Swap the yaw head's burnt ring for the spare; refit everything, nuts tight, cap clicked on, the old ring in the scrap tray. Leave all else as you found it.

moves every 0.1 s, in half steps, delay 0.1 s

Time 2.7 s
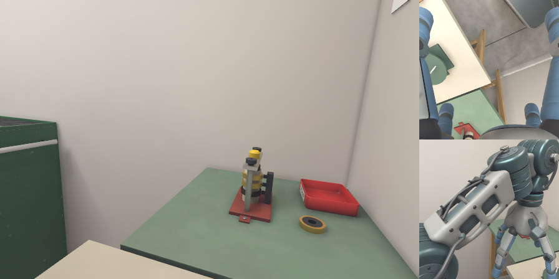C510 R411498295500600500496500600160t500407658i593500658m500593658r407500658e350471298

hold
B500500502
B500500507
B501500514
B502500522
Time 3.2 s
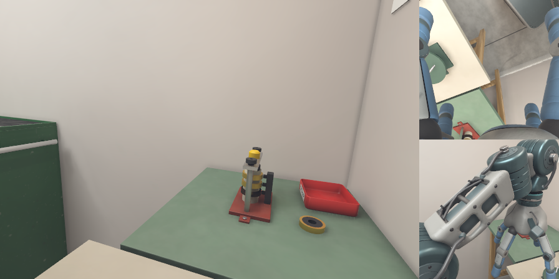C510 R411498297500600500495500600160t500407658i593500658m500593658r407500658e350471299

R501500502 B502500529
B502500535
B502500541
B502500547
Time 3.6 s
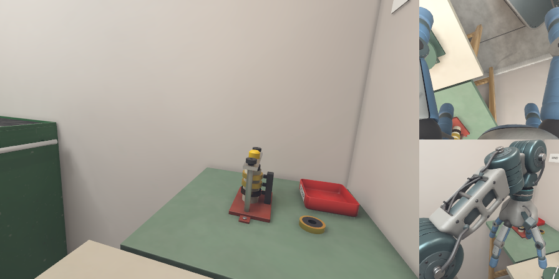C510 R415498306500600500485500599160t500407658i593500658m500593658r407500658e354471302

B503500552
B504500557
R501500502 B504500562
B503500566
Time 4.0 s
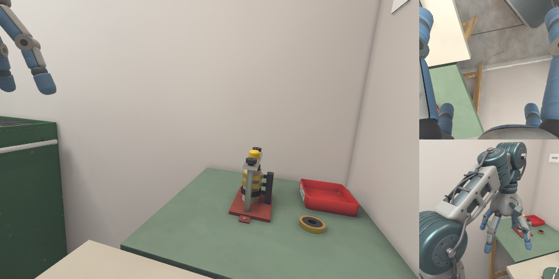C510 R419498324500600500469500595160t500407658i593500658m500593658r407500658e359471309

B504500570
B504500574
B505500577
B505500579
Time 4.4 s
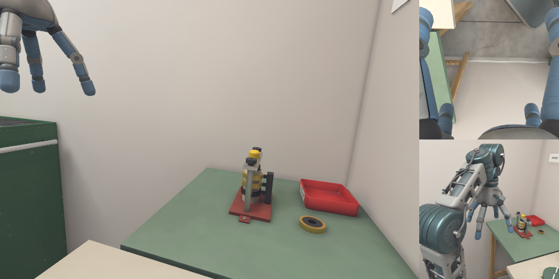C510 R420498348500600500449500586160t500407658i593500658m500593658r407500658e364471319

B505500581
R498500501 B504500582
B505501582
B505501582
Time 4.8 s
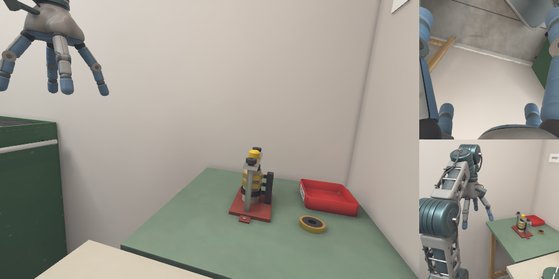C510 R414498374500600500429500570160t500407658i593500658m500593658r407500658e367471333

B505501582
B504501580
B504501578
B505501576
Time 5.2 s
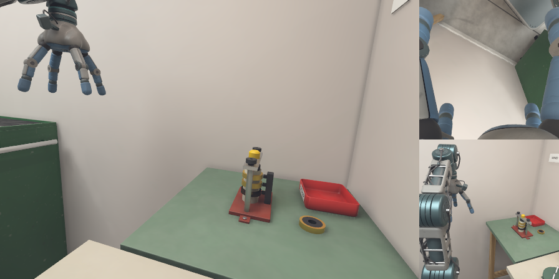C510 R402498398500600500414500550160t500407658i593500658m500593658r407500658e367471346

B505500573
B504500568
B503500564
R502500499 B503500560
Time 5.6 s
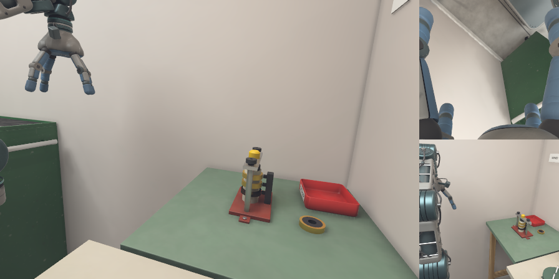C510 R386498416500600500405500530160t500407658i593500658m500593658r407500658e364471358

B503500556
B503500550
B503500544
B502500537
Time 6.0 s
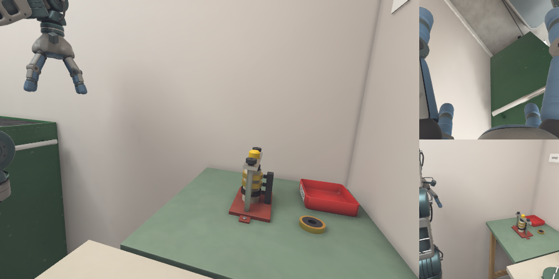C510 R372498427500600500401500513160t500407658i593500658m500593658r407500658e360471367

B502500531
B502500525
B501500519
R502500499 B500500512
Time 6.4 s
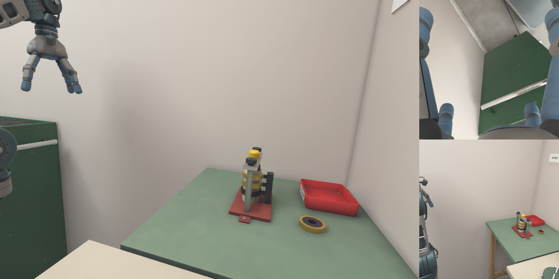C510 R364498433500600500400500504160t500407658i593500658m500593658r407500658e357471372

hold
B501500497
B503500493
B503500492
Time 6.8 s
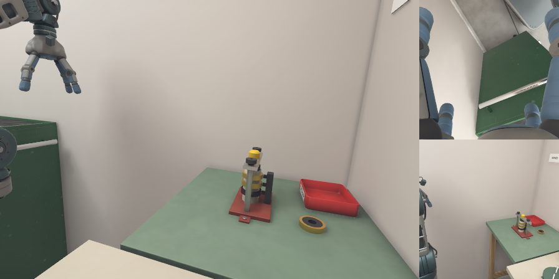C510 R363498433500600500400500503160t500407658i593500658m500593658r407500658e356471372

hold
hold
hold
hold
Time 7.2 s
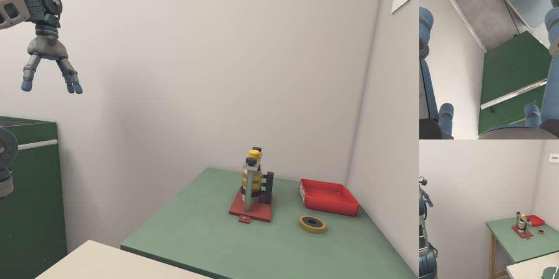C510 R364498433500600500400500504160t500407658i593500658m500593658r407500658e357471373

hold
hold
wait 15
R500502500e501488492
Re501480486
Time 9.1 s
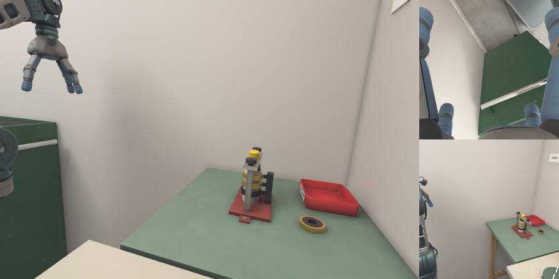C510 R364498433500600500400500504160t500407658i593500658m500593658r407500658e357471373

Re501474483
Re501472483
Re500466482
Re500464482
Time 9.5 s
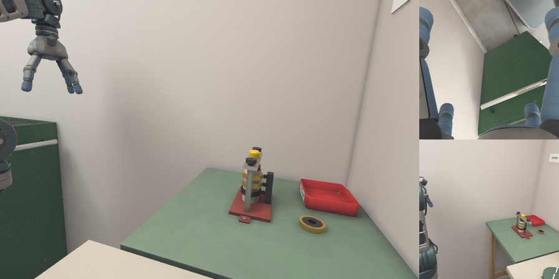C510 R364498433500600500400500504160t500407658i593500658m500593658r407500658e357466370

Re501462483
Re501462483
Re503460485
Re503460485
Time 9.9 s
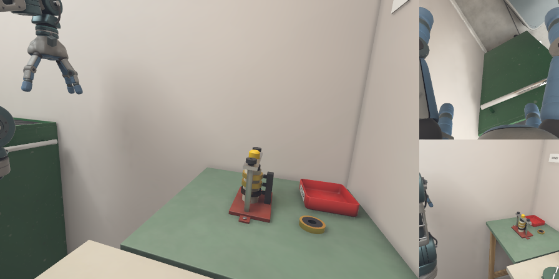C510 R364498433500600500400500504160t500407658i593500658m500593658r407500658e357458366

Re502460487
Re501464489
R500498500e501468492
Re500474494
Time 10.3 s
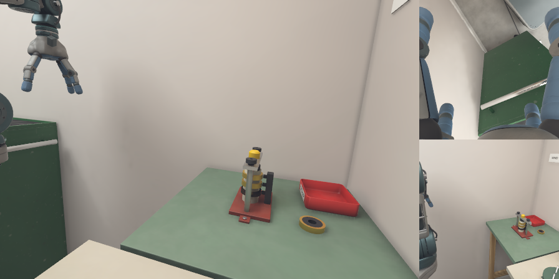C510 R364498433500600500400500504160t500407658i593500658m500593658r407500658e357450363

Re502480496
hold
R500498500e499492498
hold
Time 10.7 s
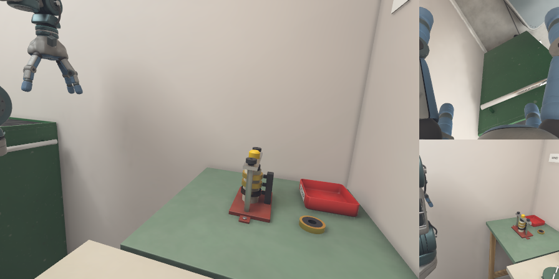C510 R364498433500600500400500504160t500407658i593500658m500593658r407500658e358445362

hold
R500500500
hold
hold
R510500497t500512500i488500500m500488500r512500500
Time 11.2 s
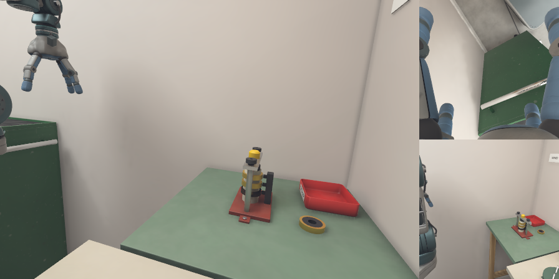C510 R364498433500600500400500504160t500407658i593500658m500593658r407500658e357445362

R526504491
R551508483t500511499i489500499m500489499r511500499
R572510476t500510499i490500499m500490499r510500499
R588512470t500511500i489500500m500489500r511500500
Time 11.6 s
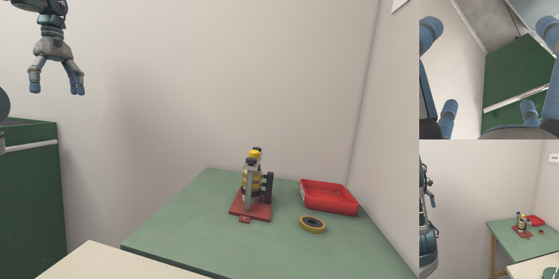C510 R372499431500600500400500504142t500420657i581500658m500581658r419500658e358445361

R596514468t500512500i488500500m500488500r512500500e496500498
R599514466t500513500i488500500m500488500r512500500e498498504
R598514467t500512500i488500500m500488500r512500500
R599512466t500512500i488500500m500488500r512500500
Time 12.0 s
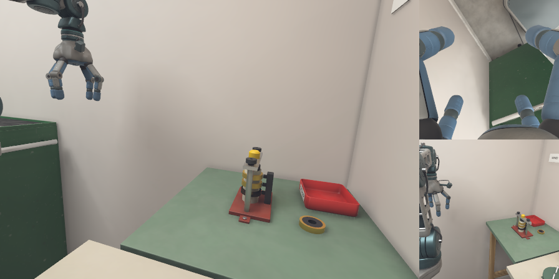C510 R393503424500600500400500504113t500435657i567500658m500567658r433500658e358444361

R601514467t500512500i488500500m500488500r512500500
R599516468t500512500i488500500m500488500r512500500
R599516468t500512500i488500500m500488500r512500500
R601514467t500512500i488500500m500488500r512500500
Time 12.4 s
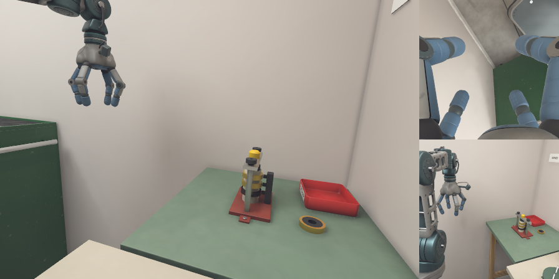C510 R414506416499600500400499504084t500450657i553500658m500553658r447500658e364444363

R599514468500504497500t500512500i488500500m500488500r512500500
R599514468500512497500t500512500i488500500m500488500r512500500
R601514467500522497500t500511500i487500500m500487500r513500500
R602512469500538500500t500505500i489500500m500489500r511500500
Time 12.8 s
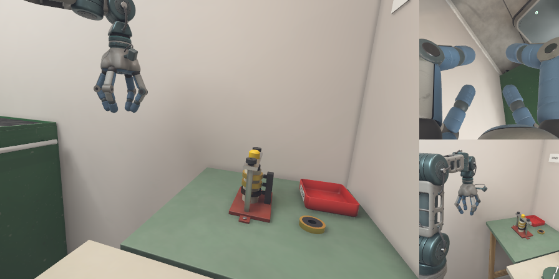C510 R436509409500600500401500510055t500465658i539500658m500539658r461500658e375445367

R600508470500554500500t500503500i494500500m500494500r506500500
R600506470500568497500t500502499i498500499m500498499r502500499
R599504468500578497500t500506499i494500498m500494498r506500498e574540516
R600504470500582497500t500502499i497500499m500497499r503500499e586554511
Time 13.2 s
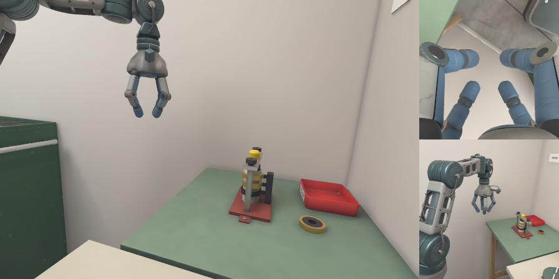C510 R458511401499600500414500550042t500470657i531500657m500531657r469500657e390450371

R602506469502584499500t500503499i493500498m500493498r507500498e585564514
R601506467504584492500t500497501i501500501m500501501r499500501e576562512
R598506470506584485500e562558505
R596504468512584477500
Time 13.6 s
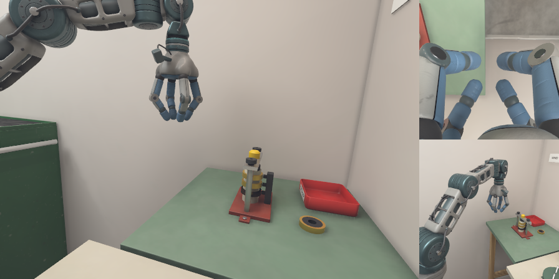C510 R479512394503600501459500591036t500472657i527500656m500527656r473500656e409463374

R596502468515580471500
R576500478512562480500
R542500491505534490500e544570502
Re526546499
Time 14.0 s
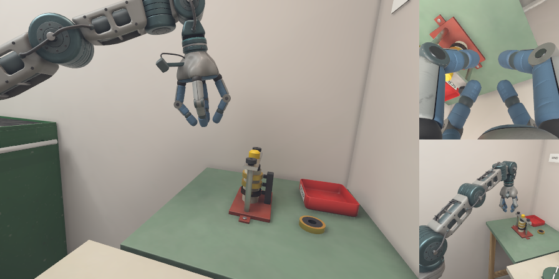C510 R497513388519598504509494599040t500470658i529500657m500529657r471500657e418475374

R503498500502502499500
hold
hold
hold
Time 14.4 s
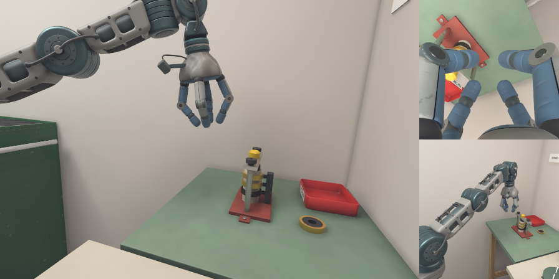C510 R498513388520598504511494599040t500470658i529500657m500529657r471500657e421481373

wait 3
R498500501
R498500504 B500500499
B500500498
B500500497
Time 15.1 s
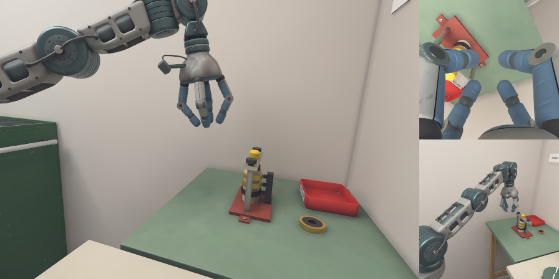C510 R498513388520598504511494599040t500470658i529500657m500529657r471500657e421480374

R498500501e496492508 B500500495
R497500505500498500500 B500500494
R496498511 B500500494
R498498513 B500500494
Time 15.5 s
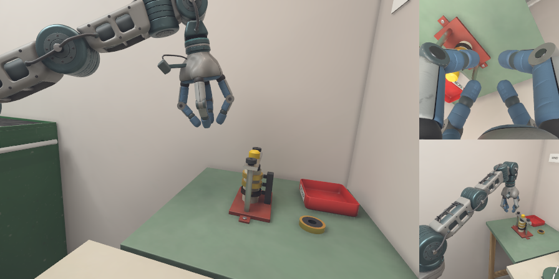C510 R498513387519598504511494599040t500470658i529500657m500529657r471500657e421479374

R496500514500498500500 B500500492
R496500517500496500500 B500500491
R494500518 B500500491
R492500522500496500500 B500500490
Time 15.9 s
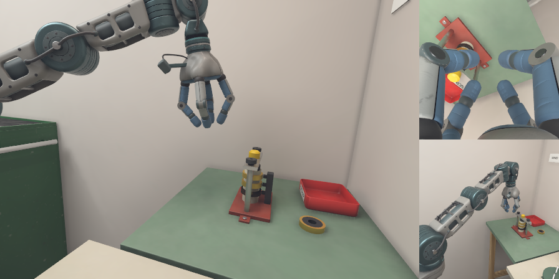C510 R499513386520598504512494599040t500470658i529500657m500529657r471500657e421479373

R498500501500500500500 B500500500
hold
R504500492
hold
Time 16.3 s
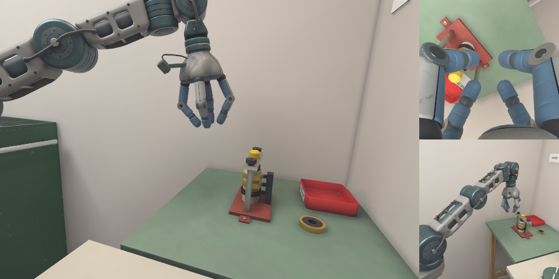C510 R499513385520598504513493599040t500470658i529500657m500529657r471500657e420477373

hold
R500500497
hold
hold
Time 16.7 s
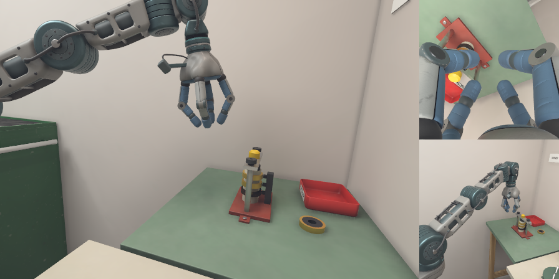C510 R499513386520598504513493599040t500470658i529500657m500529657r471500657e421478373

hold
hold
hold
hold
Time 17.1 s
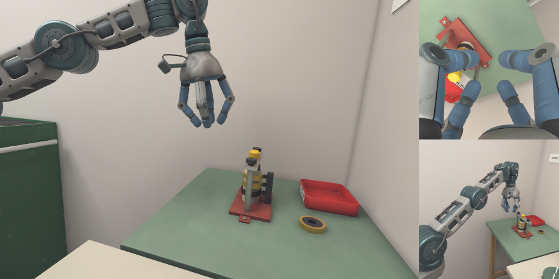C510 R499513386520598504513493599040t500470658i529500657m500529657r471500657e421478374

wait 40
R500500497 B500500501
B500500503
B500500500
hold
R499498498
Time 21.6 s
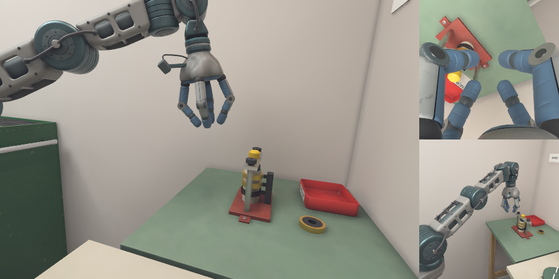C510 R499513386520598504512493599040t500470658i529500657m500529657r471500657e421478374

R494496500t500488500i512500500m500512500r488500500
R483494504t500476500i524500500m500524500r476500500
R461486510498498504500t500467500i534500500m500534500r466500500
R437476512496498517500t500464500i538500500m500538500r462500500
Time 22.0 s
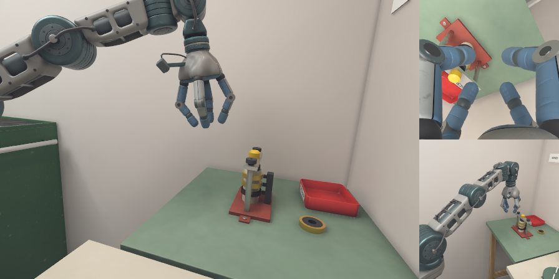C510 R497512386519598504513493599061t500459658i539500658m500539658r461500658e418474375

R415468511494496524500t500467499i535500499m500535499r465500499
R401466513494492526500t500479499i524500499m500524499r476500499
R390464522494476521500
R383468523496454511500e400426522
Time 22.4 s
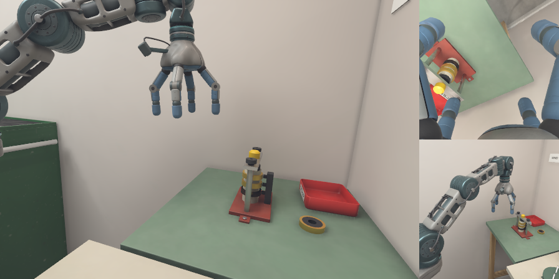C510 R481506389505600501509498600143t500418658i580500658m500580658r420500658e410465377

R380476523498430504500e380428523
R380480526498412501500e381440511
R386484526498400501500e390452497
R389486523500396503500e399464483
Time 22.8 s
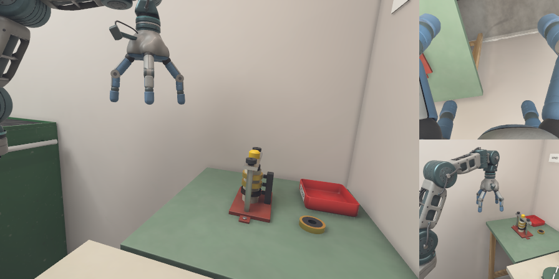C510 R455501394501600500463500593150t500416657i584500657m500584657r416500657e385450381

R389488526500396503500e406476475
R387488525498396501500e410486471
R387486525498396501500e413494469
R389488526500396503500
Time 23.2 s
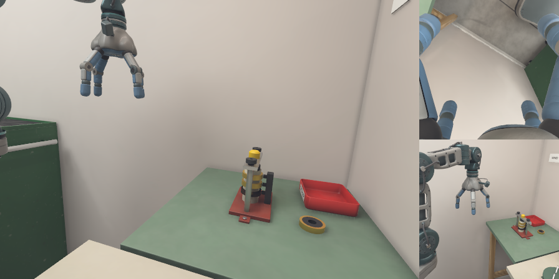C510 R432498399501600500408501540150t500416657i584500657m500584657r416500657e364444376

R396490525500402503500
R409490522500414503500e456508448
R429492515500434503500e483508443
R455494509500456503500e500506453
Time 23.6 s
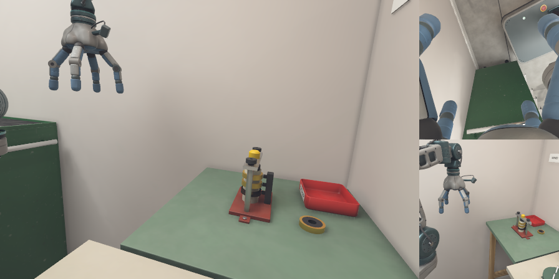C510 R409496405501600500404501471150t500416657i584500657m500584657r416500657e349445367

R477496507501474502500e505502472
R490498503e505500488
hold
hold
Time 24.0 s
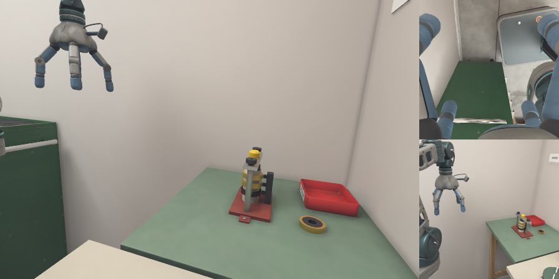C510 R403495406500600500413500450150t500416657i584500657m500584657r416500657e349446361

hold
B496500500
B485500500
B474500500
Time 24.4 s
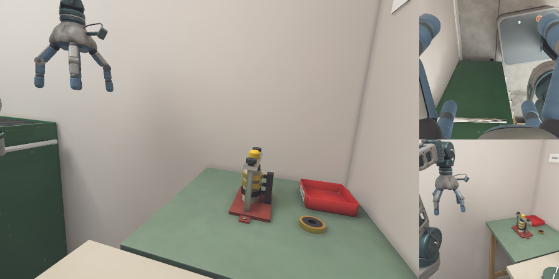C510 R403495406500600500413500450150t500416657i584500657m500584657r416500657e349446360

B473500500
B483500500
B495500497
B500500490
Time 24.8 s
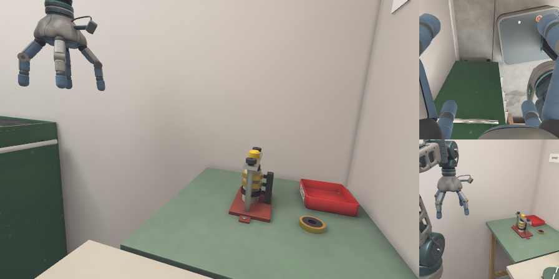C510 R402495395500600501413500450150t500416657i584500657m500584657r416500657e348446350

B501500479
B500500468
R502500499 B500500458
B500500450
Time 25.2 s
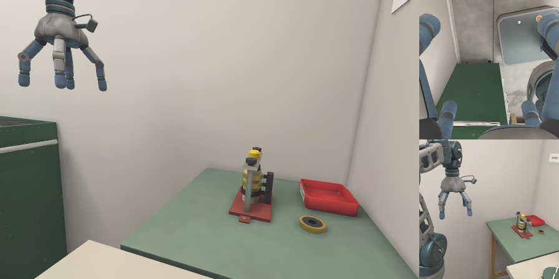C510 R406495391500600500410500455150t500416657i584500657m500584657r416500657e349446348

B500500443
B500500437
B500500431
B500500427
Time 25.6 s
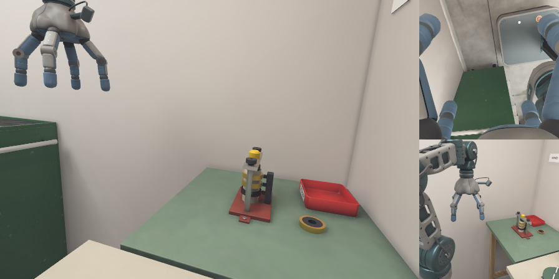C510 R415495375500600500404500472150t500416657i584500657m500584657r416500657e352446343

B500500424
B500500422
B500500422
R499500498 B500500424
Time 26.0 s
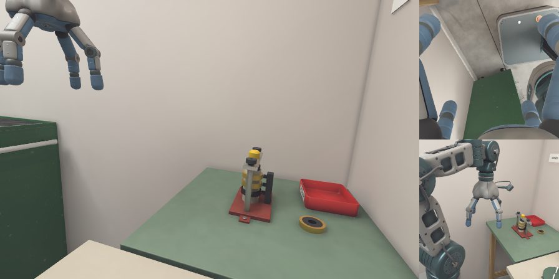C510 R424495352500600500400500495150t500416657i584500657m500584657r416500657e355446335

B500500427
B500500431
B500500436
B500500443
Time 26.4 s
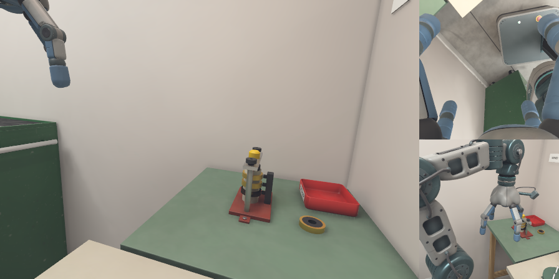C510 R426495327500600501402500518150t500416657i584500657m500584657r416500657e356446327

B500500451
R501500502 B500500460
B500500469
B500500479
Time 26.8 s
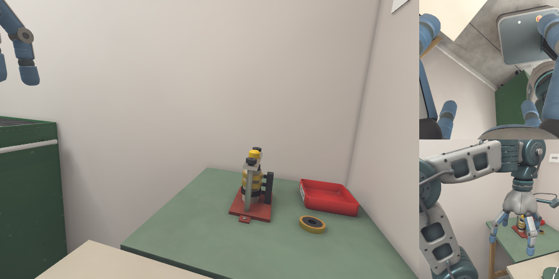C510 R425495311500600501406500533150t500416657i584500657m500584657r416500657e355446322

B500500489
R500498503 B502500498
B510500503
R501500502 B520500505
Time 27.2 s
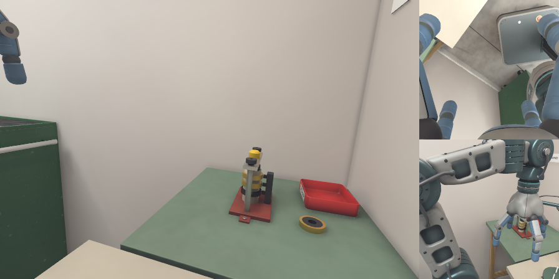C510 R424495307500600501407500537150t500416657i584500657m500584657r416500657e355446321

R504502502498500501500 B530500507
B540500509
B548501511
B554501513
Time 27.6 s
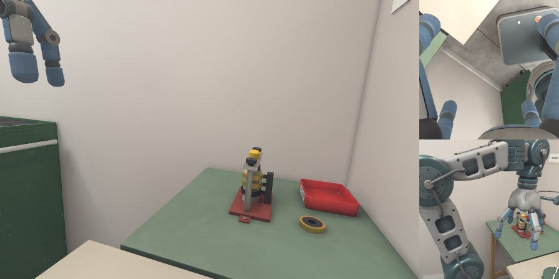C510 R435495316500600500406500535150t500416657i584500657m500584657r416500657e366446329

B559501512
B563501511
B565501513
B565501513
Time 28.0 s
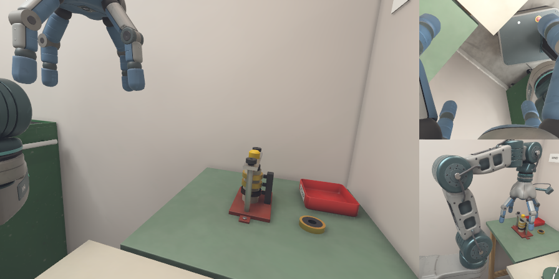C510 R457495336500600500405500531150t500416657i584500657m500584657r416500657e387446346

B564501512
B560501511
B555501511
B548500509
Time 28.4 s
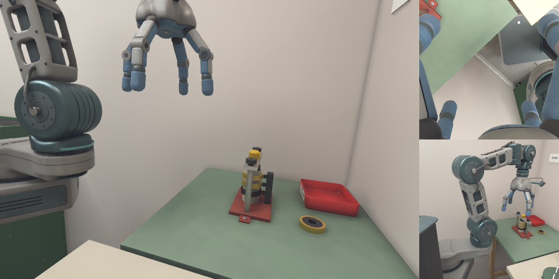C510 R480495358500600500404500527150t500416657i584500657m500584657r416500657e410446365

B540500507
B531500507
B522500506
B512500503
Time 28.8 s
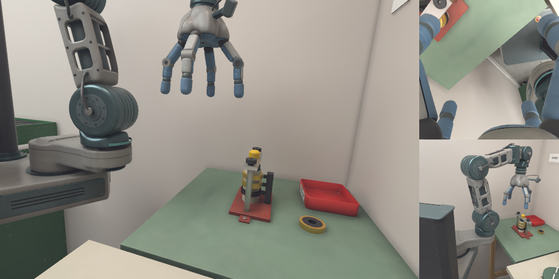C510 R495495372500600500403500525150t500416657i584500657m500584657r416500657e424446377

hold
hold
hold
hold
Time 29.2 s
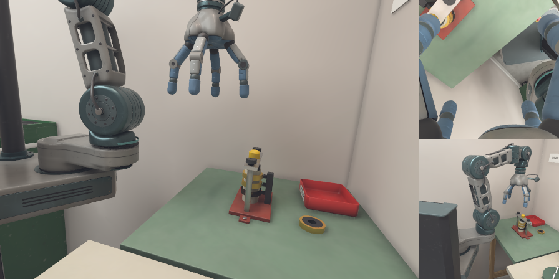C510 R497495375500600500403500525150t500416657i584500657m500584657r416500657e427446380

R506510500t500506500i494500500m500494500r506500500
R513520500500502500500t500512500i488500500m500488500r512500500
R528540502500508500500t500512500i488500500m500488500r512500500
R541554505500520500500t500512500i488500500m500488500r512500500e531494497
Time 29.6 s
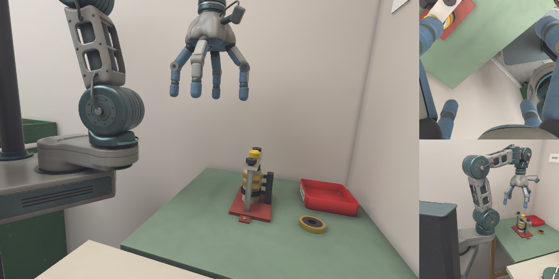C510 R498497375500600500403500525139t500422658i579500658m500579658r421500658e427445380

R546558505500548500500t500512500i488500500m500488500r512500500e539494503
R546552505499576498500t500512500i488500500m500488500r512500500
R541538505499590498500t500512500i488500500m500488500r512500500
R532524504499594498500t500512500i488500500m500488500r512500500
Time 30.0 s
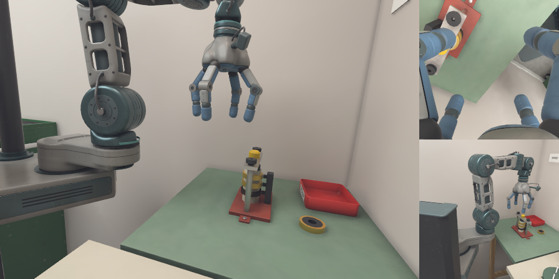C510 R507509376499600500417499556109t500437657i565500658m500565658r435500658e436444381

R524514501500596497500t500512500i488500500m500488500r512500500
R521510503500596497500t500512500i488500500m500488500r512500500
R521508503500596500500t500512500i488500500m500488500r512500500
R520506502500592500500t500512500i488500500m500488500r512500500
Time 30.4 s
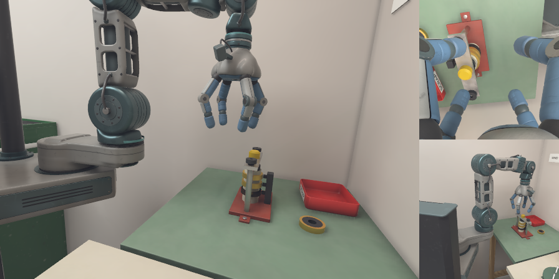C510 R513513376500600500474500597080t500452658i551500658m500551658r449500658e442444385

R516504500500576500500t500512500i488500500m500488500r512500500
R510502502500554500500t500511500i487500500m500487500r513500500
R506502500500528500500t500505500i489500500m500489500r511500500
Rt500504500i494500500m500494500r506500500
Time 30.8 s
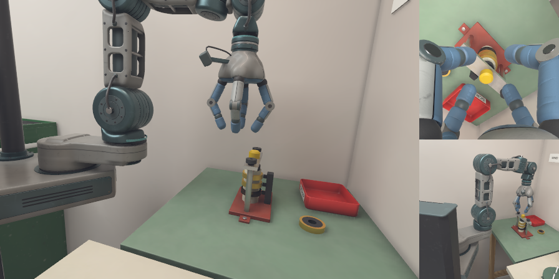C510 R517514377500600500530500595051t500467658i537500658m500537658r463500658e446444389

R500500500i498500499m500498499r502500499
Rt500506499i494500498m500494498r506500498
R501500502500504500500t500501500i499500500m500498500r502500500
R504504502500520500500t500499500
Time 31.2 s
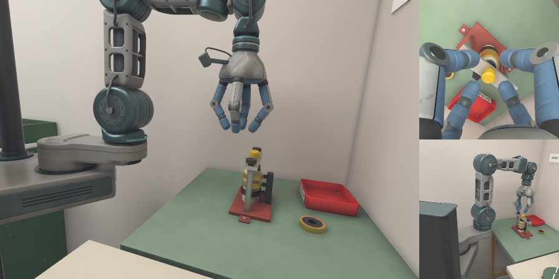C510 R517514377500600500533500594040t500471657i530500657m500530657r470500657e446444389

R510508505500542500500i501500501
R516514510500570500500
R522520513500592500500
R524522513500600500500
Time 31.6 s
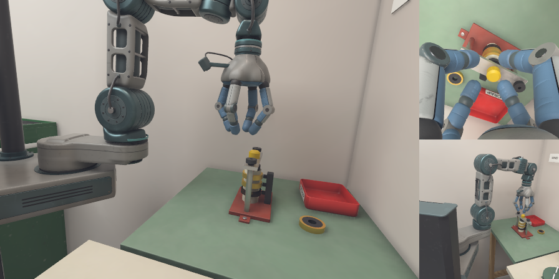C510 R519516378500600500561500579040t500471657i529500657m500529657r471500657e449444391

R523522512500602500500
R523522512499604498500
R523520512499600498500
R519516510500580500500
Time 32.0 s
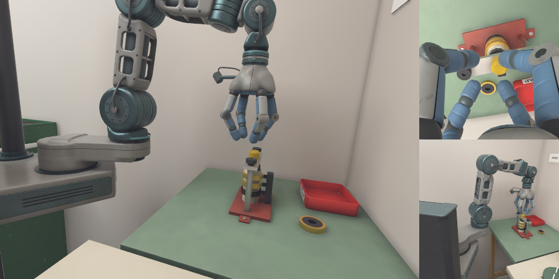C510 R524521380500600500599500516040t500470657i529500658m500529658r471500658e454444395

R514512507500556500500
R505506503500530500500
R501502502
hold
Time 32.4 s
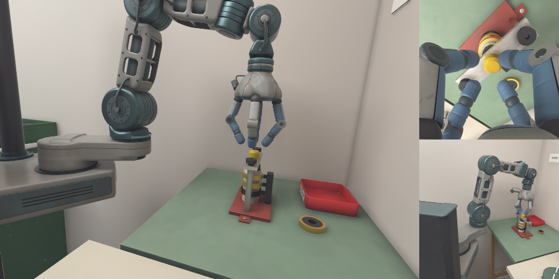C510 R527523382500600500596500471040t500470657i529500658m500529658r471500658e458445397

hold
R504504499
R509510498
R507516499
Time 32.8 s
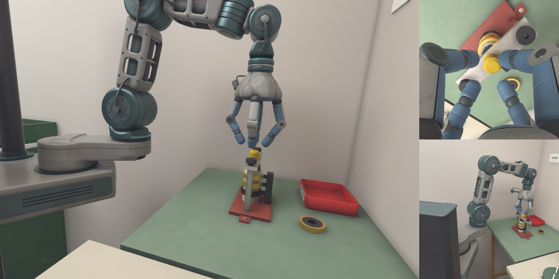C510 R528524382500600500596500471040t500470657i529500658m500529658r471500658e459445397

R503522500
R500528500
R500532500
R500526500
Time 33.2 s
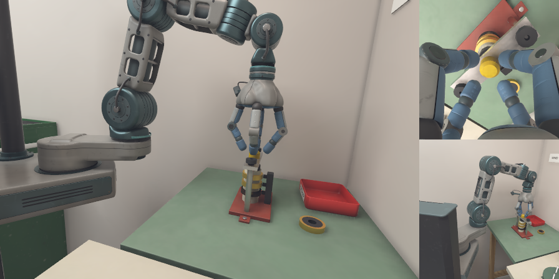C510 R529529382500600500596500471040t500470657i529500658m500529658r471500658e460446396

R498516501
hold
hold
R500502500t500506500i494500500m500494500r506500500
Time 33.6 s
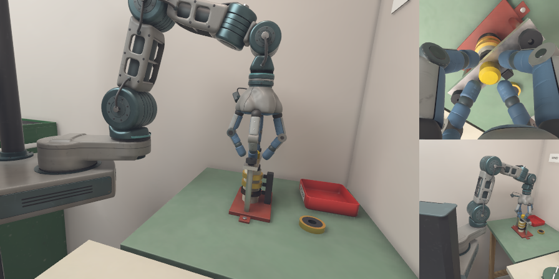C510 R529532382500600500596500471040t500470657i529500657m500529658r471500657e461446396

R500500500t500512500i488500500m500488500r512500500
R500498500t500509500i491500500m500491500r509500500
Rt500507497i490500496m500489496r510500496
Rt500514492i477500487m500477487r522500488
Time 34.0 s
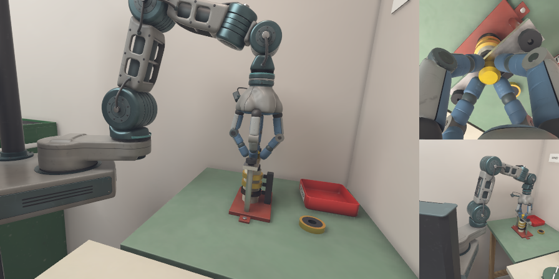C510 R529531382500600500596500471025t500479658i522500658m500522658r478500658e461446396

Rt500522486i465500477m500465476r533500478
Rt500517490i472500483m500472482r526500484
Rt500515492i475500485m500475485r523500486
R500494500
R500490500
R500486500t500516492i473500484m500473484r525500485
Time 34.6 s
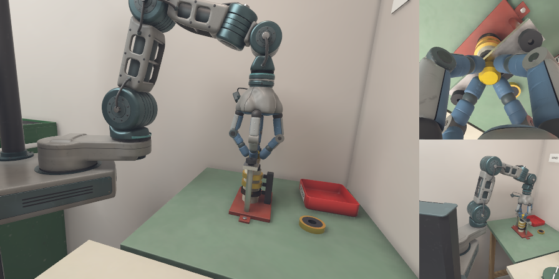C510 R529532382500600500596500471022t500480656i521500657m500521657r480500656e461446396

R500480500t500518490i470500481m500470481r528500482
R500484500t500517491i471500482m500471482r526500484
R500486500t500514493i475500485m500475485r523500487
R500486500
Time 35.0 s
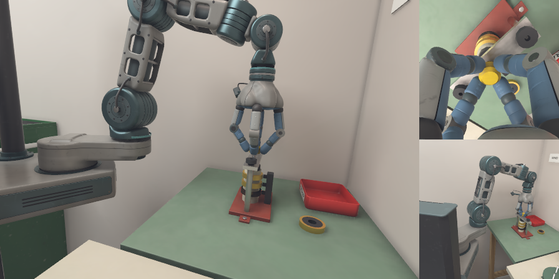C510 R529528382500600500596500471021t500480656i521500657m500521657r481500656e460446396

R498486501
hold
R500498500
hold
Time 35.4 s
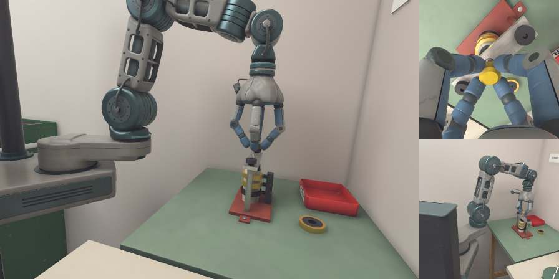C510 R529526382500600500596500471022t500480656i521500657m500521657r481500656e460446397

hold
R491500492500508500500t500510495i479500489m501479488r517500490
R479500481500520500500t500508496i483500491m501483491r514500493
R457500465500536500500t500506497i486500492m501485492r511500494
R441500453500550500500t500505498i488500494m501487494r510500496
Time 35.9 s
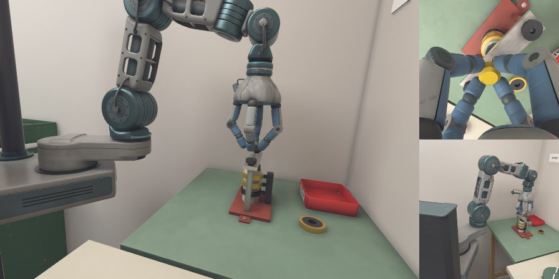C510 R526526379500600500592500462022t500480656i521500657m500521657r480500656e458445396

R428500440500564500500t500504498i489500494m501489494r508500496
R423506434498570501500i489500495m501489494
R431530440498566501500t500505498i488500495m501488494r509500496
R444556453500560500500t500506498i487500494m501488494r510500495
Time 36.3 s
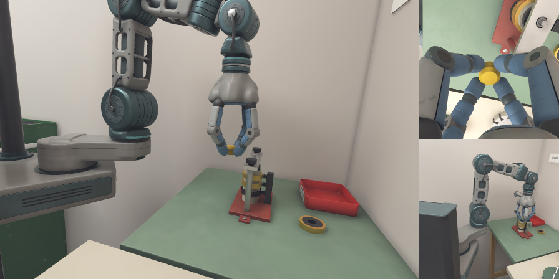C510 R510527366500600500565500424023t500479656i522500656m500521657r479500656e448444397

R456580464500554500500m501488494
R464594470498550501500m501488495
R469598476498546501500i488500495m501488495r509500496
R475592479500540500500t500505498m501488495
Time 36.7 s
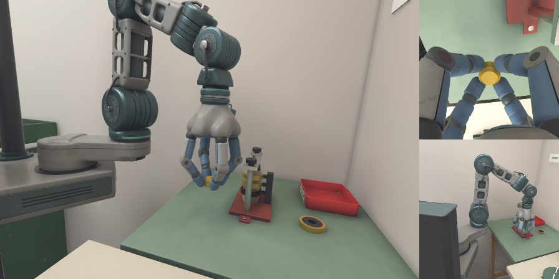C510 R501545359500600500530500404023t500479656i522500657m500521657r480500656e449444395

R481576484500528500500m501488495
R489558491500514500500m502488494
R496538498m502488494
R500522500499502498500m502488494
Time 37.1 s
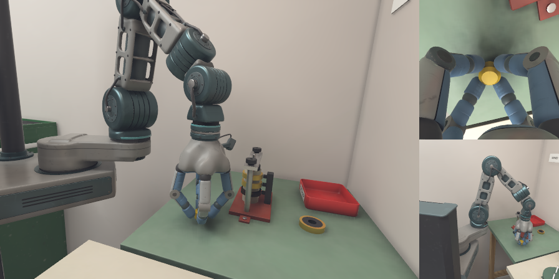C510 R497561356500600501512501401023t500479657i522500657m500521657r480500656e456445388

Rt500504498i490500495m502491495r507500497
R500502500t500502499i494500497m501494497r503500498
R500500500500498500500t500501499i498500499m500498499r501500499
Rt500499500i501500500m500501500r499500500
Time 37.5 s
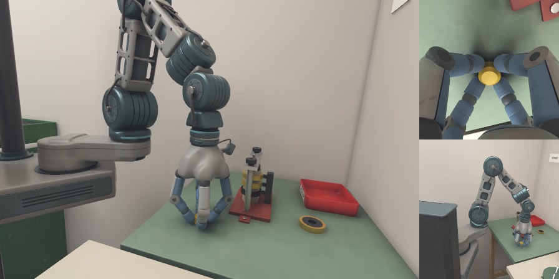C510 R498563356500600500511500401024t500478657i522500657m500521657r479500656e458446387

R500500500500498500500t500497500i503500500m500503500r497500500
Rt500495500i505500500m500505500r495500500
Rt500494500i506500500m500506500r494500500
Rt500495501r495500501
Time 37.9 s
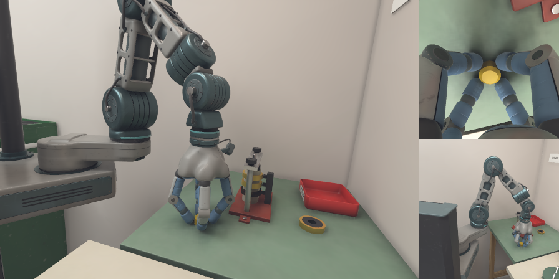C510 R498563356500600500513500401032t500475656i526500657m500525657r475500656e458446387

R500498500
R500488500r498500501
R500476500
R501458502500502500500
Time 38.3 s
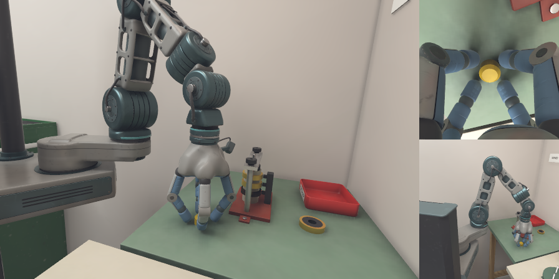C510 R498561356500600500513500401039t500471657i530500657m500529657r471500657e457446388

R504442502500510500500t500501500r501500500
R515430506500534500500t500504499i495500499m500496499r506500498
R526424512501560502500t500501500i501500500m500501500r501500500
R535418517501580502500i500500501m500500501r499500500
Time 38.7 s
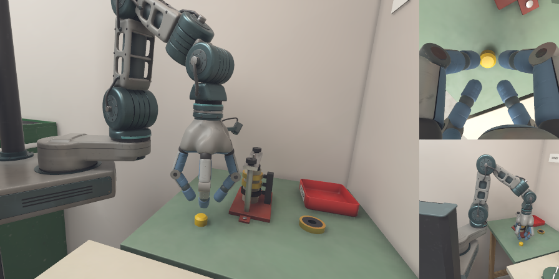C510 R500548357501600500495500400036t500473657i528500657m500528657r474500657e451444393

R540416516498590501500i501500501m500501501
R541420518500594500500
R545430519500596500500
R551450523501596502500
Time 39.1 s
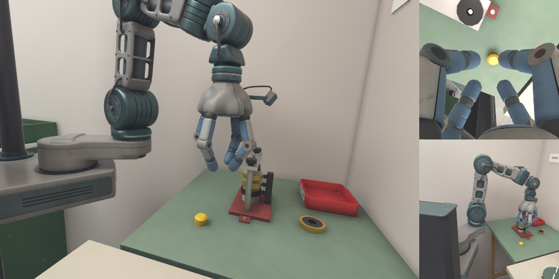C510 R508530360500600500435500424038t500472657i529500658m500529658r472500657e450444398

R555472524500594500500
R556490523500588500500
R552502521500580500500
R540506516500560500500
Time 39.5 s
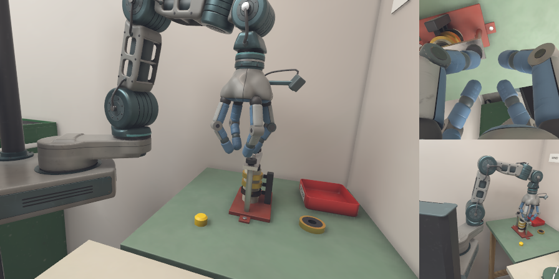C510 R519525365499600500402499482038t500472657i529500658m500529658r472500657e456446399

R525506511500538497500
R511502507500518497500
hold
hold
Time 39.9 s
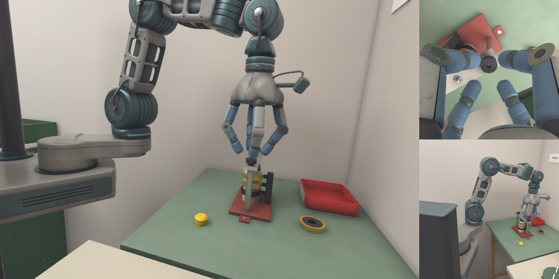C510 R524526367500600500400500507038t500472657i529500658m500529658r472500657e461447399

R499500498500500500500
R499502498
R500508500
R500514500
R500518500
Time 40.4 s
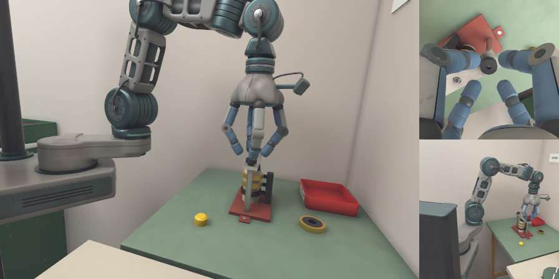C510 R524527367500600500400500507038t500472657i529500658m500529658r472500657e461447399

R499520498
R500518500
R500514500500498500500t500506500i494500500m500494500r505500500
Rt500512500i488500500m500488500r511500500
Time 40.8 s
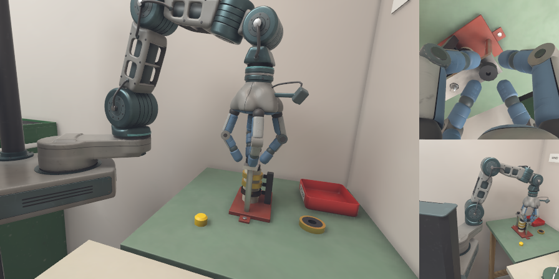C510 R524531367500600500400500507037t500472657i529500658m500529658r472500657e462448398

R500502500500500500500i488500500m500488500r511500500
R500500500500502500500t500502499i496500499m500496499r503500499
Rt500504497i494500496m500494496r506500496
Rt500508494i488500492m500488492r512500492
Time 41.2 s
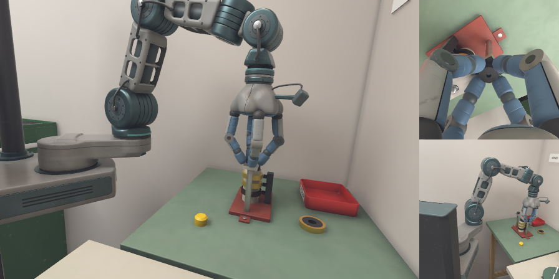C510 R524531367500600500400500507021t500480658i520500658m500520658r479500657e462448398

Rt500507496i490500494m500490494r510500494
Ri492500496r509500496
Rm500492496
R500494500
hold
Ri491500495m500490495
R497494500t500507497i489500495m500488495r511500495
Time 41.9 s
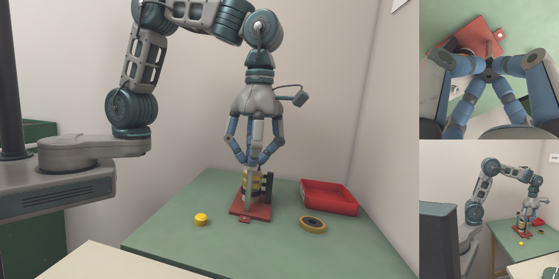C510 R524532367500600500400500507019t500481656i518500656m500519656r480500656e462448398

Rt500509496i487500493m500487493r513500493
Rm500486493r514499493
R500494500500486500500
R500494500500458500500i487499493r514499493
R499494498500428500500
R497494500500404500500
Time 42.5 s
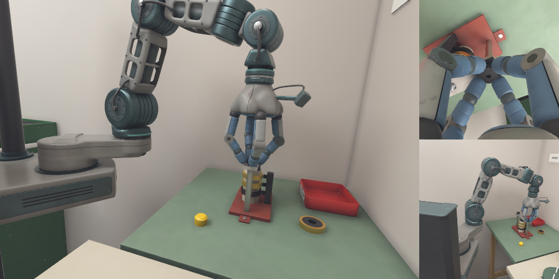C510 R524532367500600500400500493018t500481656i518500656m500518656r481500656e462448398

R498494501500392500500
R497494500500386500500
R497494500500386500500
R497494500502386499500
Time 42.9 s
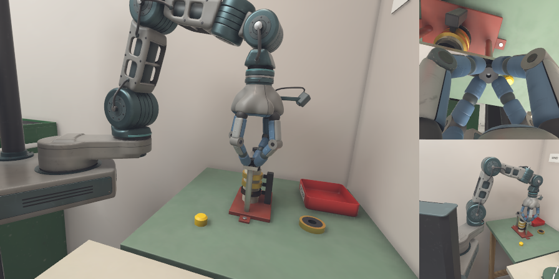C510 R524531367500600500433499425018t500481656i518500656m500518656r481500656e461447397

R497494500502386499500
R497494500500386500500
R497494500498386501500i487499493r513499493
R499494498501386502500i487499493r513499493
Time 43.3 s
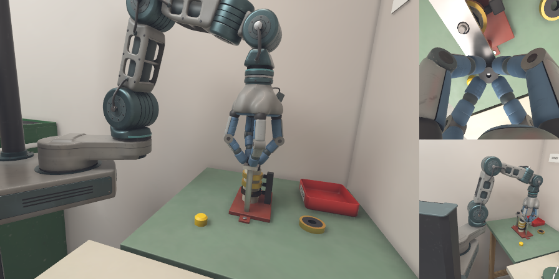C510 R524531367500600500512500401018t500481656i518500656m500518656r481500656e460446395

R499494498501386502500i487499493r513499493
R497494500500388500500i487499493r513499493
R497494500500388500500i487498493r513498493
R499494498500386500500i487498493r513498493e492496478
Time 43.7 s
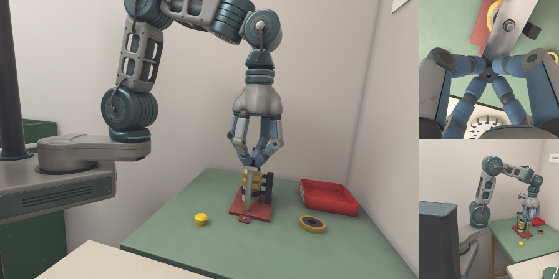C510 R524531367500600500582500443018t500481656i518500656m500518656r481500656e460446392

R499494498500386500500i487498493r513498493
R497494497500386500500i487498493r513498493
R499494498500386500500i487498493r513498493
R499494498500386500500i487498493r513498493
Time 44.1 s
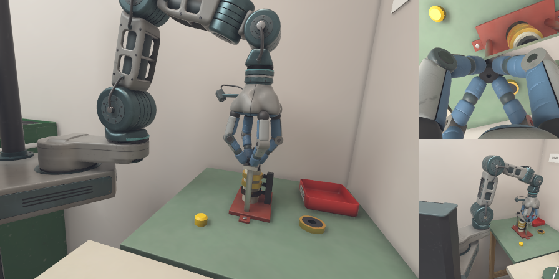C510 R524531367500600500597500524018t500481656i518500656m500518656r481500656e458445388

R499494498500386500500i487498493r513498493
R499494498500388500500i487498493r513498493
R499494498500388500500i487498493r513498493
R499494498500386500500i487498493r513498493
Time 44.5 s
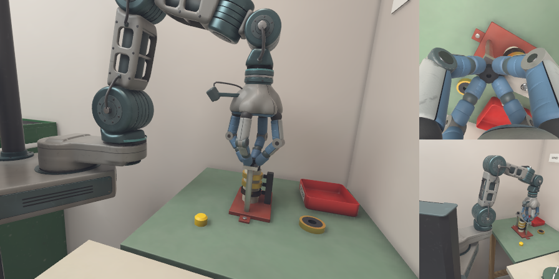C510 R524531367500600500546500589018t500481656i518500656m500519656r481500656e457445384

R499494498500386500500i487498494r514498493
R499494498500386500500i487498494r514498493
R499494498500396500500i487498494r514498493
R499494498500414500500i487498494r514498493
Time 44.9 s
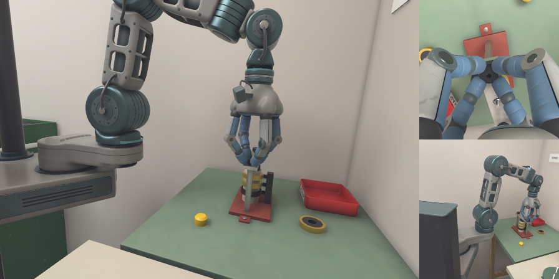C510 R524531367500600500464500593018t500481656i518500656m500518656r481500656e456445380

R499494498500442500500t500504498i494499497m500493497r507499497
R500494500500470500500t500501500i500500499m500501500r501500500
R500496500500504500500t500498500i502500500m500502500r498500500
R500496500500538500500t500496500i504500500m500504500r496500500
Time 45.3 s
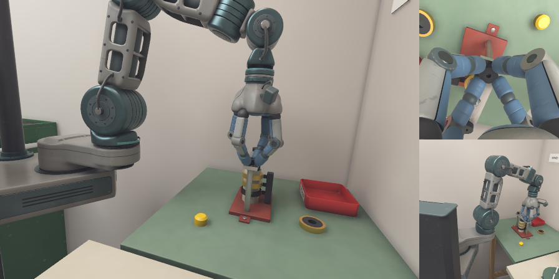C510 R524531367500600500426500567020t500481656i519500656m500519657r480500656e456445378

R498498501500570500500t500493500i507500500m500506500r494500500
R500500500500596500500t500493500i507500500m500507500r493500500
R500500500500608500500t500495501i506500501r496500501
R500500500500612500500r498500501
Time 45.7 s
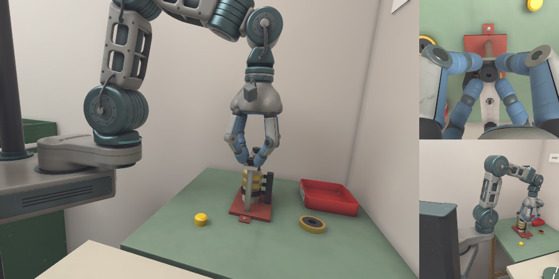C510 R524531367500600500465500594032t500474656i525500656m500525657r474500657e456445380

R498500501500612500500m500501501
R498500501500612500500
R500500500500612500500
R500500500500612500500
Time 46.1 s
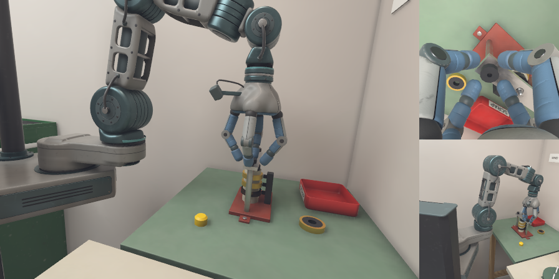C510 R524531367500600500546500589038t500472657i528500657m500528657r472500658e457445384

R500500500498614501500
R500500500498614501500
R500500500500612500500
R500500500500612500500
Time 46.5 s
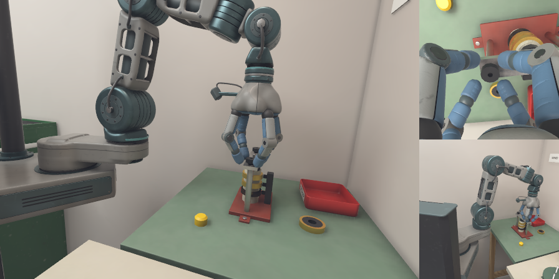C510 R524531367500600500597500524038t500472657i528500657m500528658r472500658e458445388

R500500500500612500500
R500500500500612500500
R500500500500612500500
R500500500499612498500
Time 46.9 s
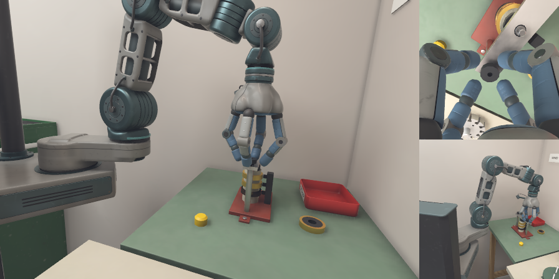C510 R524531367500600500583500444038t500472657i528500657m500528658r472500658e459446391

R500500500499612498500
R500500500500612500500
R500500500500612500500
R500500500500612500500
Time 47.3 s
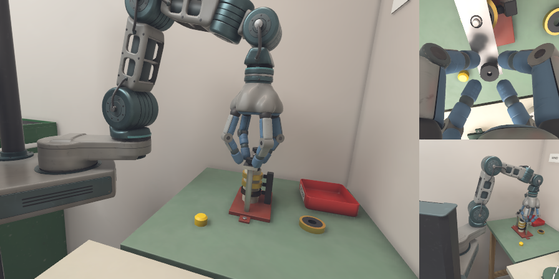C510 R524531367500600500514500401038t500472657i528500657m500528658r472500658e460446394

R500498500500612500500
R500500500500614500500
R500502500500614500500
R500500500497612500500
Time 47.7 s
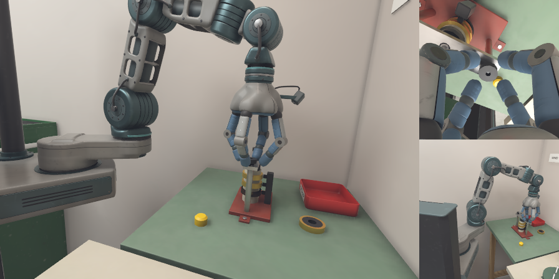C510 R524531367500600500436500424038t500472657i528500657m500528658r472500658e461447396

R498498501498600501500
R498500501500582500500
R500500500500556500500t500512500i489500500m500487500r512500500
R500500500500528500500
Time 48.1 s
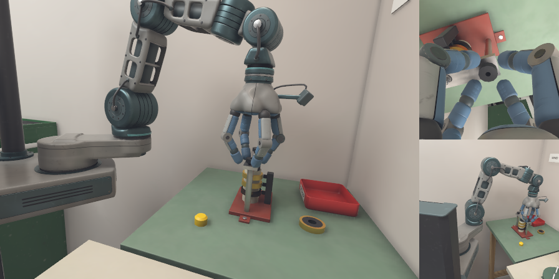C510 R524531367500600500401500487038t500472657i528500657m500528658r472500658e462447398

Rt500508500i491500500m500491500r508500500
R500500500t500502498i496500498m500496497r505500497
Rt500506495i491500494m500490493r511500493
Rt500509494i487500492m500486491r515500491
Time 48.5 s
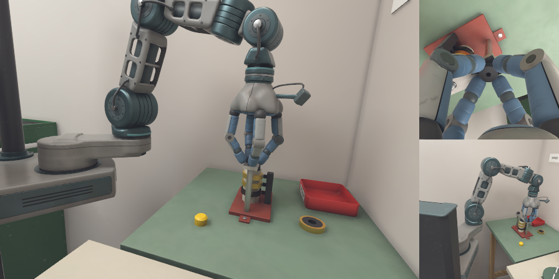C510 R524531367500600500400500499021t500480658i520500658m500519658r480500658e462448398

Rt500507496i491500495m500490495r511500494
Rm500491496
R500496500499496498500i492500496m500492496r509500495
R500496500499472498500t500505498i493500497m500493497r509500496
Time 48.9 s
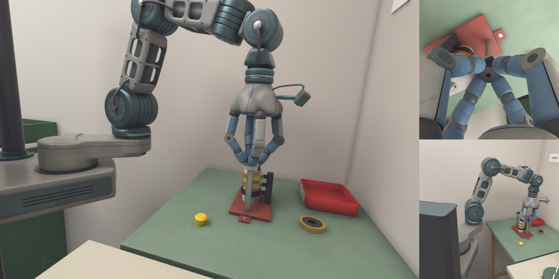C510 R524531367500600500400500499019t500480656i519500656m500518656r481500657e462448398

R500498500500442500500i494500497r508500496
R500498500500414500500
R500496500500396500500i492499496m500492496r509499496
R500498500500386500500t500506497m500491495r510499495
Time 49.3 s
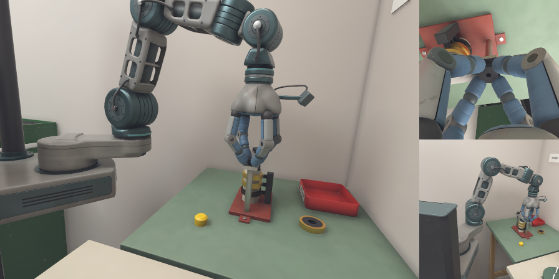C510 R524531367500600500408500461019t500480656i519500656m500518657r481500657e461447398

R500498500501384502500i491499495
R500496500500384500500r510499495
R499496498500386500500i491499496
R497496500500386500500
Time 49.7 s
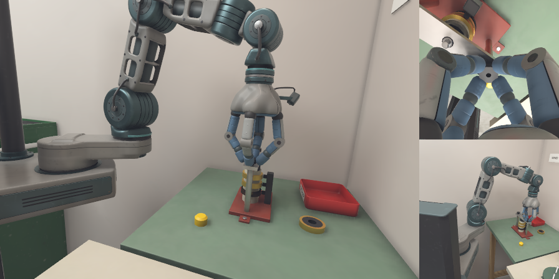C510 R524531367500600500469500405019t500480656i519500656m500518656r481500656e461447396

R499496498501386502500
R497496500501384502500
R497498500500384500500
R497496500500386500500e492496478
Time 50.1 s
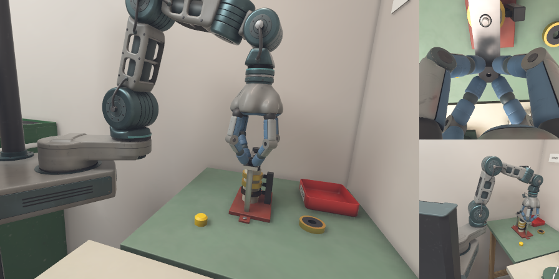C510 R524531367500600500551500414019t500480656i519500656m500518656r481500656e460446393

R497496500501386502500
R499498498501384502500
R497496500500386500500t500505498i491499496m500491496r509499496
R497496500500386500500
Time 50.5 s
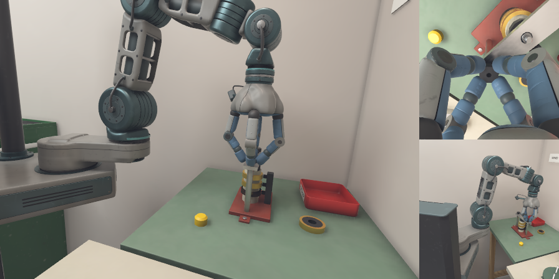C510 R524531367500600500599500483019t500480656i519500656m500518656r481500656e459445389

R499498498500386500500
R499496498500386500500i491499496r510499496
R499496498500384500500i491499496r509499496
R499498498500384500500i491499495r510499495
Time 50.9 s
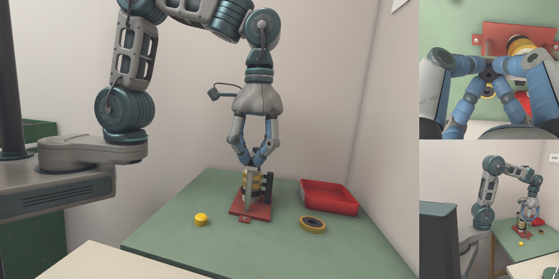C510 R524531367500600500578500563019t500480656i519500656m500519656r481500657e457445386

R499498498500386500500i491499495r510499495
R499496498500386500500i491499495r510499495
R499496498500386500500i491499496r510499495
R499498498500386500500i491499496r510499495
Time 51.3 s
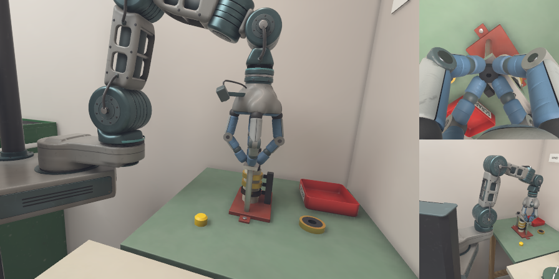C510 R524531367500600500503500600019t500480656i519500656m500519656r481500657e457445382

R499496498500388500500i491499496r510499495
R499496498500404500500i491499496r510499495
R499498498500426500500t500504498i493499497m500494497r508499496
R499498498500454500500t500501499i498500499m500498499r503500499
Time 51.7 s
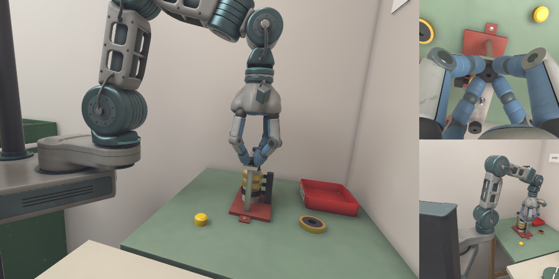C510 R524531367500600500431500572019t500480656i519500656m500518656r481500657e456445378

R500498497500484500500t500499500i501500500m500501500r499500500
R500498497500522500500t500497500i503500500m500503500r497500500
R500498500500558500500t500495500i505500500m500505500r495500500
R500498500500586500500t500493501i507500501m500508500r493500500
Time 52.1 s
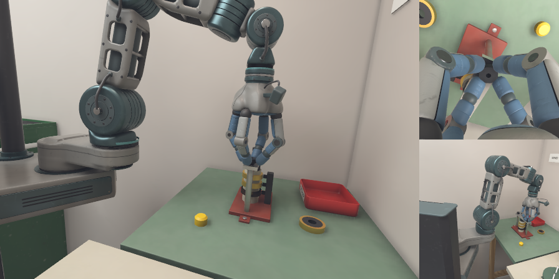C510 R524531367500600500422500562023t500479656i520500656m500521657r478500657e456445377

R500500500500606500500t500495501i506500501r493500500
R498500501500614500500i504500501r496500500
R500500503498616501500
R501500502498614501500t500499500i502500500
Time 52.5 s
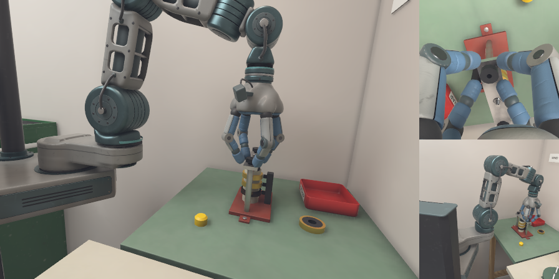C510 R524531367500600500484500599036t500473657i527500657m500528657r471500657e456445380

R500500500500614500500
R499500498500616500500i501500500
R500500500500616500500
R501500502500616500500
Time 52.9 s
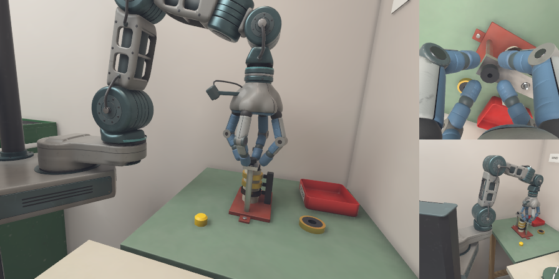C510 R524531367500600500564500577038t500472657i528500657m500528657r471500657e457445385

R500500500500616500500
R499500498500614500500
R500500500500614500500
R500500500500616500500
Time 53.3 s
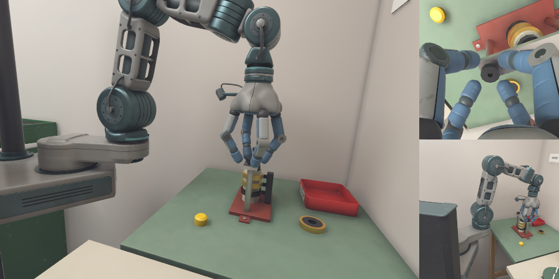C510 R524531367500600500600500502038t500472657i528500657m500528657r471500657e458445389

R500500500500616500500
R500500500500616500500
R500500500500614500500
R500500500500614500500
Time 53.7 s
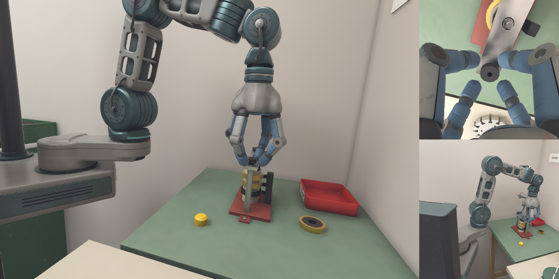C510 R524531367500600500566500425038t500472657i528500657m500528657r471500657e459446392

R500500500500616500500
R500500500500616500500
R500500500500614500500
R500498500500614500500
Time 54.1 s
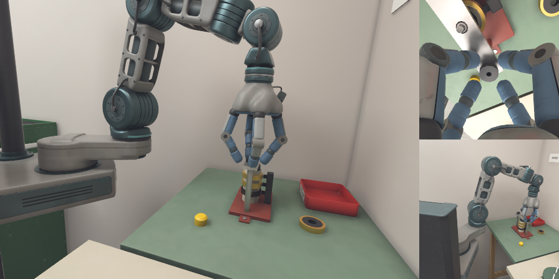C510 R524531367500600500486500401038t500472657i528500657m500528657r471500657e461446395

R500498500498616501500
R498500501498616501500
R500500500499612498500
R500500500499594498500
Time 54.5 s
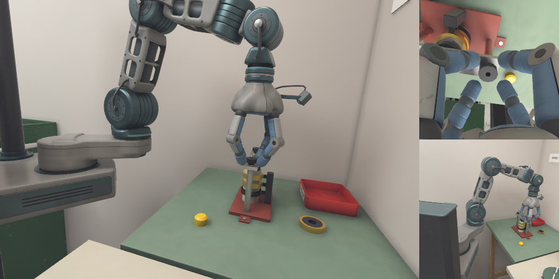C510 R524531367499600500416500446038t500472657i528500657m500528657r471500657e461447397

R500500500500572500500t500505500i495500500m500495500r505500500
R500500500500542500500t500511500i489500500m500489500r511500500
R500500500500516500500t500511500i489500500r511500500
Rt500501500i498500500m500499500r502500500
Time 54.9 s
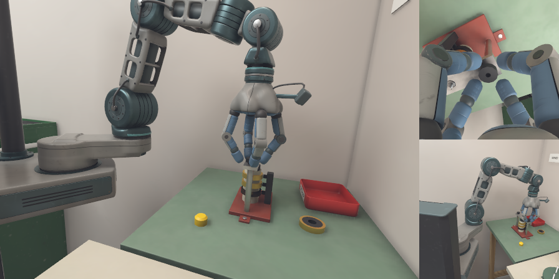C510 R524531367500600500400500498029t500476657i524500657m500524657r475500657e462447398

Rt500502498i497500498m500497498r504500497
Rt500504497i494500496m500495497r507500496
Rt500502498i497500498m500498498r503500498
Rt500502499i497500498m500498499r504500498
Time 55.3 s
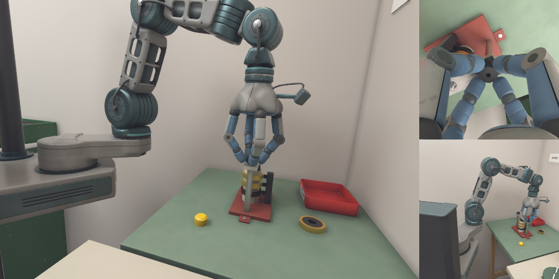C510 R524531367500600500400500499021t500479657i519500656m500520656r479500657e462448398

Rt500503499i496500498m500497498r505500498
R500500500m500496499
Rm500496498
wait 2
R500500500500472500500r505500497
R500500500500440500500
R499500498500414500500t500503498i495500497m500496498r506500497
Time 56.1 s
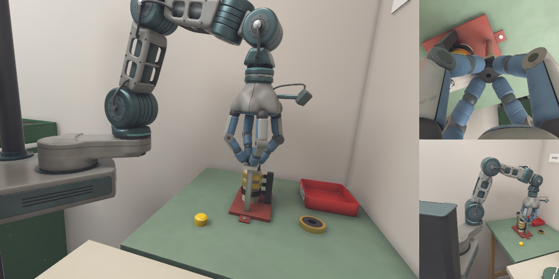C510 R524531367500600500401500484021t500480657i520500656m500519655r480500656e462447398

R499500498500396500500t500504498i494500497m500495498r507500497
R500500500500386500500t500505498i493500497m500494498r508500497
R500498500500384500500m500493497
R499498498500386500500t500505498
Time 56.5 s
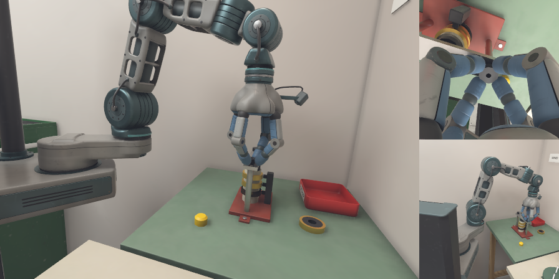C510 R524531367500600500440500420020t500480656i519500656m500519655r480500656e461447397

R497500500500386500500i492500497
R497500500501384502500
R499500498501384502500r507499497
R499500498500386500500
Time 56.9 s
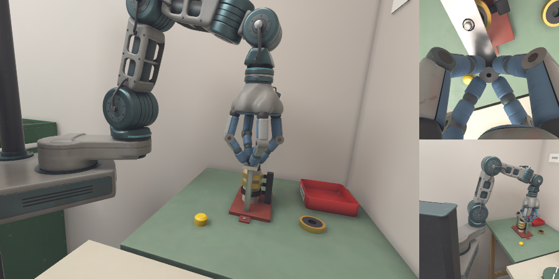C510 R524531367500600500522500402020t500480656i519500656m500519655r481500656e460446395

R497498500500386500500
R497498500500386500500
R499500498501386502500i492499496m501493497r507499497
R499500498500384500500i492499496m501493497r507499497e496498477
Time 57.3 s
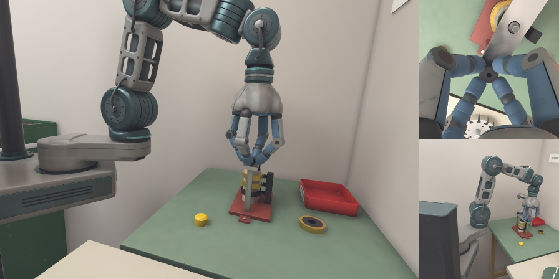C510 R524531367500600500588500452020t500480656i519500656m500519655r481500656e459446392

R499500498500384500500i492499496m501493497r507499497
R499498498500386500500m501493497r507499497
R499500498498386501500i492499496m501493497r507499497
R499500498498384501500m501493497r507499497
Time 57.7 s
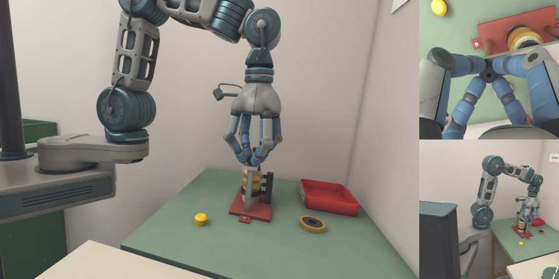C510 R524531367500600500594500535020t500480656i519500656m500519656r481500656e458445388

R499498498500386500500i492499497m501493497r507499497
R499500498501386502500i492499497m501493497r507499497
R499500498500384500500i492499497m501493497r507499497
R499500498500384500500i493499496m501492496r507499496
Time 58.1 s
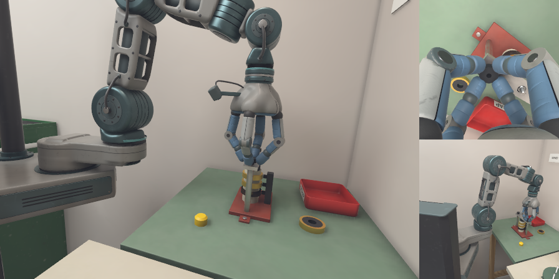C510 R524531367500600500534500594019t500481656i519500656m500519656r481500656e457445384

R499500498500386500500i492499496m501492496r507499496
R499500498500386500500i493499496m501492496r508499496
R499498498500388500500i493499497m501493497r508499497
R499498498500404500500i493499497m501493497r508499497
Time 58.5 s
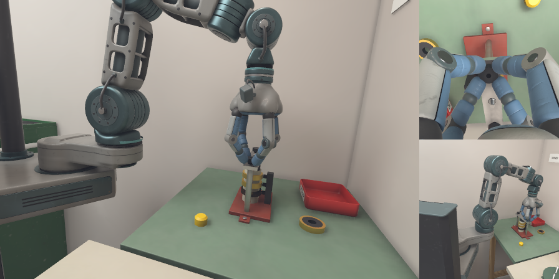C510 R524531367500600500452500588019t500481656i519500656m500519655r480500656e456445380

R499500498500426500500t500503498i495499497m501495497r506499497
R499500498500456500500t500501499i498500499m500498499r502500499
Rt500499500i501500500m500501500r499500500
R500500500500522500500t500497500i503500500m500503500r497500500
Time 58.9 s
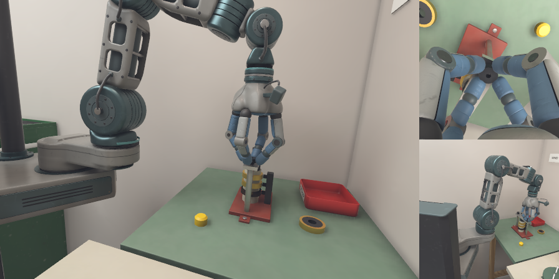C510 R524531367500600500418500557020t500480656i519500656m500519655r479500656e456445377

R500500500500556500500t500495500i505500500m500505500r496500500
R500500500500586500500
R500500500500606500500m500502500
R500500500500614500500t500498501i503500501m500503501r497500500
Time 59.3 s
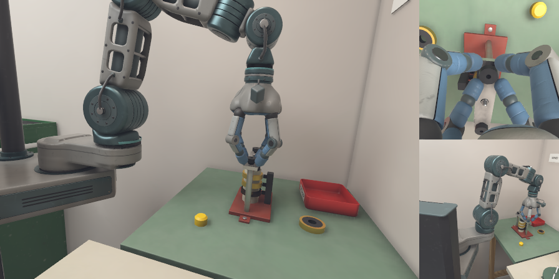C510 R524531367500600500453500588030t500475656i523500656m500524656r476500656e456445379

R501498502500616500500t500498501i504500501m500503501
R501498502500616500500t500497501m500504501r497500501
R500500500500616500500i503500501m500503501
R500500500500614500500m500502501
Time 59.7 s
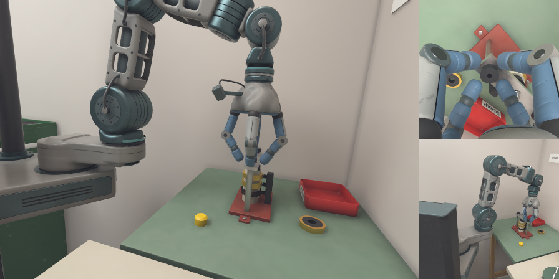C510 R524531367500600500536500593035t500472657i527500657m500527656r473500657e457445383

R500500500500614500500
R500500500500616500500r499500500
R500500500500616500500
R500500500500614500500
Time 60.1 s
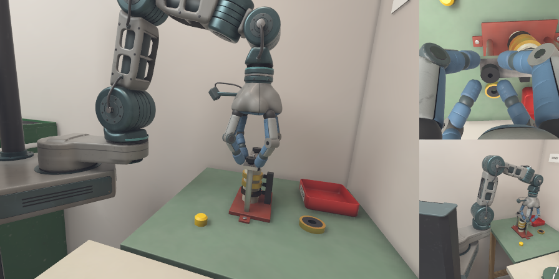C510 R524531367500600500594500533038t500472657i528500657m500528657r472500657e458445387

R500500500500614500500
R500500500500616500500
R500500500500616500500
R500500500500616500500
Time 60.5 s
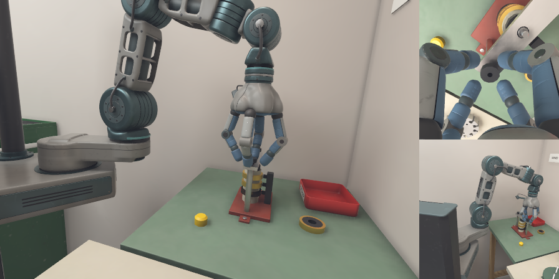C510 R524531367500600500587500450038t500472657i528500657m500528657r471500657e459445391

R500500500500616500500
R500500500500614500500
R500500500500614500500
R500500500500616500500
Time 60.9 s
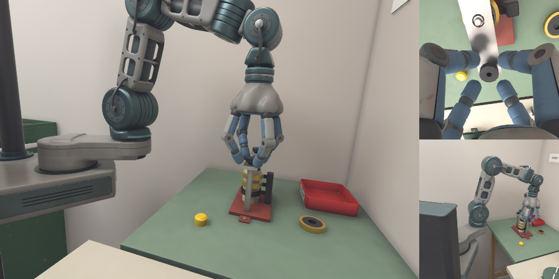C510 R524531367500600500519500402038t500472657i528500657m500528657r471500657e460446394

R498500501500616500500
R500498500499614498500
R500500500500614500500
R500500500500616500500
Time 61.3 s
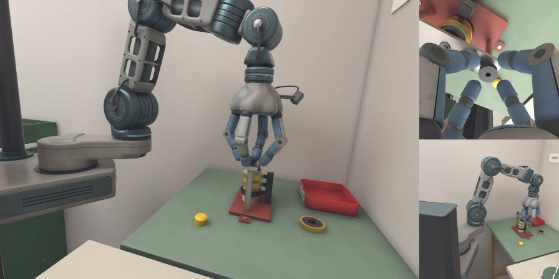C510 R524531367500600500438500422038t500472657i528500657m500528657r471500657e461447396

R500500500498612501500
R498500501498594501500
R500500500500572500500t500505500i495500500m500495500r505500500
R500500500499542498500t500511500i489500500m500489500r511500500
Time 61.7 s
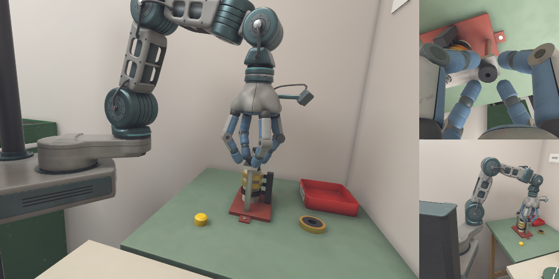C510 R524531367499600500401499486037t500472657i528500657m500528657r472500657e462447398

R500500500500516500500t500511500i489500500m500488500r511500500
Rt500501499i497500499m500497499r503500499
R500500500500500500500t500502498i496500497m500496497r505500497
Rt500506496i492500495m500492495r509500494
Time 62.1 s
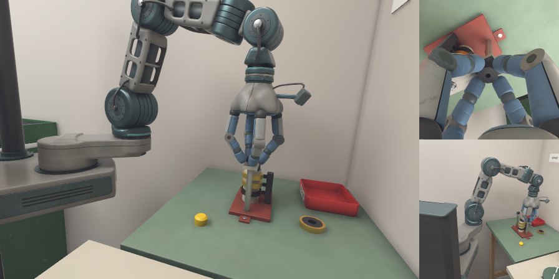C510 R524531367500600500400500499023t500478657i520500657m500520657r478500658e462448398

Rt500505497i493500496m500493496r508500495
R500498500500496500500t500503498i496500498m500496498r505500497
R500498500500472500500
R500498500500442500500t500503499
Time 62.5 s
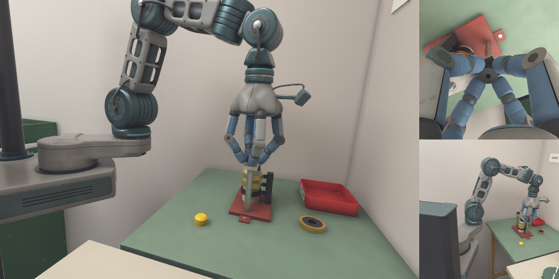C510 R524531367500600500400500495021t500479656i519500656m500519656r479500656e462448398

R500498500500414500500i495500498r506500498
R500496500500394500500t500504498i494500497m500495497r507500497
R498498501500386500500t500505498i493499497m500494497r508499497
R498498501500386500500t500505498m500493497
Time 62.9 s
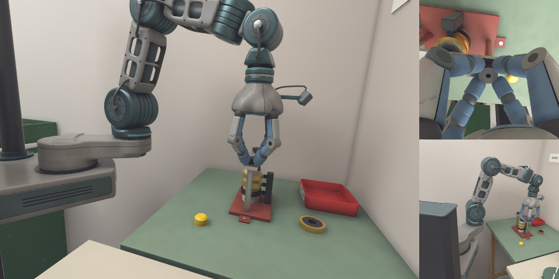C510 R524531367500600500425500434020t500480656i519500656m500519656r480500656e461447397

R500498500501386502500i492499496
R499498498501384502500i492499496r507499496
R497498500500384500500i492499496r507499496
R497498500500386500500i492499496r507499496
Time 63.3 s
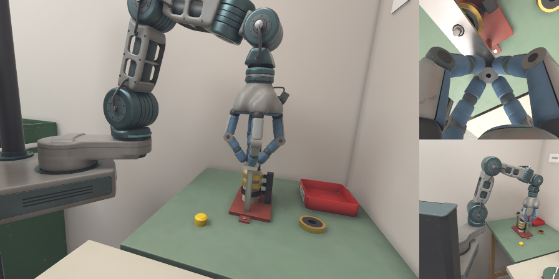C510 R524531367500600500501500400019t500480656i519500656m500518656r481500656e461446395

R497498500501386502500i492499496r507499497
R497498500501386502500i492499496r507499497
R497498500500384500500i492499496r507499497
R497498500500384500500i492499496r507499497e492498478
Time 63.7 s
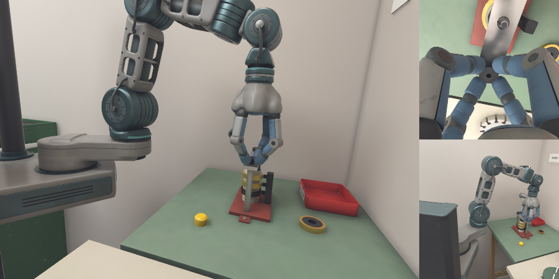C510 R524531367500600500576500435019t500480656i519500656m500519656r481500656e460446393

R499498498501386502500i492499496r507499497
R499498498501386502500i492499497r507499497
R499498498500386500500i492499496r507499497
R499498498500386500500i492499497r507499497
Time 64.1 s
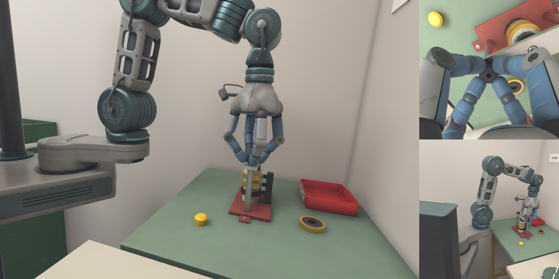C510 R524531367500600500599500515019t500480656i519500656m500519656r481500656e459445389

R499498498500386500500i492499496r507499496
R499498498500384500500i492499496r507499496
R499498498500384500500i492499496r507499496
R499498498500386500500i492499496r507499497
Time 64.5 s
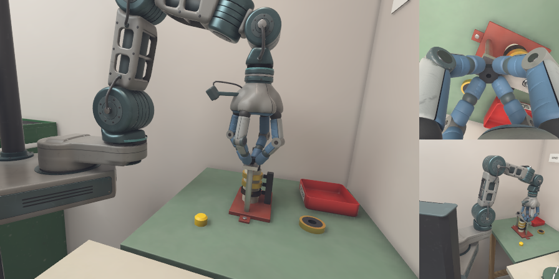C510 R524531367500600500553500585019t500480656i519500656m500519656r480500656e457445385

R499498498500386500500i493499496r507499497
R500498497500386500500i493499496r507499497
R500498497500386500500i493499497r508498497
R500498497500388500500i493498497r508498497
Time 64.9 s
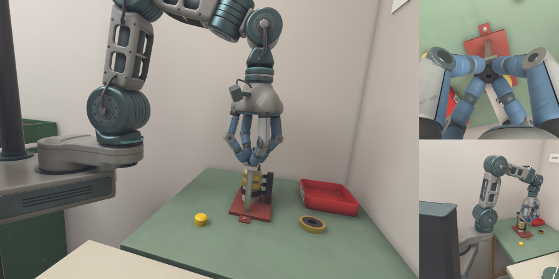C510 R524531367500600500471500596019t500480656i519500655m500519656r480500656e456445381

R499498498500404500500i493498497r508498497
R499498498500426500500t500503499i495499498m500495498r506499498
R500498500500454500500t500501499i498500499m500498499r502500499
R500498500500484500500t500499500i501500500m500501500r499500500
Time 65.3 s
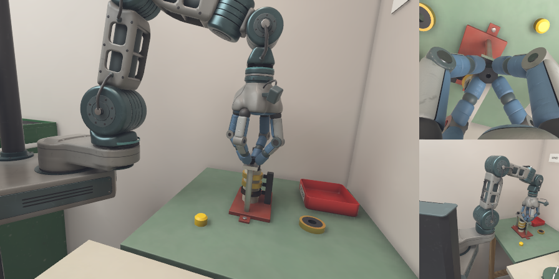C510 R524531367500600500419500559020t500480656i519500656m500519656r480500656e456445377

R500498500500522500500t500497500i503500500m500503500r497500500
R500500500500556500500t500496500i505500500m500505500r496500500
R500500500499586498500i504500500
R500500500499606498500
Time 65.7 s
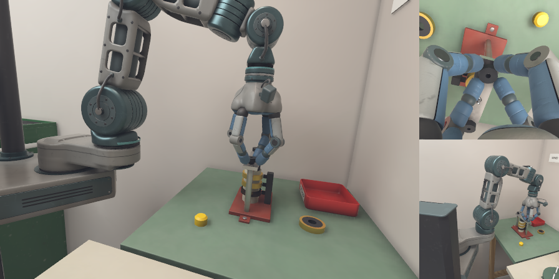C510 R524531367500600500436500577027t500476656i522500656m500522656r477500657e456445378

R500500500500614500500t500498501i503500501m500503501r497500501
R500500500500616500500t500497501i504500501m500504501
R500500500500616500500t500497501r497500501
R498500501500616500500i503500501
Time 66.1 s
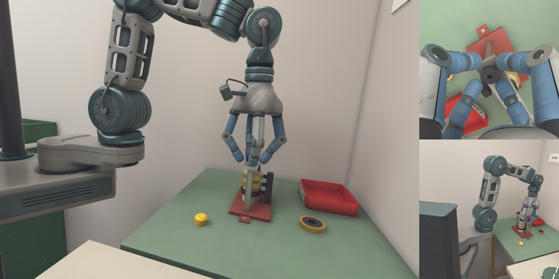C510 R524531367500600500515500599034t500474657i526500657m500526657r474500657e456445382

R500500500500616500500r498500500
R500500500500616500500t500499500
R501500502500614500500m500501500
R500498500500614500500
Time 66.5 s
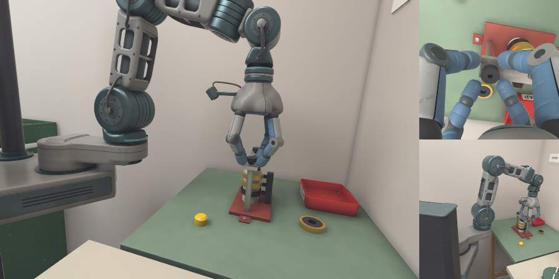C510 R524531367500600500585500552037t500472657i528500657m500528657r472500657e457445386

R500500500500616500500
R500500500500616500500
R500500500500614500500
R500500500500614500500
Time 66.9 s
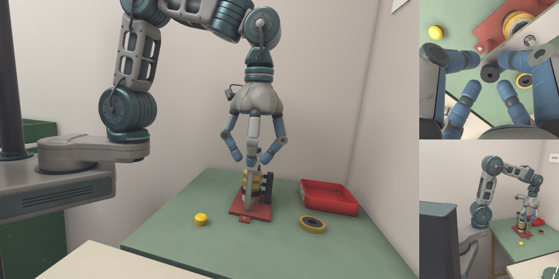C510 R524531367500600500595500470038t500472657i528500657m500528657r472500657e459445390

R500500500500616500500
R500500500500616500500
R500500500500616500500
R500498500500614500500
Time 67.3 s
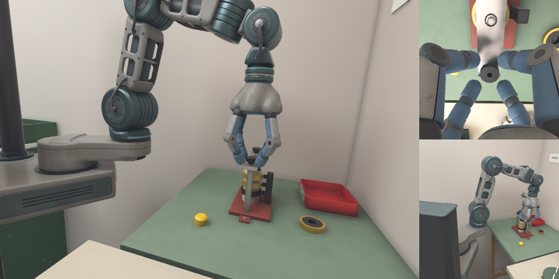C510 R524531367500600500539500408038t500472657i528500657m500528657r472500657e460446393

R500500500500614500500
R500500500500616500500
R500500500500616500500
R498500501498614501500
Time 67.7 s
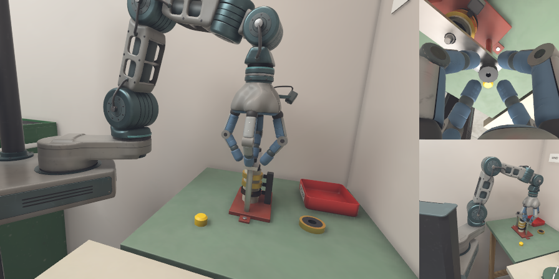C510 R524530367500600501455500410038t500472657i528500657m500528657r472500657e461447395

R500500500498614501500
R500500500499612498500
R500500500499596498500
R500498500500574500500t500505500i495500500m500495500r506500500
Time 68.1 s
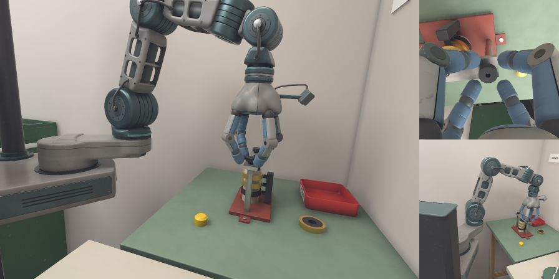C510 R524531367500600500404500472038t500472657i528500657m500528657r472500657e461447398

R500500500500542500500t500511500i489500500m500489500r512500500
R500500500t500511500i488500500m500489500r512500500
R500500500500502500500t500501500i498500499m500498499r502500499
Rt500502498i496500497m500496497r506500496
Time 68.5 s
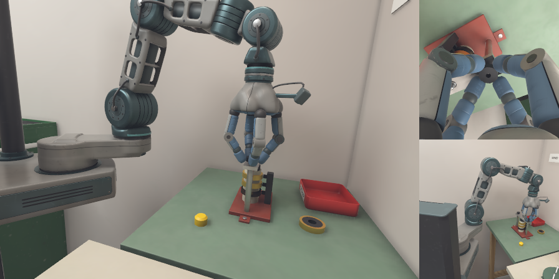C510 R524530367500600500400500499022t500479658i520500658m500520658r479500659e462448398

Rt500504497i494500496m500494496r508500495
Rt500503498i496500498m500496498r506500497
R500498500500496500500t500504498i495500498m500495498r507500497
R500498500500472500500
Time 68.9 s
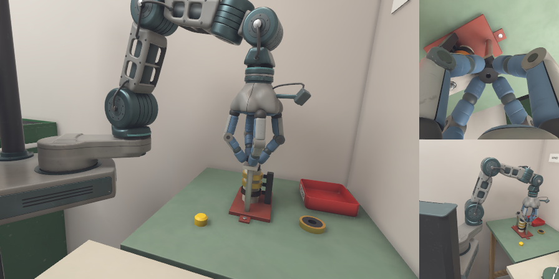C510 R524531367500600500400500498021t500479657i520500656m500520656r479500657e462448398

R500498500500442500500
R500498500500414500500
R500498500500396500500t500504498i493500497m500494497r508500496
R500498500500386500500t500505497i492500496m500493496r510500495
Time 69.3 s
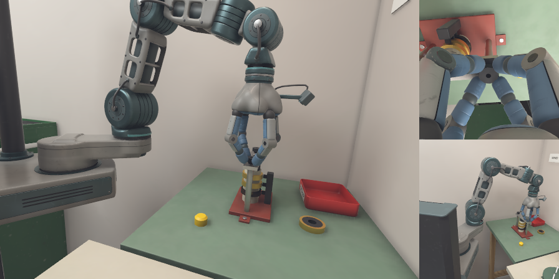C510 R524531367500600500413500452021t500480656i519500656m500519656r480500657e462447398

R499498498500384500500m500492496
R497498500500386500500t500505498i492500496
R497498500500386500500m500493497
R497498500501384502500
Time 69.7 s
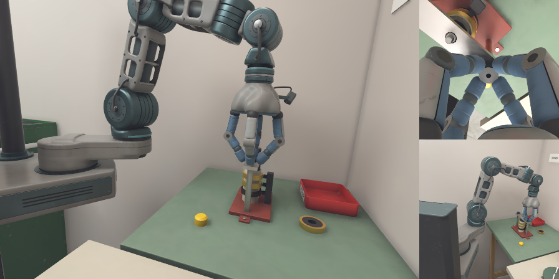C510 R524531367500600499479499402020t500480656i519500656m500519655r481500656e461447396

R499498498501384502500i491500496
R499498498500386500500
R497498500500386500500
R497498500501386502500
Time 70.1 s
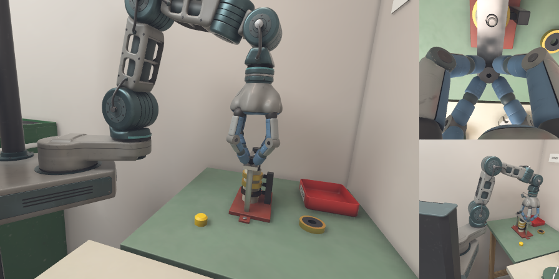C510 R524531367500600499560499420020t500480656i520500656m500519656r481500656e460446394

R499498498501384502500
R499498498500384500500
R497498500500386500500
R497498500500386500500e493496477
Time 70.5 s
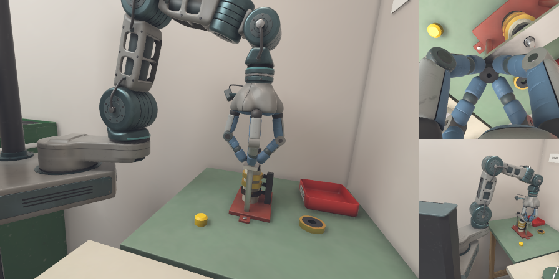C510 R524531367500600500600500494020t500480656i519500656m500519656r481500656e459446391

R499498498500386500500
R499498498501386502500
R499500498500386503500
R499500498500384500500
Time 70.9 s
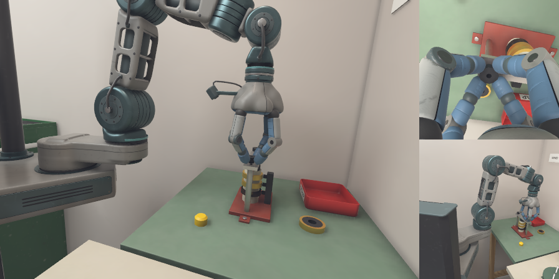C510 R524530367500600500570500571020t500480656i519500656m500519656r481500656e458445386

R499500498500384500500
R499500498500386500500
R499500498500386500500
R499496498500386500500
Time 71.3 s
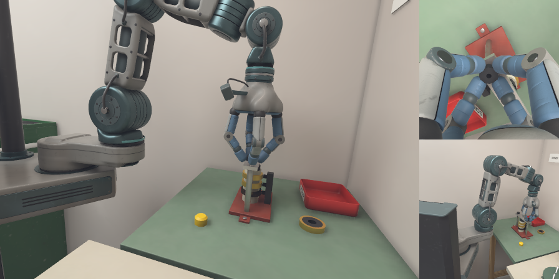C510 R524530367500600500492500600020t500480656i519500656m500519656r481500656e457445382

R499492498500388500500
R500490500500404500500
R500492500500426500500
R500494500500458500500
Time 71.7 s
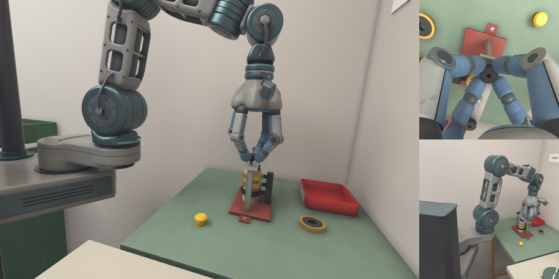C510 R524529367500600500426500567020t500480656i519500656m500519656r481500656e455445378

R500498500
Rt500503499i493499497m501494497r507499497
Rt500502499i495499498m501496498r505499498
Ri495499498r505499498
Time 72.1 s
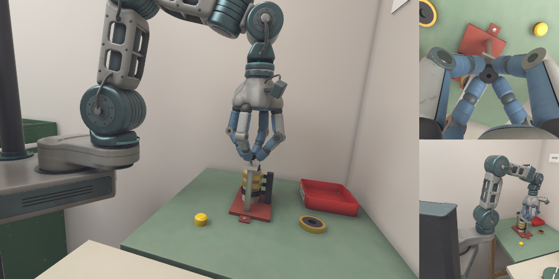C510 R524528367500600500418500558020t500480656i519500656m500519656r481500656e455445377

Ri495499498r505499498
Ri495499498m501496498r505499498
R501502502
hold
hold
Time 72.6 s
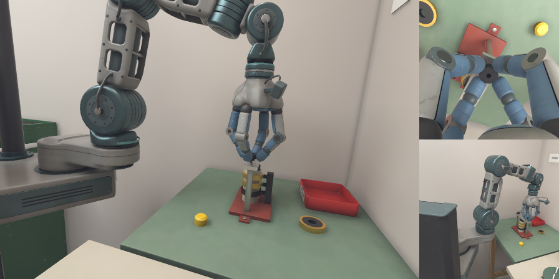C510 R524529367500600500418500558020t500480656i520500656m500519656r480500656e455445378

hold
R497486500
R496476501500508500500
R485482504500532500500
R475496511500556500500
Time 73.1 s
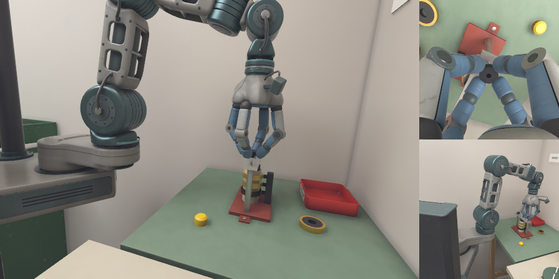C510 R524526367500600500420500560020t500480656i520500656m500519656r480500656e454445378

R463512515500580500500t500503499i494499497m501495498r506499498
R455524518500598500500t500504498i493499496m501494497r507499497
R452532517500604500500t500505498i491499496m501493497r508499496
R452534517500606500500i491499496m501492497r509499496
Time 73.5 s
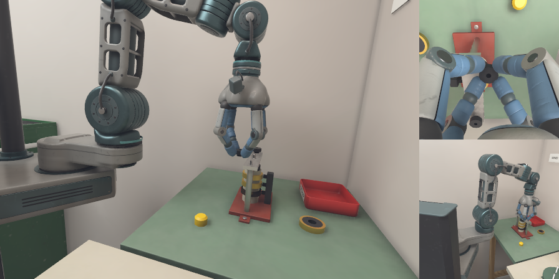C510 R516528370500600500464500593020t500480656i519500656m500519656r480500657e448444382

R455540518500606500500i491499496m501492497r509499496
R456548516500606500500i491499496m501492496r508499496
R460560515501606502500i491499496m501492496r508499496
R462568514501604502500i491499496m501492496r508499496
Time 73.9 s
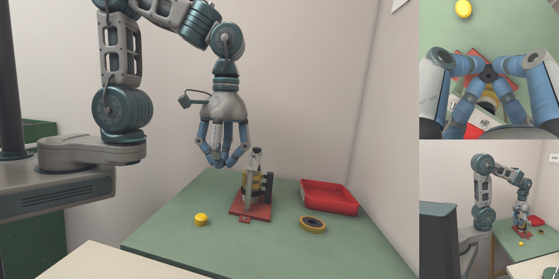C510 R506537374501600500541500591020t500480656i519500656m500519656r481500656e442444389

R466574513498604501500i491499496m501493497r508499496
R468574512498598501500i491499496m501493496r508499496
R477568509500570500500i491499496m501493496r508499496
R485556504500540500500i491499496m501493496r508499496
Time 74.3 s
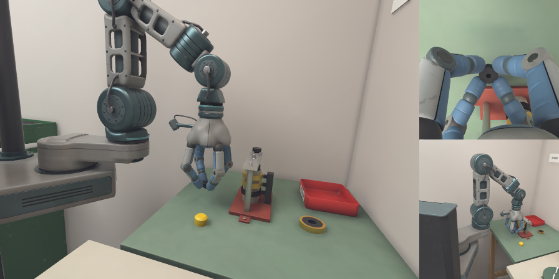C510 R499553377500600500593501538019t500480656i519500656m500518655r481500656e445444394

R493538501500516500500i491499496m501493497r508499496
R498522501i491499496m501493497r508499496
R500510500t500504498i493499497m501495498r506499497
Rt500502499i496499498m501497499r503499499
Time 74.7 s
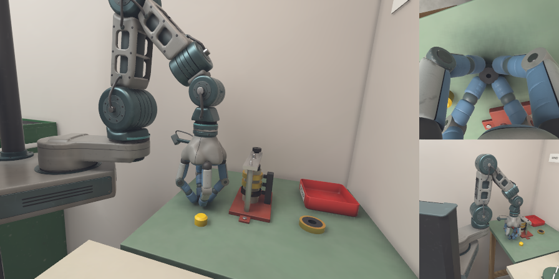C510 R497562377500600500598500520020t500480656i519500656m500519655r481500656e451444393

Rt500501500i499500500m500499500r501500500
Rt500499500i501500500m500501500r499500500
Rt500497500i503500500m500503500r497500500
Rt500496500i504500500m500504500r496500500
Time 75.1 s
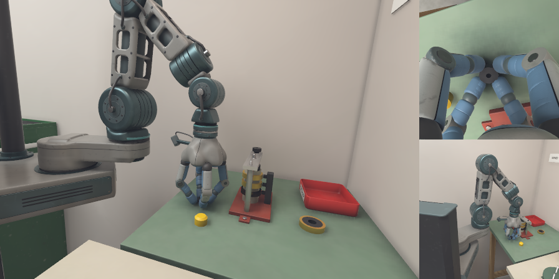C510 R497562377500600500598500521022t500479656i520500657m500520656r480500657e451444393

hold
Rt500497500i504500500m500503500r496500500
R500498500t500497501i504500501m500504501
R500488500r497500501
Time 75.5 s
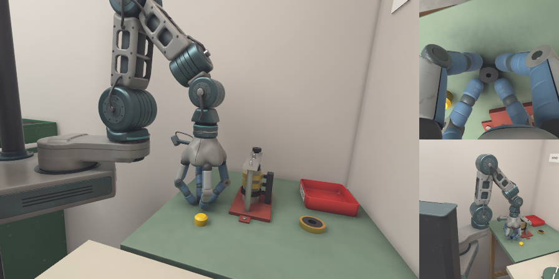C510 R497562377500600500598500521030t500475656i525500657m500524656r475500657e451444393

R501472502t500498501m500503501
R505452503500512500500m500502501
R511436507500530500500t500499500i502500500m500502501r498500500
R523434512500562500500t500499500
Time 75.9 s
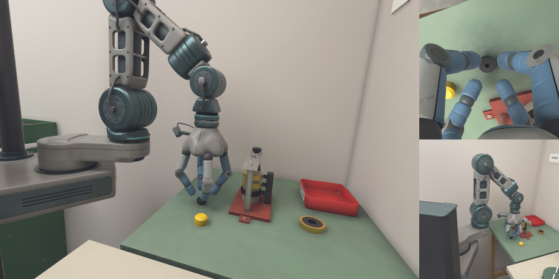C510 R498555378500600500599500515035t500473657i527500657m500527657r473500658e446444395

R534440518500590500500r499500500
R539444522500602500500
R539446522500604500500
R541448520500604500500
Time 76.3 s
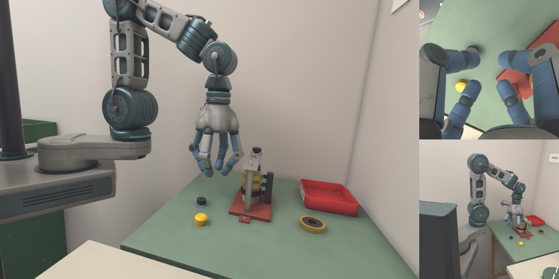C510 R505541381500600500587500452037t500472657i528500657m500528658r472500657e443444401

R542452522500606500500
R543458523500606500500
R543462523500604500500
R545466525500604500500
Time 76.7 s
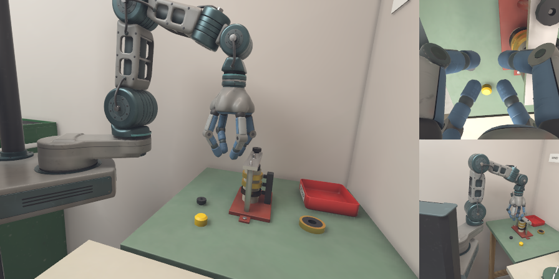C510 R514531386500600500528500404037t500472657i529500657m500528658r471500657e448444405

R545468525500604500500
R545468525499604498500
R546468524499604498500
R545470525500604497500
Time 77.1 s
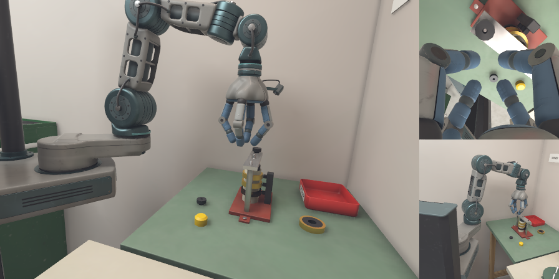C510 R524524392499600500452499412037t500472657i529500657m500528658r471500657e454445408

R543480523502600499500
R534504518500582500500
R526530512500560500500
R515542508499534498500
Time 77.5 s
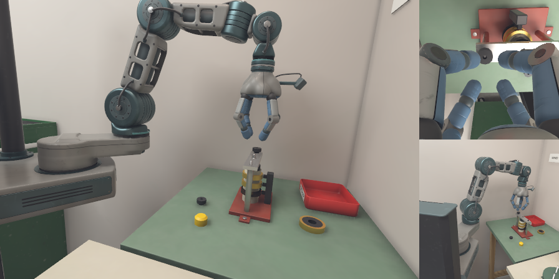C510 R532522396499600500408499460037t500472657i529500657m500528658r471500657e462448409

R504542502
R498532501
R500522500502498499500t500506500i494500500m500494500r506500500
R500510500t500512500i488500500m500488500r512500500
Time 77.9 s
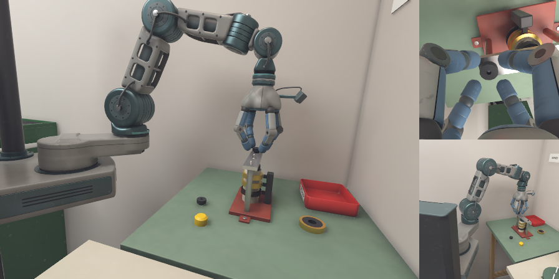C510 R533530397500600500405500470037t500472657i528500657m500528658r472500657e464449410

R499502498500500500500t500512500i488500500r512500500
Rt500502499i496500499m500496499r504500499
Rt500504497i493500496m500492496r508500496
Rt500509494i487500492m500485491r514500491
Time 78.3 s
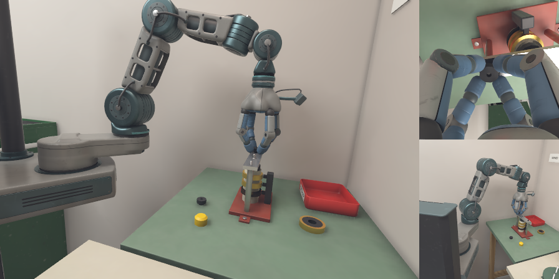C510 R533531397500600500405500469022t500479658i520500658m500520658r480500658e464449410

Rt500511494i484500491m500483491r517500491
hold
Rm500485492r515500492
R500496500
R500494500i486500493
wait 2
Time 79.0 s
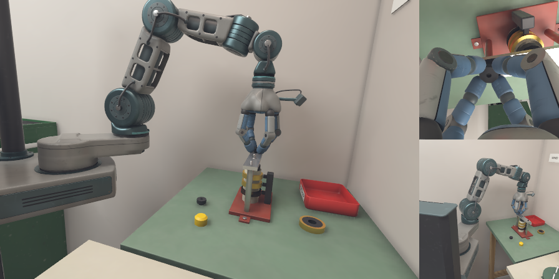C510 R533531397500600500405500469018t500481656i519500656m500518657r481500657e465449410

R500494500500472500500
R500494500500442500500
R500494500500416500500
R500494500502398499500
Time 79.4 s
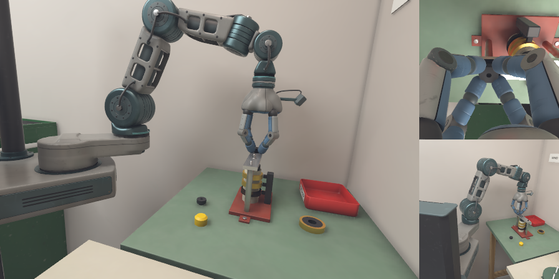C510 R533531397500600500417499444019t500481656i519500656m500518657r481500657e465449409

R499494498502390499500
R499494498500388500500
R500494500500388500500
R500494500500388500500
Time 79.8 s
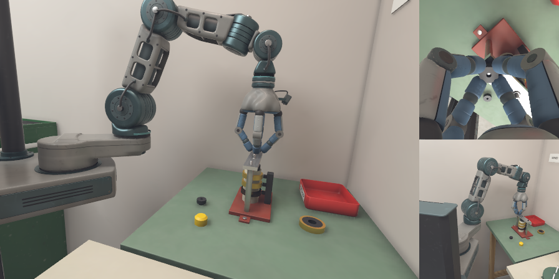C510 R533531397500600500484500401018t500481656i519500656m500518657r481500657e464448407

R500494500500388500500
R500494500500388500500
R499494498501388502500
R499494498501388502500
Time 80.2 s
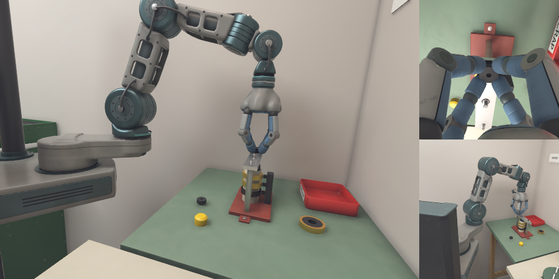C510 R533531397500600500563500422019t500481656i519500656m500518657r481500657e464447405

R499494498500388500500
R497494500500388500500
R497494500500388500500
R499494498501388502500t500509496i486499492m500484491r515499492
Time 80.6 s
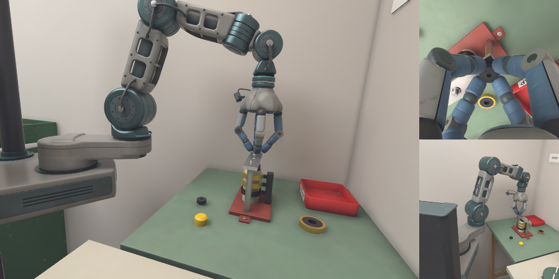C510 R533531397500600500600500494019t500481656i519500656m500518657r481500657e464447402

R499494498500388500500i486499492r515499492
R499494498500388500500i486499492r515499492
R499494498500388500500i486499493r515499492
R499494498500388500500i486499493r515499492
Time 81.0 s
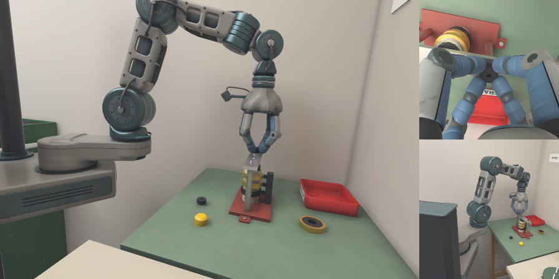C510 R533531397500600500571500570019t500481656i519500656m500518657r481500657e464447399

R499494498500388500500i486499493r515499492
R499494498500388500500i486499493r515499492
R499494498500388500500i486498493r515498492
R499494498500388500500i486498493r515498492
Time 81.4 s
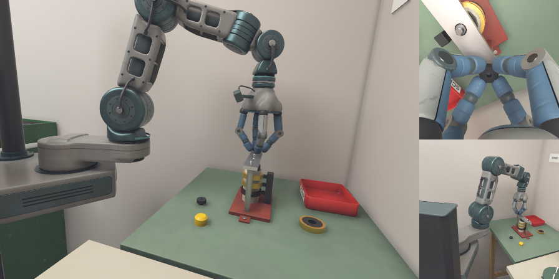C510 R533531397500600500495500600018t500481656i519500656m500518657r481500657e464446395

R499494498500388500500i486498493r515498492
R499494498500392500500i486498493r515498492
R499494498500408500500i486498493r515498492
R499494498500428500500t500507497i489499495m500488494r512499494
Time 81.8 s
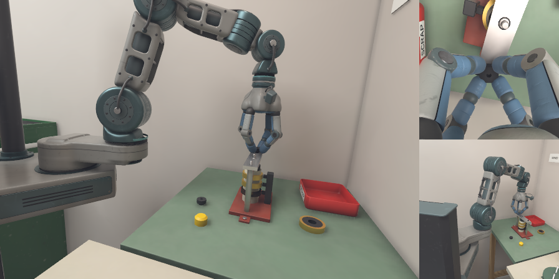C510 R533531397500600500425500566018t500481656i519500656m500518657r481500657e464447391

R499494498500456500500t500502499i496500498m500496498r504500498
Rt500499500i501500500m500501500r499500500
R500496500500522500500t500497500i503500500m500503500r497500500
R500496500500556500500t500495500i505500500m500505500r496500500
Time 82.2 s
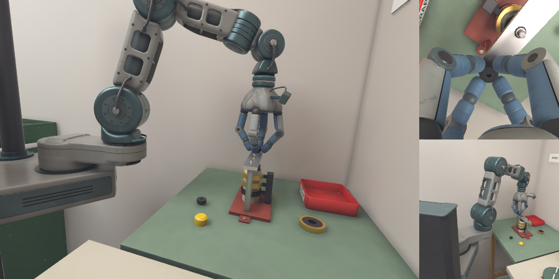C510 R533531397500600500411500545022t500480657i520500657m500520657r479500657e464447390

R500500500500586500500t500493500i507500500m500508500r493500500
R498502501500604500500
R498500501500612500500t500497501i504500501
R500500500500614500500
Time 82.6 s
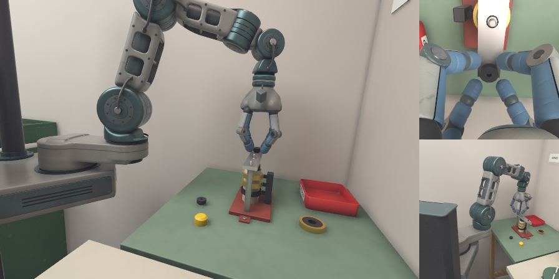C510 R533531396500600500457500590036t500473657i526500657m500528657r473500657e464446392

R500500500500614500500
R500500500500612500500t500499500i501500500
R500500500500612500500
R500500500498614501500
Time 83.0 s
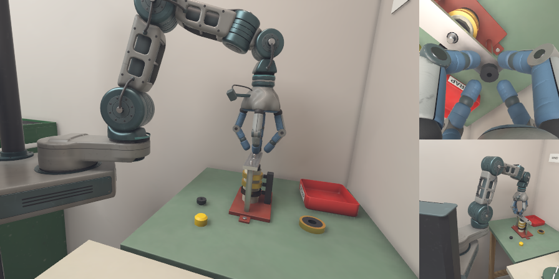C510 R533531397500600500539500592038t500472657i528500657m500529657r472500657e464446396

R500500500498614501500
R500500500500612500500
R500500500500612500500
R500500500500614500500
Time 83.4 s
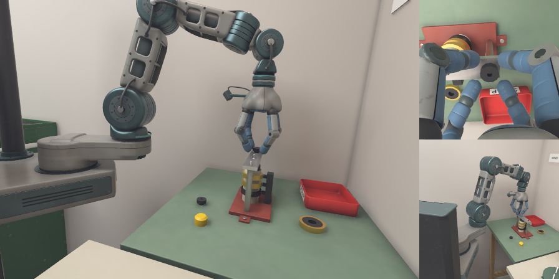C510 R533531396500600500595500532038t500471657i528500657m500529657r472500657e464447400

R500500500500614500500
R500500500500614500500
R500500500500614500500
R500500500500612500500
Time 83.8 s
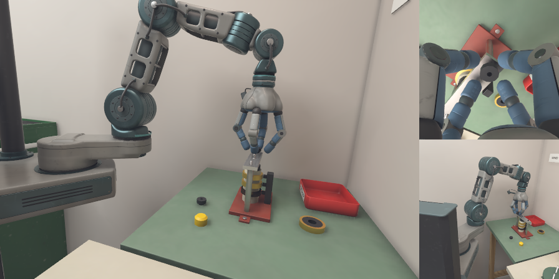C510 R533531396500600500586500449038t500471657i528500657m500529657r472500657e464447403

R500500500499612498500
R500500500499614498500
R498500501500614500500
R498498501500612500500
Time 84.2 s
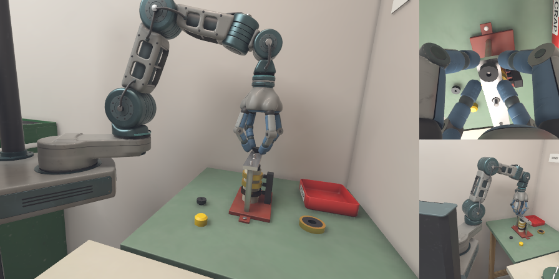C510 R533531397500600500519500402038t500471657i528500657m500529657r472500657e464448406

R500498500500612500500
R500500500500614500500
R500502500500614500500
R500500500500610500500
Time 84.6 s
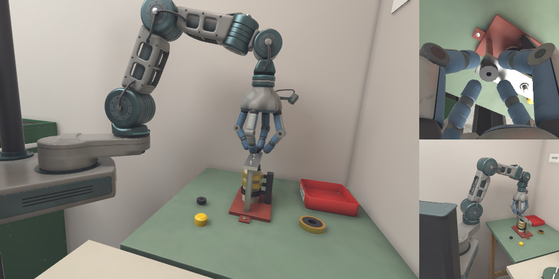C510 R533531397500600500439500421038t500471657i528500657m500529657r472500657e464448408

R500500500500594500500
R500500500500572500500t500506500i495500500m500495500r505500500
R500500500500540500500t500512500i489500500m500489500r511500500
R500498500498514501500t500512500i489500500m500489500r511500500
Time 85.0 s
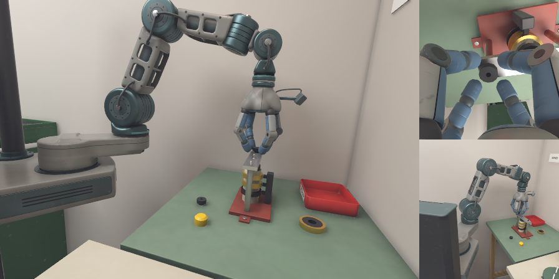C510 R533531397500600500404500471033t500474657i526500657m500527657r474500657e464449410

Rt500502499i497500499m500497499r503500499
R500500500500500500500t500504497i494500496m500493496r507500496
Rt500508495i488500493m500488493r513500493
Rt500507496i490500495m500490495r511500495
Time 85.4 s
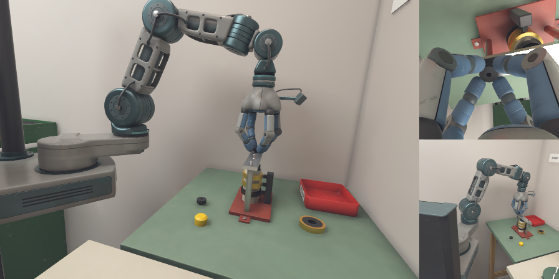C510 R533531397500600500403500474020t500480657i519500656m500519656r480500657e465449410

R500498500500496500500t500506497i492500496m500492496r509500495
R500498500500472500500t500505498i493500497m500493497r508500496
R500498500500442500500t500504498i494500497m500494497r507500496
R500498500500414500500
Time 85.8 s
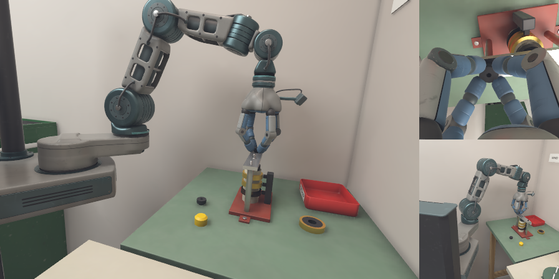C510 R533531397500600500408500461019t500481656i519500656m500519656r481500656e465449410

R500498500500394500500t500505498i492500497m500493497r508500496
R500498500500386500500t500506497i491500496m500492496r509500496
R500498500502384499500r510500495
R499498498502384499500r510500496
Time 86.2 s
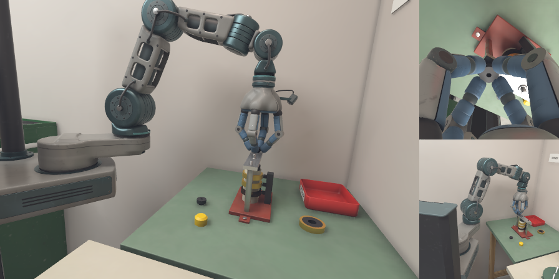C510 R533531397500600500462499407019t500481656i519500656m500519656r481500656e465449408

R499498498500384500500
R500498500500384500500
R500498500501384502500
R499498498500386500500
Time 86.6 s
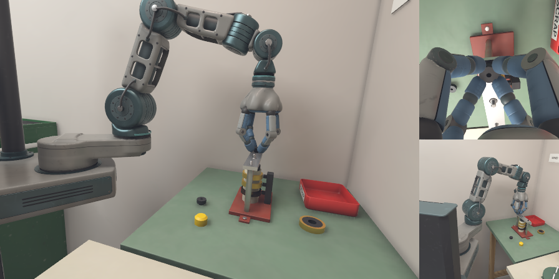C510 R533531397500600500546500411019t500481656i519500656m500519656r481500656e464448406

R499498498500386500500
R499498498500384500500
R500498500500384500500
R500498500500386500500e501498476
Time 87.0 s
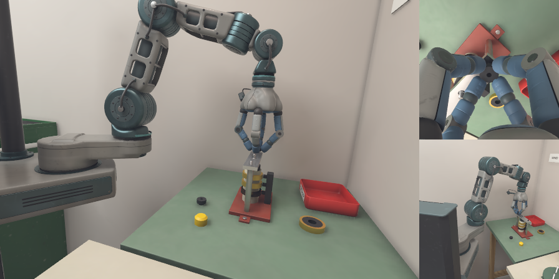C510 R533531397500600500597500477019t500481656i519500656m500519656r481500656e464447403

R499498498498386501500
R499498498500384500500
R499498498501384502500
R499498498501384502500
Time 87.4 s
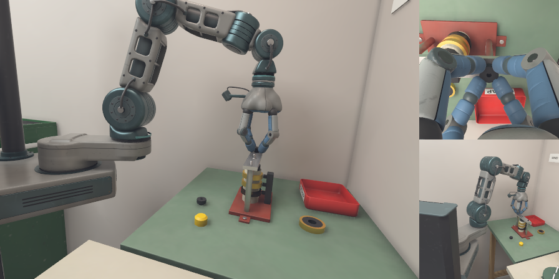C510 R533531397500600500581500559019t500481656i519500656m500519656r481500656e464447399

R500498500500386500500
R499498498500386500500t500505498i491499496m500492497r509499495
R499498498500384500500
R500498500500384500500i491499496r509499495
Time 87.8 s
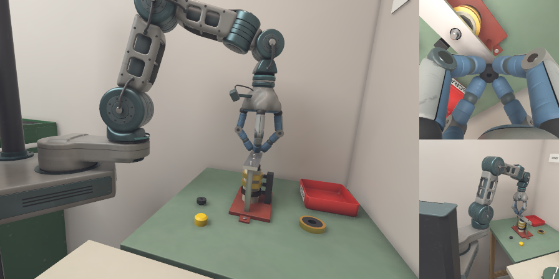C510 R533531397500600500509500600019t500481656i519500656m500519656r481500656e464447395

R500498500500384500500i491499496r509499495
R500498500500384500500i492499496r509499495
R499498498500388500500i492499496r509499495
R499498498500404500500i492499496r509499496
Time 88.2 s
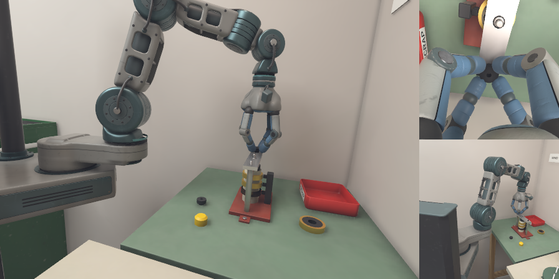C510 R533531397499600500430500571019t500481656i519500656m500519656r481500656e464447391

R500498500502426499500t500504498i494499497m500494497r507499497
R500498500502456499500t500501499i498500499m500498499r503500499
Rt500499500i501500500m500501500r499500500
R500498500500522500500t500497500i503500500m500503500r497500500
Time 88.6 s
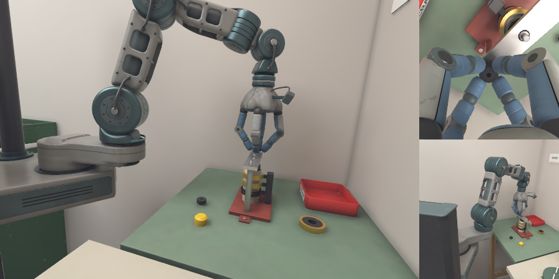C510 R533531397500600500405500533020t500480656i519500656m500519656r480500656e464447388

R500498500500556500500t500495500i505500500m500505500r495500500
R500500500500588500500t500493500i507500500m500507500r493500500
R500500500500606500500t500495501i506500501m500506501r495500501
R500500500498614501500t500497501i504500501r496500501
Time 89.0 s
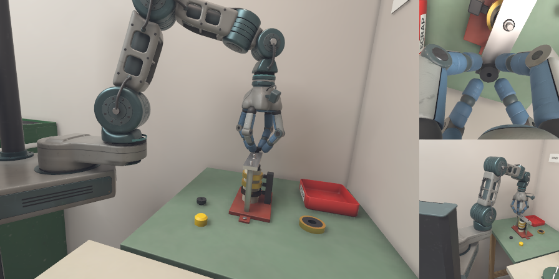C510 R533531396500600500431500573032t500474656i525500656m500525656r474500656e464447390

R500500500498616501500m500502501
R498500501500616500500
R498500501500616500500t500499500m500501500
R500500500500616500500i501500500
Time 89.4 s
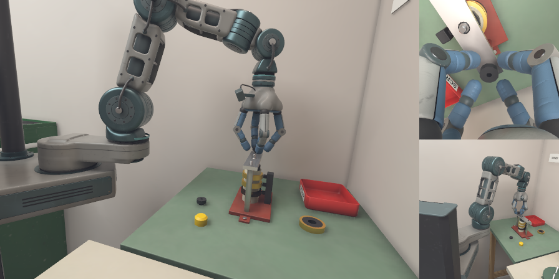C510 R533531397500600500510500599036t500472657i527500657m500528657r472500657e464446394

R500500500500616500500
R500500500500616500500
R500500500500616500500
R500500500498616501500
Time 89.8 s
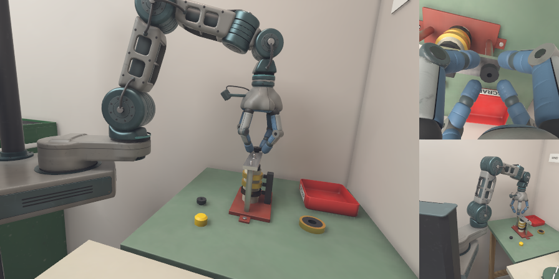C510 R533531397500600500583500556038t500471657i528500657m500528657r472500657e464446398

R500500500498614501500
R500500500500614500500
R500500500500616500500
R500500500500616500500
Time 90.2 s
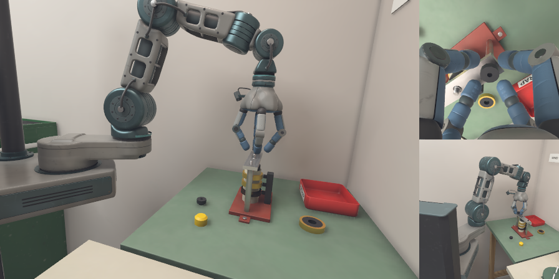C510 R533531397500600500597500474038t500471657i528500657m500528657r472500657e464447401

R500500500499616498500
R500500500499616498500
R500500500500616500500
R500500500500616500500
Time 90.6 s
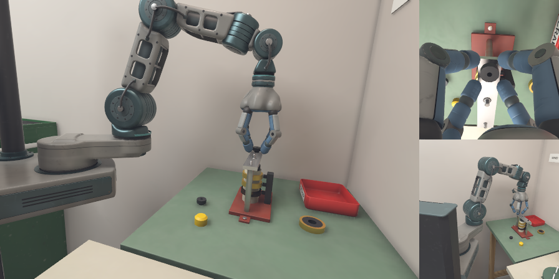C510 R533531397500600500543500410038t500471657i528500657m500528657r472500657e464447405

R500500500500616500500
R500500500500614500500
R500500500500614500500
R500500500499616498500
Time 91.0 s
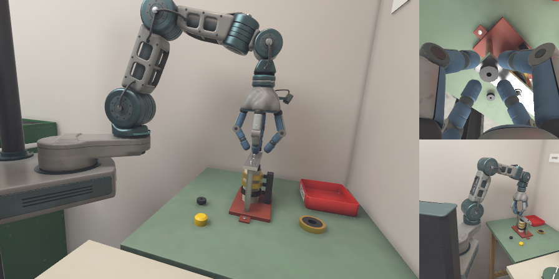C510 R533531396500600500459500409038t500471657i528500657m500528657r472500657e464448407

R500498500499614498500
R500500500500596500500
R500500500500572500500t500505500i495500500m500495500r505500500
R500500500500542500500t500511500i489500500m500489500r511500500
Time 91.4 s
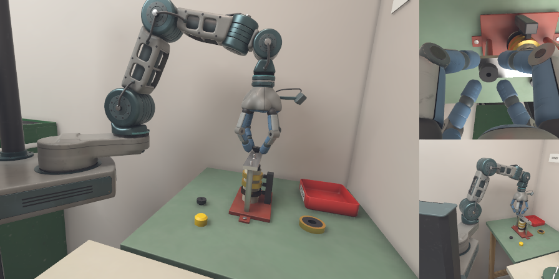C510 R533531396500600500407500462038t500471657i528500657m500528657r472500657e464449409

R498500501500516500500t500511500i489500500m500489500r511500500
R500500500t500501499i498500499m500498499r502500499
Rt500503498i495500497m500495497r506500497
Rt500506497i491500495m500491495r509500495
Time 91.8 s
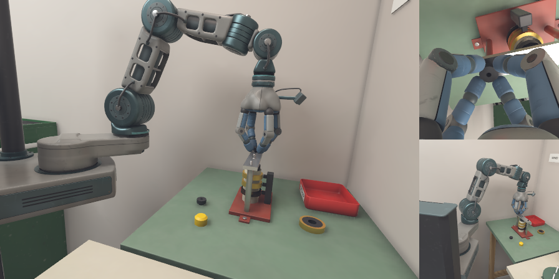C510 R533531397500600500403500475022t500479657i521500657m500520657r479500657e464449410

Rt500505498i493500497m500493497r508500497
hold
Rr507500497
hold
R500500500i493500497m500493497
Rr508500496
Rt500504498
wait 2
R500500500500472500500t500505498i492500497m500492497r508500496
R500500500500440500500r509500496
R500500500500412500500i491500496m500491496
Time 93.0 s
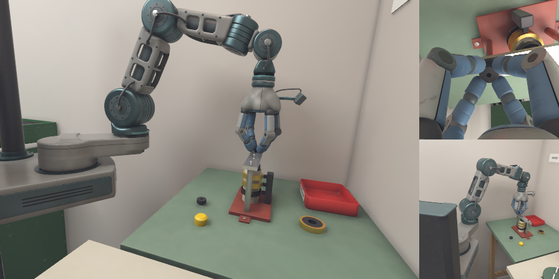C510 R533531397500600500406500467019t500481656i519500656m500519656r481500656e464449410

R500500500500394500500r510500495
R500500500500386500500t500506497
R500500500500384500500
R500500500500384500500
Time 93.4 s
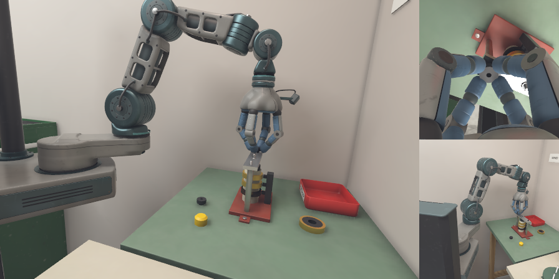C510 R533531397500600500453500412019t500481656i519500656m500518656r481500656e464448408

R500500500500386500500
R500500500500386500500
R500500500501384502500
R500500500501384502500
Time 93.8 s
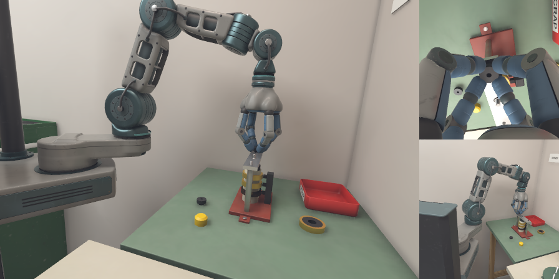C510 R533531397500600500536500407019t500481656i519500656m500518656r481500656e464448406

R499500498500384500500
R499500498500384500500
R499500498500386500500
R499500498500386500500
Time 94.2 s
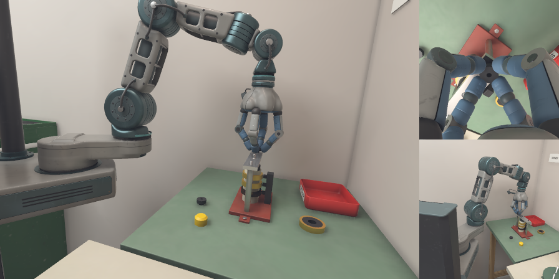C510 R533531397500600500594500467019t500481656i519500656m500518656r481500656e464447403

R500500500500384500500
R500500500498384501500
R499500498498384501500
R499500498500386500500
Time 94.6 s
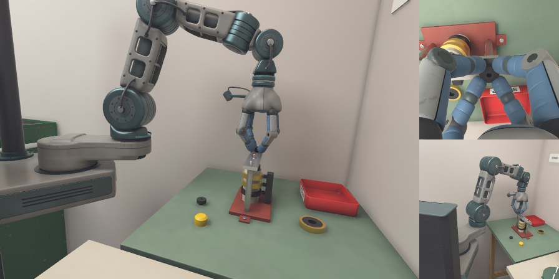C510 R533531397500600500587500550019t500481656i519500656m500518656r481500656e464447399

R499500498501386502500
R499500498500384500500
R499500498500384500500
R499500498500384500500
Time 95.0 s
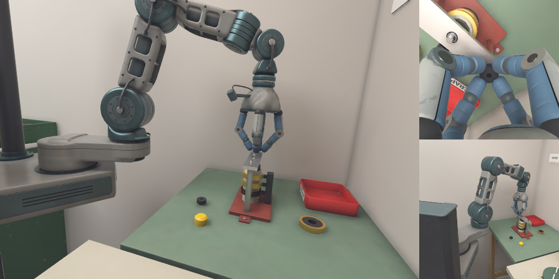C510 R533531397500600500519500598019t500481656i519500656m500519656r481500656e464446396

R499500498500386500500
R499500498500386500500
R500500500500388500500
R500500500500404500500
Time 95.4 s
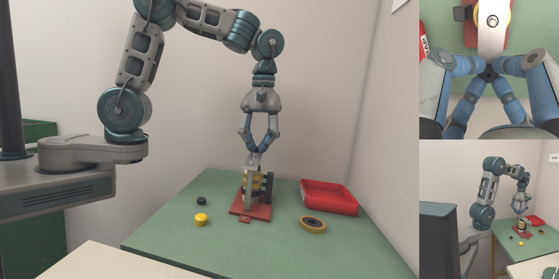C510 R533531397500600500438500579019t500481656i519500656m500519656r481500656e464447392

R499500498500424500500t500504499i493500497m500493497r507500497
R499500498500454500500t500501500i498500499m500497499r503500499
Rt500499500i501500500m500501500r499500500
R500500500500524500500t500497500i503500500m500503500r497500500
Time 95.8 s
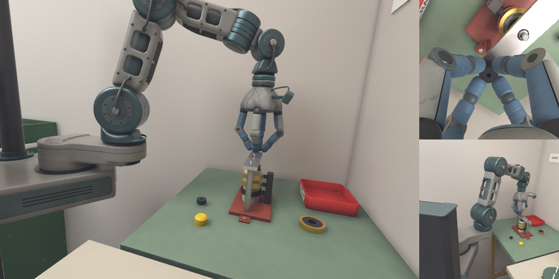C510 R533531397500600500406500533019t500480656i519500656m500519656r481500657e464447389

R500500500500558500500t500495500i505500500m500505500r495500500
R500500500500586500500t500493500i508500500m500508500r493500500
R500500500500606500500t500495501i506500501m500507501
R500500500500614500500t500497501i504500501
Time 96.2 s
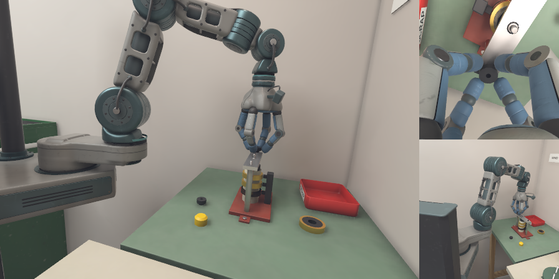C510 R533531396500600500424500565029t500475656i524500656m500523657r476500657e464447391

R500500500500616500500i502500501r498500501
R500500500500616500500t500499500
R501500502500616500500
R501498502498616501500
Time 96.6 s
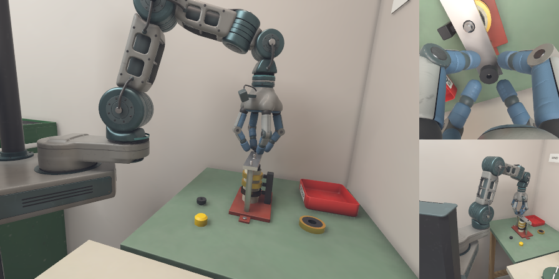C510 R533531396500600500500500600037t500472657i528500657m500528657r472500657e464446394

R500498500498616501500
R500500500500616500500
R500500500500616500500
R500500500500616500500
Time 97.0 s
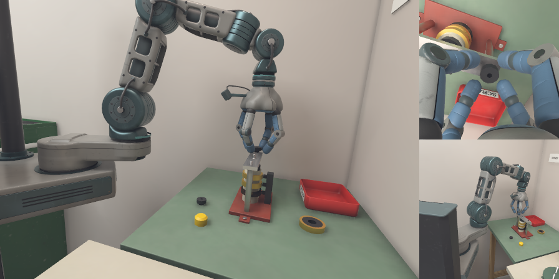C510 R533531396500600500576500565037t500471657i528500657m500528657r471500658e464447398

R500500500500616500500
R500500500500614500500
R500500500500614500500
R500500500500616500500
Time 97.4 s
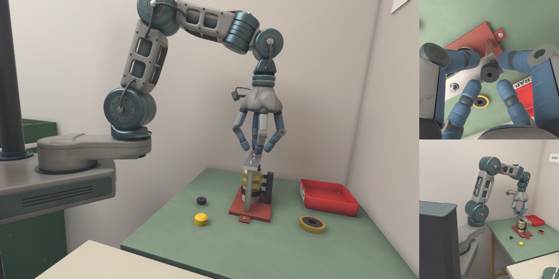C510 R533531396500600500599500485037t500471657i528500657m500528657r471500658e464447402

R500500500500616500500
R500500500498616501500
R500500500498616501500
R500500500499616498500
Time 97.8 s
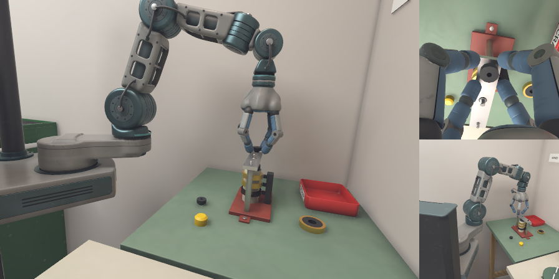C510 R533531396500600500552500415037t500471657i528500657m500528657r471500658e464448405

R500500500499616498500
R500500500500616500500
R500500500500616500500
R500498500499614498500
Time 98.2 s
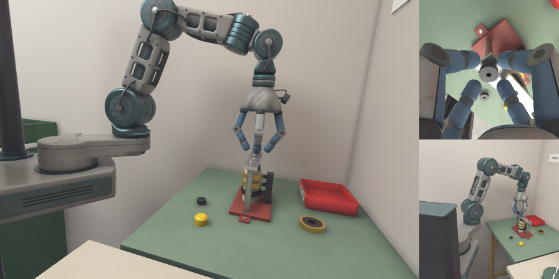C510 R533531396499600500469500405037t500471657i528500657m500528657r471500658e464448408

R498500501500612500500
R498500501500596500500
R500500500500572500500t500505500i494500500m500494500r507500500
R500500500500542500500t500511500i488500500m500488500r513500500
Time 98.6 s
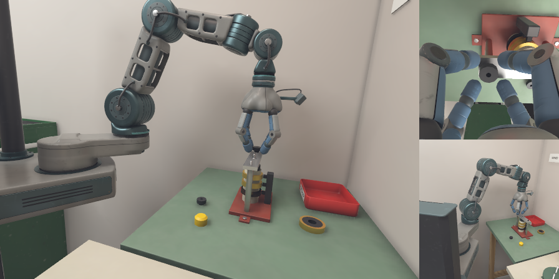C510 R533531396500600500410500457037t500471657i528500657m500528657r471500658e464449410

Rt500511500
Rt500502499i496500498m500496498r504500498
R500500500500500500500t500504497i493500496m500494496r508500495
Rt500507496i489500494m500490494r513500493
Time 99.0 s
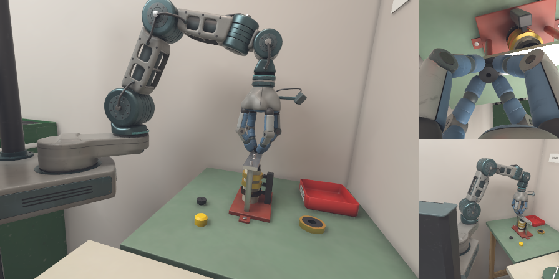C510 R533531397500600500403500474021t500479658i520500658m500520658r480500659e464449410

Rt500505498i493500497m500494497r509500496
R500498500499496498500
R500498500500472500500i493500497
R500498500500442500500
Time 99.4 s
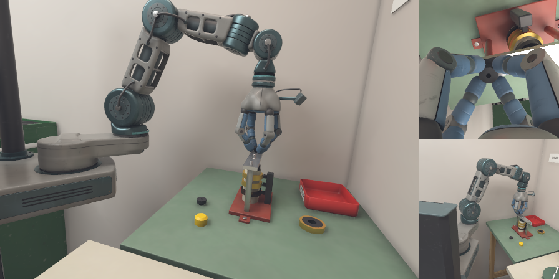C510 R533531397500600500404500473020t500480657i519500657m500519656r481500657e464449410

R500498500500414500500m500494497
R500498500500394500500t500505498i491500496m500492497r510500496
R500498500500386500500i490500495m500491496r511500495
R500498500500384500500t500506497i489500495
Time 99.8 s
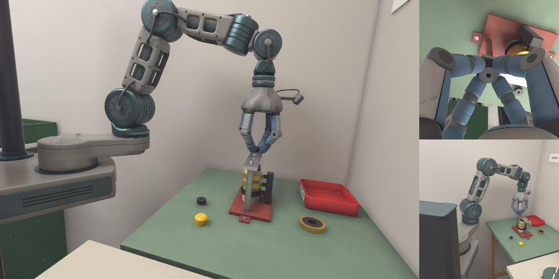C510 R533531397500600500435500424020t500480657i519500657m500519656r481500657e464449409

R500498500500384500500
R500498500500384500500
R500498500501384502500
R499498498501384502500
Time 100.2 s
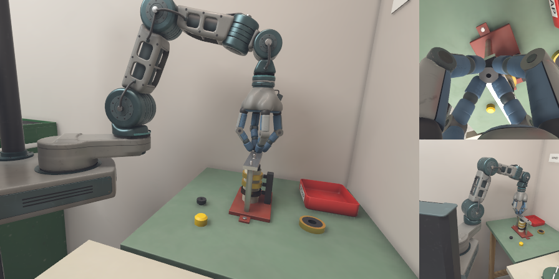C510 R533531397500600499515499401019t500480656i519500657m500519656r481500657e464448407

R499498498500386500500
R497498500500386500500
R497498500501384502500
R499498498501384502500
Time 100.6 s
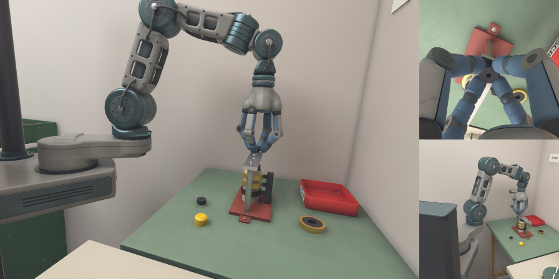C510 R533531397500600500585500447019t500480656i519500657m500519656r481500657e464447404

R499498498500386500500e499496477
R499498498500386500500
R499498498500384500500
R499498498500384500500
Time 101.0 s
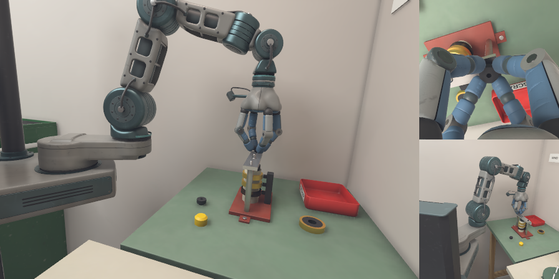C510 R534531397500600500595500530019t500480656i519500657m500519656r481500657e464447400

R499498498500384500500
R499498498500386500500
R499498498500386500500
R499498498500384500500
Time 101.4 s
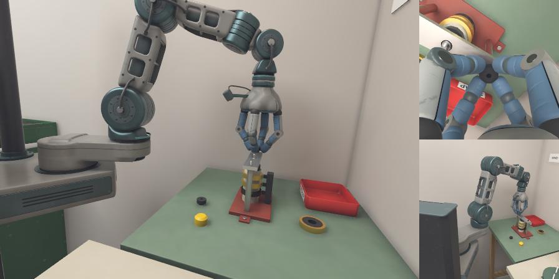C510 R533531397500600500540500592019t500480656i519500657m500519656r481500657e464446396

R499498498500384500500
R500498497500386500500
R500498497500386500500
R502498499500388500500t500505498r512499494
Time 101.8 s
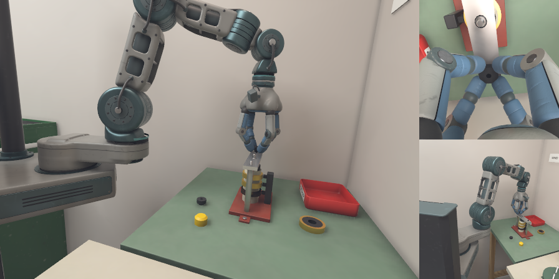C510 R533531397500600500456500590019t500480656i519500657m500519656r481500657e464446392

R500498500500404500500
R500498500500426500500t500504499i492500496m500493497r509500496
R502498499500454500500t500501499i497500499m500498499r503500499
R502498499500484500500t500499500i501500500m500501500r499500500
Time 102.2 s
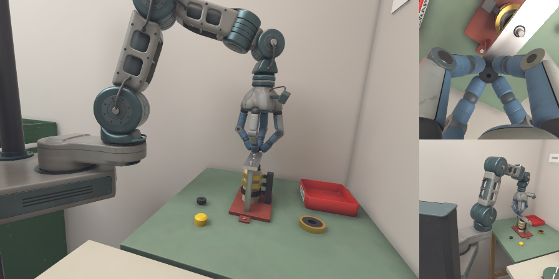C510 R533531397500600500408500540019t500480656i519500657m500519656r481500657e464447389

R500498500500522500500t500497500i503500500m500503500r497500500
R500498500500558500500t500495500i505500500m500505500r495500500
R500500500499588498500t500493500i508500500m500508500r492500499
R500500500499606498500
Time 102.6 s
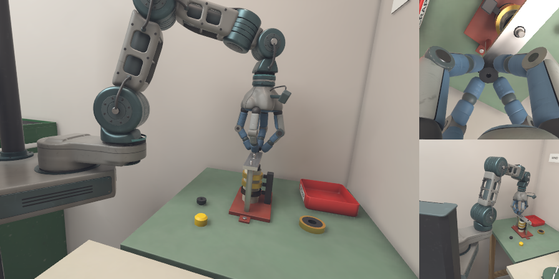C510 R533530396500600500414500550026t500477656i522500657m500522657r477500658e464447390

R498500501500614500500t500497501r496500500
R500500500500616500500
R500500500500616500500
R500500500500614500500
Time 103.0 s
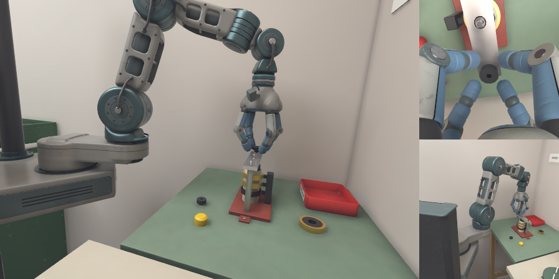C510 R533530396500600500478500598038t500472657i528500657m500528657r471500657e464446393

R500500500500616500500
R500500500500616500500
R500500500500616500500
R500500500500616500500
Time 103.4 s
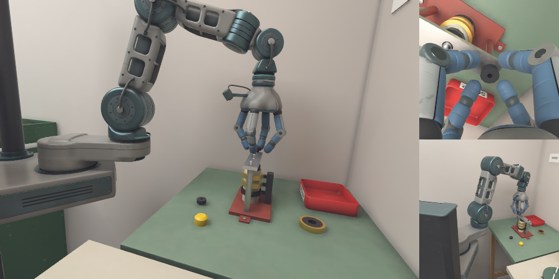C510 R533530396500600500560500580038t500472657i528500657m500529657r471500657e464446397

R500500500500616500500
R500500500500616500500
R500500500500614500500
R500500500500614500500
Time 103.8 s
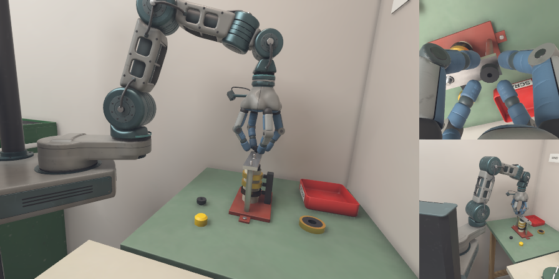C510 R533530396500600500600500506038t500472657i528500657m500529657r471500657e464447401

R500500500500616500500
R500500500500616500500
R500500500500616500500
R500500500500616500500
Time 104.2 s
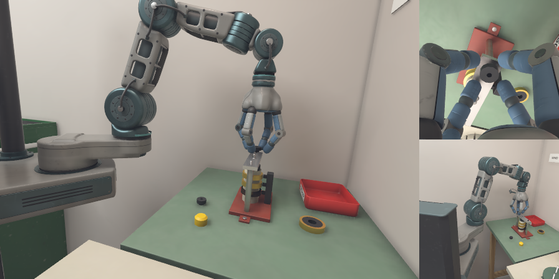C510 R533531396500600500569500428038t500472657i528500657m500529657r471500657e464447404

R500500500500616500500
R500498500500616500500
R500498500499616498500
R498500501499616498500
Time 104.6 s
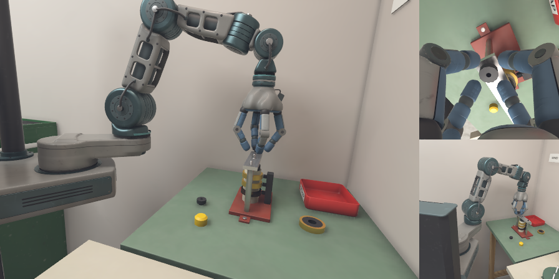C510 R533530396500600500490500401038t500472657i528500657m500529657r471500657e464448407

R498500501500614500500
R500500500500612500500
R502500499500596500500
R500500500500572500500t500506500i495500500m500495500r506500500
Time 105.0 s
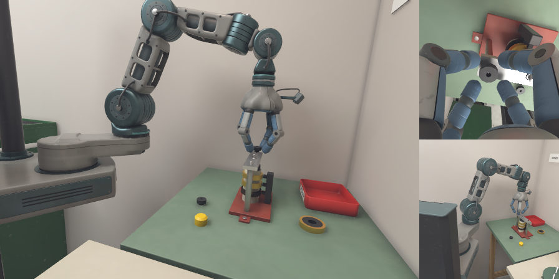C510 R533530396500600500418500442038t500472657i528500657m500529657r471500657e464449409

R500500500500542500500t500512500i489500500m500489500r512500500
R500500500500516500500t500512500i489500500r512500500
Rt500505500i495500500m500491500r505500500
Rt500502499m500499500r502500499
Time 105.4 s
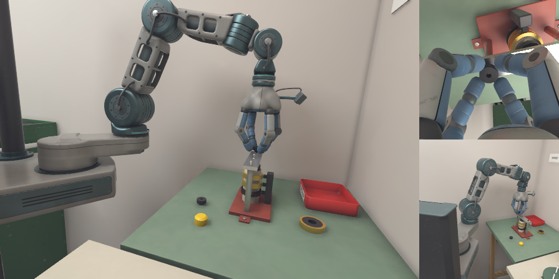C510 R534530397500600500403500474022t500480658i521500658m500521657r479500658e464449410

Rt500505497i495500497m500495497r507500496
Rt500509496i490500495m500491495r512500494
R499500498500496500500t500510495i488500494m500488494r514500493
R499500498500472500500
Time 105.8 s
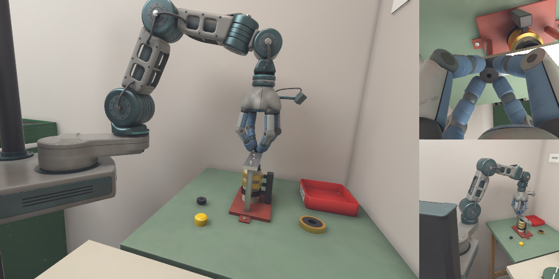C510 R533531397500600500404500474020t500481658i520500657m500520657r480500658e464449410

R499500498500442500500r513500494
R499498498500414500500
R499498498500394500500
R499498498500384500500
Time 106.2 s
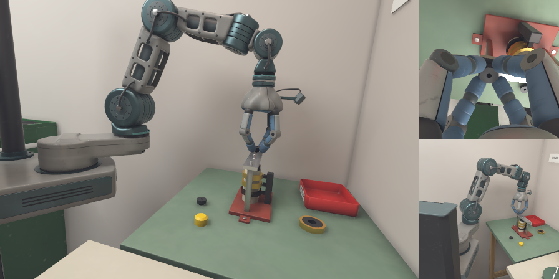C510 R534531397500600500427500432020t500481657i519500657m500520657r480500657e464449409

R499498498500382500500
R499498498500384500500
R499498498500384500500
R499498498500382500500
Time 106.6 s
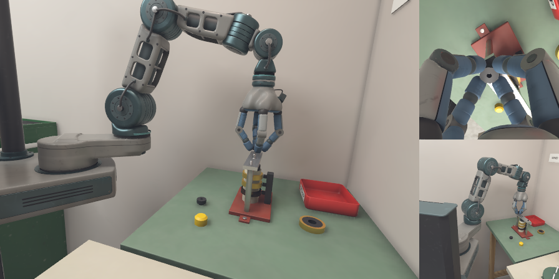C510 R533531397500600500504500400019t500481657i519500657m500520657r481500657e464448407

R499498498500382500500
R499498498500384500500
R499498498500384500500
R500498497500384500500
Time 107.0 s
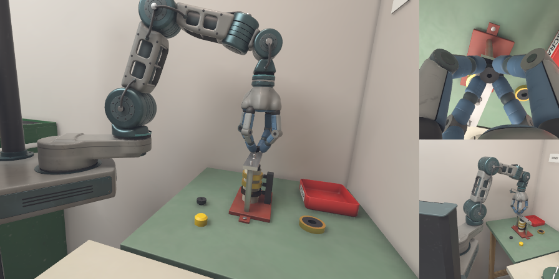C510 R533531397500600500578500438019t500481657i519500657m500520657r481500657e464447405

R500498500500384500500
R500498500500384500500
R500498500500384500500
R500500500500386500500
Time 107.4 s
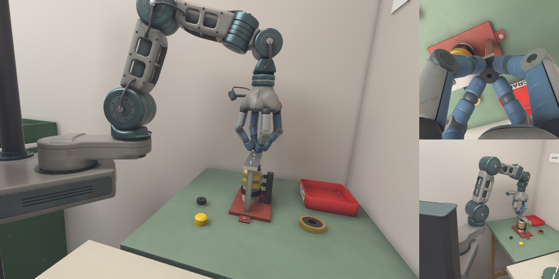C510 R533530397500600500598500520019t500481657i519500657m500520657r481500657e463447401

R500500500498386501500
R500500500498384501500
R500500500501384502500
R500500500501384502500
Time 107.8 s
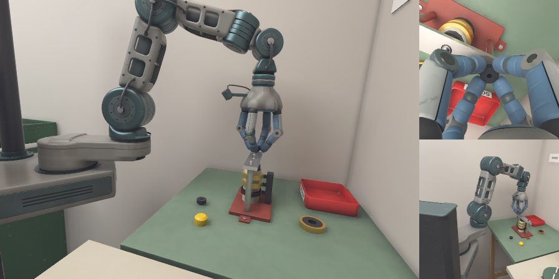C510 R533530397500600500549500587019t500481657i519500657m500520657r481500657e464446398

R500500500500384500500
R500500500500386500500
R500498500500386500500
R500496500500384500500
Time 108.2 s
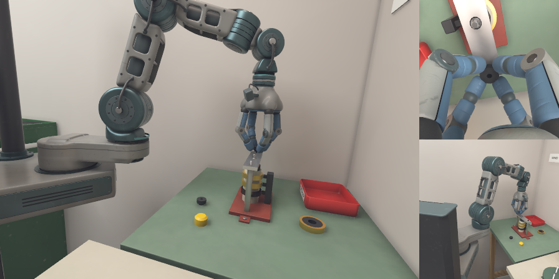C510 R533530396500600500466500594019t500481657i519500657m500520657r481500657e464446394

R500492500500388500500
R500492500500404500500
R500492500502426499500
R500494500502458499500
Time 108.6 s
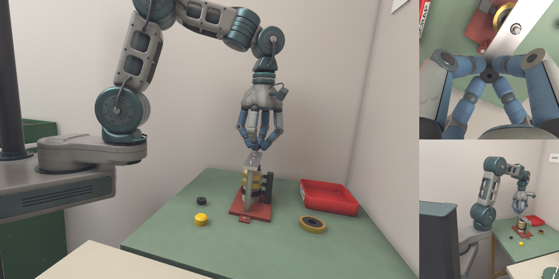C510 R533529396500600499411500545019t500481657i519500657m500520657r481500657e464446390

R500498500500486500500
hold
hold
R497488500
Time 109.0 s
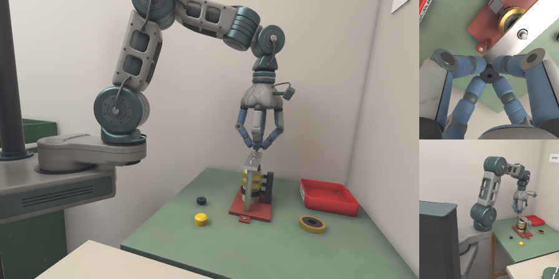C510 R533529397500600500406500533019t500481657i519500657m500520657r481500657e464446389

R496478501500504500500
R485482504500518500500
R474494509500536500500
R458514515500560500500
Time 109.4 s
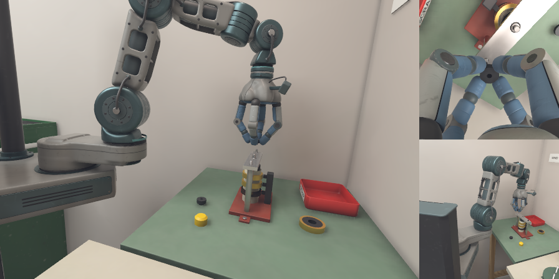C510 R531525397500600500409500542019t500481657i519500657m500520657r481500657e461446390

R444532521500580500500
R436548523501592502500
R433560523501596502500
R439574520500594500500
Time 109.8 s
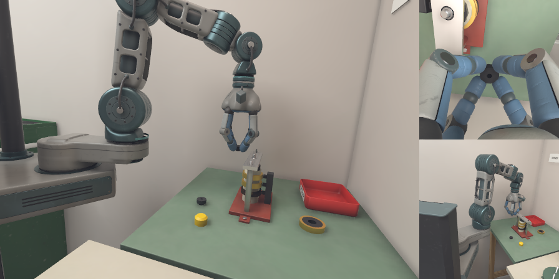C510 R519533402500600500449500586019t500481657i519500657m500520657r481500657e453444393

R447584518498588501500
R458586515498580501500t500508497i489499495m500488494r512499495
R465582511500568500500
R477568507500544500500
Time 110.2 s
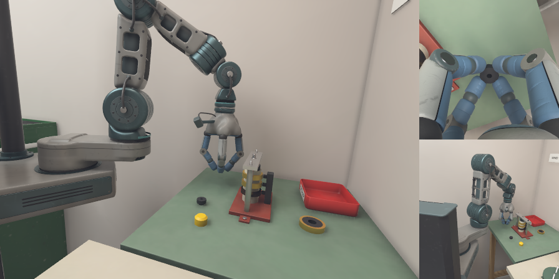C510 R508551405500600500510500600019t500481658i519500657m500520657r481500657e450444398

R487552503500522500500
R496534501500508500500
R500520500
R500508500
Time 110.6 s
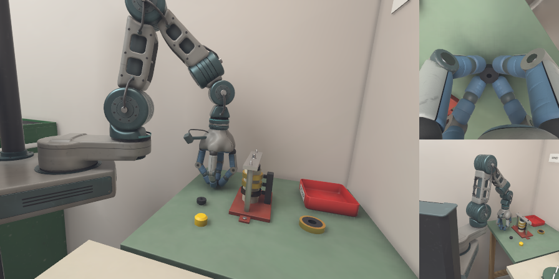C510 R506562406500600500525500597019t500481658i519500657m500520657r481500658e456445401

R500502500t500506497i492499496m500491495r509499495
R500500500t500502499i497500499m500497499r503500499
R500500500500498500500t500499500i501500500m500501500r499500500
Rt500497500i503500500m500503500r497500500
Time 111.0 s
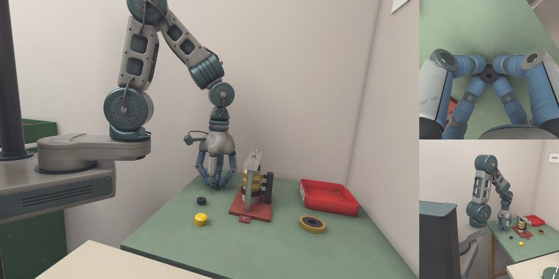C510 R506562406500600500525500597021t500481658i520500657m500520657r480500658e457445401

Rt500495500i505500500m500505500r495500500
Rt500491500i509500500m500509500r492500500
Rt500493500i506500500m500505500
Rt500497500i503500500r496500500
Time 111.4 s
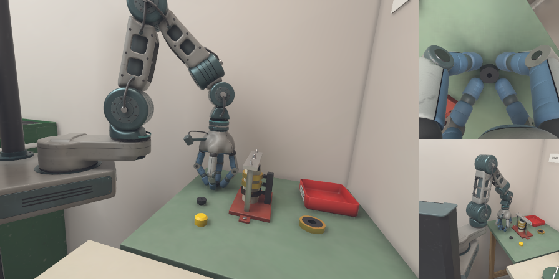C510 R506562406500600500524500597034t500473658i526500657m500527657r474500658e457445401

R500498500
R500488500
R500474500
R502456499500502500500
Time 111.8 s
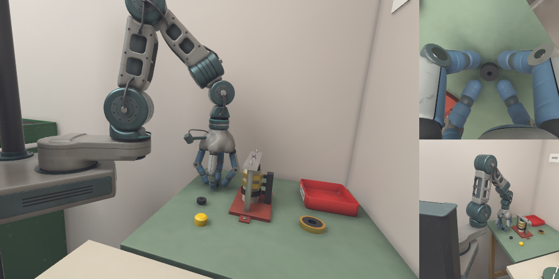C510 R506561406500600500524500597037t500472658i528500657m500528657r472500658e456445401

R506438495500508500500t500494499i506500500m500506500r495500499
R514422486500518500500t500485499i515500500m500515500r486500499
R520410478500528500500t500486500r487500500
R525406474500534500500r490500500
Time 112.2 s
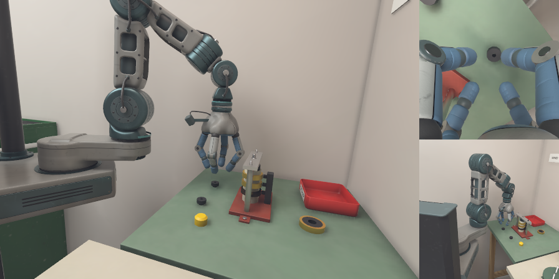C510 R508546404500600500533500594055t500463657i536500657m500536657r464500657e447444399

R528406471501538502500
R536412462500544503500i501500500
R545424451498548501500
R556444442500554500500
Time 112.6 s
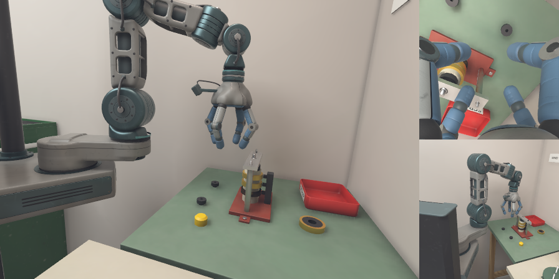C510 R515526397500600500560500580066t500457658i543500657m500543657r457500657e444444398

R562466437500556500500
R557494441500548500500
R545520454500536500500
R525540474500522500500
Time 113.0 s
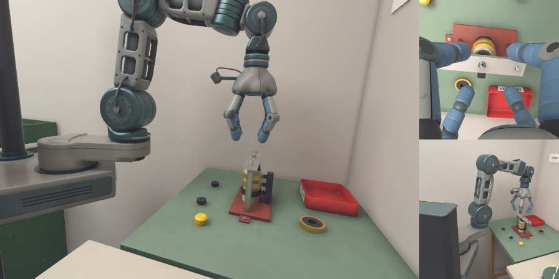C510 R526521384500600500585500553067t500457658i543500657m500543657r457500657e455444395

R511552488
R505550496499502498500
R502540499
R498528501
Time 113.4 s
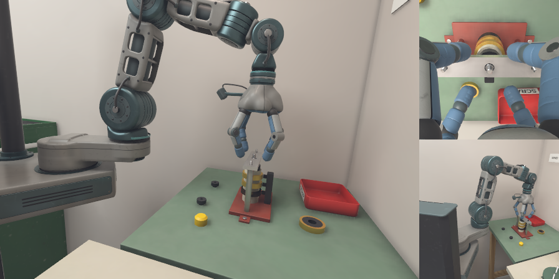C510 R529531382499600500588501547067t500457658i543500657m500543657r457500657e461446393

R498520501t500506500i494500500m500495500r505500500
Rt500512500i488500500m500489500r511500500
Rt500512500i488500500m500489500r511500500
R500500500t500513500i488500500m500489500r511500500
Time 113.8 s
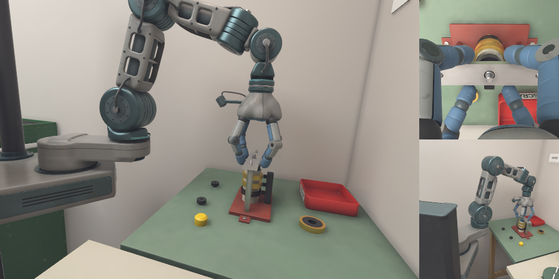C510 R529535382500600500588500547052t500465658i535500657m500536657r464500657e462446393

Rt500501500i499500500m500499500r501500500
Rt500503498i495500498m500494498r506500498
Rt500506496i491500495m500489495r511500495
Rt500509496i488500495m500487495r513500495
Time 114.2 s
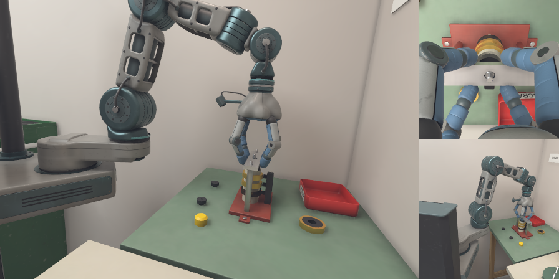C510 R529535382500600500588500547048t500467658i533500658m500534658r466500658e462446393

Rt500508497m500488496
R500492500m500489496r511500496
R500480500
R498468501
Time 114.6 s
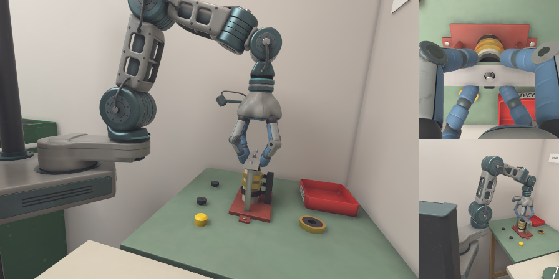C510 R529534382500600500588500547046t500468657i532500657m500533657r467500657e462446393

R496456501
R484466506
R468494512
R452524517
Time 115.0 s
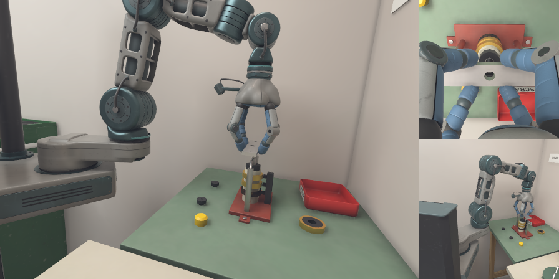C510 R526527383500600500588500547046t500468657i532500657m500533657r467500657e458445394

R437546522
R428562524
R430574523
R437580522
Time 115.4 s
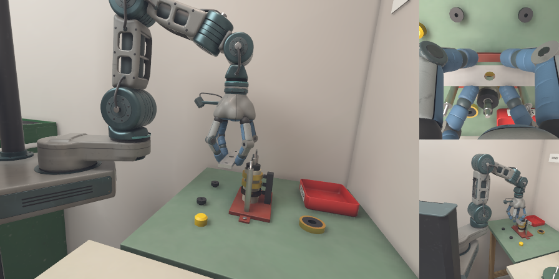C510 R513538387500600500588500547046t500468657i532500657m500533657r467500657e449444397

R443580519
R455572515
R474558509
R490542503
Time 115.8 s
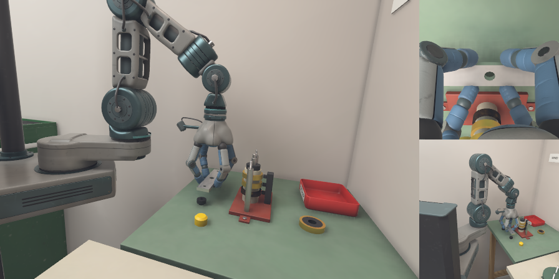C510 R502555391500600500588500547046t500468657i532500657m500533657r467500657e447444399

R496528501
R500514500
R500504500
R500500500t500504499i495500498m500494498r506500498
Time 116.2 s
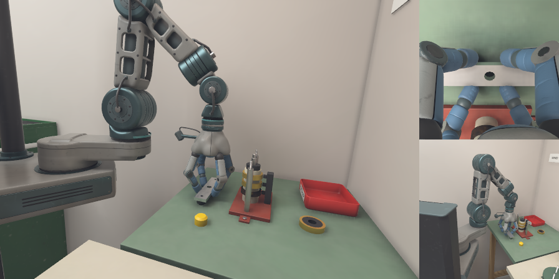C510 R501560391500600500588500547046t500468657i532500657m500533657r467500657e451444399

R500500500500498500500t500500501i500500501m500501500r499500500
Rt500498500i502500500m500502500r498500500
Rt500496500i504500500m500504500r496500500
Rt500490499i509500499m500509500r492500500
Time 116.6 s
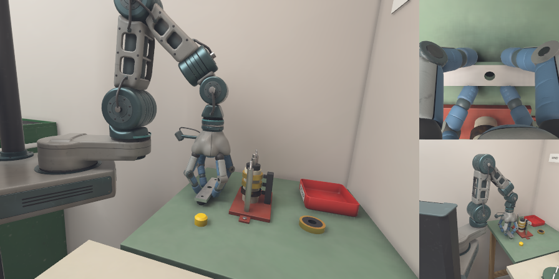C510 R501560391500600500588500548050t500467658i534500658m500536657r464500657e451444398

Rt500489500i510500500m500509500r491500500
Rt500494500i507500500m500505500r495500500
Ri503500500m500501500r499500500
R500492500t500501500m500499500
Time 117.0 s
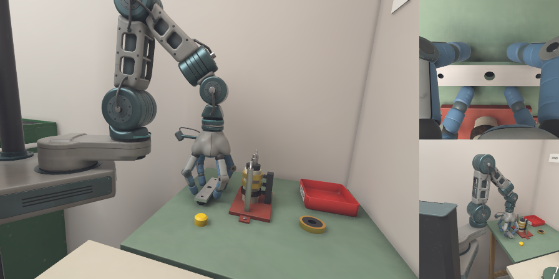C510 R501560391500600500588500548068t500457657i543500657m500544657r457500657e451444398

R500480500
R502464499500508500500
R504444499500522500500
R510436497500546500500t500512500i489500500m500488500r512500500
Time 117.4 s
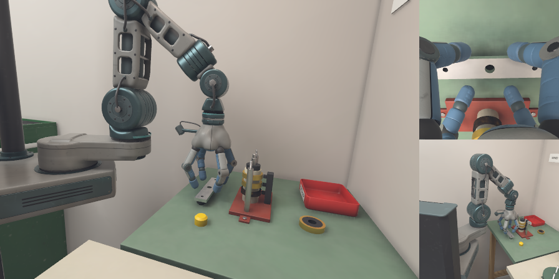C510 R502555391500600500590500544066t500457657i543500657m500543657r457500657e448444399

R519442494500576500500
R525450492500594500500t500507500i489500500m500489500r511500500
R525452492500602500500t500504500i495500500r505500500
R523450491501602502500i499500499m500498499r502500499
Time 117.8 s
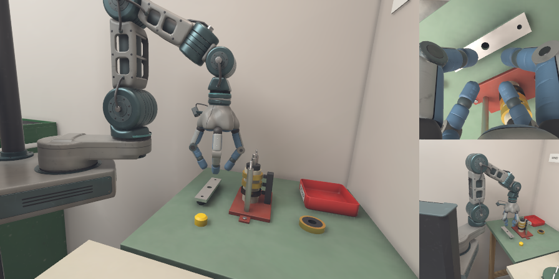C510 R506542390500600500599500488045t500468658i532500657m500531657r469500658e443444403

R525450492500602500500t500507498i493500497m500492497r508500497
R525452492500602500500t500501500i499500500m500499500r501500500
R525454492500602500500m500501501r499500501
R526456491500602500500
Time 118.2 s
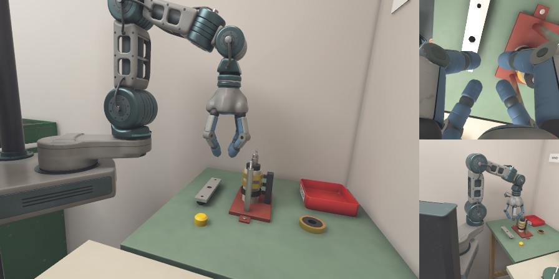C510 R511531388500600500563500422036t500472657i529500656m500527656r473500656e444444406

R528460490500602500500
R528466490500602500500
R531474490500604500500
R533480490500604500500
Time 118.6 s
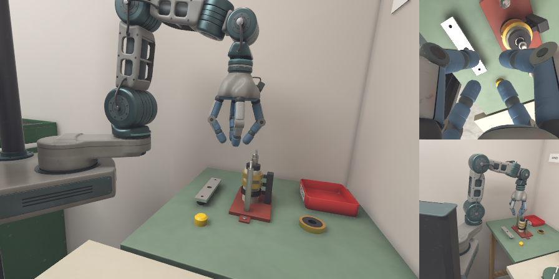C510 R517523386500600500492500400040t500470658i530500657m500530657r471500658e449444406

R533484490499602498500
R532488488499602498500
R534492487500602500500
R532508488500592500500
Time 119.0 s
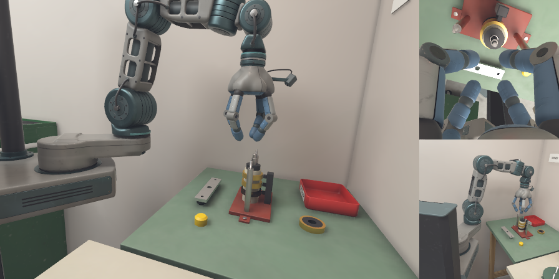C510 R524520384500600500425500434040t500470658i530500657m500530657r470500658e455445406

R526532491500574500500
R516548497499548498500
R506558498499522498500
R502556499
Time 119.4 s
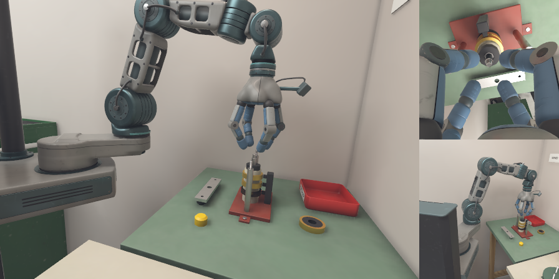C510 R529527382500600500403500476040t500470658i530500657m500530657r470500658e462448405

R500550500500502500500
R498538501500500500500
R500526500
R500514500t500505500i491500500m500495500r505500500
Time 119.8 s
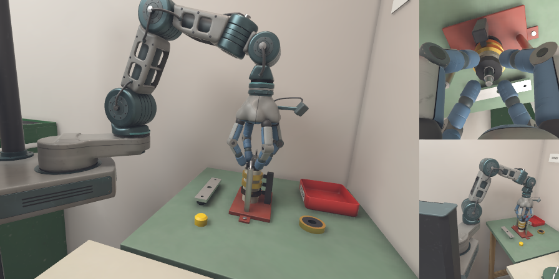C510 R529537382499600500403499477040t500470658i530500657m500530657r470500658e464449404

hold
Rt500505500i496500500m500495500r505500500
Rt500505500i501500500m500495500r505500500
R500500500t500503498i495500498m500496498r505500498
Rt500508496i486500494m500489494r512500494
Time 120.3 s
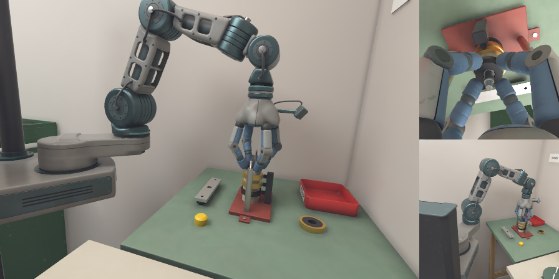C510 R529538382500600500403500477031t500475658i526500658m500525658r475500658e465449404

Rt500510495i482500493m500485493r515500493
Ri484500493
R500498500500496500500t500510495i483500492m500484493r516500492
R500498500500472500500t500512495i481500491m500482492r518500491
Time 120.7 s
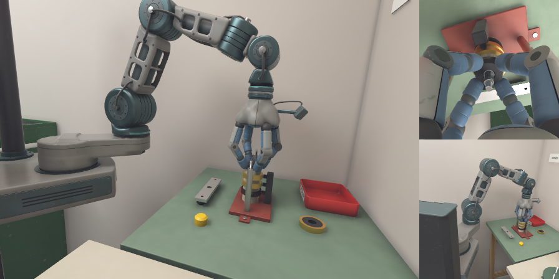C510 R529539382500600500403500477029t500476657i523500657m500524657r476500657e465449404

R500498500500442500500t500513494i479500489m500480490r520500489
R500498500500412500500t500511495i482500491m500483492r517500492
R500498500500392500500t500509496i484500493m500486493r515500493
R500498500502384499500t500510495i482500491m500484492r517500492
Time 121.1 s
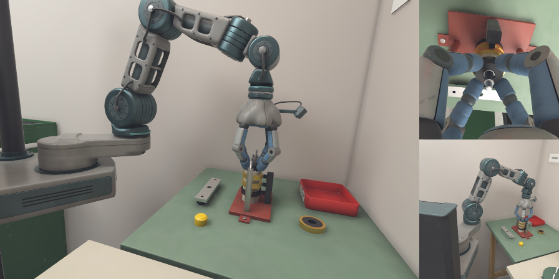C510 R529539382500600500425499433028t500476657i523500657m500524657r476500657e465449403

R500498500502382499500t500512495i480500490m500481491r519500491
R500498500500382500500t500513494i479500489m500480490r520500490
R500498500500384500500
R499498498501384502500
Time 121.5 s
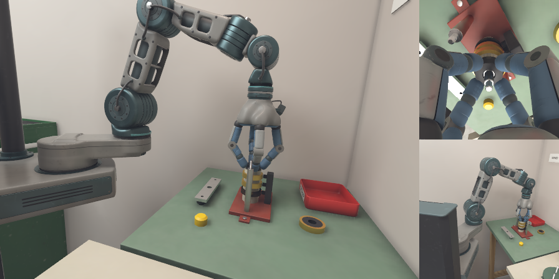C510 R529539382500600500503500400028t500477657i523500657m500524657r476500657e464448402

R499498498501382502500
R500498500500382500500
R500498500500384500500
R500498500500384500500
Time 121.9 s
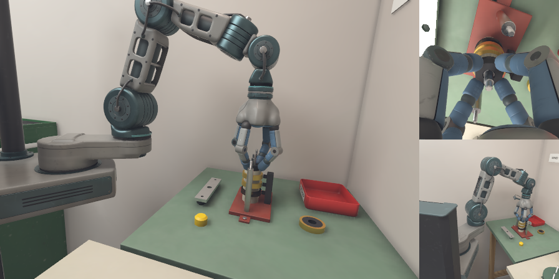C510 R529539382500600500579500438028t500477657i523500657m500524657r476500657e464447399

R499498498500384500500
R499498498500382500500
R500498500500382500500
R500498500500384500500
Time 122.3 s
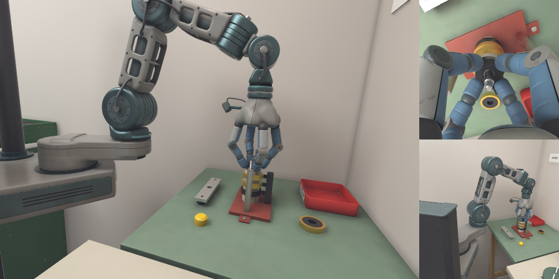C510 R529539382500600500598500521028t500477657i523500657m500524657r476500657e463446396

R500498500498384501500e498498476
R502498499498382501500
R502498499500382500500
R500498500500384500500
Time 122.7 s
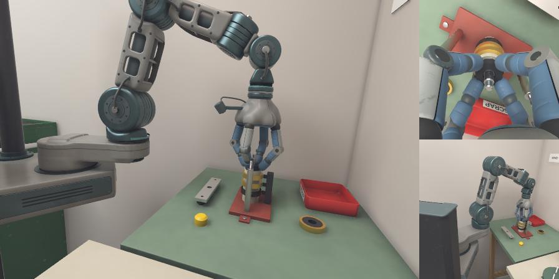C510 R529538382500600500547500588028t500477657i523500657m500524657r476500657e463446391

R500498500500384500500
R500498500500384500500
R500498500500386500500
R500498500500402500500
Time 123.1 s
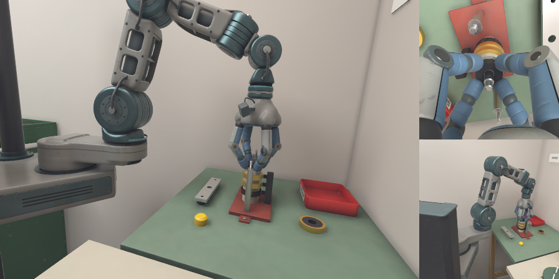C510 R529538382500600500463500593028t500477657i523500657m500524657r476500657e462446387

R500498500500424500500t500509496i484500493m501485493r515500493
R500498500500454500500t500503499i494500498m500495498r505500498
R500498500500484500500t500499500i501500500m500501500r499500500
R500498500500522500500t500497500i503500500m500503500r497500500
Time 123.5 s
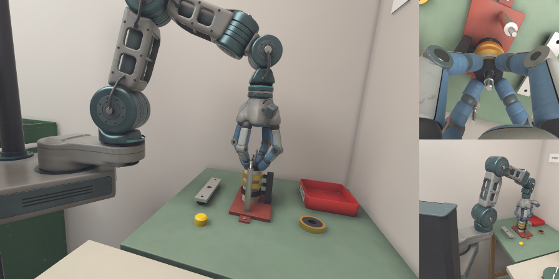C510 R529538382500600500425500566029t500476657i524500657m500524657r475500657e462446385

R500500500500558500500t500496500i504500500m500504500r496500500
R500500500500588500500
R500500500500608500500i503500500
R500500500500616500500t500499500
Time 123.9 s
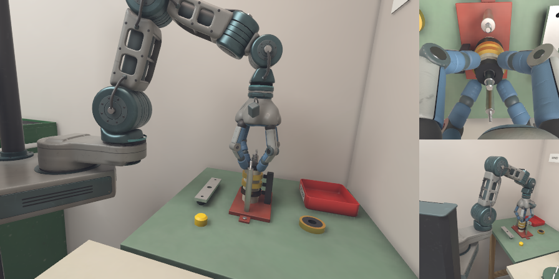C510 R529538382500600500464500593037t500472657i528500657m500528657r472500657e462446386

R500500500500616500500t500499500i502500500m500501500r499500500
R500500500500616500500m500501500r499500500
R500500500500616500500t500499500
R498500501500616500500
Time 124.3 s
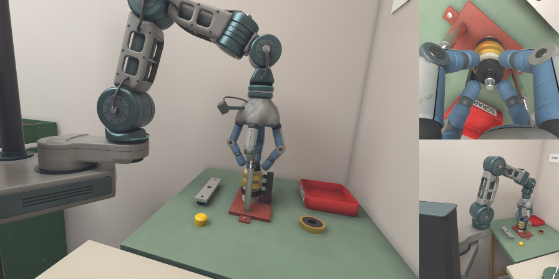C510 R529538382500600500548500587039t500471657i530500657m500529657r471500657e462446390

R500500500498618501500
R500500500498618501500
R500500500500616500500
R500500500500616500500
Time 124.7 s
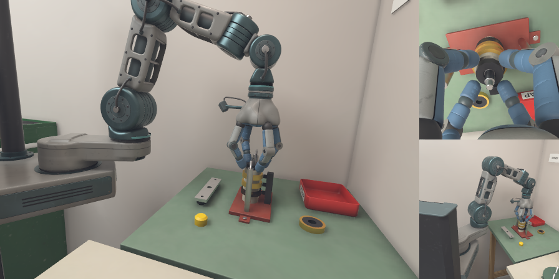C510 R529538382500600500598500519040t500470657i530500657m500529657r470500657e463446394

R500500500500616500500
R501500502500616500500
R500500500499618498500
R500500500499618498500
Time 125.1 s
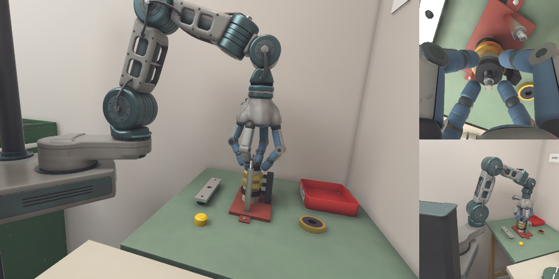C510 R529538382500600500578500437040t500470657i530500657m500529657r470500657e464447397

R500500500500616500500
R500500500500616500500
R500500500500616500500
R500498500500618500500
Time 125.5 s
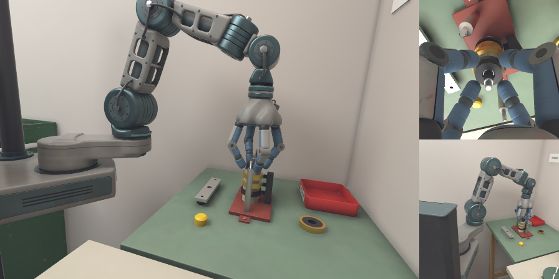C510 R529538382500600500502500400040t500470657i530500657m500529657r470500657e464448400

R499500498500618500500
R499500498500616500500
R498500501499612498500
R500500503499596498500
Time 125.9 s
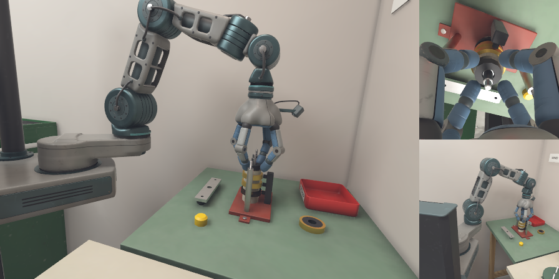C510 R529538382500600500425500434040t500470657i530500657m500529657r470500657e465448402

R500500500500574500500t500504500i495500500m500496500r505500500
R502500499500542500500
R500500500500516500500t500504500i495500500m500496500
Rt500504500i495500500m500496500r499500500
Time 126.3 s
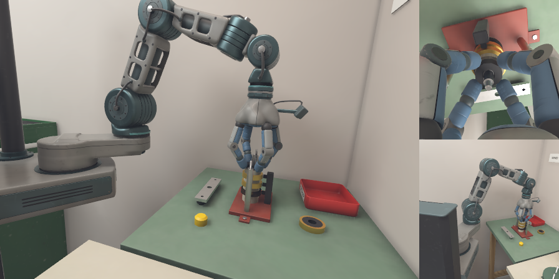C510 R529538382500600500403500474034t500473657i526500658m500527657r473500658e464449404

R500500500t500502499i496500498m500497498r504500498
Rt500506497i489500495m500490496r512500495
Rt500509496i485500493m500485493r517500493
R500500500500496500500t500508497i486500494m500487495r515500494
R500498500500472500500t500506497i488500495m500489495r512500495
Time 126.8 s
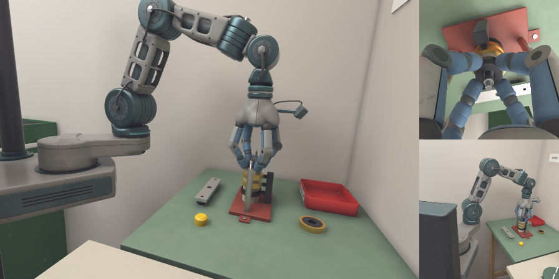C510 R529538382500600500403500475031t500475657i524500657m500525657r475500657e464449404

R500498500500444500500t500505498i490500496m500490496r511500496
R500498500500416500500m500491496r510500496
R500498500500396500500i489500495m500490496r511500496
R500498500500388500500t500506498r512500495
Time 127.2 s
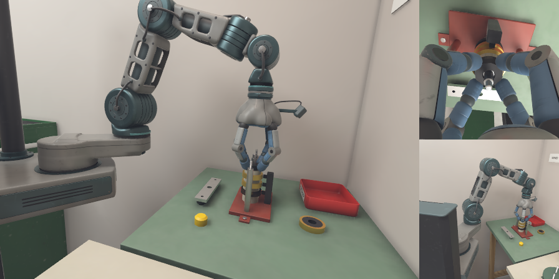C510 R529538382500600500426500433031t500475657i525500657m500525657r475500657e464449403

R500498500500388500500t500507497i487500494m500488495r513500494
R500498500500388500500i488500494m500489495
R500498500500388500500i488500495r512500495
R499498498500388500500
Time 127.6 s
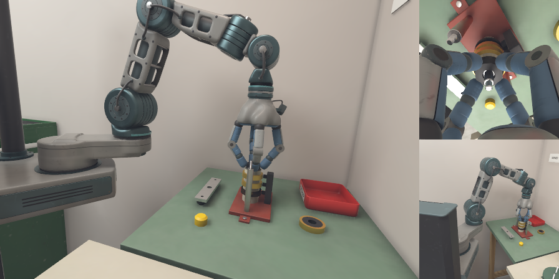C510 R529538382500600500500500400031t500475656i524500657m500525657r475500657e464448401

R499498498500388500500
R500498500500388500500
R500498500501386502500
R499498498501386502500
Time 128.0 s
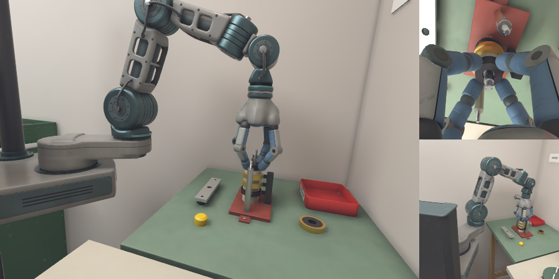C510 R529538382500600500575500433031t500475656i524500657m500525657r475500657e464447399

R499498498500388500500
R500498500500388500500
R500498500500388500500
R500498500500388500500
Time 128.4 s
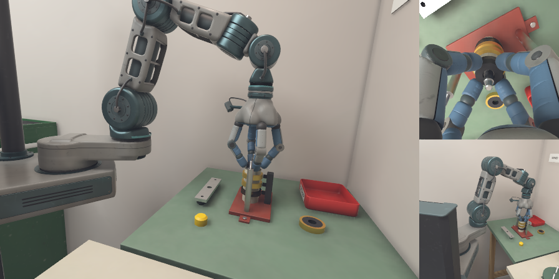C510 R529538382500600500599500511031t500475656i525500657m500525657r475500657e463447396

R499498498500388500500
R499498498500386500500
R500498500500386500500
R500498500500388500500
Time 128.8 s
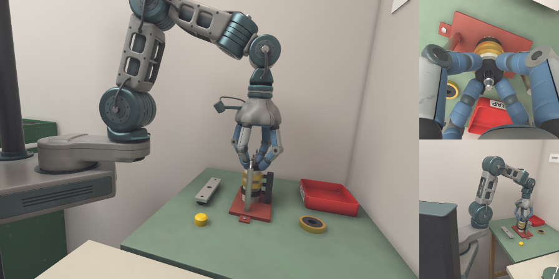C510 R529538382500600500558500582031t500475656i525500657m500525657r475500657e463446393

R500498500500388500500
R500498500500388500500
R500498500500388500500
R500498500500388500500
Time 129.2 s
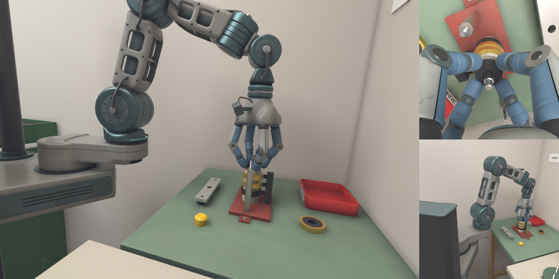C510 R529538382500600500478500598031t500475656i525500657m500525657r475500657e462446389

R500498500500390500500
R500498500500406500500
R500498500500426500500t500504498i491500496m500492497r509500497
R500498500500456500500t500501500i497500499m500497499r503500499
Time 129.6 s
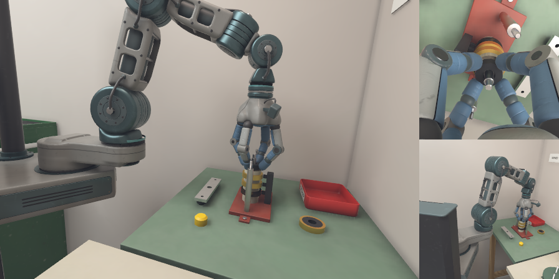C510 R529538382500600500418500557031t500475656i524500657m500525657r475500657e462446385

Rt500499500i501500500m500501500r499500500
R500500500500522500500t500497500i503500500m500503500r497500500
R500500500500556500500
R500500500500586500500t500499500
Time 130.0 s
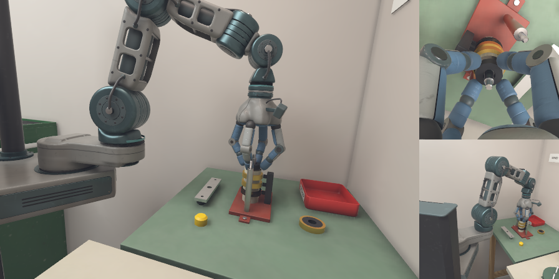C510 R529538382500600500417500556035t500473657i527500657m500527657r473500657e462446385

R500500500500604500500t500499500i502500500m500502500r498500500
R500500500500610500500i502500500
R500500500500612500500t500498501i502500500
R500500500500614500500
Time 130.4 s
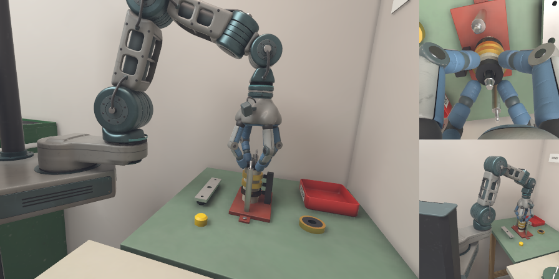C510 R529538382500600500479500598039t500472657i529500657m500529657r471500657e462446388

R500500500498614501500
R500500500498612501500
R500500500500612500500
R500500500500614500500
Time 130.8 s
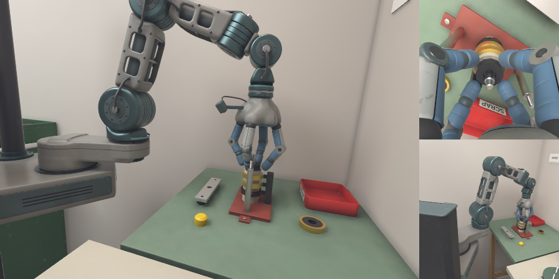C510 R529538382500600500560500580040t500470658i530500657m500529657r470500657e463446392

R500500500500614500500
R498500501500612500500
R500498500500612500500
R500498500500612500500
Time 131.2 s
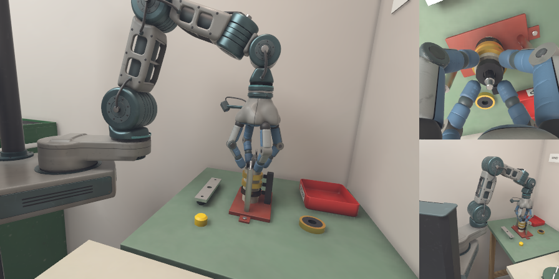C510 R529538382500600500600500509040t500470658i530500657m500529657r470500657e463446395

R500500500500612500500
R500502500500614500500
R500500500500614500500
R500500500500612500500
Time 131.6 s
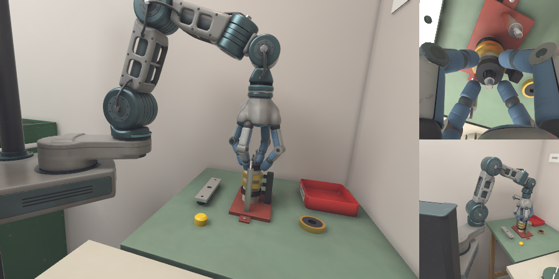C510 R529538382500600500572500431040t500470658i530500657m500529657r470500657e464447398

R500500500498612501500
R500500500498612501500
R500500500499614498500
R498500501499614498500
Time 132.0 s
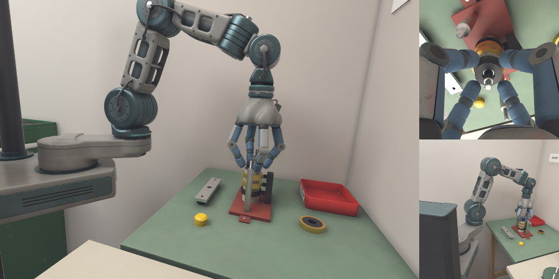C510 R529538382499600500497500400040t500470658i530500657m500529657r470500657e464448401

R498498501500612500500
R500500500500612500500
R502500499500610500500
R500500500500594500500
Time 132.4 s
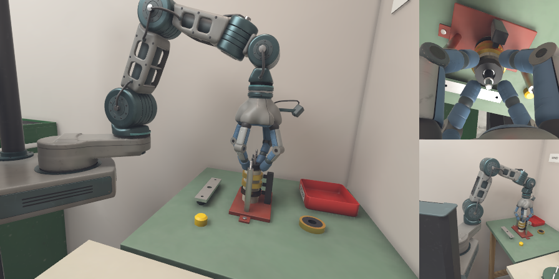C510 R529538382500600500423500436040t500470658i530500657m500529657r470500657e464449403

R500500500500570500500t500505500i495500500m500496500r505500500
R500500500500540500500
R500500500499516498500t500505500
Rt500501500i495500500m500496500r501500500
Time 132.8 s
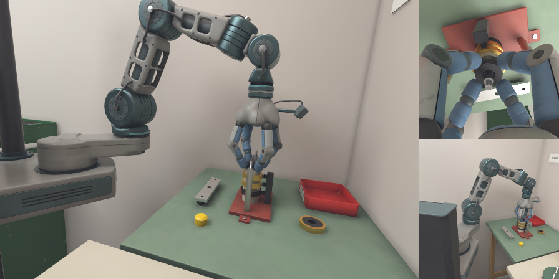C510 R529538382500600500403500475034t500474658i526500657m500526657r474500658e465449404

Rt500501500i499500500m500499500r501500500
R500500500t500504498i495500498m500495498r506500498
Rt500508496i491500495m500491496r511500495
Ri490500495r512500495
Rt500507497m500491496
R500498500500484500500r510500496
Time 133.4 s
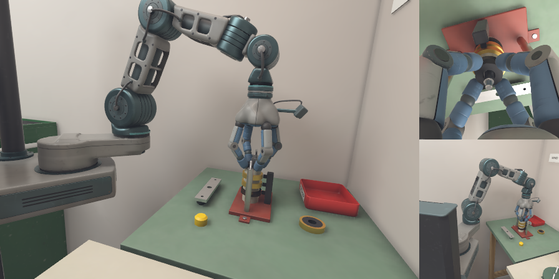C510 R529538382500600500403500475030t500476657i524500657m500525657r475500657e464449404

R500498500500458500500
R500498500500430500500
R500498500500406500500
R500498500500392500500t500507497i489500495m500489495r512500495
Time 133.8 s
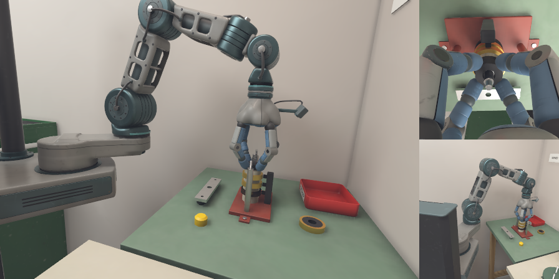C510 R529538382500600500414500448030t500476657i524500657m500525657r475500657e464449404

R500498500500388500500
R500498500500386500500
R500498500500386500500m500490496
R500498500501388502500
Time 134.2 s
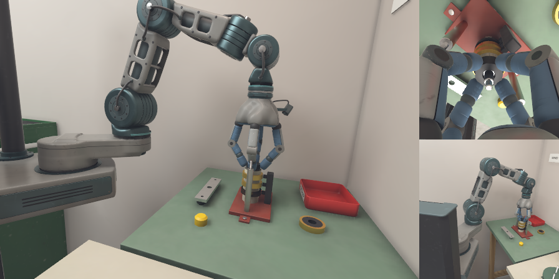C510 R529538382500600500479500402030t500476657i524500657m500525657r475500657e464448402

R499498498501388502500
R499498498500388500500
R499498498500388500500
R499498498500388500500
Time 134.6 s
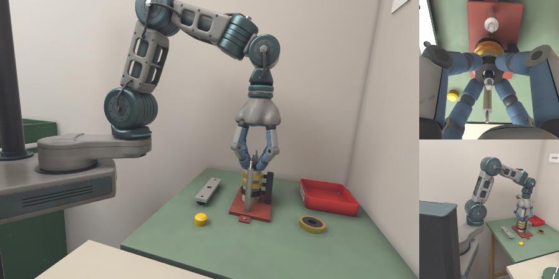C510 R529538382500600500559500419030t500476657i524500657m500525657r475500657e464447400

R500498500500386500500
R500498500500386500500
R500498500500388500500
R500498500501388502500
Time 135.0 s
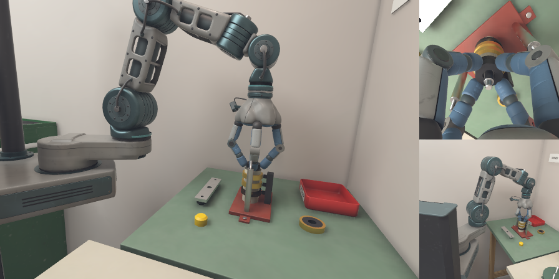C510 R529538382500600500600500491030t500476657i524500657m500525657r475500657e463447397

R500498500501388502500
R500498500500388500500
R500498500500388500500
R500498500500386500500
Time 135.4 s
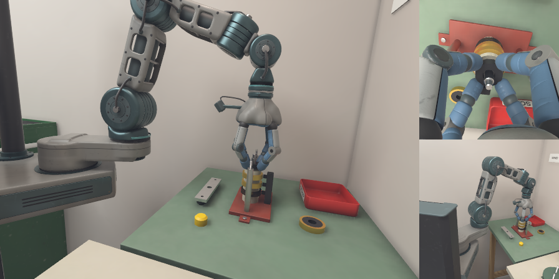C510 R529538382500600500574500567030t500476657i524500657m500525657r475500657e463446393

R502498499500386500500
R500498500500388500500
R500498500500388500500
R500498500500388500500
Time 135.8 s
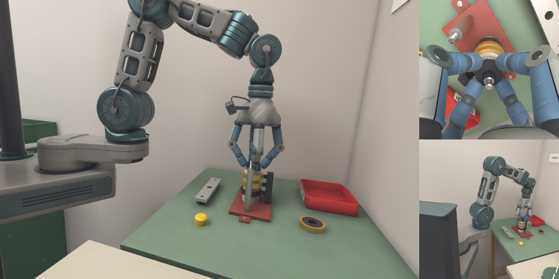C510 R529538382500600500499500600030t500476657i524500657m500525657r475500657e462446390

R500498500500388500500
R500498500500398500500
R500498500500414500500
R500498500500440500500t500504499i494500498m500495498r506500498
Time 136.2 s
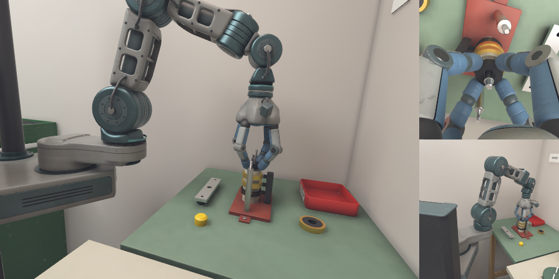C510 R529538382500600500427500568030t500476657i524500657m500525657r475500657e462446386

R500498500500470500500t500501500i499500500m500501500r499500500
R500498500500504500500t500498500i502500500m500502500r498500500
R500498500500540500500t500497500i503500500m500503500r497500500
R500500500500570500500
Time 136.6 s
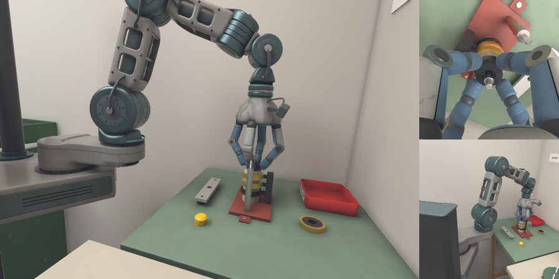C510 R529538382500600500412500548033t500475657i525500657m500526657r474500657e462446385

R500500500500596500500t500498500i503500500r498500500
R500500500500610500500t500498500m500501500r498500500
R500500500500612500500i502500500m500501500
R500500500500612500500m500501500
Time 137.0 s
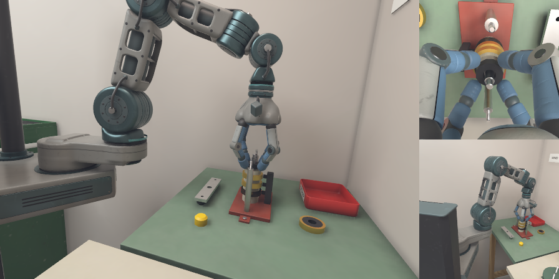C510 R529538382500600500460500592038t500472657i528500657m500528657r471500657e462446388

R500500500500614500500t500499500
R500500500500614500500m500501500
R500500500500612500500
R500500500500612500500
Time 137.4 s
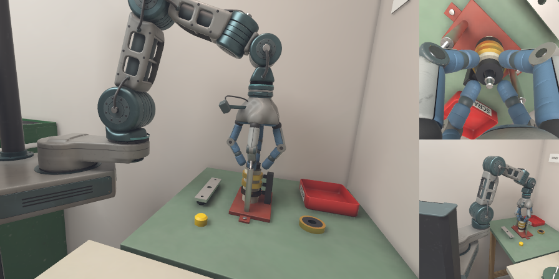C510 R529538382500600500542500591040t500470657i529500657m500529657r470500657e462446391

R498500501498612501500
R498500501498612501500
R500500500500614500500
R500500500500614500500
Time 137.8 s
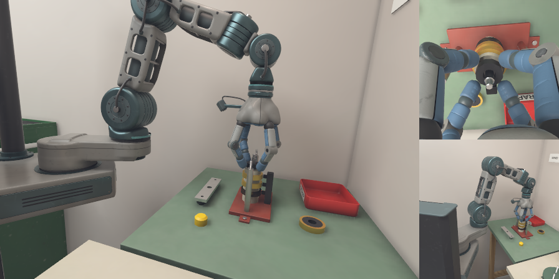C510 R529538382500600500596501530041t500470657i530500657m500530657r470500657e463446395

R500500500500612500500
R500500500500612500500
R500498500499614498500
R500498500499614498500
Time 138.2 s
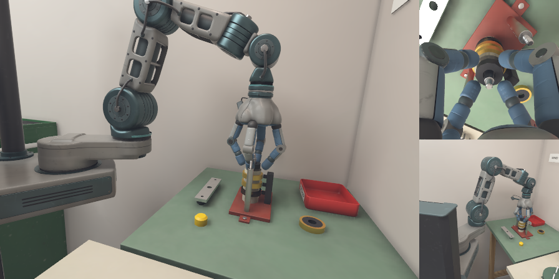C510 R529538382500600500586500448041t500470657i530500657m500530657r470500657e464447398

R500500500500612500500
R500502500500612500500
R500500500500612500500
R498498501500614500500
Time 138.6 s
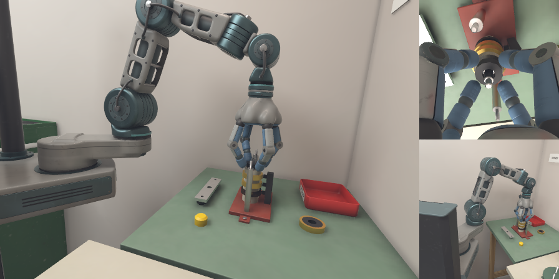C510 R529538382500600500518500402041t500470657i530500657m500530657r470500657e464448401

R500500500500614500500
R502500499500612500500
R500500500499612498500
R500500500499602498500
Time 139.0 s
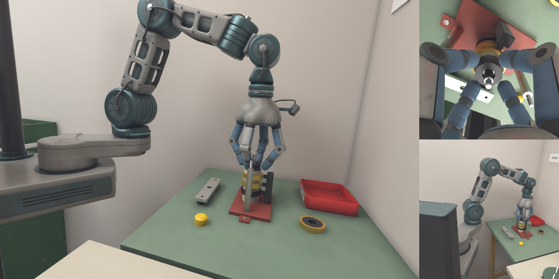C510 R529538382500600500438500421041t500470657i530500657m500530657r470500657e464449403

R498500501500584500500
R500500500500556500500t500504500i496500500m500496500r505500500
R500500500500526500500
Rt500504500i496500500r505500500
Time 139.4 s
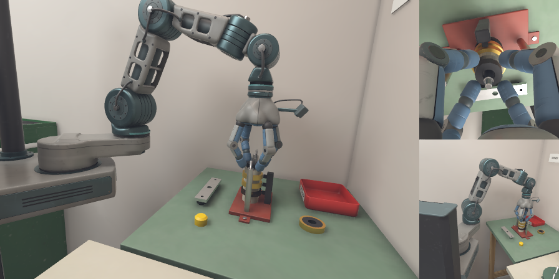C510 R529538382500600500404500472039t500471657i529500657m500529657r471500657e464449404

Rt500504500i496500500m500496500r505500500
R500500500500500500500t500505500i496500500m500496500r501500500
Rt500499500i501500500
Rt500502498i496500498m500497498r506500497
R500500500500484500500t500506497i491500496m500493496r511500495
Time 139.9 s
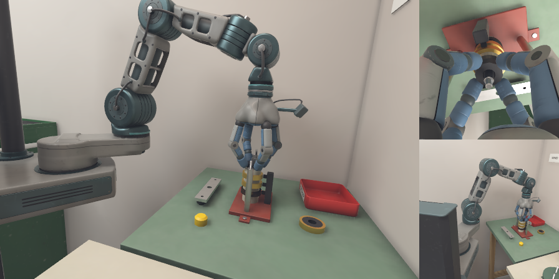C510 R529538382500600500403500475032t500474658i526500658m500525658r474500658e464449404

R500500500500458500500r510500496
R500498500500430500500m500493497
R500498500500406500500m500492497r510500496
R500498500500392500500t500506498i490500496m500491497r511500496
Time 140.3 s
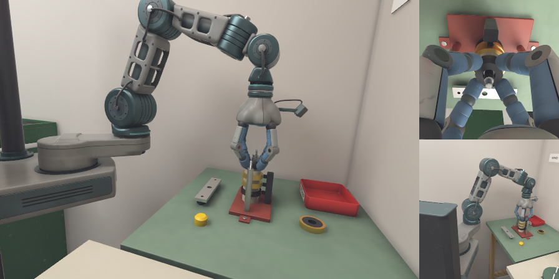C510 R529538382500600500419500441030t500475657i524500657m500524657r476500657e464449404

R500498500500388500500t500507497i489500495m500490496r512500495
R500498500500386500500i488500495r513500495
R500498500500386500500
R500498500500388500500
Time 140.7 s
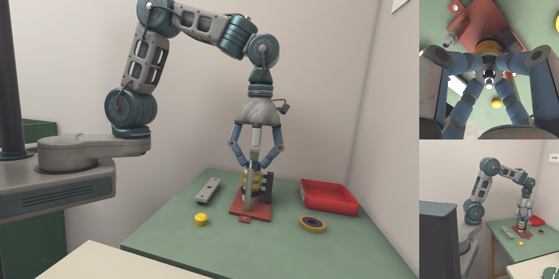C510 R529538382500600500490500401029t500476657i524500657m500524657r476500657e464448402

R500498500500388500500
R500498500500388500500
R500498500501386502500
R500498500501386502500
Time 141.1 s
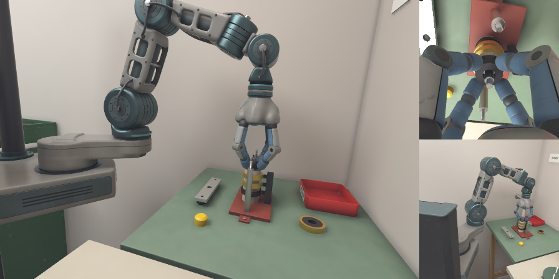C510 R529538382500600500567500426029t500476657i524500657m500524657r476500657e463447400

R500498500500388500500
R500498500500388500500
R500500500500388500500
R499502498500388500500
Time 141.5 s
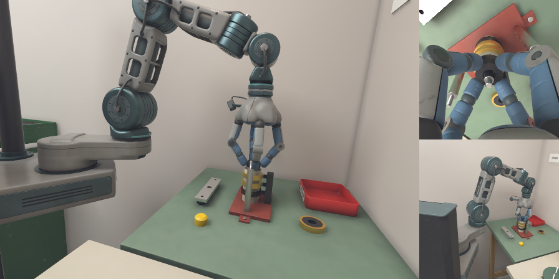C510 R529537382500600500600500501029t500476657i524500657m500524657r476500657e463447397

R500500500500388500500
R500498500500388500500
R500500500501388502500
R500500500500388500500
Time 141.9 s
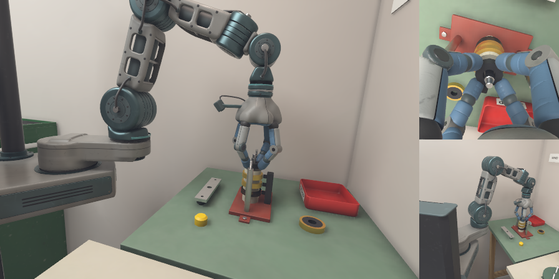C510 R529537382500600500566500575029t500476657i524500657m500524657r476500657e462446394

R500500500500388500500
R500498500500388500500
R500500500500388500500
R500498500500386500500
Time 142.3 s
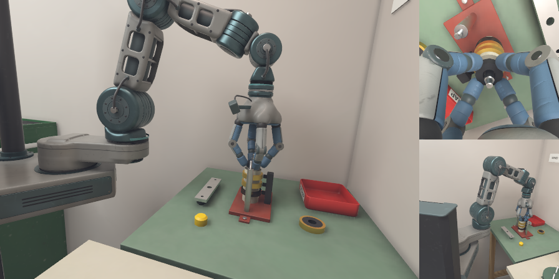C510 R529537382500600500489500599029t500476657i524500657m500524657r476500657e462446390

R500494500500386500500
R500492500500398500500
R500492500500416500500
R500492500500444500500
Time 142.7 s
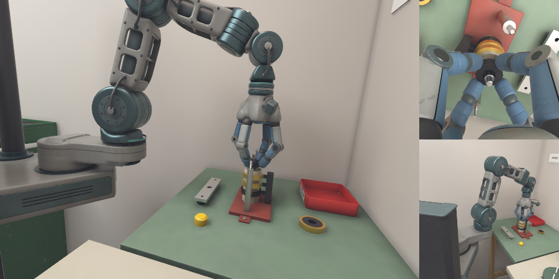C510 R529536382500600500422500562029t500476657i524500657m500524657r476500657e462446386

R500496500500474500500
hold
Rt500506498i490500496m500491496r511500495
Rt500504498i492500497m500493497r509500496
hold
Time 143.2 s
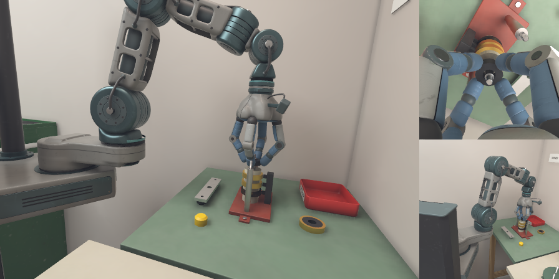C510 R529536382500600500412500547029t500476657i524500657m500524657r476500657e461446385

hold
R498500501
hold
hold
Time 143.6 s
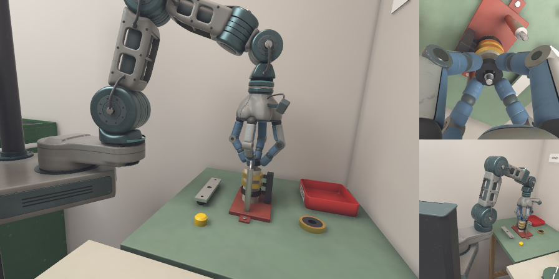C510 R529536382500600500412500547030t500475657i524500657m500524657r476500657e461446385

hold
R500488500
R500470500
R500452497500502500500
R497442490500506500500
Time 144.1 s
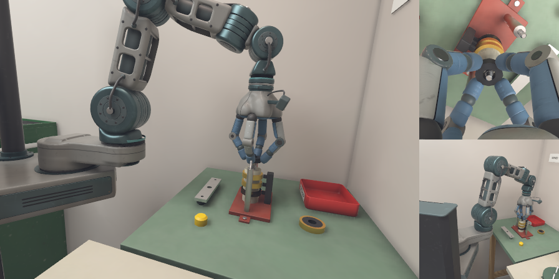C510 R529533382500600500412500547030t500475657i524500657m500524657r476500657e460446385

R491456468500520500500
R485478445500534500500t500505499i491499496m500492497r510499496
R477500420501550502500i492499497m500493498r509499497
R470518405501562502500i492499497r509499497
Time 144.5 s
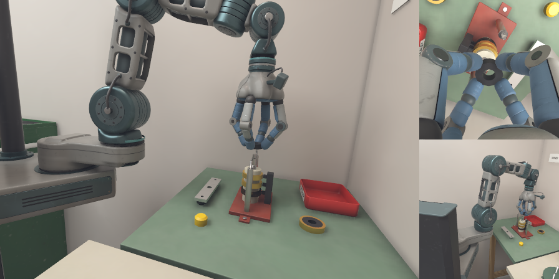C510 R527524375500600500419500559030t500475657i524500657m500524657r476500657e456445384

R472546408500566500500t500505498i491499496m500493497r510499496
R477570423499562498500t500506498i490499496m500491496r511499495
R481586435498558501500t500507497i489499495m500490495r512499494
R482592439498554501500i488499495m500489495r513499494
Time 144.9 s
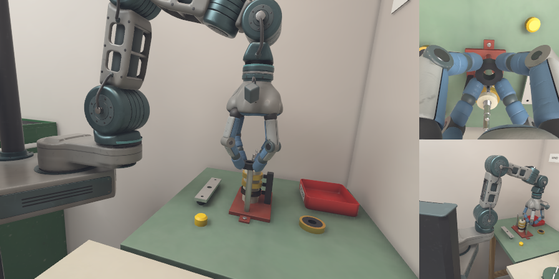C510 R521533357500600500454500589030t500475657i524500657m500524657r476500658e456445378

R482592442499552498500i488499495r513499494
R483588449499548498500i488499495r512499495
R489574465499534498500i488499495r512499495
R494560481499518498500
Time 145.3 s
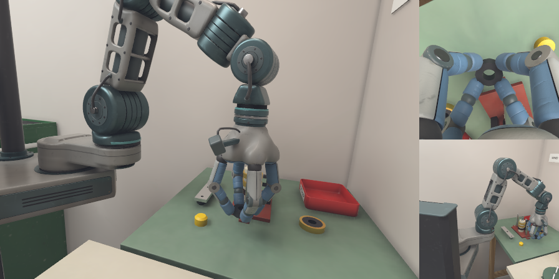C510 R517553344500600501492499600029t500476657i524500657m500524657r476500657e463448370

R496540493
R499522498
R500510500t500506498i490499496m500492497r511499496
R501502502t500503499i494499498m500495498r506499498
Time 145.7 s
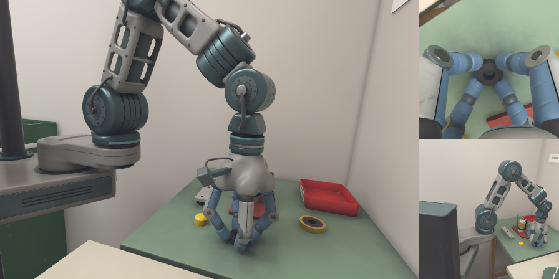C510 R516562342500600500500500600029t500476657i524500657m500524657r476500657e468450367

Rt500501499i498500499m500498499r502500499
R501500502498498501500t500499500i501500500m500501500r499500500
Rt500497500i503500500m500503500r497500500
Rt500495500i505500500m500505500r495500500
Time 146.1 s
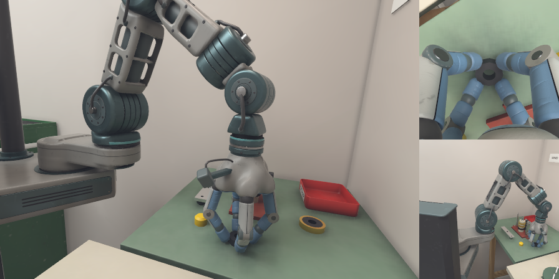C510 R516562342500600500500500600031t500475657i525500657m500525657r475500658e468450367

Rt500493500i507500500m500507500r491500500
Rt500495500i505500500m500505500r491500500
Rr492500500
R500498500r495500500
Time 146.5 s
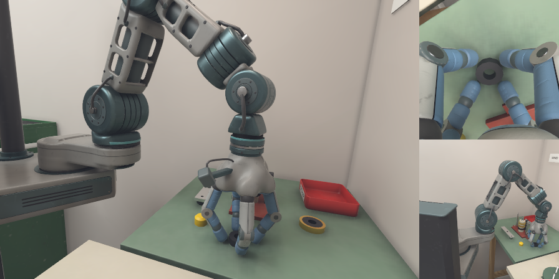C510 R517562342500600499499501600044t500468657i532500657m500531657r468500657e468450367

R500488500r499500500
R500474500r502500500
R495456504500504500500r503500500
R489440512500510500500t500493500i507500500m500508500r496500500
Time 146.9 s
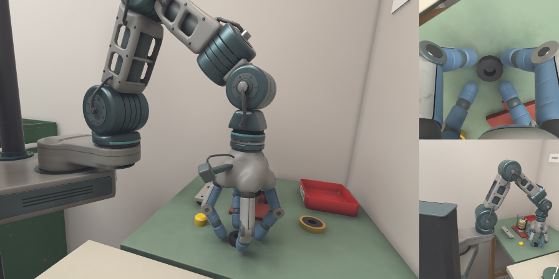C510 R517560342500600499499501600046t500467657i532500657m500532657r465500657e467449368

R474428528501524502500t500491500i509500500m500510500r492500500
R461424544501538502500r493500500
R462422554500548500500
R474424562500552500500
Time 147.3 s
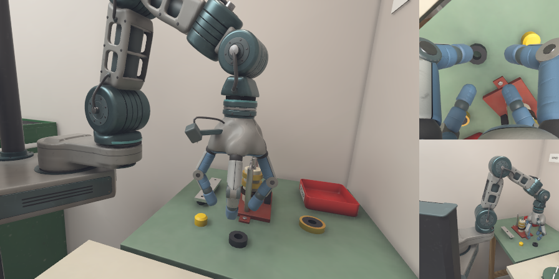C510 R512545347500600500516500599062t500459657i540500657m500540657r460500657e455445376

R503432568501554502500
R532442572501556502500
R552452574501556502500
R561456575501554502500
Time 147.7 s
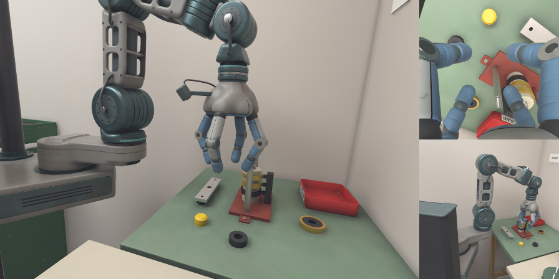C510 R511530361501600499554500584064t500458657i541500657m500542657r459500657e447444388

R561462572501550502500
R558470566502546499500
R545494551502538499500
R531520537502528499500
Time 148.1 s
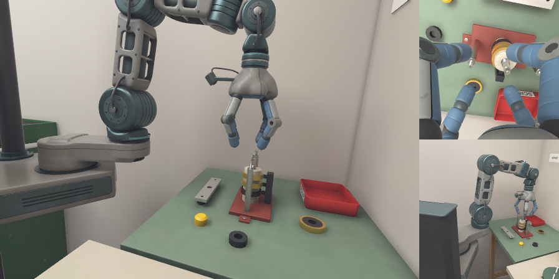C510 R524522377500600499581500558064t500458657i541500657m500542657r459500657e455444393

R517542520500516500500
R508554509
R501558502
R500560500502500499500
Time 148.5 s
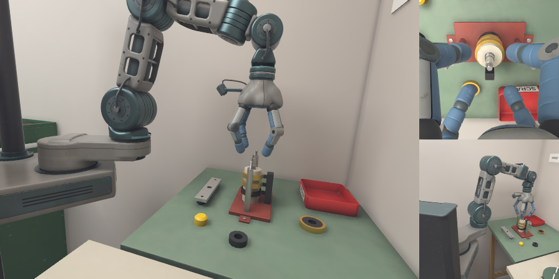C510 R529529382499600499589501547064t500458657i541500657m500542657r459500657e461446395

R500560500
R500558500
R499550498
R499542498
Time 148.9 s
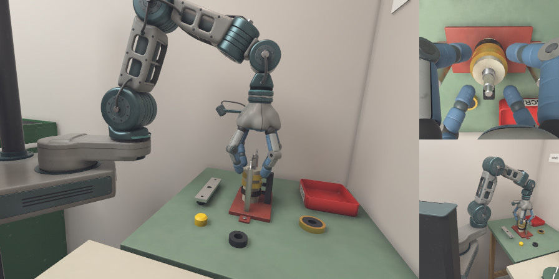C510 R529542382500600500589500546064t500458657i541500657m500542657r459500657e465447394

R500530500500498500500
R500518500t500506500i494500500m500495500r506500500
R500508500t500512500i488500500m500489500r512500500
Rm500489500
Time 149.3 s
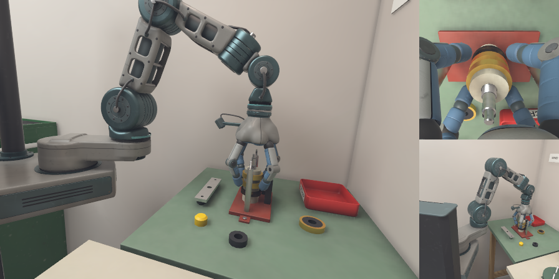C510 R529549382499600500588500547063t500460657i540500657m500541657r460500657e468448394

R500500500499502498500t500501500i497500500m500498500r502500500
Rt500503498i493500497m500495498r506500497
R500500500500500500500t500507497i487500495m500489496r512500495
R500500500t500509496i485500494m500486495r515500494
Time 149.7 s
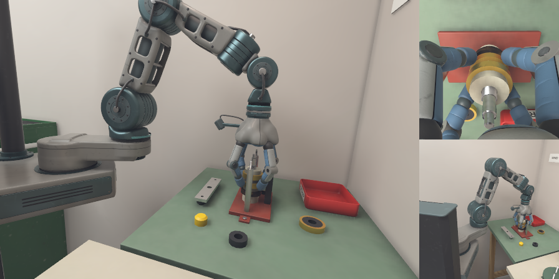C510 R529550382500600500589500546048t500467657i533500658m500534657r467500658e468448394

R500498500
R500488500t500508497
R500474500
R500454500
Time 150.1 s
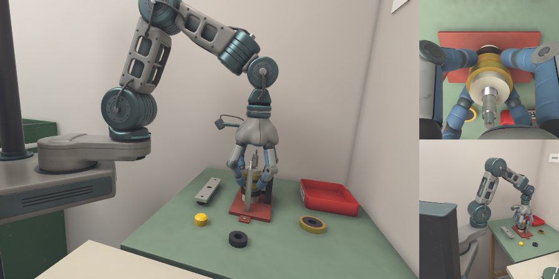C510 R529549382500600500588500547045t500468656i532500657m500533657r468500657e467448394

R500436500
R500426500
R500426500
R501428502
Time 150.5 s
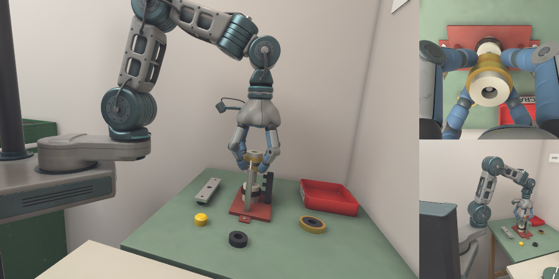C510 R529537382500600500588500547045t500468656i532500657m500533657r468500657e462446395

R504434507
R517450523500504500500
R529468541500508500500
R543490563500508500500
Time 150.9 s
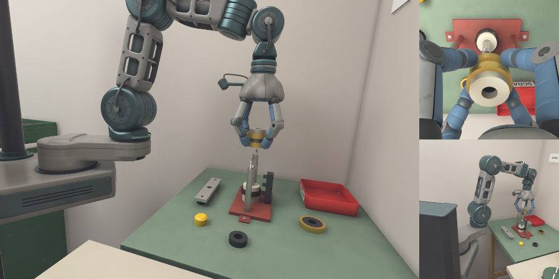C510 R530523384500600500589500546045t500468656i532500657m500533657r468500657e460446396

R552508577500510500500
R553530578500512500500
R551546572500512500500
R540564560502510499500
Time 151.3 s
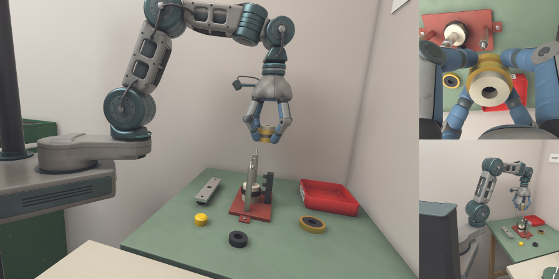C510 R541524399500600499592501539045t500468656i532500657m500533657r468500657e470449401

R533580548502510499500
R528588539502510499500
R525588536500508497500
R518580527500506497500
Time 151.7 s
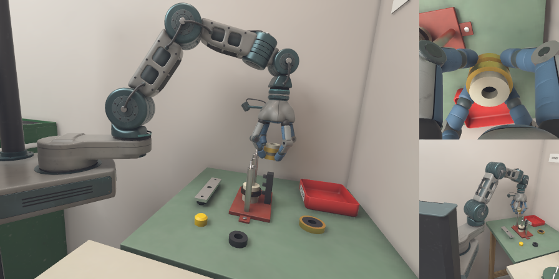C510 R549541410499600500595501531045t500468656i532500657m500533657r468500657e480455407

R510566518
R506548508500502500500
R504530502
R500514500
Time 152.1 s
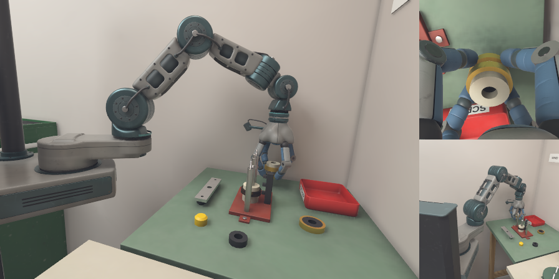C510 R552556415499600500596501528045t500468656i532500657m500533657r468500657e487460409

hold
R499498498
hold
hold
hold
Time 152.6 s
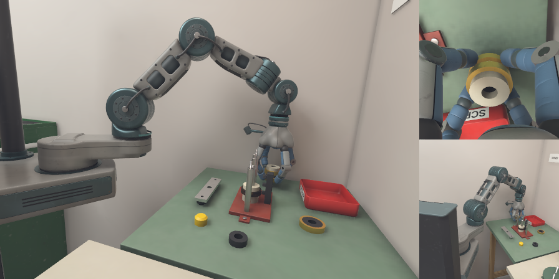C510 R552558415500600500596501528045t500468656i532500657m500533657r468500657e487461409

R500510500t500506498i487500495r513500495
R500522500
R500524500t500506499i488500496m500489496r512500496
R500516500r511500496
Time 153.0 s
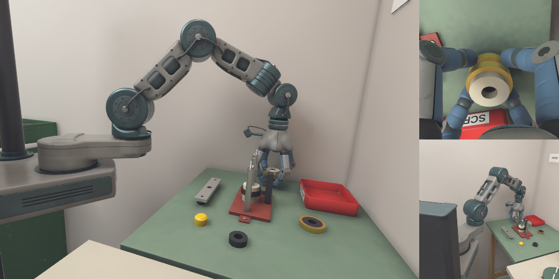C510 R552561415499600500596501528045t500468656i532500657m500532657r468500657e488462409

R497508500t500506498m500490496
Rt500504499i491500497m500492497r508500497
R500500500t500501499i497500499m500497499r503500499
R500500500500498500500t500499500i501500500m500501500r499500500
Rt500497500i503500500m500503500r497500500
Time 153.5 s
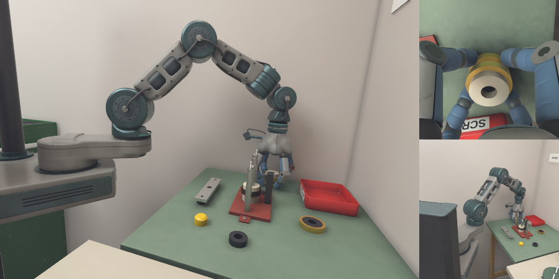C510 R551563415499600500596501528046t500467657i532500657m500533657r467500657e489463409

Rt500495500i505500500m500505500r495500500
Rt500492500i509500500m500508500r492500500
Rt500494500m500506500r494500500
hold
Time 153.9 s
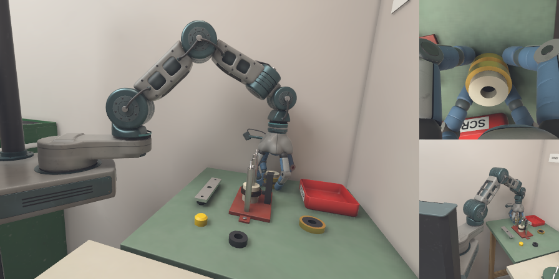C510 R551563415499600500596501529057t500462657i537500657m500538657r462500657e489463409

R500498500
R500488500
R502474499i499500500
R500452500i499500500
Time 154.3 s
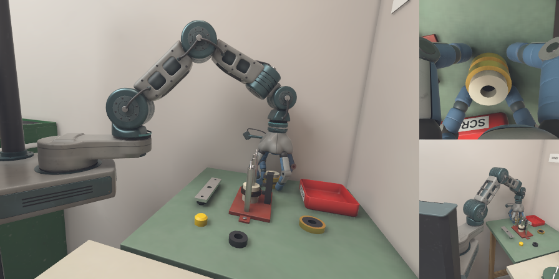C510 R551562415499600500596501529064t500459657i542500657m500541657r459500657e488462409

R499434498m500500501
R496426495500498500500
R492424488t500504500i496500500m500496500r504500500
R482420473500496500500m500495500
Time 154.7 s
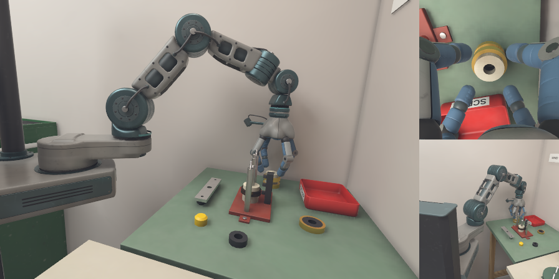C510 R551549414500600500596500530064t500459657i541500657m500542657r459500657e484458409

R472414461500492500500i496500500r504500500
R465414449501490502500i497500499m500496499r503500499
R460422440500488503500t500504499i492500498m500492498r508500498
R452438431498488501500t500501500i498500500m500498500r502500500
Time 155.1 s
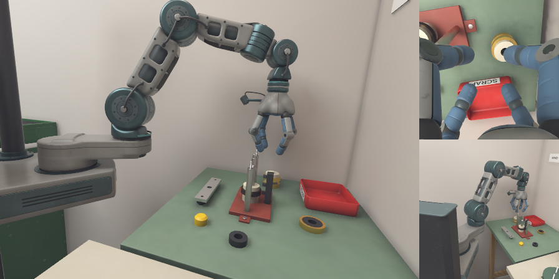C510 R546531406500600500594499534055t500462657i537500657m500537657r463500657e475452404

R445456423500488500500t500503499i495500499m500494499r505500499
R446476420501488502500t500499501i503500501m500504501r497500501
R449494425500490503500i503500501r497500501
R462518446498492501500
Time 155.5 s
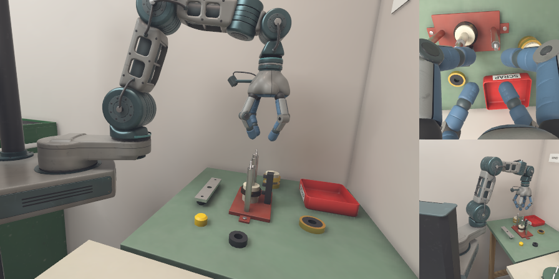C510 R535521390501600500590499543048t500465656i533500656m500532656r467500656e463446398

R476540465498494501500
R489554483
R498560494
R500560500
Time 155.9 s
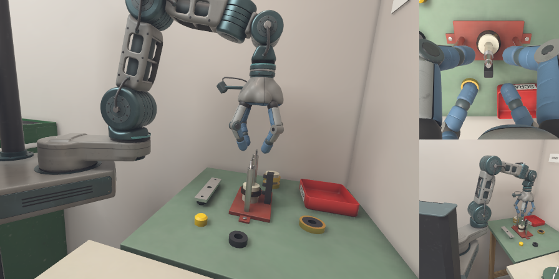C510 R529528382500600500588500547054t500464657i536500657m500536657r464500657e460446395

R500560500
R500562500
R500560500
R500552500
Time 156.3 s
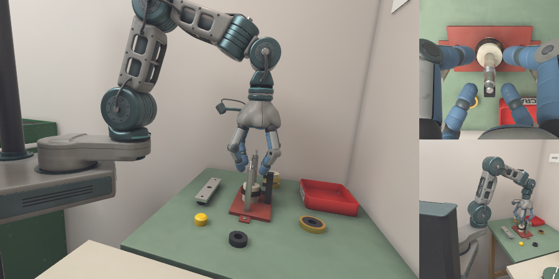C510 R529541382500600500588500547054t500464657i536500657m500537657r464500657e464447394

R500544500
R500530500
R498520501500498500500t500506500i495500500m500495500r505500500
Rt500512500i489500500m500489500r511500500
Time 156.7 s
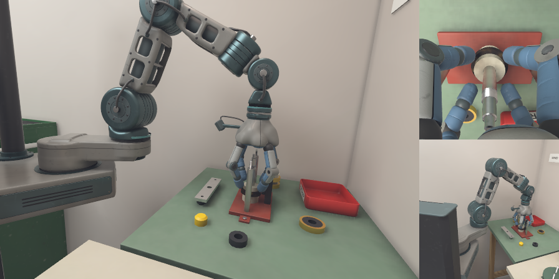C510 R529551382500600500588500547054t500464657i536500657m500537657r464500657e469448394

R500502500500502500500t500511500i489500500m500489500r511500500
Rt500502499i497500499m500497499r503500499
Rt500504498i494500497m500493497r506500497
Rt500507496i489500495m500488495r511500495
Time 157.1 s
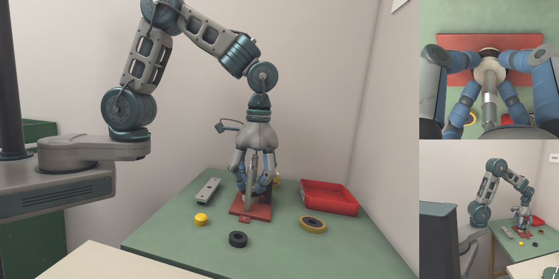C510 R529552382499600500589501546040t500472658i529500657m500530658r471500657e469449394

hold
R500498500
R500488500
R500474500
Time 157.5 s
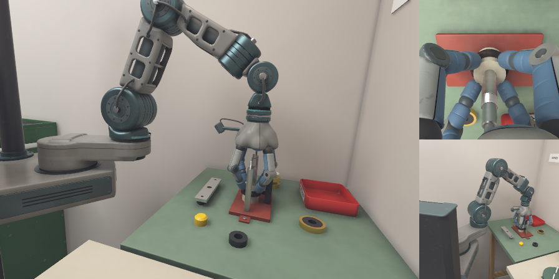C510 R529552382499600500589501546037t500473656i528500657m500529657r472500657e469449394

R500454500
R500438500
R500430500
R500428500
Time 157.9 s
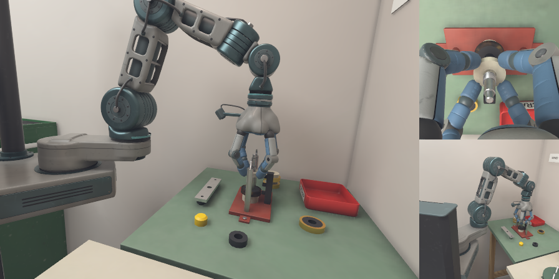C510 R529541382500600500589500546037t500473656i528500657m500529657r472500657e465447394

R500430500
R503436497
R514456491
R526482481
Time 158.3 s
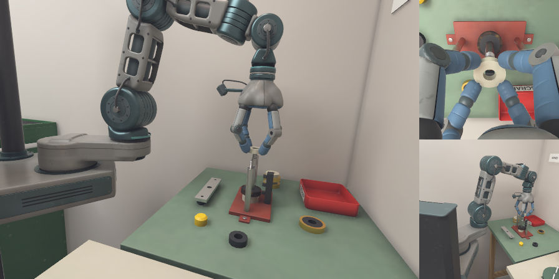C510 R529527381500600500589500546037t500473656i528500657m500529657r472500657e460446395

R544510465
R559530455
R568544447
R571552445
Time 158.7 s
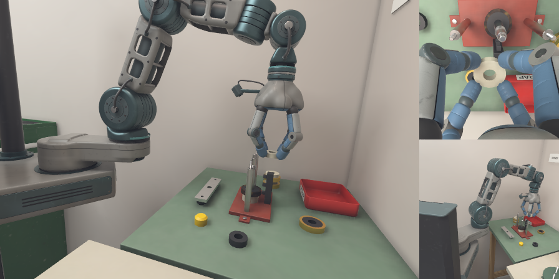C510 R540529373499600500589501546037t500473656i528500657m500529657r472500657e469449390

R567560446
R561568451500500497500
R552570459
R541566468
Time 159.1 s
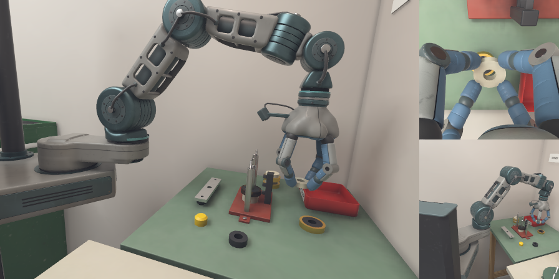C510 R553543362499600500589501546037t500473656i528500657m500529657r472500657e485458382

R529548478
R518530487
R509512495
hold
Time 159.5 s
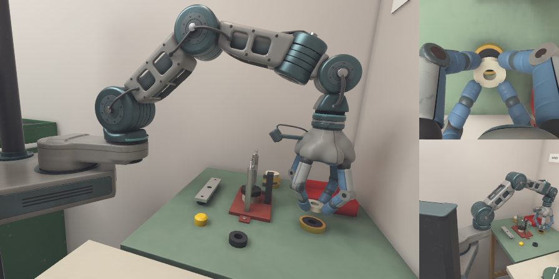C510 R559552358499600500589500547037t500473656i528500657m500529657r472500657e492466377

R500500500
hold
hold
R499508498
R497516500
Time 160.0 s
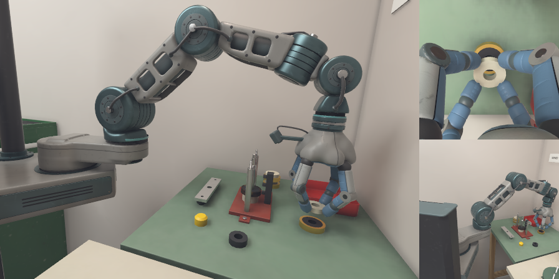C510 R559552358500600500589500547037t500473656i528500657m500529657r472500657e493466377

R500526500
R500530500t500505498m500488495
R498528501
R500518500
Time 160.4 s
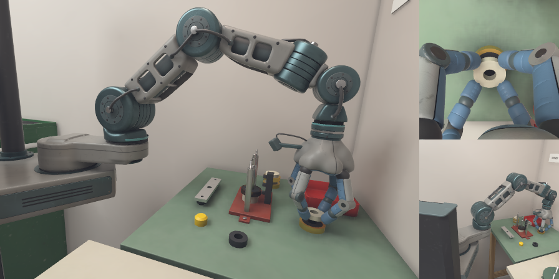C510 R559557358500600500589500547037t500473656i528500657m500529657r472500657e494468377

R500508500
Rt500504499i492500497m500491497r507500497
R500500500500498500500t500501500i497500499m500497499r503500499
Rt500499500i501500500m500501500r499500500
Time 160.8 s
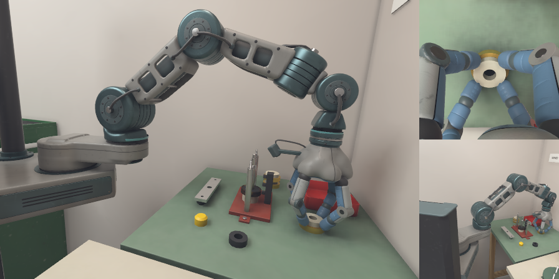C510 R559560358500600500589500546037t500472657i528500657m500529657r472500657e494468377

Rt500497500i503500500m500503500r497500500
Rt500495500i505500500m500505500r495500500
Rt500493500i507500500m500506500r493500500
Ri505500500r495500500
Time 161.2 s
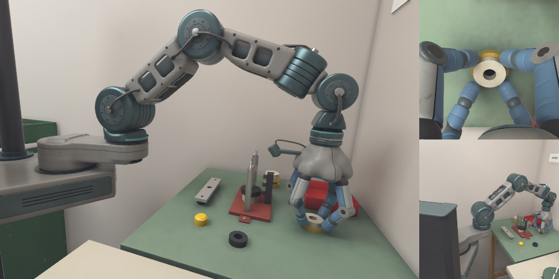C510 R559560358500600500588500547046t500468657i532500657m500533657r468500657e494468376

R500498500
R500486500
R498472501
R491452508r500500501
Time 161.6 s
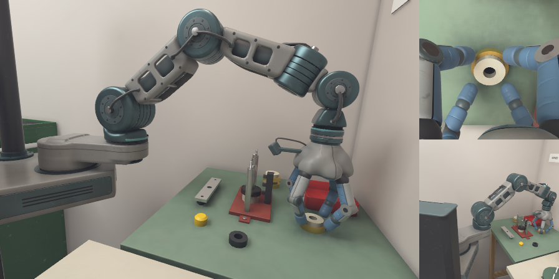C510 R559558358500600500588500547054t500464657i536500657m500537657r464500657e494468377

R480436517t500495501i506500501m500505501r495500501
R459428532m500505500
R441426545r495500500
R433426551t500498500i502500500
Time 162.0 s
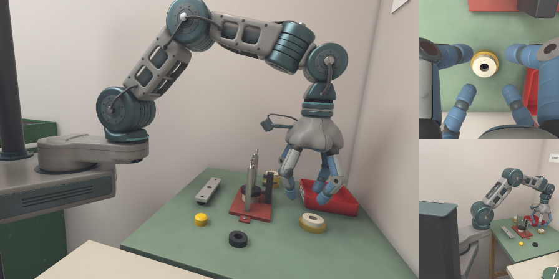C510 R553544363500600500588500547062t500460658i540500658m500540658r460500658e487461380

R433426554
R435428553
R435430550
R441446545
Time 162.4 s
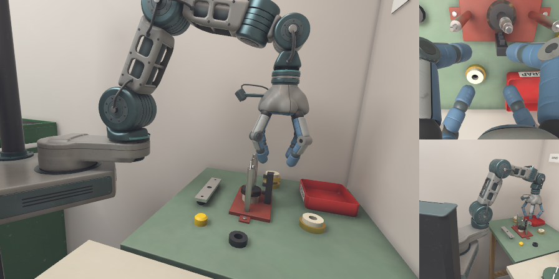C510 R539528374501600500588499547064t500458658i541500658m500541657r458500657e471449389

R451468539
R468504527
R480536514
R492556506
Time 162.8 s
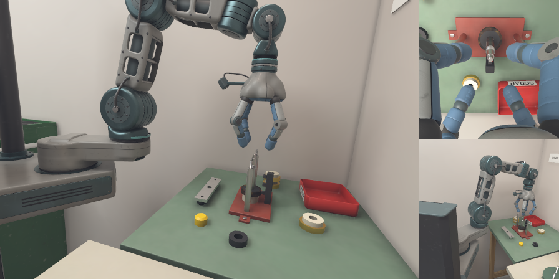C510 R529525381500600500588500547064t500458658i541500658m500541657r458500657e460445394

R498562501
R500564500500502500500
R500564500
R500564500
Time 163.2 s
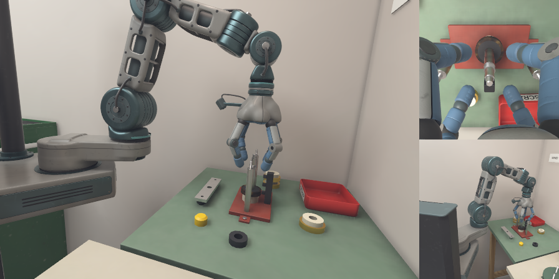C510 R529538382500600500588500547064t500458658i541500658m500541657r458500657e463446394

R500562500
R499554498
R499546498
R500534500500498500500
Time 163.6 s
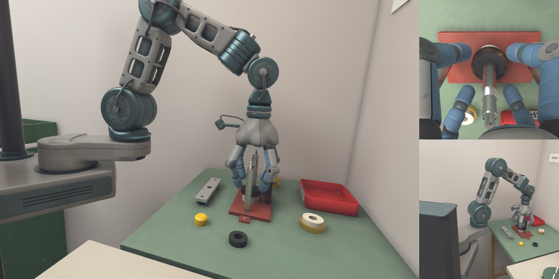C510 R529551382500600500589500546064t500458658i541500658m500541657r458500657e468448394

R500520500t500506500i494500500m500495500r506500500
R498510501t500512500i488500500m500489500r512500500
R500502500m500489500r512500500
Rt500503499i495500499m500496499r504500499
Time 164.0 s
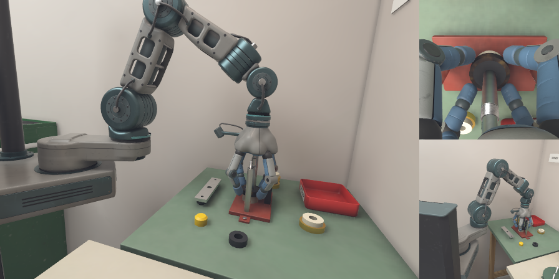C510 R529555382500600500588500547050t500466658i534500658m500535657r465500658e470449393

Rt500505498i491500497m500492497r508500497
Rt500509496i486500494m500486494r514500494
Rt500510496i485500494m500485495r515500494
R500496500
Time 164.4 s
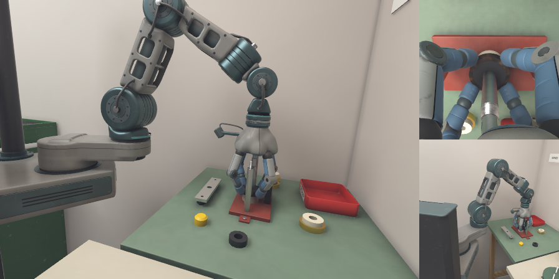C510 R529555382500600500588500547045t500468657i532500657m500533657r468500657e471449393

R500486500
R500472500t500508497
R500452500
R500436500500502500500
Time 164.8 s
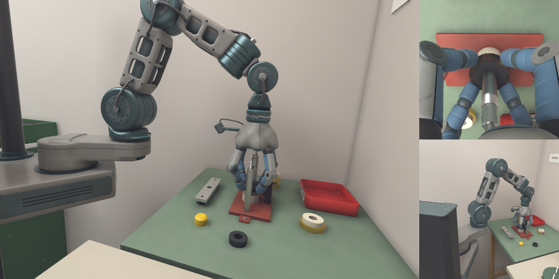C510 R529551382500600500588500547045t500469657i532500657m500533657r468500657e469449393

R500426500
R500424500
R500424500
R501426502
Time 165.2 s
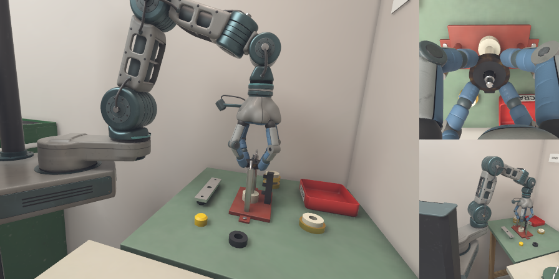C510 R529535382500600500589500546045t500469657i532500657m500533657r468500657e463446394

R510438502
R522454505
R543486508
R563516509
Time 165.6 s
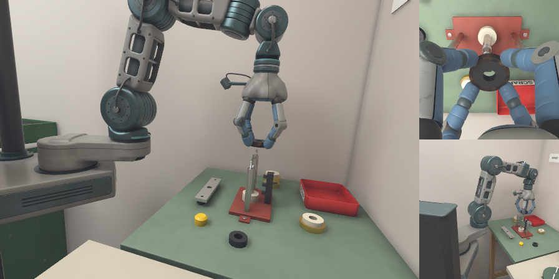C510 R532523382500600500589500546045t500469657i532500657m500533657r468500657e461446395

R581540512500498500500
R591548515
R594552515
R595552516
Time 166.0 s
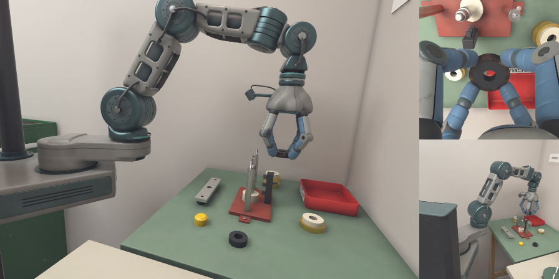C510 R550531385499600500588501547045t500469657i532500657m500533657r468500657e477452393

R597552515
R597550515
R590546513499500496500
R578542512500498494500
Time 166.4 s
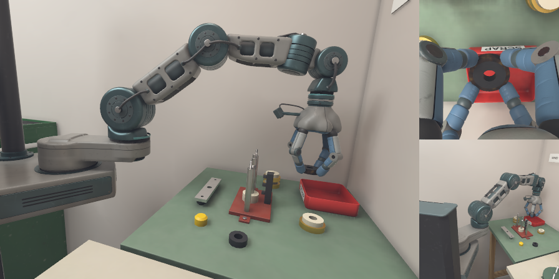C510 R570542388499600500588501547045t500469657i532500657m500533657r468500657e497469393

R556530510501498492500
R535518504501500489500
R517506501
R506502500499500496500
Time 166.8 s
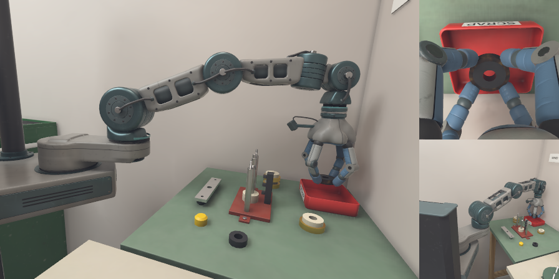C510 R580548390504600500588497548045t500469657i532500657m500533657r468500657e506485392

hold
hold
R500506500
R500518500500498500500
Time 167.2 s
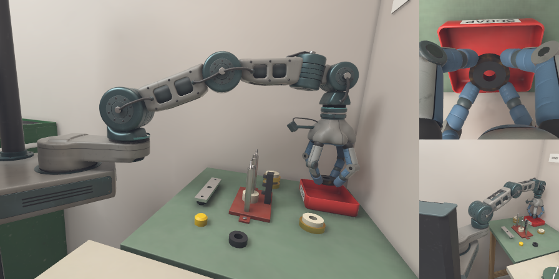C510 R581548390505600500588496548045t500469657i532500657m500533657r468500657e506484393

R501534502500496503500
R501542502500496503500
R500544500500498503500
R499538498
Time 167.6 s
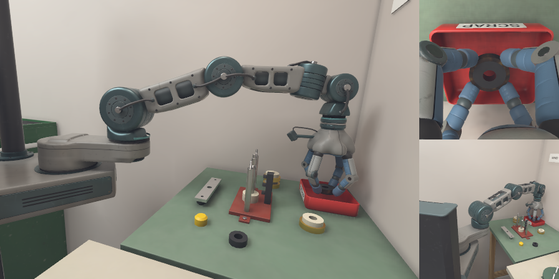C510 R581556390503600500587497550045t500469657i532500657m500533657r468500657e507487393

R500526500501500502500
R500516500
R500508500
Rt500506498i489500496m500489496r510500496
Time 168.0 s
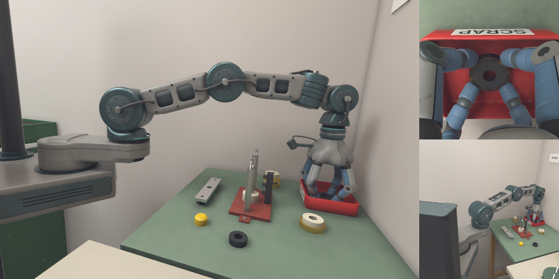C510 R581561390502600500587498550045t500469657i532500657m500533657r468500657e508490392

R500500500500498500500t500502500i496500499m500496499r504500499
R500500500t500499500i501500500m500501500r499500500
Rt500497500i503500500m500503500r497500500
Rt500495500i505500500m500505500r495500500
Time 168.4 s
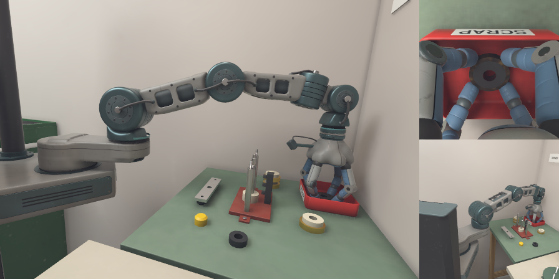C510 R581561390502600500586498550048t500467657i533500657m500534657r466500657e508490392

hold
Rt500497500i504500500m500502500
R500498500t500498500
R500488500i502500500
R500474500499500498500t500499500
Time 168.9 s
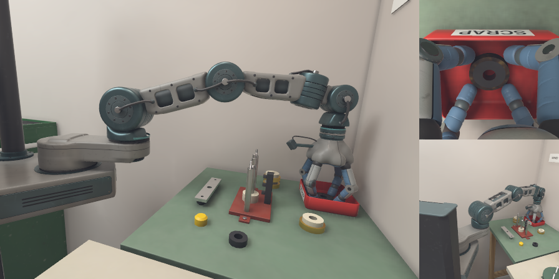C510 R581561390502600500586498550056t500463657i538500657m500538657r462500657e508490392

R500452500500500497500t500499500m500501500r499500500
R497440500500500497500t500497500i503500500m500503500r497500500
R490448485500500500500
R480468470500500506500
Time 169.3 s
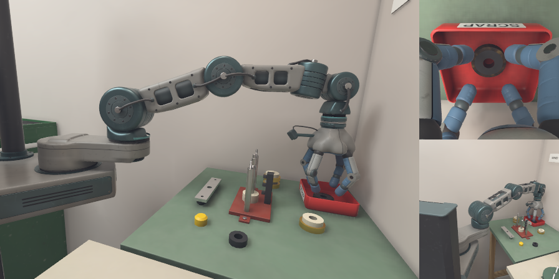C510 R581552390504600500586497550059t500461657i539500657m500539657r461500657e506486392

R465490446500502506500
R452504428501504504500m500501500r499500500
R442510416500504503500
R442512413
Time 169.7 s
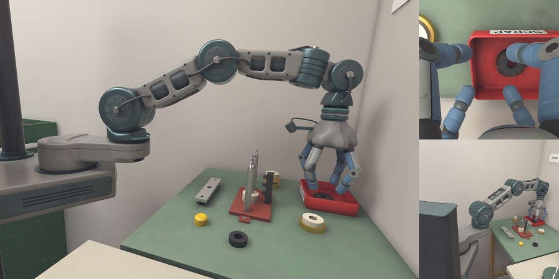C510 R574549380501600500587499549063t500459657i541500657m500541657r459500657e502477388

R444512419498504501500
R449510428
R462508449
R477506470501502502500
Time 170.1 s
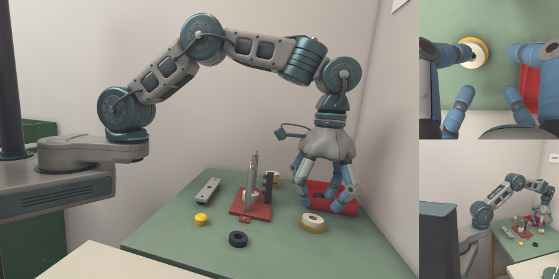C510 R562552362500600500588500547063t500459657i541500657m500541657r459500657e494468380

R490502485
hold
hold
hold
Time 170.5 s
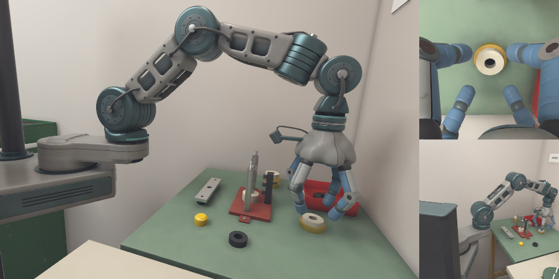C510 R559552358500600500589500546063t500459657i541500657m500541657r459500657e493466378

R500512503
R500524503
R500536503
R501542502
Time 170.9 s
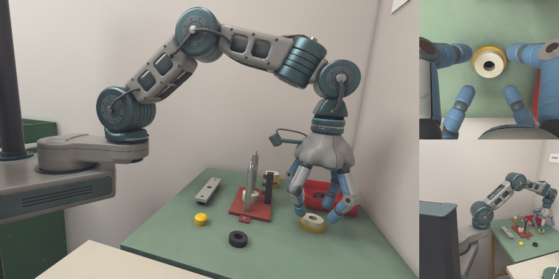C510 R559555358500600500589500546063t500459657i541500657m500542657r459500657e493467378

R500536500499498498500
R500524500t500505500i495500500m500494500r505500500
Rt500511500i489500500m500488500r512500500
Ri489500500
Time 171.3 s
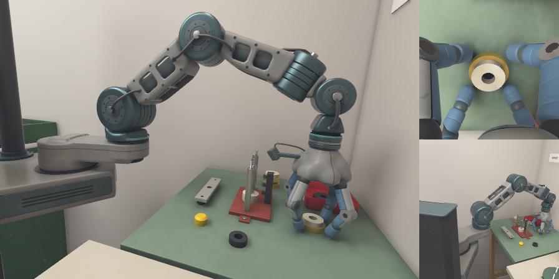C510 R559562358500600500588500547061t500460657i541500657m500541657r459500657e495469378

R500500500500502500500t500501500i496500499m500496499r504500499
R500500500t500503498i493500497m500493497r507500497
Rt500508497i488500495m500487495r513500495
Rt500509497i487500495m500486495r514500495
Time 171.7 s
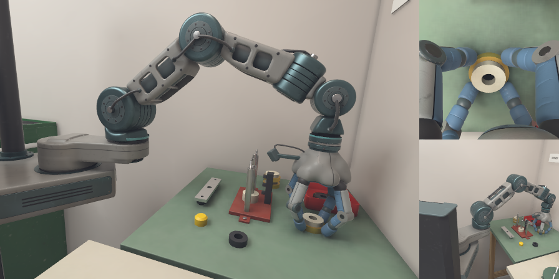C510 R559562358500600500589500547048t500466657i533500657m500533657r466500657e495469378

hold
hold
R500488500
R498472501
R489452509
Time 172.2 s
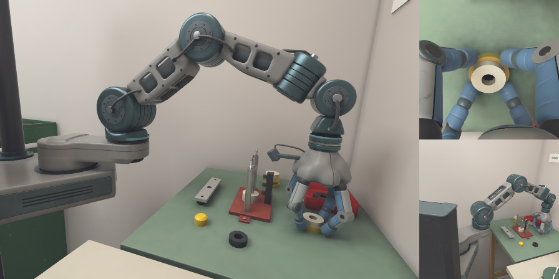C510 R559562358500600500589500547045t500468656i532500656m500532657r467500657e495469378

R477438517
R464426528
R453422537
R447420542
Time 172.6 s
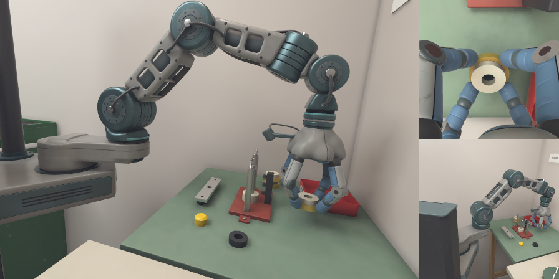C510 R555549361501600500589500546045t500468656i532500656m500532657r467500657e488462381

R445422544
R441428548
R438438550
R436458551
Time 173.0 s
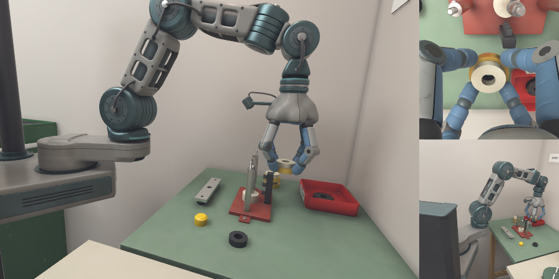C510 R543533371501600500589499546045t500468656i532500656m500532657r467500657e474451389

R439476549
R454490536
R471498522
R486500509
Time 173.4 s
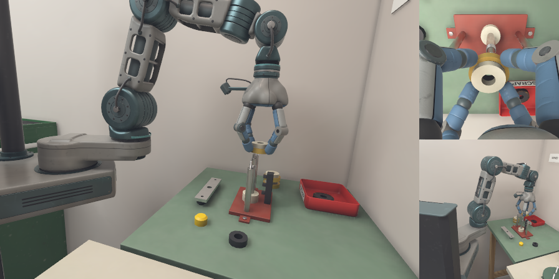C510 R531527381501600500588499547045t500468656i532500656m500532657r467500657e461446396

hold
hold
hold
R501508502
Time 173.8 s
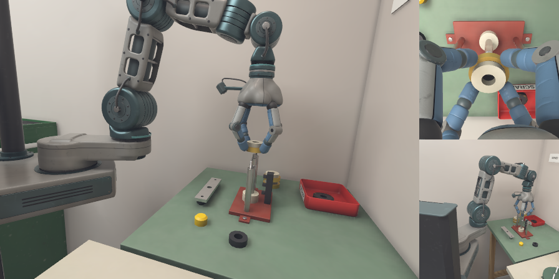C510 R529527382500600500589500546045t500468656i532500656m500532657r467500657e460446397

R501518502
R500528500
R500534500
R500540500i489499496m499487495r513499495
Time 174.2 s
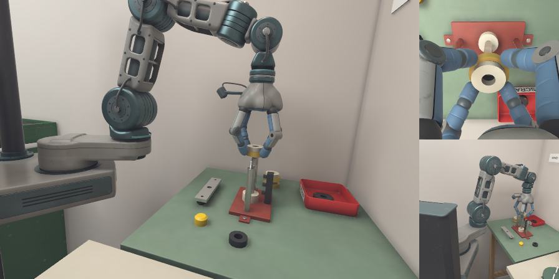C510 R529530382500600500589500547045t500468656i532500656m500532657r467500657e461446397

R500544500
R500548500
R500548500
R500548500
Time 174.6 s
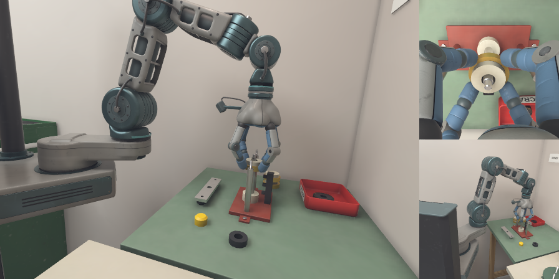C510 R529540382500600500589500546045t500468656i532500656m500532657r468500657e464447396

R500546500
R500546500
R500542500
R500530500
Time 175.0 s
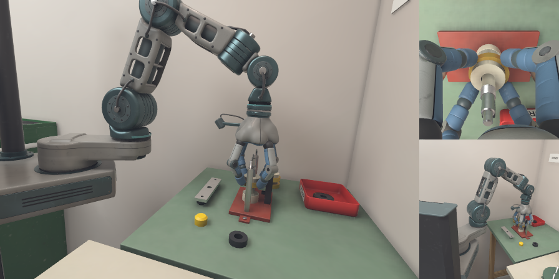C510 R529550382500600500589500547045t500468656i532500656m500532657r468500657e468448395

R500518500
R500508500i489499496m499487495r513499495
Rt500506498i492499497m499490496r510499496
R500500500500498500500t500502499i497500499m500497499r503500499
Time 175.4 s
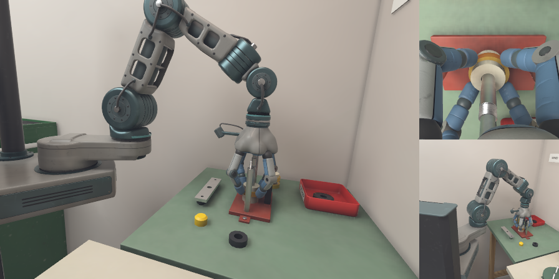C510 R529555382500600500589500547045t500468656i532500656m500532657r468500657e471449395

Rt500499500i501500500m500501500r499500500
R501500502500498500500t500497500i503500500m500503500r497500500
Rt500495500i505500500m500505500r495500500
R500502500t500493500i507500500m500508500r493500500
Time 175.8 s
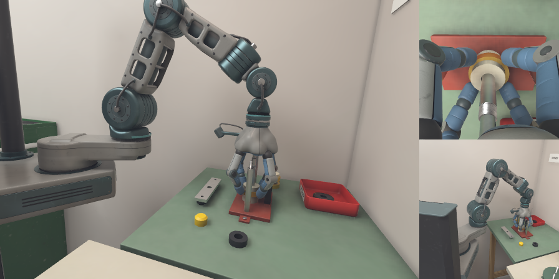C510 R529555382500600500588500548049t500466657i534500657m500534657r466500657e471449395

Rt500494501i506500501m500506501
R499498498
R500486500
R500472500
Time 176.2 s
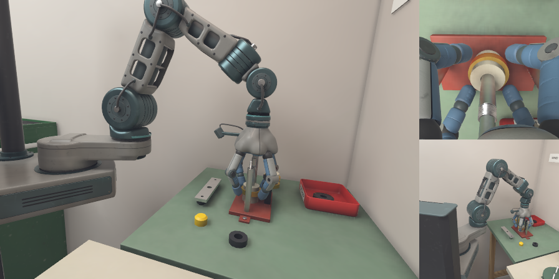C510 R529555382500600500588500548063t500459657i540500657m500541657r459500657e471449395

R500450500i501500500r500500501
R500434500
R500426500
R500424500
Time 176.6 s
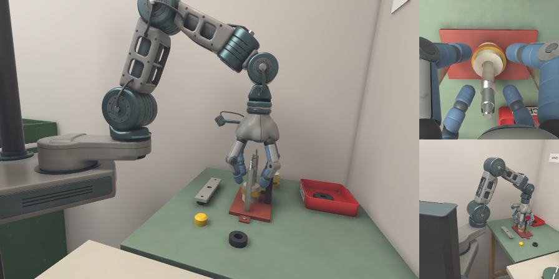C510 R529545382500600500588500548064t500458657i541500657m500541658r459500658e466447396

R500424500
R500428503
R509438514501502502500
R520452527501504502500
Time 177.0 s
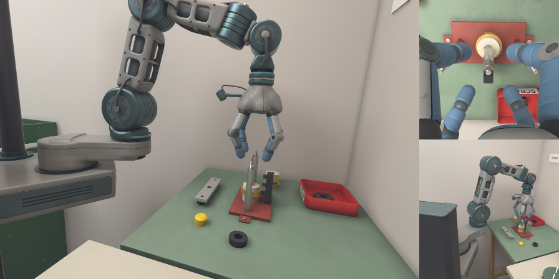C510 R529529382500600500588500548064t500458657i541500657m500541658r459500658e460446397

R535476551500508500500
R549496571500510500500
R556516581500512500500
R557534583500514500500
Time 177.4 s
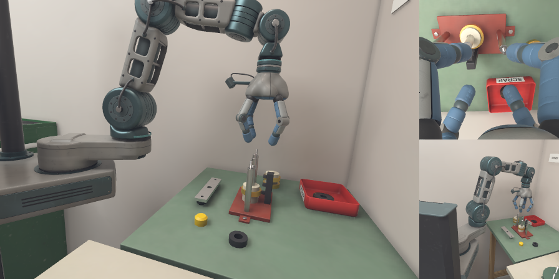C510 R536523392500600500590500543064t500458657i541500657m500541658r459500658e465447400

R549556574500514500500
R542576562502512499500
R534582547500510497500
R527576538500508497500
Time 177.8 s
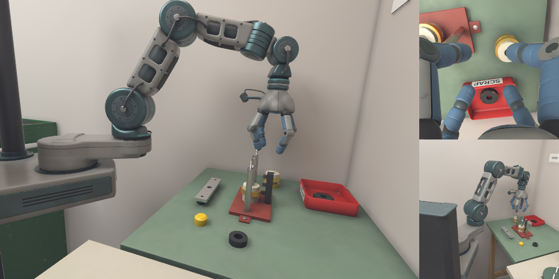C510 R547534408499600500594501534064t500458657i541500657m500541658r459500658e477453406

R518556527
R510536515502502499500
R505516506
hold
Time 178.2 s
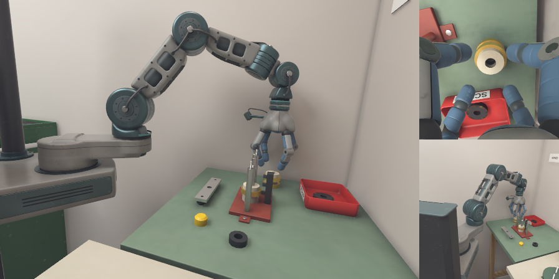C510 R551546414500600500595500530064t500458657i541500657m500541658r459500658e483458409

hold
hold
hold
R500510497
R500524497500502500500
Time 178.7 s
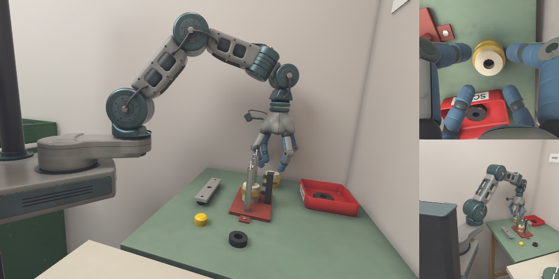C510 R551547414500600500596500530064t500458657i541500657m500541658r459500658e483458409

R500538500
R500548500
R500550500
R500546500
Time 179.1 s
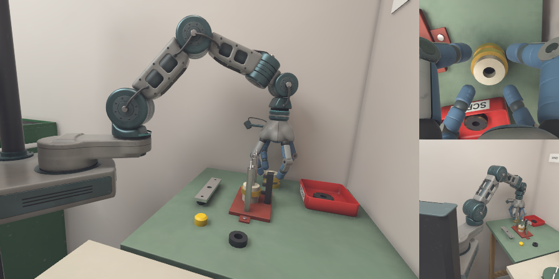C510 R551555414500600500596500529064t500458657i541500657m500541658r459500658e486460410

R500532500500498500500
R500520500t500506500i494500500m500493500r507500500
R499510498t500512500i488500500m500488500r512500500
hold
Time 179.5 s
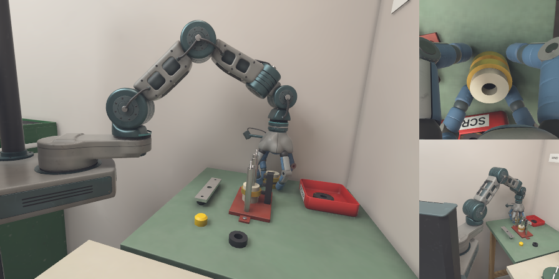C510 R552562414500600500596500530062t500460658i541500657m500540658r460500658e488462410

Rt500503499i495500499m500494498r506500498
R500502500500502500500t500504497i491500496m500489495r509500496
Rt500508496i485500494m500484493r515500494
hold
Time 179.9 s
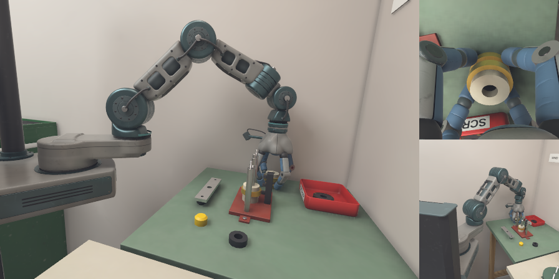C510 R551562414500600500596500529047t500467657i534500657m500533657r468500657e488462410

hold
R498488501r513500495
R498474501
R496452495500498500500
R492432488500496500500
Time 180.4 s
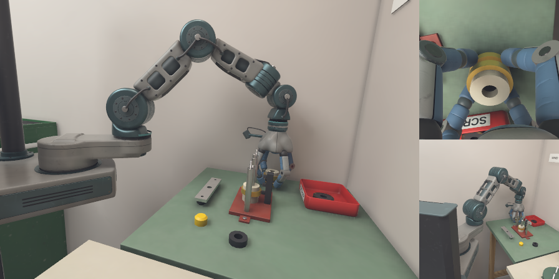C510 R551560414500600500596500529045t500468656i533500657m500532657r469500657e487462410

R486418478500496500500
R481410471500494500500
R477406467500492500500
R476408465500492500500
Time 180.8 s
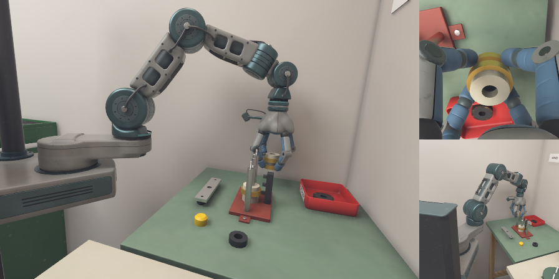C510 R549544410500600500595500532045t500468656i533500657m500532657r469500657e480455407

R471418456498492501500
R463436444498490501500
R453464432501490502500
R448488423501490502500
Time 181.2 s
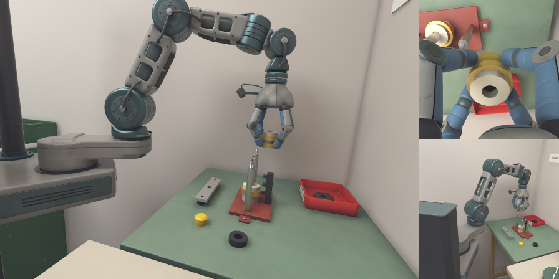C510 R542527401500600500592500538045t500468656i533500657m500532657r469500657e471450403

R449502425498490501500
R457508437498492501500
R468506456500494500500
R481504471500496500500
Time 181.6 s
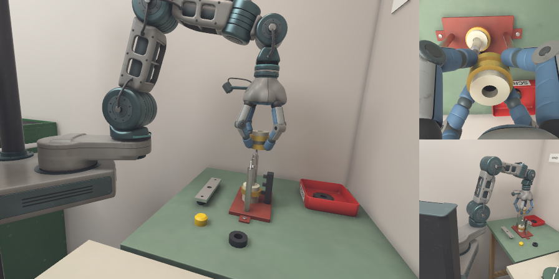C510 R532526385500600500589500545045t500468656i533500657m500532657r469500657e462446397

R491500486
hold
hold
hold
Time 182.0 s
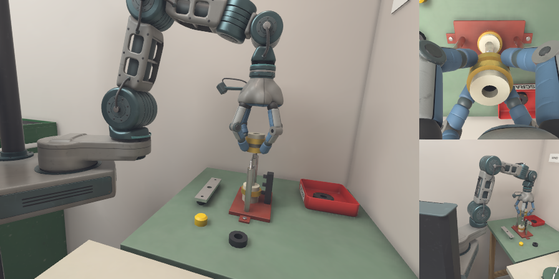C510 R529527381500600500588500547045t500468656i533500657m500532657r469500657e460446396

R501508502
R501516502
R500526500i485500494m501486495
R500532500m501486495
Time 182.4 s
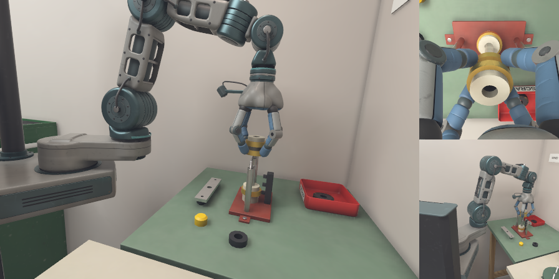C510 R529529382500600500588500547045t500468656i533500657m500532657r469500657e461446396

R498540501m501485495
R500544500m501485495
R500546500m501486495
R500546500m501486495
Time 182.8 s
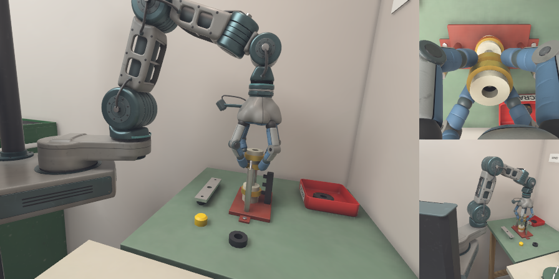C510 R529538382500600500589500547045t500468656i533500657m500532657r469500657e463446396

R500544500m502486495
R500540500m502486495
R500530500m502486495
R500518500m502486495r513499495
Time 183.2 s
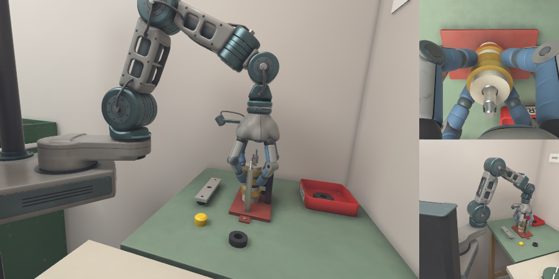C510 R529548382500600500589500547045t500468656i533500657m500532657r469500657e467448395

R500508500m502486495r513499495
Rt500505498i489499496m501489496r510499496
R500502500500498500500t500502500i496500499m500496499r503500499
Rt500499500i501500500m500501500r499500500
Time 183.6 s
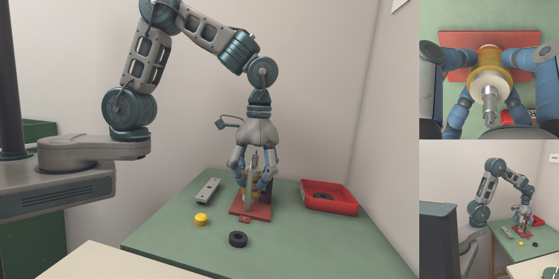C510 R529550382500600500588500547046t500468656i533500657m500532657r468500657e468448395

Rt500497500i503500500m500503500r497500500
Rt500495500i505500500m500505500r495500500
Rt500492500i507500500m500508500r491500500
Rt500494501r493500500
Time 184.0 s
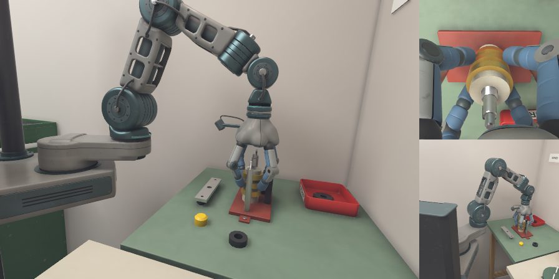C510 R529550382500600500588500547054t500464657i537500657m500536657r465500657e468448395

R500498500m500504500
R500496500
R500488500
R500476500
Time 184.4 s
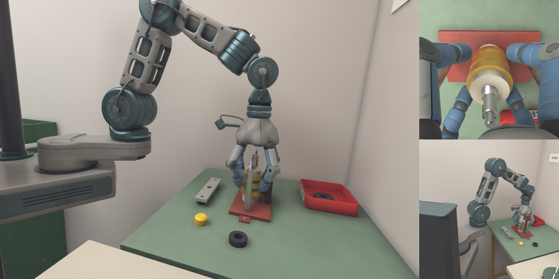C510 R529549382500600500588500547064t500459657i541500657m500541657r459500657e468448395

R500454500
R500438500
R500430500
R500430500
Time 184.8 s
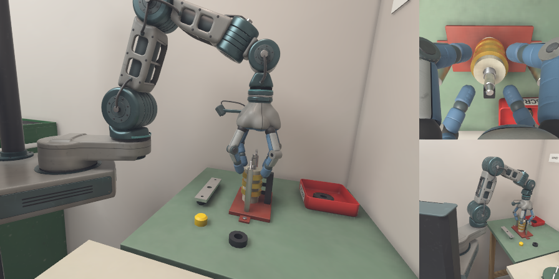C510 R529539382500600500588500547064t500459657i542500657m500541657r459500657e464447395

R499434498500498500500
R495442494500496500500t500505500i496500500m500495500r504500500
R483466480501486502500
R469492466500476503500t500505500i496500500m500495500r504500500
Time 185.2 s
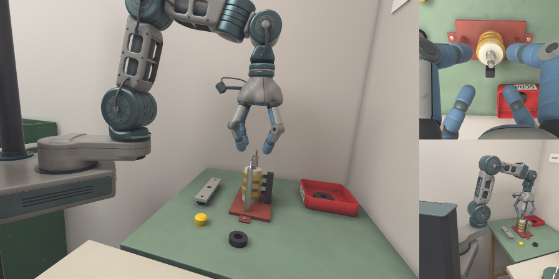C510 R528525381501600500587499550059t500461658i540500657m500539657r460500657e459445396

R455512447500464500500t500505500i496500500m500495500r504500500
R443524436500456500500i496500500m500495500r504500500
R435530427500452500500i496500500r504500500
R437532425498448501500t500502500i498500500r501500500
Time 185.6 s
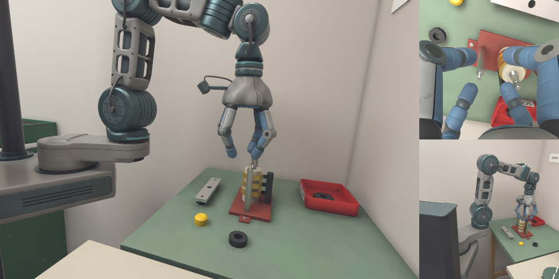C510 R518528369500600500569500572048t500467657i535500657m500534657r465500657e453444392

R448540426498446501500t500505498i494500498m500493498r506500498
R466550429500446500500t500502500i498500500m500497500r502500500
R497564434500448500500t500499501i499500501m500501501r501500501
R522572442498452501500t500497501
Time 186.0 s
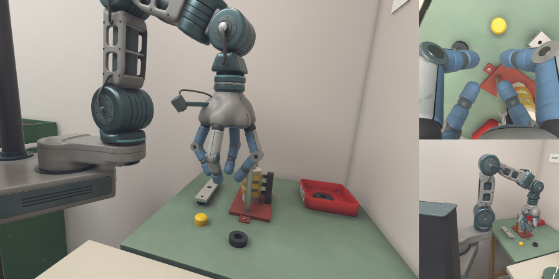C510 R508538353500600501536499593040t500470657i531500656m500529657r469500656e449444385

R535570452498458501500
R535562460499466498500
R526544472499476498500m500501500
R518528484499484498500
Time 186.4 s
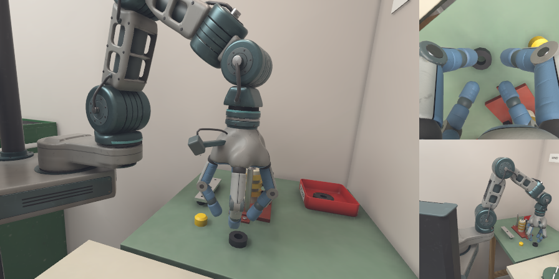C510 R514553343499600501508499600046t500467658i532500658m500532658r468500658e461447373

hold
R502502499
hold
R500500500
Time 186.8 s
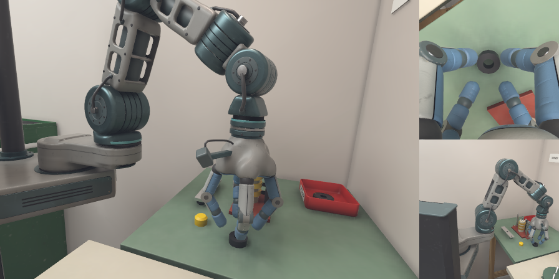C510 R516555342500600500503500600046t500467657i532500658m500533658r468500658e464448370

R501502502
R501508502
R500516500
R502526499
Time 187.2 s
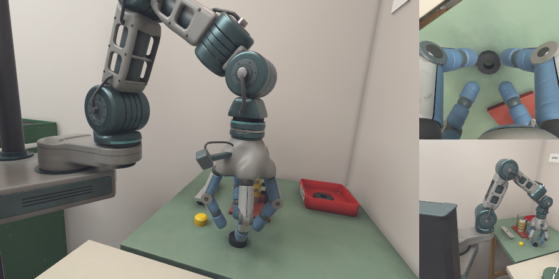C510 R516556342500600500503500600046t500467657i532500658m500533658r468500658e465448370

R500530500
R500526500
R500516500500498500500t500506500i493500500m500493500r507500500
R500508500t500503500i497500499m500497499r503500499
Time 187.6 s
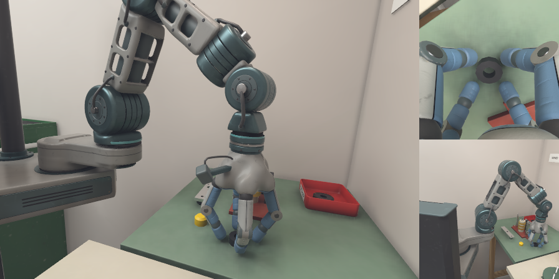C510 R516562342500600500503500600046t500468657i532500658m500532658r468500658e468450368

R500502500500502500500t500505498i492500497m500492497r507500497
R500500500t500505500i495500500m500494500r505500500
Ri497500501m500496501r503500501
Ri498500501m500498501r502500501
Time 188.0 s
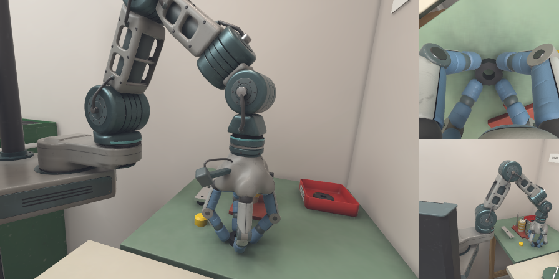C510 R516562342500600500503500600032t500474657i525500657m500525657r474500657e468450368

Rt500500499i498500499m500498499r501500499
R500500500t500503498i494500497m500493497r506500497
R500490500t500506497i489500495m500489495r511500495
R500476503500498500500t500507497m500489495
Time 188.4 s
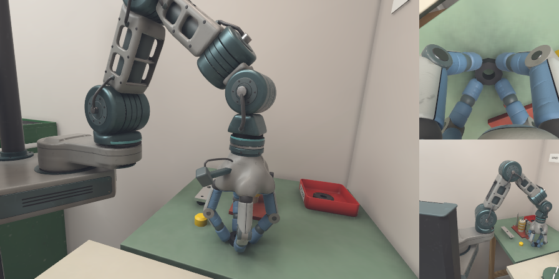C510 R516562342500600500503500600030t500475657i524500657m500524657r475500657e468450368

R502456509500494500500
R506440519500486500500
R510428533500476500500
R515420545500466500500
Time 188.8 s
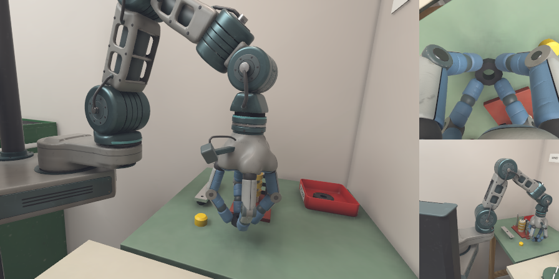C510 R517552344500600500496500600029t500476656i524500657m500524657r476500657e464448371

R517416551500462500500
R517418554501460502500
R517422557501460502500
R520430564500456500500
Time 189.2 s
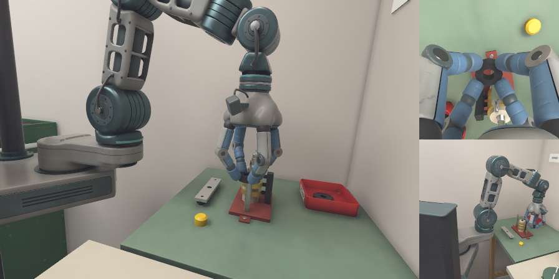C510 R521534356500600500468500595029t500476656i524500657m500524657r476500657e457445378

R523452577500452500500
R526478586501450502500
R526498583501454502500
R523506570500462500500
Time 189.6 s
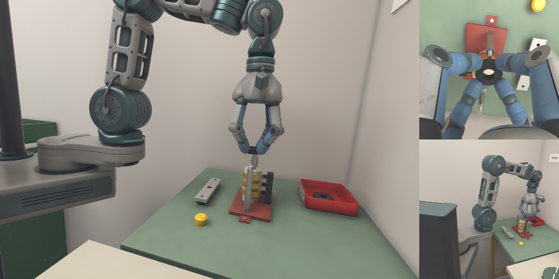C510 R526525372500600500437500577029t500476656i524500657m500524657r476500657e456445384

R516508550500474500500
R510506531502484499500
R506502513502492499500
R500500503
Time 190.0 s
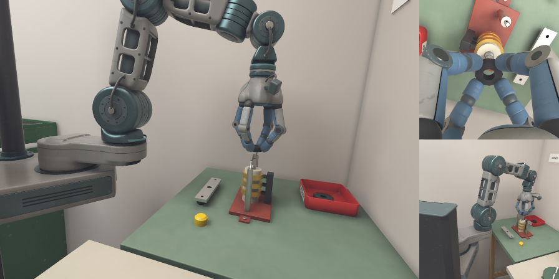C510 R529527382500600500424500565029t500476656i524500657m500524657r476500657e459445387

hold
hold
hold
hold
R500508500
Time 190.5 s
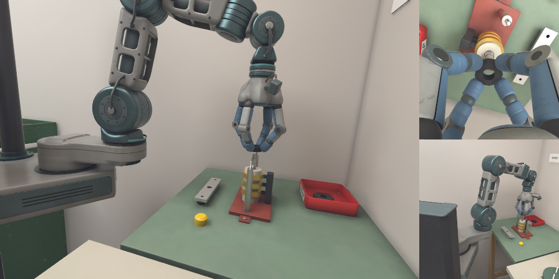C510 R529527382500600500424500565029t500476656i524500657m500524657r476500657e458445387

R500516497
R500524497
R500530500
R500534500
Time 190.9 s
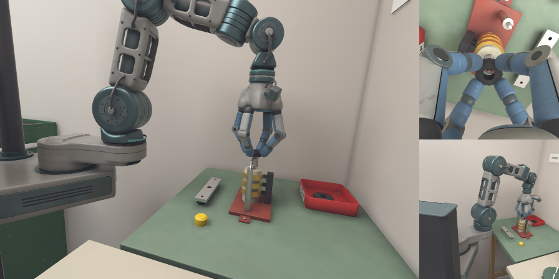C510 R529531382500600500424500565029t500476656i524500657m500524657r476500657e459445387

R500536500
R500528500
R500516500
R500508500t500505498
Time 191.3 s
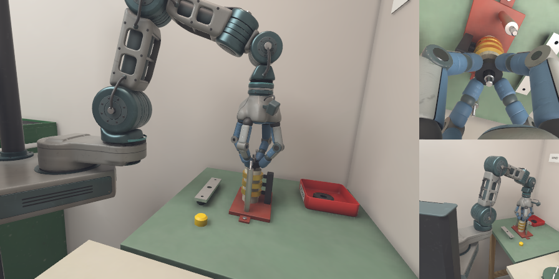C510 R529537382500600500424500565029t500476656i524500657m500523657r476500656e462446386

hold
hold
R502502499500530500500
R502502499500562500500
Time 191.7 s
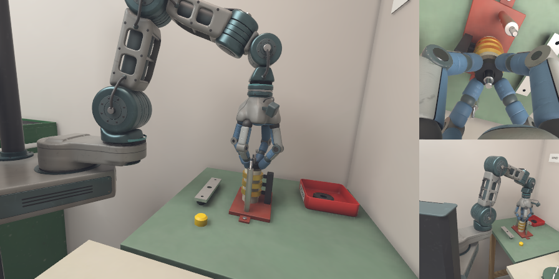C510 R529538382500600500425500567029t500476656i524500657m500524657r476500656e462446386

R502502499500590500500
R502502499500610500500
R502502499500618500500
R502502499500620500500
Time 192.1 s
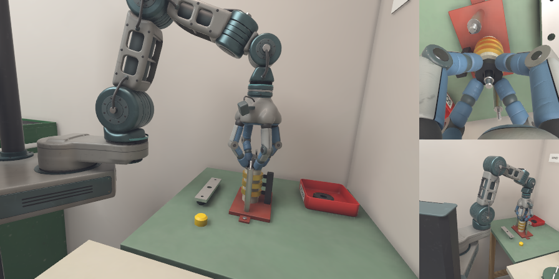C510 R529538382500600500486500599029t500476656i524500657m500524657r476500656e462446389

R502502499500620500500
R502502499500620500500
R502502499500620500500
R502502499500620500500
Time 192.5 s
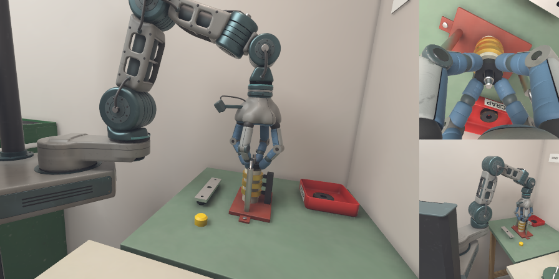C510 R529538382500600500567500574029t500476656i524500657m500524657r476500656e462446393

R502502499500620500500
R500502497500620500500
R499502498500620500500
R499502498500620500500
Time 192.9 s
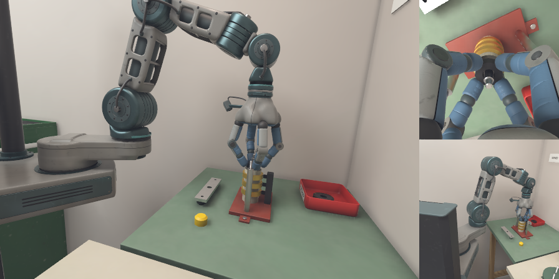C510 R529538382500600500600500495029t500476656i524500657m500523657r476500656e463447397

R499502498501620502500
R500502500501620502500
R500502500500620500500
R500502500500618500500
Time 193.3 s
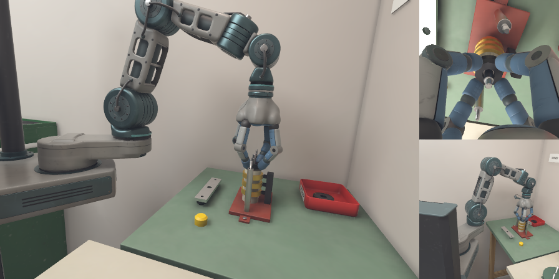C510 R529538382500600500559500419029t500476656i524500657m500523657r476500656e464447399

R500502500500618500500
R500502500500618500500
R500502500500618500500
R500502500500616500500
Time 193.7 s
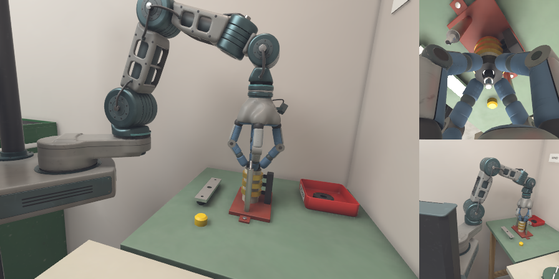C510 R529538382500600500476500403029t500476656i524500657m500523657r476500656e464448402

R500502500500600500500
R500502500500578500500t500503499i492500497m500492497r508500497
R500502500500546500500t500501500i497500499m500497499r503500499
Rt500499500i501500500m500501500r499500500
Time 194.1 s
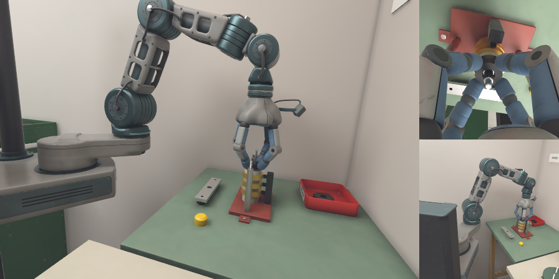C510 R529538382500600500421500439029t500475656i524500657m500523657r476500657e464449403

R500502500498480501500t500497500i503500500m500503500r497500500
R500502500498446501500i503500500
R501502502500416500500
R501500502502396499500
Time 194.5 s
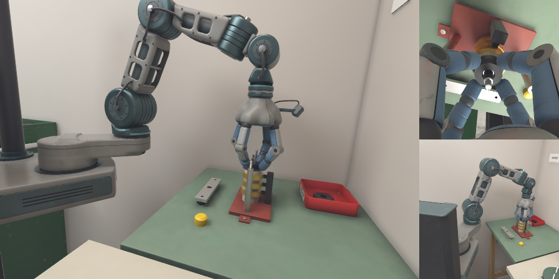C510 R529538382500600500437500422035t500472657i527500657m500526657r473500657e464449403

R500498500500388500500
R500498500500388500500i501500500m500502500r499500500
R500500500500388500500t500499500i502500500r498500500
R500500500500388500500m500503500
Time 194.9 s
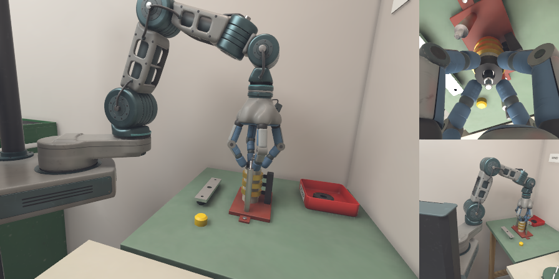C510 R529538382500600500514500401036t500472657i527500657m500527657r472500657e464448402

R500500500500388500500t500498501
R500500500500388500500i501500501r499500501
R500500500500388503500
R500500500498388501500
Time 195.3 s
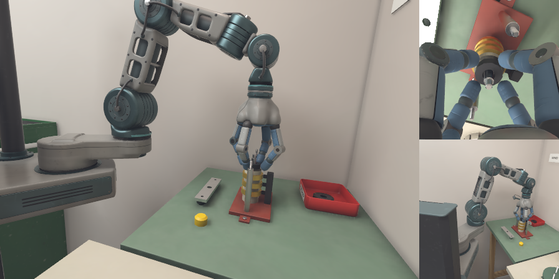C510 R529538382500600500583500444040t500470658i529500657m500530657r470500657e463447399

R500500500500388500500m500500501
R500500500500386500500
R500500500501386502500
R500500500501388502500
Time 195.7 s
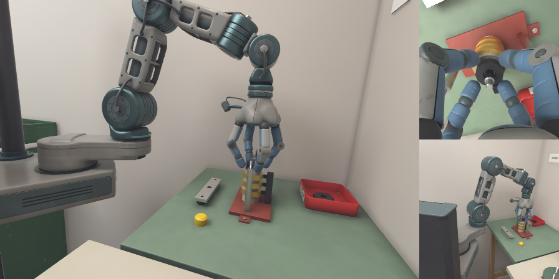C510 R529538382500600500597500525041t500470658i530500658m500530658r470500658e463447397

R500500500500388500500
R500500500500388500500
R500500500500388500500
R500500500500388500500
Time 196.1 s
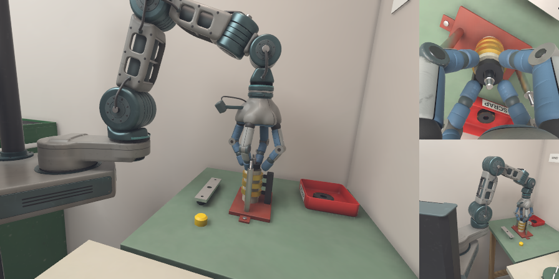C510 R529538382500600500546500589041t500470658i530500658m500530658r470500658e463446393

R500500500500388500500
R500500500500392500500
R500500500500406500500
R500500500500426500500t500505500i494500500m500494500r506500500
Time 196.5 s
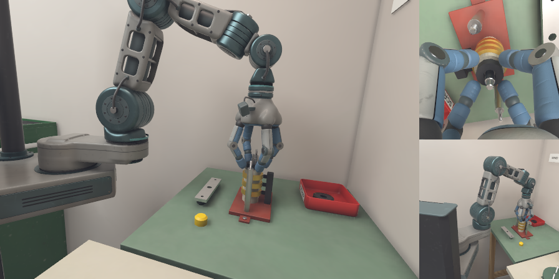C510 R529538382500600500467500595041t500470658i530500658m500530658r470500658e462446389

R500500500500458500500
Rt500505500i494500500m500494500r506500500
Rt500505500i495500500m500499500r505500500
Rt500503499i495500498m500494498r505500498
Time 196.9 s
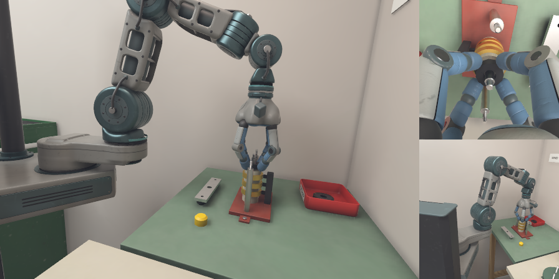C510 R529538382500600500444500583031t500476658i525500658m500526658r475500658e462446388

R500500500t500505497i490500495m500489495r509500495
Rt500506496i487500493m500485493r513500493
R500500500500506500500m500487494r512500494
R500498500500530500500t500505498i490500495m500489495r509500496
R500498500500558500500t500503499i492500497m500492497r507500497
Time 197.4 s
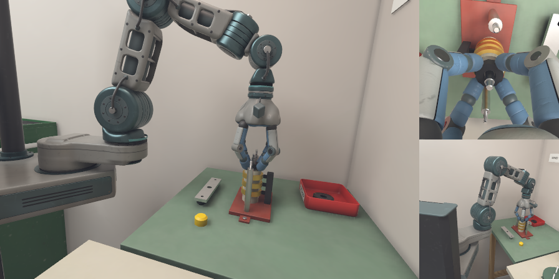C510 R529538382500600500448500585029t500477656i524500657m500524657r476500657e462446388

R500498500500586500500
R500498500500604500500t500504498i490500496m500490496r509500496
R500498500500612500500t500505498i489500495m500489495r510500496
R500498500500614500500t500506497i488500494m500488494r511500495
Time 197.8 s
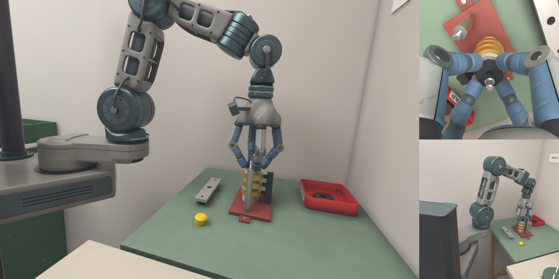C510 R529538382500600500511500599029t500476657i524500657m500524658r476500657e463446390

R500498500500616500500
R500498500500616500500i488500495
R500498500500614500500t500506498m500488495
R500498500500614500500
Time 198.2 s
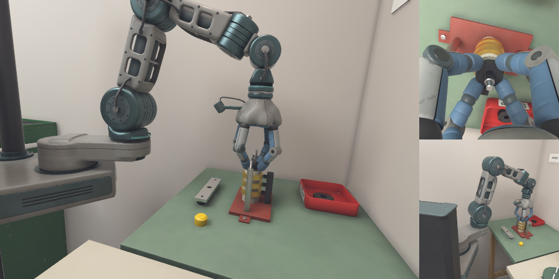C510 R529538382500600500583500556029t500477656i524500657m500524657r477500657e463446394

R500498500498614501500
R500498500498614501500
R502498499500616500500
R502498499499616498500
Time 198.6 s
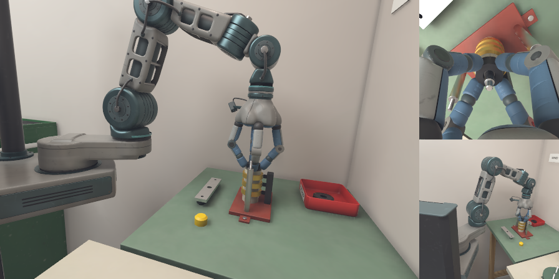C510 R529538382499600500597501475029t500476657i524500657m500524657r476500657e464447397

R502498499499614498500
R500498500500614500500
R502498499500616500500
R502498499500616500500
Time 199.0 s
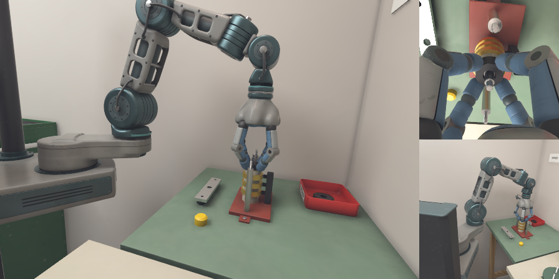C510 R529539382500600500544500410029t500476657i524500657m500524657r476500657e464448400

R500498500499614498500
R500498500499614498500
R502498499500614500500
R502498499500614500500
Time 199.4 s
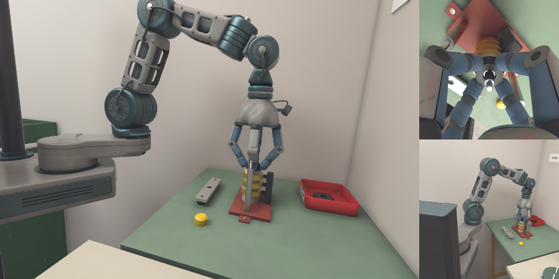C510 R529539382500600500461500408029t500477657i524500657m500524657r476500657e464448402

R499498498500616500500
R499498498500612500500
R500498500500596500500
R500498500498574501500t500504498i491500496m500491496r509500496
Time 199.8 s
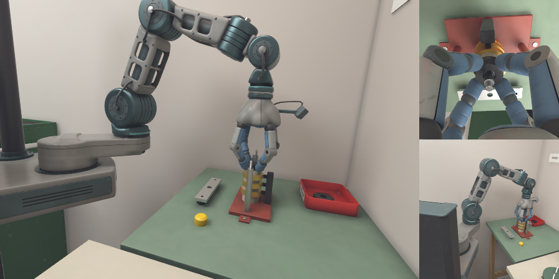C510 R529539382500600501406500466029t500477657i524500657m500524657r476500657e465449404

R500498500498546501500t500501500i497500499m500497499r503500499
R499498498500516500500t500499500i501500500m500501500r499500500
R499498498500478500500t500497500i503500500m500503500r497500500
R499498498500444500500t500496500i504500500m500504500r496500500
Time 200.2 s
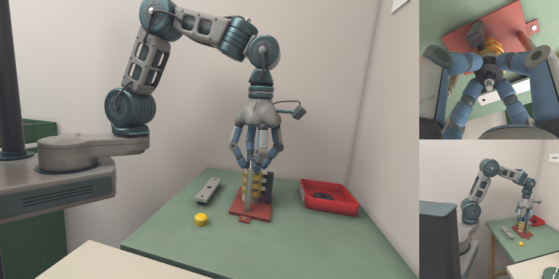C510 R529538382500600500400500491031t500475657i525500658m500526658r475500657e465450405

R500500500500414500500
R500500500500394500500
R500500500500386500500
R498500501500384500500t500499500i501500500m500501500r499500500
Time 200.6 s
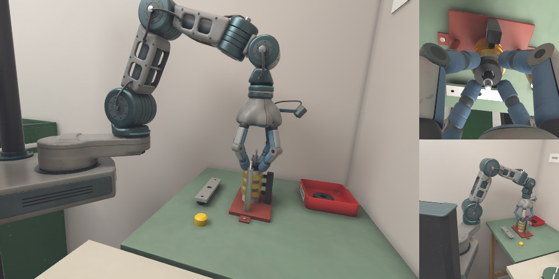C510 R529538382500600500427500431038t500472657i528500658m500529658r471500657e465449404

R500500500500384500500i501500500
R500500500500384500500t500499500i501500500r499500500
R500500500501384502500
R500500500501386502500
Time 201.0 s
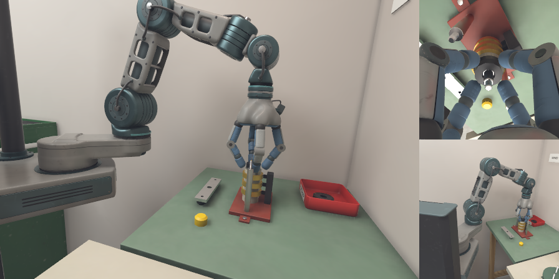C510 R529538382500600499505499400040t500471657i529500658m500530658r471500657e464448402

R500500500500386500500t500499500
R500500500500384500500
R500498500500384500500
R500500500501386502500
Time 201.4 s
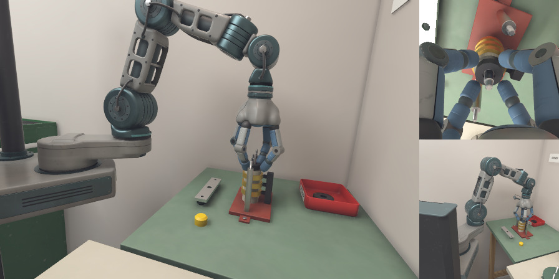C510 R529538382500600500579500439041t500470657i530500658m500530658r470500657e464447400

R500500500501386502500
R500500500500384500500
R500500500500384500500
R500500500500386500500
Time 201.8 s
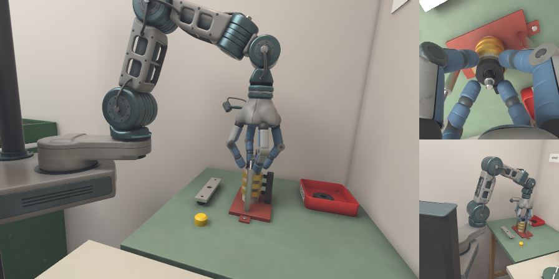C510 R529538382500600500598500520041t500470657i530500658m500530658r470500657e463447397

R500500500500386500500
R500500500500384500500
R500500500500384500500
R500500500500386500500
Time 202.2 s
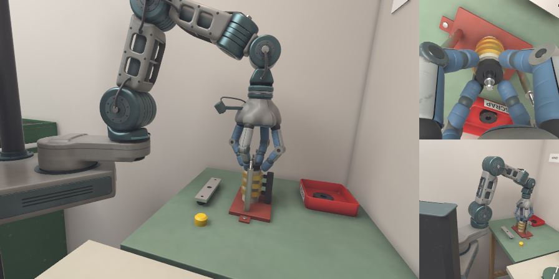C510 R529538382500600500548500587041t500470657i530500658m500530658r470500657e463446393

R500500500500386500500
R500500500500388500500
R500500500500402500500
R500500500500424500500t500505501i495500500m500494500r505500500
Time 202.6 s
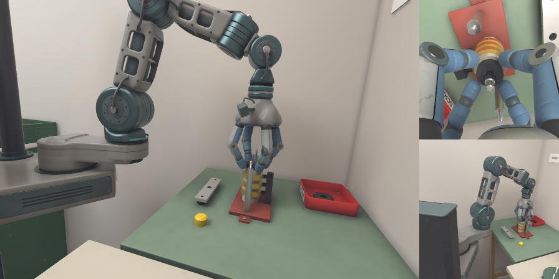C510 R529538382500600500468500595041t500470657i530500658m500530658r470500657e462446389

R500500500500458500500t500509501
Rt500505500i495500500r505500500
Rt500505500i495500500m500499500r505500500
Rt500503499i496500499m500495498r503500499
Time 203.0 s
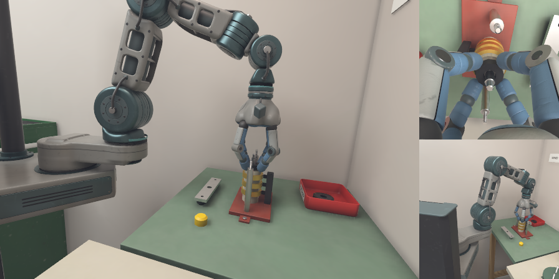C510 R529538382500600500444500583032t500475658i526500658m500527658r474500658e462446388

Rt500507497i492500496m500490496r507500497
Rt500509495i488500494m500485494r512500494
R498500501500506500500t500509496i487500494m500485494r512500494
R498498501500530500500m500486494
R500498500500558500500i488500495
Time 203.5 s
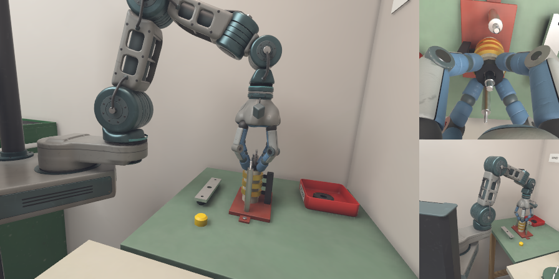C510 R529539382500600500448500585029t500477657i524500657m500525658r476500657e462446388

R500498500500584500500
R500498500500604500500
R500498500500614500500
R500498500500616500500
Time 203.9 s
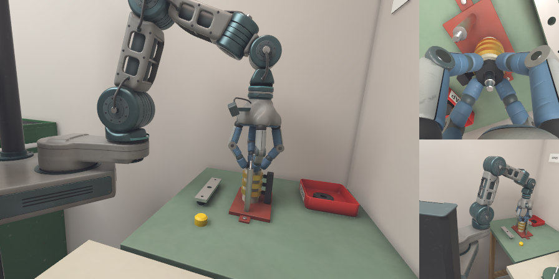C510 R529539382500600500512500599029t500477658i524500657m500525658r476500657e463446390

R500498500500614500500
R501498502500614500500
R501498502500614500500
R501498502500614500500
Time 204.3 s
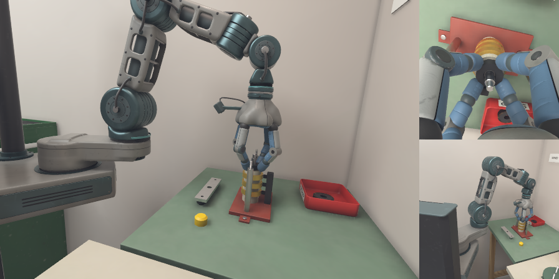C510 R529539382500600500583500556029t500477658i524500657m500525658r476500657e463446394

R501498502500614500500
R502498499500616500500
R502498499500616500500
R502498499500614500500
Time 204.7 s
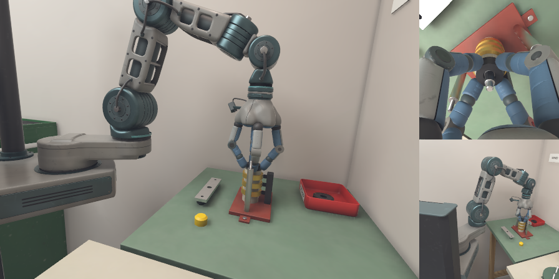C510 R529539382500600500597500474029t500477658i524500657m500525658r476500657e464447397

R502498499500614500500
R502498499498614501500
R502498499497614500500
R502498499499616498500
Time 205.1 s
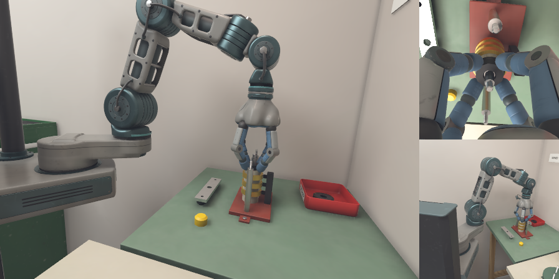C510 R529539382499600500545500411029t500476658i524500657m500525658r476500657e464448400

R502498499499616498500
R502498499500614500500
R500498497500614500500
R500498497500616500500
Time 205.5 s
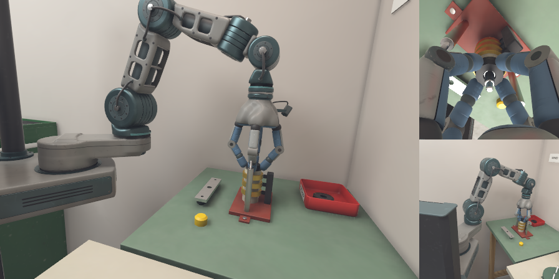C510 R529539382500600500462500408029t500477658i524500657m500525658r475500657e465448402

R499498498500616500500
R499498498499612498500
R499498498499596498500
R499498498500574500500t500507497i491500496m500490496r508500497
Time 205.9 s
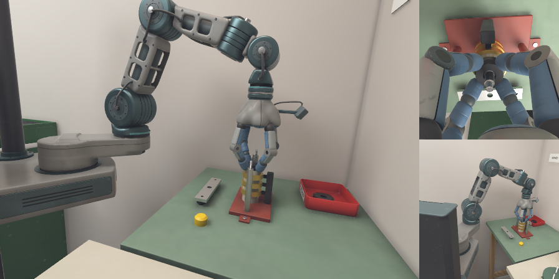C510 R529539382500600500406500466029t500477658i524500657m500525658r476500657e465449404

R499498498500546500500t500502499i497500499m500497499r503500499
R499498498500516500500t500499500i501500500m500501500r499500500
R499498498500478500500t500497500i503500500m500503500r497500500
R499500498500442500500t500495500i505500500m500505500r495500500
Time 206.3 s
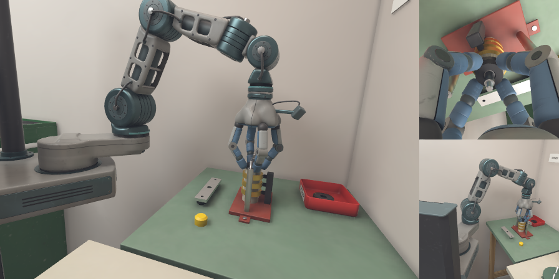C510 R529539382500600500400500491032t500475658i526500658m500526658r474500658e465450405

R500500500500412500500t500494500r495500500
R500500503498392501500t500496500m500502500r497500500
R500500500498386501500t500499500r499500500
R500500500500384500500r501500500
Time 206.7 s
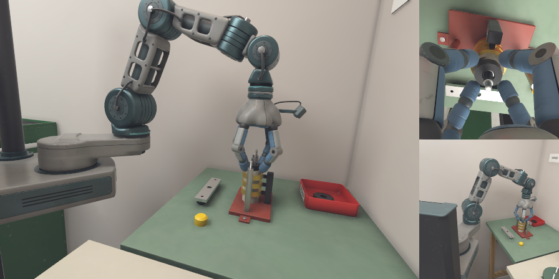C510 R529539382500600499428500430042t500469658i530500658m500530658r469500658e465449404

R500500500501384502500
R498500501501384502500
R500500500500382500500m500501500
R502498499500382500500
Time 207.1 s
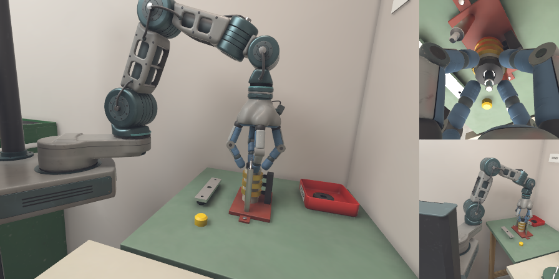C510 R529539382500600500506500400040t500470658i530500658m500529658r470500657e464448402

R500500500501384502500
R500500500501384502500
R500500500500384500500
R500500500500384500500
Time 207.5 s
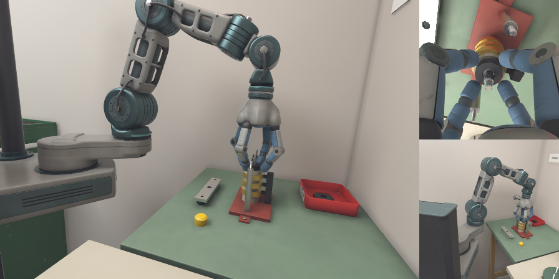C510 R529539382500600500581500441041t500470658i530500658m500530658r470500657e464447399

R500500500500384500500
R500500500500384500500r499500500
R500500500500384500500
R500500500501384502500
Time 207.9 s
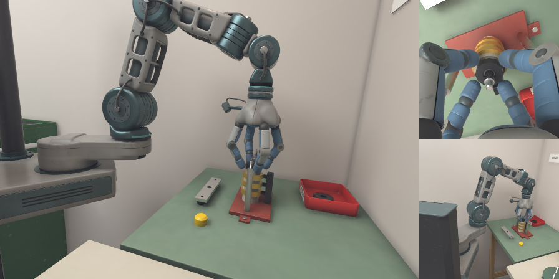C510 R529539382500600500597500523041t500470658i530500658m500530658r470500657e463447397

R500500500501384502500
R500500500500384500500
R498498501500384500500
R500498500500384500500
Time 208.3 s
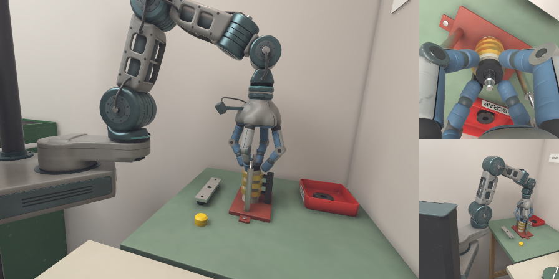C510 R529539382500600500545500589041t500470658i530500658m500530658r470500657e463446393

R500500500500384500500
R500500500500386500500
R500500500500402500500
R500500500500424500500t500506500i495500500m500495500r505500500
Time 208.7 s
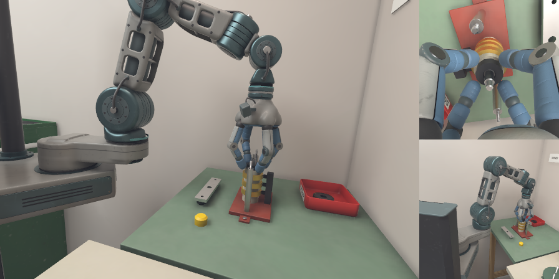C510 R529538382500600500463500593041t500470658i530500658m500530658r470500657e463446389

R500500500500458500500
Rt500506500i495500500m500495500r505500500
Rt500501500i495500500m500499500r505500500
Rt500504498i496500498m500495498r503500498
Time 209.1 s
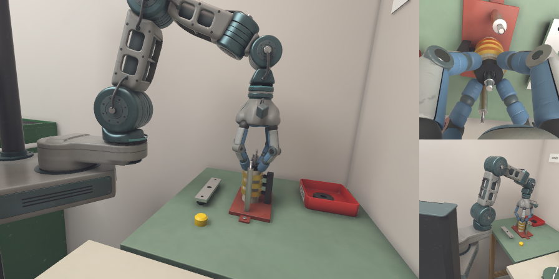C510 R529538382500600500440500580033t500475658i526500658m500527658r474500658e463446388

Rt500507497i492500496m500490496r507500497
Rt500509496i487500494m500486494r512500495
R500498500500504500500t500510495i485500493m500484493r514500494
R500498500500528500500t500512494i482500492m500481491r517500492
R500498500500556500500r517500492
R500498500500584500500m500481491
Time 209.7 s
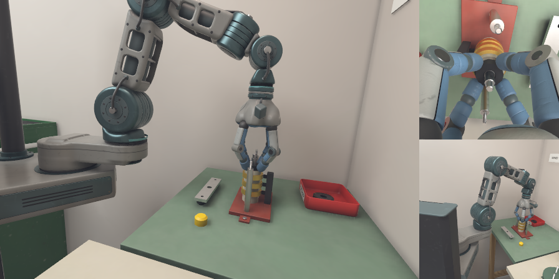C510 R529539382500600500447500585030t500476657i525500657m500526657r475500657e463446388

R500498500500602500500
R500498500499612498500
R500498500499614498500
R501498502500614500500
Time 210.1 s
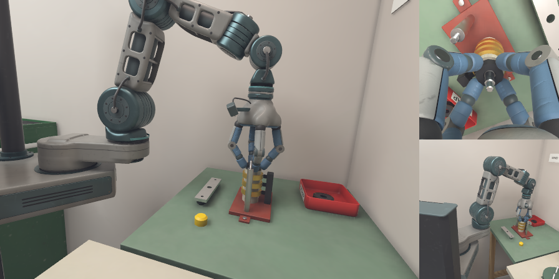C510 R529539382500600500516500599030t500476657i525500657m500525657r476500657e463446391

R501498502500612500500
R501498502500612500500
R500498500500614500500
R502498499500614500500
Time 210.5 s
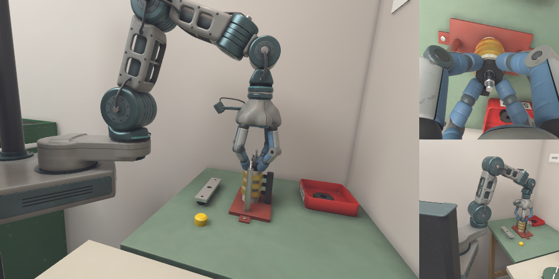C510 R529539382500600500584500554030t500476657i525500657m500525657r476500657e463446395

R502498499500612500500
R502498499500612500500
R502498499498614501500
R502498499498614501500
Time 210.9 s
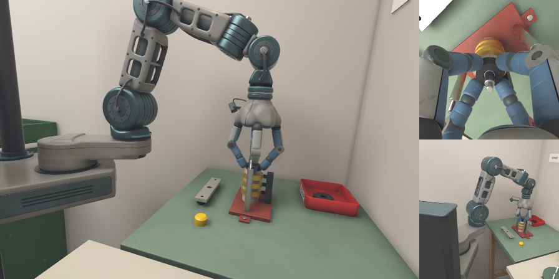C510 R529539382500600501596500473030t500476657i525500657m500525657r476500657e464447398

R502498499499612498500
R502498499499612498500
R502498499500614500500
R502498499500614500500
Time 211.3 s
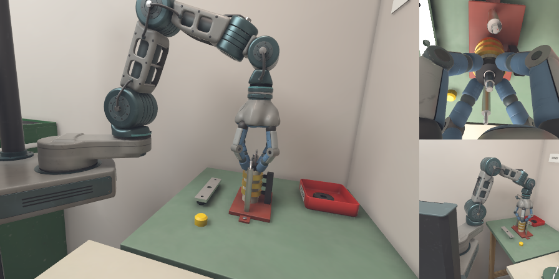C510 R529539382500600500544500410030t500476657i524500657m500525657r476500657e464448401

R500498497500614500500
R499498498500614500500
R500498500500610500500
R500498500499596498500
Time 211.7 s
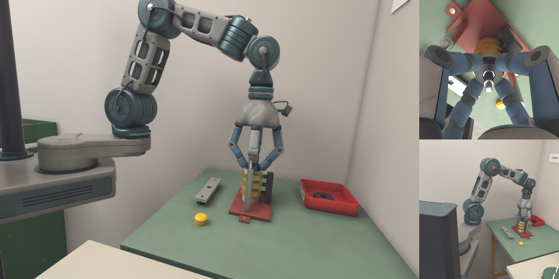C510 R529539382500600500462500407028t500476657i523500657m500524657r476500657e465449402

R500498500500574500500
R500498500500542500500
R500498500500516500500
hold
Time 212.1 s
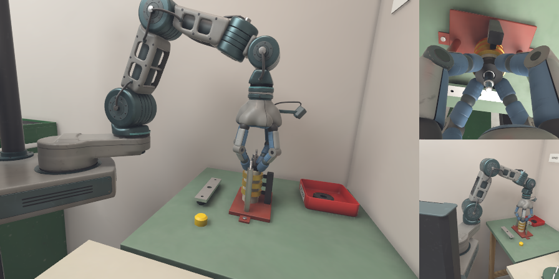C510 R529539382500600500421500439028t500477656i523500657m500524657r476500657e465449403

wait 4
R499496498
hold
hold
R500496500500502500500t500505498i492500496m500491496r509500496
R500498500500500500500t500501500i500500501m500501500r499500500
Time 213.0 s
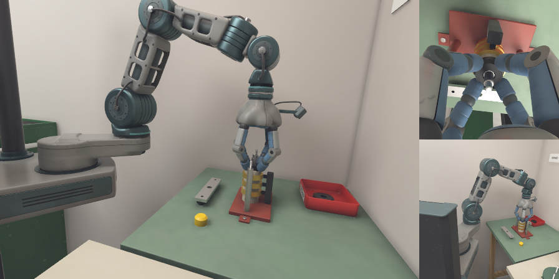C510 R529539382500600500420500439028t500477656i523500657m500524657r476500657e465449404

Rt500498500i502500500m500502500r498500500
Rt500496500i504500500m500504500r496500500
hold
hold
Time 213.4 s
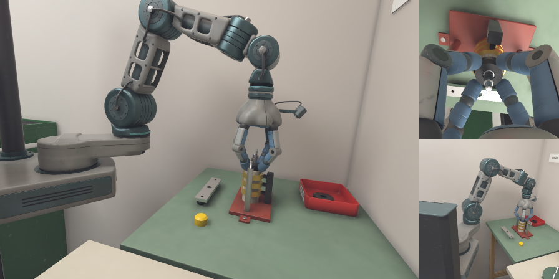C510 R529539382500600500421500439034t500474657i526500657m500527657r473500657e465449403

Rt500498500i503500500
Rm500501500r499500500
Rm500501500
Rt500499500
R498502501m500501500
hold
R500500500
hold
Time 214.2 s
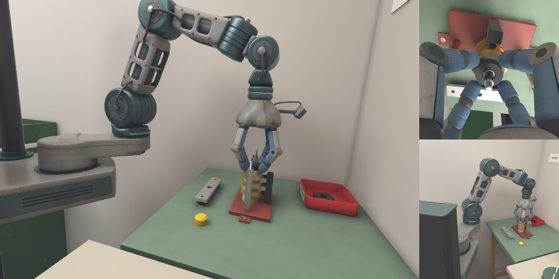C510 R529539382500600500420500440040t500471657i529500657m500530657r471500657e465449404

Rt500508500i496500500m500496500r504500500
hold
Rt500504500i496500500
Rt500498500i496500500m500496500r504500500
Ri496500500m500496500r504500500
Rt500500501i498500500m500501500r499500500
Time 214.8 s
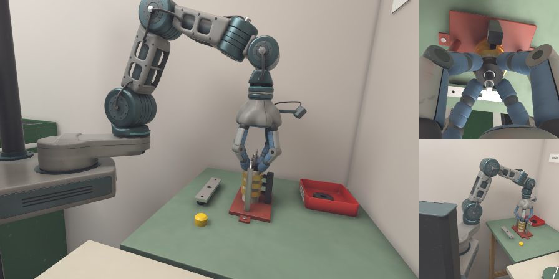C510 R529539382500600500420500440032t500474657i525500657m500526657r475500657e465449404

Rt500506498i493500497m500494497r507500497
Rt500511495i486500493m500486493r514500493
Rt500509496m500487494r514500494
hold
R500498500500514500500i488500495r512500495
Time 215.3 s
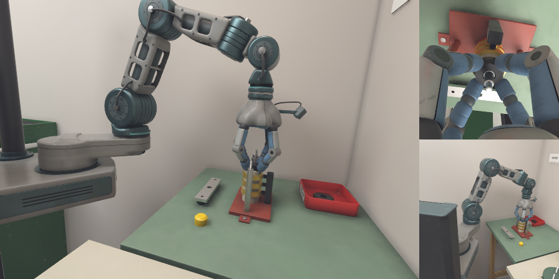C510 R529539382500600500420500439029t500477657i523500657m500524656r476500657e465449404

R500498500500542500500
R500498500500560500500t500509496i486500493m500486494r514500493
R500498500500568500500t500510495i484500492m500484492r516500492
R500498500498554501500t500511495i482500491m500482492r518500491
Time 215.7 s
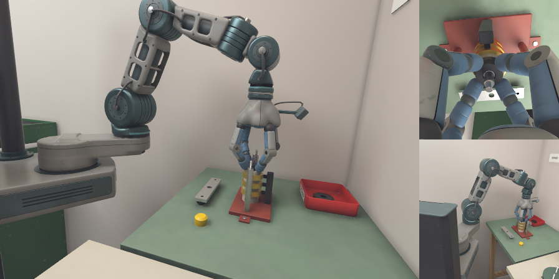C510 R529539382500600500406500466029t500477657i524500657m500524657r476500657e465449404

R500498500498528501500
R500498500500512500500
hold
hold
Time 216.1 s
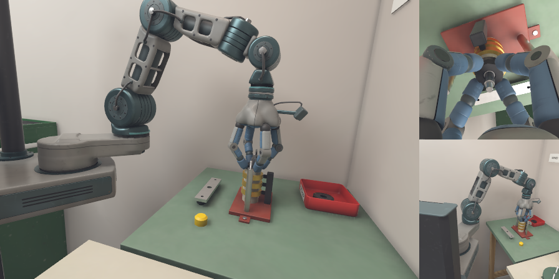C510 R529539382499600500401500483029t500477656i523500657m500525657r476500657e465450404

R499498498499502498500t500506498i491500496m500491496r509500496
Rt500501500i501500500m500501500r501500500
R500498500500502500500t500498500i502500500m500502500r498500500
Rt500497500i503500500m500504500r497500500
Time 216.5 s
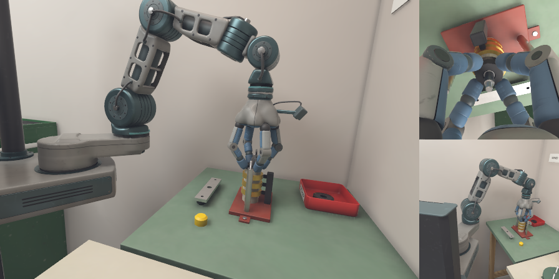C510 R529539382500600500402500482031t500476657i525500657m500526657r475500657e465449405

R499500498
hold
R498498501500502500500i501500500m500500499
R501490502m500499500
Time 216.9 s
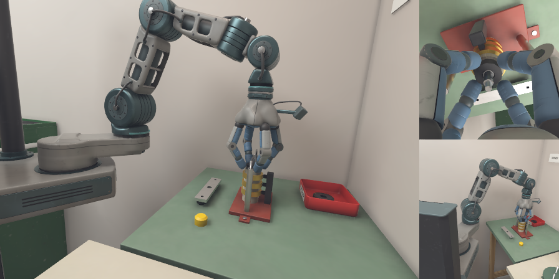C510 R529539382500600500402500482037t500473657i527500657m500529657r472500657e465449404

R500476500
R500456500t500499500i501500500m500500501
R498440501500498500500t500498500i502500500m500501500r499500500
R493440504500490500500m500501500r498500500
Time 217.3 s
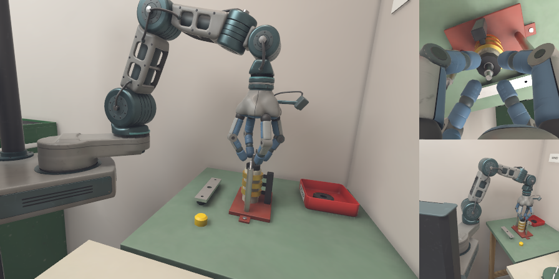C510 R529532382500600500401500483037t500472657i528500657m500528657r472500657e463449405

R484452506500476500500t500493500i506500500m500506500r493500500
R467472510501448502500t500486500i513500500m500514500r486500500
R452492517501424502500
R443510519500410500500i509500500m500509500
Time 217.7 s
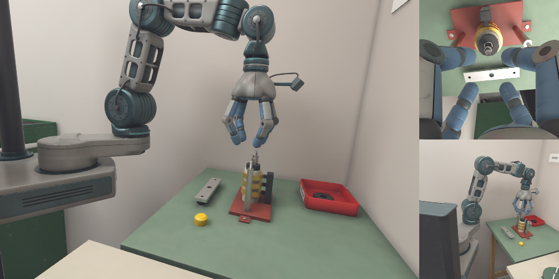C510 R524523383500600500410500456056t500462657i536500657m500537657r463500657e458446406

R443524519500404500500
R449546517498402501500
R456564516498402501500
R459576516501402502500
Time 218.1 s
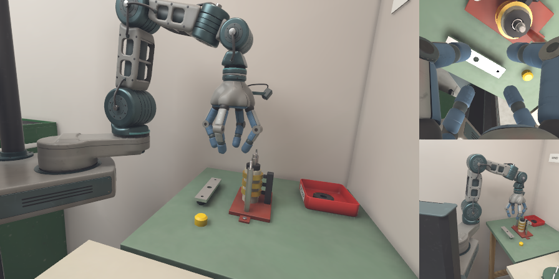C510 R512531388500600500461500408066t500457657i542500657m500542657r458500657e447444410

R459580514501404502500
R464576510500412500500
R469564510500424500500
R478544508500446500500
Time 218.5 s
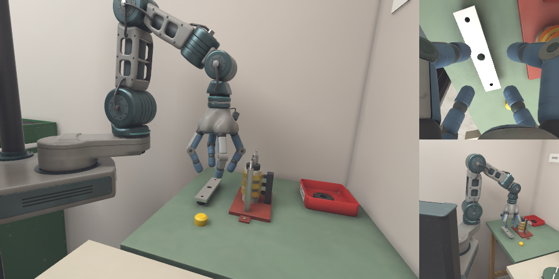C510 R504547391500600500528500404066t500457657i543500657m500542657r457500657e446444410

R487526503500468500500
R494512502500486500500
hold
R500500500500500500500
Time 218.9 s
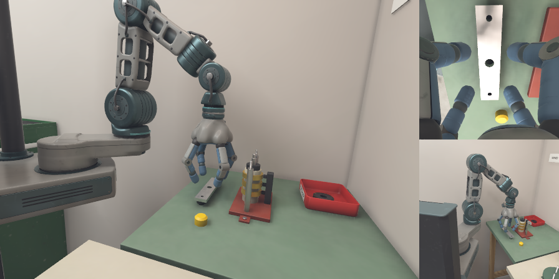C510 R501553391500600500547500412066t500457657i543500657m500542657r457500657e447444409

hold
R500500500
R500508500
R501518502
R503528500
R500534500
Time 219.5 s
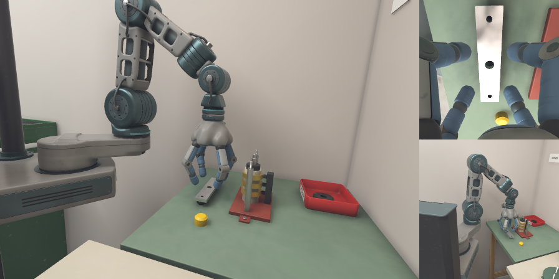C510 R502554391500600500547500412066t500457657i543500657m500542657r457500657e448444409

R499528498500498500500
R500518500t500505500i495500500m500495500r505500500
R500508500t500511500i489500500m500489500r511500500
Rt500511500i489500500m500489500
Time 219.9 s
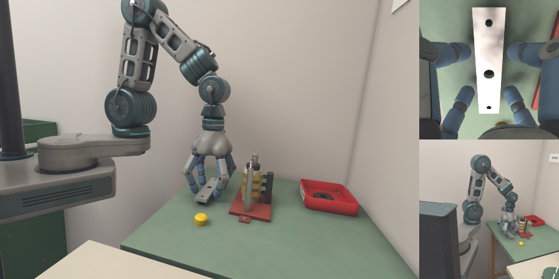C510 R502560391500600500548500412065t500458657i542500657m500542657r458500657e452445407

Rt500511500i488500500m500489500r511500500
R500500500500502500500t500499500i499500500m500498500r502500500
R500500500t500502499i495500498m500496498r504500498
Rt500505497i490500496m500491496r509500496
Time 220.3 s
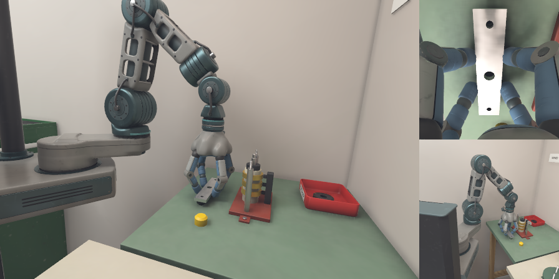C510 R502560391500600500548500412048t500467658i534500658m500534658r466500658e453445407

R500498500t500508497i487500495m500488496r511500496
R500486500m500489496
R500470500i489500496
R504448499
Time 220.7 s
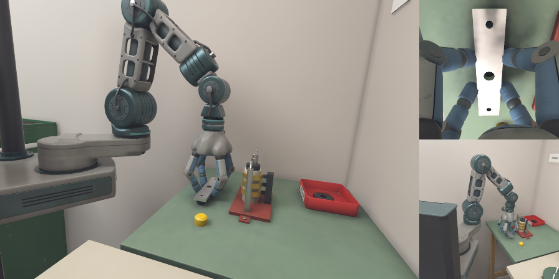C510 R502559391500600500547500412046t500467657i533500657m500533657r467500657e452445408

R510430497
R528418490
R547414484
R563416478
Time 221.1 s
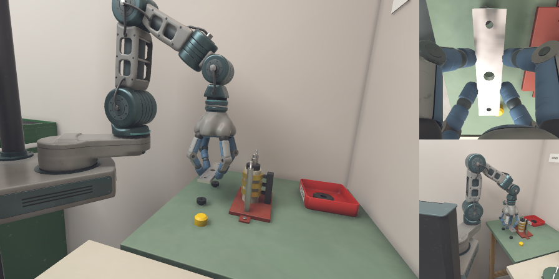C510 R504545390500600500548500412046t500467657i533500657m500533657r467500657e445444409

R573422475
R580444471
R582470470
R564490477
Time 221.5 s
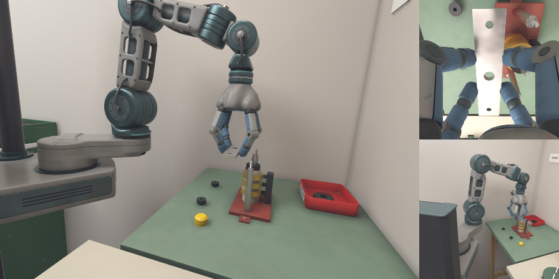C510 R519529385500600500547500412046t500467657i533500657m500533657r467500657e453445405

R541498486
R518498493
hold
R500500500
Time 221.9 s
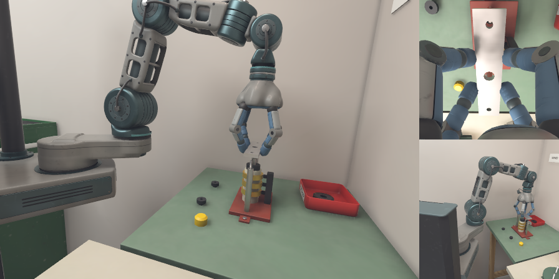C510 R529528382499600500547500412046t500467657i533500657m500533657r467500657e462447401

hold
hold
R500508500
R500516503
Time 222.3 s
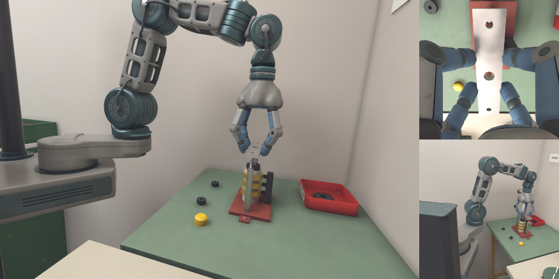C510 R529528382500600500547500412046t500467657i533500657m500533657r467500657e461447401

R500524503
R498526501
R499522498
R500516500
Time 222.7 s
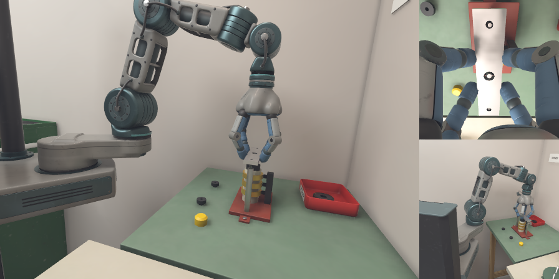C510 R529533382500600500547500412046t500467657i533500657m500533657r467500657e462447401

R500510500
Rt500505498i492500497m500492497r508500497
Rt500502499i497500499m500497499r503500499
R500500500500498500500t500499500i501500500m500501500r499500500
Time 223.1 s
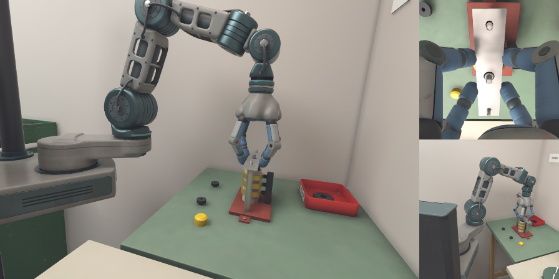C510 R529535382500600500547500412046t500467657i533500657m500533657r467500657e463447401

Rt500497500i503500500m500503500r497500500
Rt500495500i505500500m500505500r495500500
Rt500491500i509500500m500509500r491500500
hold
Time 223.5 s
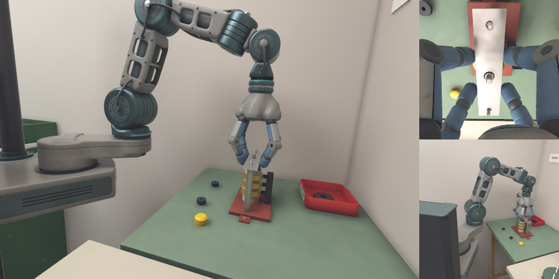C510 R529535382500600500548500412053t500464657i536500657m500536657r464500657e463447401

Ri504500500m500504500r496500500
R500496500t500499500
R500486500
R500474500
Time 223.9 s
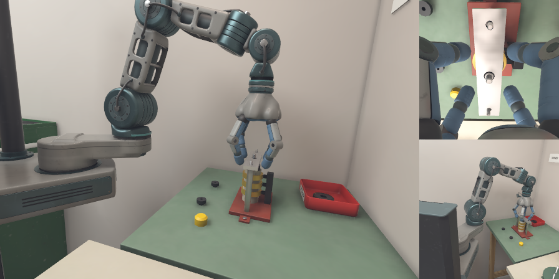C510 R529535382500600500548500412067t500457657i543500657m500542657r457500657e463447401

R498456501500498500500
R494446505500494500500t500505500i494500500m500495500r505500500
R480456520500480500500t500511500i488500500m500489500r511500500
R466476537500464500500i488500500m500489500r511500500
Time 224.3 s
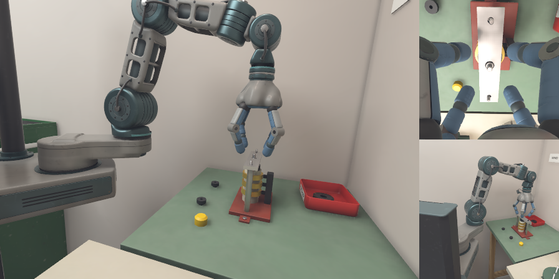C510 R528526382500600500550500413065t500458657i542500657m500542657r458500657e460446401

R449494554500446500500t500510500i493500500m500490500r510500500
R438510566500432500500t500502500i495500499m500496499r504500499
R439536565501430502500t500503500i497500500m500496500r503500500
R449562554500434503500i496500499m500497499r503500499
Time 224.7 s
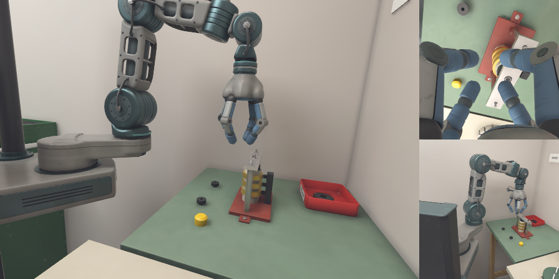C510 R518524393501600500579499438041t500470657i531500657m500530657r470500657e449444407

R463584539498440501500t500505499i492500498m500493498r507500498
R471594530500448500500t500501500i498500500m500499500r501500500
R474590525501454502500t500503499i495500498m500495499r504500499
R478578521501462502500t500500501i500500501m500501501r499500501
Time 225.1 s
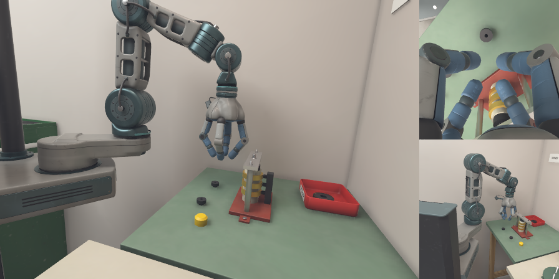C510 R509541403500600500598500479034t500473656i525500656m500525656r474500656e445444409

R485554516500474500500t500503499i496500499m500496499r504500499
R491532511502484499500t500499501i504500502m500504502r497500502
R495514504502492499500
Rt500498501m500504501
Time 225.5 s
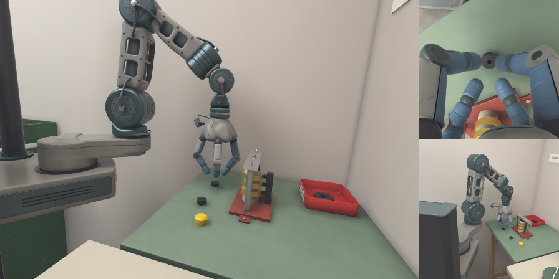C510 R506554406500600500600500501031t500474656i523500656m500524656r475500656e449444409

hold
Ri501500500
hold
R500500500
R500506500
R502514499
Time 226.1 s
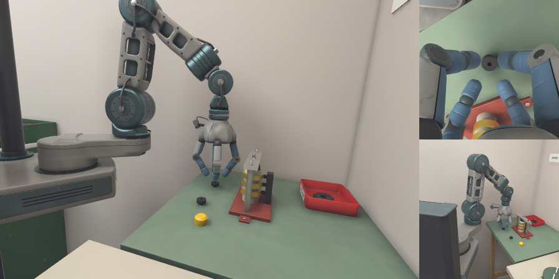C510 R506554406500600500600500502037t500472657i528500658m500528657r472500658e449444409

R503522500
R502530499
R500530500
R500522500500498500500
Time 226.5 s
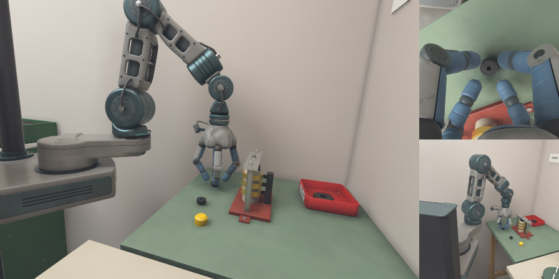C510 R506559406500600500600500502037t500472657i528500658m500528657r472500658e453445409

R500512500t500512500i488500500m500489500r512500500
hold
R500502500500502500500t500508500i492500500m500489500r508500500
R500500500t500502498i495500497m500495498r506500497
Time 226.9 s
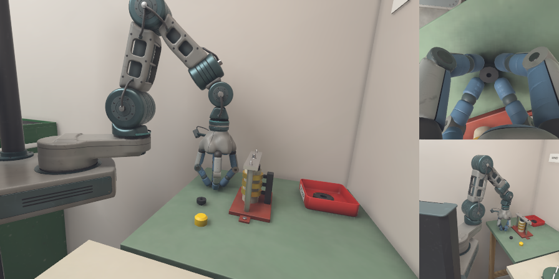C510 R506562406500600500600500502022t500481658i520500658m500521658r479500658e456445409

Rt500505497i491500495m500492495r509500495
Rt500507496i488500493m500488493r513500493
Rm500489494r512500494
R500492500i489500495
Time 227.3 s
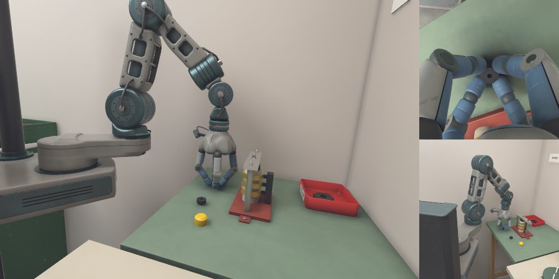C510 R506562406500600500600500502019t500482657i519500657m500520657r481500657e456445409

R500480500
R506462498500482500500
R516444494500454500500
R526436491500428500500
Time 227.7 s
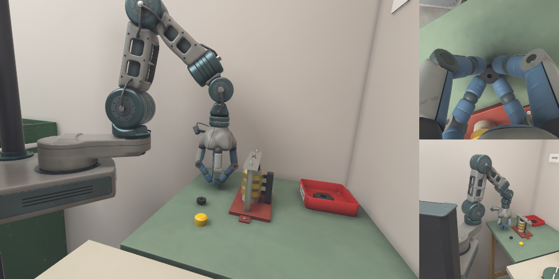C510 R506558406500600500600500507018t500482657i519500657m500520657r481500657e453445409

R532436488500408500500
R537438487500396500500
R538440486500394500500
R539442488500394500500
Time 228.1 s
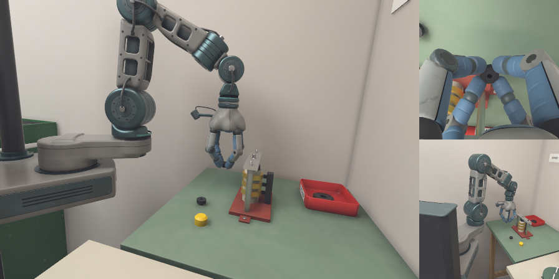C510 R513544404500600500576500565018t500482657i519500657m500520657r481500657e450444405

R539442488500394500500
R539448488500392500500e520502480
R542456485500392500500
R545468485500394500500
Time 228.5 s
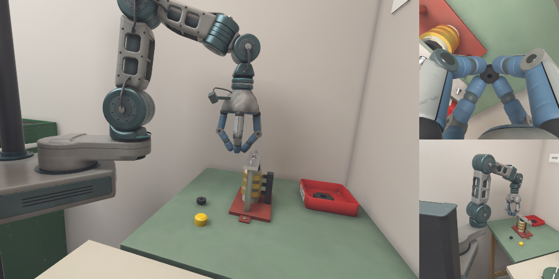C510 R521532401500600500507500600018t500482657i519500657m500520657r481500657e453444399

R548480483500396500500
R544490484500410500500
R532498488500434500500
R519500494499460498500
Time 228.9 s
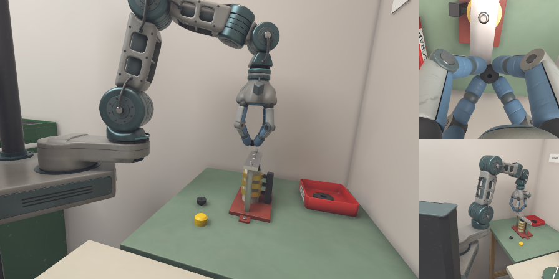C510 R531527397499600500437500578018t500482657i519500657m500520657r481500657e461446394

hold
hold
R500500500502500499500
hold
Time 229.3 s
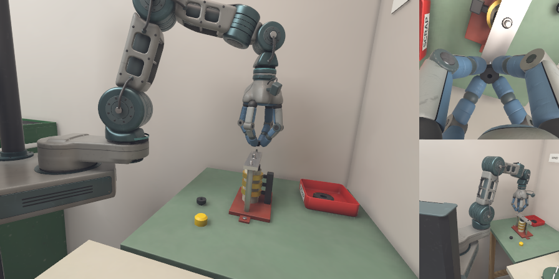C510 R533527397500600499424500565018t500482657i519500657m500520657r481500657e463446393

hold
hold
R500508500
R502518499
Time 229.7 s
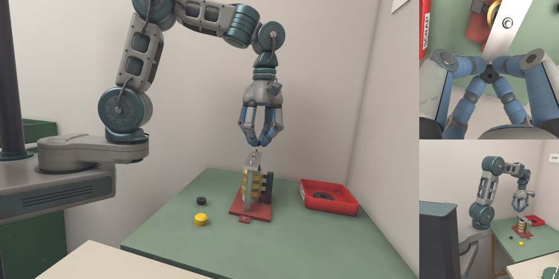C510 R534527397500600500424500565018t500482657i519500657m500520657r481500657e463446393

R500520500
R500518500
hold
hold
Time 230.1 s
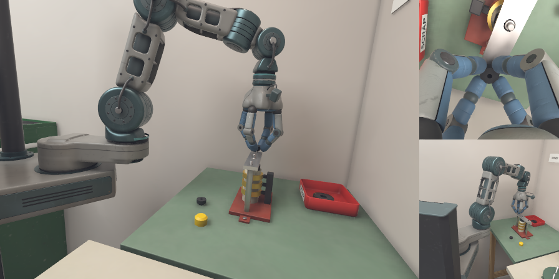C510 R534530397500600500424500565018t500482657i519500657m500520657r481500657e464446393

R500502500
hold
R500502500500504500500
R500502500500528500500
R500502500500558500500
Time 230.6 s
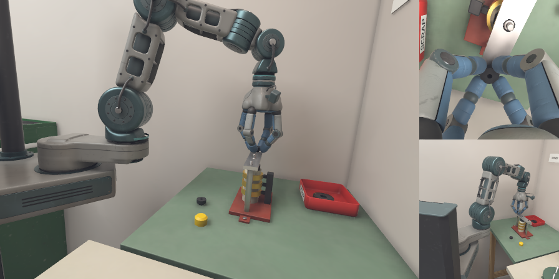C510 R534531397500600500426500568018t500482657i519500657m500520657r482500657e464446393

R500502500500588500500
R500502500500608500500
R502502499500616500500
R502502499500616500500
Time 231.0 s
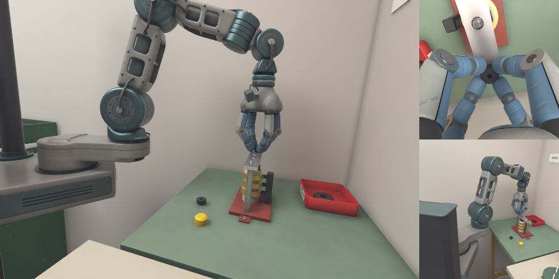C510 R533531396500600500485500599018t500482657i519500657m500520657r482500657e464446396

R503502500500618500500
R503502500500618500500
R503502500500618500500i489499495m501489495r511499495
R503502500500618500500i489499495m501489495r511499495
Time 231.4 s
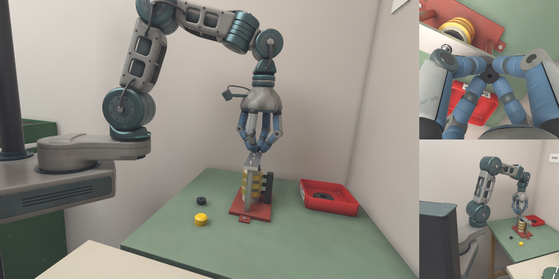C510 R533531396500600500565500576018t500482657i519500657m500519656r482500657e464447399

R503502500500618500500i489499495m501489495r511499495
R503502500500618500500i489499495m501490495r511499495
R503502500500618500500i489499495m501490495r511499495
R502502499500618500500i489499494m501490495r511499494
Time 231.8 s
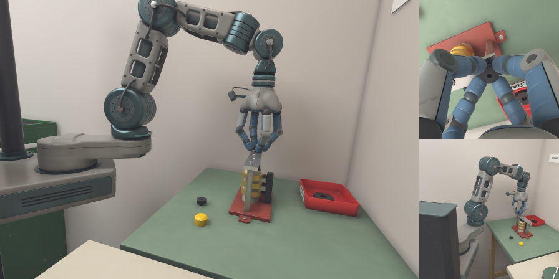C510 R533531397500600500600500500018t500482657i519500657m500519656r482500657e464447403

R503502497500618500500i489498494m501490495r511498494
R503502497500618500500i489498495m501490495r511498495
R503502497499618498500i489498495m501490495r511498495
R502502499499618498500i489498495m501490495r511498495
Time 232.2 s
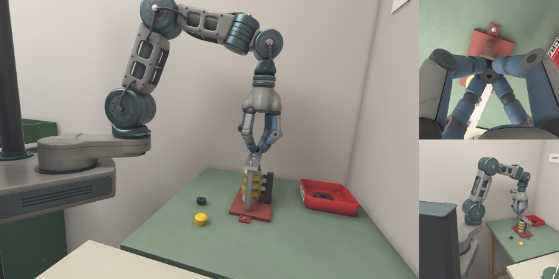C510 R533531397499600500565501424018t500482657i519500657m500519656r481500657e465448406

R502502499499618498500i489498495m501490496r511498495
R503502497500616500500i489498495m501490496r511498495
R503502497500616500500i489498495m501490496r511498495
R500502497500618500500i489498495m501490495r511498495
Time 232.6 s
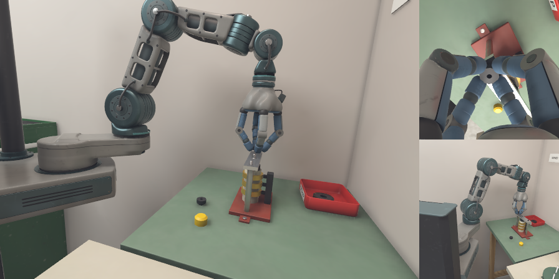C510 R534531397500600500484500401018t500482657i518500657m500519657r481500657e465449408

R500502497499618498500i490498495m501490495r512498494
R500502497500614500500i489498495m501490495r511498494
R500502497500598500500i489498495m501490495r511498494
R500502497500576500500t500505498i492499497m501492497r509499497
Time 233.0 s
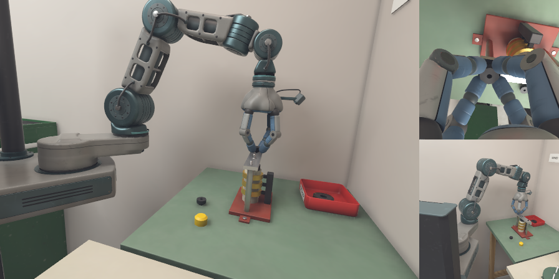C510 R534531397500600500416500446018t500482657i518500657m500519656r481500657e465449410

R502500499500546500500t500502499i497500499m500497499r503500499
R502502499500516500500t500499500i501500500m500501500r499500500
R499502498500478500500t500497500i503500500m500503500r497500500
R499502498500444500500t500495500i505500500m500505500r495500500
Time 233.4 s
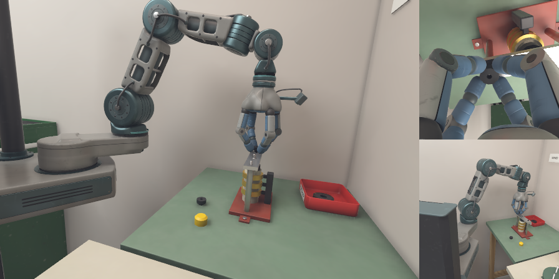C510 R534531397500600500405500470021t500481657i519500657m500521657r480500657e465450411

R500502500500414500500t500491500i509500500m500508500r492500500
R500500500500394500500i507500500m500506500
R500498500500386500500r496500500
R500498500500386500500
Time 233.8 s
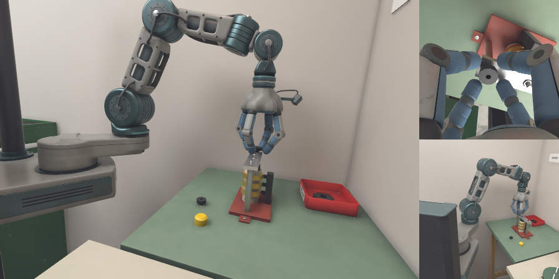C510 R534531396500600500444500417036t500472657i527500657m500528657r472500657e465449410

R500500500500386500500t500500501
R500500500500386500500m500500501
R500500500500386500500
R500500500500386500500
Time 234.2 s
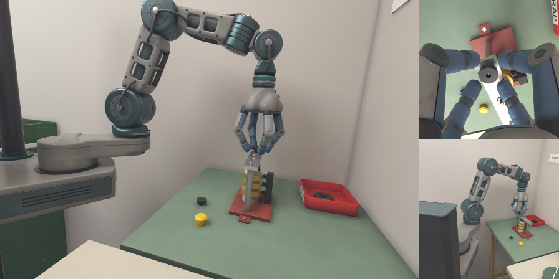C510 R534531396500600500525500403038t500472658i528500657m500528657r472500657e465448408

R500500500500384500500
R500500500500384500500
R500500500501386502500
R500500500501386502500
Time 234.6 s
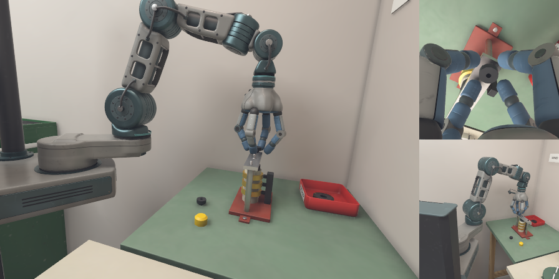C510 R534531397500600500590500456038t500472658i528500657m500528658r472500657e464448405

R500500500500386500500
R500498500500386500500
R498498501500386500500
R500500500500386500500
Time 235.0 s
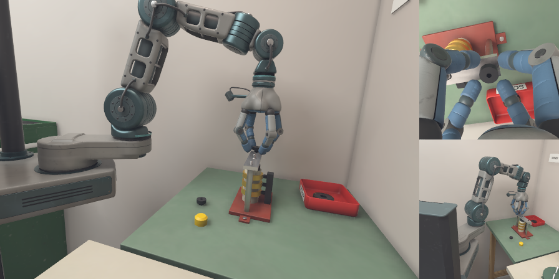C510 R534531397500600500592500539038t500472658i528500657m500528658r472500657e464447402

R500500500500386500500
R500500500500386500500
R500500500500386500500
R500500500500386500500
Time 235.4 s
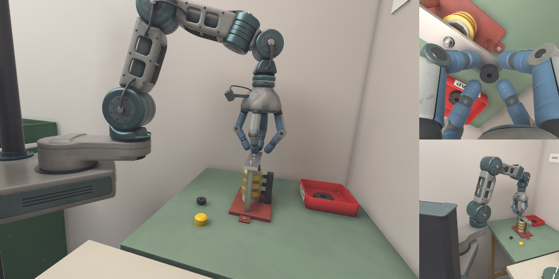C510 R534531397500600500531500595038t500472658i528500657m500528658r472500657e464447399

R500500500500386500500
R500500500500386500500
R500500500500386500500
R500500500500388500500
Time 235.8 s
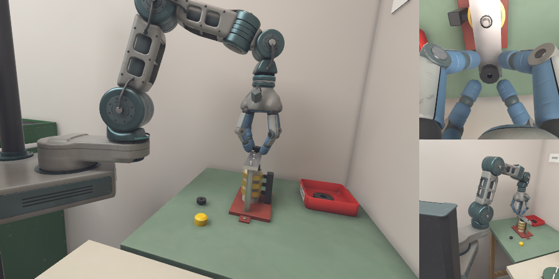C510 R534531397500600500449500586038t500472658i528500657m500528658r472500657e464446395

R500500500500404500500
R500500500500426500500t500507500i495500501m500493500r506500500
R498500501500458500500t500513500i489500501m500487500r512500500
Ri489500500r512500500
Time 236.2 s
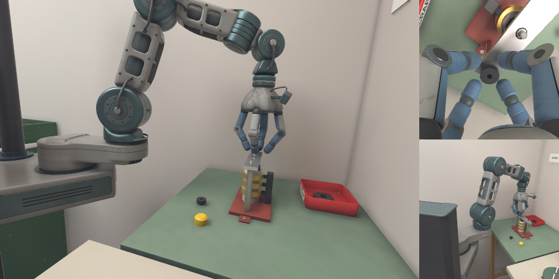C510 R534531397500600500408500539031t500475658i526500658m500525658r474500658e464447392

Ri494500500m500494500r505500500
Rt500503498i498500499m500496498r502500499
Rt500506496i494500496m500491495r506500496
Rt500509495i489500494m500487493r511500494
R500500500500506500500t500510495i487500494m500485493r513500494
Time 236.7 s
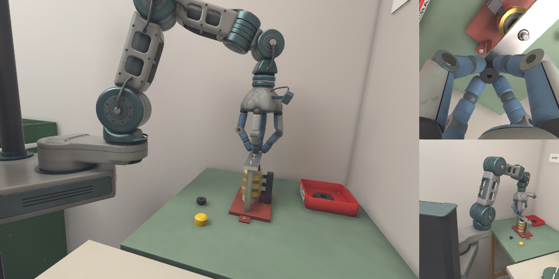C510 R533531397500600500407500537019t500481658i520500658m500519658r481500658e464447391

R500498500500530500500m500486493
R500498500500558500500r512500495
R500498500500586500500i489500495
R500498500500606500500
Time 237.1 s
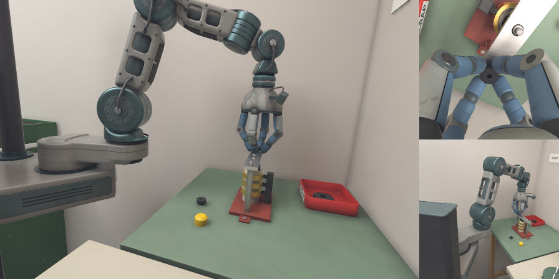C510 R533531397500600500417500556018t500482658i519500657m500519658r481500657e464447392

R500498500500614500500
R500498500500614500500
R500498500500616500500
R500498500500616500500
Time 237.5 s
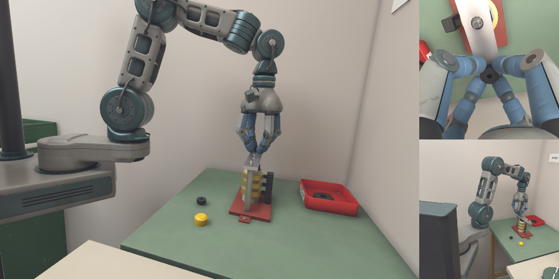C510 R533531397500600500484500599018t500482658i519500657m500519658r482500657e464447396

R500498500498616501500
R500498500498616501500
R500498500500616500500
R500498500499616498500
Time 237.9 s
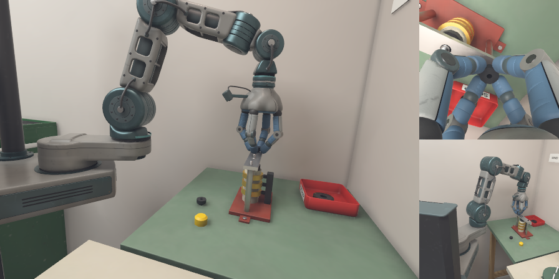C510 R533531397500600500565500576018t500482658i519500657m500519658r482500657e464447400

R500498500500616500500
R500498500500616500500
R500498500500614500500
R500498500500616500500
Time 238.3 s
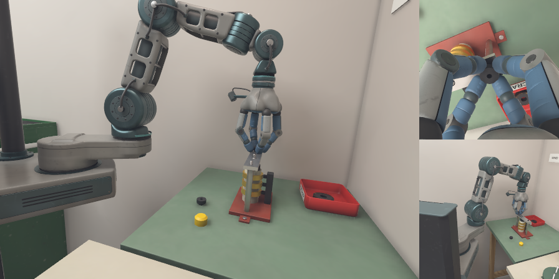C510 R533531397500600500600500500018t500482658i519500657m500519658r482500657e464447403

R500498500500616500500
R500498500500616500500
R500498500500616500500
R500498500500616500500
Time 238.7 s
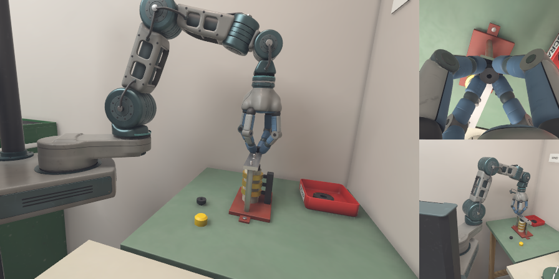C510 R533531397500600500565500424018t500482658i519500657m500519658r482500657e464448406

R500498500500616500500
R500498500500616500500
R500498500499616498500
R500498500499616498500
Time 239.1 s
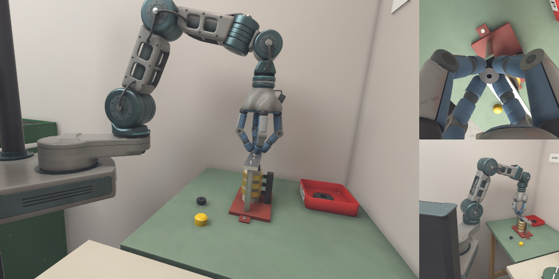C510 R533531397500600500485500401018t500482658i519500657m500519658r482500657e465449408

R500498500500616500500
R502498499500612500500
R500498500500596500500
R499498498500576500500t500507497i492500496m500489495r509500495
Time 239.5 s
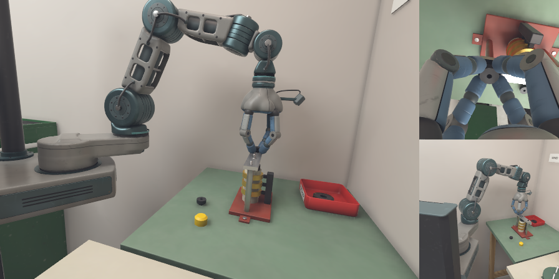C510 R534531397500600500415500447018t500482658i519500657m500519658r481500658e465449410

R499498498500546500500t500502499i497500499m500496499r503500499
R500498500500516500500t500499500i501500500m500501500r499500500
R500498500500476500500t500497500i503500500m500503500r497500500
R500500500500442500500t500495500i505500500m500505500r495500500
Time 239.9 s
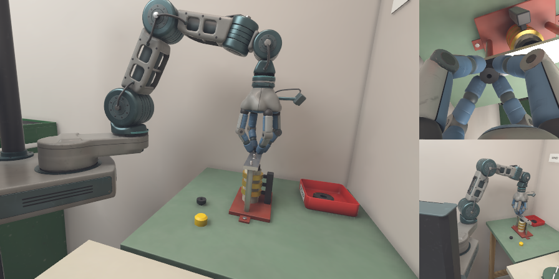C510 R533531397500600500402500481020t500481658i520500658m500520658r480500658e465450411

R500500500500414500500t500490499i510500499m500510499r490500499
R499500498500394500500t500493500i507500500m500508499r493500500
R500500500500384500500i504500500m500504499
R500500500500384500500r499500500
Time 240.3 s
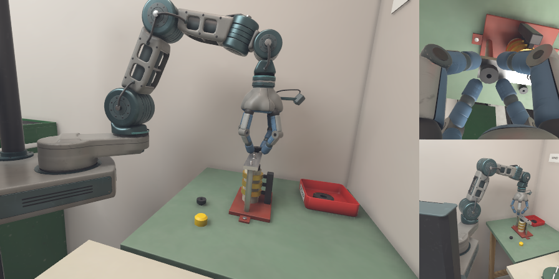C510 R533531397500600500429500429037t500472657i528500657m500528658r472500657e465449410

R500500500500384500500
R500500500500384500500
R500500500500384500500
R500500500500384500500
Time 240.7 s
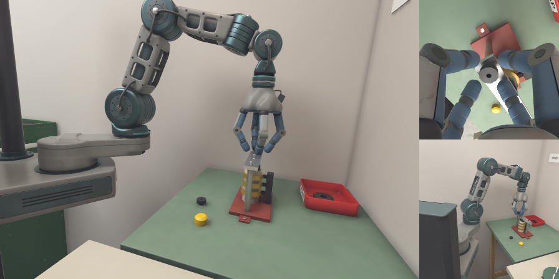C510 R533531397500600500508500400039t500471658i528500657m500529657r472500658e464448408

R500500500500384500500
R500500500500384500500
R499500498501384502500
R500500500501384502500
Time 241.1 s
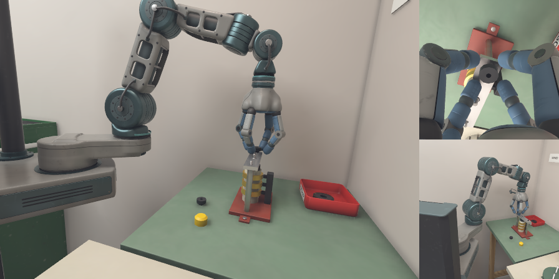C510 R534531397500600500581500442039t500471658i528500657m500529657r472500657e464448405

R500500500500384500500
R500500500500382500500
R500500500500384500500
R500500500500384500500
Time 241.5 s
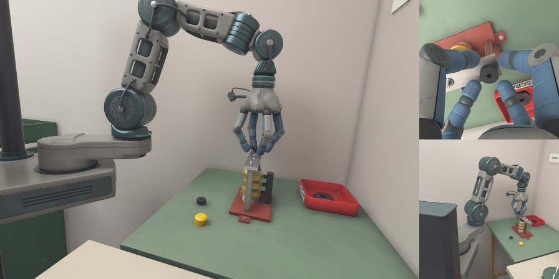C510 R533531397500600500597500525039t500471658i528500657m500529657r472500657e464447402

R500498500500384500500
R500498500500384500500
R500500500500384500500
R500500500500384500500e499500490
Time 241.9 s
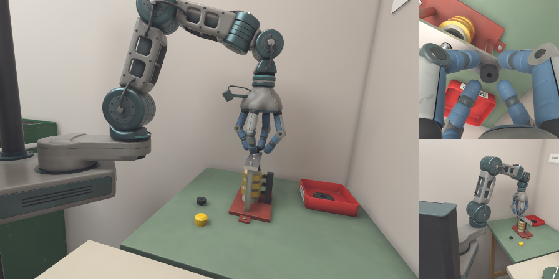C510 R533531397500600500544500590039t500471658i528500657m500529657r472500657e464447399

R500500500500384500500
R500500500500384500500
R499500498500384500500
R500500500500386500500
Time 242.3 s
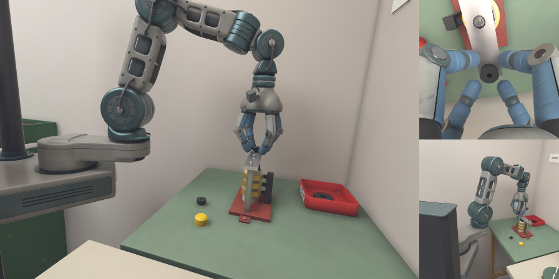C510 R534531397500600500460500592039t500471658i528500657m500529657r472500657e464447396

R500500500500402500500
R500500500500424500500t500507500i494500500m500494500r506500500
R500500500500458500500t500513500i488500500m500488500r512500500
Ri488500500m500488500r512500500
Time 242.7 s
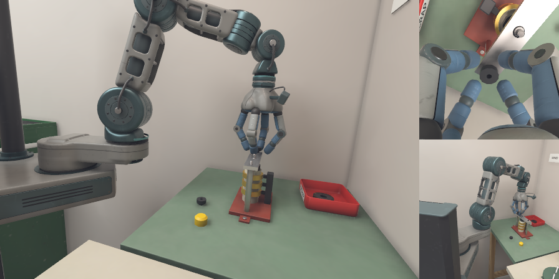C510 R533531396500600500409500542036t500473658i528500657m500528657r472500658e464447392

Ri495500500m500495500r505500500
Rt500503499i498500499m500498499r502500499
Rt500506497i494500496m500493496r507500496
Rt500509495i489500494m500488494r512500494
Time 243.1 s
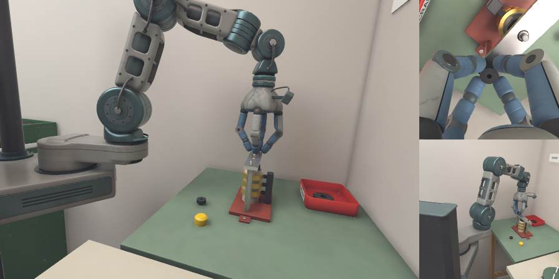C510 R534531396500600500407500537021t500481659i520500658m500521658r479500658e464447392

R498500501500504500500t500510495i487500494m500486493r514500493
R498500501500528500500
R498500501500558500500
R498498501500586500500
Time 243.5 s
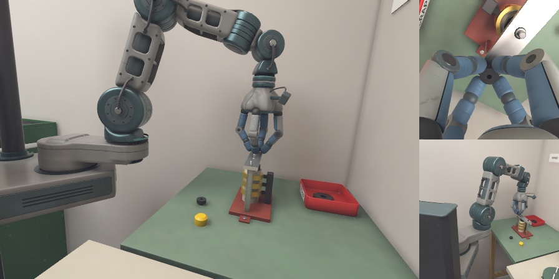C510 R533531396500600500413500550019t500482658i519500657m500520657r481500657e464447392

R500498500500606500500
R500500500500614500500
R500500500500616500500
R500498500500616500500
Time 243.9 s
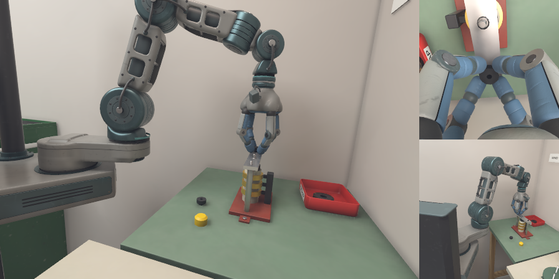C510 R533531396500600500473500596019t500482658i519500657m500520657r481500657e464447396

R501498502500616500500
R501500502500616500500
R501500502500616500500
R501498502500616500500
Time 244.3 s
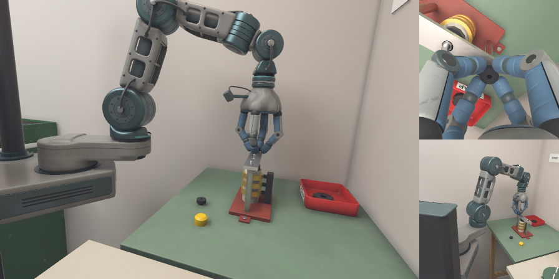C510 R533531397500600500556500583019t500482658i519500657m500520657r481500657e464447399

R503498500500616500500
R502500499500616500500
R502500499499616498500
R502498499500616500500
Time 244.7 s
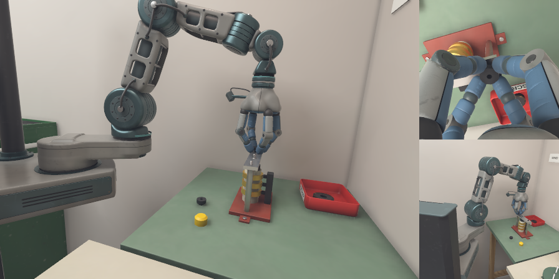C510 R533531397500600500599500511019t500482658i519500657m500520657r481500657e464447403

R502498499500616500500
R502500499500616500500
R502500499500616500500
R502498499500616500500
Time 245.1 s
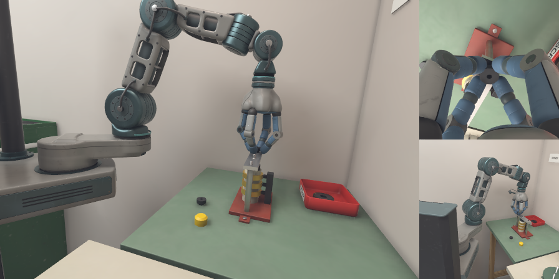C510 R533531397500600500573500432019t500482658i519500657m500520657r481500657e464448406

R500500497500616500500
R500500497499616498500
R499498498498616501500
R499498498500616500500
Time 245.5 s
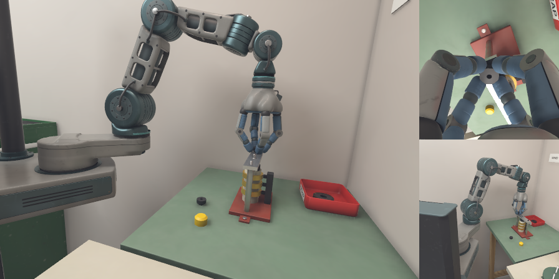C510 R534531397500600500496500400019t500482658i519500657m500520657r481500657e464449408

R499500498500616500500
R499498498500616500500
R499500498498612501500
R499500498498596501500
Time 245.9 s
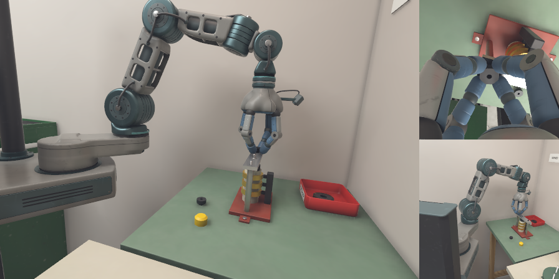C510 R534531397500600500421500438019t500482658i519500657m500520657r481500657e465449410

R499500498500576500500t500507497i491500496m500491496r509500496
R499500498500546500500t500502499i497500499m500497499r503500499
Rt500499500i501500500m500501500r499500500
R498500501500478500500t500497500i503500500m500503500r497500500
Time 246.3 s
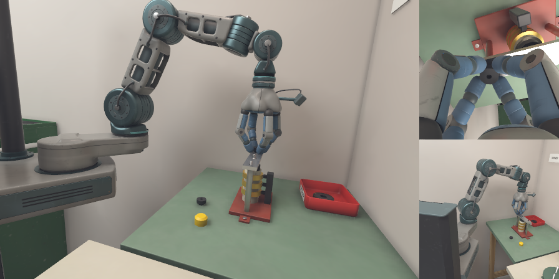C510 R534531397500600500402500481020t500481658i519500658m500520658r480500658e465450411

R498500501500442500500t500495500i505500500m500505500r495500500
R500500500500412500500t500489499i510500499m500510499r490500499
R500500500500394500500t500490499i507500500m500506500r493500500
R500500500500386500500t500495500m500503500r497500500
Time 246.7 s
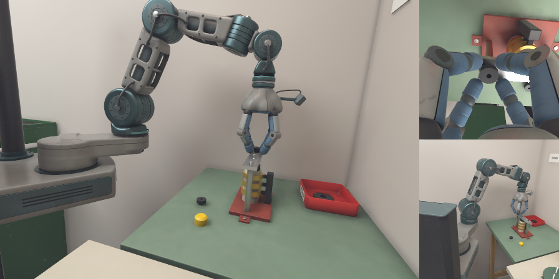C510 R534531396500600500422500437035t500473658i526500657m500527657r473500657e465450410

R500500500500382500500
R500498500500382500500t500502500
R500500500500384500500
R500500500500384500500
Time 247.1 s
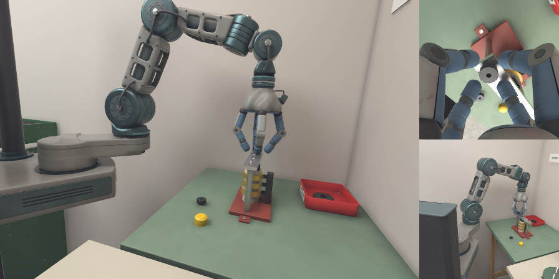C510 R533531397500600500498500400039t500471658i528500657m500529657r471500658e464449409

R500500500500384500500
R500500500500384500500
R500498500500384500500
R500498500501384502500
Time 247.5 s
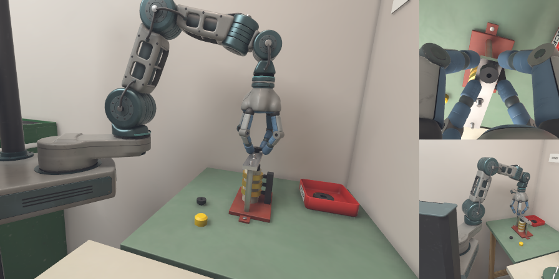C510 R533531397500600500575500434038t500471657i528500657m500529657r472500658e464448406

R500500500501384502500
R500500500500384500500
R500500500500384500500
R500500500500384500500
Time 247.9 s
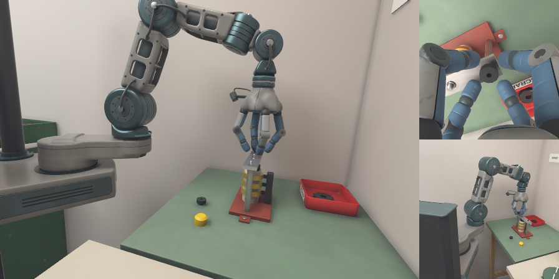C510 R533531397500600500599500514038t500471657i528500657m500529657r472500658e464447403

R500500500500384500500
R500500500500384500500
R500500500500384500500
R500500500500384500500
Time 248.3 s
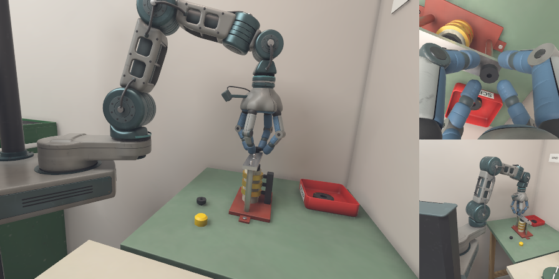C510 R533531397500600500553500585038t500471657i528500657m500529657r472500658e464447400

R500500500500384500500
R500500500500384500500
R500500500500384500500
R500498500500384500500
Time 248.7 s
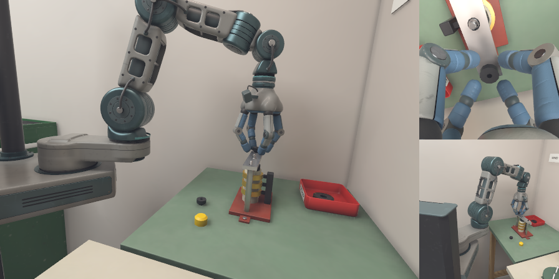C510 R533531397500600500470500595038t500471657i528500657m500529657r472500658e464447396

R500498500500386500500
R500500500500402500500
R500500500500424500500t500506500i494500500m500494500r506500500
R500500500500458500500t500512500i488500500m500488500r512500500
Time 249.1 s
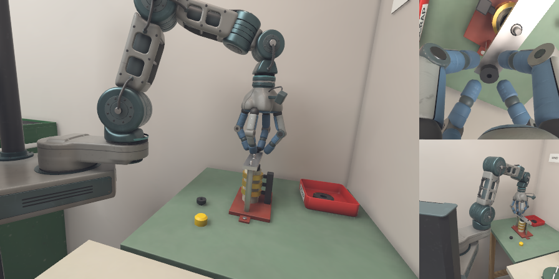C510 R533531396500600500412500547038t500472657i528500657m500528657r472500658e464447392

Rt500512500i488500500m500488500r512500500
Rt500503499i496500498m500496498r505500498
Rt500504497i493500496m500492496r508500496
Rt500507495i488500493m500487493r513500493
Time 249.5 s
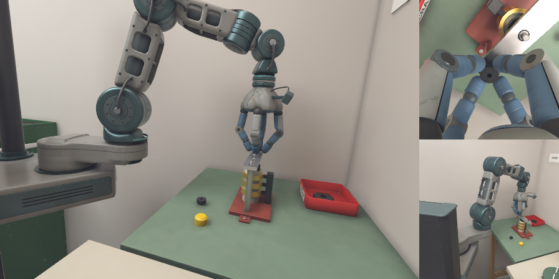C510 R534531397500600500407500536022t500480658i521500658m500521658r479500658e464447392

Rm500488494r512500494
Rt500506497i489500495
hold
Rm500489495
R499496498
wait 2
R500496500500528500500
R500496500500560500500
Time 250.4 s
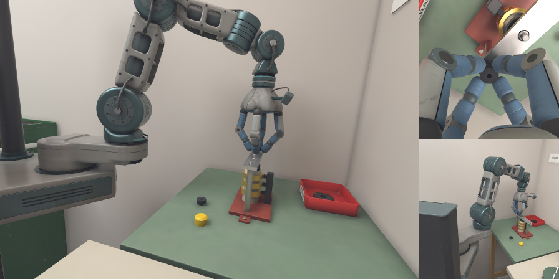C510 R533531397500600500407500537020t500481657i519500657m500520657r480500657e464447392

R500496500500588500500
R500498500500606500500
R500498500499614498500
R500496500499616498500e498500525
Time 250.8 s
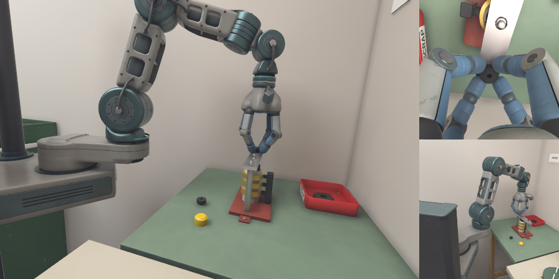C510 R533531397499600500444500583020t500481656i519500657m500520657r480500657e464447394

R500496500500616500500
R500498500500616500500
R500498500500616500500
R500496500500616500500
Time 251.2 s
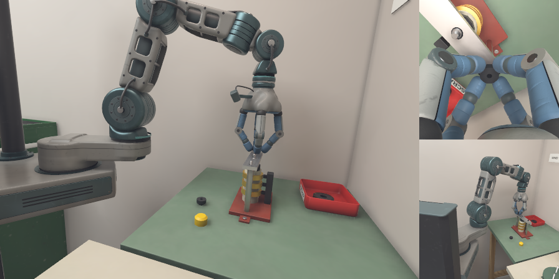C510 R533531397500600500527500596020t500481656i520500657m500520657r480500657e464447399

R502496499500616500500
R502498499500616500500
R502498499500616500500
R502496499500616500500
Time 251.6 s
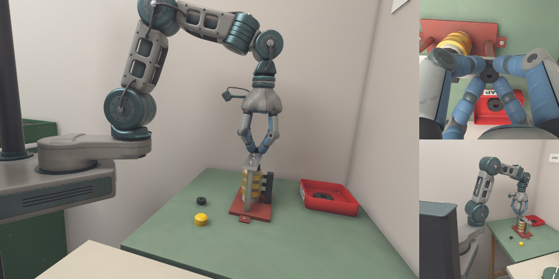C510 R533531397500600500591500542020t500481657i520500657m500520657r480500657e464447402

R502496499500616500500
R502498499498616501500
R502498499498614501500
R502496499499616498500
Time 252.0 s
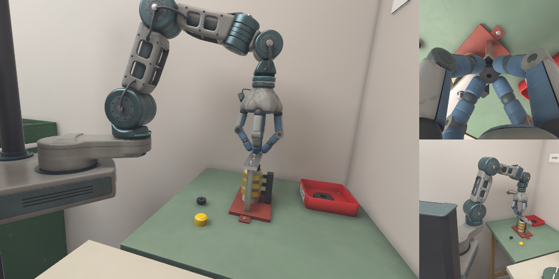C510 R533531397500600500591501458020t500480657i520500657m500520657r480500657e465448405

R499496498499616498500
R499498498500616500500
R500498497500616500500
R500496497500616500500
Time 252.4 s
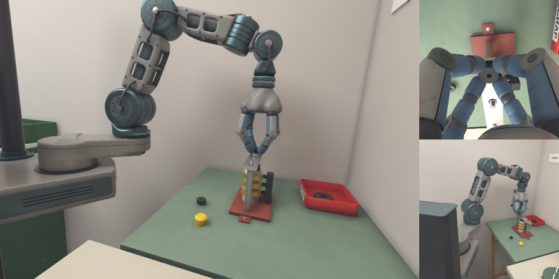C510 R533531397500600500528500404020t500480657i520500657m500520657r480500657e464448408

R500496500499616498500
R500498500499616498500
R499498498500616500500
R499496498500612500500
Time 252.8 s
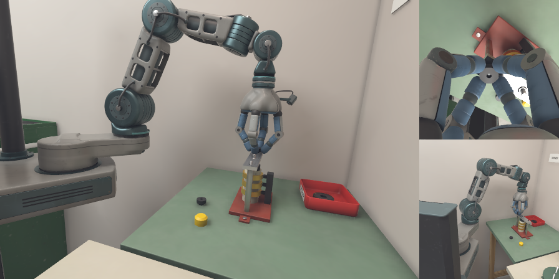C510 R533531397500600500445500417020t500480657i519500657m500520657r480500657e464449410

R499498498500596500500
R499498498500576500500t500504498i492500496m500492496r509500496
R500496500500546500500t500501500i497500499m500497499r503500499
Rt500499500i501500500m500501500r499500500
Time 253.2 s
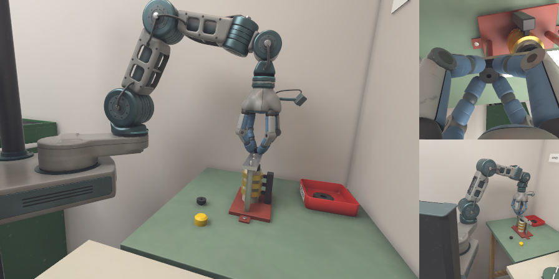C510 R533531397500600500404500473020t500480657i519500657m500520657r480500657e465450411

R500498500500478500500t500497500i503500500m500503500r497500500
R500498500500442500500t500495500i505500500m500505500r495500500
R500500500500412500500t500493500i507500500m500507500r493500499
R500500500500392500500r495500500
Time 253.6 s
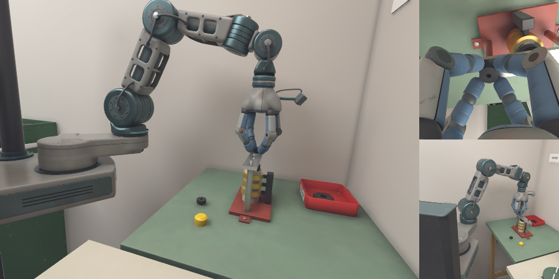C510 R534531396500600500408500462027t500477657i522500657m500523657r477500658e465450411

R499500498500386500500
R498500501500384500500i502500500
R500500500500382500500
R500500500500382500500
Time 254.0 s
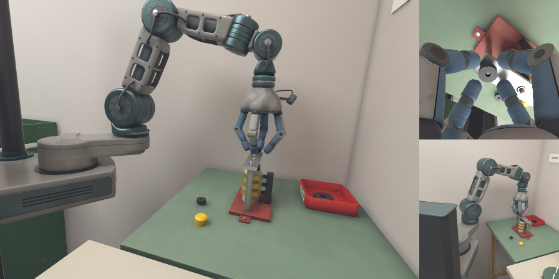C510 R533531396500600500466500406038t500472657i528500657m500528657r472500657e464449409

R500500500500384500500
R500500500500384500500
R500500500500384500500
R500500500500384500500
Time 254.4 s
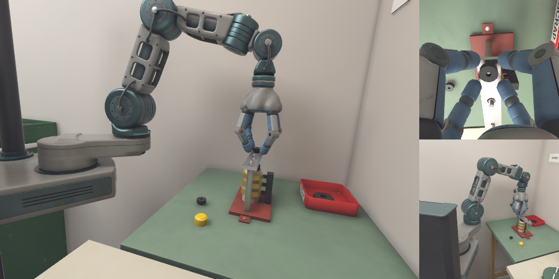C510 R533531396500600500550500413038t500472657i528500657m500529657r472500657e464448407

R500500500500384500500
R500500500498384501500
R500498500498384501500
R500500500501384502500
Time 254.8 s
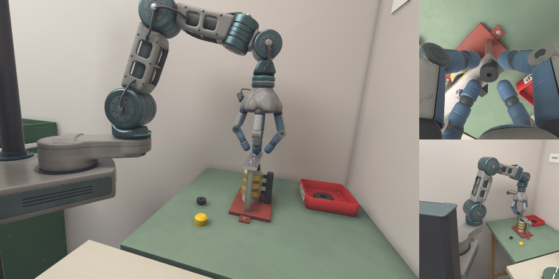C510 R534531396500600500598500482038t500472657i528500657m500529657r472500657e464447405

R500500500501384502500
R499500498500384500500
R500500500500384500500
R500498500500384500500
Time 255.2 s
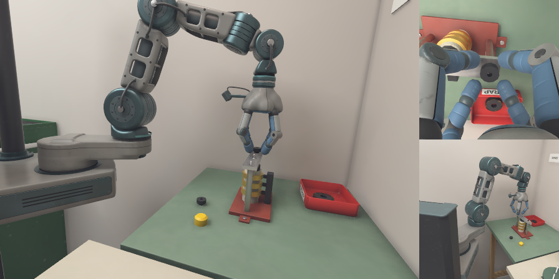C510 R533531396500600500577500564038t500472657i528500657m500529657r472500657e464447401

R500500500500384500500
R500500500500384500500
R500500500500384500500
R500500500500384500500
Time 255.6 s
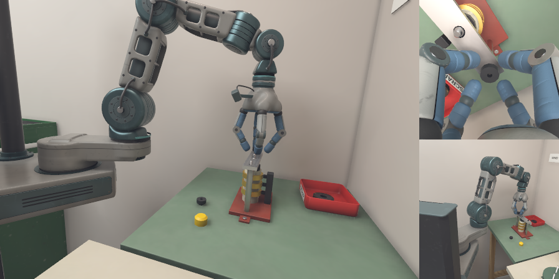C510 R533531396500600500501500600038t500472657i528500657m500529657r472500657e464447397

R500500500500382500500
R500500500500386500500
R500500500500402500500
R500500500500424500500t500505500i495500500m500494500r506500500
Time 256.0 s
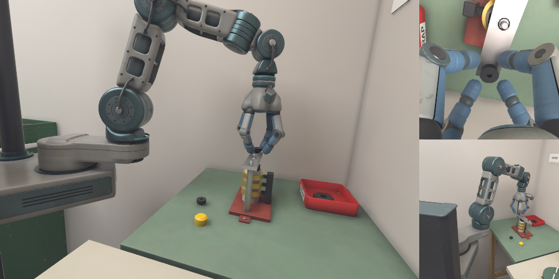C510 R533531396500600500425500566038t500472657i528500657m500529657r472500657e464447393

R500498500500458500500t500511500i489500500m500488500r512500500
Ri489500500m500488500r512500500
R500500500t500501500i497500499m500497499r503500499
Rt500501498i496500497m500494496r506500496
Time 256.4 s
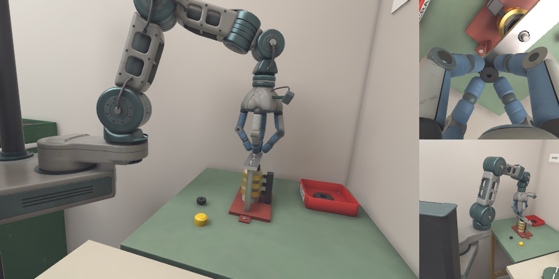C510 R534531397500600500406500535021t500480657i520500657m500521658r480500658e464447392

Rt500503497i494500496m500493495r508500495
Rt500503498
R500498500500504500500t500503499i493500497m500492496r509500496
R500498500500528500500t500506497i488500494m500487494r514500493
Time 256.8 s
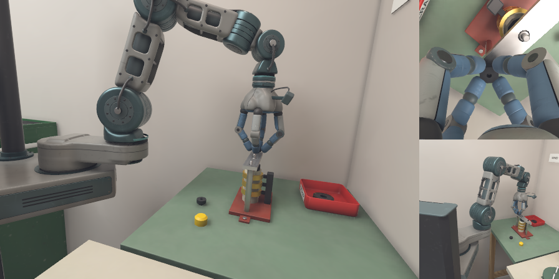C510 R533531397500600500407500536020t500481656i519500656m500520656r480500657e464447392

R500498500500558500500
R500498500500586500500t500507497i487500493m500486493r515500492
R500498500500604500500t500508496i485500492m500484491r517500491
R500498500500610500500t500509496i483500491m500482490r519500490
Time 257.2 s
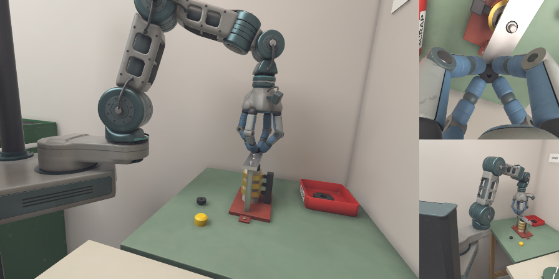C510 R533531397500600500427500568019t500481655i519500656m500519656r481500657e464447393

R500498500499612498500t500510495i482500490m500481489r520500489
R500498500499614498500
R502498499500614500500m500481490
R502498499500614500500
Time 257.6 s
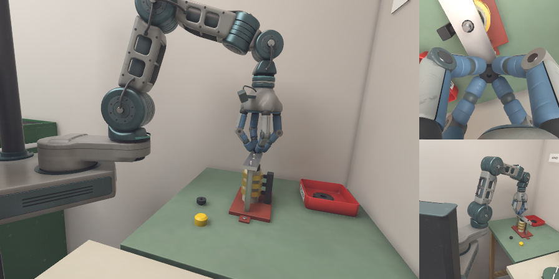C510 R533531397500600500502500600018t500482655i518500656m500519656r481500656e464447397

R502498499500614500500
R502498499500614500500
R502498499500612500500
R502498499500612500500
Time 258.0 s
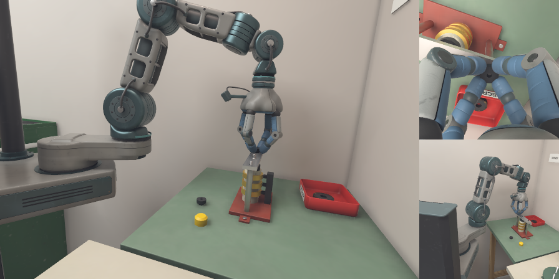C510 R533531397500600500576500565018t500482655i518500656m500519656r482500656e464447401

R502498499500614500500
R502498499500614500500
R502498499500614500500
R502498499500614500500
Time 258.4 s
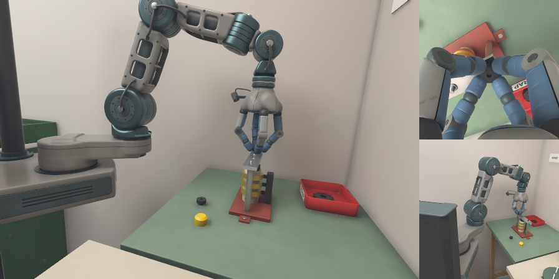C510 R533531397500600500599500486018t500482655i518500656m500519656r481500656e464447404

R500498497500614500500
R500498497500614500500
R500498497500614500500
R500498497500614500500
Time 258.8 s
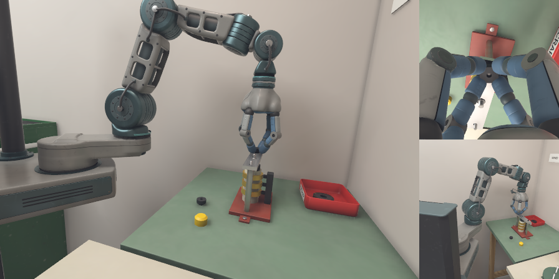C510 R533531397500600500555501417018t500482655i518500656m500519656r481500656e464448406

R499498498498614501500
R499498498498614501500
R499498498499612498500
R499498498499596498500
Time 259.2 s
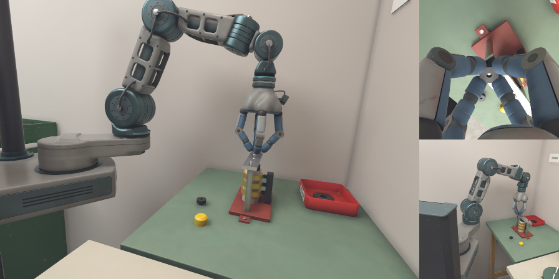C510 R533531397499600500475500403018t500481655i518500656m500519656r481500656e465449409

R499498498500576500500
R502498499500544500500
Rm500483491
hold
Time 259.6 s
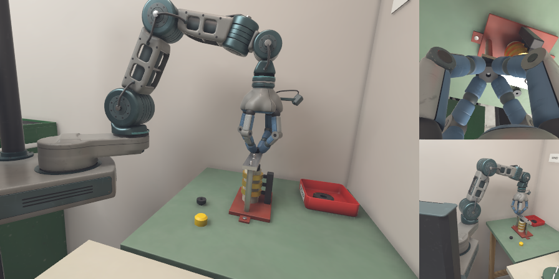C510 R533531396500600500428500430018t500481655i518500655m500518656r481500656e465449410

hold
R500498500500530500500t500513493i479500487m500479487r524500485
R500498500500558500500t500514493i478500487m500478487r525500485
R500498500500566500500r525500485
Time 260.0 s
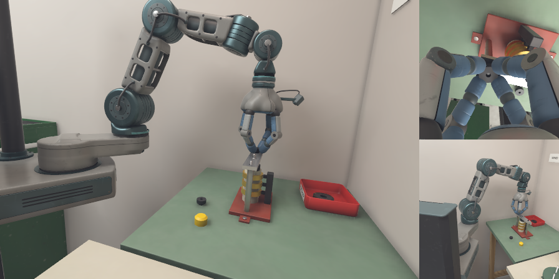C510 R533531396500600500423500437018t500481655i518500655m500518656r481500656e465450410

R500498500500562500500i478500487
R500498500500542500500
hold
hold
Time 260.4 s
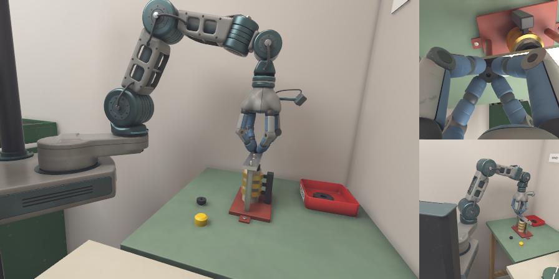C510 R533531396500600500404500472018t500481655i518500655m500518656r481500656e465450411

hold
R500500500500502500500t500507497i488500494m500488494r513500493
R500500500500500500500t500499500i499500500m500499500r499500500
Rt500498500i502500500m500502500r498500500
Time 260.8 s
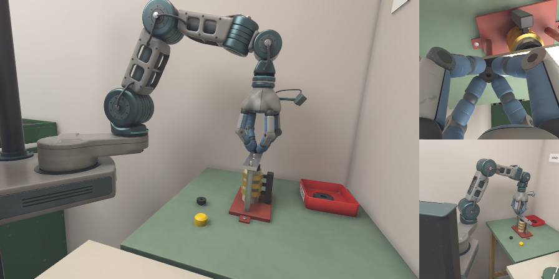C510 R533531396500600500404500472018t500481655i518500656m500518656r481500656e465450411

Rt500496500i504500500m500504500r496500500
R500500500t500496500i504500500m500504500r497500500
Ri503500500m500503500
Ri504500500m500504500r496500500
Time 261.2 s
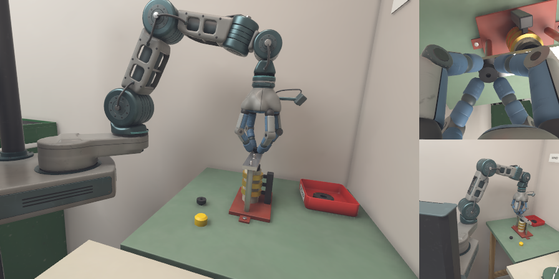C510 R533531396500600500404500472027t500476656i522500656m500522656r477500657e465450411

R500498500t500498501i504500501m500505500r496500500
R500488500t500497501i504500501m500504500
R500474500500498500500t500497501i503500501m500503501
R496464498500490500500t500498501m500502501r498500501
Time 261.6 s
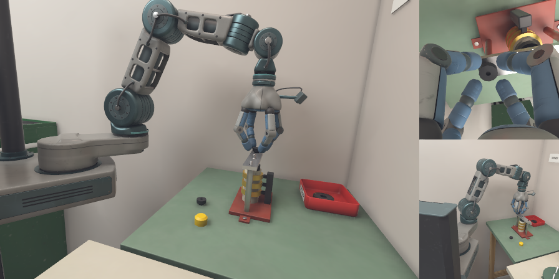C510 R533529396500600500404500472034t500473657i526500657m500527656r473500657e464450411

R488462495500478500500r500500501
R476482487500450500500i501500501r499500501
R462506480500422500500
R455520475500406500500
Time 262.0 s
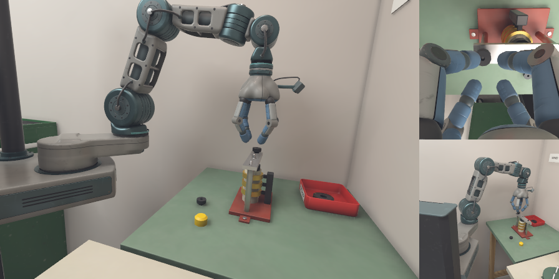C510 R530524394500600500415500447037t500472657i528500657m500528657r472500658e461448410

R451524473500400500500
R450524472500398500500
R450526472498396501500
R451528473498396501500
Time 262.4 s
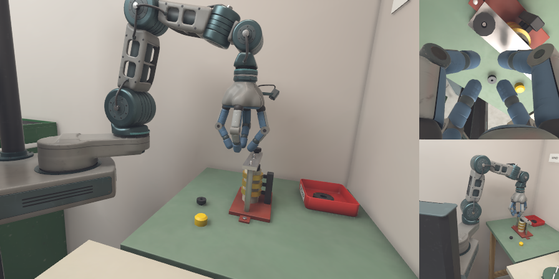C510 R519529389501600500473500404037t500472657i528500658m500528657r472500658e453445409

R452532475500396500500
R452538475501396502500
R455544475498396501500
R459552477498396501500
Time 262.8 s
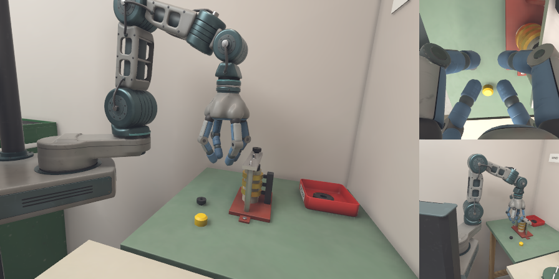C510 R509537383500600500548500412037t500472657i528500658m500528657r472500658e447444408

R458556478500396500500
R461558478500400500500
R465554480498408501500e507500486
R473540486498430501500
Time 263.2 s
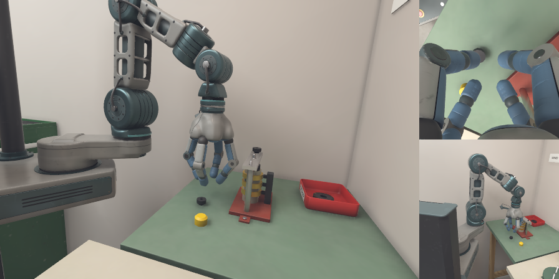C510 R500549378500600500595500469037t500472657i528500658m500528657r472500658e445444404

R484524493500456500500
R492512496500478500500
hold
R500500500
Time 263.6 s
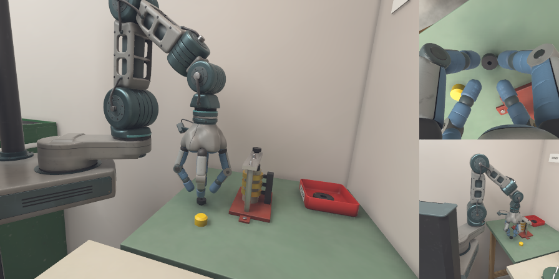C510 R497554377500600500600500498037t500472657i528500658m500528657r472500658e446444402

hold
hold
R500508500
R500518500
R500528500e524504501
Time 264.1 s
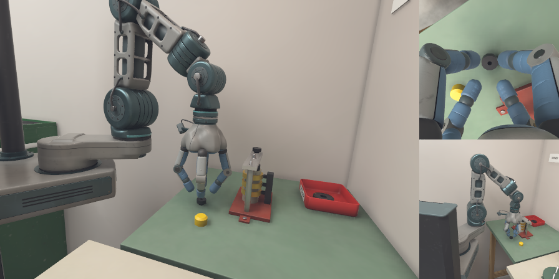C510 R497555377500600500600500498037t500472657i528500658m500528657r472500658e447444402

R500532500e530506501
R501526502e523504499
R500516500t500506500i493500500m500495500r507500500e516504500
R499508498t500512500i487500500m500488500r513500500e507502502
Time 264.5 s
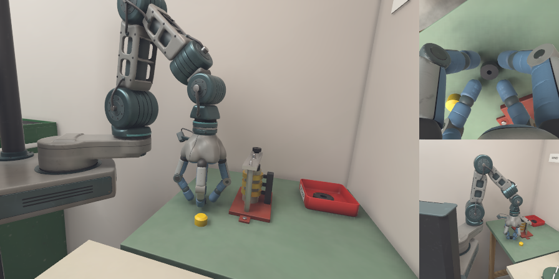C510 R497561377500600500600500498037t500472657i528500658m500528657r472500658e452445402

Rt500511500e503502503
Rt500503499i495500498m500496499r505500498
Rt500503497i492500495m500493496r508500495
Rt500506495i487500492m500489493r513500492
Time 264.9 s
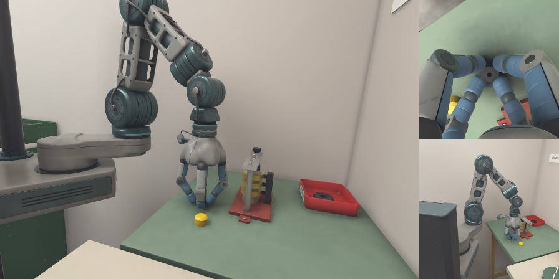C510 R497562377500600500600500498022t500480658i520500659m500521658r480500659e453445402

Ri488500494r512500494
R500498500m500490495
R500490500t500505498
R503476500500498500500
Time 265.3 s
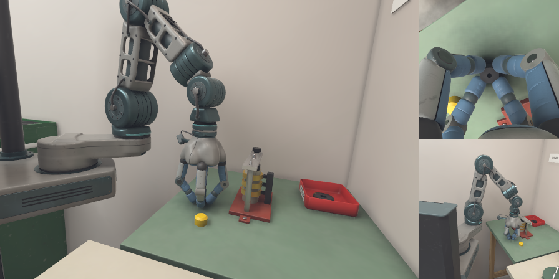C510 R497562377500600500600500498020t500481656i519500657m500520657r480500657e453445402

R509456498500482500500
R516442494500460500500
R528436490500434500500
R537436487500414500500
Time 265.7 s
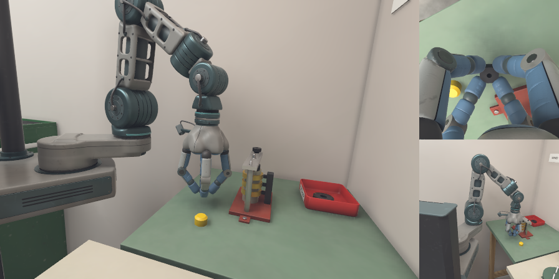C510 R499553376500600500599500512021t500481656i519500657m500520657r480500657e449444404

R540436485501406502500
R540436485501404502500
R540436485500404500500
R541440486500404500500
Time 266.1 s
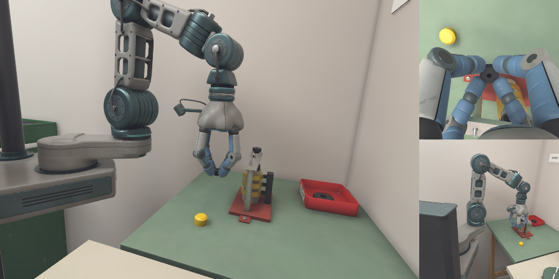C510 R507539373500600500570500571021t500481656i519500657m500520657r480500657e448444402

R544450484500404500500
R547462481500406500500
R548474483500408500500
R547484484500414500500
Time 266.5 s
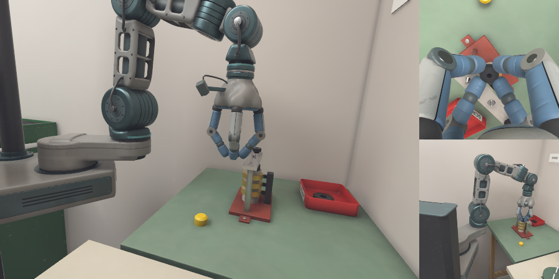C510 R516528370500600500506500600021t500481656i519500657m500520657r480500657e451444396

R537494487502436499500
R523498491502460499500
R512500495499480498500
hold
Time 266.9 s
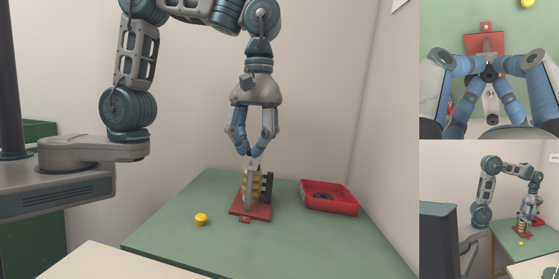C510 R524526367500600500459500591021t500481656i519500657m500520657r480500657e458445390

hold
hold
R500504500
R500510500
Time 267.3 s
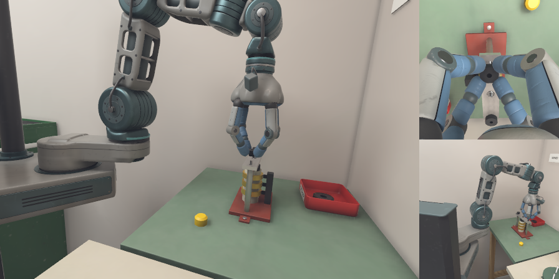C510 R524526367500600499456501590021t500481656i519500657m500520657r480500657e458445390

R498516501
R498516501
R500514500
R500510500
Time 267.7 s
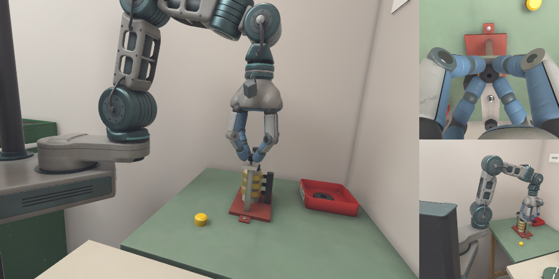C510 R524529367500600500456500590021t500481656i519500657m500520657r480500657e458445390

R500506500
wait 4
R499502498
hold
hold
R499502498500528500500i489499494r512499494
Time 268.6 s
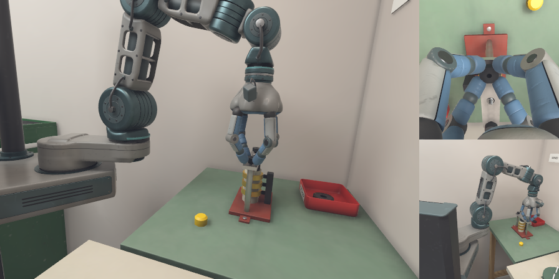C510 R524530367500600500456501590021t500481656i519500657m500520656r480500657e459445390

R500502500500560500500
R500502500500588500500
R499502498500606500500
R499502498500616500500t500504498i489499495r512499494
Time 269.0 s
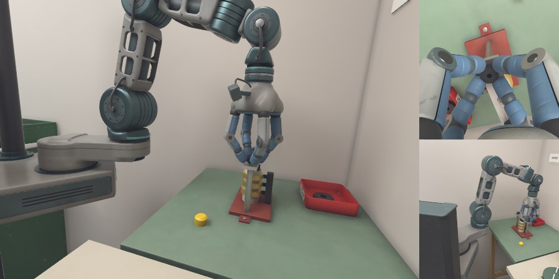C510 R524531367500600500493500600020t500481656i519500657m500520656r481500657e459445391

R500502500500616500500i489499495r512499494
R500502500500616500500i489499495r512499494
R499500498500616500500i489499495r511499495
R499502498500616500500i489499495r511499495
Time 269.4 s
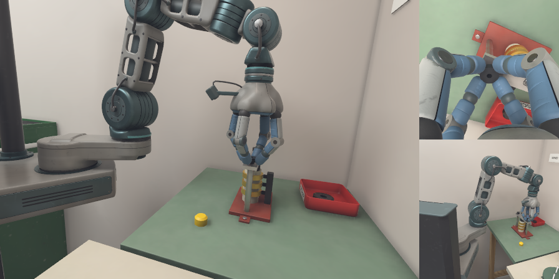C510 R524531367500600500571500570020t500481656i519500657m500520656r481500657e460446394

R500502500500616500500i489499495r511499495
R500500500500616500500t500504499i489499495r511499495
R499502498500616500500i489499495r511499495
R499502498500616500500i489499495r511499495
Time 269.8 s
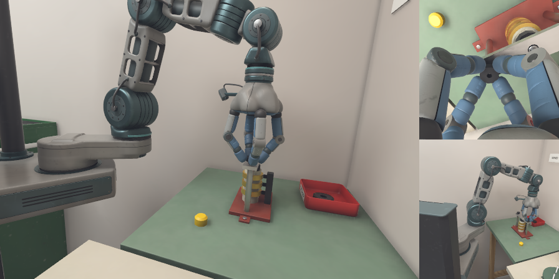C510 R524531367500600500600500491021t500480656i520500657m500520656r481500657e461447396

R499502498500616500500i489498494r511498494
R499502498500616500500i488498494r511498494
R499502498500616500500i488498495r511498495
R500500500500616500500t500505498i488498495r511498495
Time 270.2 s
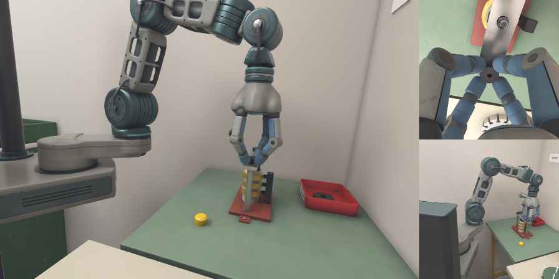C510 R524531367500600500558500419020t500480657i520500657m500520656r481500656e462447398

R499500498500616500500i488498495r511498495
R499502498499616498500i488498495r511498495
R499502498499616498500i488498495r511498495
R499502498500616500500i488498495r511498495
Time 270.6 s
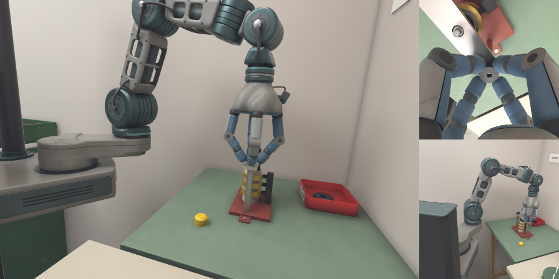C510 R524531367500600500476500403020t500480657i520500657m500520656r481500657e462448399

R499502498500616500500i488498495r511498495
R499502498500616500500i488498495r511498495
R499502498500612500500i489498495r511498495
R499502498500596500500i489498495r511498495
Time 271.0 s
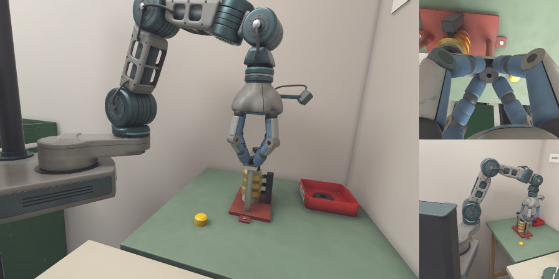C510 R524531367500600500411500455020t500480657i519500657m500520656r481500657e462449400

R499502498500576500500t500504498i492498496m500493497r509498496
R499502498500546500500t500501500i497499499m500498499r503499499
Rt500499500i501500500m500501500r499500500
R499502498500478500500t500497500i503500500m500503500r497500500
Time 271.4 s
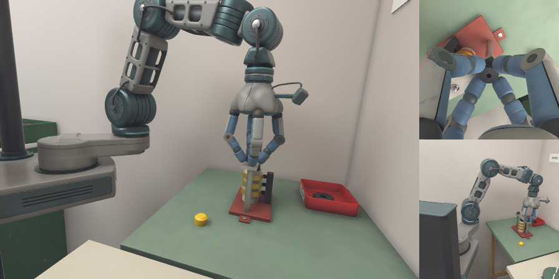C510 R524531367500600500400500510021t500480657i519500657m500520656r480500657e462449401

R500502500500442500500t500495500i505500500m500505500r495500500
R500500500500412500500t500493500i508500500m500508500r493500499
R501498502500394500500m500505501r494500500
R500500500500388500500m500503501r497500500
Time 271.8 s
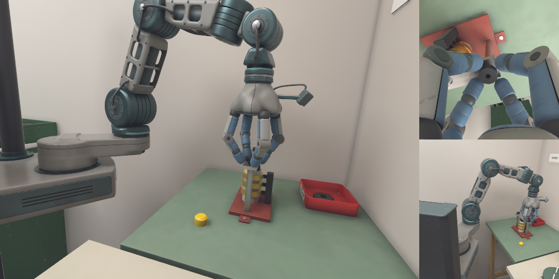C510 R524531367500600500404500473031t500475657i524500657m500525656r475500657e462449400

R500500500500386500500m500501501
R500500500500384500500
R500500500500384500500e501502502
R500500500500386500500
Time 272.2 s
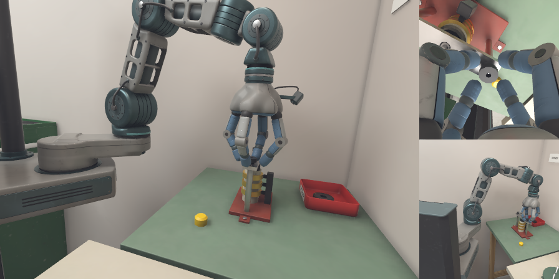C510 R524531367500600500456500410037t500472657i528500657m500528658r472500657e462448399

R500500500500386500500
R499500498500386500500
R500500500500386500500
R501500502500386500500
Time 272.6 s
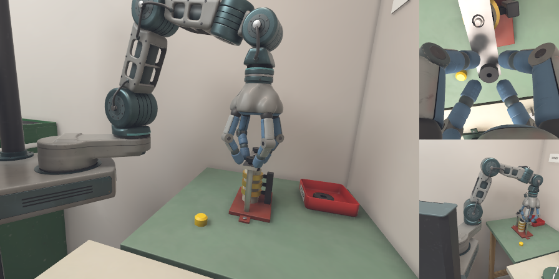C510 R524531367500600500539500408038t500472657i529500657m500528658r472500657e462448399

R500500500500386500500
R500500500500386500500
R500500500500386500500
R500500500500384500500
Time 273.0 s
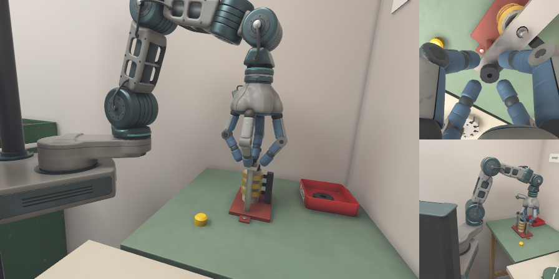C510 R524531367500600500595500469038t500472657i529500657m500528658r472500657e461447397

R500500500500384500500
R500500500498386501500
R498500501498386501500
R500500500500386500500
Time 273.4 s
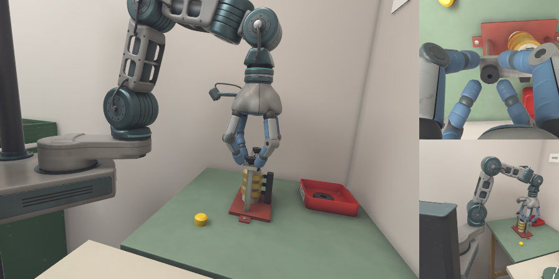C510 R524531367500600500586500552038t500472657i529500657m500528658r472500657e461446395

R500500500500386500500
R500500500500386500500
R500500500500386500500
R500500500500386500500
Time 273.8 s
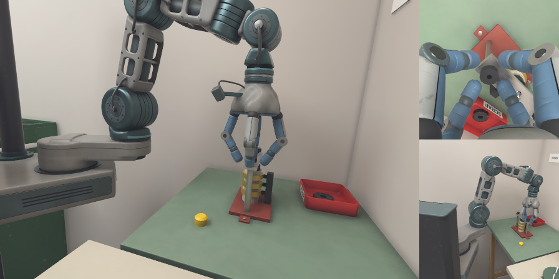C510 R524531367500600500517500598038t500472657i529500657m500528658r472500657e460446393

R500500500500388500500
R500500500500402500500
R498500501500424500500t500505500i495500500m500494500r505500500
R498498501500458500500t500511500i489500500m500488500r511500500
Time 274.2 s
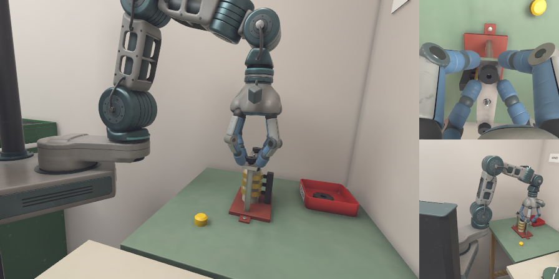C510 R524531367500600500441500581038t500472657i529500657m500528658r472500657e459445390

Rt500511500i489500500r511500500
Rt500504500i495500500m500494499r505500500
Rt500499500i498500500m500500499r499500500
R500502500t500504498i496500498m500493497r506500497
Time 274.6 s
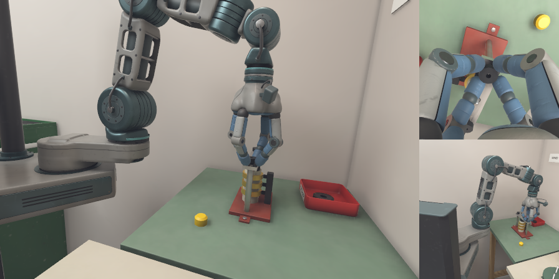C510 R524531367500600500427500568022t500479658i520500658m500520658r479500658e458445389

Rt500508497i491500496m500489495r511500495
Rt500510496i488500494m500486494r514500494
hold
R500500500500516500500t500507497i491500496m500489495r511500495
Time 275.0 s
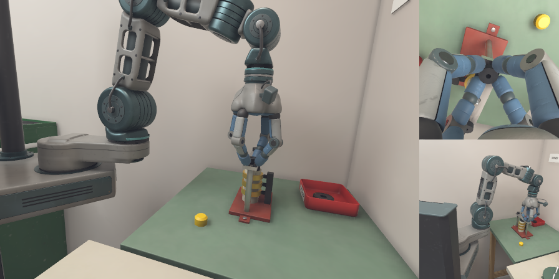C510 R524531367500600500427500569020t500480657i519500657m500519658r480500657e458445389

R500500500500544500500t500506498i493500497m500491496r509500496
R500500500500574500500
R500500500500598500500t500506497i492500496m500490496r510500496
R500500500500610500500t500507497i491500496m500489495r511500495
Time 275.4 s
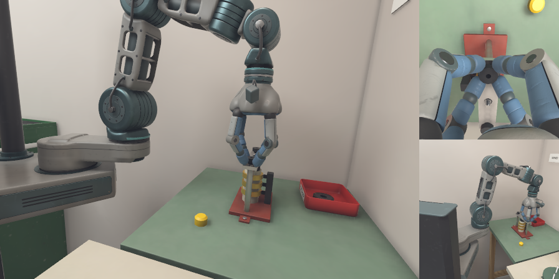C510 R524531367500600500460500592020t500480658i519500657m500519658r480500657e459445390

R500500500500616500500t500508496i490500495m500487494r512500494
R500500500500616500500i489500495r513500494
R499500498500616500500
R499500498500616500500
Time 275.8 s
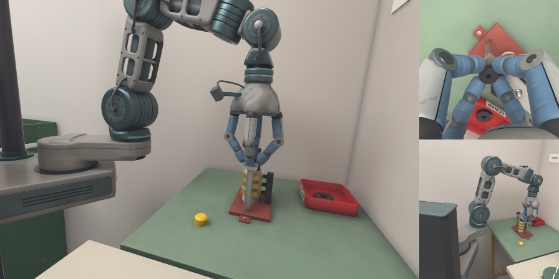C510 R524531367500600500542500591020t500480657i519500657m500519658r480500657e460446393

R499500498500616500500
R499500498500616500500
R499500498500616500500
R499500498500616500500
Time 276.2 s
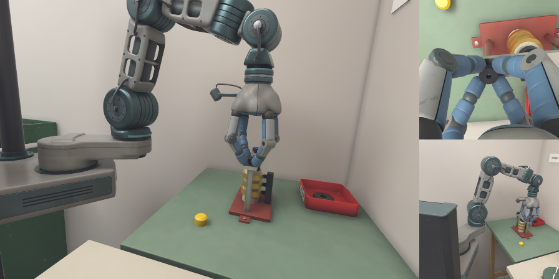C510 R524531367500600500596500527020t500481657i519500657m500519658r480500657e460446396

R499500498500616500500
R499500498500616500500
R499500498500616500500
R497500500500618500500
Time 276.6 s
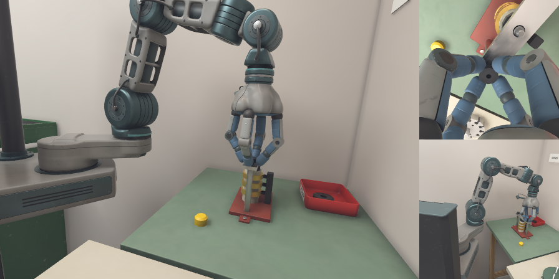C510 R524531367500600499583500444020t500480657i519500657m500519658r480500657e461447397

R496500498500616500500
R497500500502616499500
R497500500502616499500
R497500500500616500500
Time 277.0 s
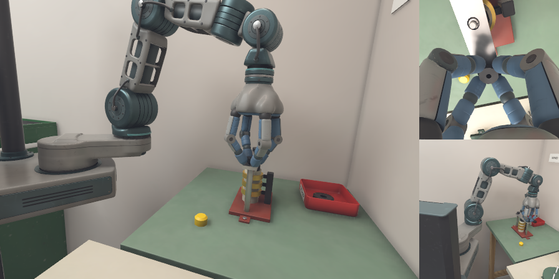C510 R524531367500600500511500401020t500480657i519500657m500519658r480500657e462448399

R497500500501616502500
R497500500500616500500
R497500500500616500500
R498500501500616500500
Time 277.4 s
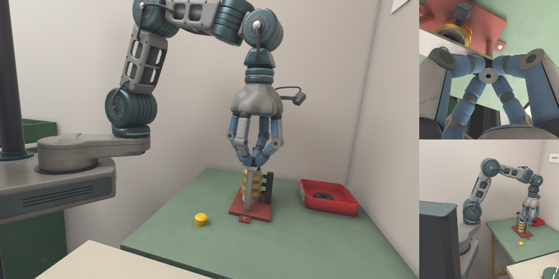C510 R524531367500600500431500427020t500480657i519500657m500519658r480500657e462449400

R498500501500616500500
R498500501500606500500
R498500501500586500500
R500500500500560500500t500504498i494500497m500494497r506500497
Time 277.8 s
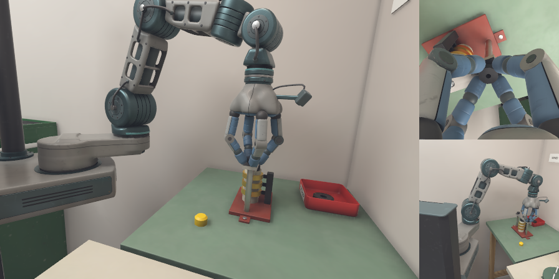C510 R524531367500600500400500499020t500480657i519500657m500519658r480500657e462449401

R500500500500532500500t500499500i501500500m500499500r501500500
R500500500500496500500t500498500i502500500m500502500r498500500
R500500500500460500500t500496500i504500500m500504500r496500500
R500500500500428500500t500492500i508500500m500510500r492500500
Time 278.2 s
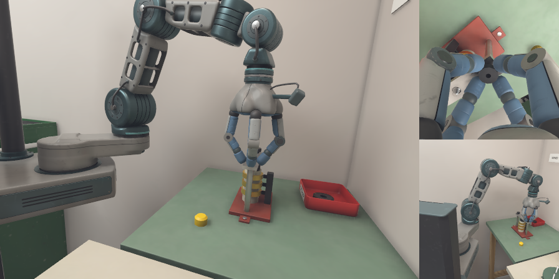C510 R524531367500600500401500512023t500478657i521500657m500520658r478500658e462449401

R500500500500402500500t500494500m500509500r493500500
R500500500500388500500m500506500
R500500500500384500500
R500500500500382500500
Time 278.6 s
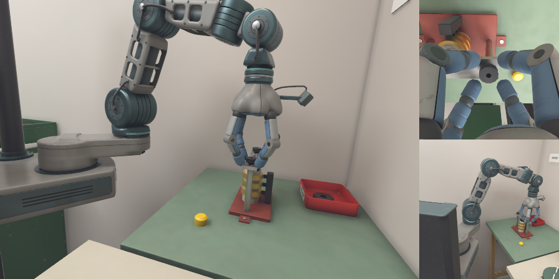C510 R524531367500600500418500443038t500472657i528500658m500529658r472500658e462449400

R500500500500382500500e500500500
R500500500500384500500m500499500
R500500500500384500500
R500498497500384500500
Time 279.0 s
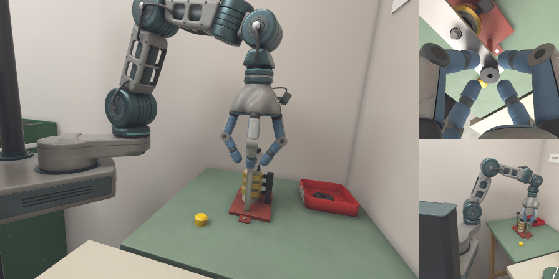C510 R524531367500600500491500400038t500472657i528500658m500529658r471500658e462448400

R500500500500384500500
R500500503500384500500
R500500500500384500500
R500500500500384500500
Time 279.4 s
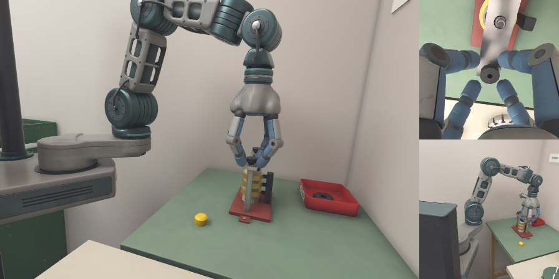C510 R524531367500600500570500429038t500472657i528500658m500528658r471500658e461448398

R500500500501384502500
R500500500498384501500
R500500500500384500500
R500498500500384500500
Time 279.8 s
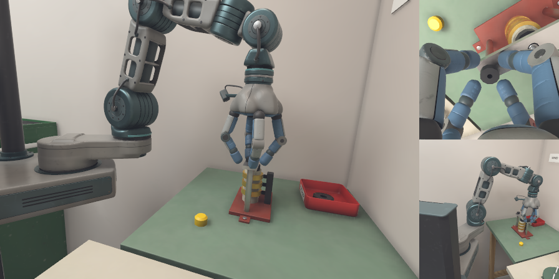C510 R524531367500600500600500508038t500472657i528500658m500528658r471500658e461447397

R500500500500384500500
R500500500500384500500
R500500500500382500500
R500500500500382500500
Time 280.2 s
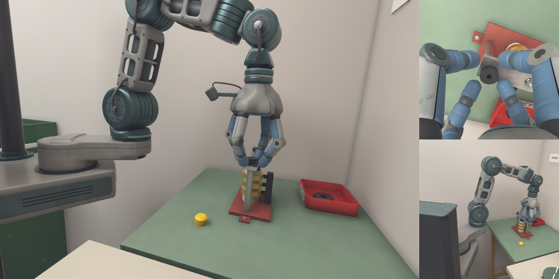C510 R524531367500600500559500581038t500472657i528500658m500528658r471500658e460446394

R500500500500384500500e498498494
R500500500500384500500
R498500501500384500500
R499500498500394500500
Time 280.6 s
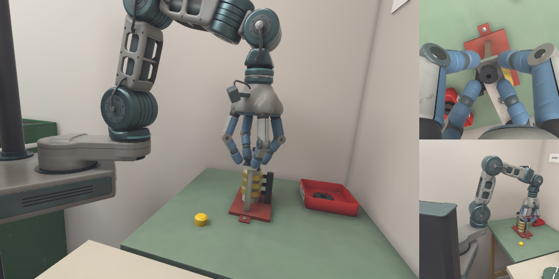C510 R524531367500600500475500597038t500472657i528500658m500528658r471500658e460446392

R500498500500412500500
R501500502500440500500t500512500i488500500m500487500r512500500
R500500500500474500500
Rt500507500i494500500m500494499r507500500
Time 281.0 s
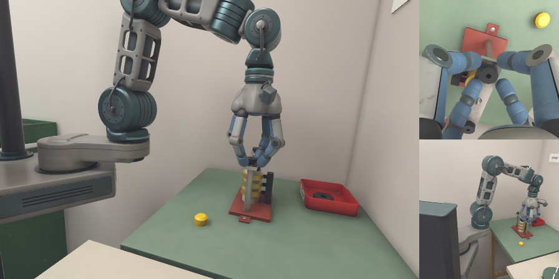C510 R524531367500600500428500569027t500477658i524500658m500523658r476500658e459445390

Rt500503498i494500497m500494497r506500497
Rt500506496i491500495m500489494r510500494
Rt500507495i489500494m500487493r512500493
Rt500507496m500488494r511500494
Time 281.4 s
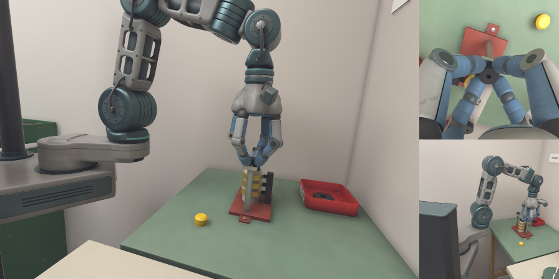C510 R524531367500600500427500569019t500481657i518500657m500519657r481500657e459445389

Rt500505498i493500497m500490496r509500496
Rt500504499i495500498m500493497r507500497
R500496500
R500496500
Ri494500497
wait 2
R500496500500528500500
R500496500500560500500
R500496500500588500500t500505498m500491496
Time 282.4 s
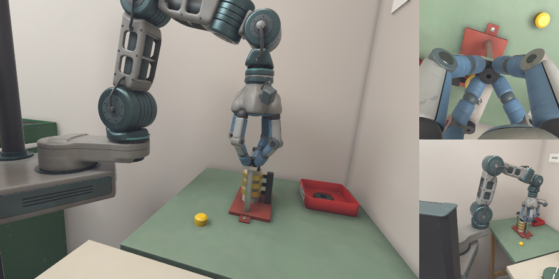C510 R524531367500600500433500574019t500481657i519500657m500519657r480500657e459445390

R500496500500606500500t500506497i492500496m500490495r509500496
R500496500499614498500i491500496m500489495r510500496
R500496500499616498500t500507497i490500495m500488494r511500495
R499496498500616500500
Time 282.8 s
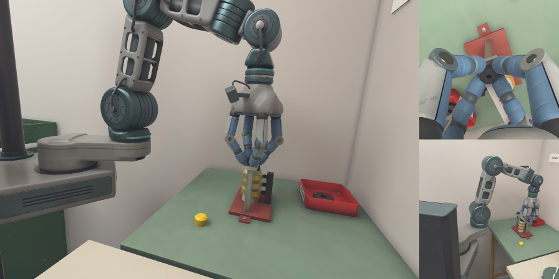C510 R524531367500600500500500600019t500481657i519500657m500519657r480500657e460446392

R499496498500616500500
R499496498500616500500t500506497
R499496498500616500500
R499496498500616500500
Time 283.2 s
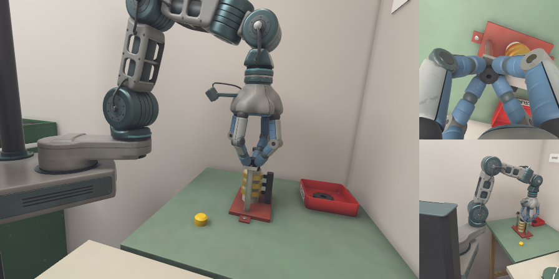C510 R524531367500600500576500565019t500481657i518500657m500519657r481500657e460446395

R499496498500618500500
R499496498500616500500
R499496498500616500500
R499496498500616500500
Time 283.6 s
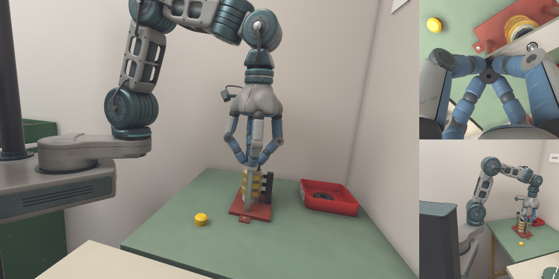C510 R524531367500600500599500484019t500481657i518500657m500519657r481500657e461447397

R499496498500616500500
R497496500500616500500
R497496500500616500500
R497496500500616500500
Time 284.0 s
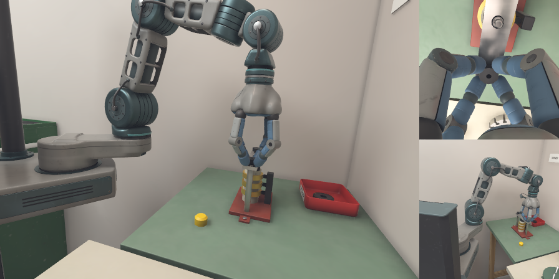C510 R524531367500600500552500414019t500481657i519500657m500519657r481500657e462448398

R497496500500616500500
R497496500500616500500
R497496500500616500500
R497496500500616500500
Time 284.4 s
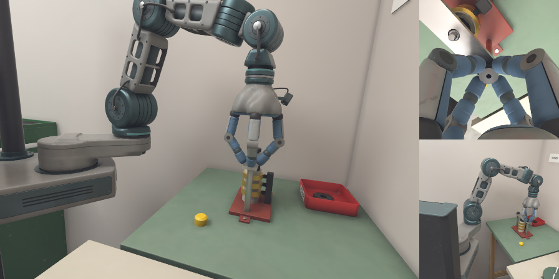C510 R524531367500600500468500405019t500481657i519500657m500518657r481500657e462448400

R497496500500616500500
R498496501500616500500
R498496501500612500500
R498496501500596500500
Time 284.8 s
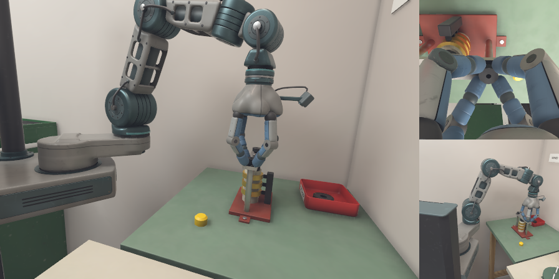C510 R524532367500600500407500463019t500481657i518500657m500518657r481500657e463449400

R498496501500576500500t500505498i493499497m500492496r508499496
R498496501500546500500t500502499i498500499m500497499r503500499
Rt500499500i501500500m500501500r499500500
R500496500498478501500t500497500i503500500m500503500r497500500
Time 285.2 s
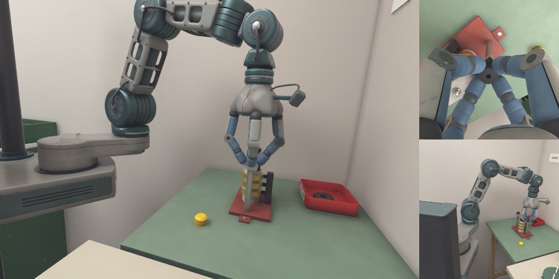C510 R524531367500600500402500518019t500480657i519500657m500519657r480500657e463450401

R500498500500442500500t500495500i505500500m500505500r495500500
R500500500500412500500t500492500i508500500m500509500r492500500
R499500498500394500500t500494500m500507500r494500500
R498500501500386500500
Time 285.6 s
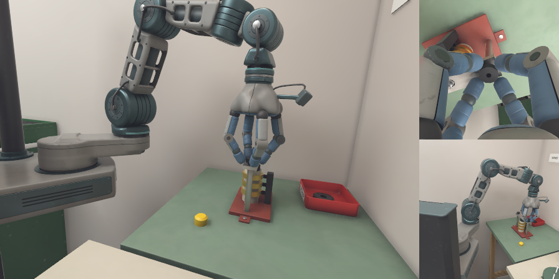C510 R524531367500600500402500481030t500475657i524500657m500524658r475500657e463449401

R500500500500384500500
R500500500500382500500
R500500500500382500500
R500498500500384500500e500500500
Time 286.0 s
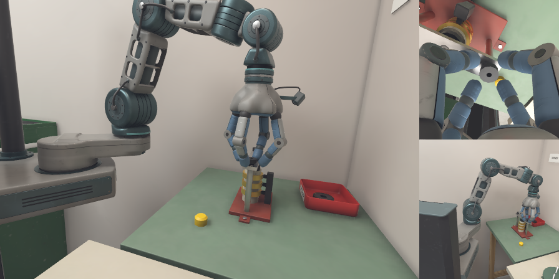C510 R524531367500600500450500413038t500472657i528500657m500528658r472500657e462448400

R500500500500384500500
R500500500500384500500
R500500500501384502500
R500500500501384502500
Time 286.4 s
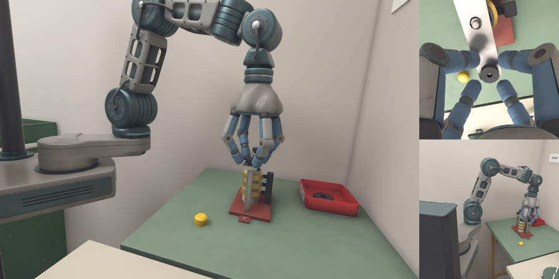C510 R524531367500600500534499406038t500472657i528500657m500528658r472500657e462448399

R500500500500384500500
R500498500500384500500
R499498498500384500500
R500500500500384500500
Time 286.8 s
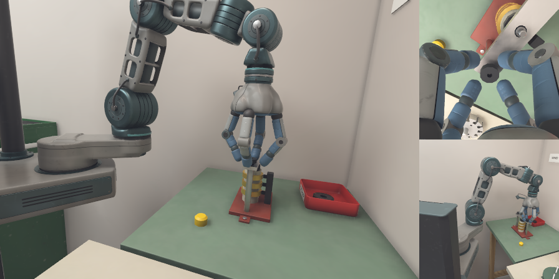C510 R524531367500600500594500465038t500472657i528500657m500528658r472500657e461447398

R500500500500384500500
R500500500500384500500
R500500500500384500500
R500498500500384500500
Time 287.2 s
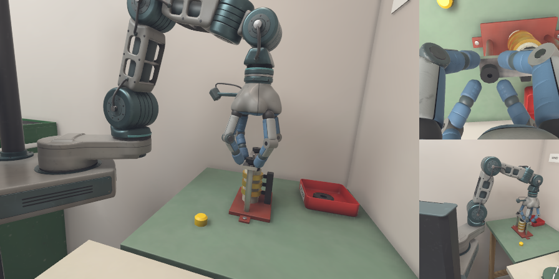C510 R524531367500600500587500549038t500472657i528500657m500528658r472500657e461446395

R500500500500382500500
R500500500500382500500
R500500500500384500500
R500500500500384500500e498500494
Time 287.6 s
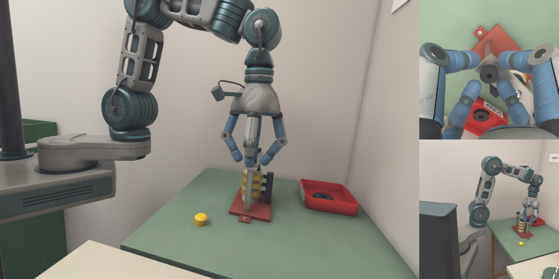C510 R524531367500600500518500598038t500472657i528500657m500528658r472500657e460446393

R500500500500388500500
R501498502500402500500
R500498500500424500500t500505500i495500500m500494500r506500500
R500500500500458500500t500511500i489500500m500488500r512500500
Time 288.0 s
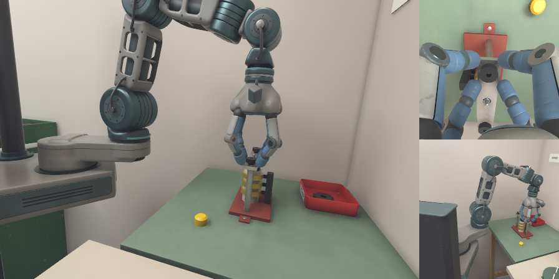C510 R524531367500600500441500581038t500472657i528500657m500528658r472500657e459446391

Rt500511500i489500500m500488500r512500500
Rt500501500i497500499m500497499r503500499
Rt500502498i495500497m500494496r506500496
Rt500504497i493500496m500492495r508500495
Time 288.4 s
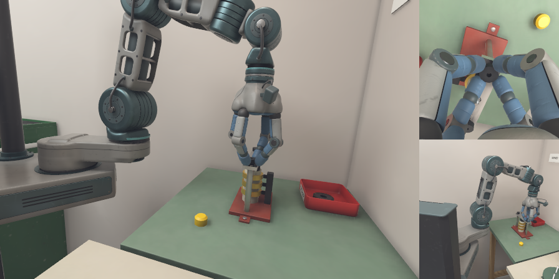C510 R524531367500600500427500569021t500480658i520500658m500520658r480500658e459445390

hold
R499498498500504500500t500503499r507500497
R499498498500528500500
R499498498500558500500
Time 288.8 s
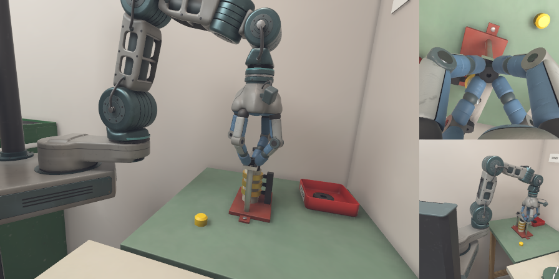C510 R524531367500600500428500570020t500480656i519500656m500519657r481500657e459445390

R500498500500588500500r508500497
R500498500500606500500t500504498i493500497m500491496r509500496
R499498498500614500500t500505497i492500496m500490495r510500495
R499498498500616500500i491500496r511500495
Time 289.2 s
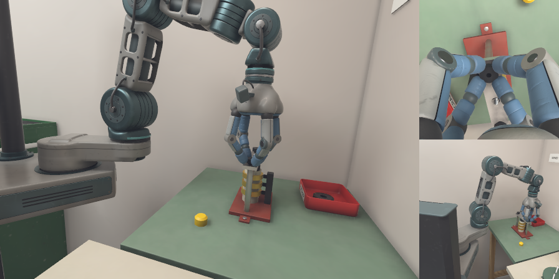C510 R524531367500600500479500598020t500480656i519500656m500519657r481500657e460446392

R499498498498616501500t500505498
R499498498498616501500
R499498498500616500500
R499498498500616500500
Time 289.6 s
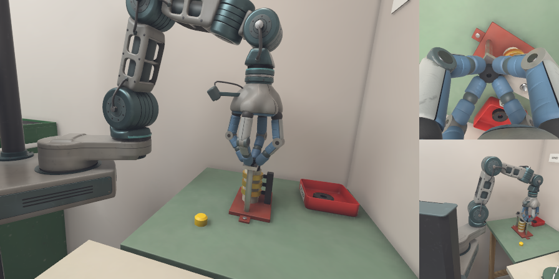C510 R524531367500600500561500579019t500481656i519500656m500519657r481500657e461446395

R499498498500616500500
R497498500500616500500
R497498500500616500500
R499498498500616500500
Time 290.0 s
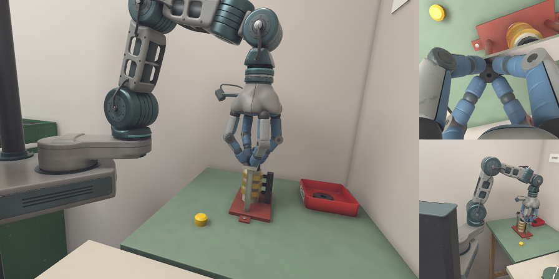C510 R524531367500600500600500505019t500481656i519500656m500519657r481500657e461447397

R499498498500616500500
R497498500500616500500
R497498500500616500500
R497498500500616500500
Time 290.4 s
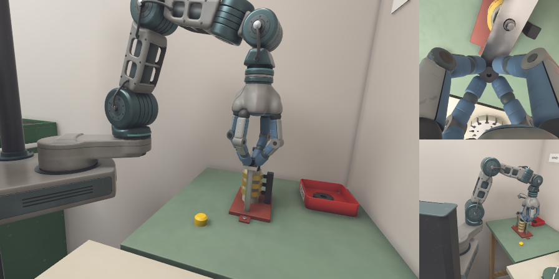C510 R524531367500600500569500427019t500481656i519500656m500519656r481500657e462448398

R497498500500616500500
R499498498500616500500
R500498500500616500500
R500498500500616500500
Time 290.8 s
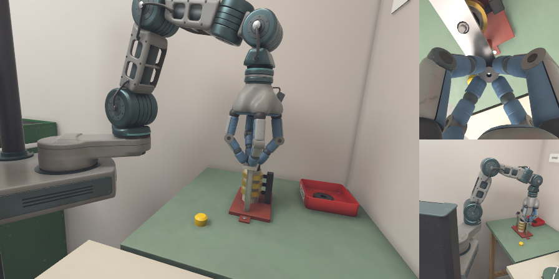C510 R524531367500600500490500401019t500481656i519500656m500519656r481500657e462448399

R500498500500616500500
R497498500500616500500
R497498500500616500500
R500498500500614500500
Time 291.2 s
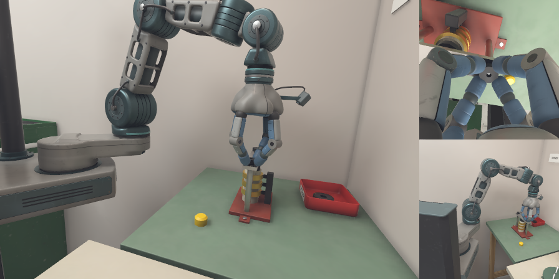C510 R524531367500600500418500443019t500481656i519500656m500518656r481500657e462449400

R500498500500598500500
R500498500500574500500t500504498i493500496m500493497r508500496
R499498498500544500500t500501500i497500499m500498499r503500499
Rt500499500i501500500m500501500r499500500
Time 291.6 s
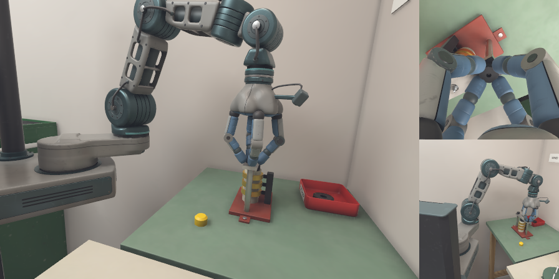C510 R524531367500600500401500512019t500481656i519500656m500519656r481500657e463450401

R500498500498478501500t500497500i504500500m500503500r497500500
R500500500498442501500t500495500i505500500m500505500r495500500
R500500500500412500500t500492500i507500500m500508500r492500499
R498500501500394500500t500495501i506500501r494500500
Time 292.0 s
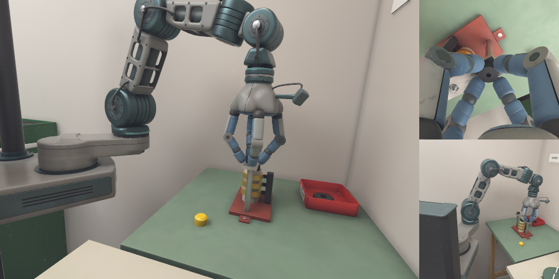C510 R524531367500600500400500499025t500477656i522500656m500522657r478500657e463450401

R498500501500386500500t500497501m500504501
R500500500500384500500
R502500499500382500500
R500500500501382502500i501500500
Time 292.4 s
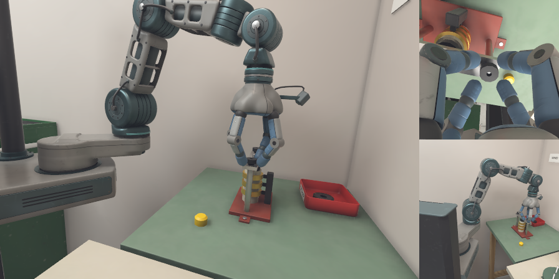C510 R524531367500600500432500426037t500472658i527500657m500528657r472500657e462449400

R500500500501384502500
R500500500500384500500e500500500
R500500500500384500500
R498498501500384500500
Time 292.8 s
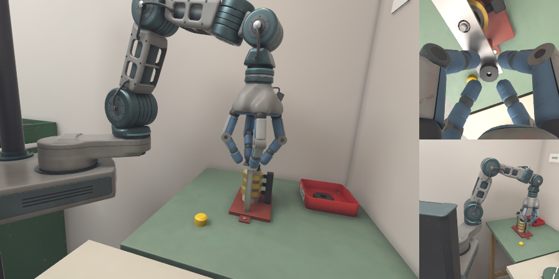C510 R524531367500600500513500401037t500472658i528500657m500528658r472500657e462448399

R500500500500384500500
R502500499500384500500
R500500500501382502500
R500500500501382502500
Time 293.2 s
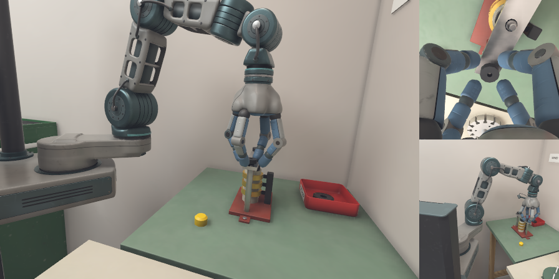C510 R524531367500600500584500446037t500472658i528500657m500528658r472500657e461447398

R500500500500384500500
R498498501500384500500
R500498500500384500500
R500500500500384500500
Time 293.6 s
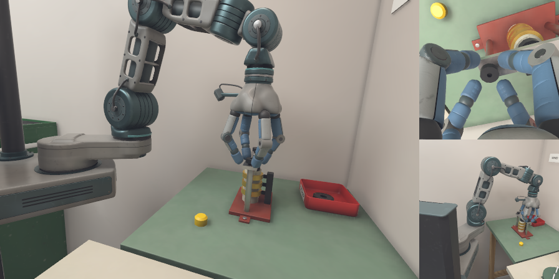C510 R524531367500600500595500530037t500472658i528500657m500528658r472500657e461447396

R500500500500384500500
R500500500500384500500
R500500500500384500500
R500500500500384500500e498498494
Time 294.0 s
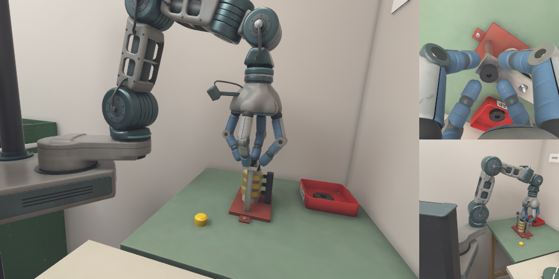C510 R524531367500600500539500592037t500472658i528500657m500528658r472500657e460446393

R500500500500384500500
R500500500500386500500
R499500498500402500500
R500500500500424500500t500506500i495500500m500494500r505500500
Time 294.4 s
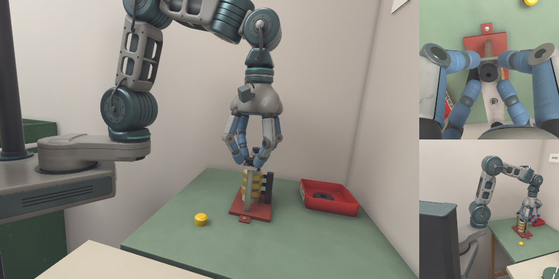C510 R524531367500600500455500590037t500472658i528500657m500528658r472500657e459446391

R501500502500456500500t500512500i489500500m500488500r511500500
R500500500t500512500i489500501m500488500r511500501
Rt500506499i495500500m500494499r504500500
Rt500502499
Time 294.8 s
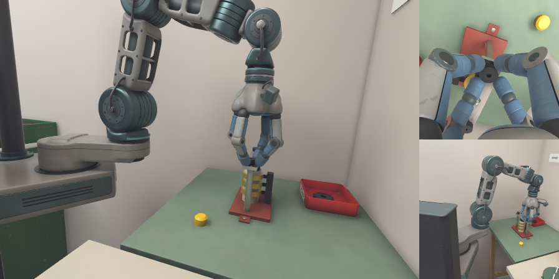C510 R524531367500600500426500568021t500480658i520500658m500521659r479500658e459445390

R498500501500502500500t500506497i495500497m500492496r507500496
Rt500509496i490500495m500488494r512500494
R500500500500506500500t500512494i485500493m500483492r516500492
R500500500500528500500t500516491i479500488m500476487r522500488
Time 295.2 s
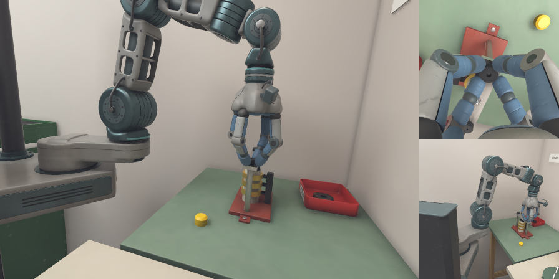C510 R524531367500600500427500568020t500481658i519500657m500520658r480500658e459445390

R498498501500556500500t500516492r523500488
R498498501500584500500t500516492i479500488m500476487
R500498500500604500500
R500498500500612500500
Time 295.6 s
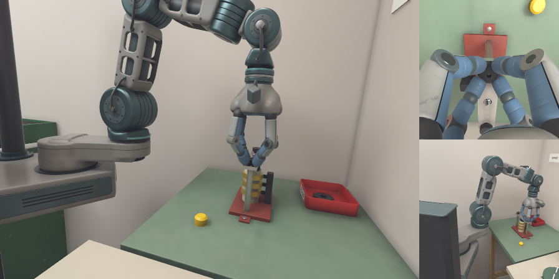C510 R524531367500600500458500591018t500482657i518500657m500519658r481500657e459446391

R500498500500614500500
R500498500500614500500
R500498500500614500500
R500498500498612501500
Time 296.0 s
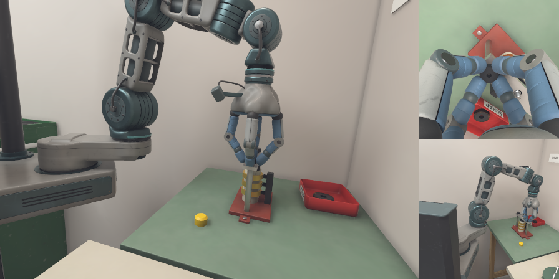C510 R524531367500600500540500592018t500482657i518500657m500519658r481500657e460446394

R500498500498612501500
R499498498500614500500
R499498498500614500500
R499498498500614500500
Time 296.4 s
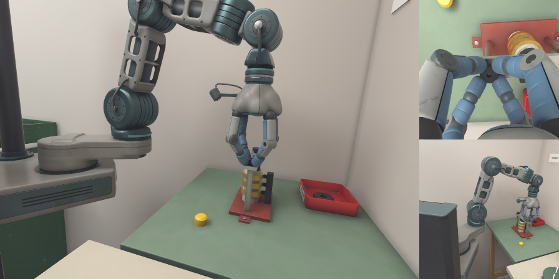C510 R524531367500600500595500532018t500482657i518500657m500519658r481500657e461447396

R499498498500614500500
R499498498500614500500
R499498498500614500500
R499498498500614500500
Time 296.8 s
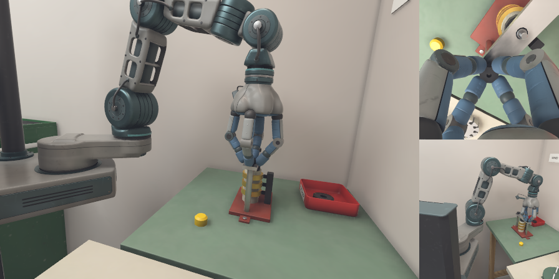C510 R524531367500600500586500450018t500482657i518500657m500519658r481500657e462447398

R499498498500614500500
R499498498500614500500
R499498498500614500500
R497498500500614500500
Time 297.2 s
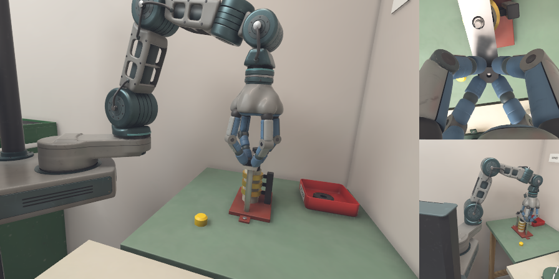C510 R524531367500600500520500402018t500482657i518500657m500519658r481500657e462448399

R497498500500614500500
R499498498500614500500
R499498498500612500500
R497498500500596500500
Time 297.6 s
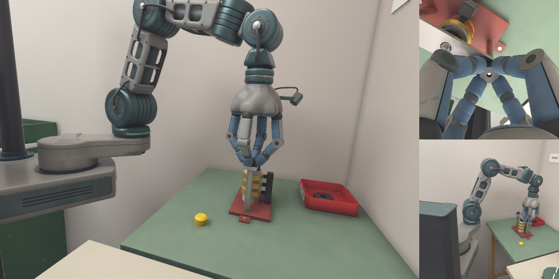C510 R524531367500600500440500420017t500482657i518500657m500518658r482500657e462449400

R497498500500574500500
R499498498500544500500
hold
hold
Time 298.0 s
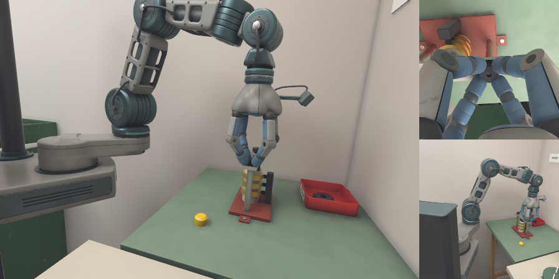C510 R524531367500600500408500462017t500482657i518500657m500518658r482500657e463449400

hold
R497500500500500500500t500508496i489500495m500488494r511500495
Rt500499500i499500500m500501500r499500500
R499498498500500500500t500498500i502500500m500502500r498500500
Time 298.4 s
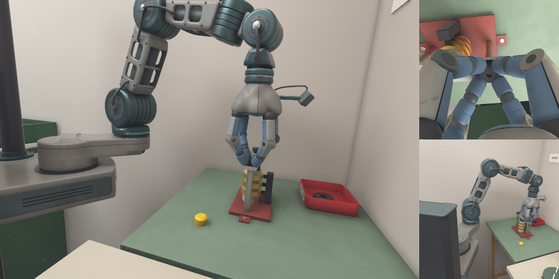C510 R524531367500600500408500462018t500482657i518500657m500518658r482500657e462449401

Rt500496500i504500500m500504500r496500500
R500500500t500492499i509500499m500510499r491500499
Rt500491500i509500500m500509500r491500500
Rt500494500i506500500m500506500r494500500
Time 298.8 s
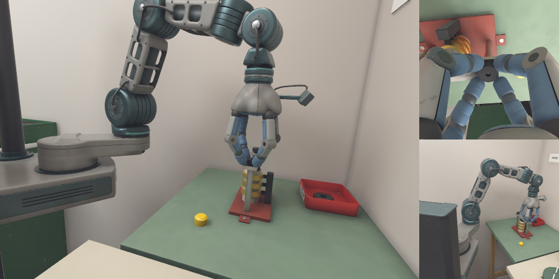C510 R524531367500600500408500462027t500476658i523500657m500523658r477500657e462449400

Rt500499500r498500500
R500502503
hold
hold
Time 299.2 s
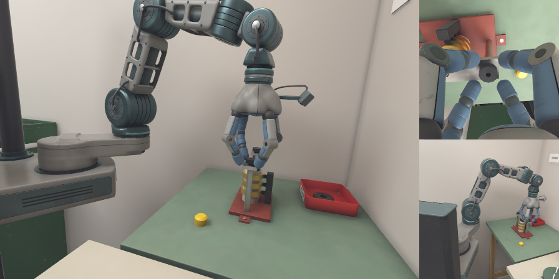C510 R524531367500600500407500462038t500471657i529500657m500529658r471500657e462449401

hold
R500488500
R500474500
R493460498500492500500
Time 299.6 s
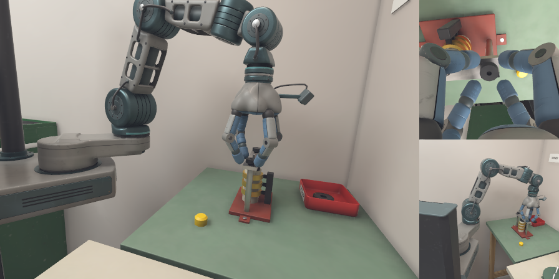C510 R524530367500600500408500462038t500471657i529500657m500529658r471500657e462449401

R484458493500480500500t500499500i501500500m500501500r499500500
R465476483500456500500
R445506476498432501500
R438542474498418501500
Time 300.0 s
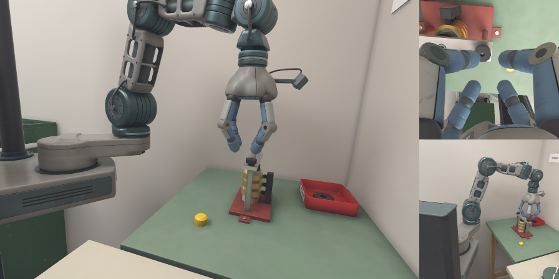C510 R519524365501600500419500441040t500471657i529500657m500529658r471500657e458447401

R442568475501412502500
R445584476501410502500
R448590476500410500500
R452582480500416500500
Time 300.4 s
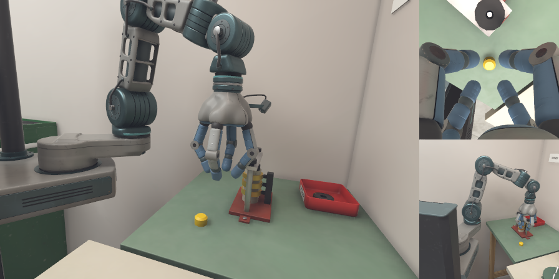C510 R506539359500600501472501404040t500471657i530500657m500530658r470500657e454446401

R457570484498428501500
R470552486498450501500
R481532493500468500500
hold
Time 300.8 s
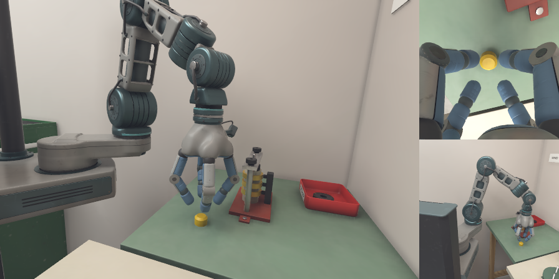C510 R498553356500600500518500402040t500471657i530500657m500530658r470500657e455446397

R497502500500496500500
hold
hold
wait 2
R502510499
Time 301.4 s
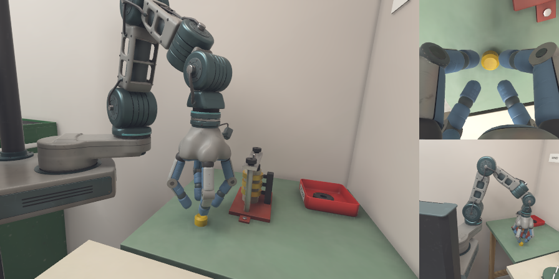C510 R498553356500600500522500402040t500471657i530500657m500530658r470500657e455446396

R502520499e512510498
R502532499e515512493
R500536500
R500530497
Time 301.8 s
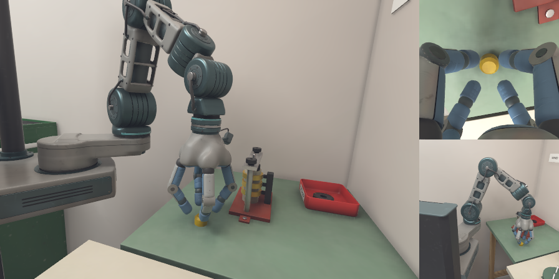C510 R498557356500600501522501402040t500471657i530500657m500530658r470500657e457448395

R500520500499498498500t500506500i495500500m500494500r505500500
Rt500512500i489500500m500488500r511500500
R500502500500500500500i489500500m500488500
Rt500505500i495500500m500494500r504500500
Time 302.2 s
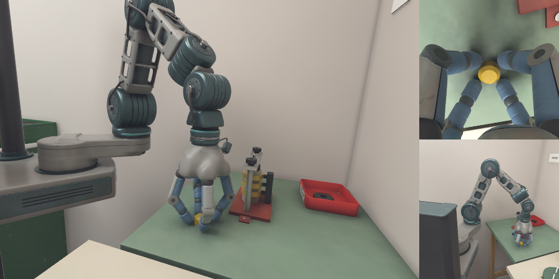C510 R498562356500600500522500403030t500476658i526500657m500525658r474500657e459449393

Rt500502499m500497499
Rt500505497i495500497m500492496r505500497
Rt500508496i490500495m500487494r510500495
R498500501t500509496i488500494m500485493r512500495
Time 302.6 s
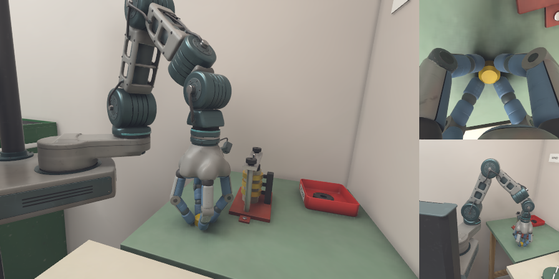C510 R498562355500600500522500402024t500479658i522500658m500522659r478500657e459449393

R498490501m500486493r511500495
R501476502
R505454503
R511434509
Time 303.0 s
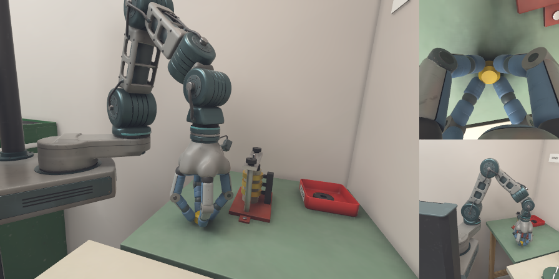C510 R498560356500600500522500402022t500480657i521500657m500521658r479500657e458448394

R520420517
R527410522
R529408525
R533410527
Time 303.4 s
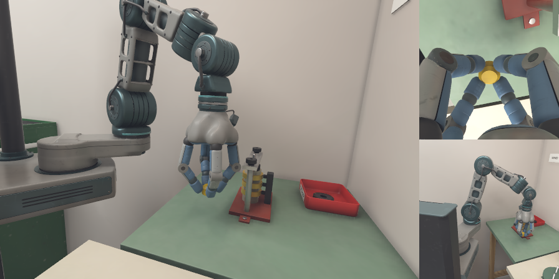C510 R502543359500600500522500402022t500480657i521500657m500521658r479500657e452446401

R544426536
R554448546
R565474555
R573492561
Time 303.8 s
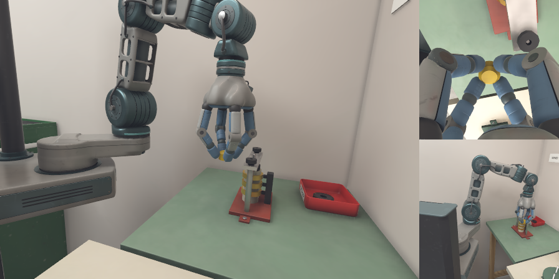C510 R511527367500600500522500402022t500480657i521500657m500521658r479500657e452445405

R572500560
R561502553
R542500538
R527500522
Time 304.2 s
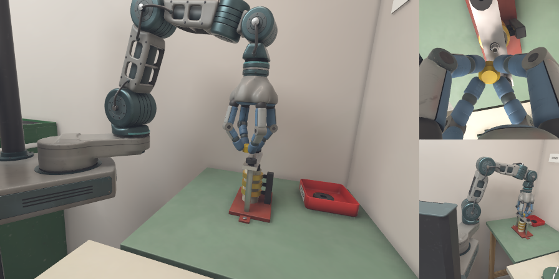C510 R525526379499600500522500402022t500480657i521500657m500521658r479500657e460448405

R512500508
hold
hold
hold
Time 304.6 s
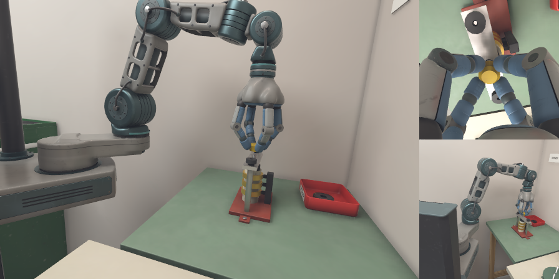C510 R529526382500600500522500402022t500480657i521500657m500521658r479500657e462449406

R500500500
hold
R500506500
R500512500500502500500
R500516500
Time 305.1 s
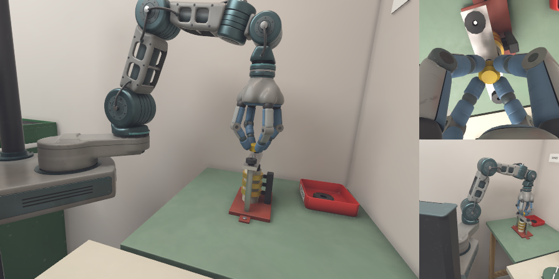C510 R529527382500600500522500402022t500480657i521500657m500521658r479500657e462449406

R500516500
R500514500
R500512500
hold
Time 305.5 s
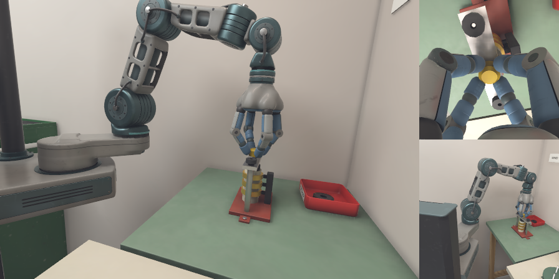C510 R529530382500600500521500402022t500480657i521500657m500521658r479500657e463449406

R500502500
hold
hold
R500502500500498500500t500504498i495500498m500493497r505500498
R500502500500496500500t500500499i499500500m500500501r499500500
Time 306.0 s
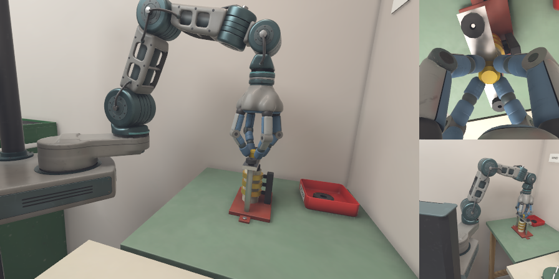C510 R529531382500600500521500402022t500480657i521500657m500521658r479500657e463449406

R500498500500498500500t500498500i502500500m500502500r498500500
R499494498500502500500t500496500i504500500m500504500r496500500
R499486498t500493500i507500500m500507499r493500500
R499478498i507500500
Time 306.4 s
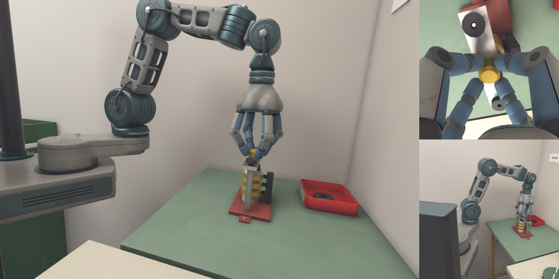C510 R529530382500600500522500402029t500476657i524500657m500524658r476500657e463449406

R500474500i504500500m500504499r497500500
R500478500t500505500i495500500m500494499r504500500
R500488500500498500500t500505500i495500500m500495500r504500500
Rt500505500i495500500m500495500r504500500
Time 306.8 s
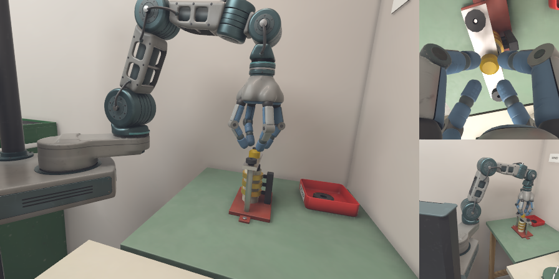C510 R529525382500600500522500402033t500474657i526500657m500526657r473500657e462448406

Rt500505500i495500500m500496500r504500500
R500500500500502500500t500505500i495500500m500495500r504500500
Rt500505500i495500500m500495500r504500500
R500502500t500505500i495500500m500495500r504500500
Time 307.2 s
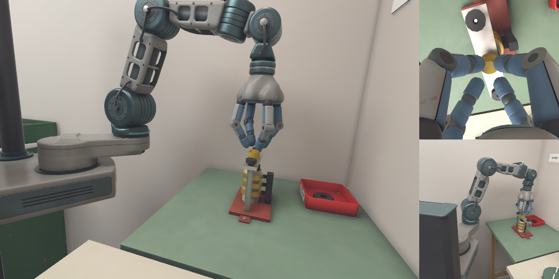C510 R529525382500600500522500402021t500481657i520500657m500521657r478500657e461448406

Rt500505500i495500500m500495500r504500500
R500504500t500505500i495500500m500495500r504500500
R500504500t500505500i495500500m500495500r504500500
R500506500t500505500i495500500m500495500r504500500
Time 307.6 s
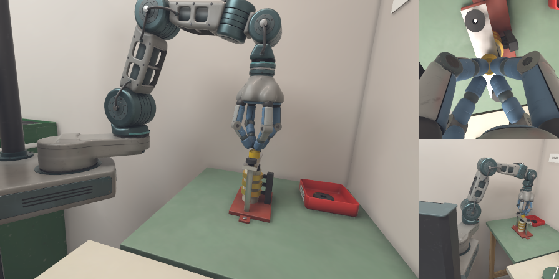C510 R529526382500600500522500402010t500487658i515500657m500515657r482500657e462448406

R500512500t500505500i495500500m500495500r504500500
R500518500t500506500i495500500m500495500r504500500
R500520500t500501499i494500499m500494499r504500500
R500526497i493500499m500499499r505500500
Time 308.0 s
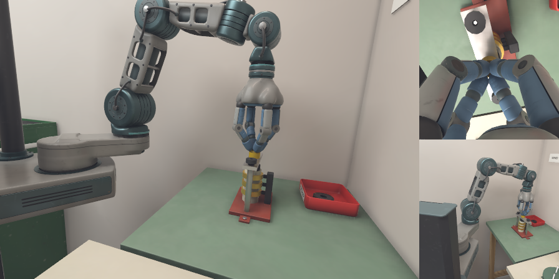C510 R529527382501600500522500402003t500490659i512500659m500512659r486500658e462448406

R500530497r506500500
R500530500i496500498r506500499
R499532498i495500498m500497499r503500498
Rt500505497i490500495m500492496r508500495
Rt500506497i488500494m500490495r510500495
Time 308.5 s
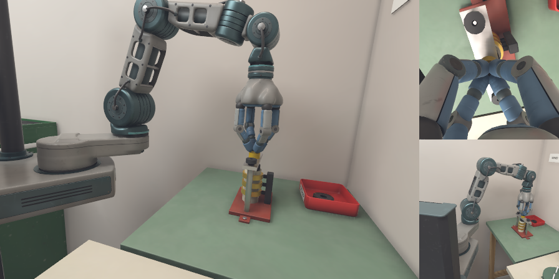C510 R529527382502600500522499402004t500489658i511500659m500512658r487500658e462448406

hold
R499528498
R499516498
R499504498i489500495m500491496
R499494498t500501498i495500496m500497497r504500497
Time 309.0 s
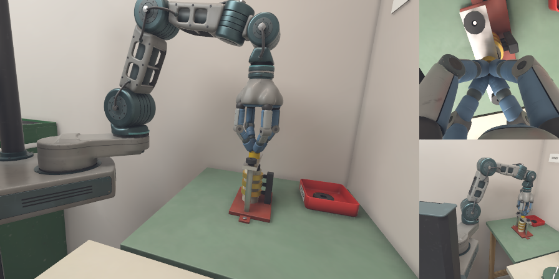C510 R529527382501600500522500402004t500489657i511500658m500512658r488500658e462448406

R499488498t500491500i507500499m500508500r492500499
R500488500t500484500i516500499m500516500r485500500
R501492502t500485501i515500500r485500501
Ri511500500m500510500r490500500
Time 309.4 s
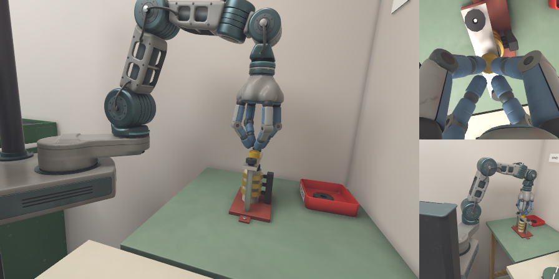C510 R529525382500600500522500402023t500478657i520500657m500520657r480500657e461448406

hold
Rm500502500
hold
R500502500
R500506500
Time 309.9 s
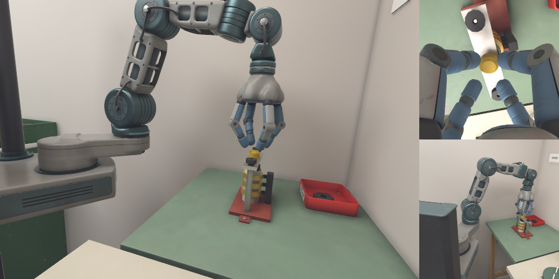C510 R529525382500600500522500402036t500472658i527500657m500527657r473500657e462448406

R500510500
R500512500
R500516500
R500520500
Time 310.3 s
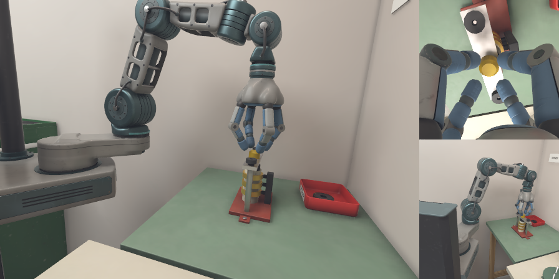C510 R529527382500600500522500402036t500472658i527500657m500527657r473500657e462448406

R499518498
R500514500
R500510500
R500506500
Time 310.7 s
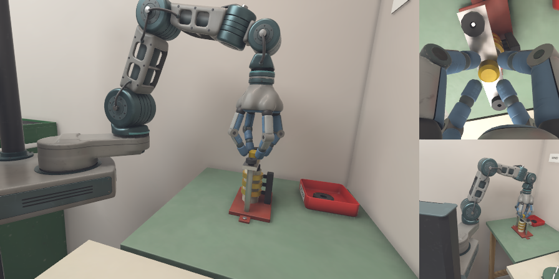C510 R529531382500600500522500402036t500472658i527500657m500527657r473500657e463449405

hold
hold
Rt500511500i490500500m500490500r510500500
Rt500503499i496500499m500496499r503500499
Rt500504499i496500500m500497500r503500500
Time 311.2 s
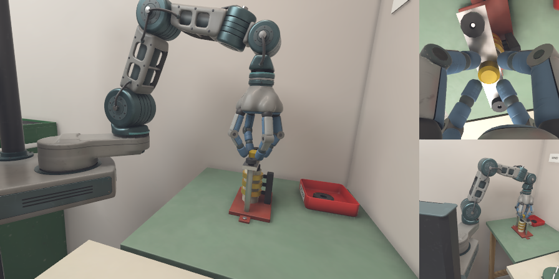C510 R529531382500600500522500402032t500474658i526500657m500526657r474500657e463449405

Rt500502499
Rt500505499i495500499m500495499r505500499
Ri495500498m500495498
hold
R500498500
R500496500
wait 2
R499498498500498500500t500502499i498500499m500498499r502500499
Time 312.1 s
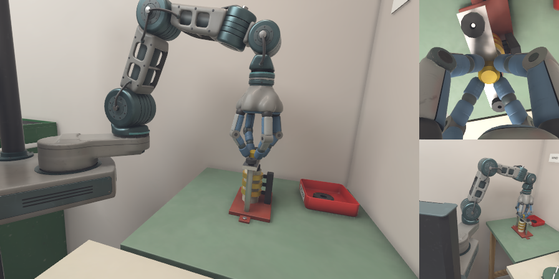C510 R529531382500600500522500402024t500478658i522500657m500522657r478500657e463449405

Rt500501500i501500500m500501500r500500499
Rt500498500i502500500m500502500r498500500
R500498500500502500500t500496500i504500500m500504500r496500500
R500492500t500489499i510500500m500510500r489500500
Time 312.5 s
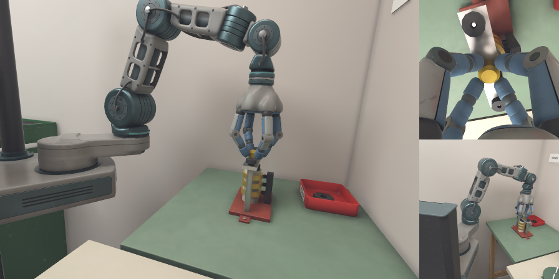C510 R529531382500600500522500403027t500477658i523500657m500523657r477500657e463449405

R500480500t500478499i521500500m500521500r479500500
R500464500t500482500i518500500
R503452503
R508444512m500505500r495500500
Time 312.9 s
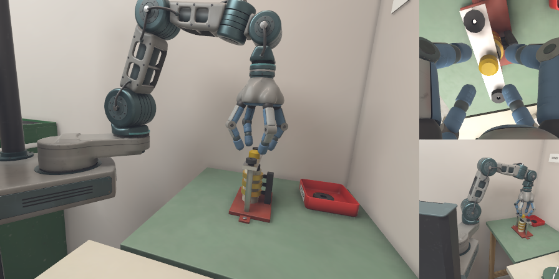C510 R529525382500600500522500402066t500457657i541500658m500541657r458500657e462448405

R512442521
R516442528
R517448530
R514462522
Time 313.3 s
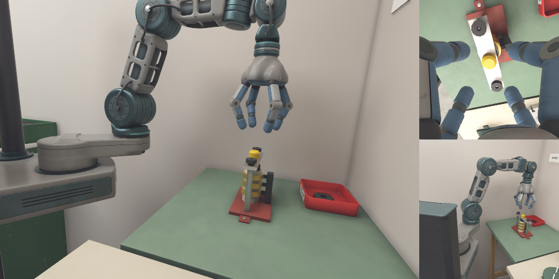C510 R532512387500600500522500402069t500456657i544500657m500544657r456500657e462448406

R509478514
R505490506
hold
hold
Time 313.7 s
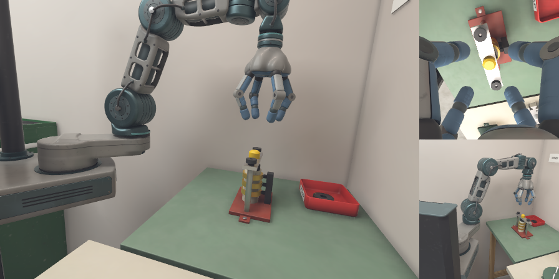C510 R534508389500600500522500402069t500456657i544500657m500544657r456500657e464449407

hold
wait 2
R500500497
hold
hold
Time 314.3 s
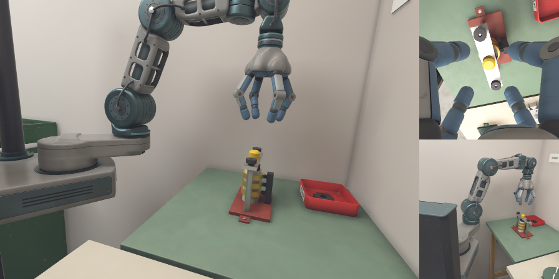C510 R534508389500600500522500402069t500456657i544500657m500544657r456500657e464449406

hold
hold
hold
hold
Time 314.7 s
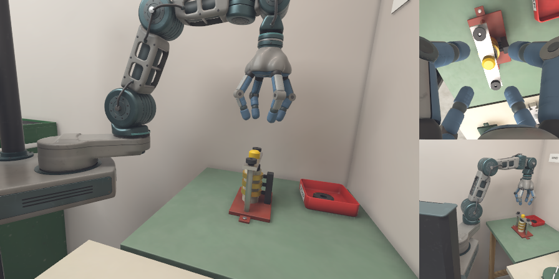C510 R534508389500600500522500402069t500456657i544500657m500544657r456500657e464449406

hold
hold
hold
hold
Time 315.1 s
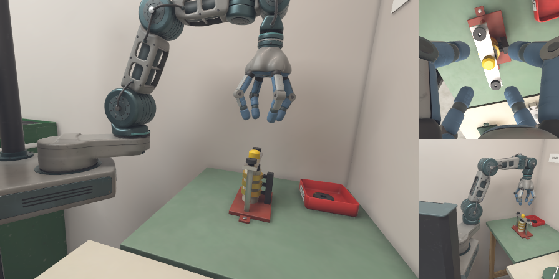C510 R534508389500600500522500402069t500456657i544500657m500544657r456500657e464449406

done
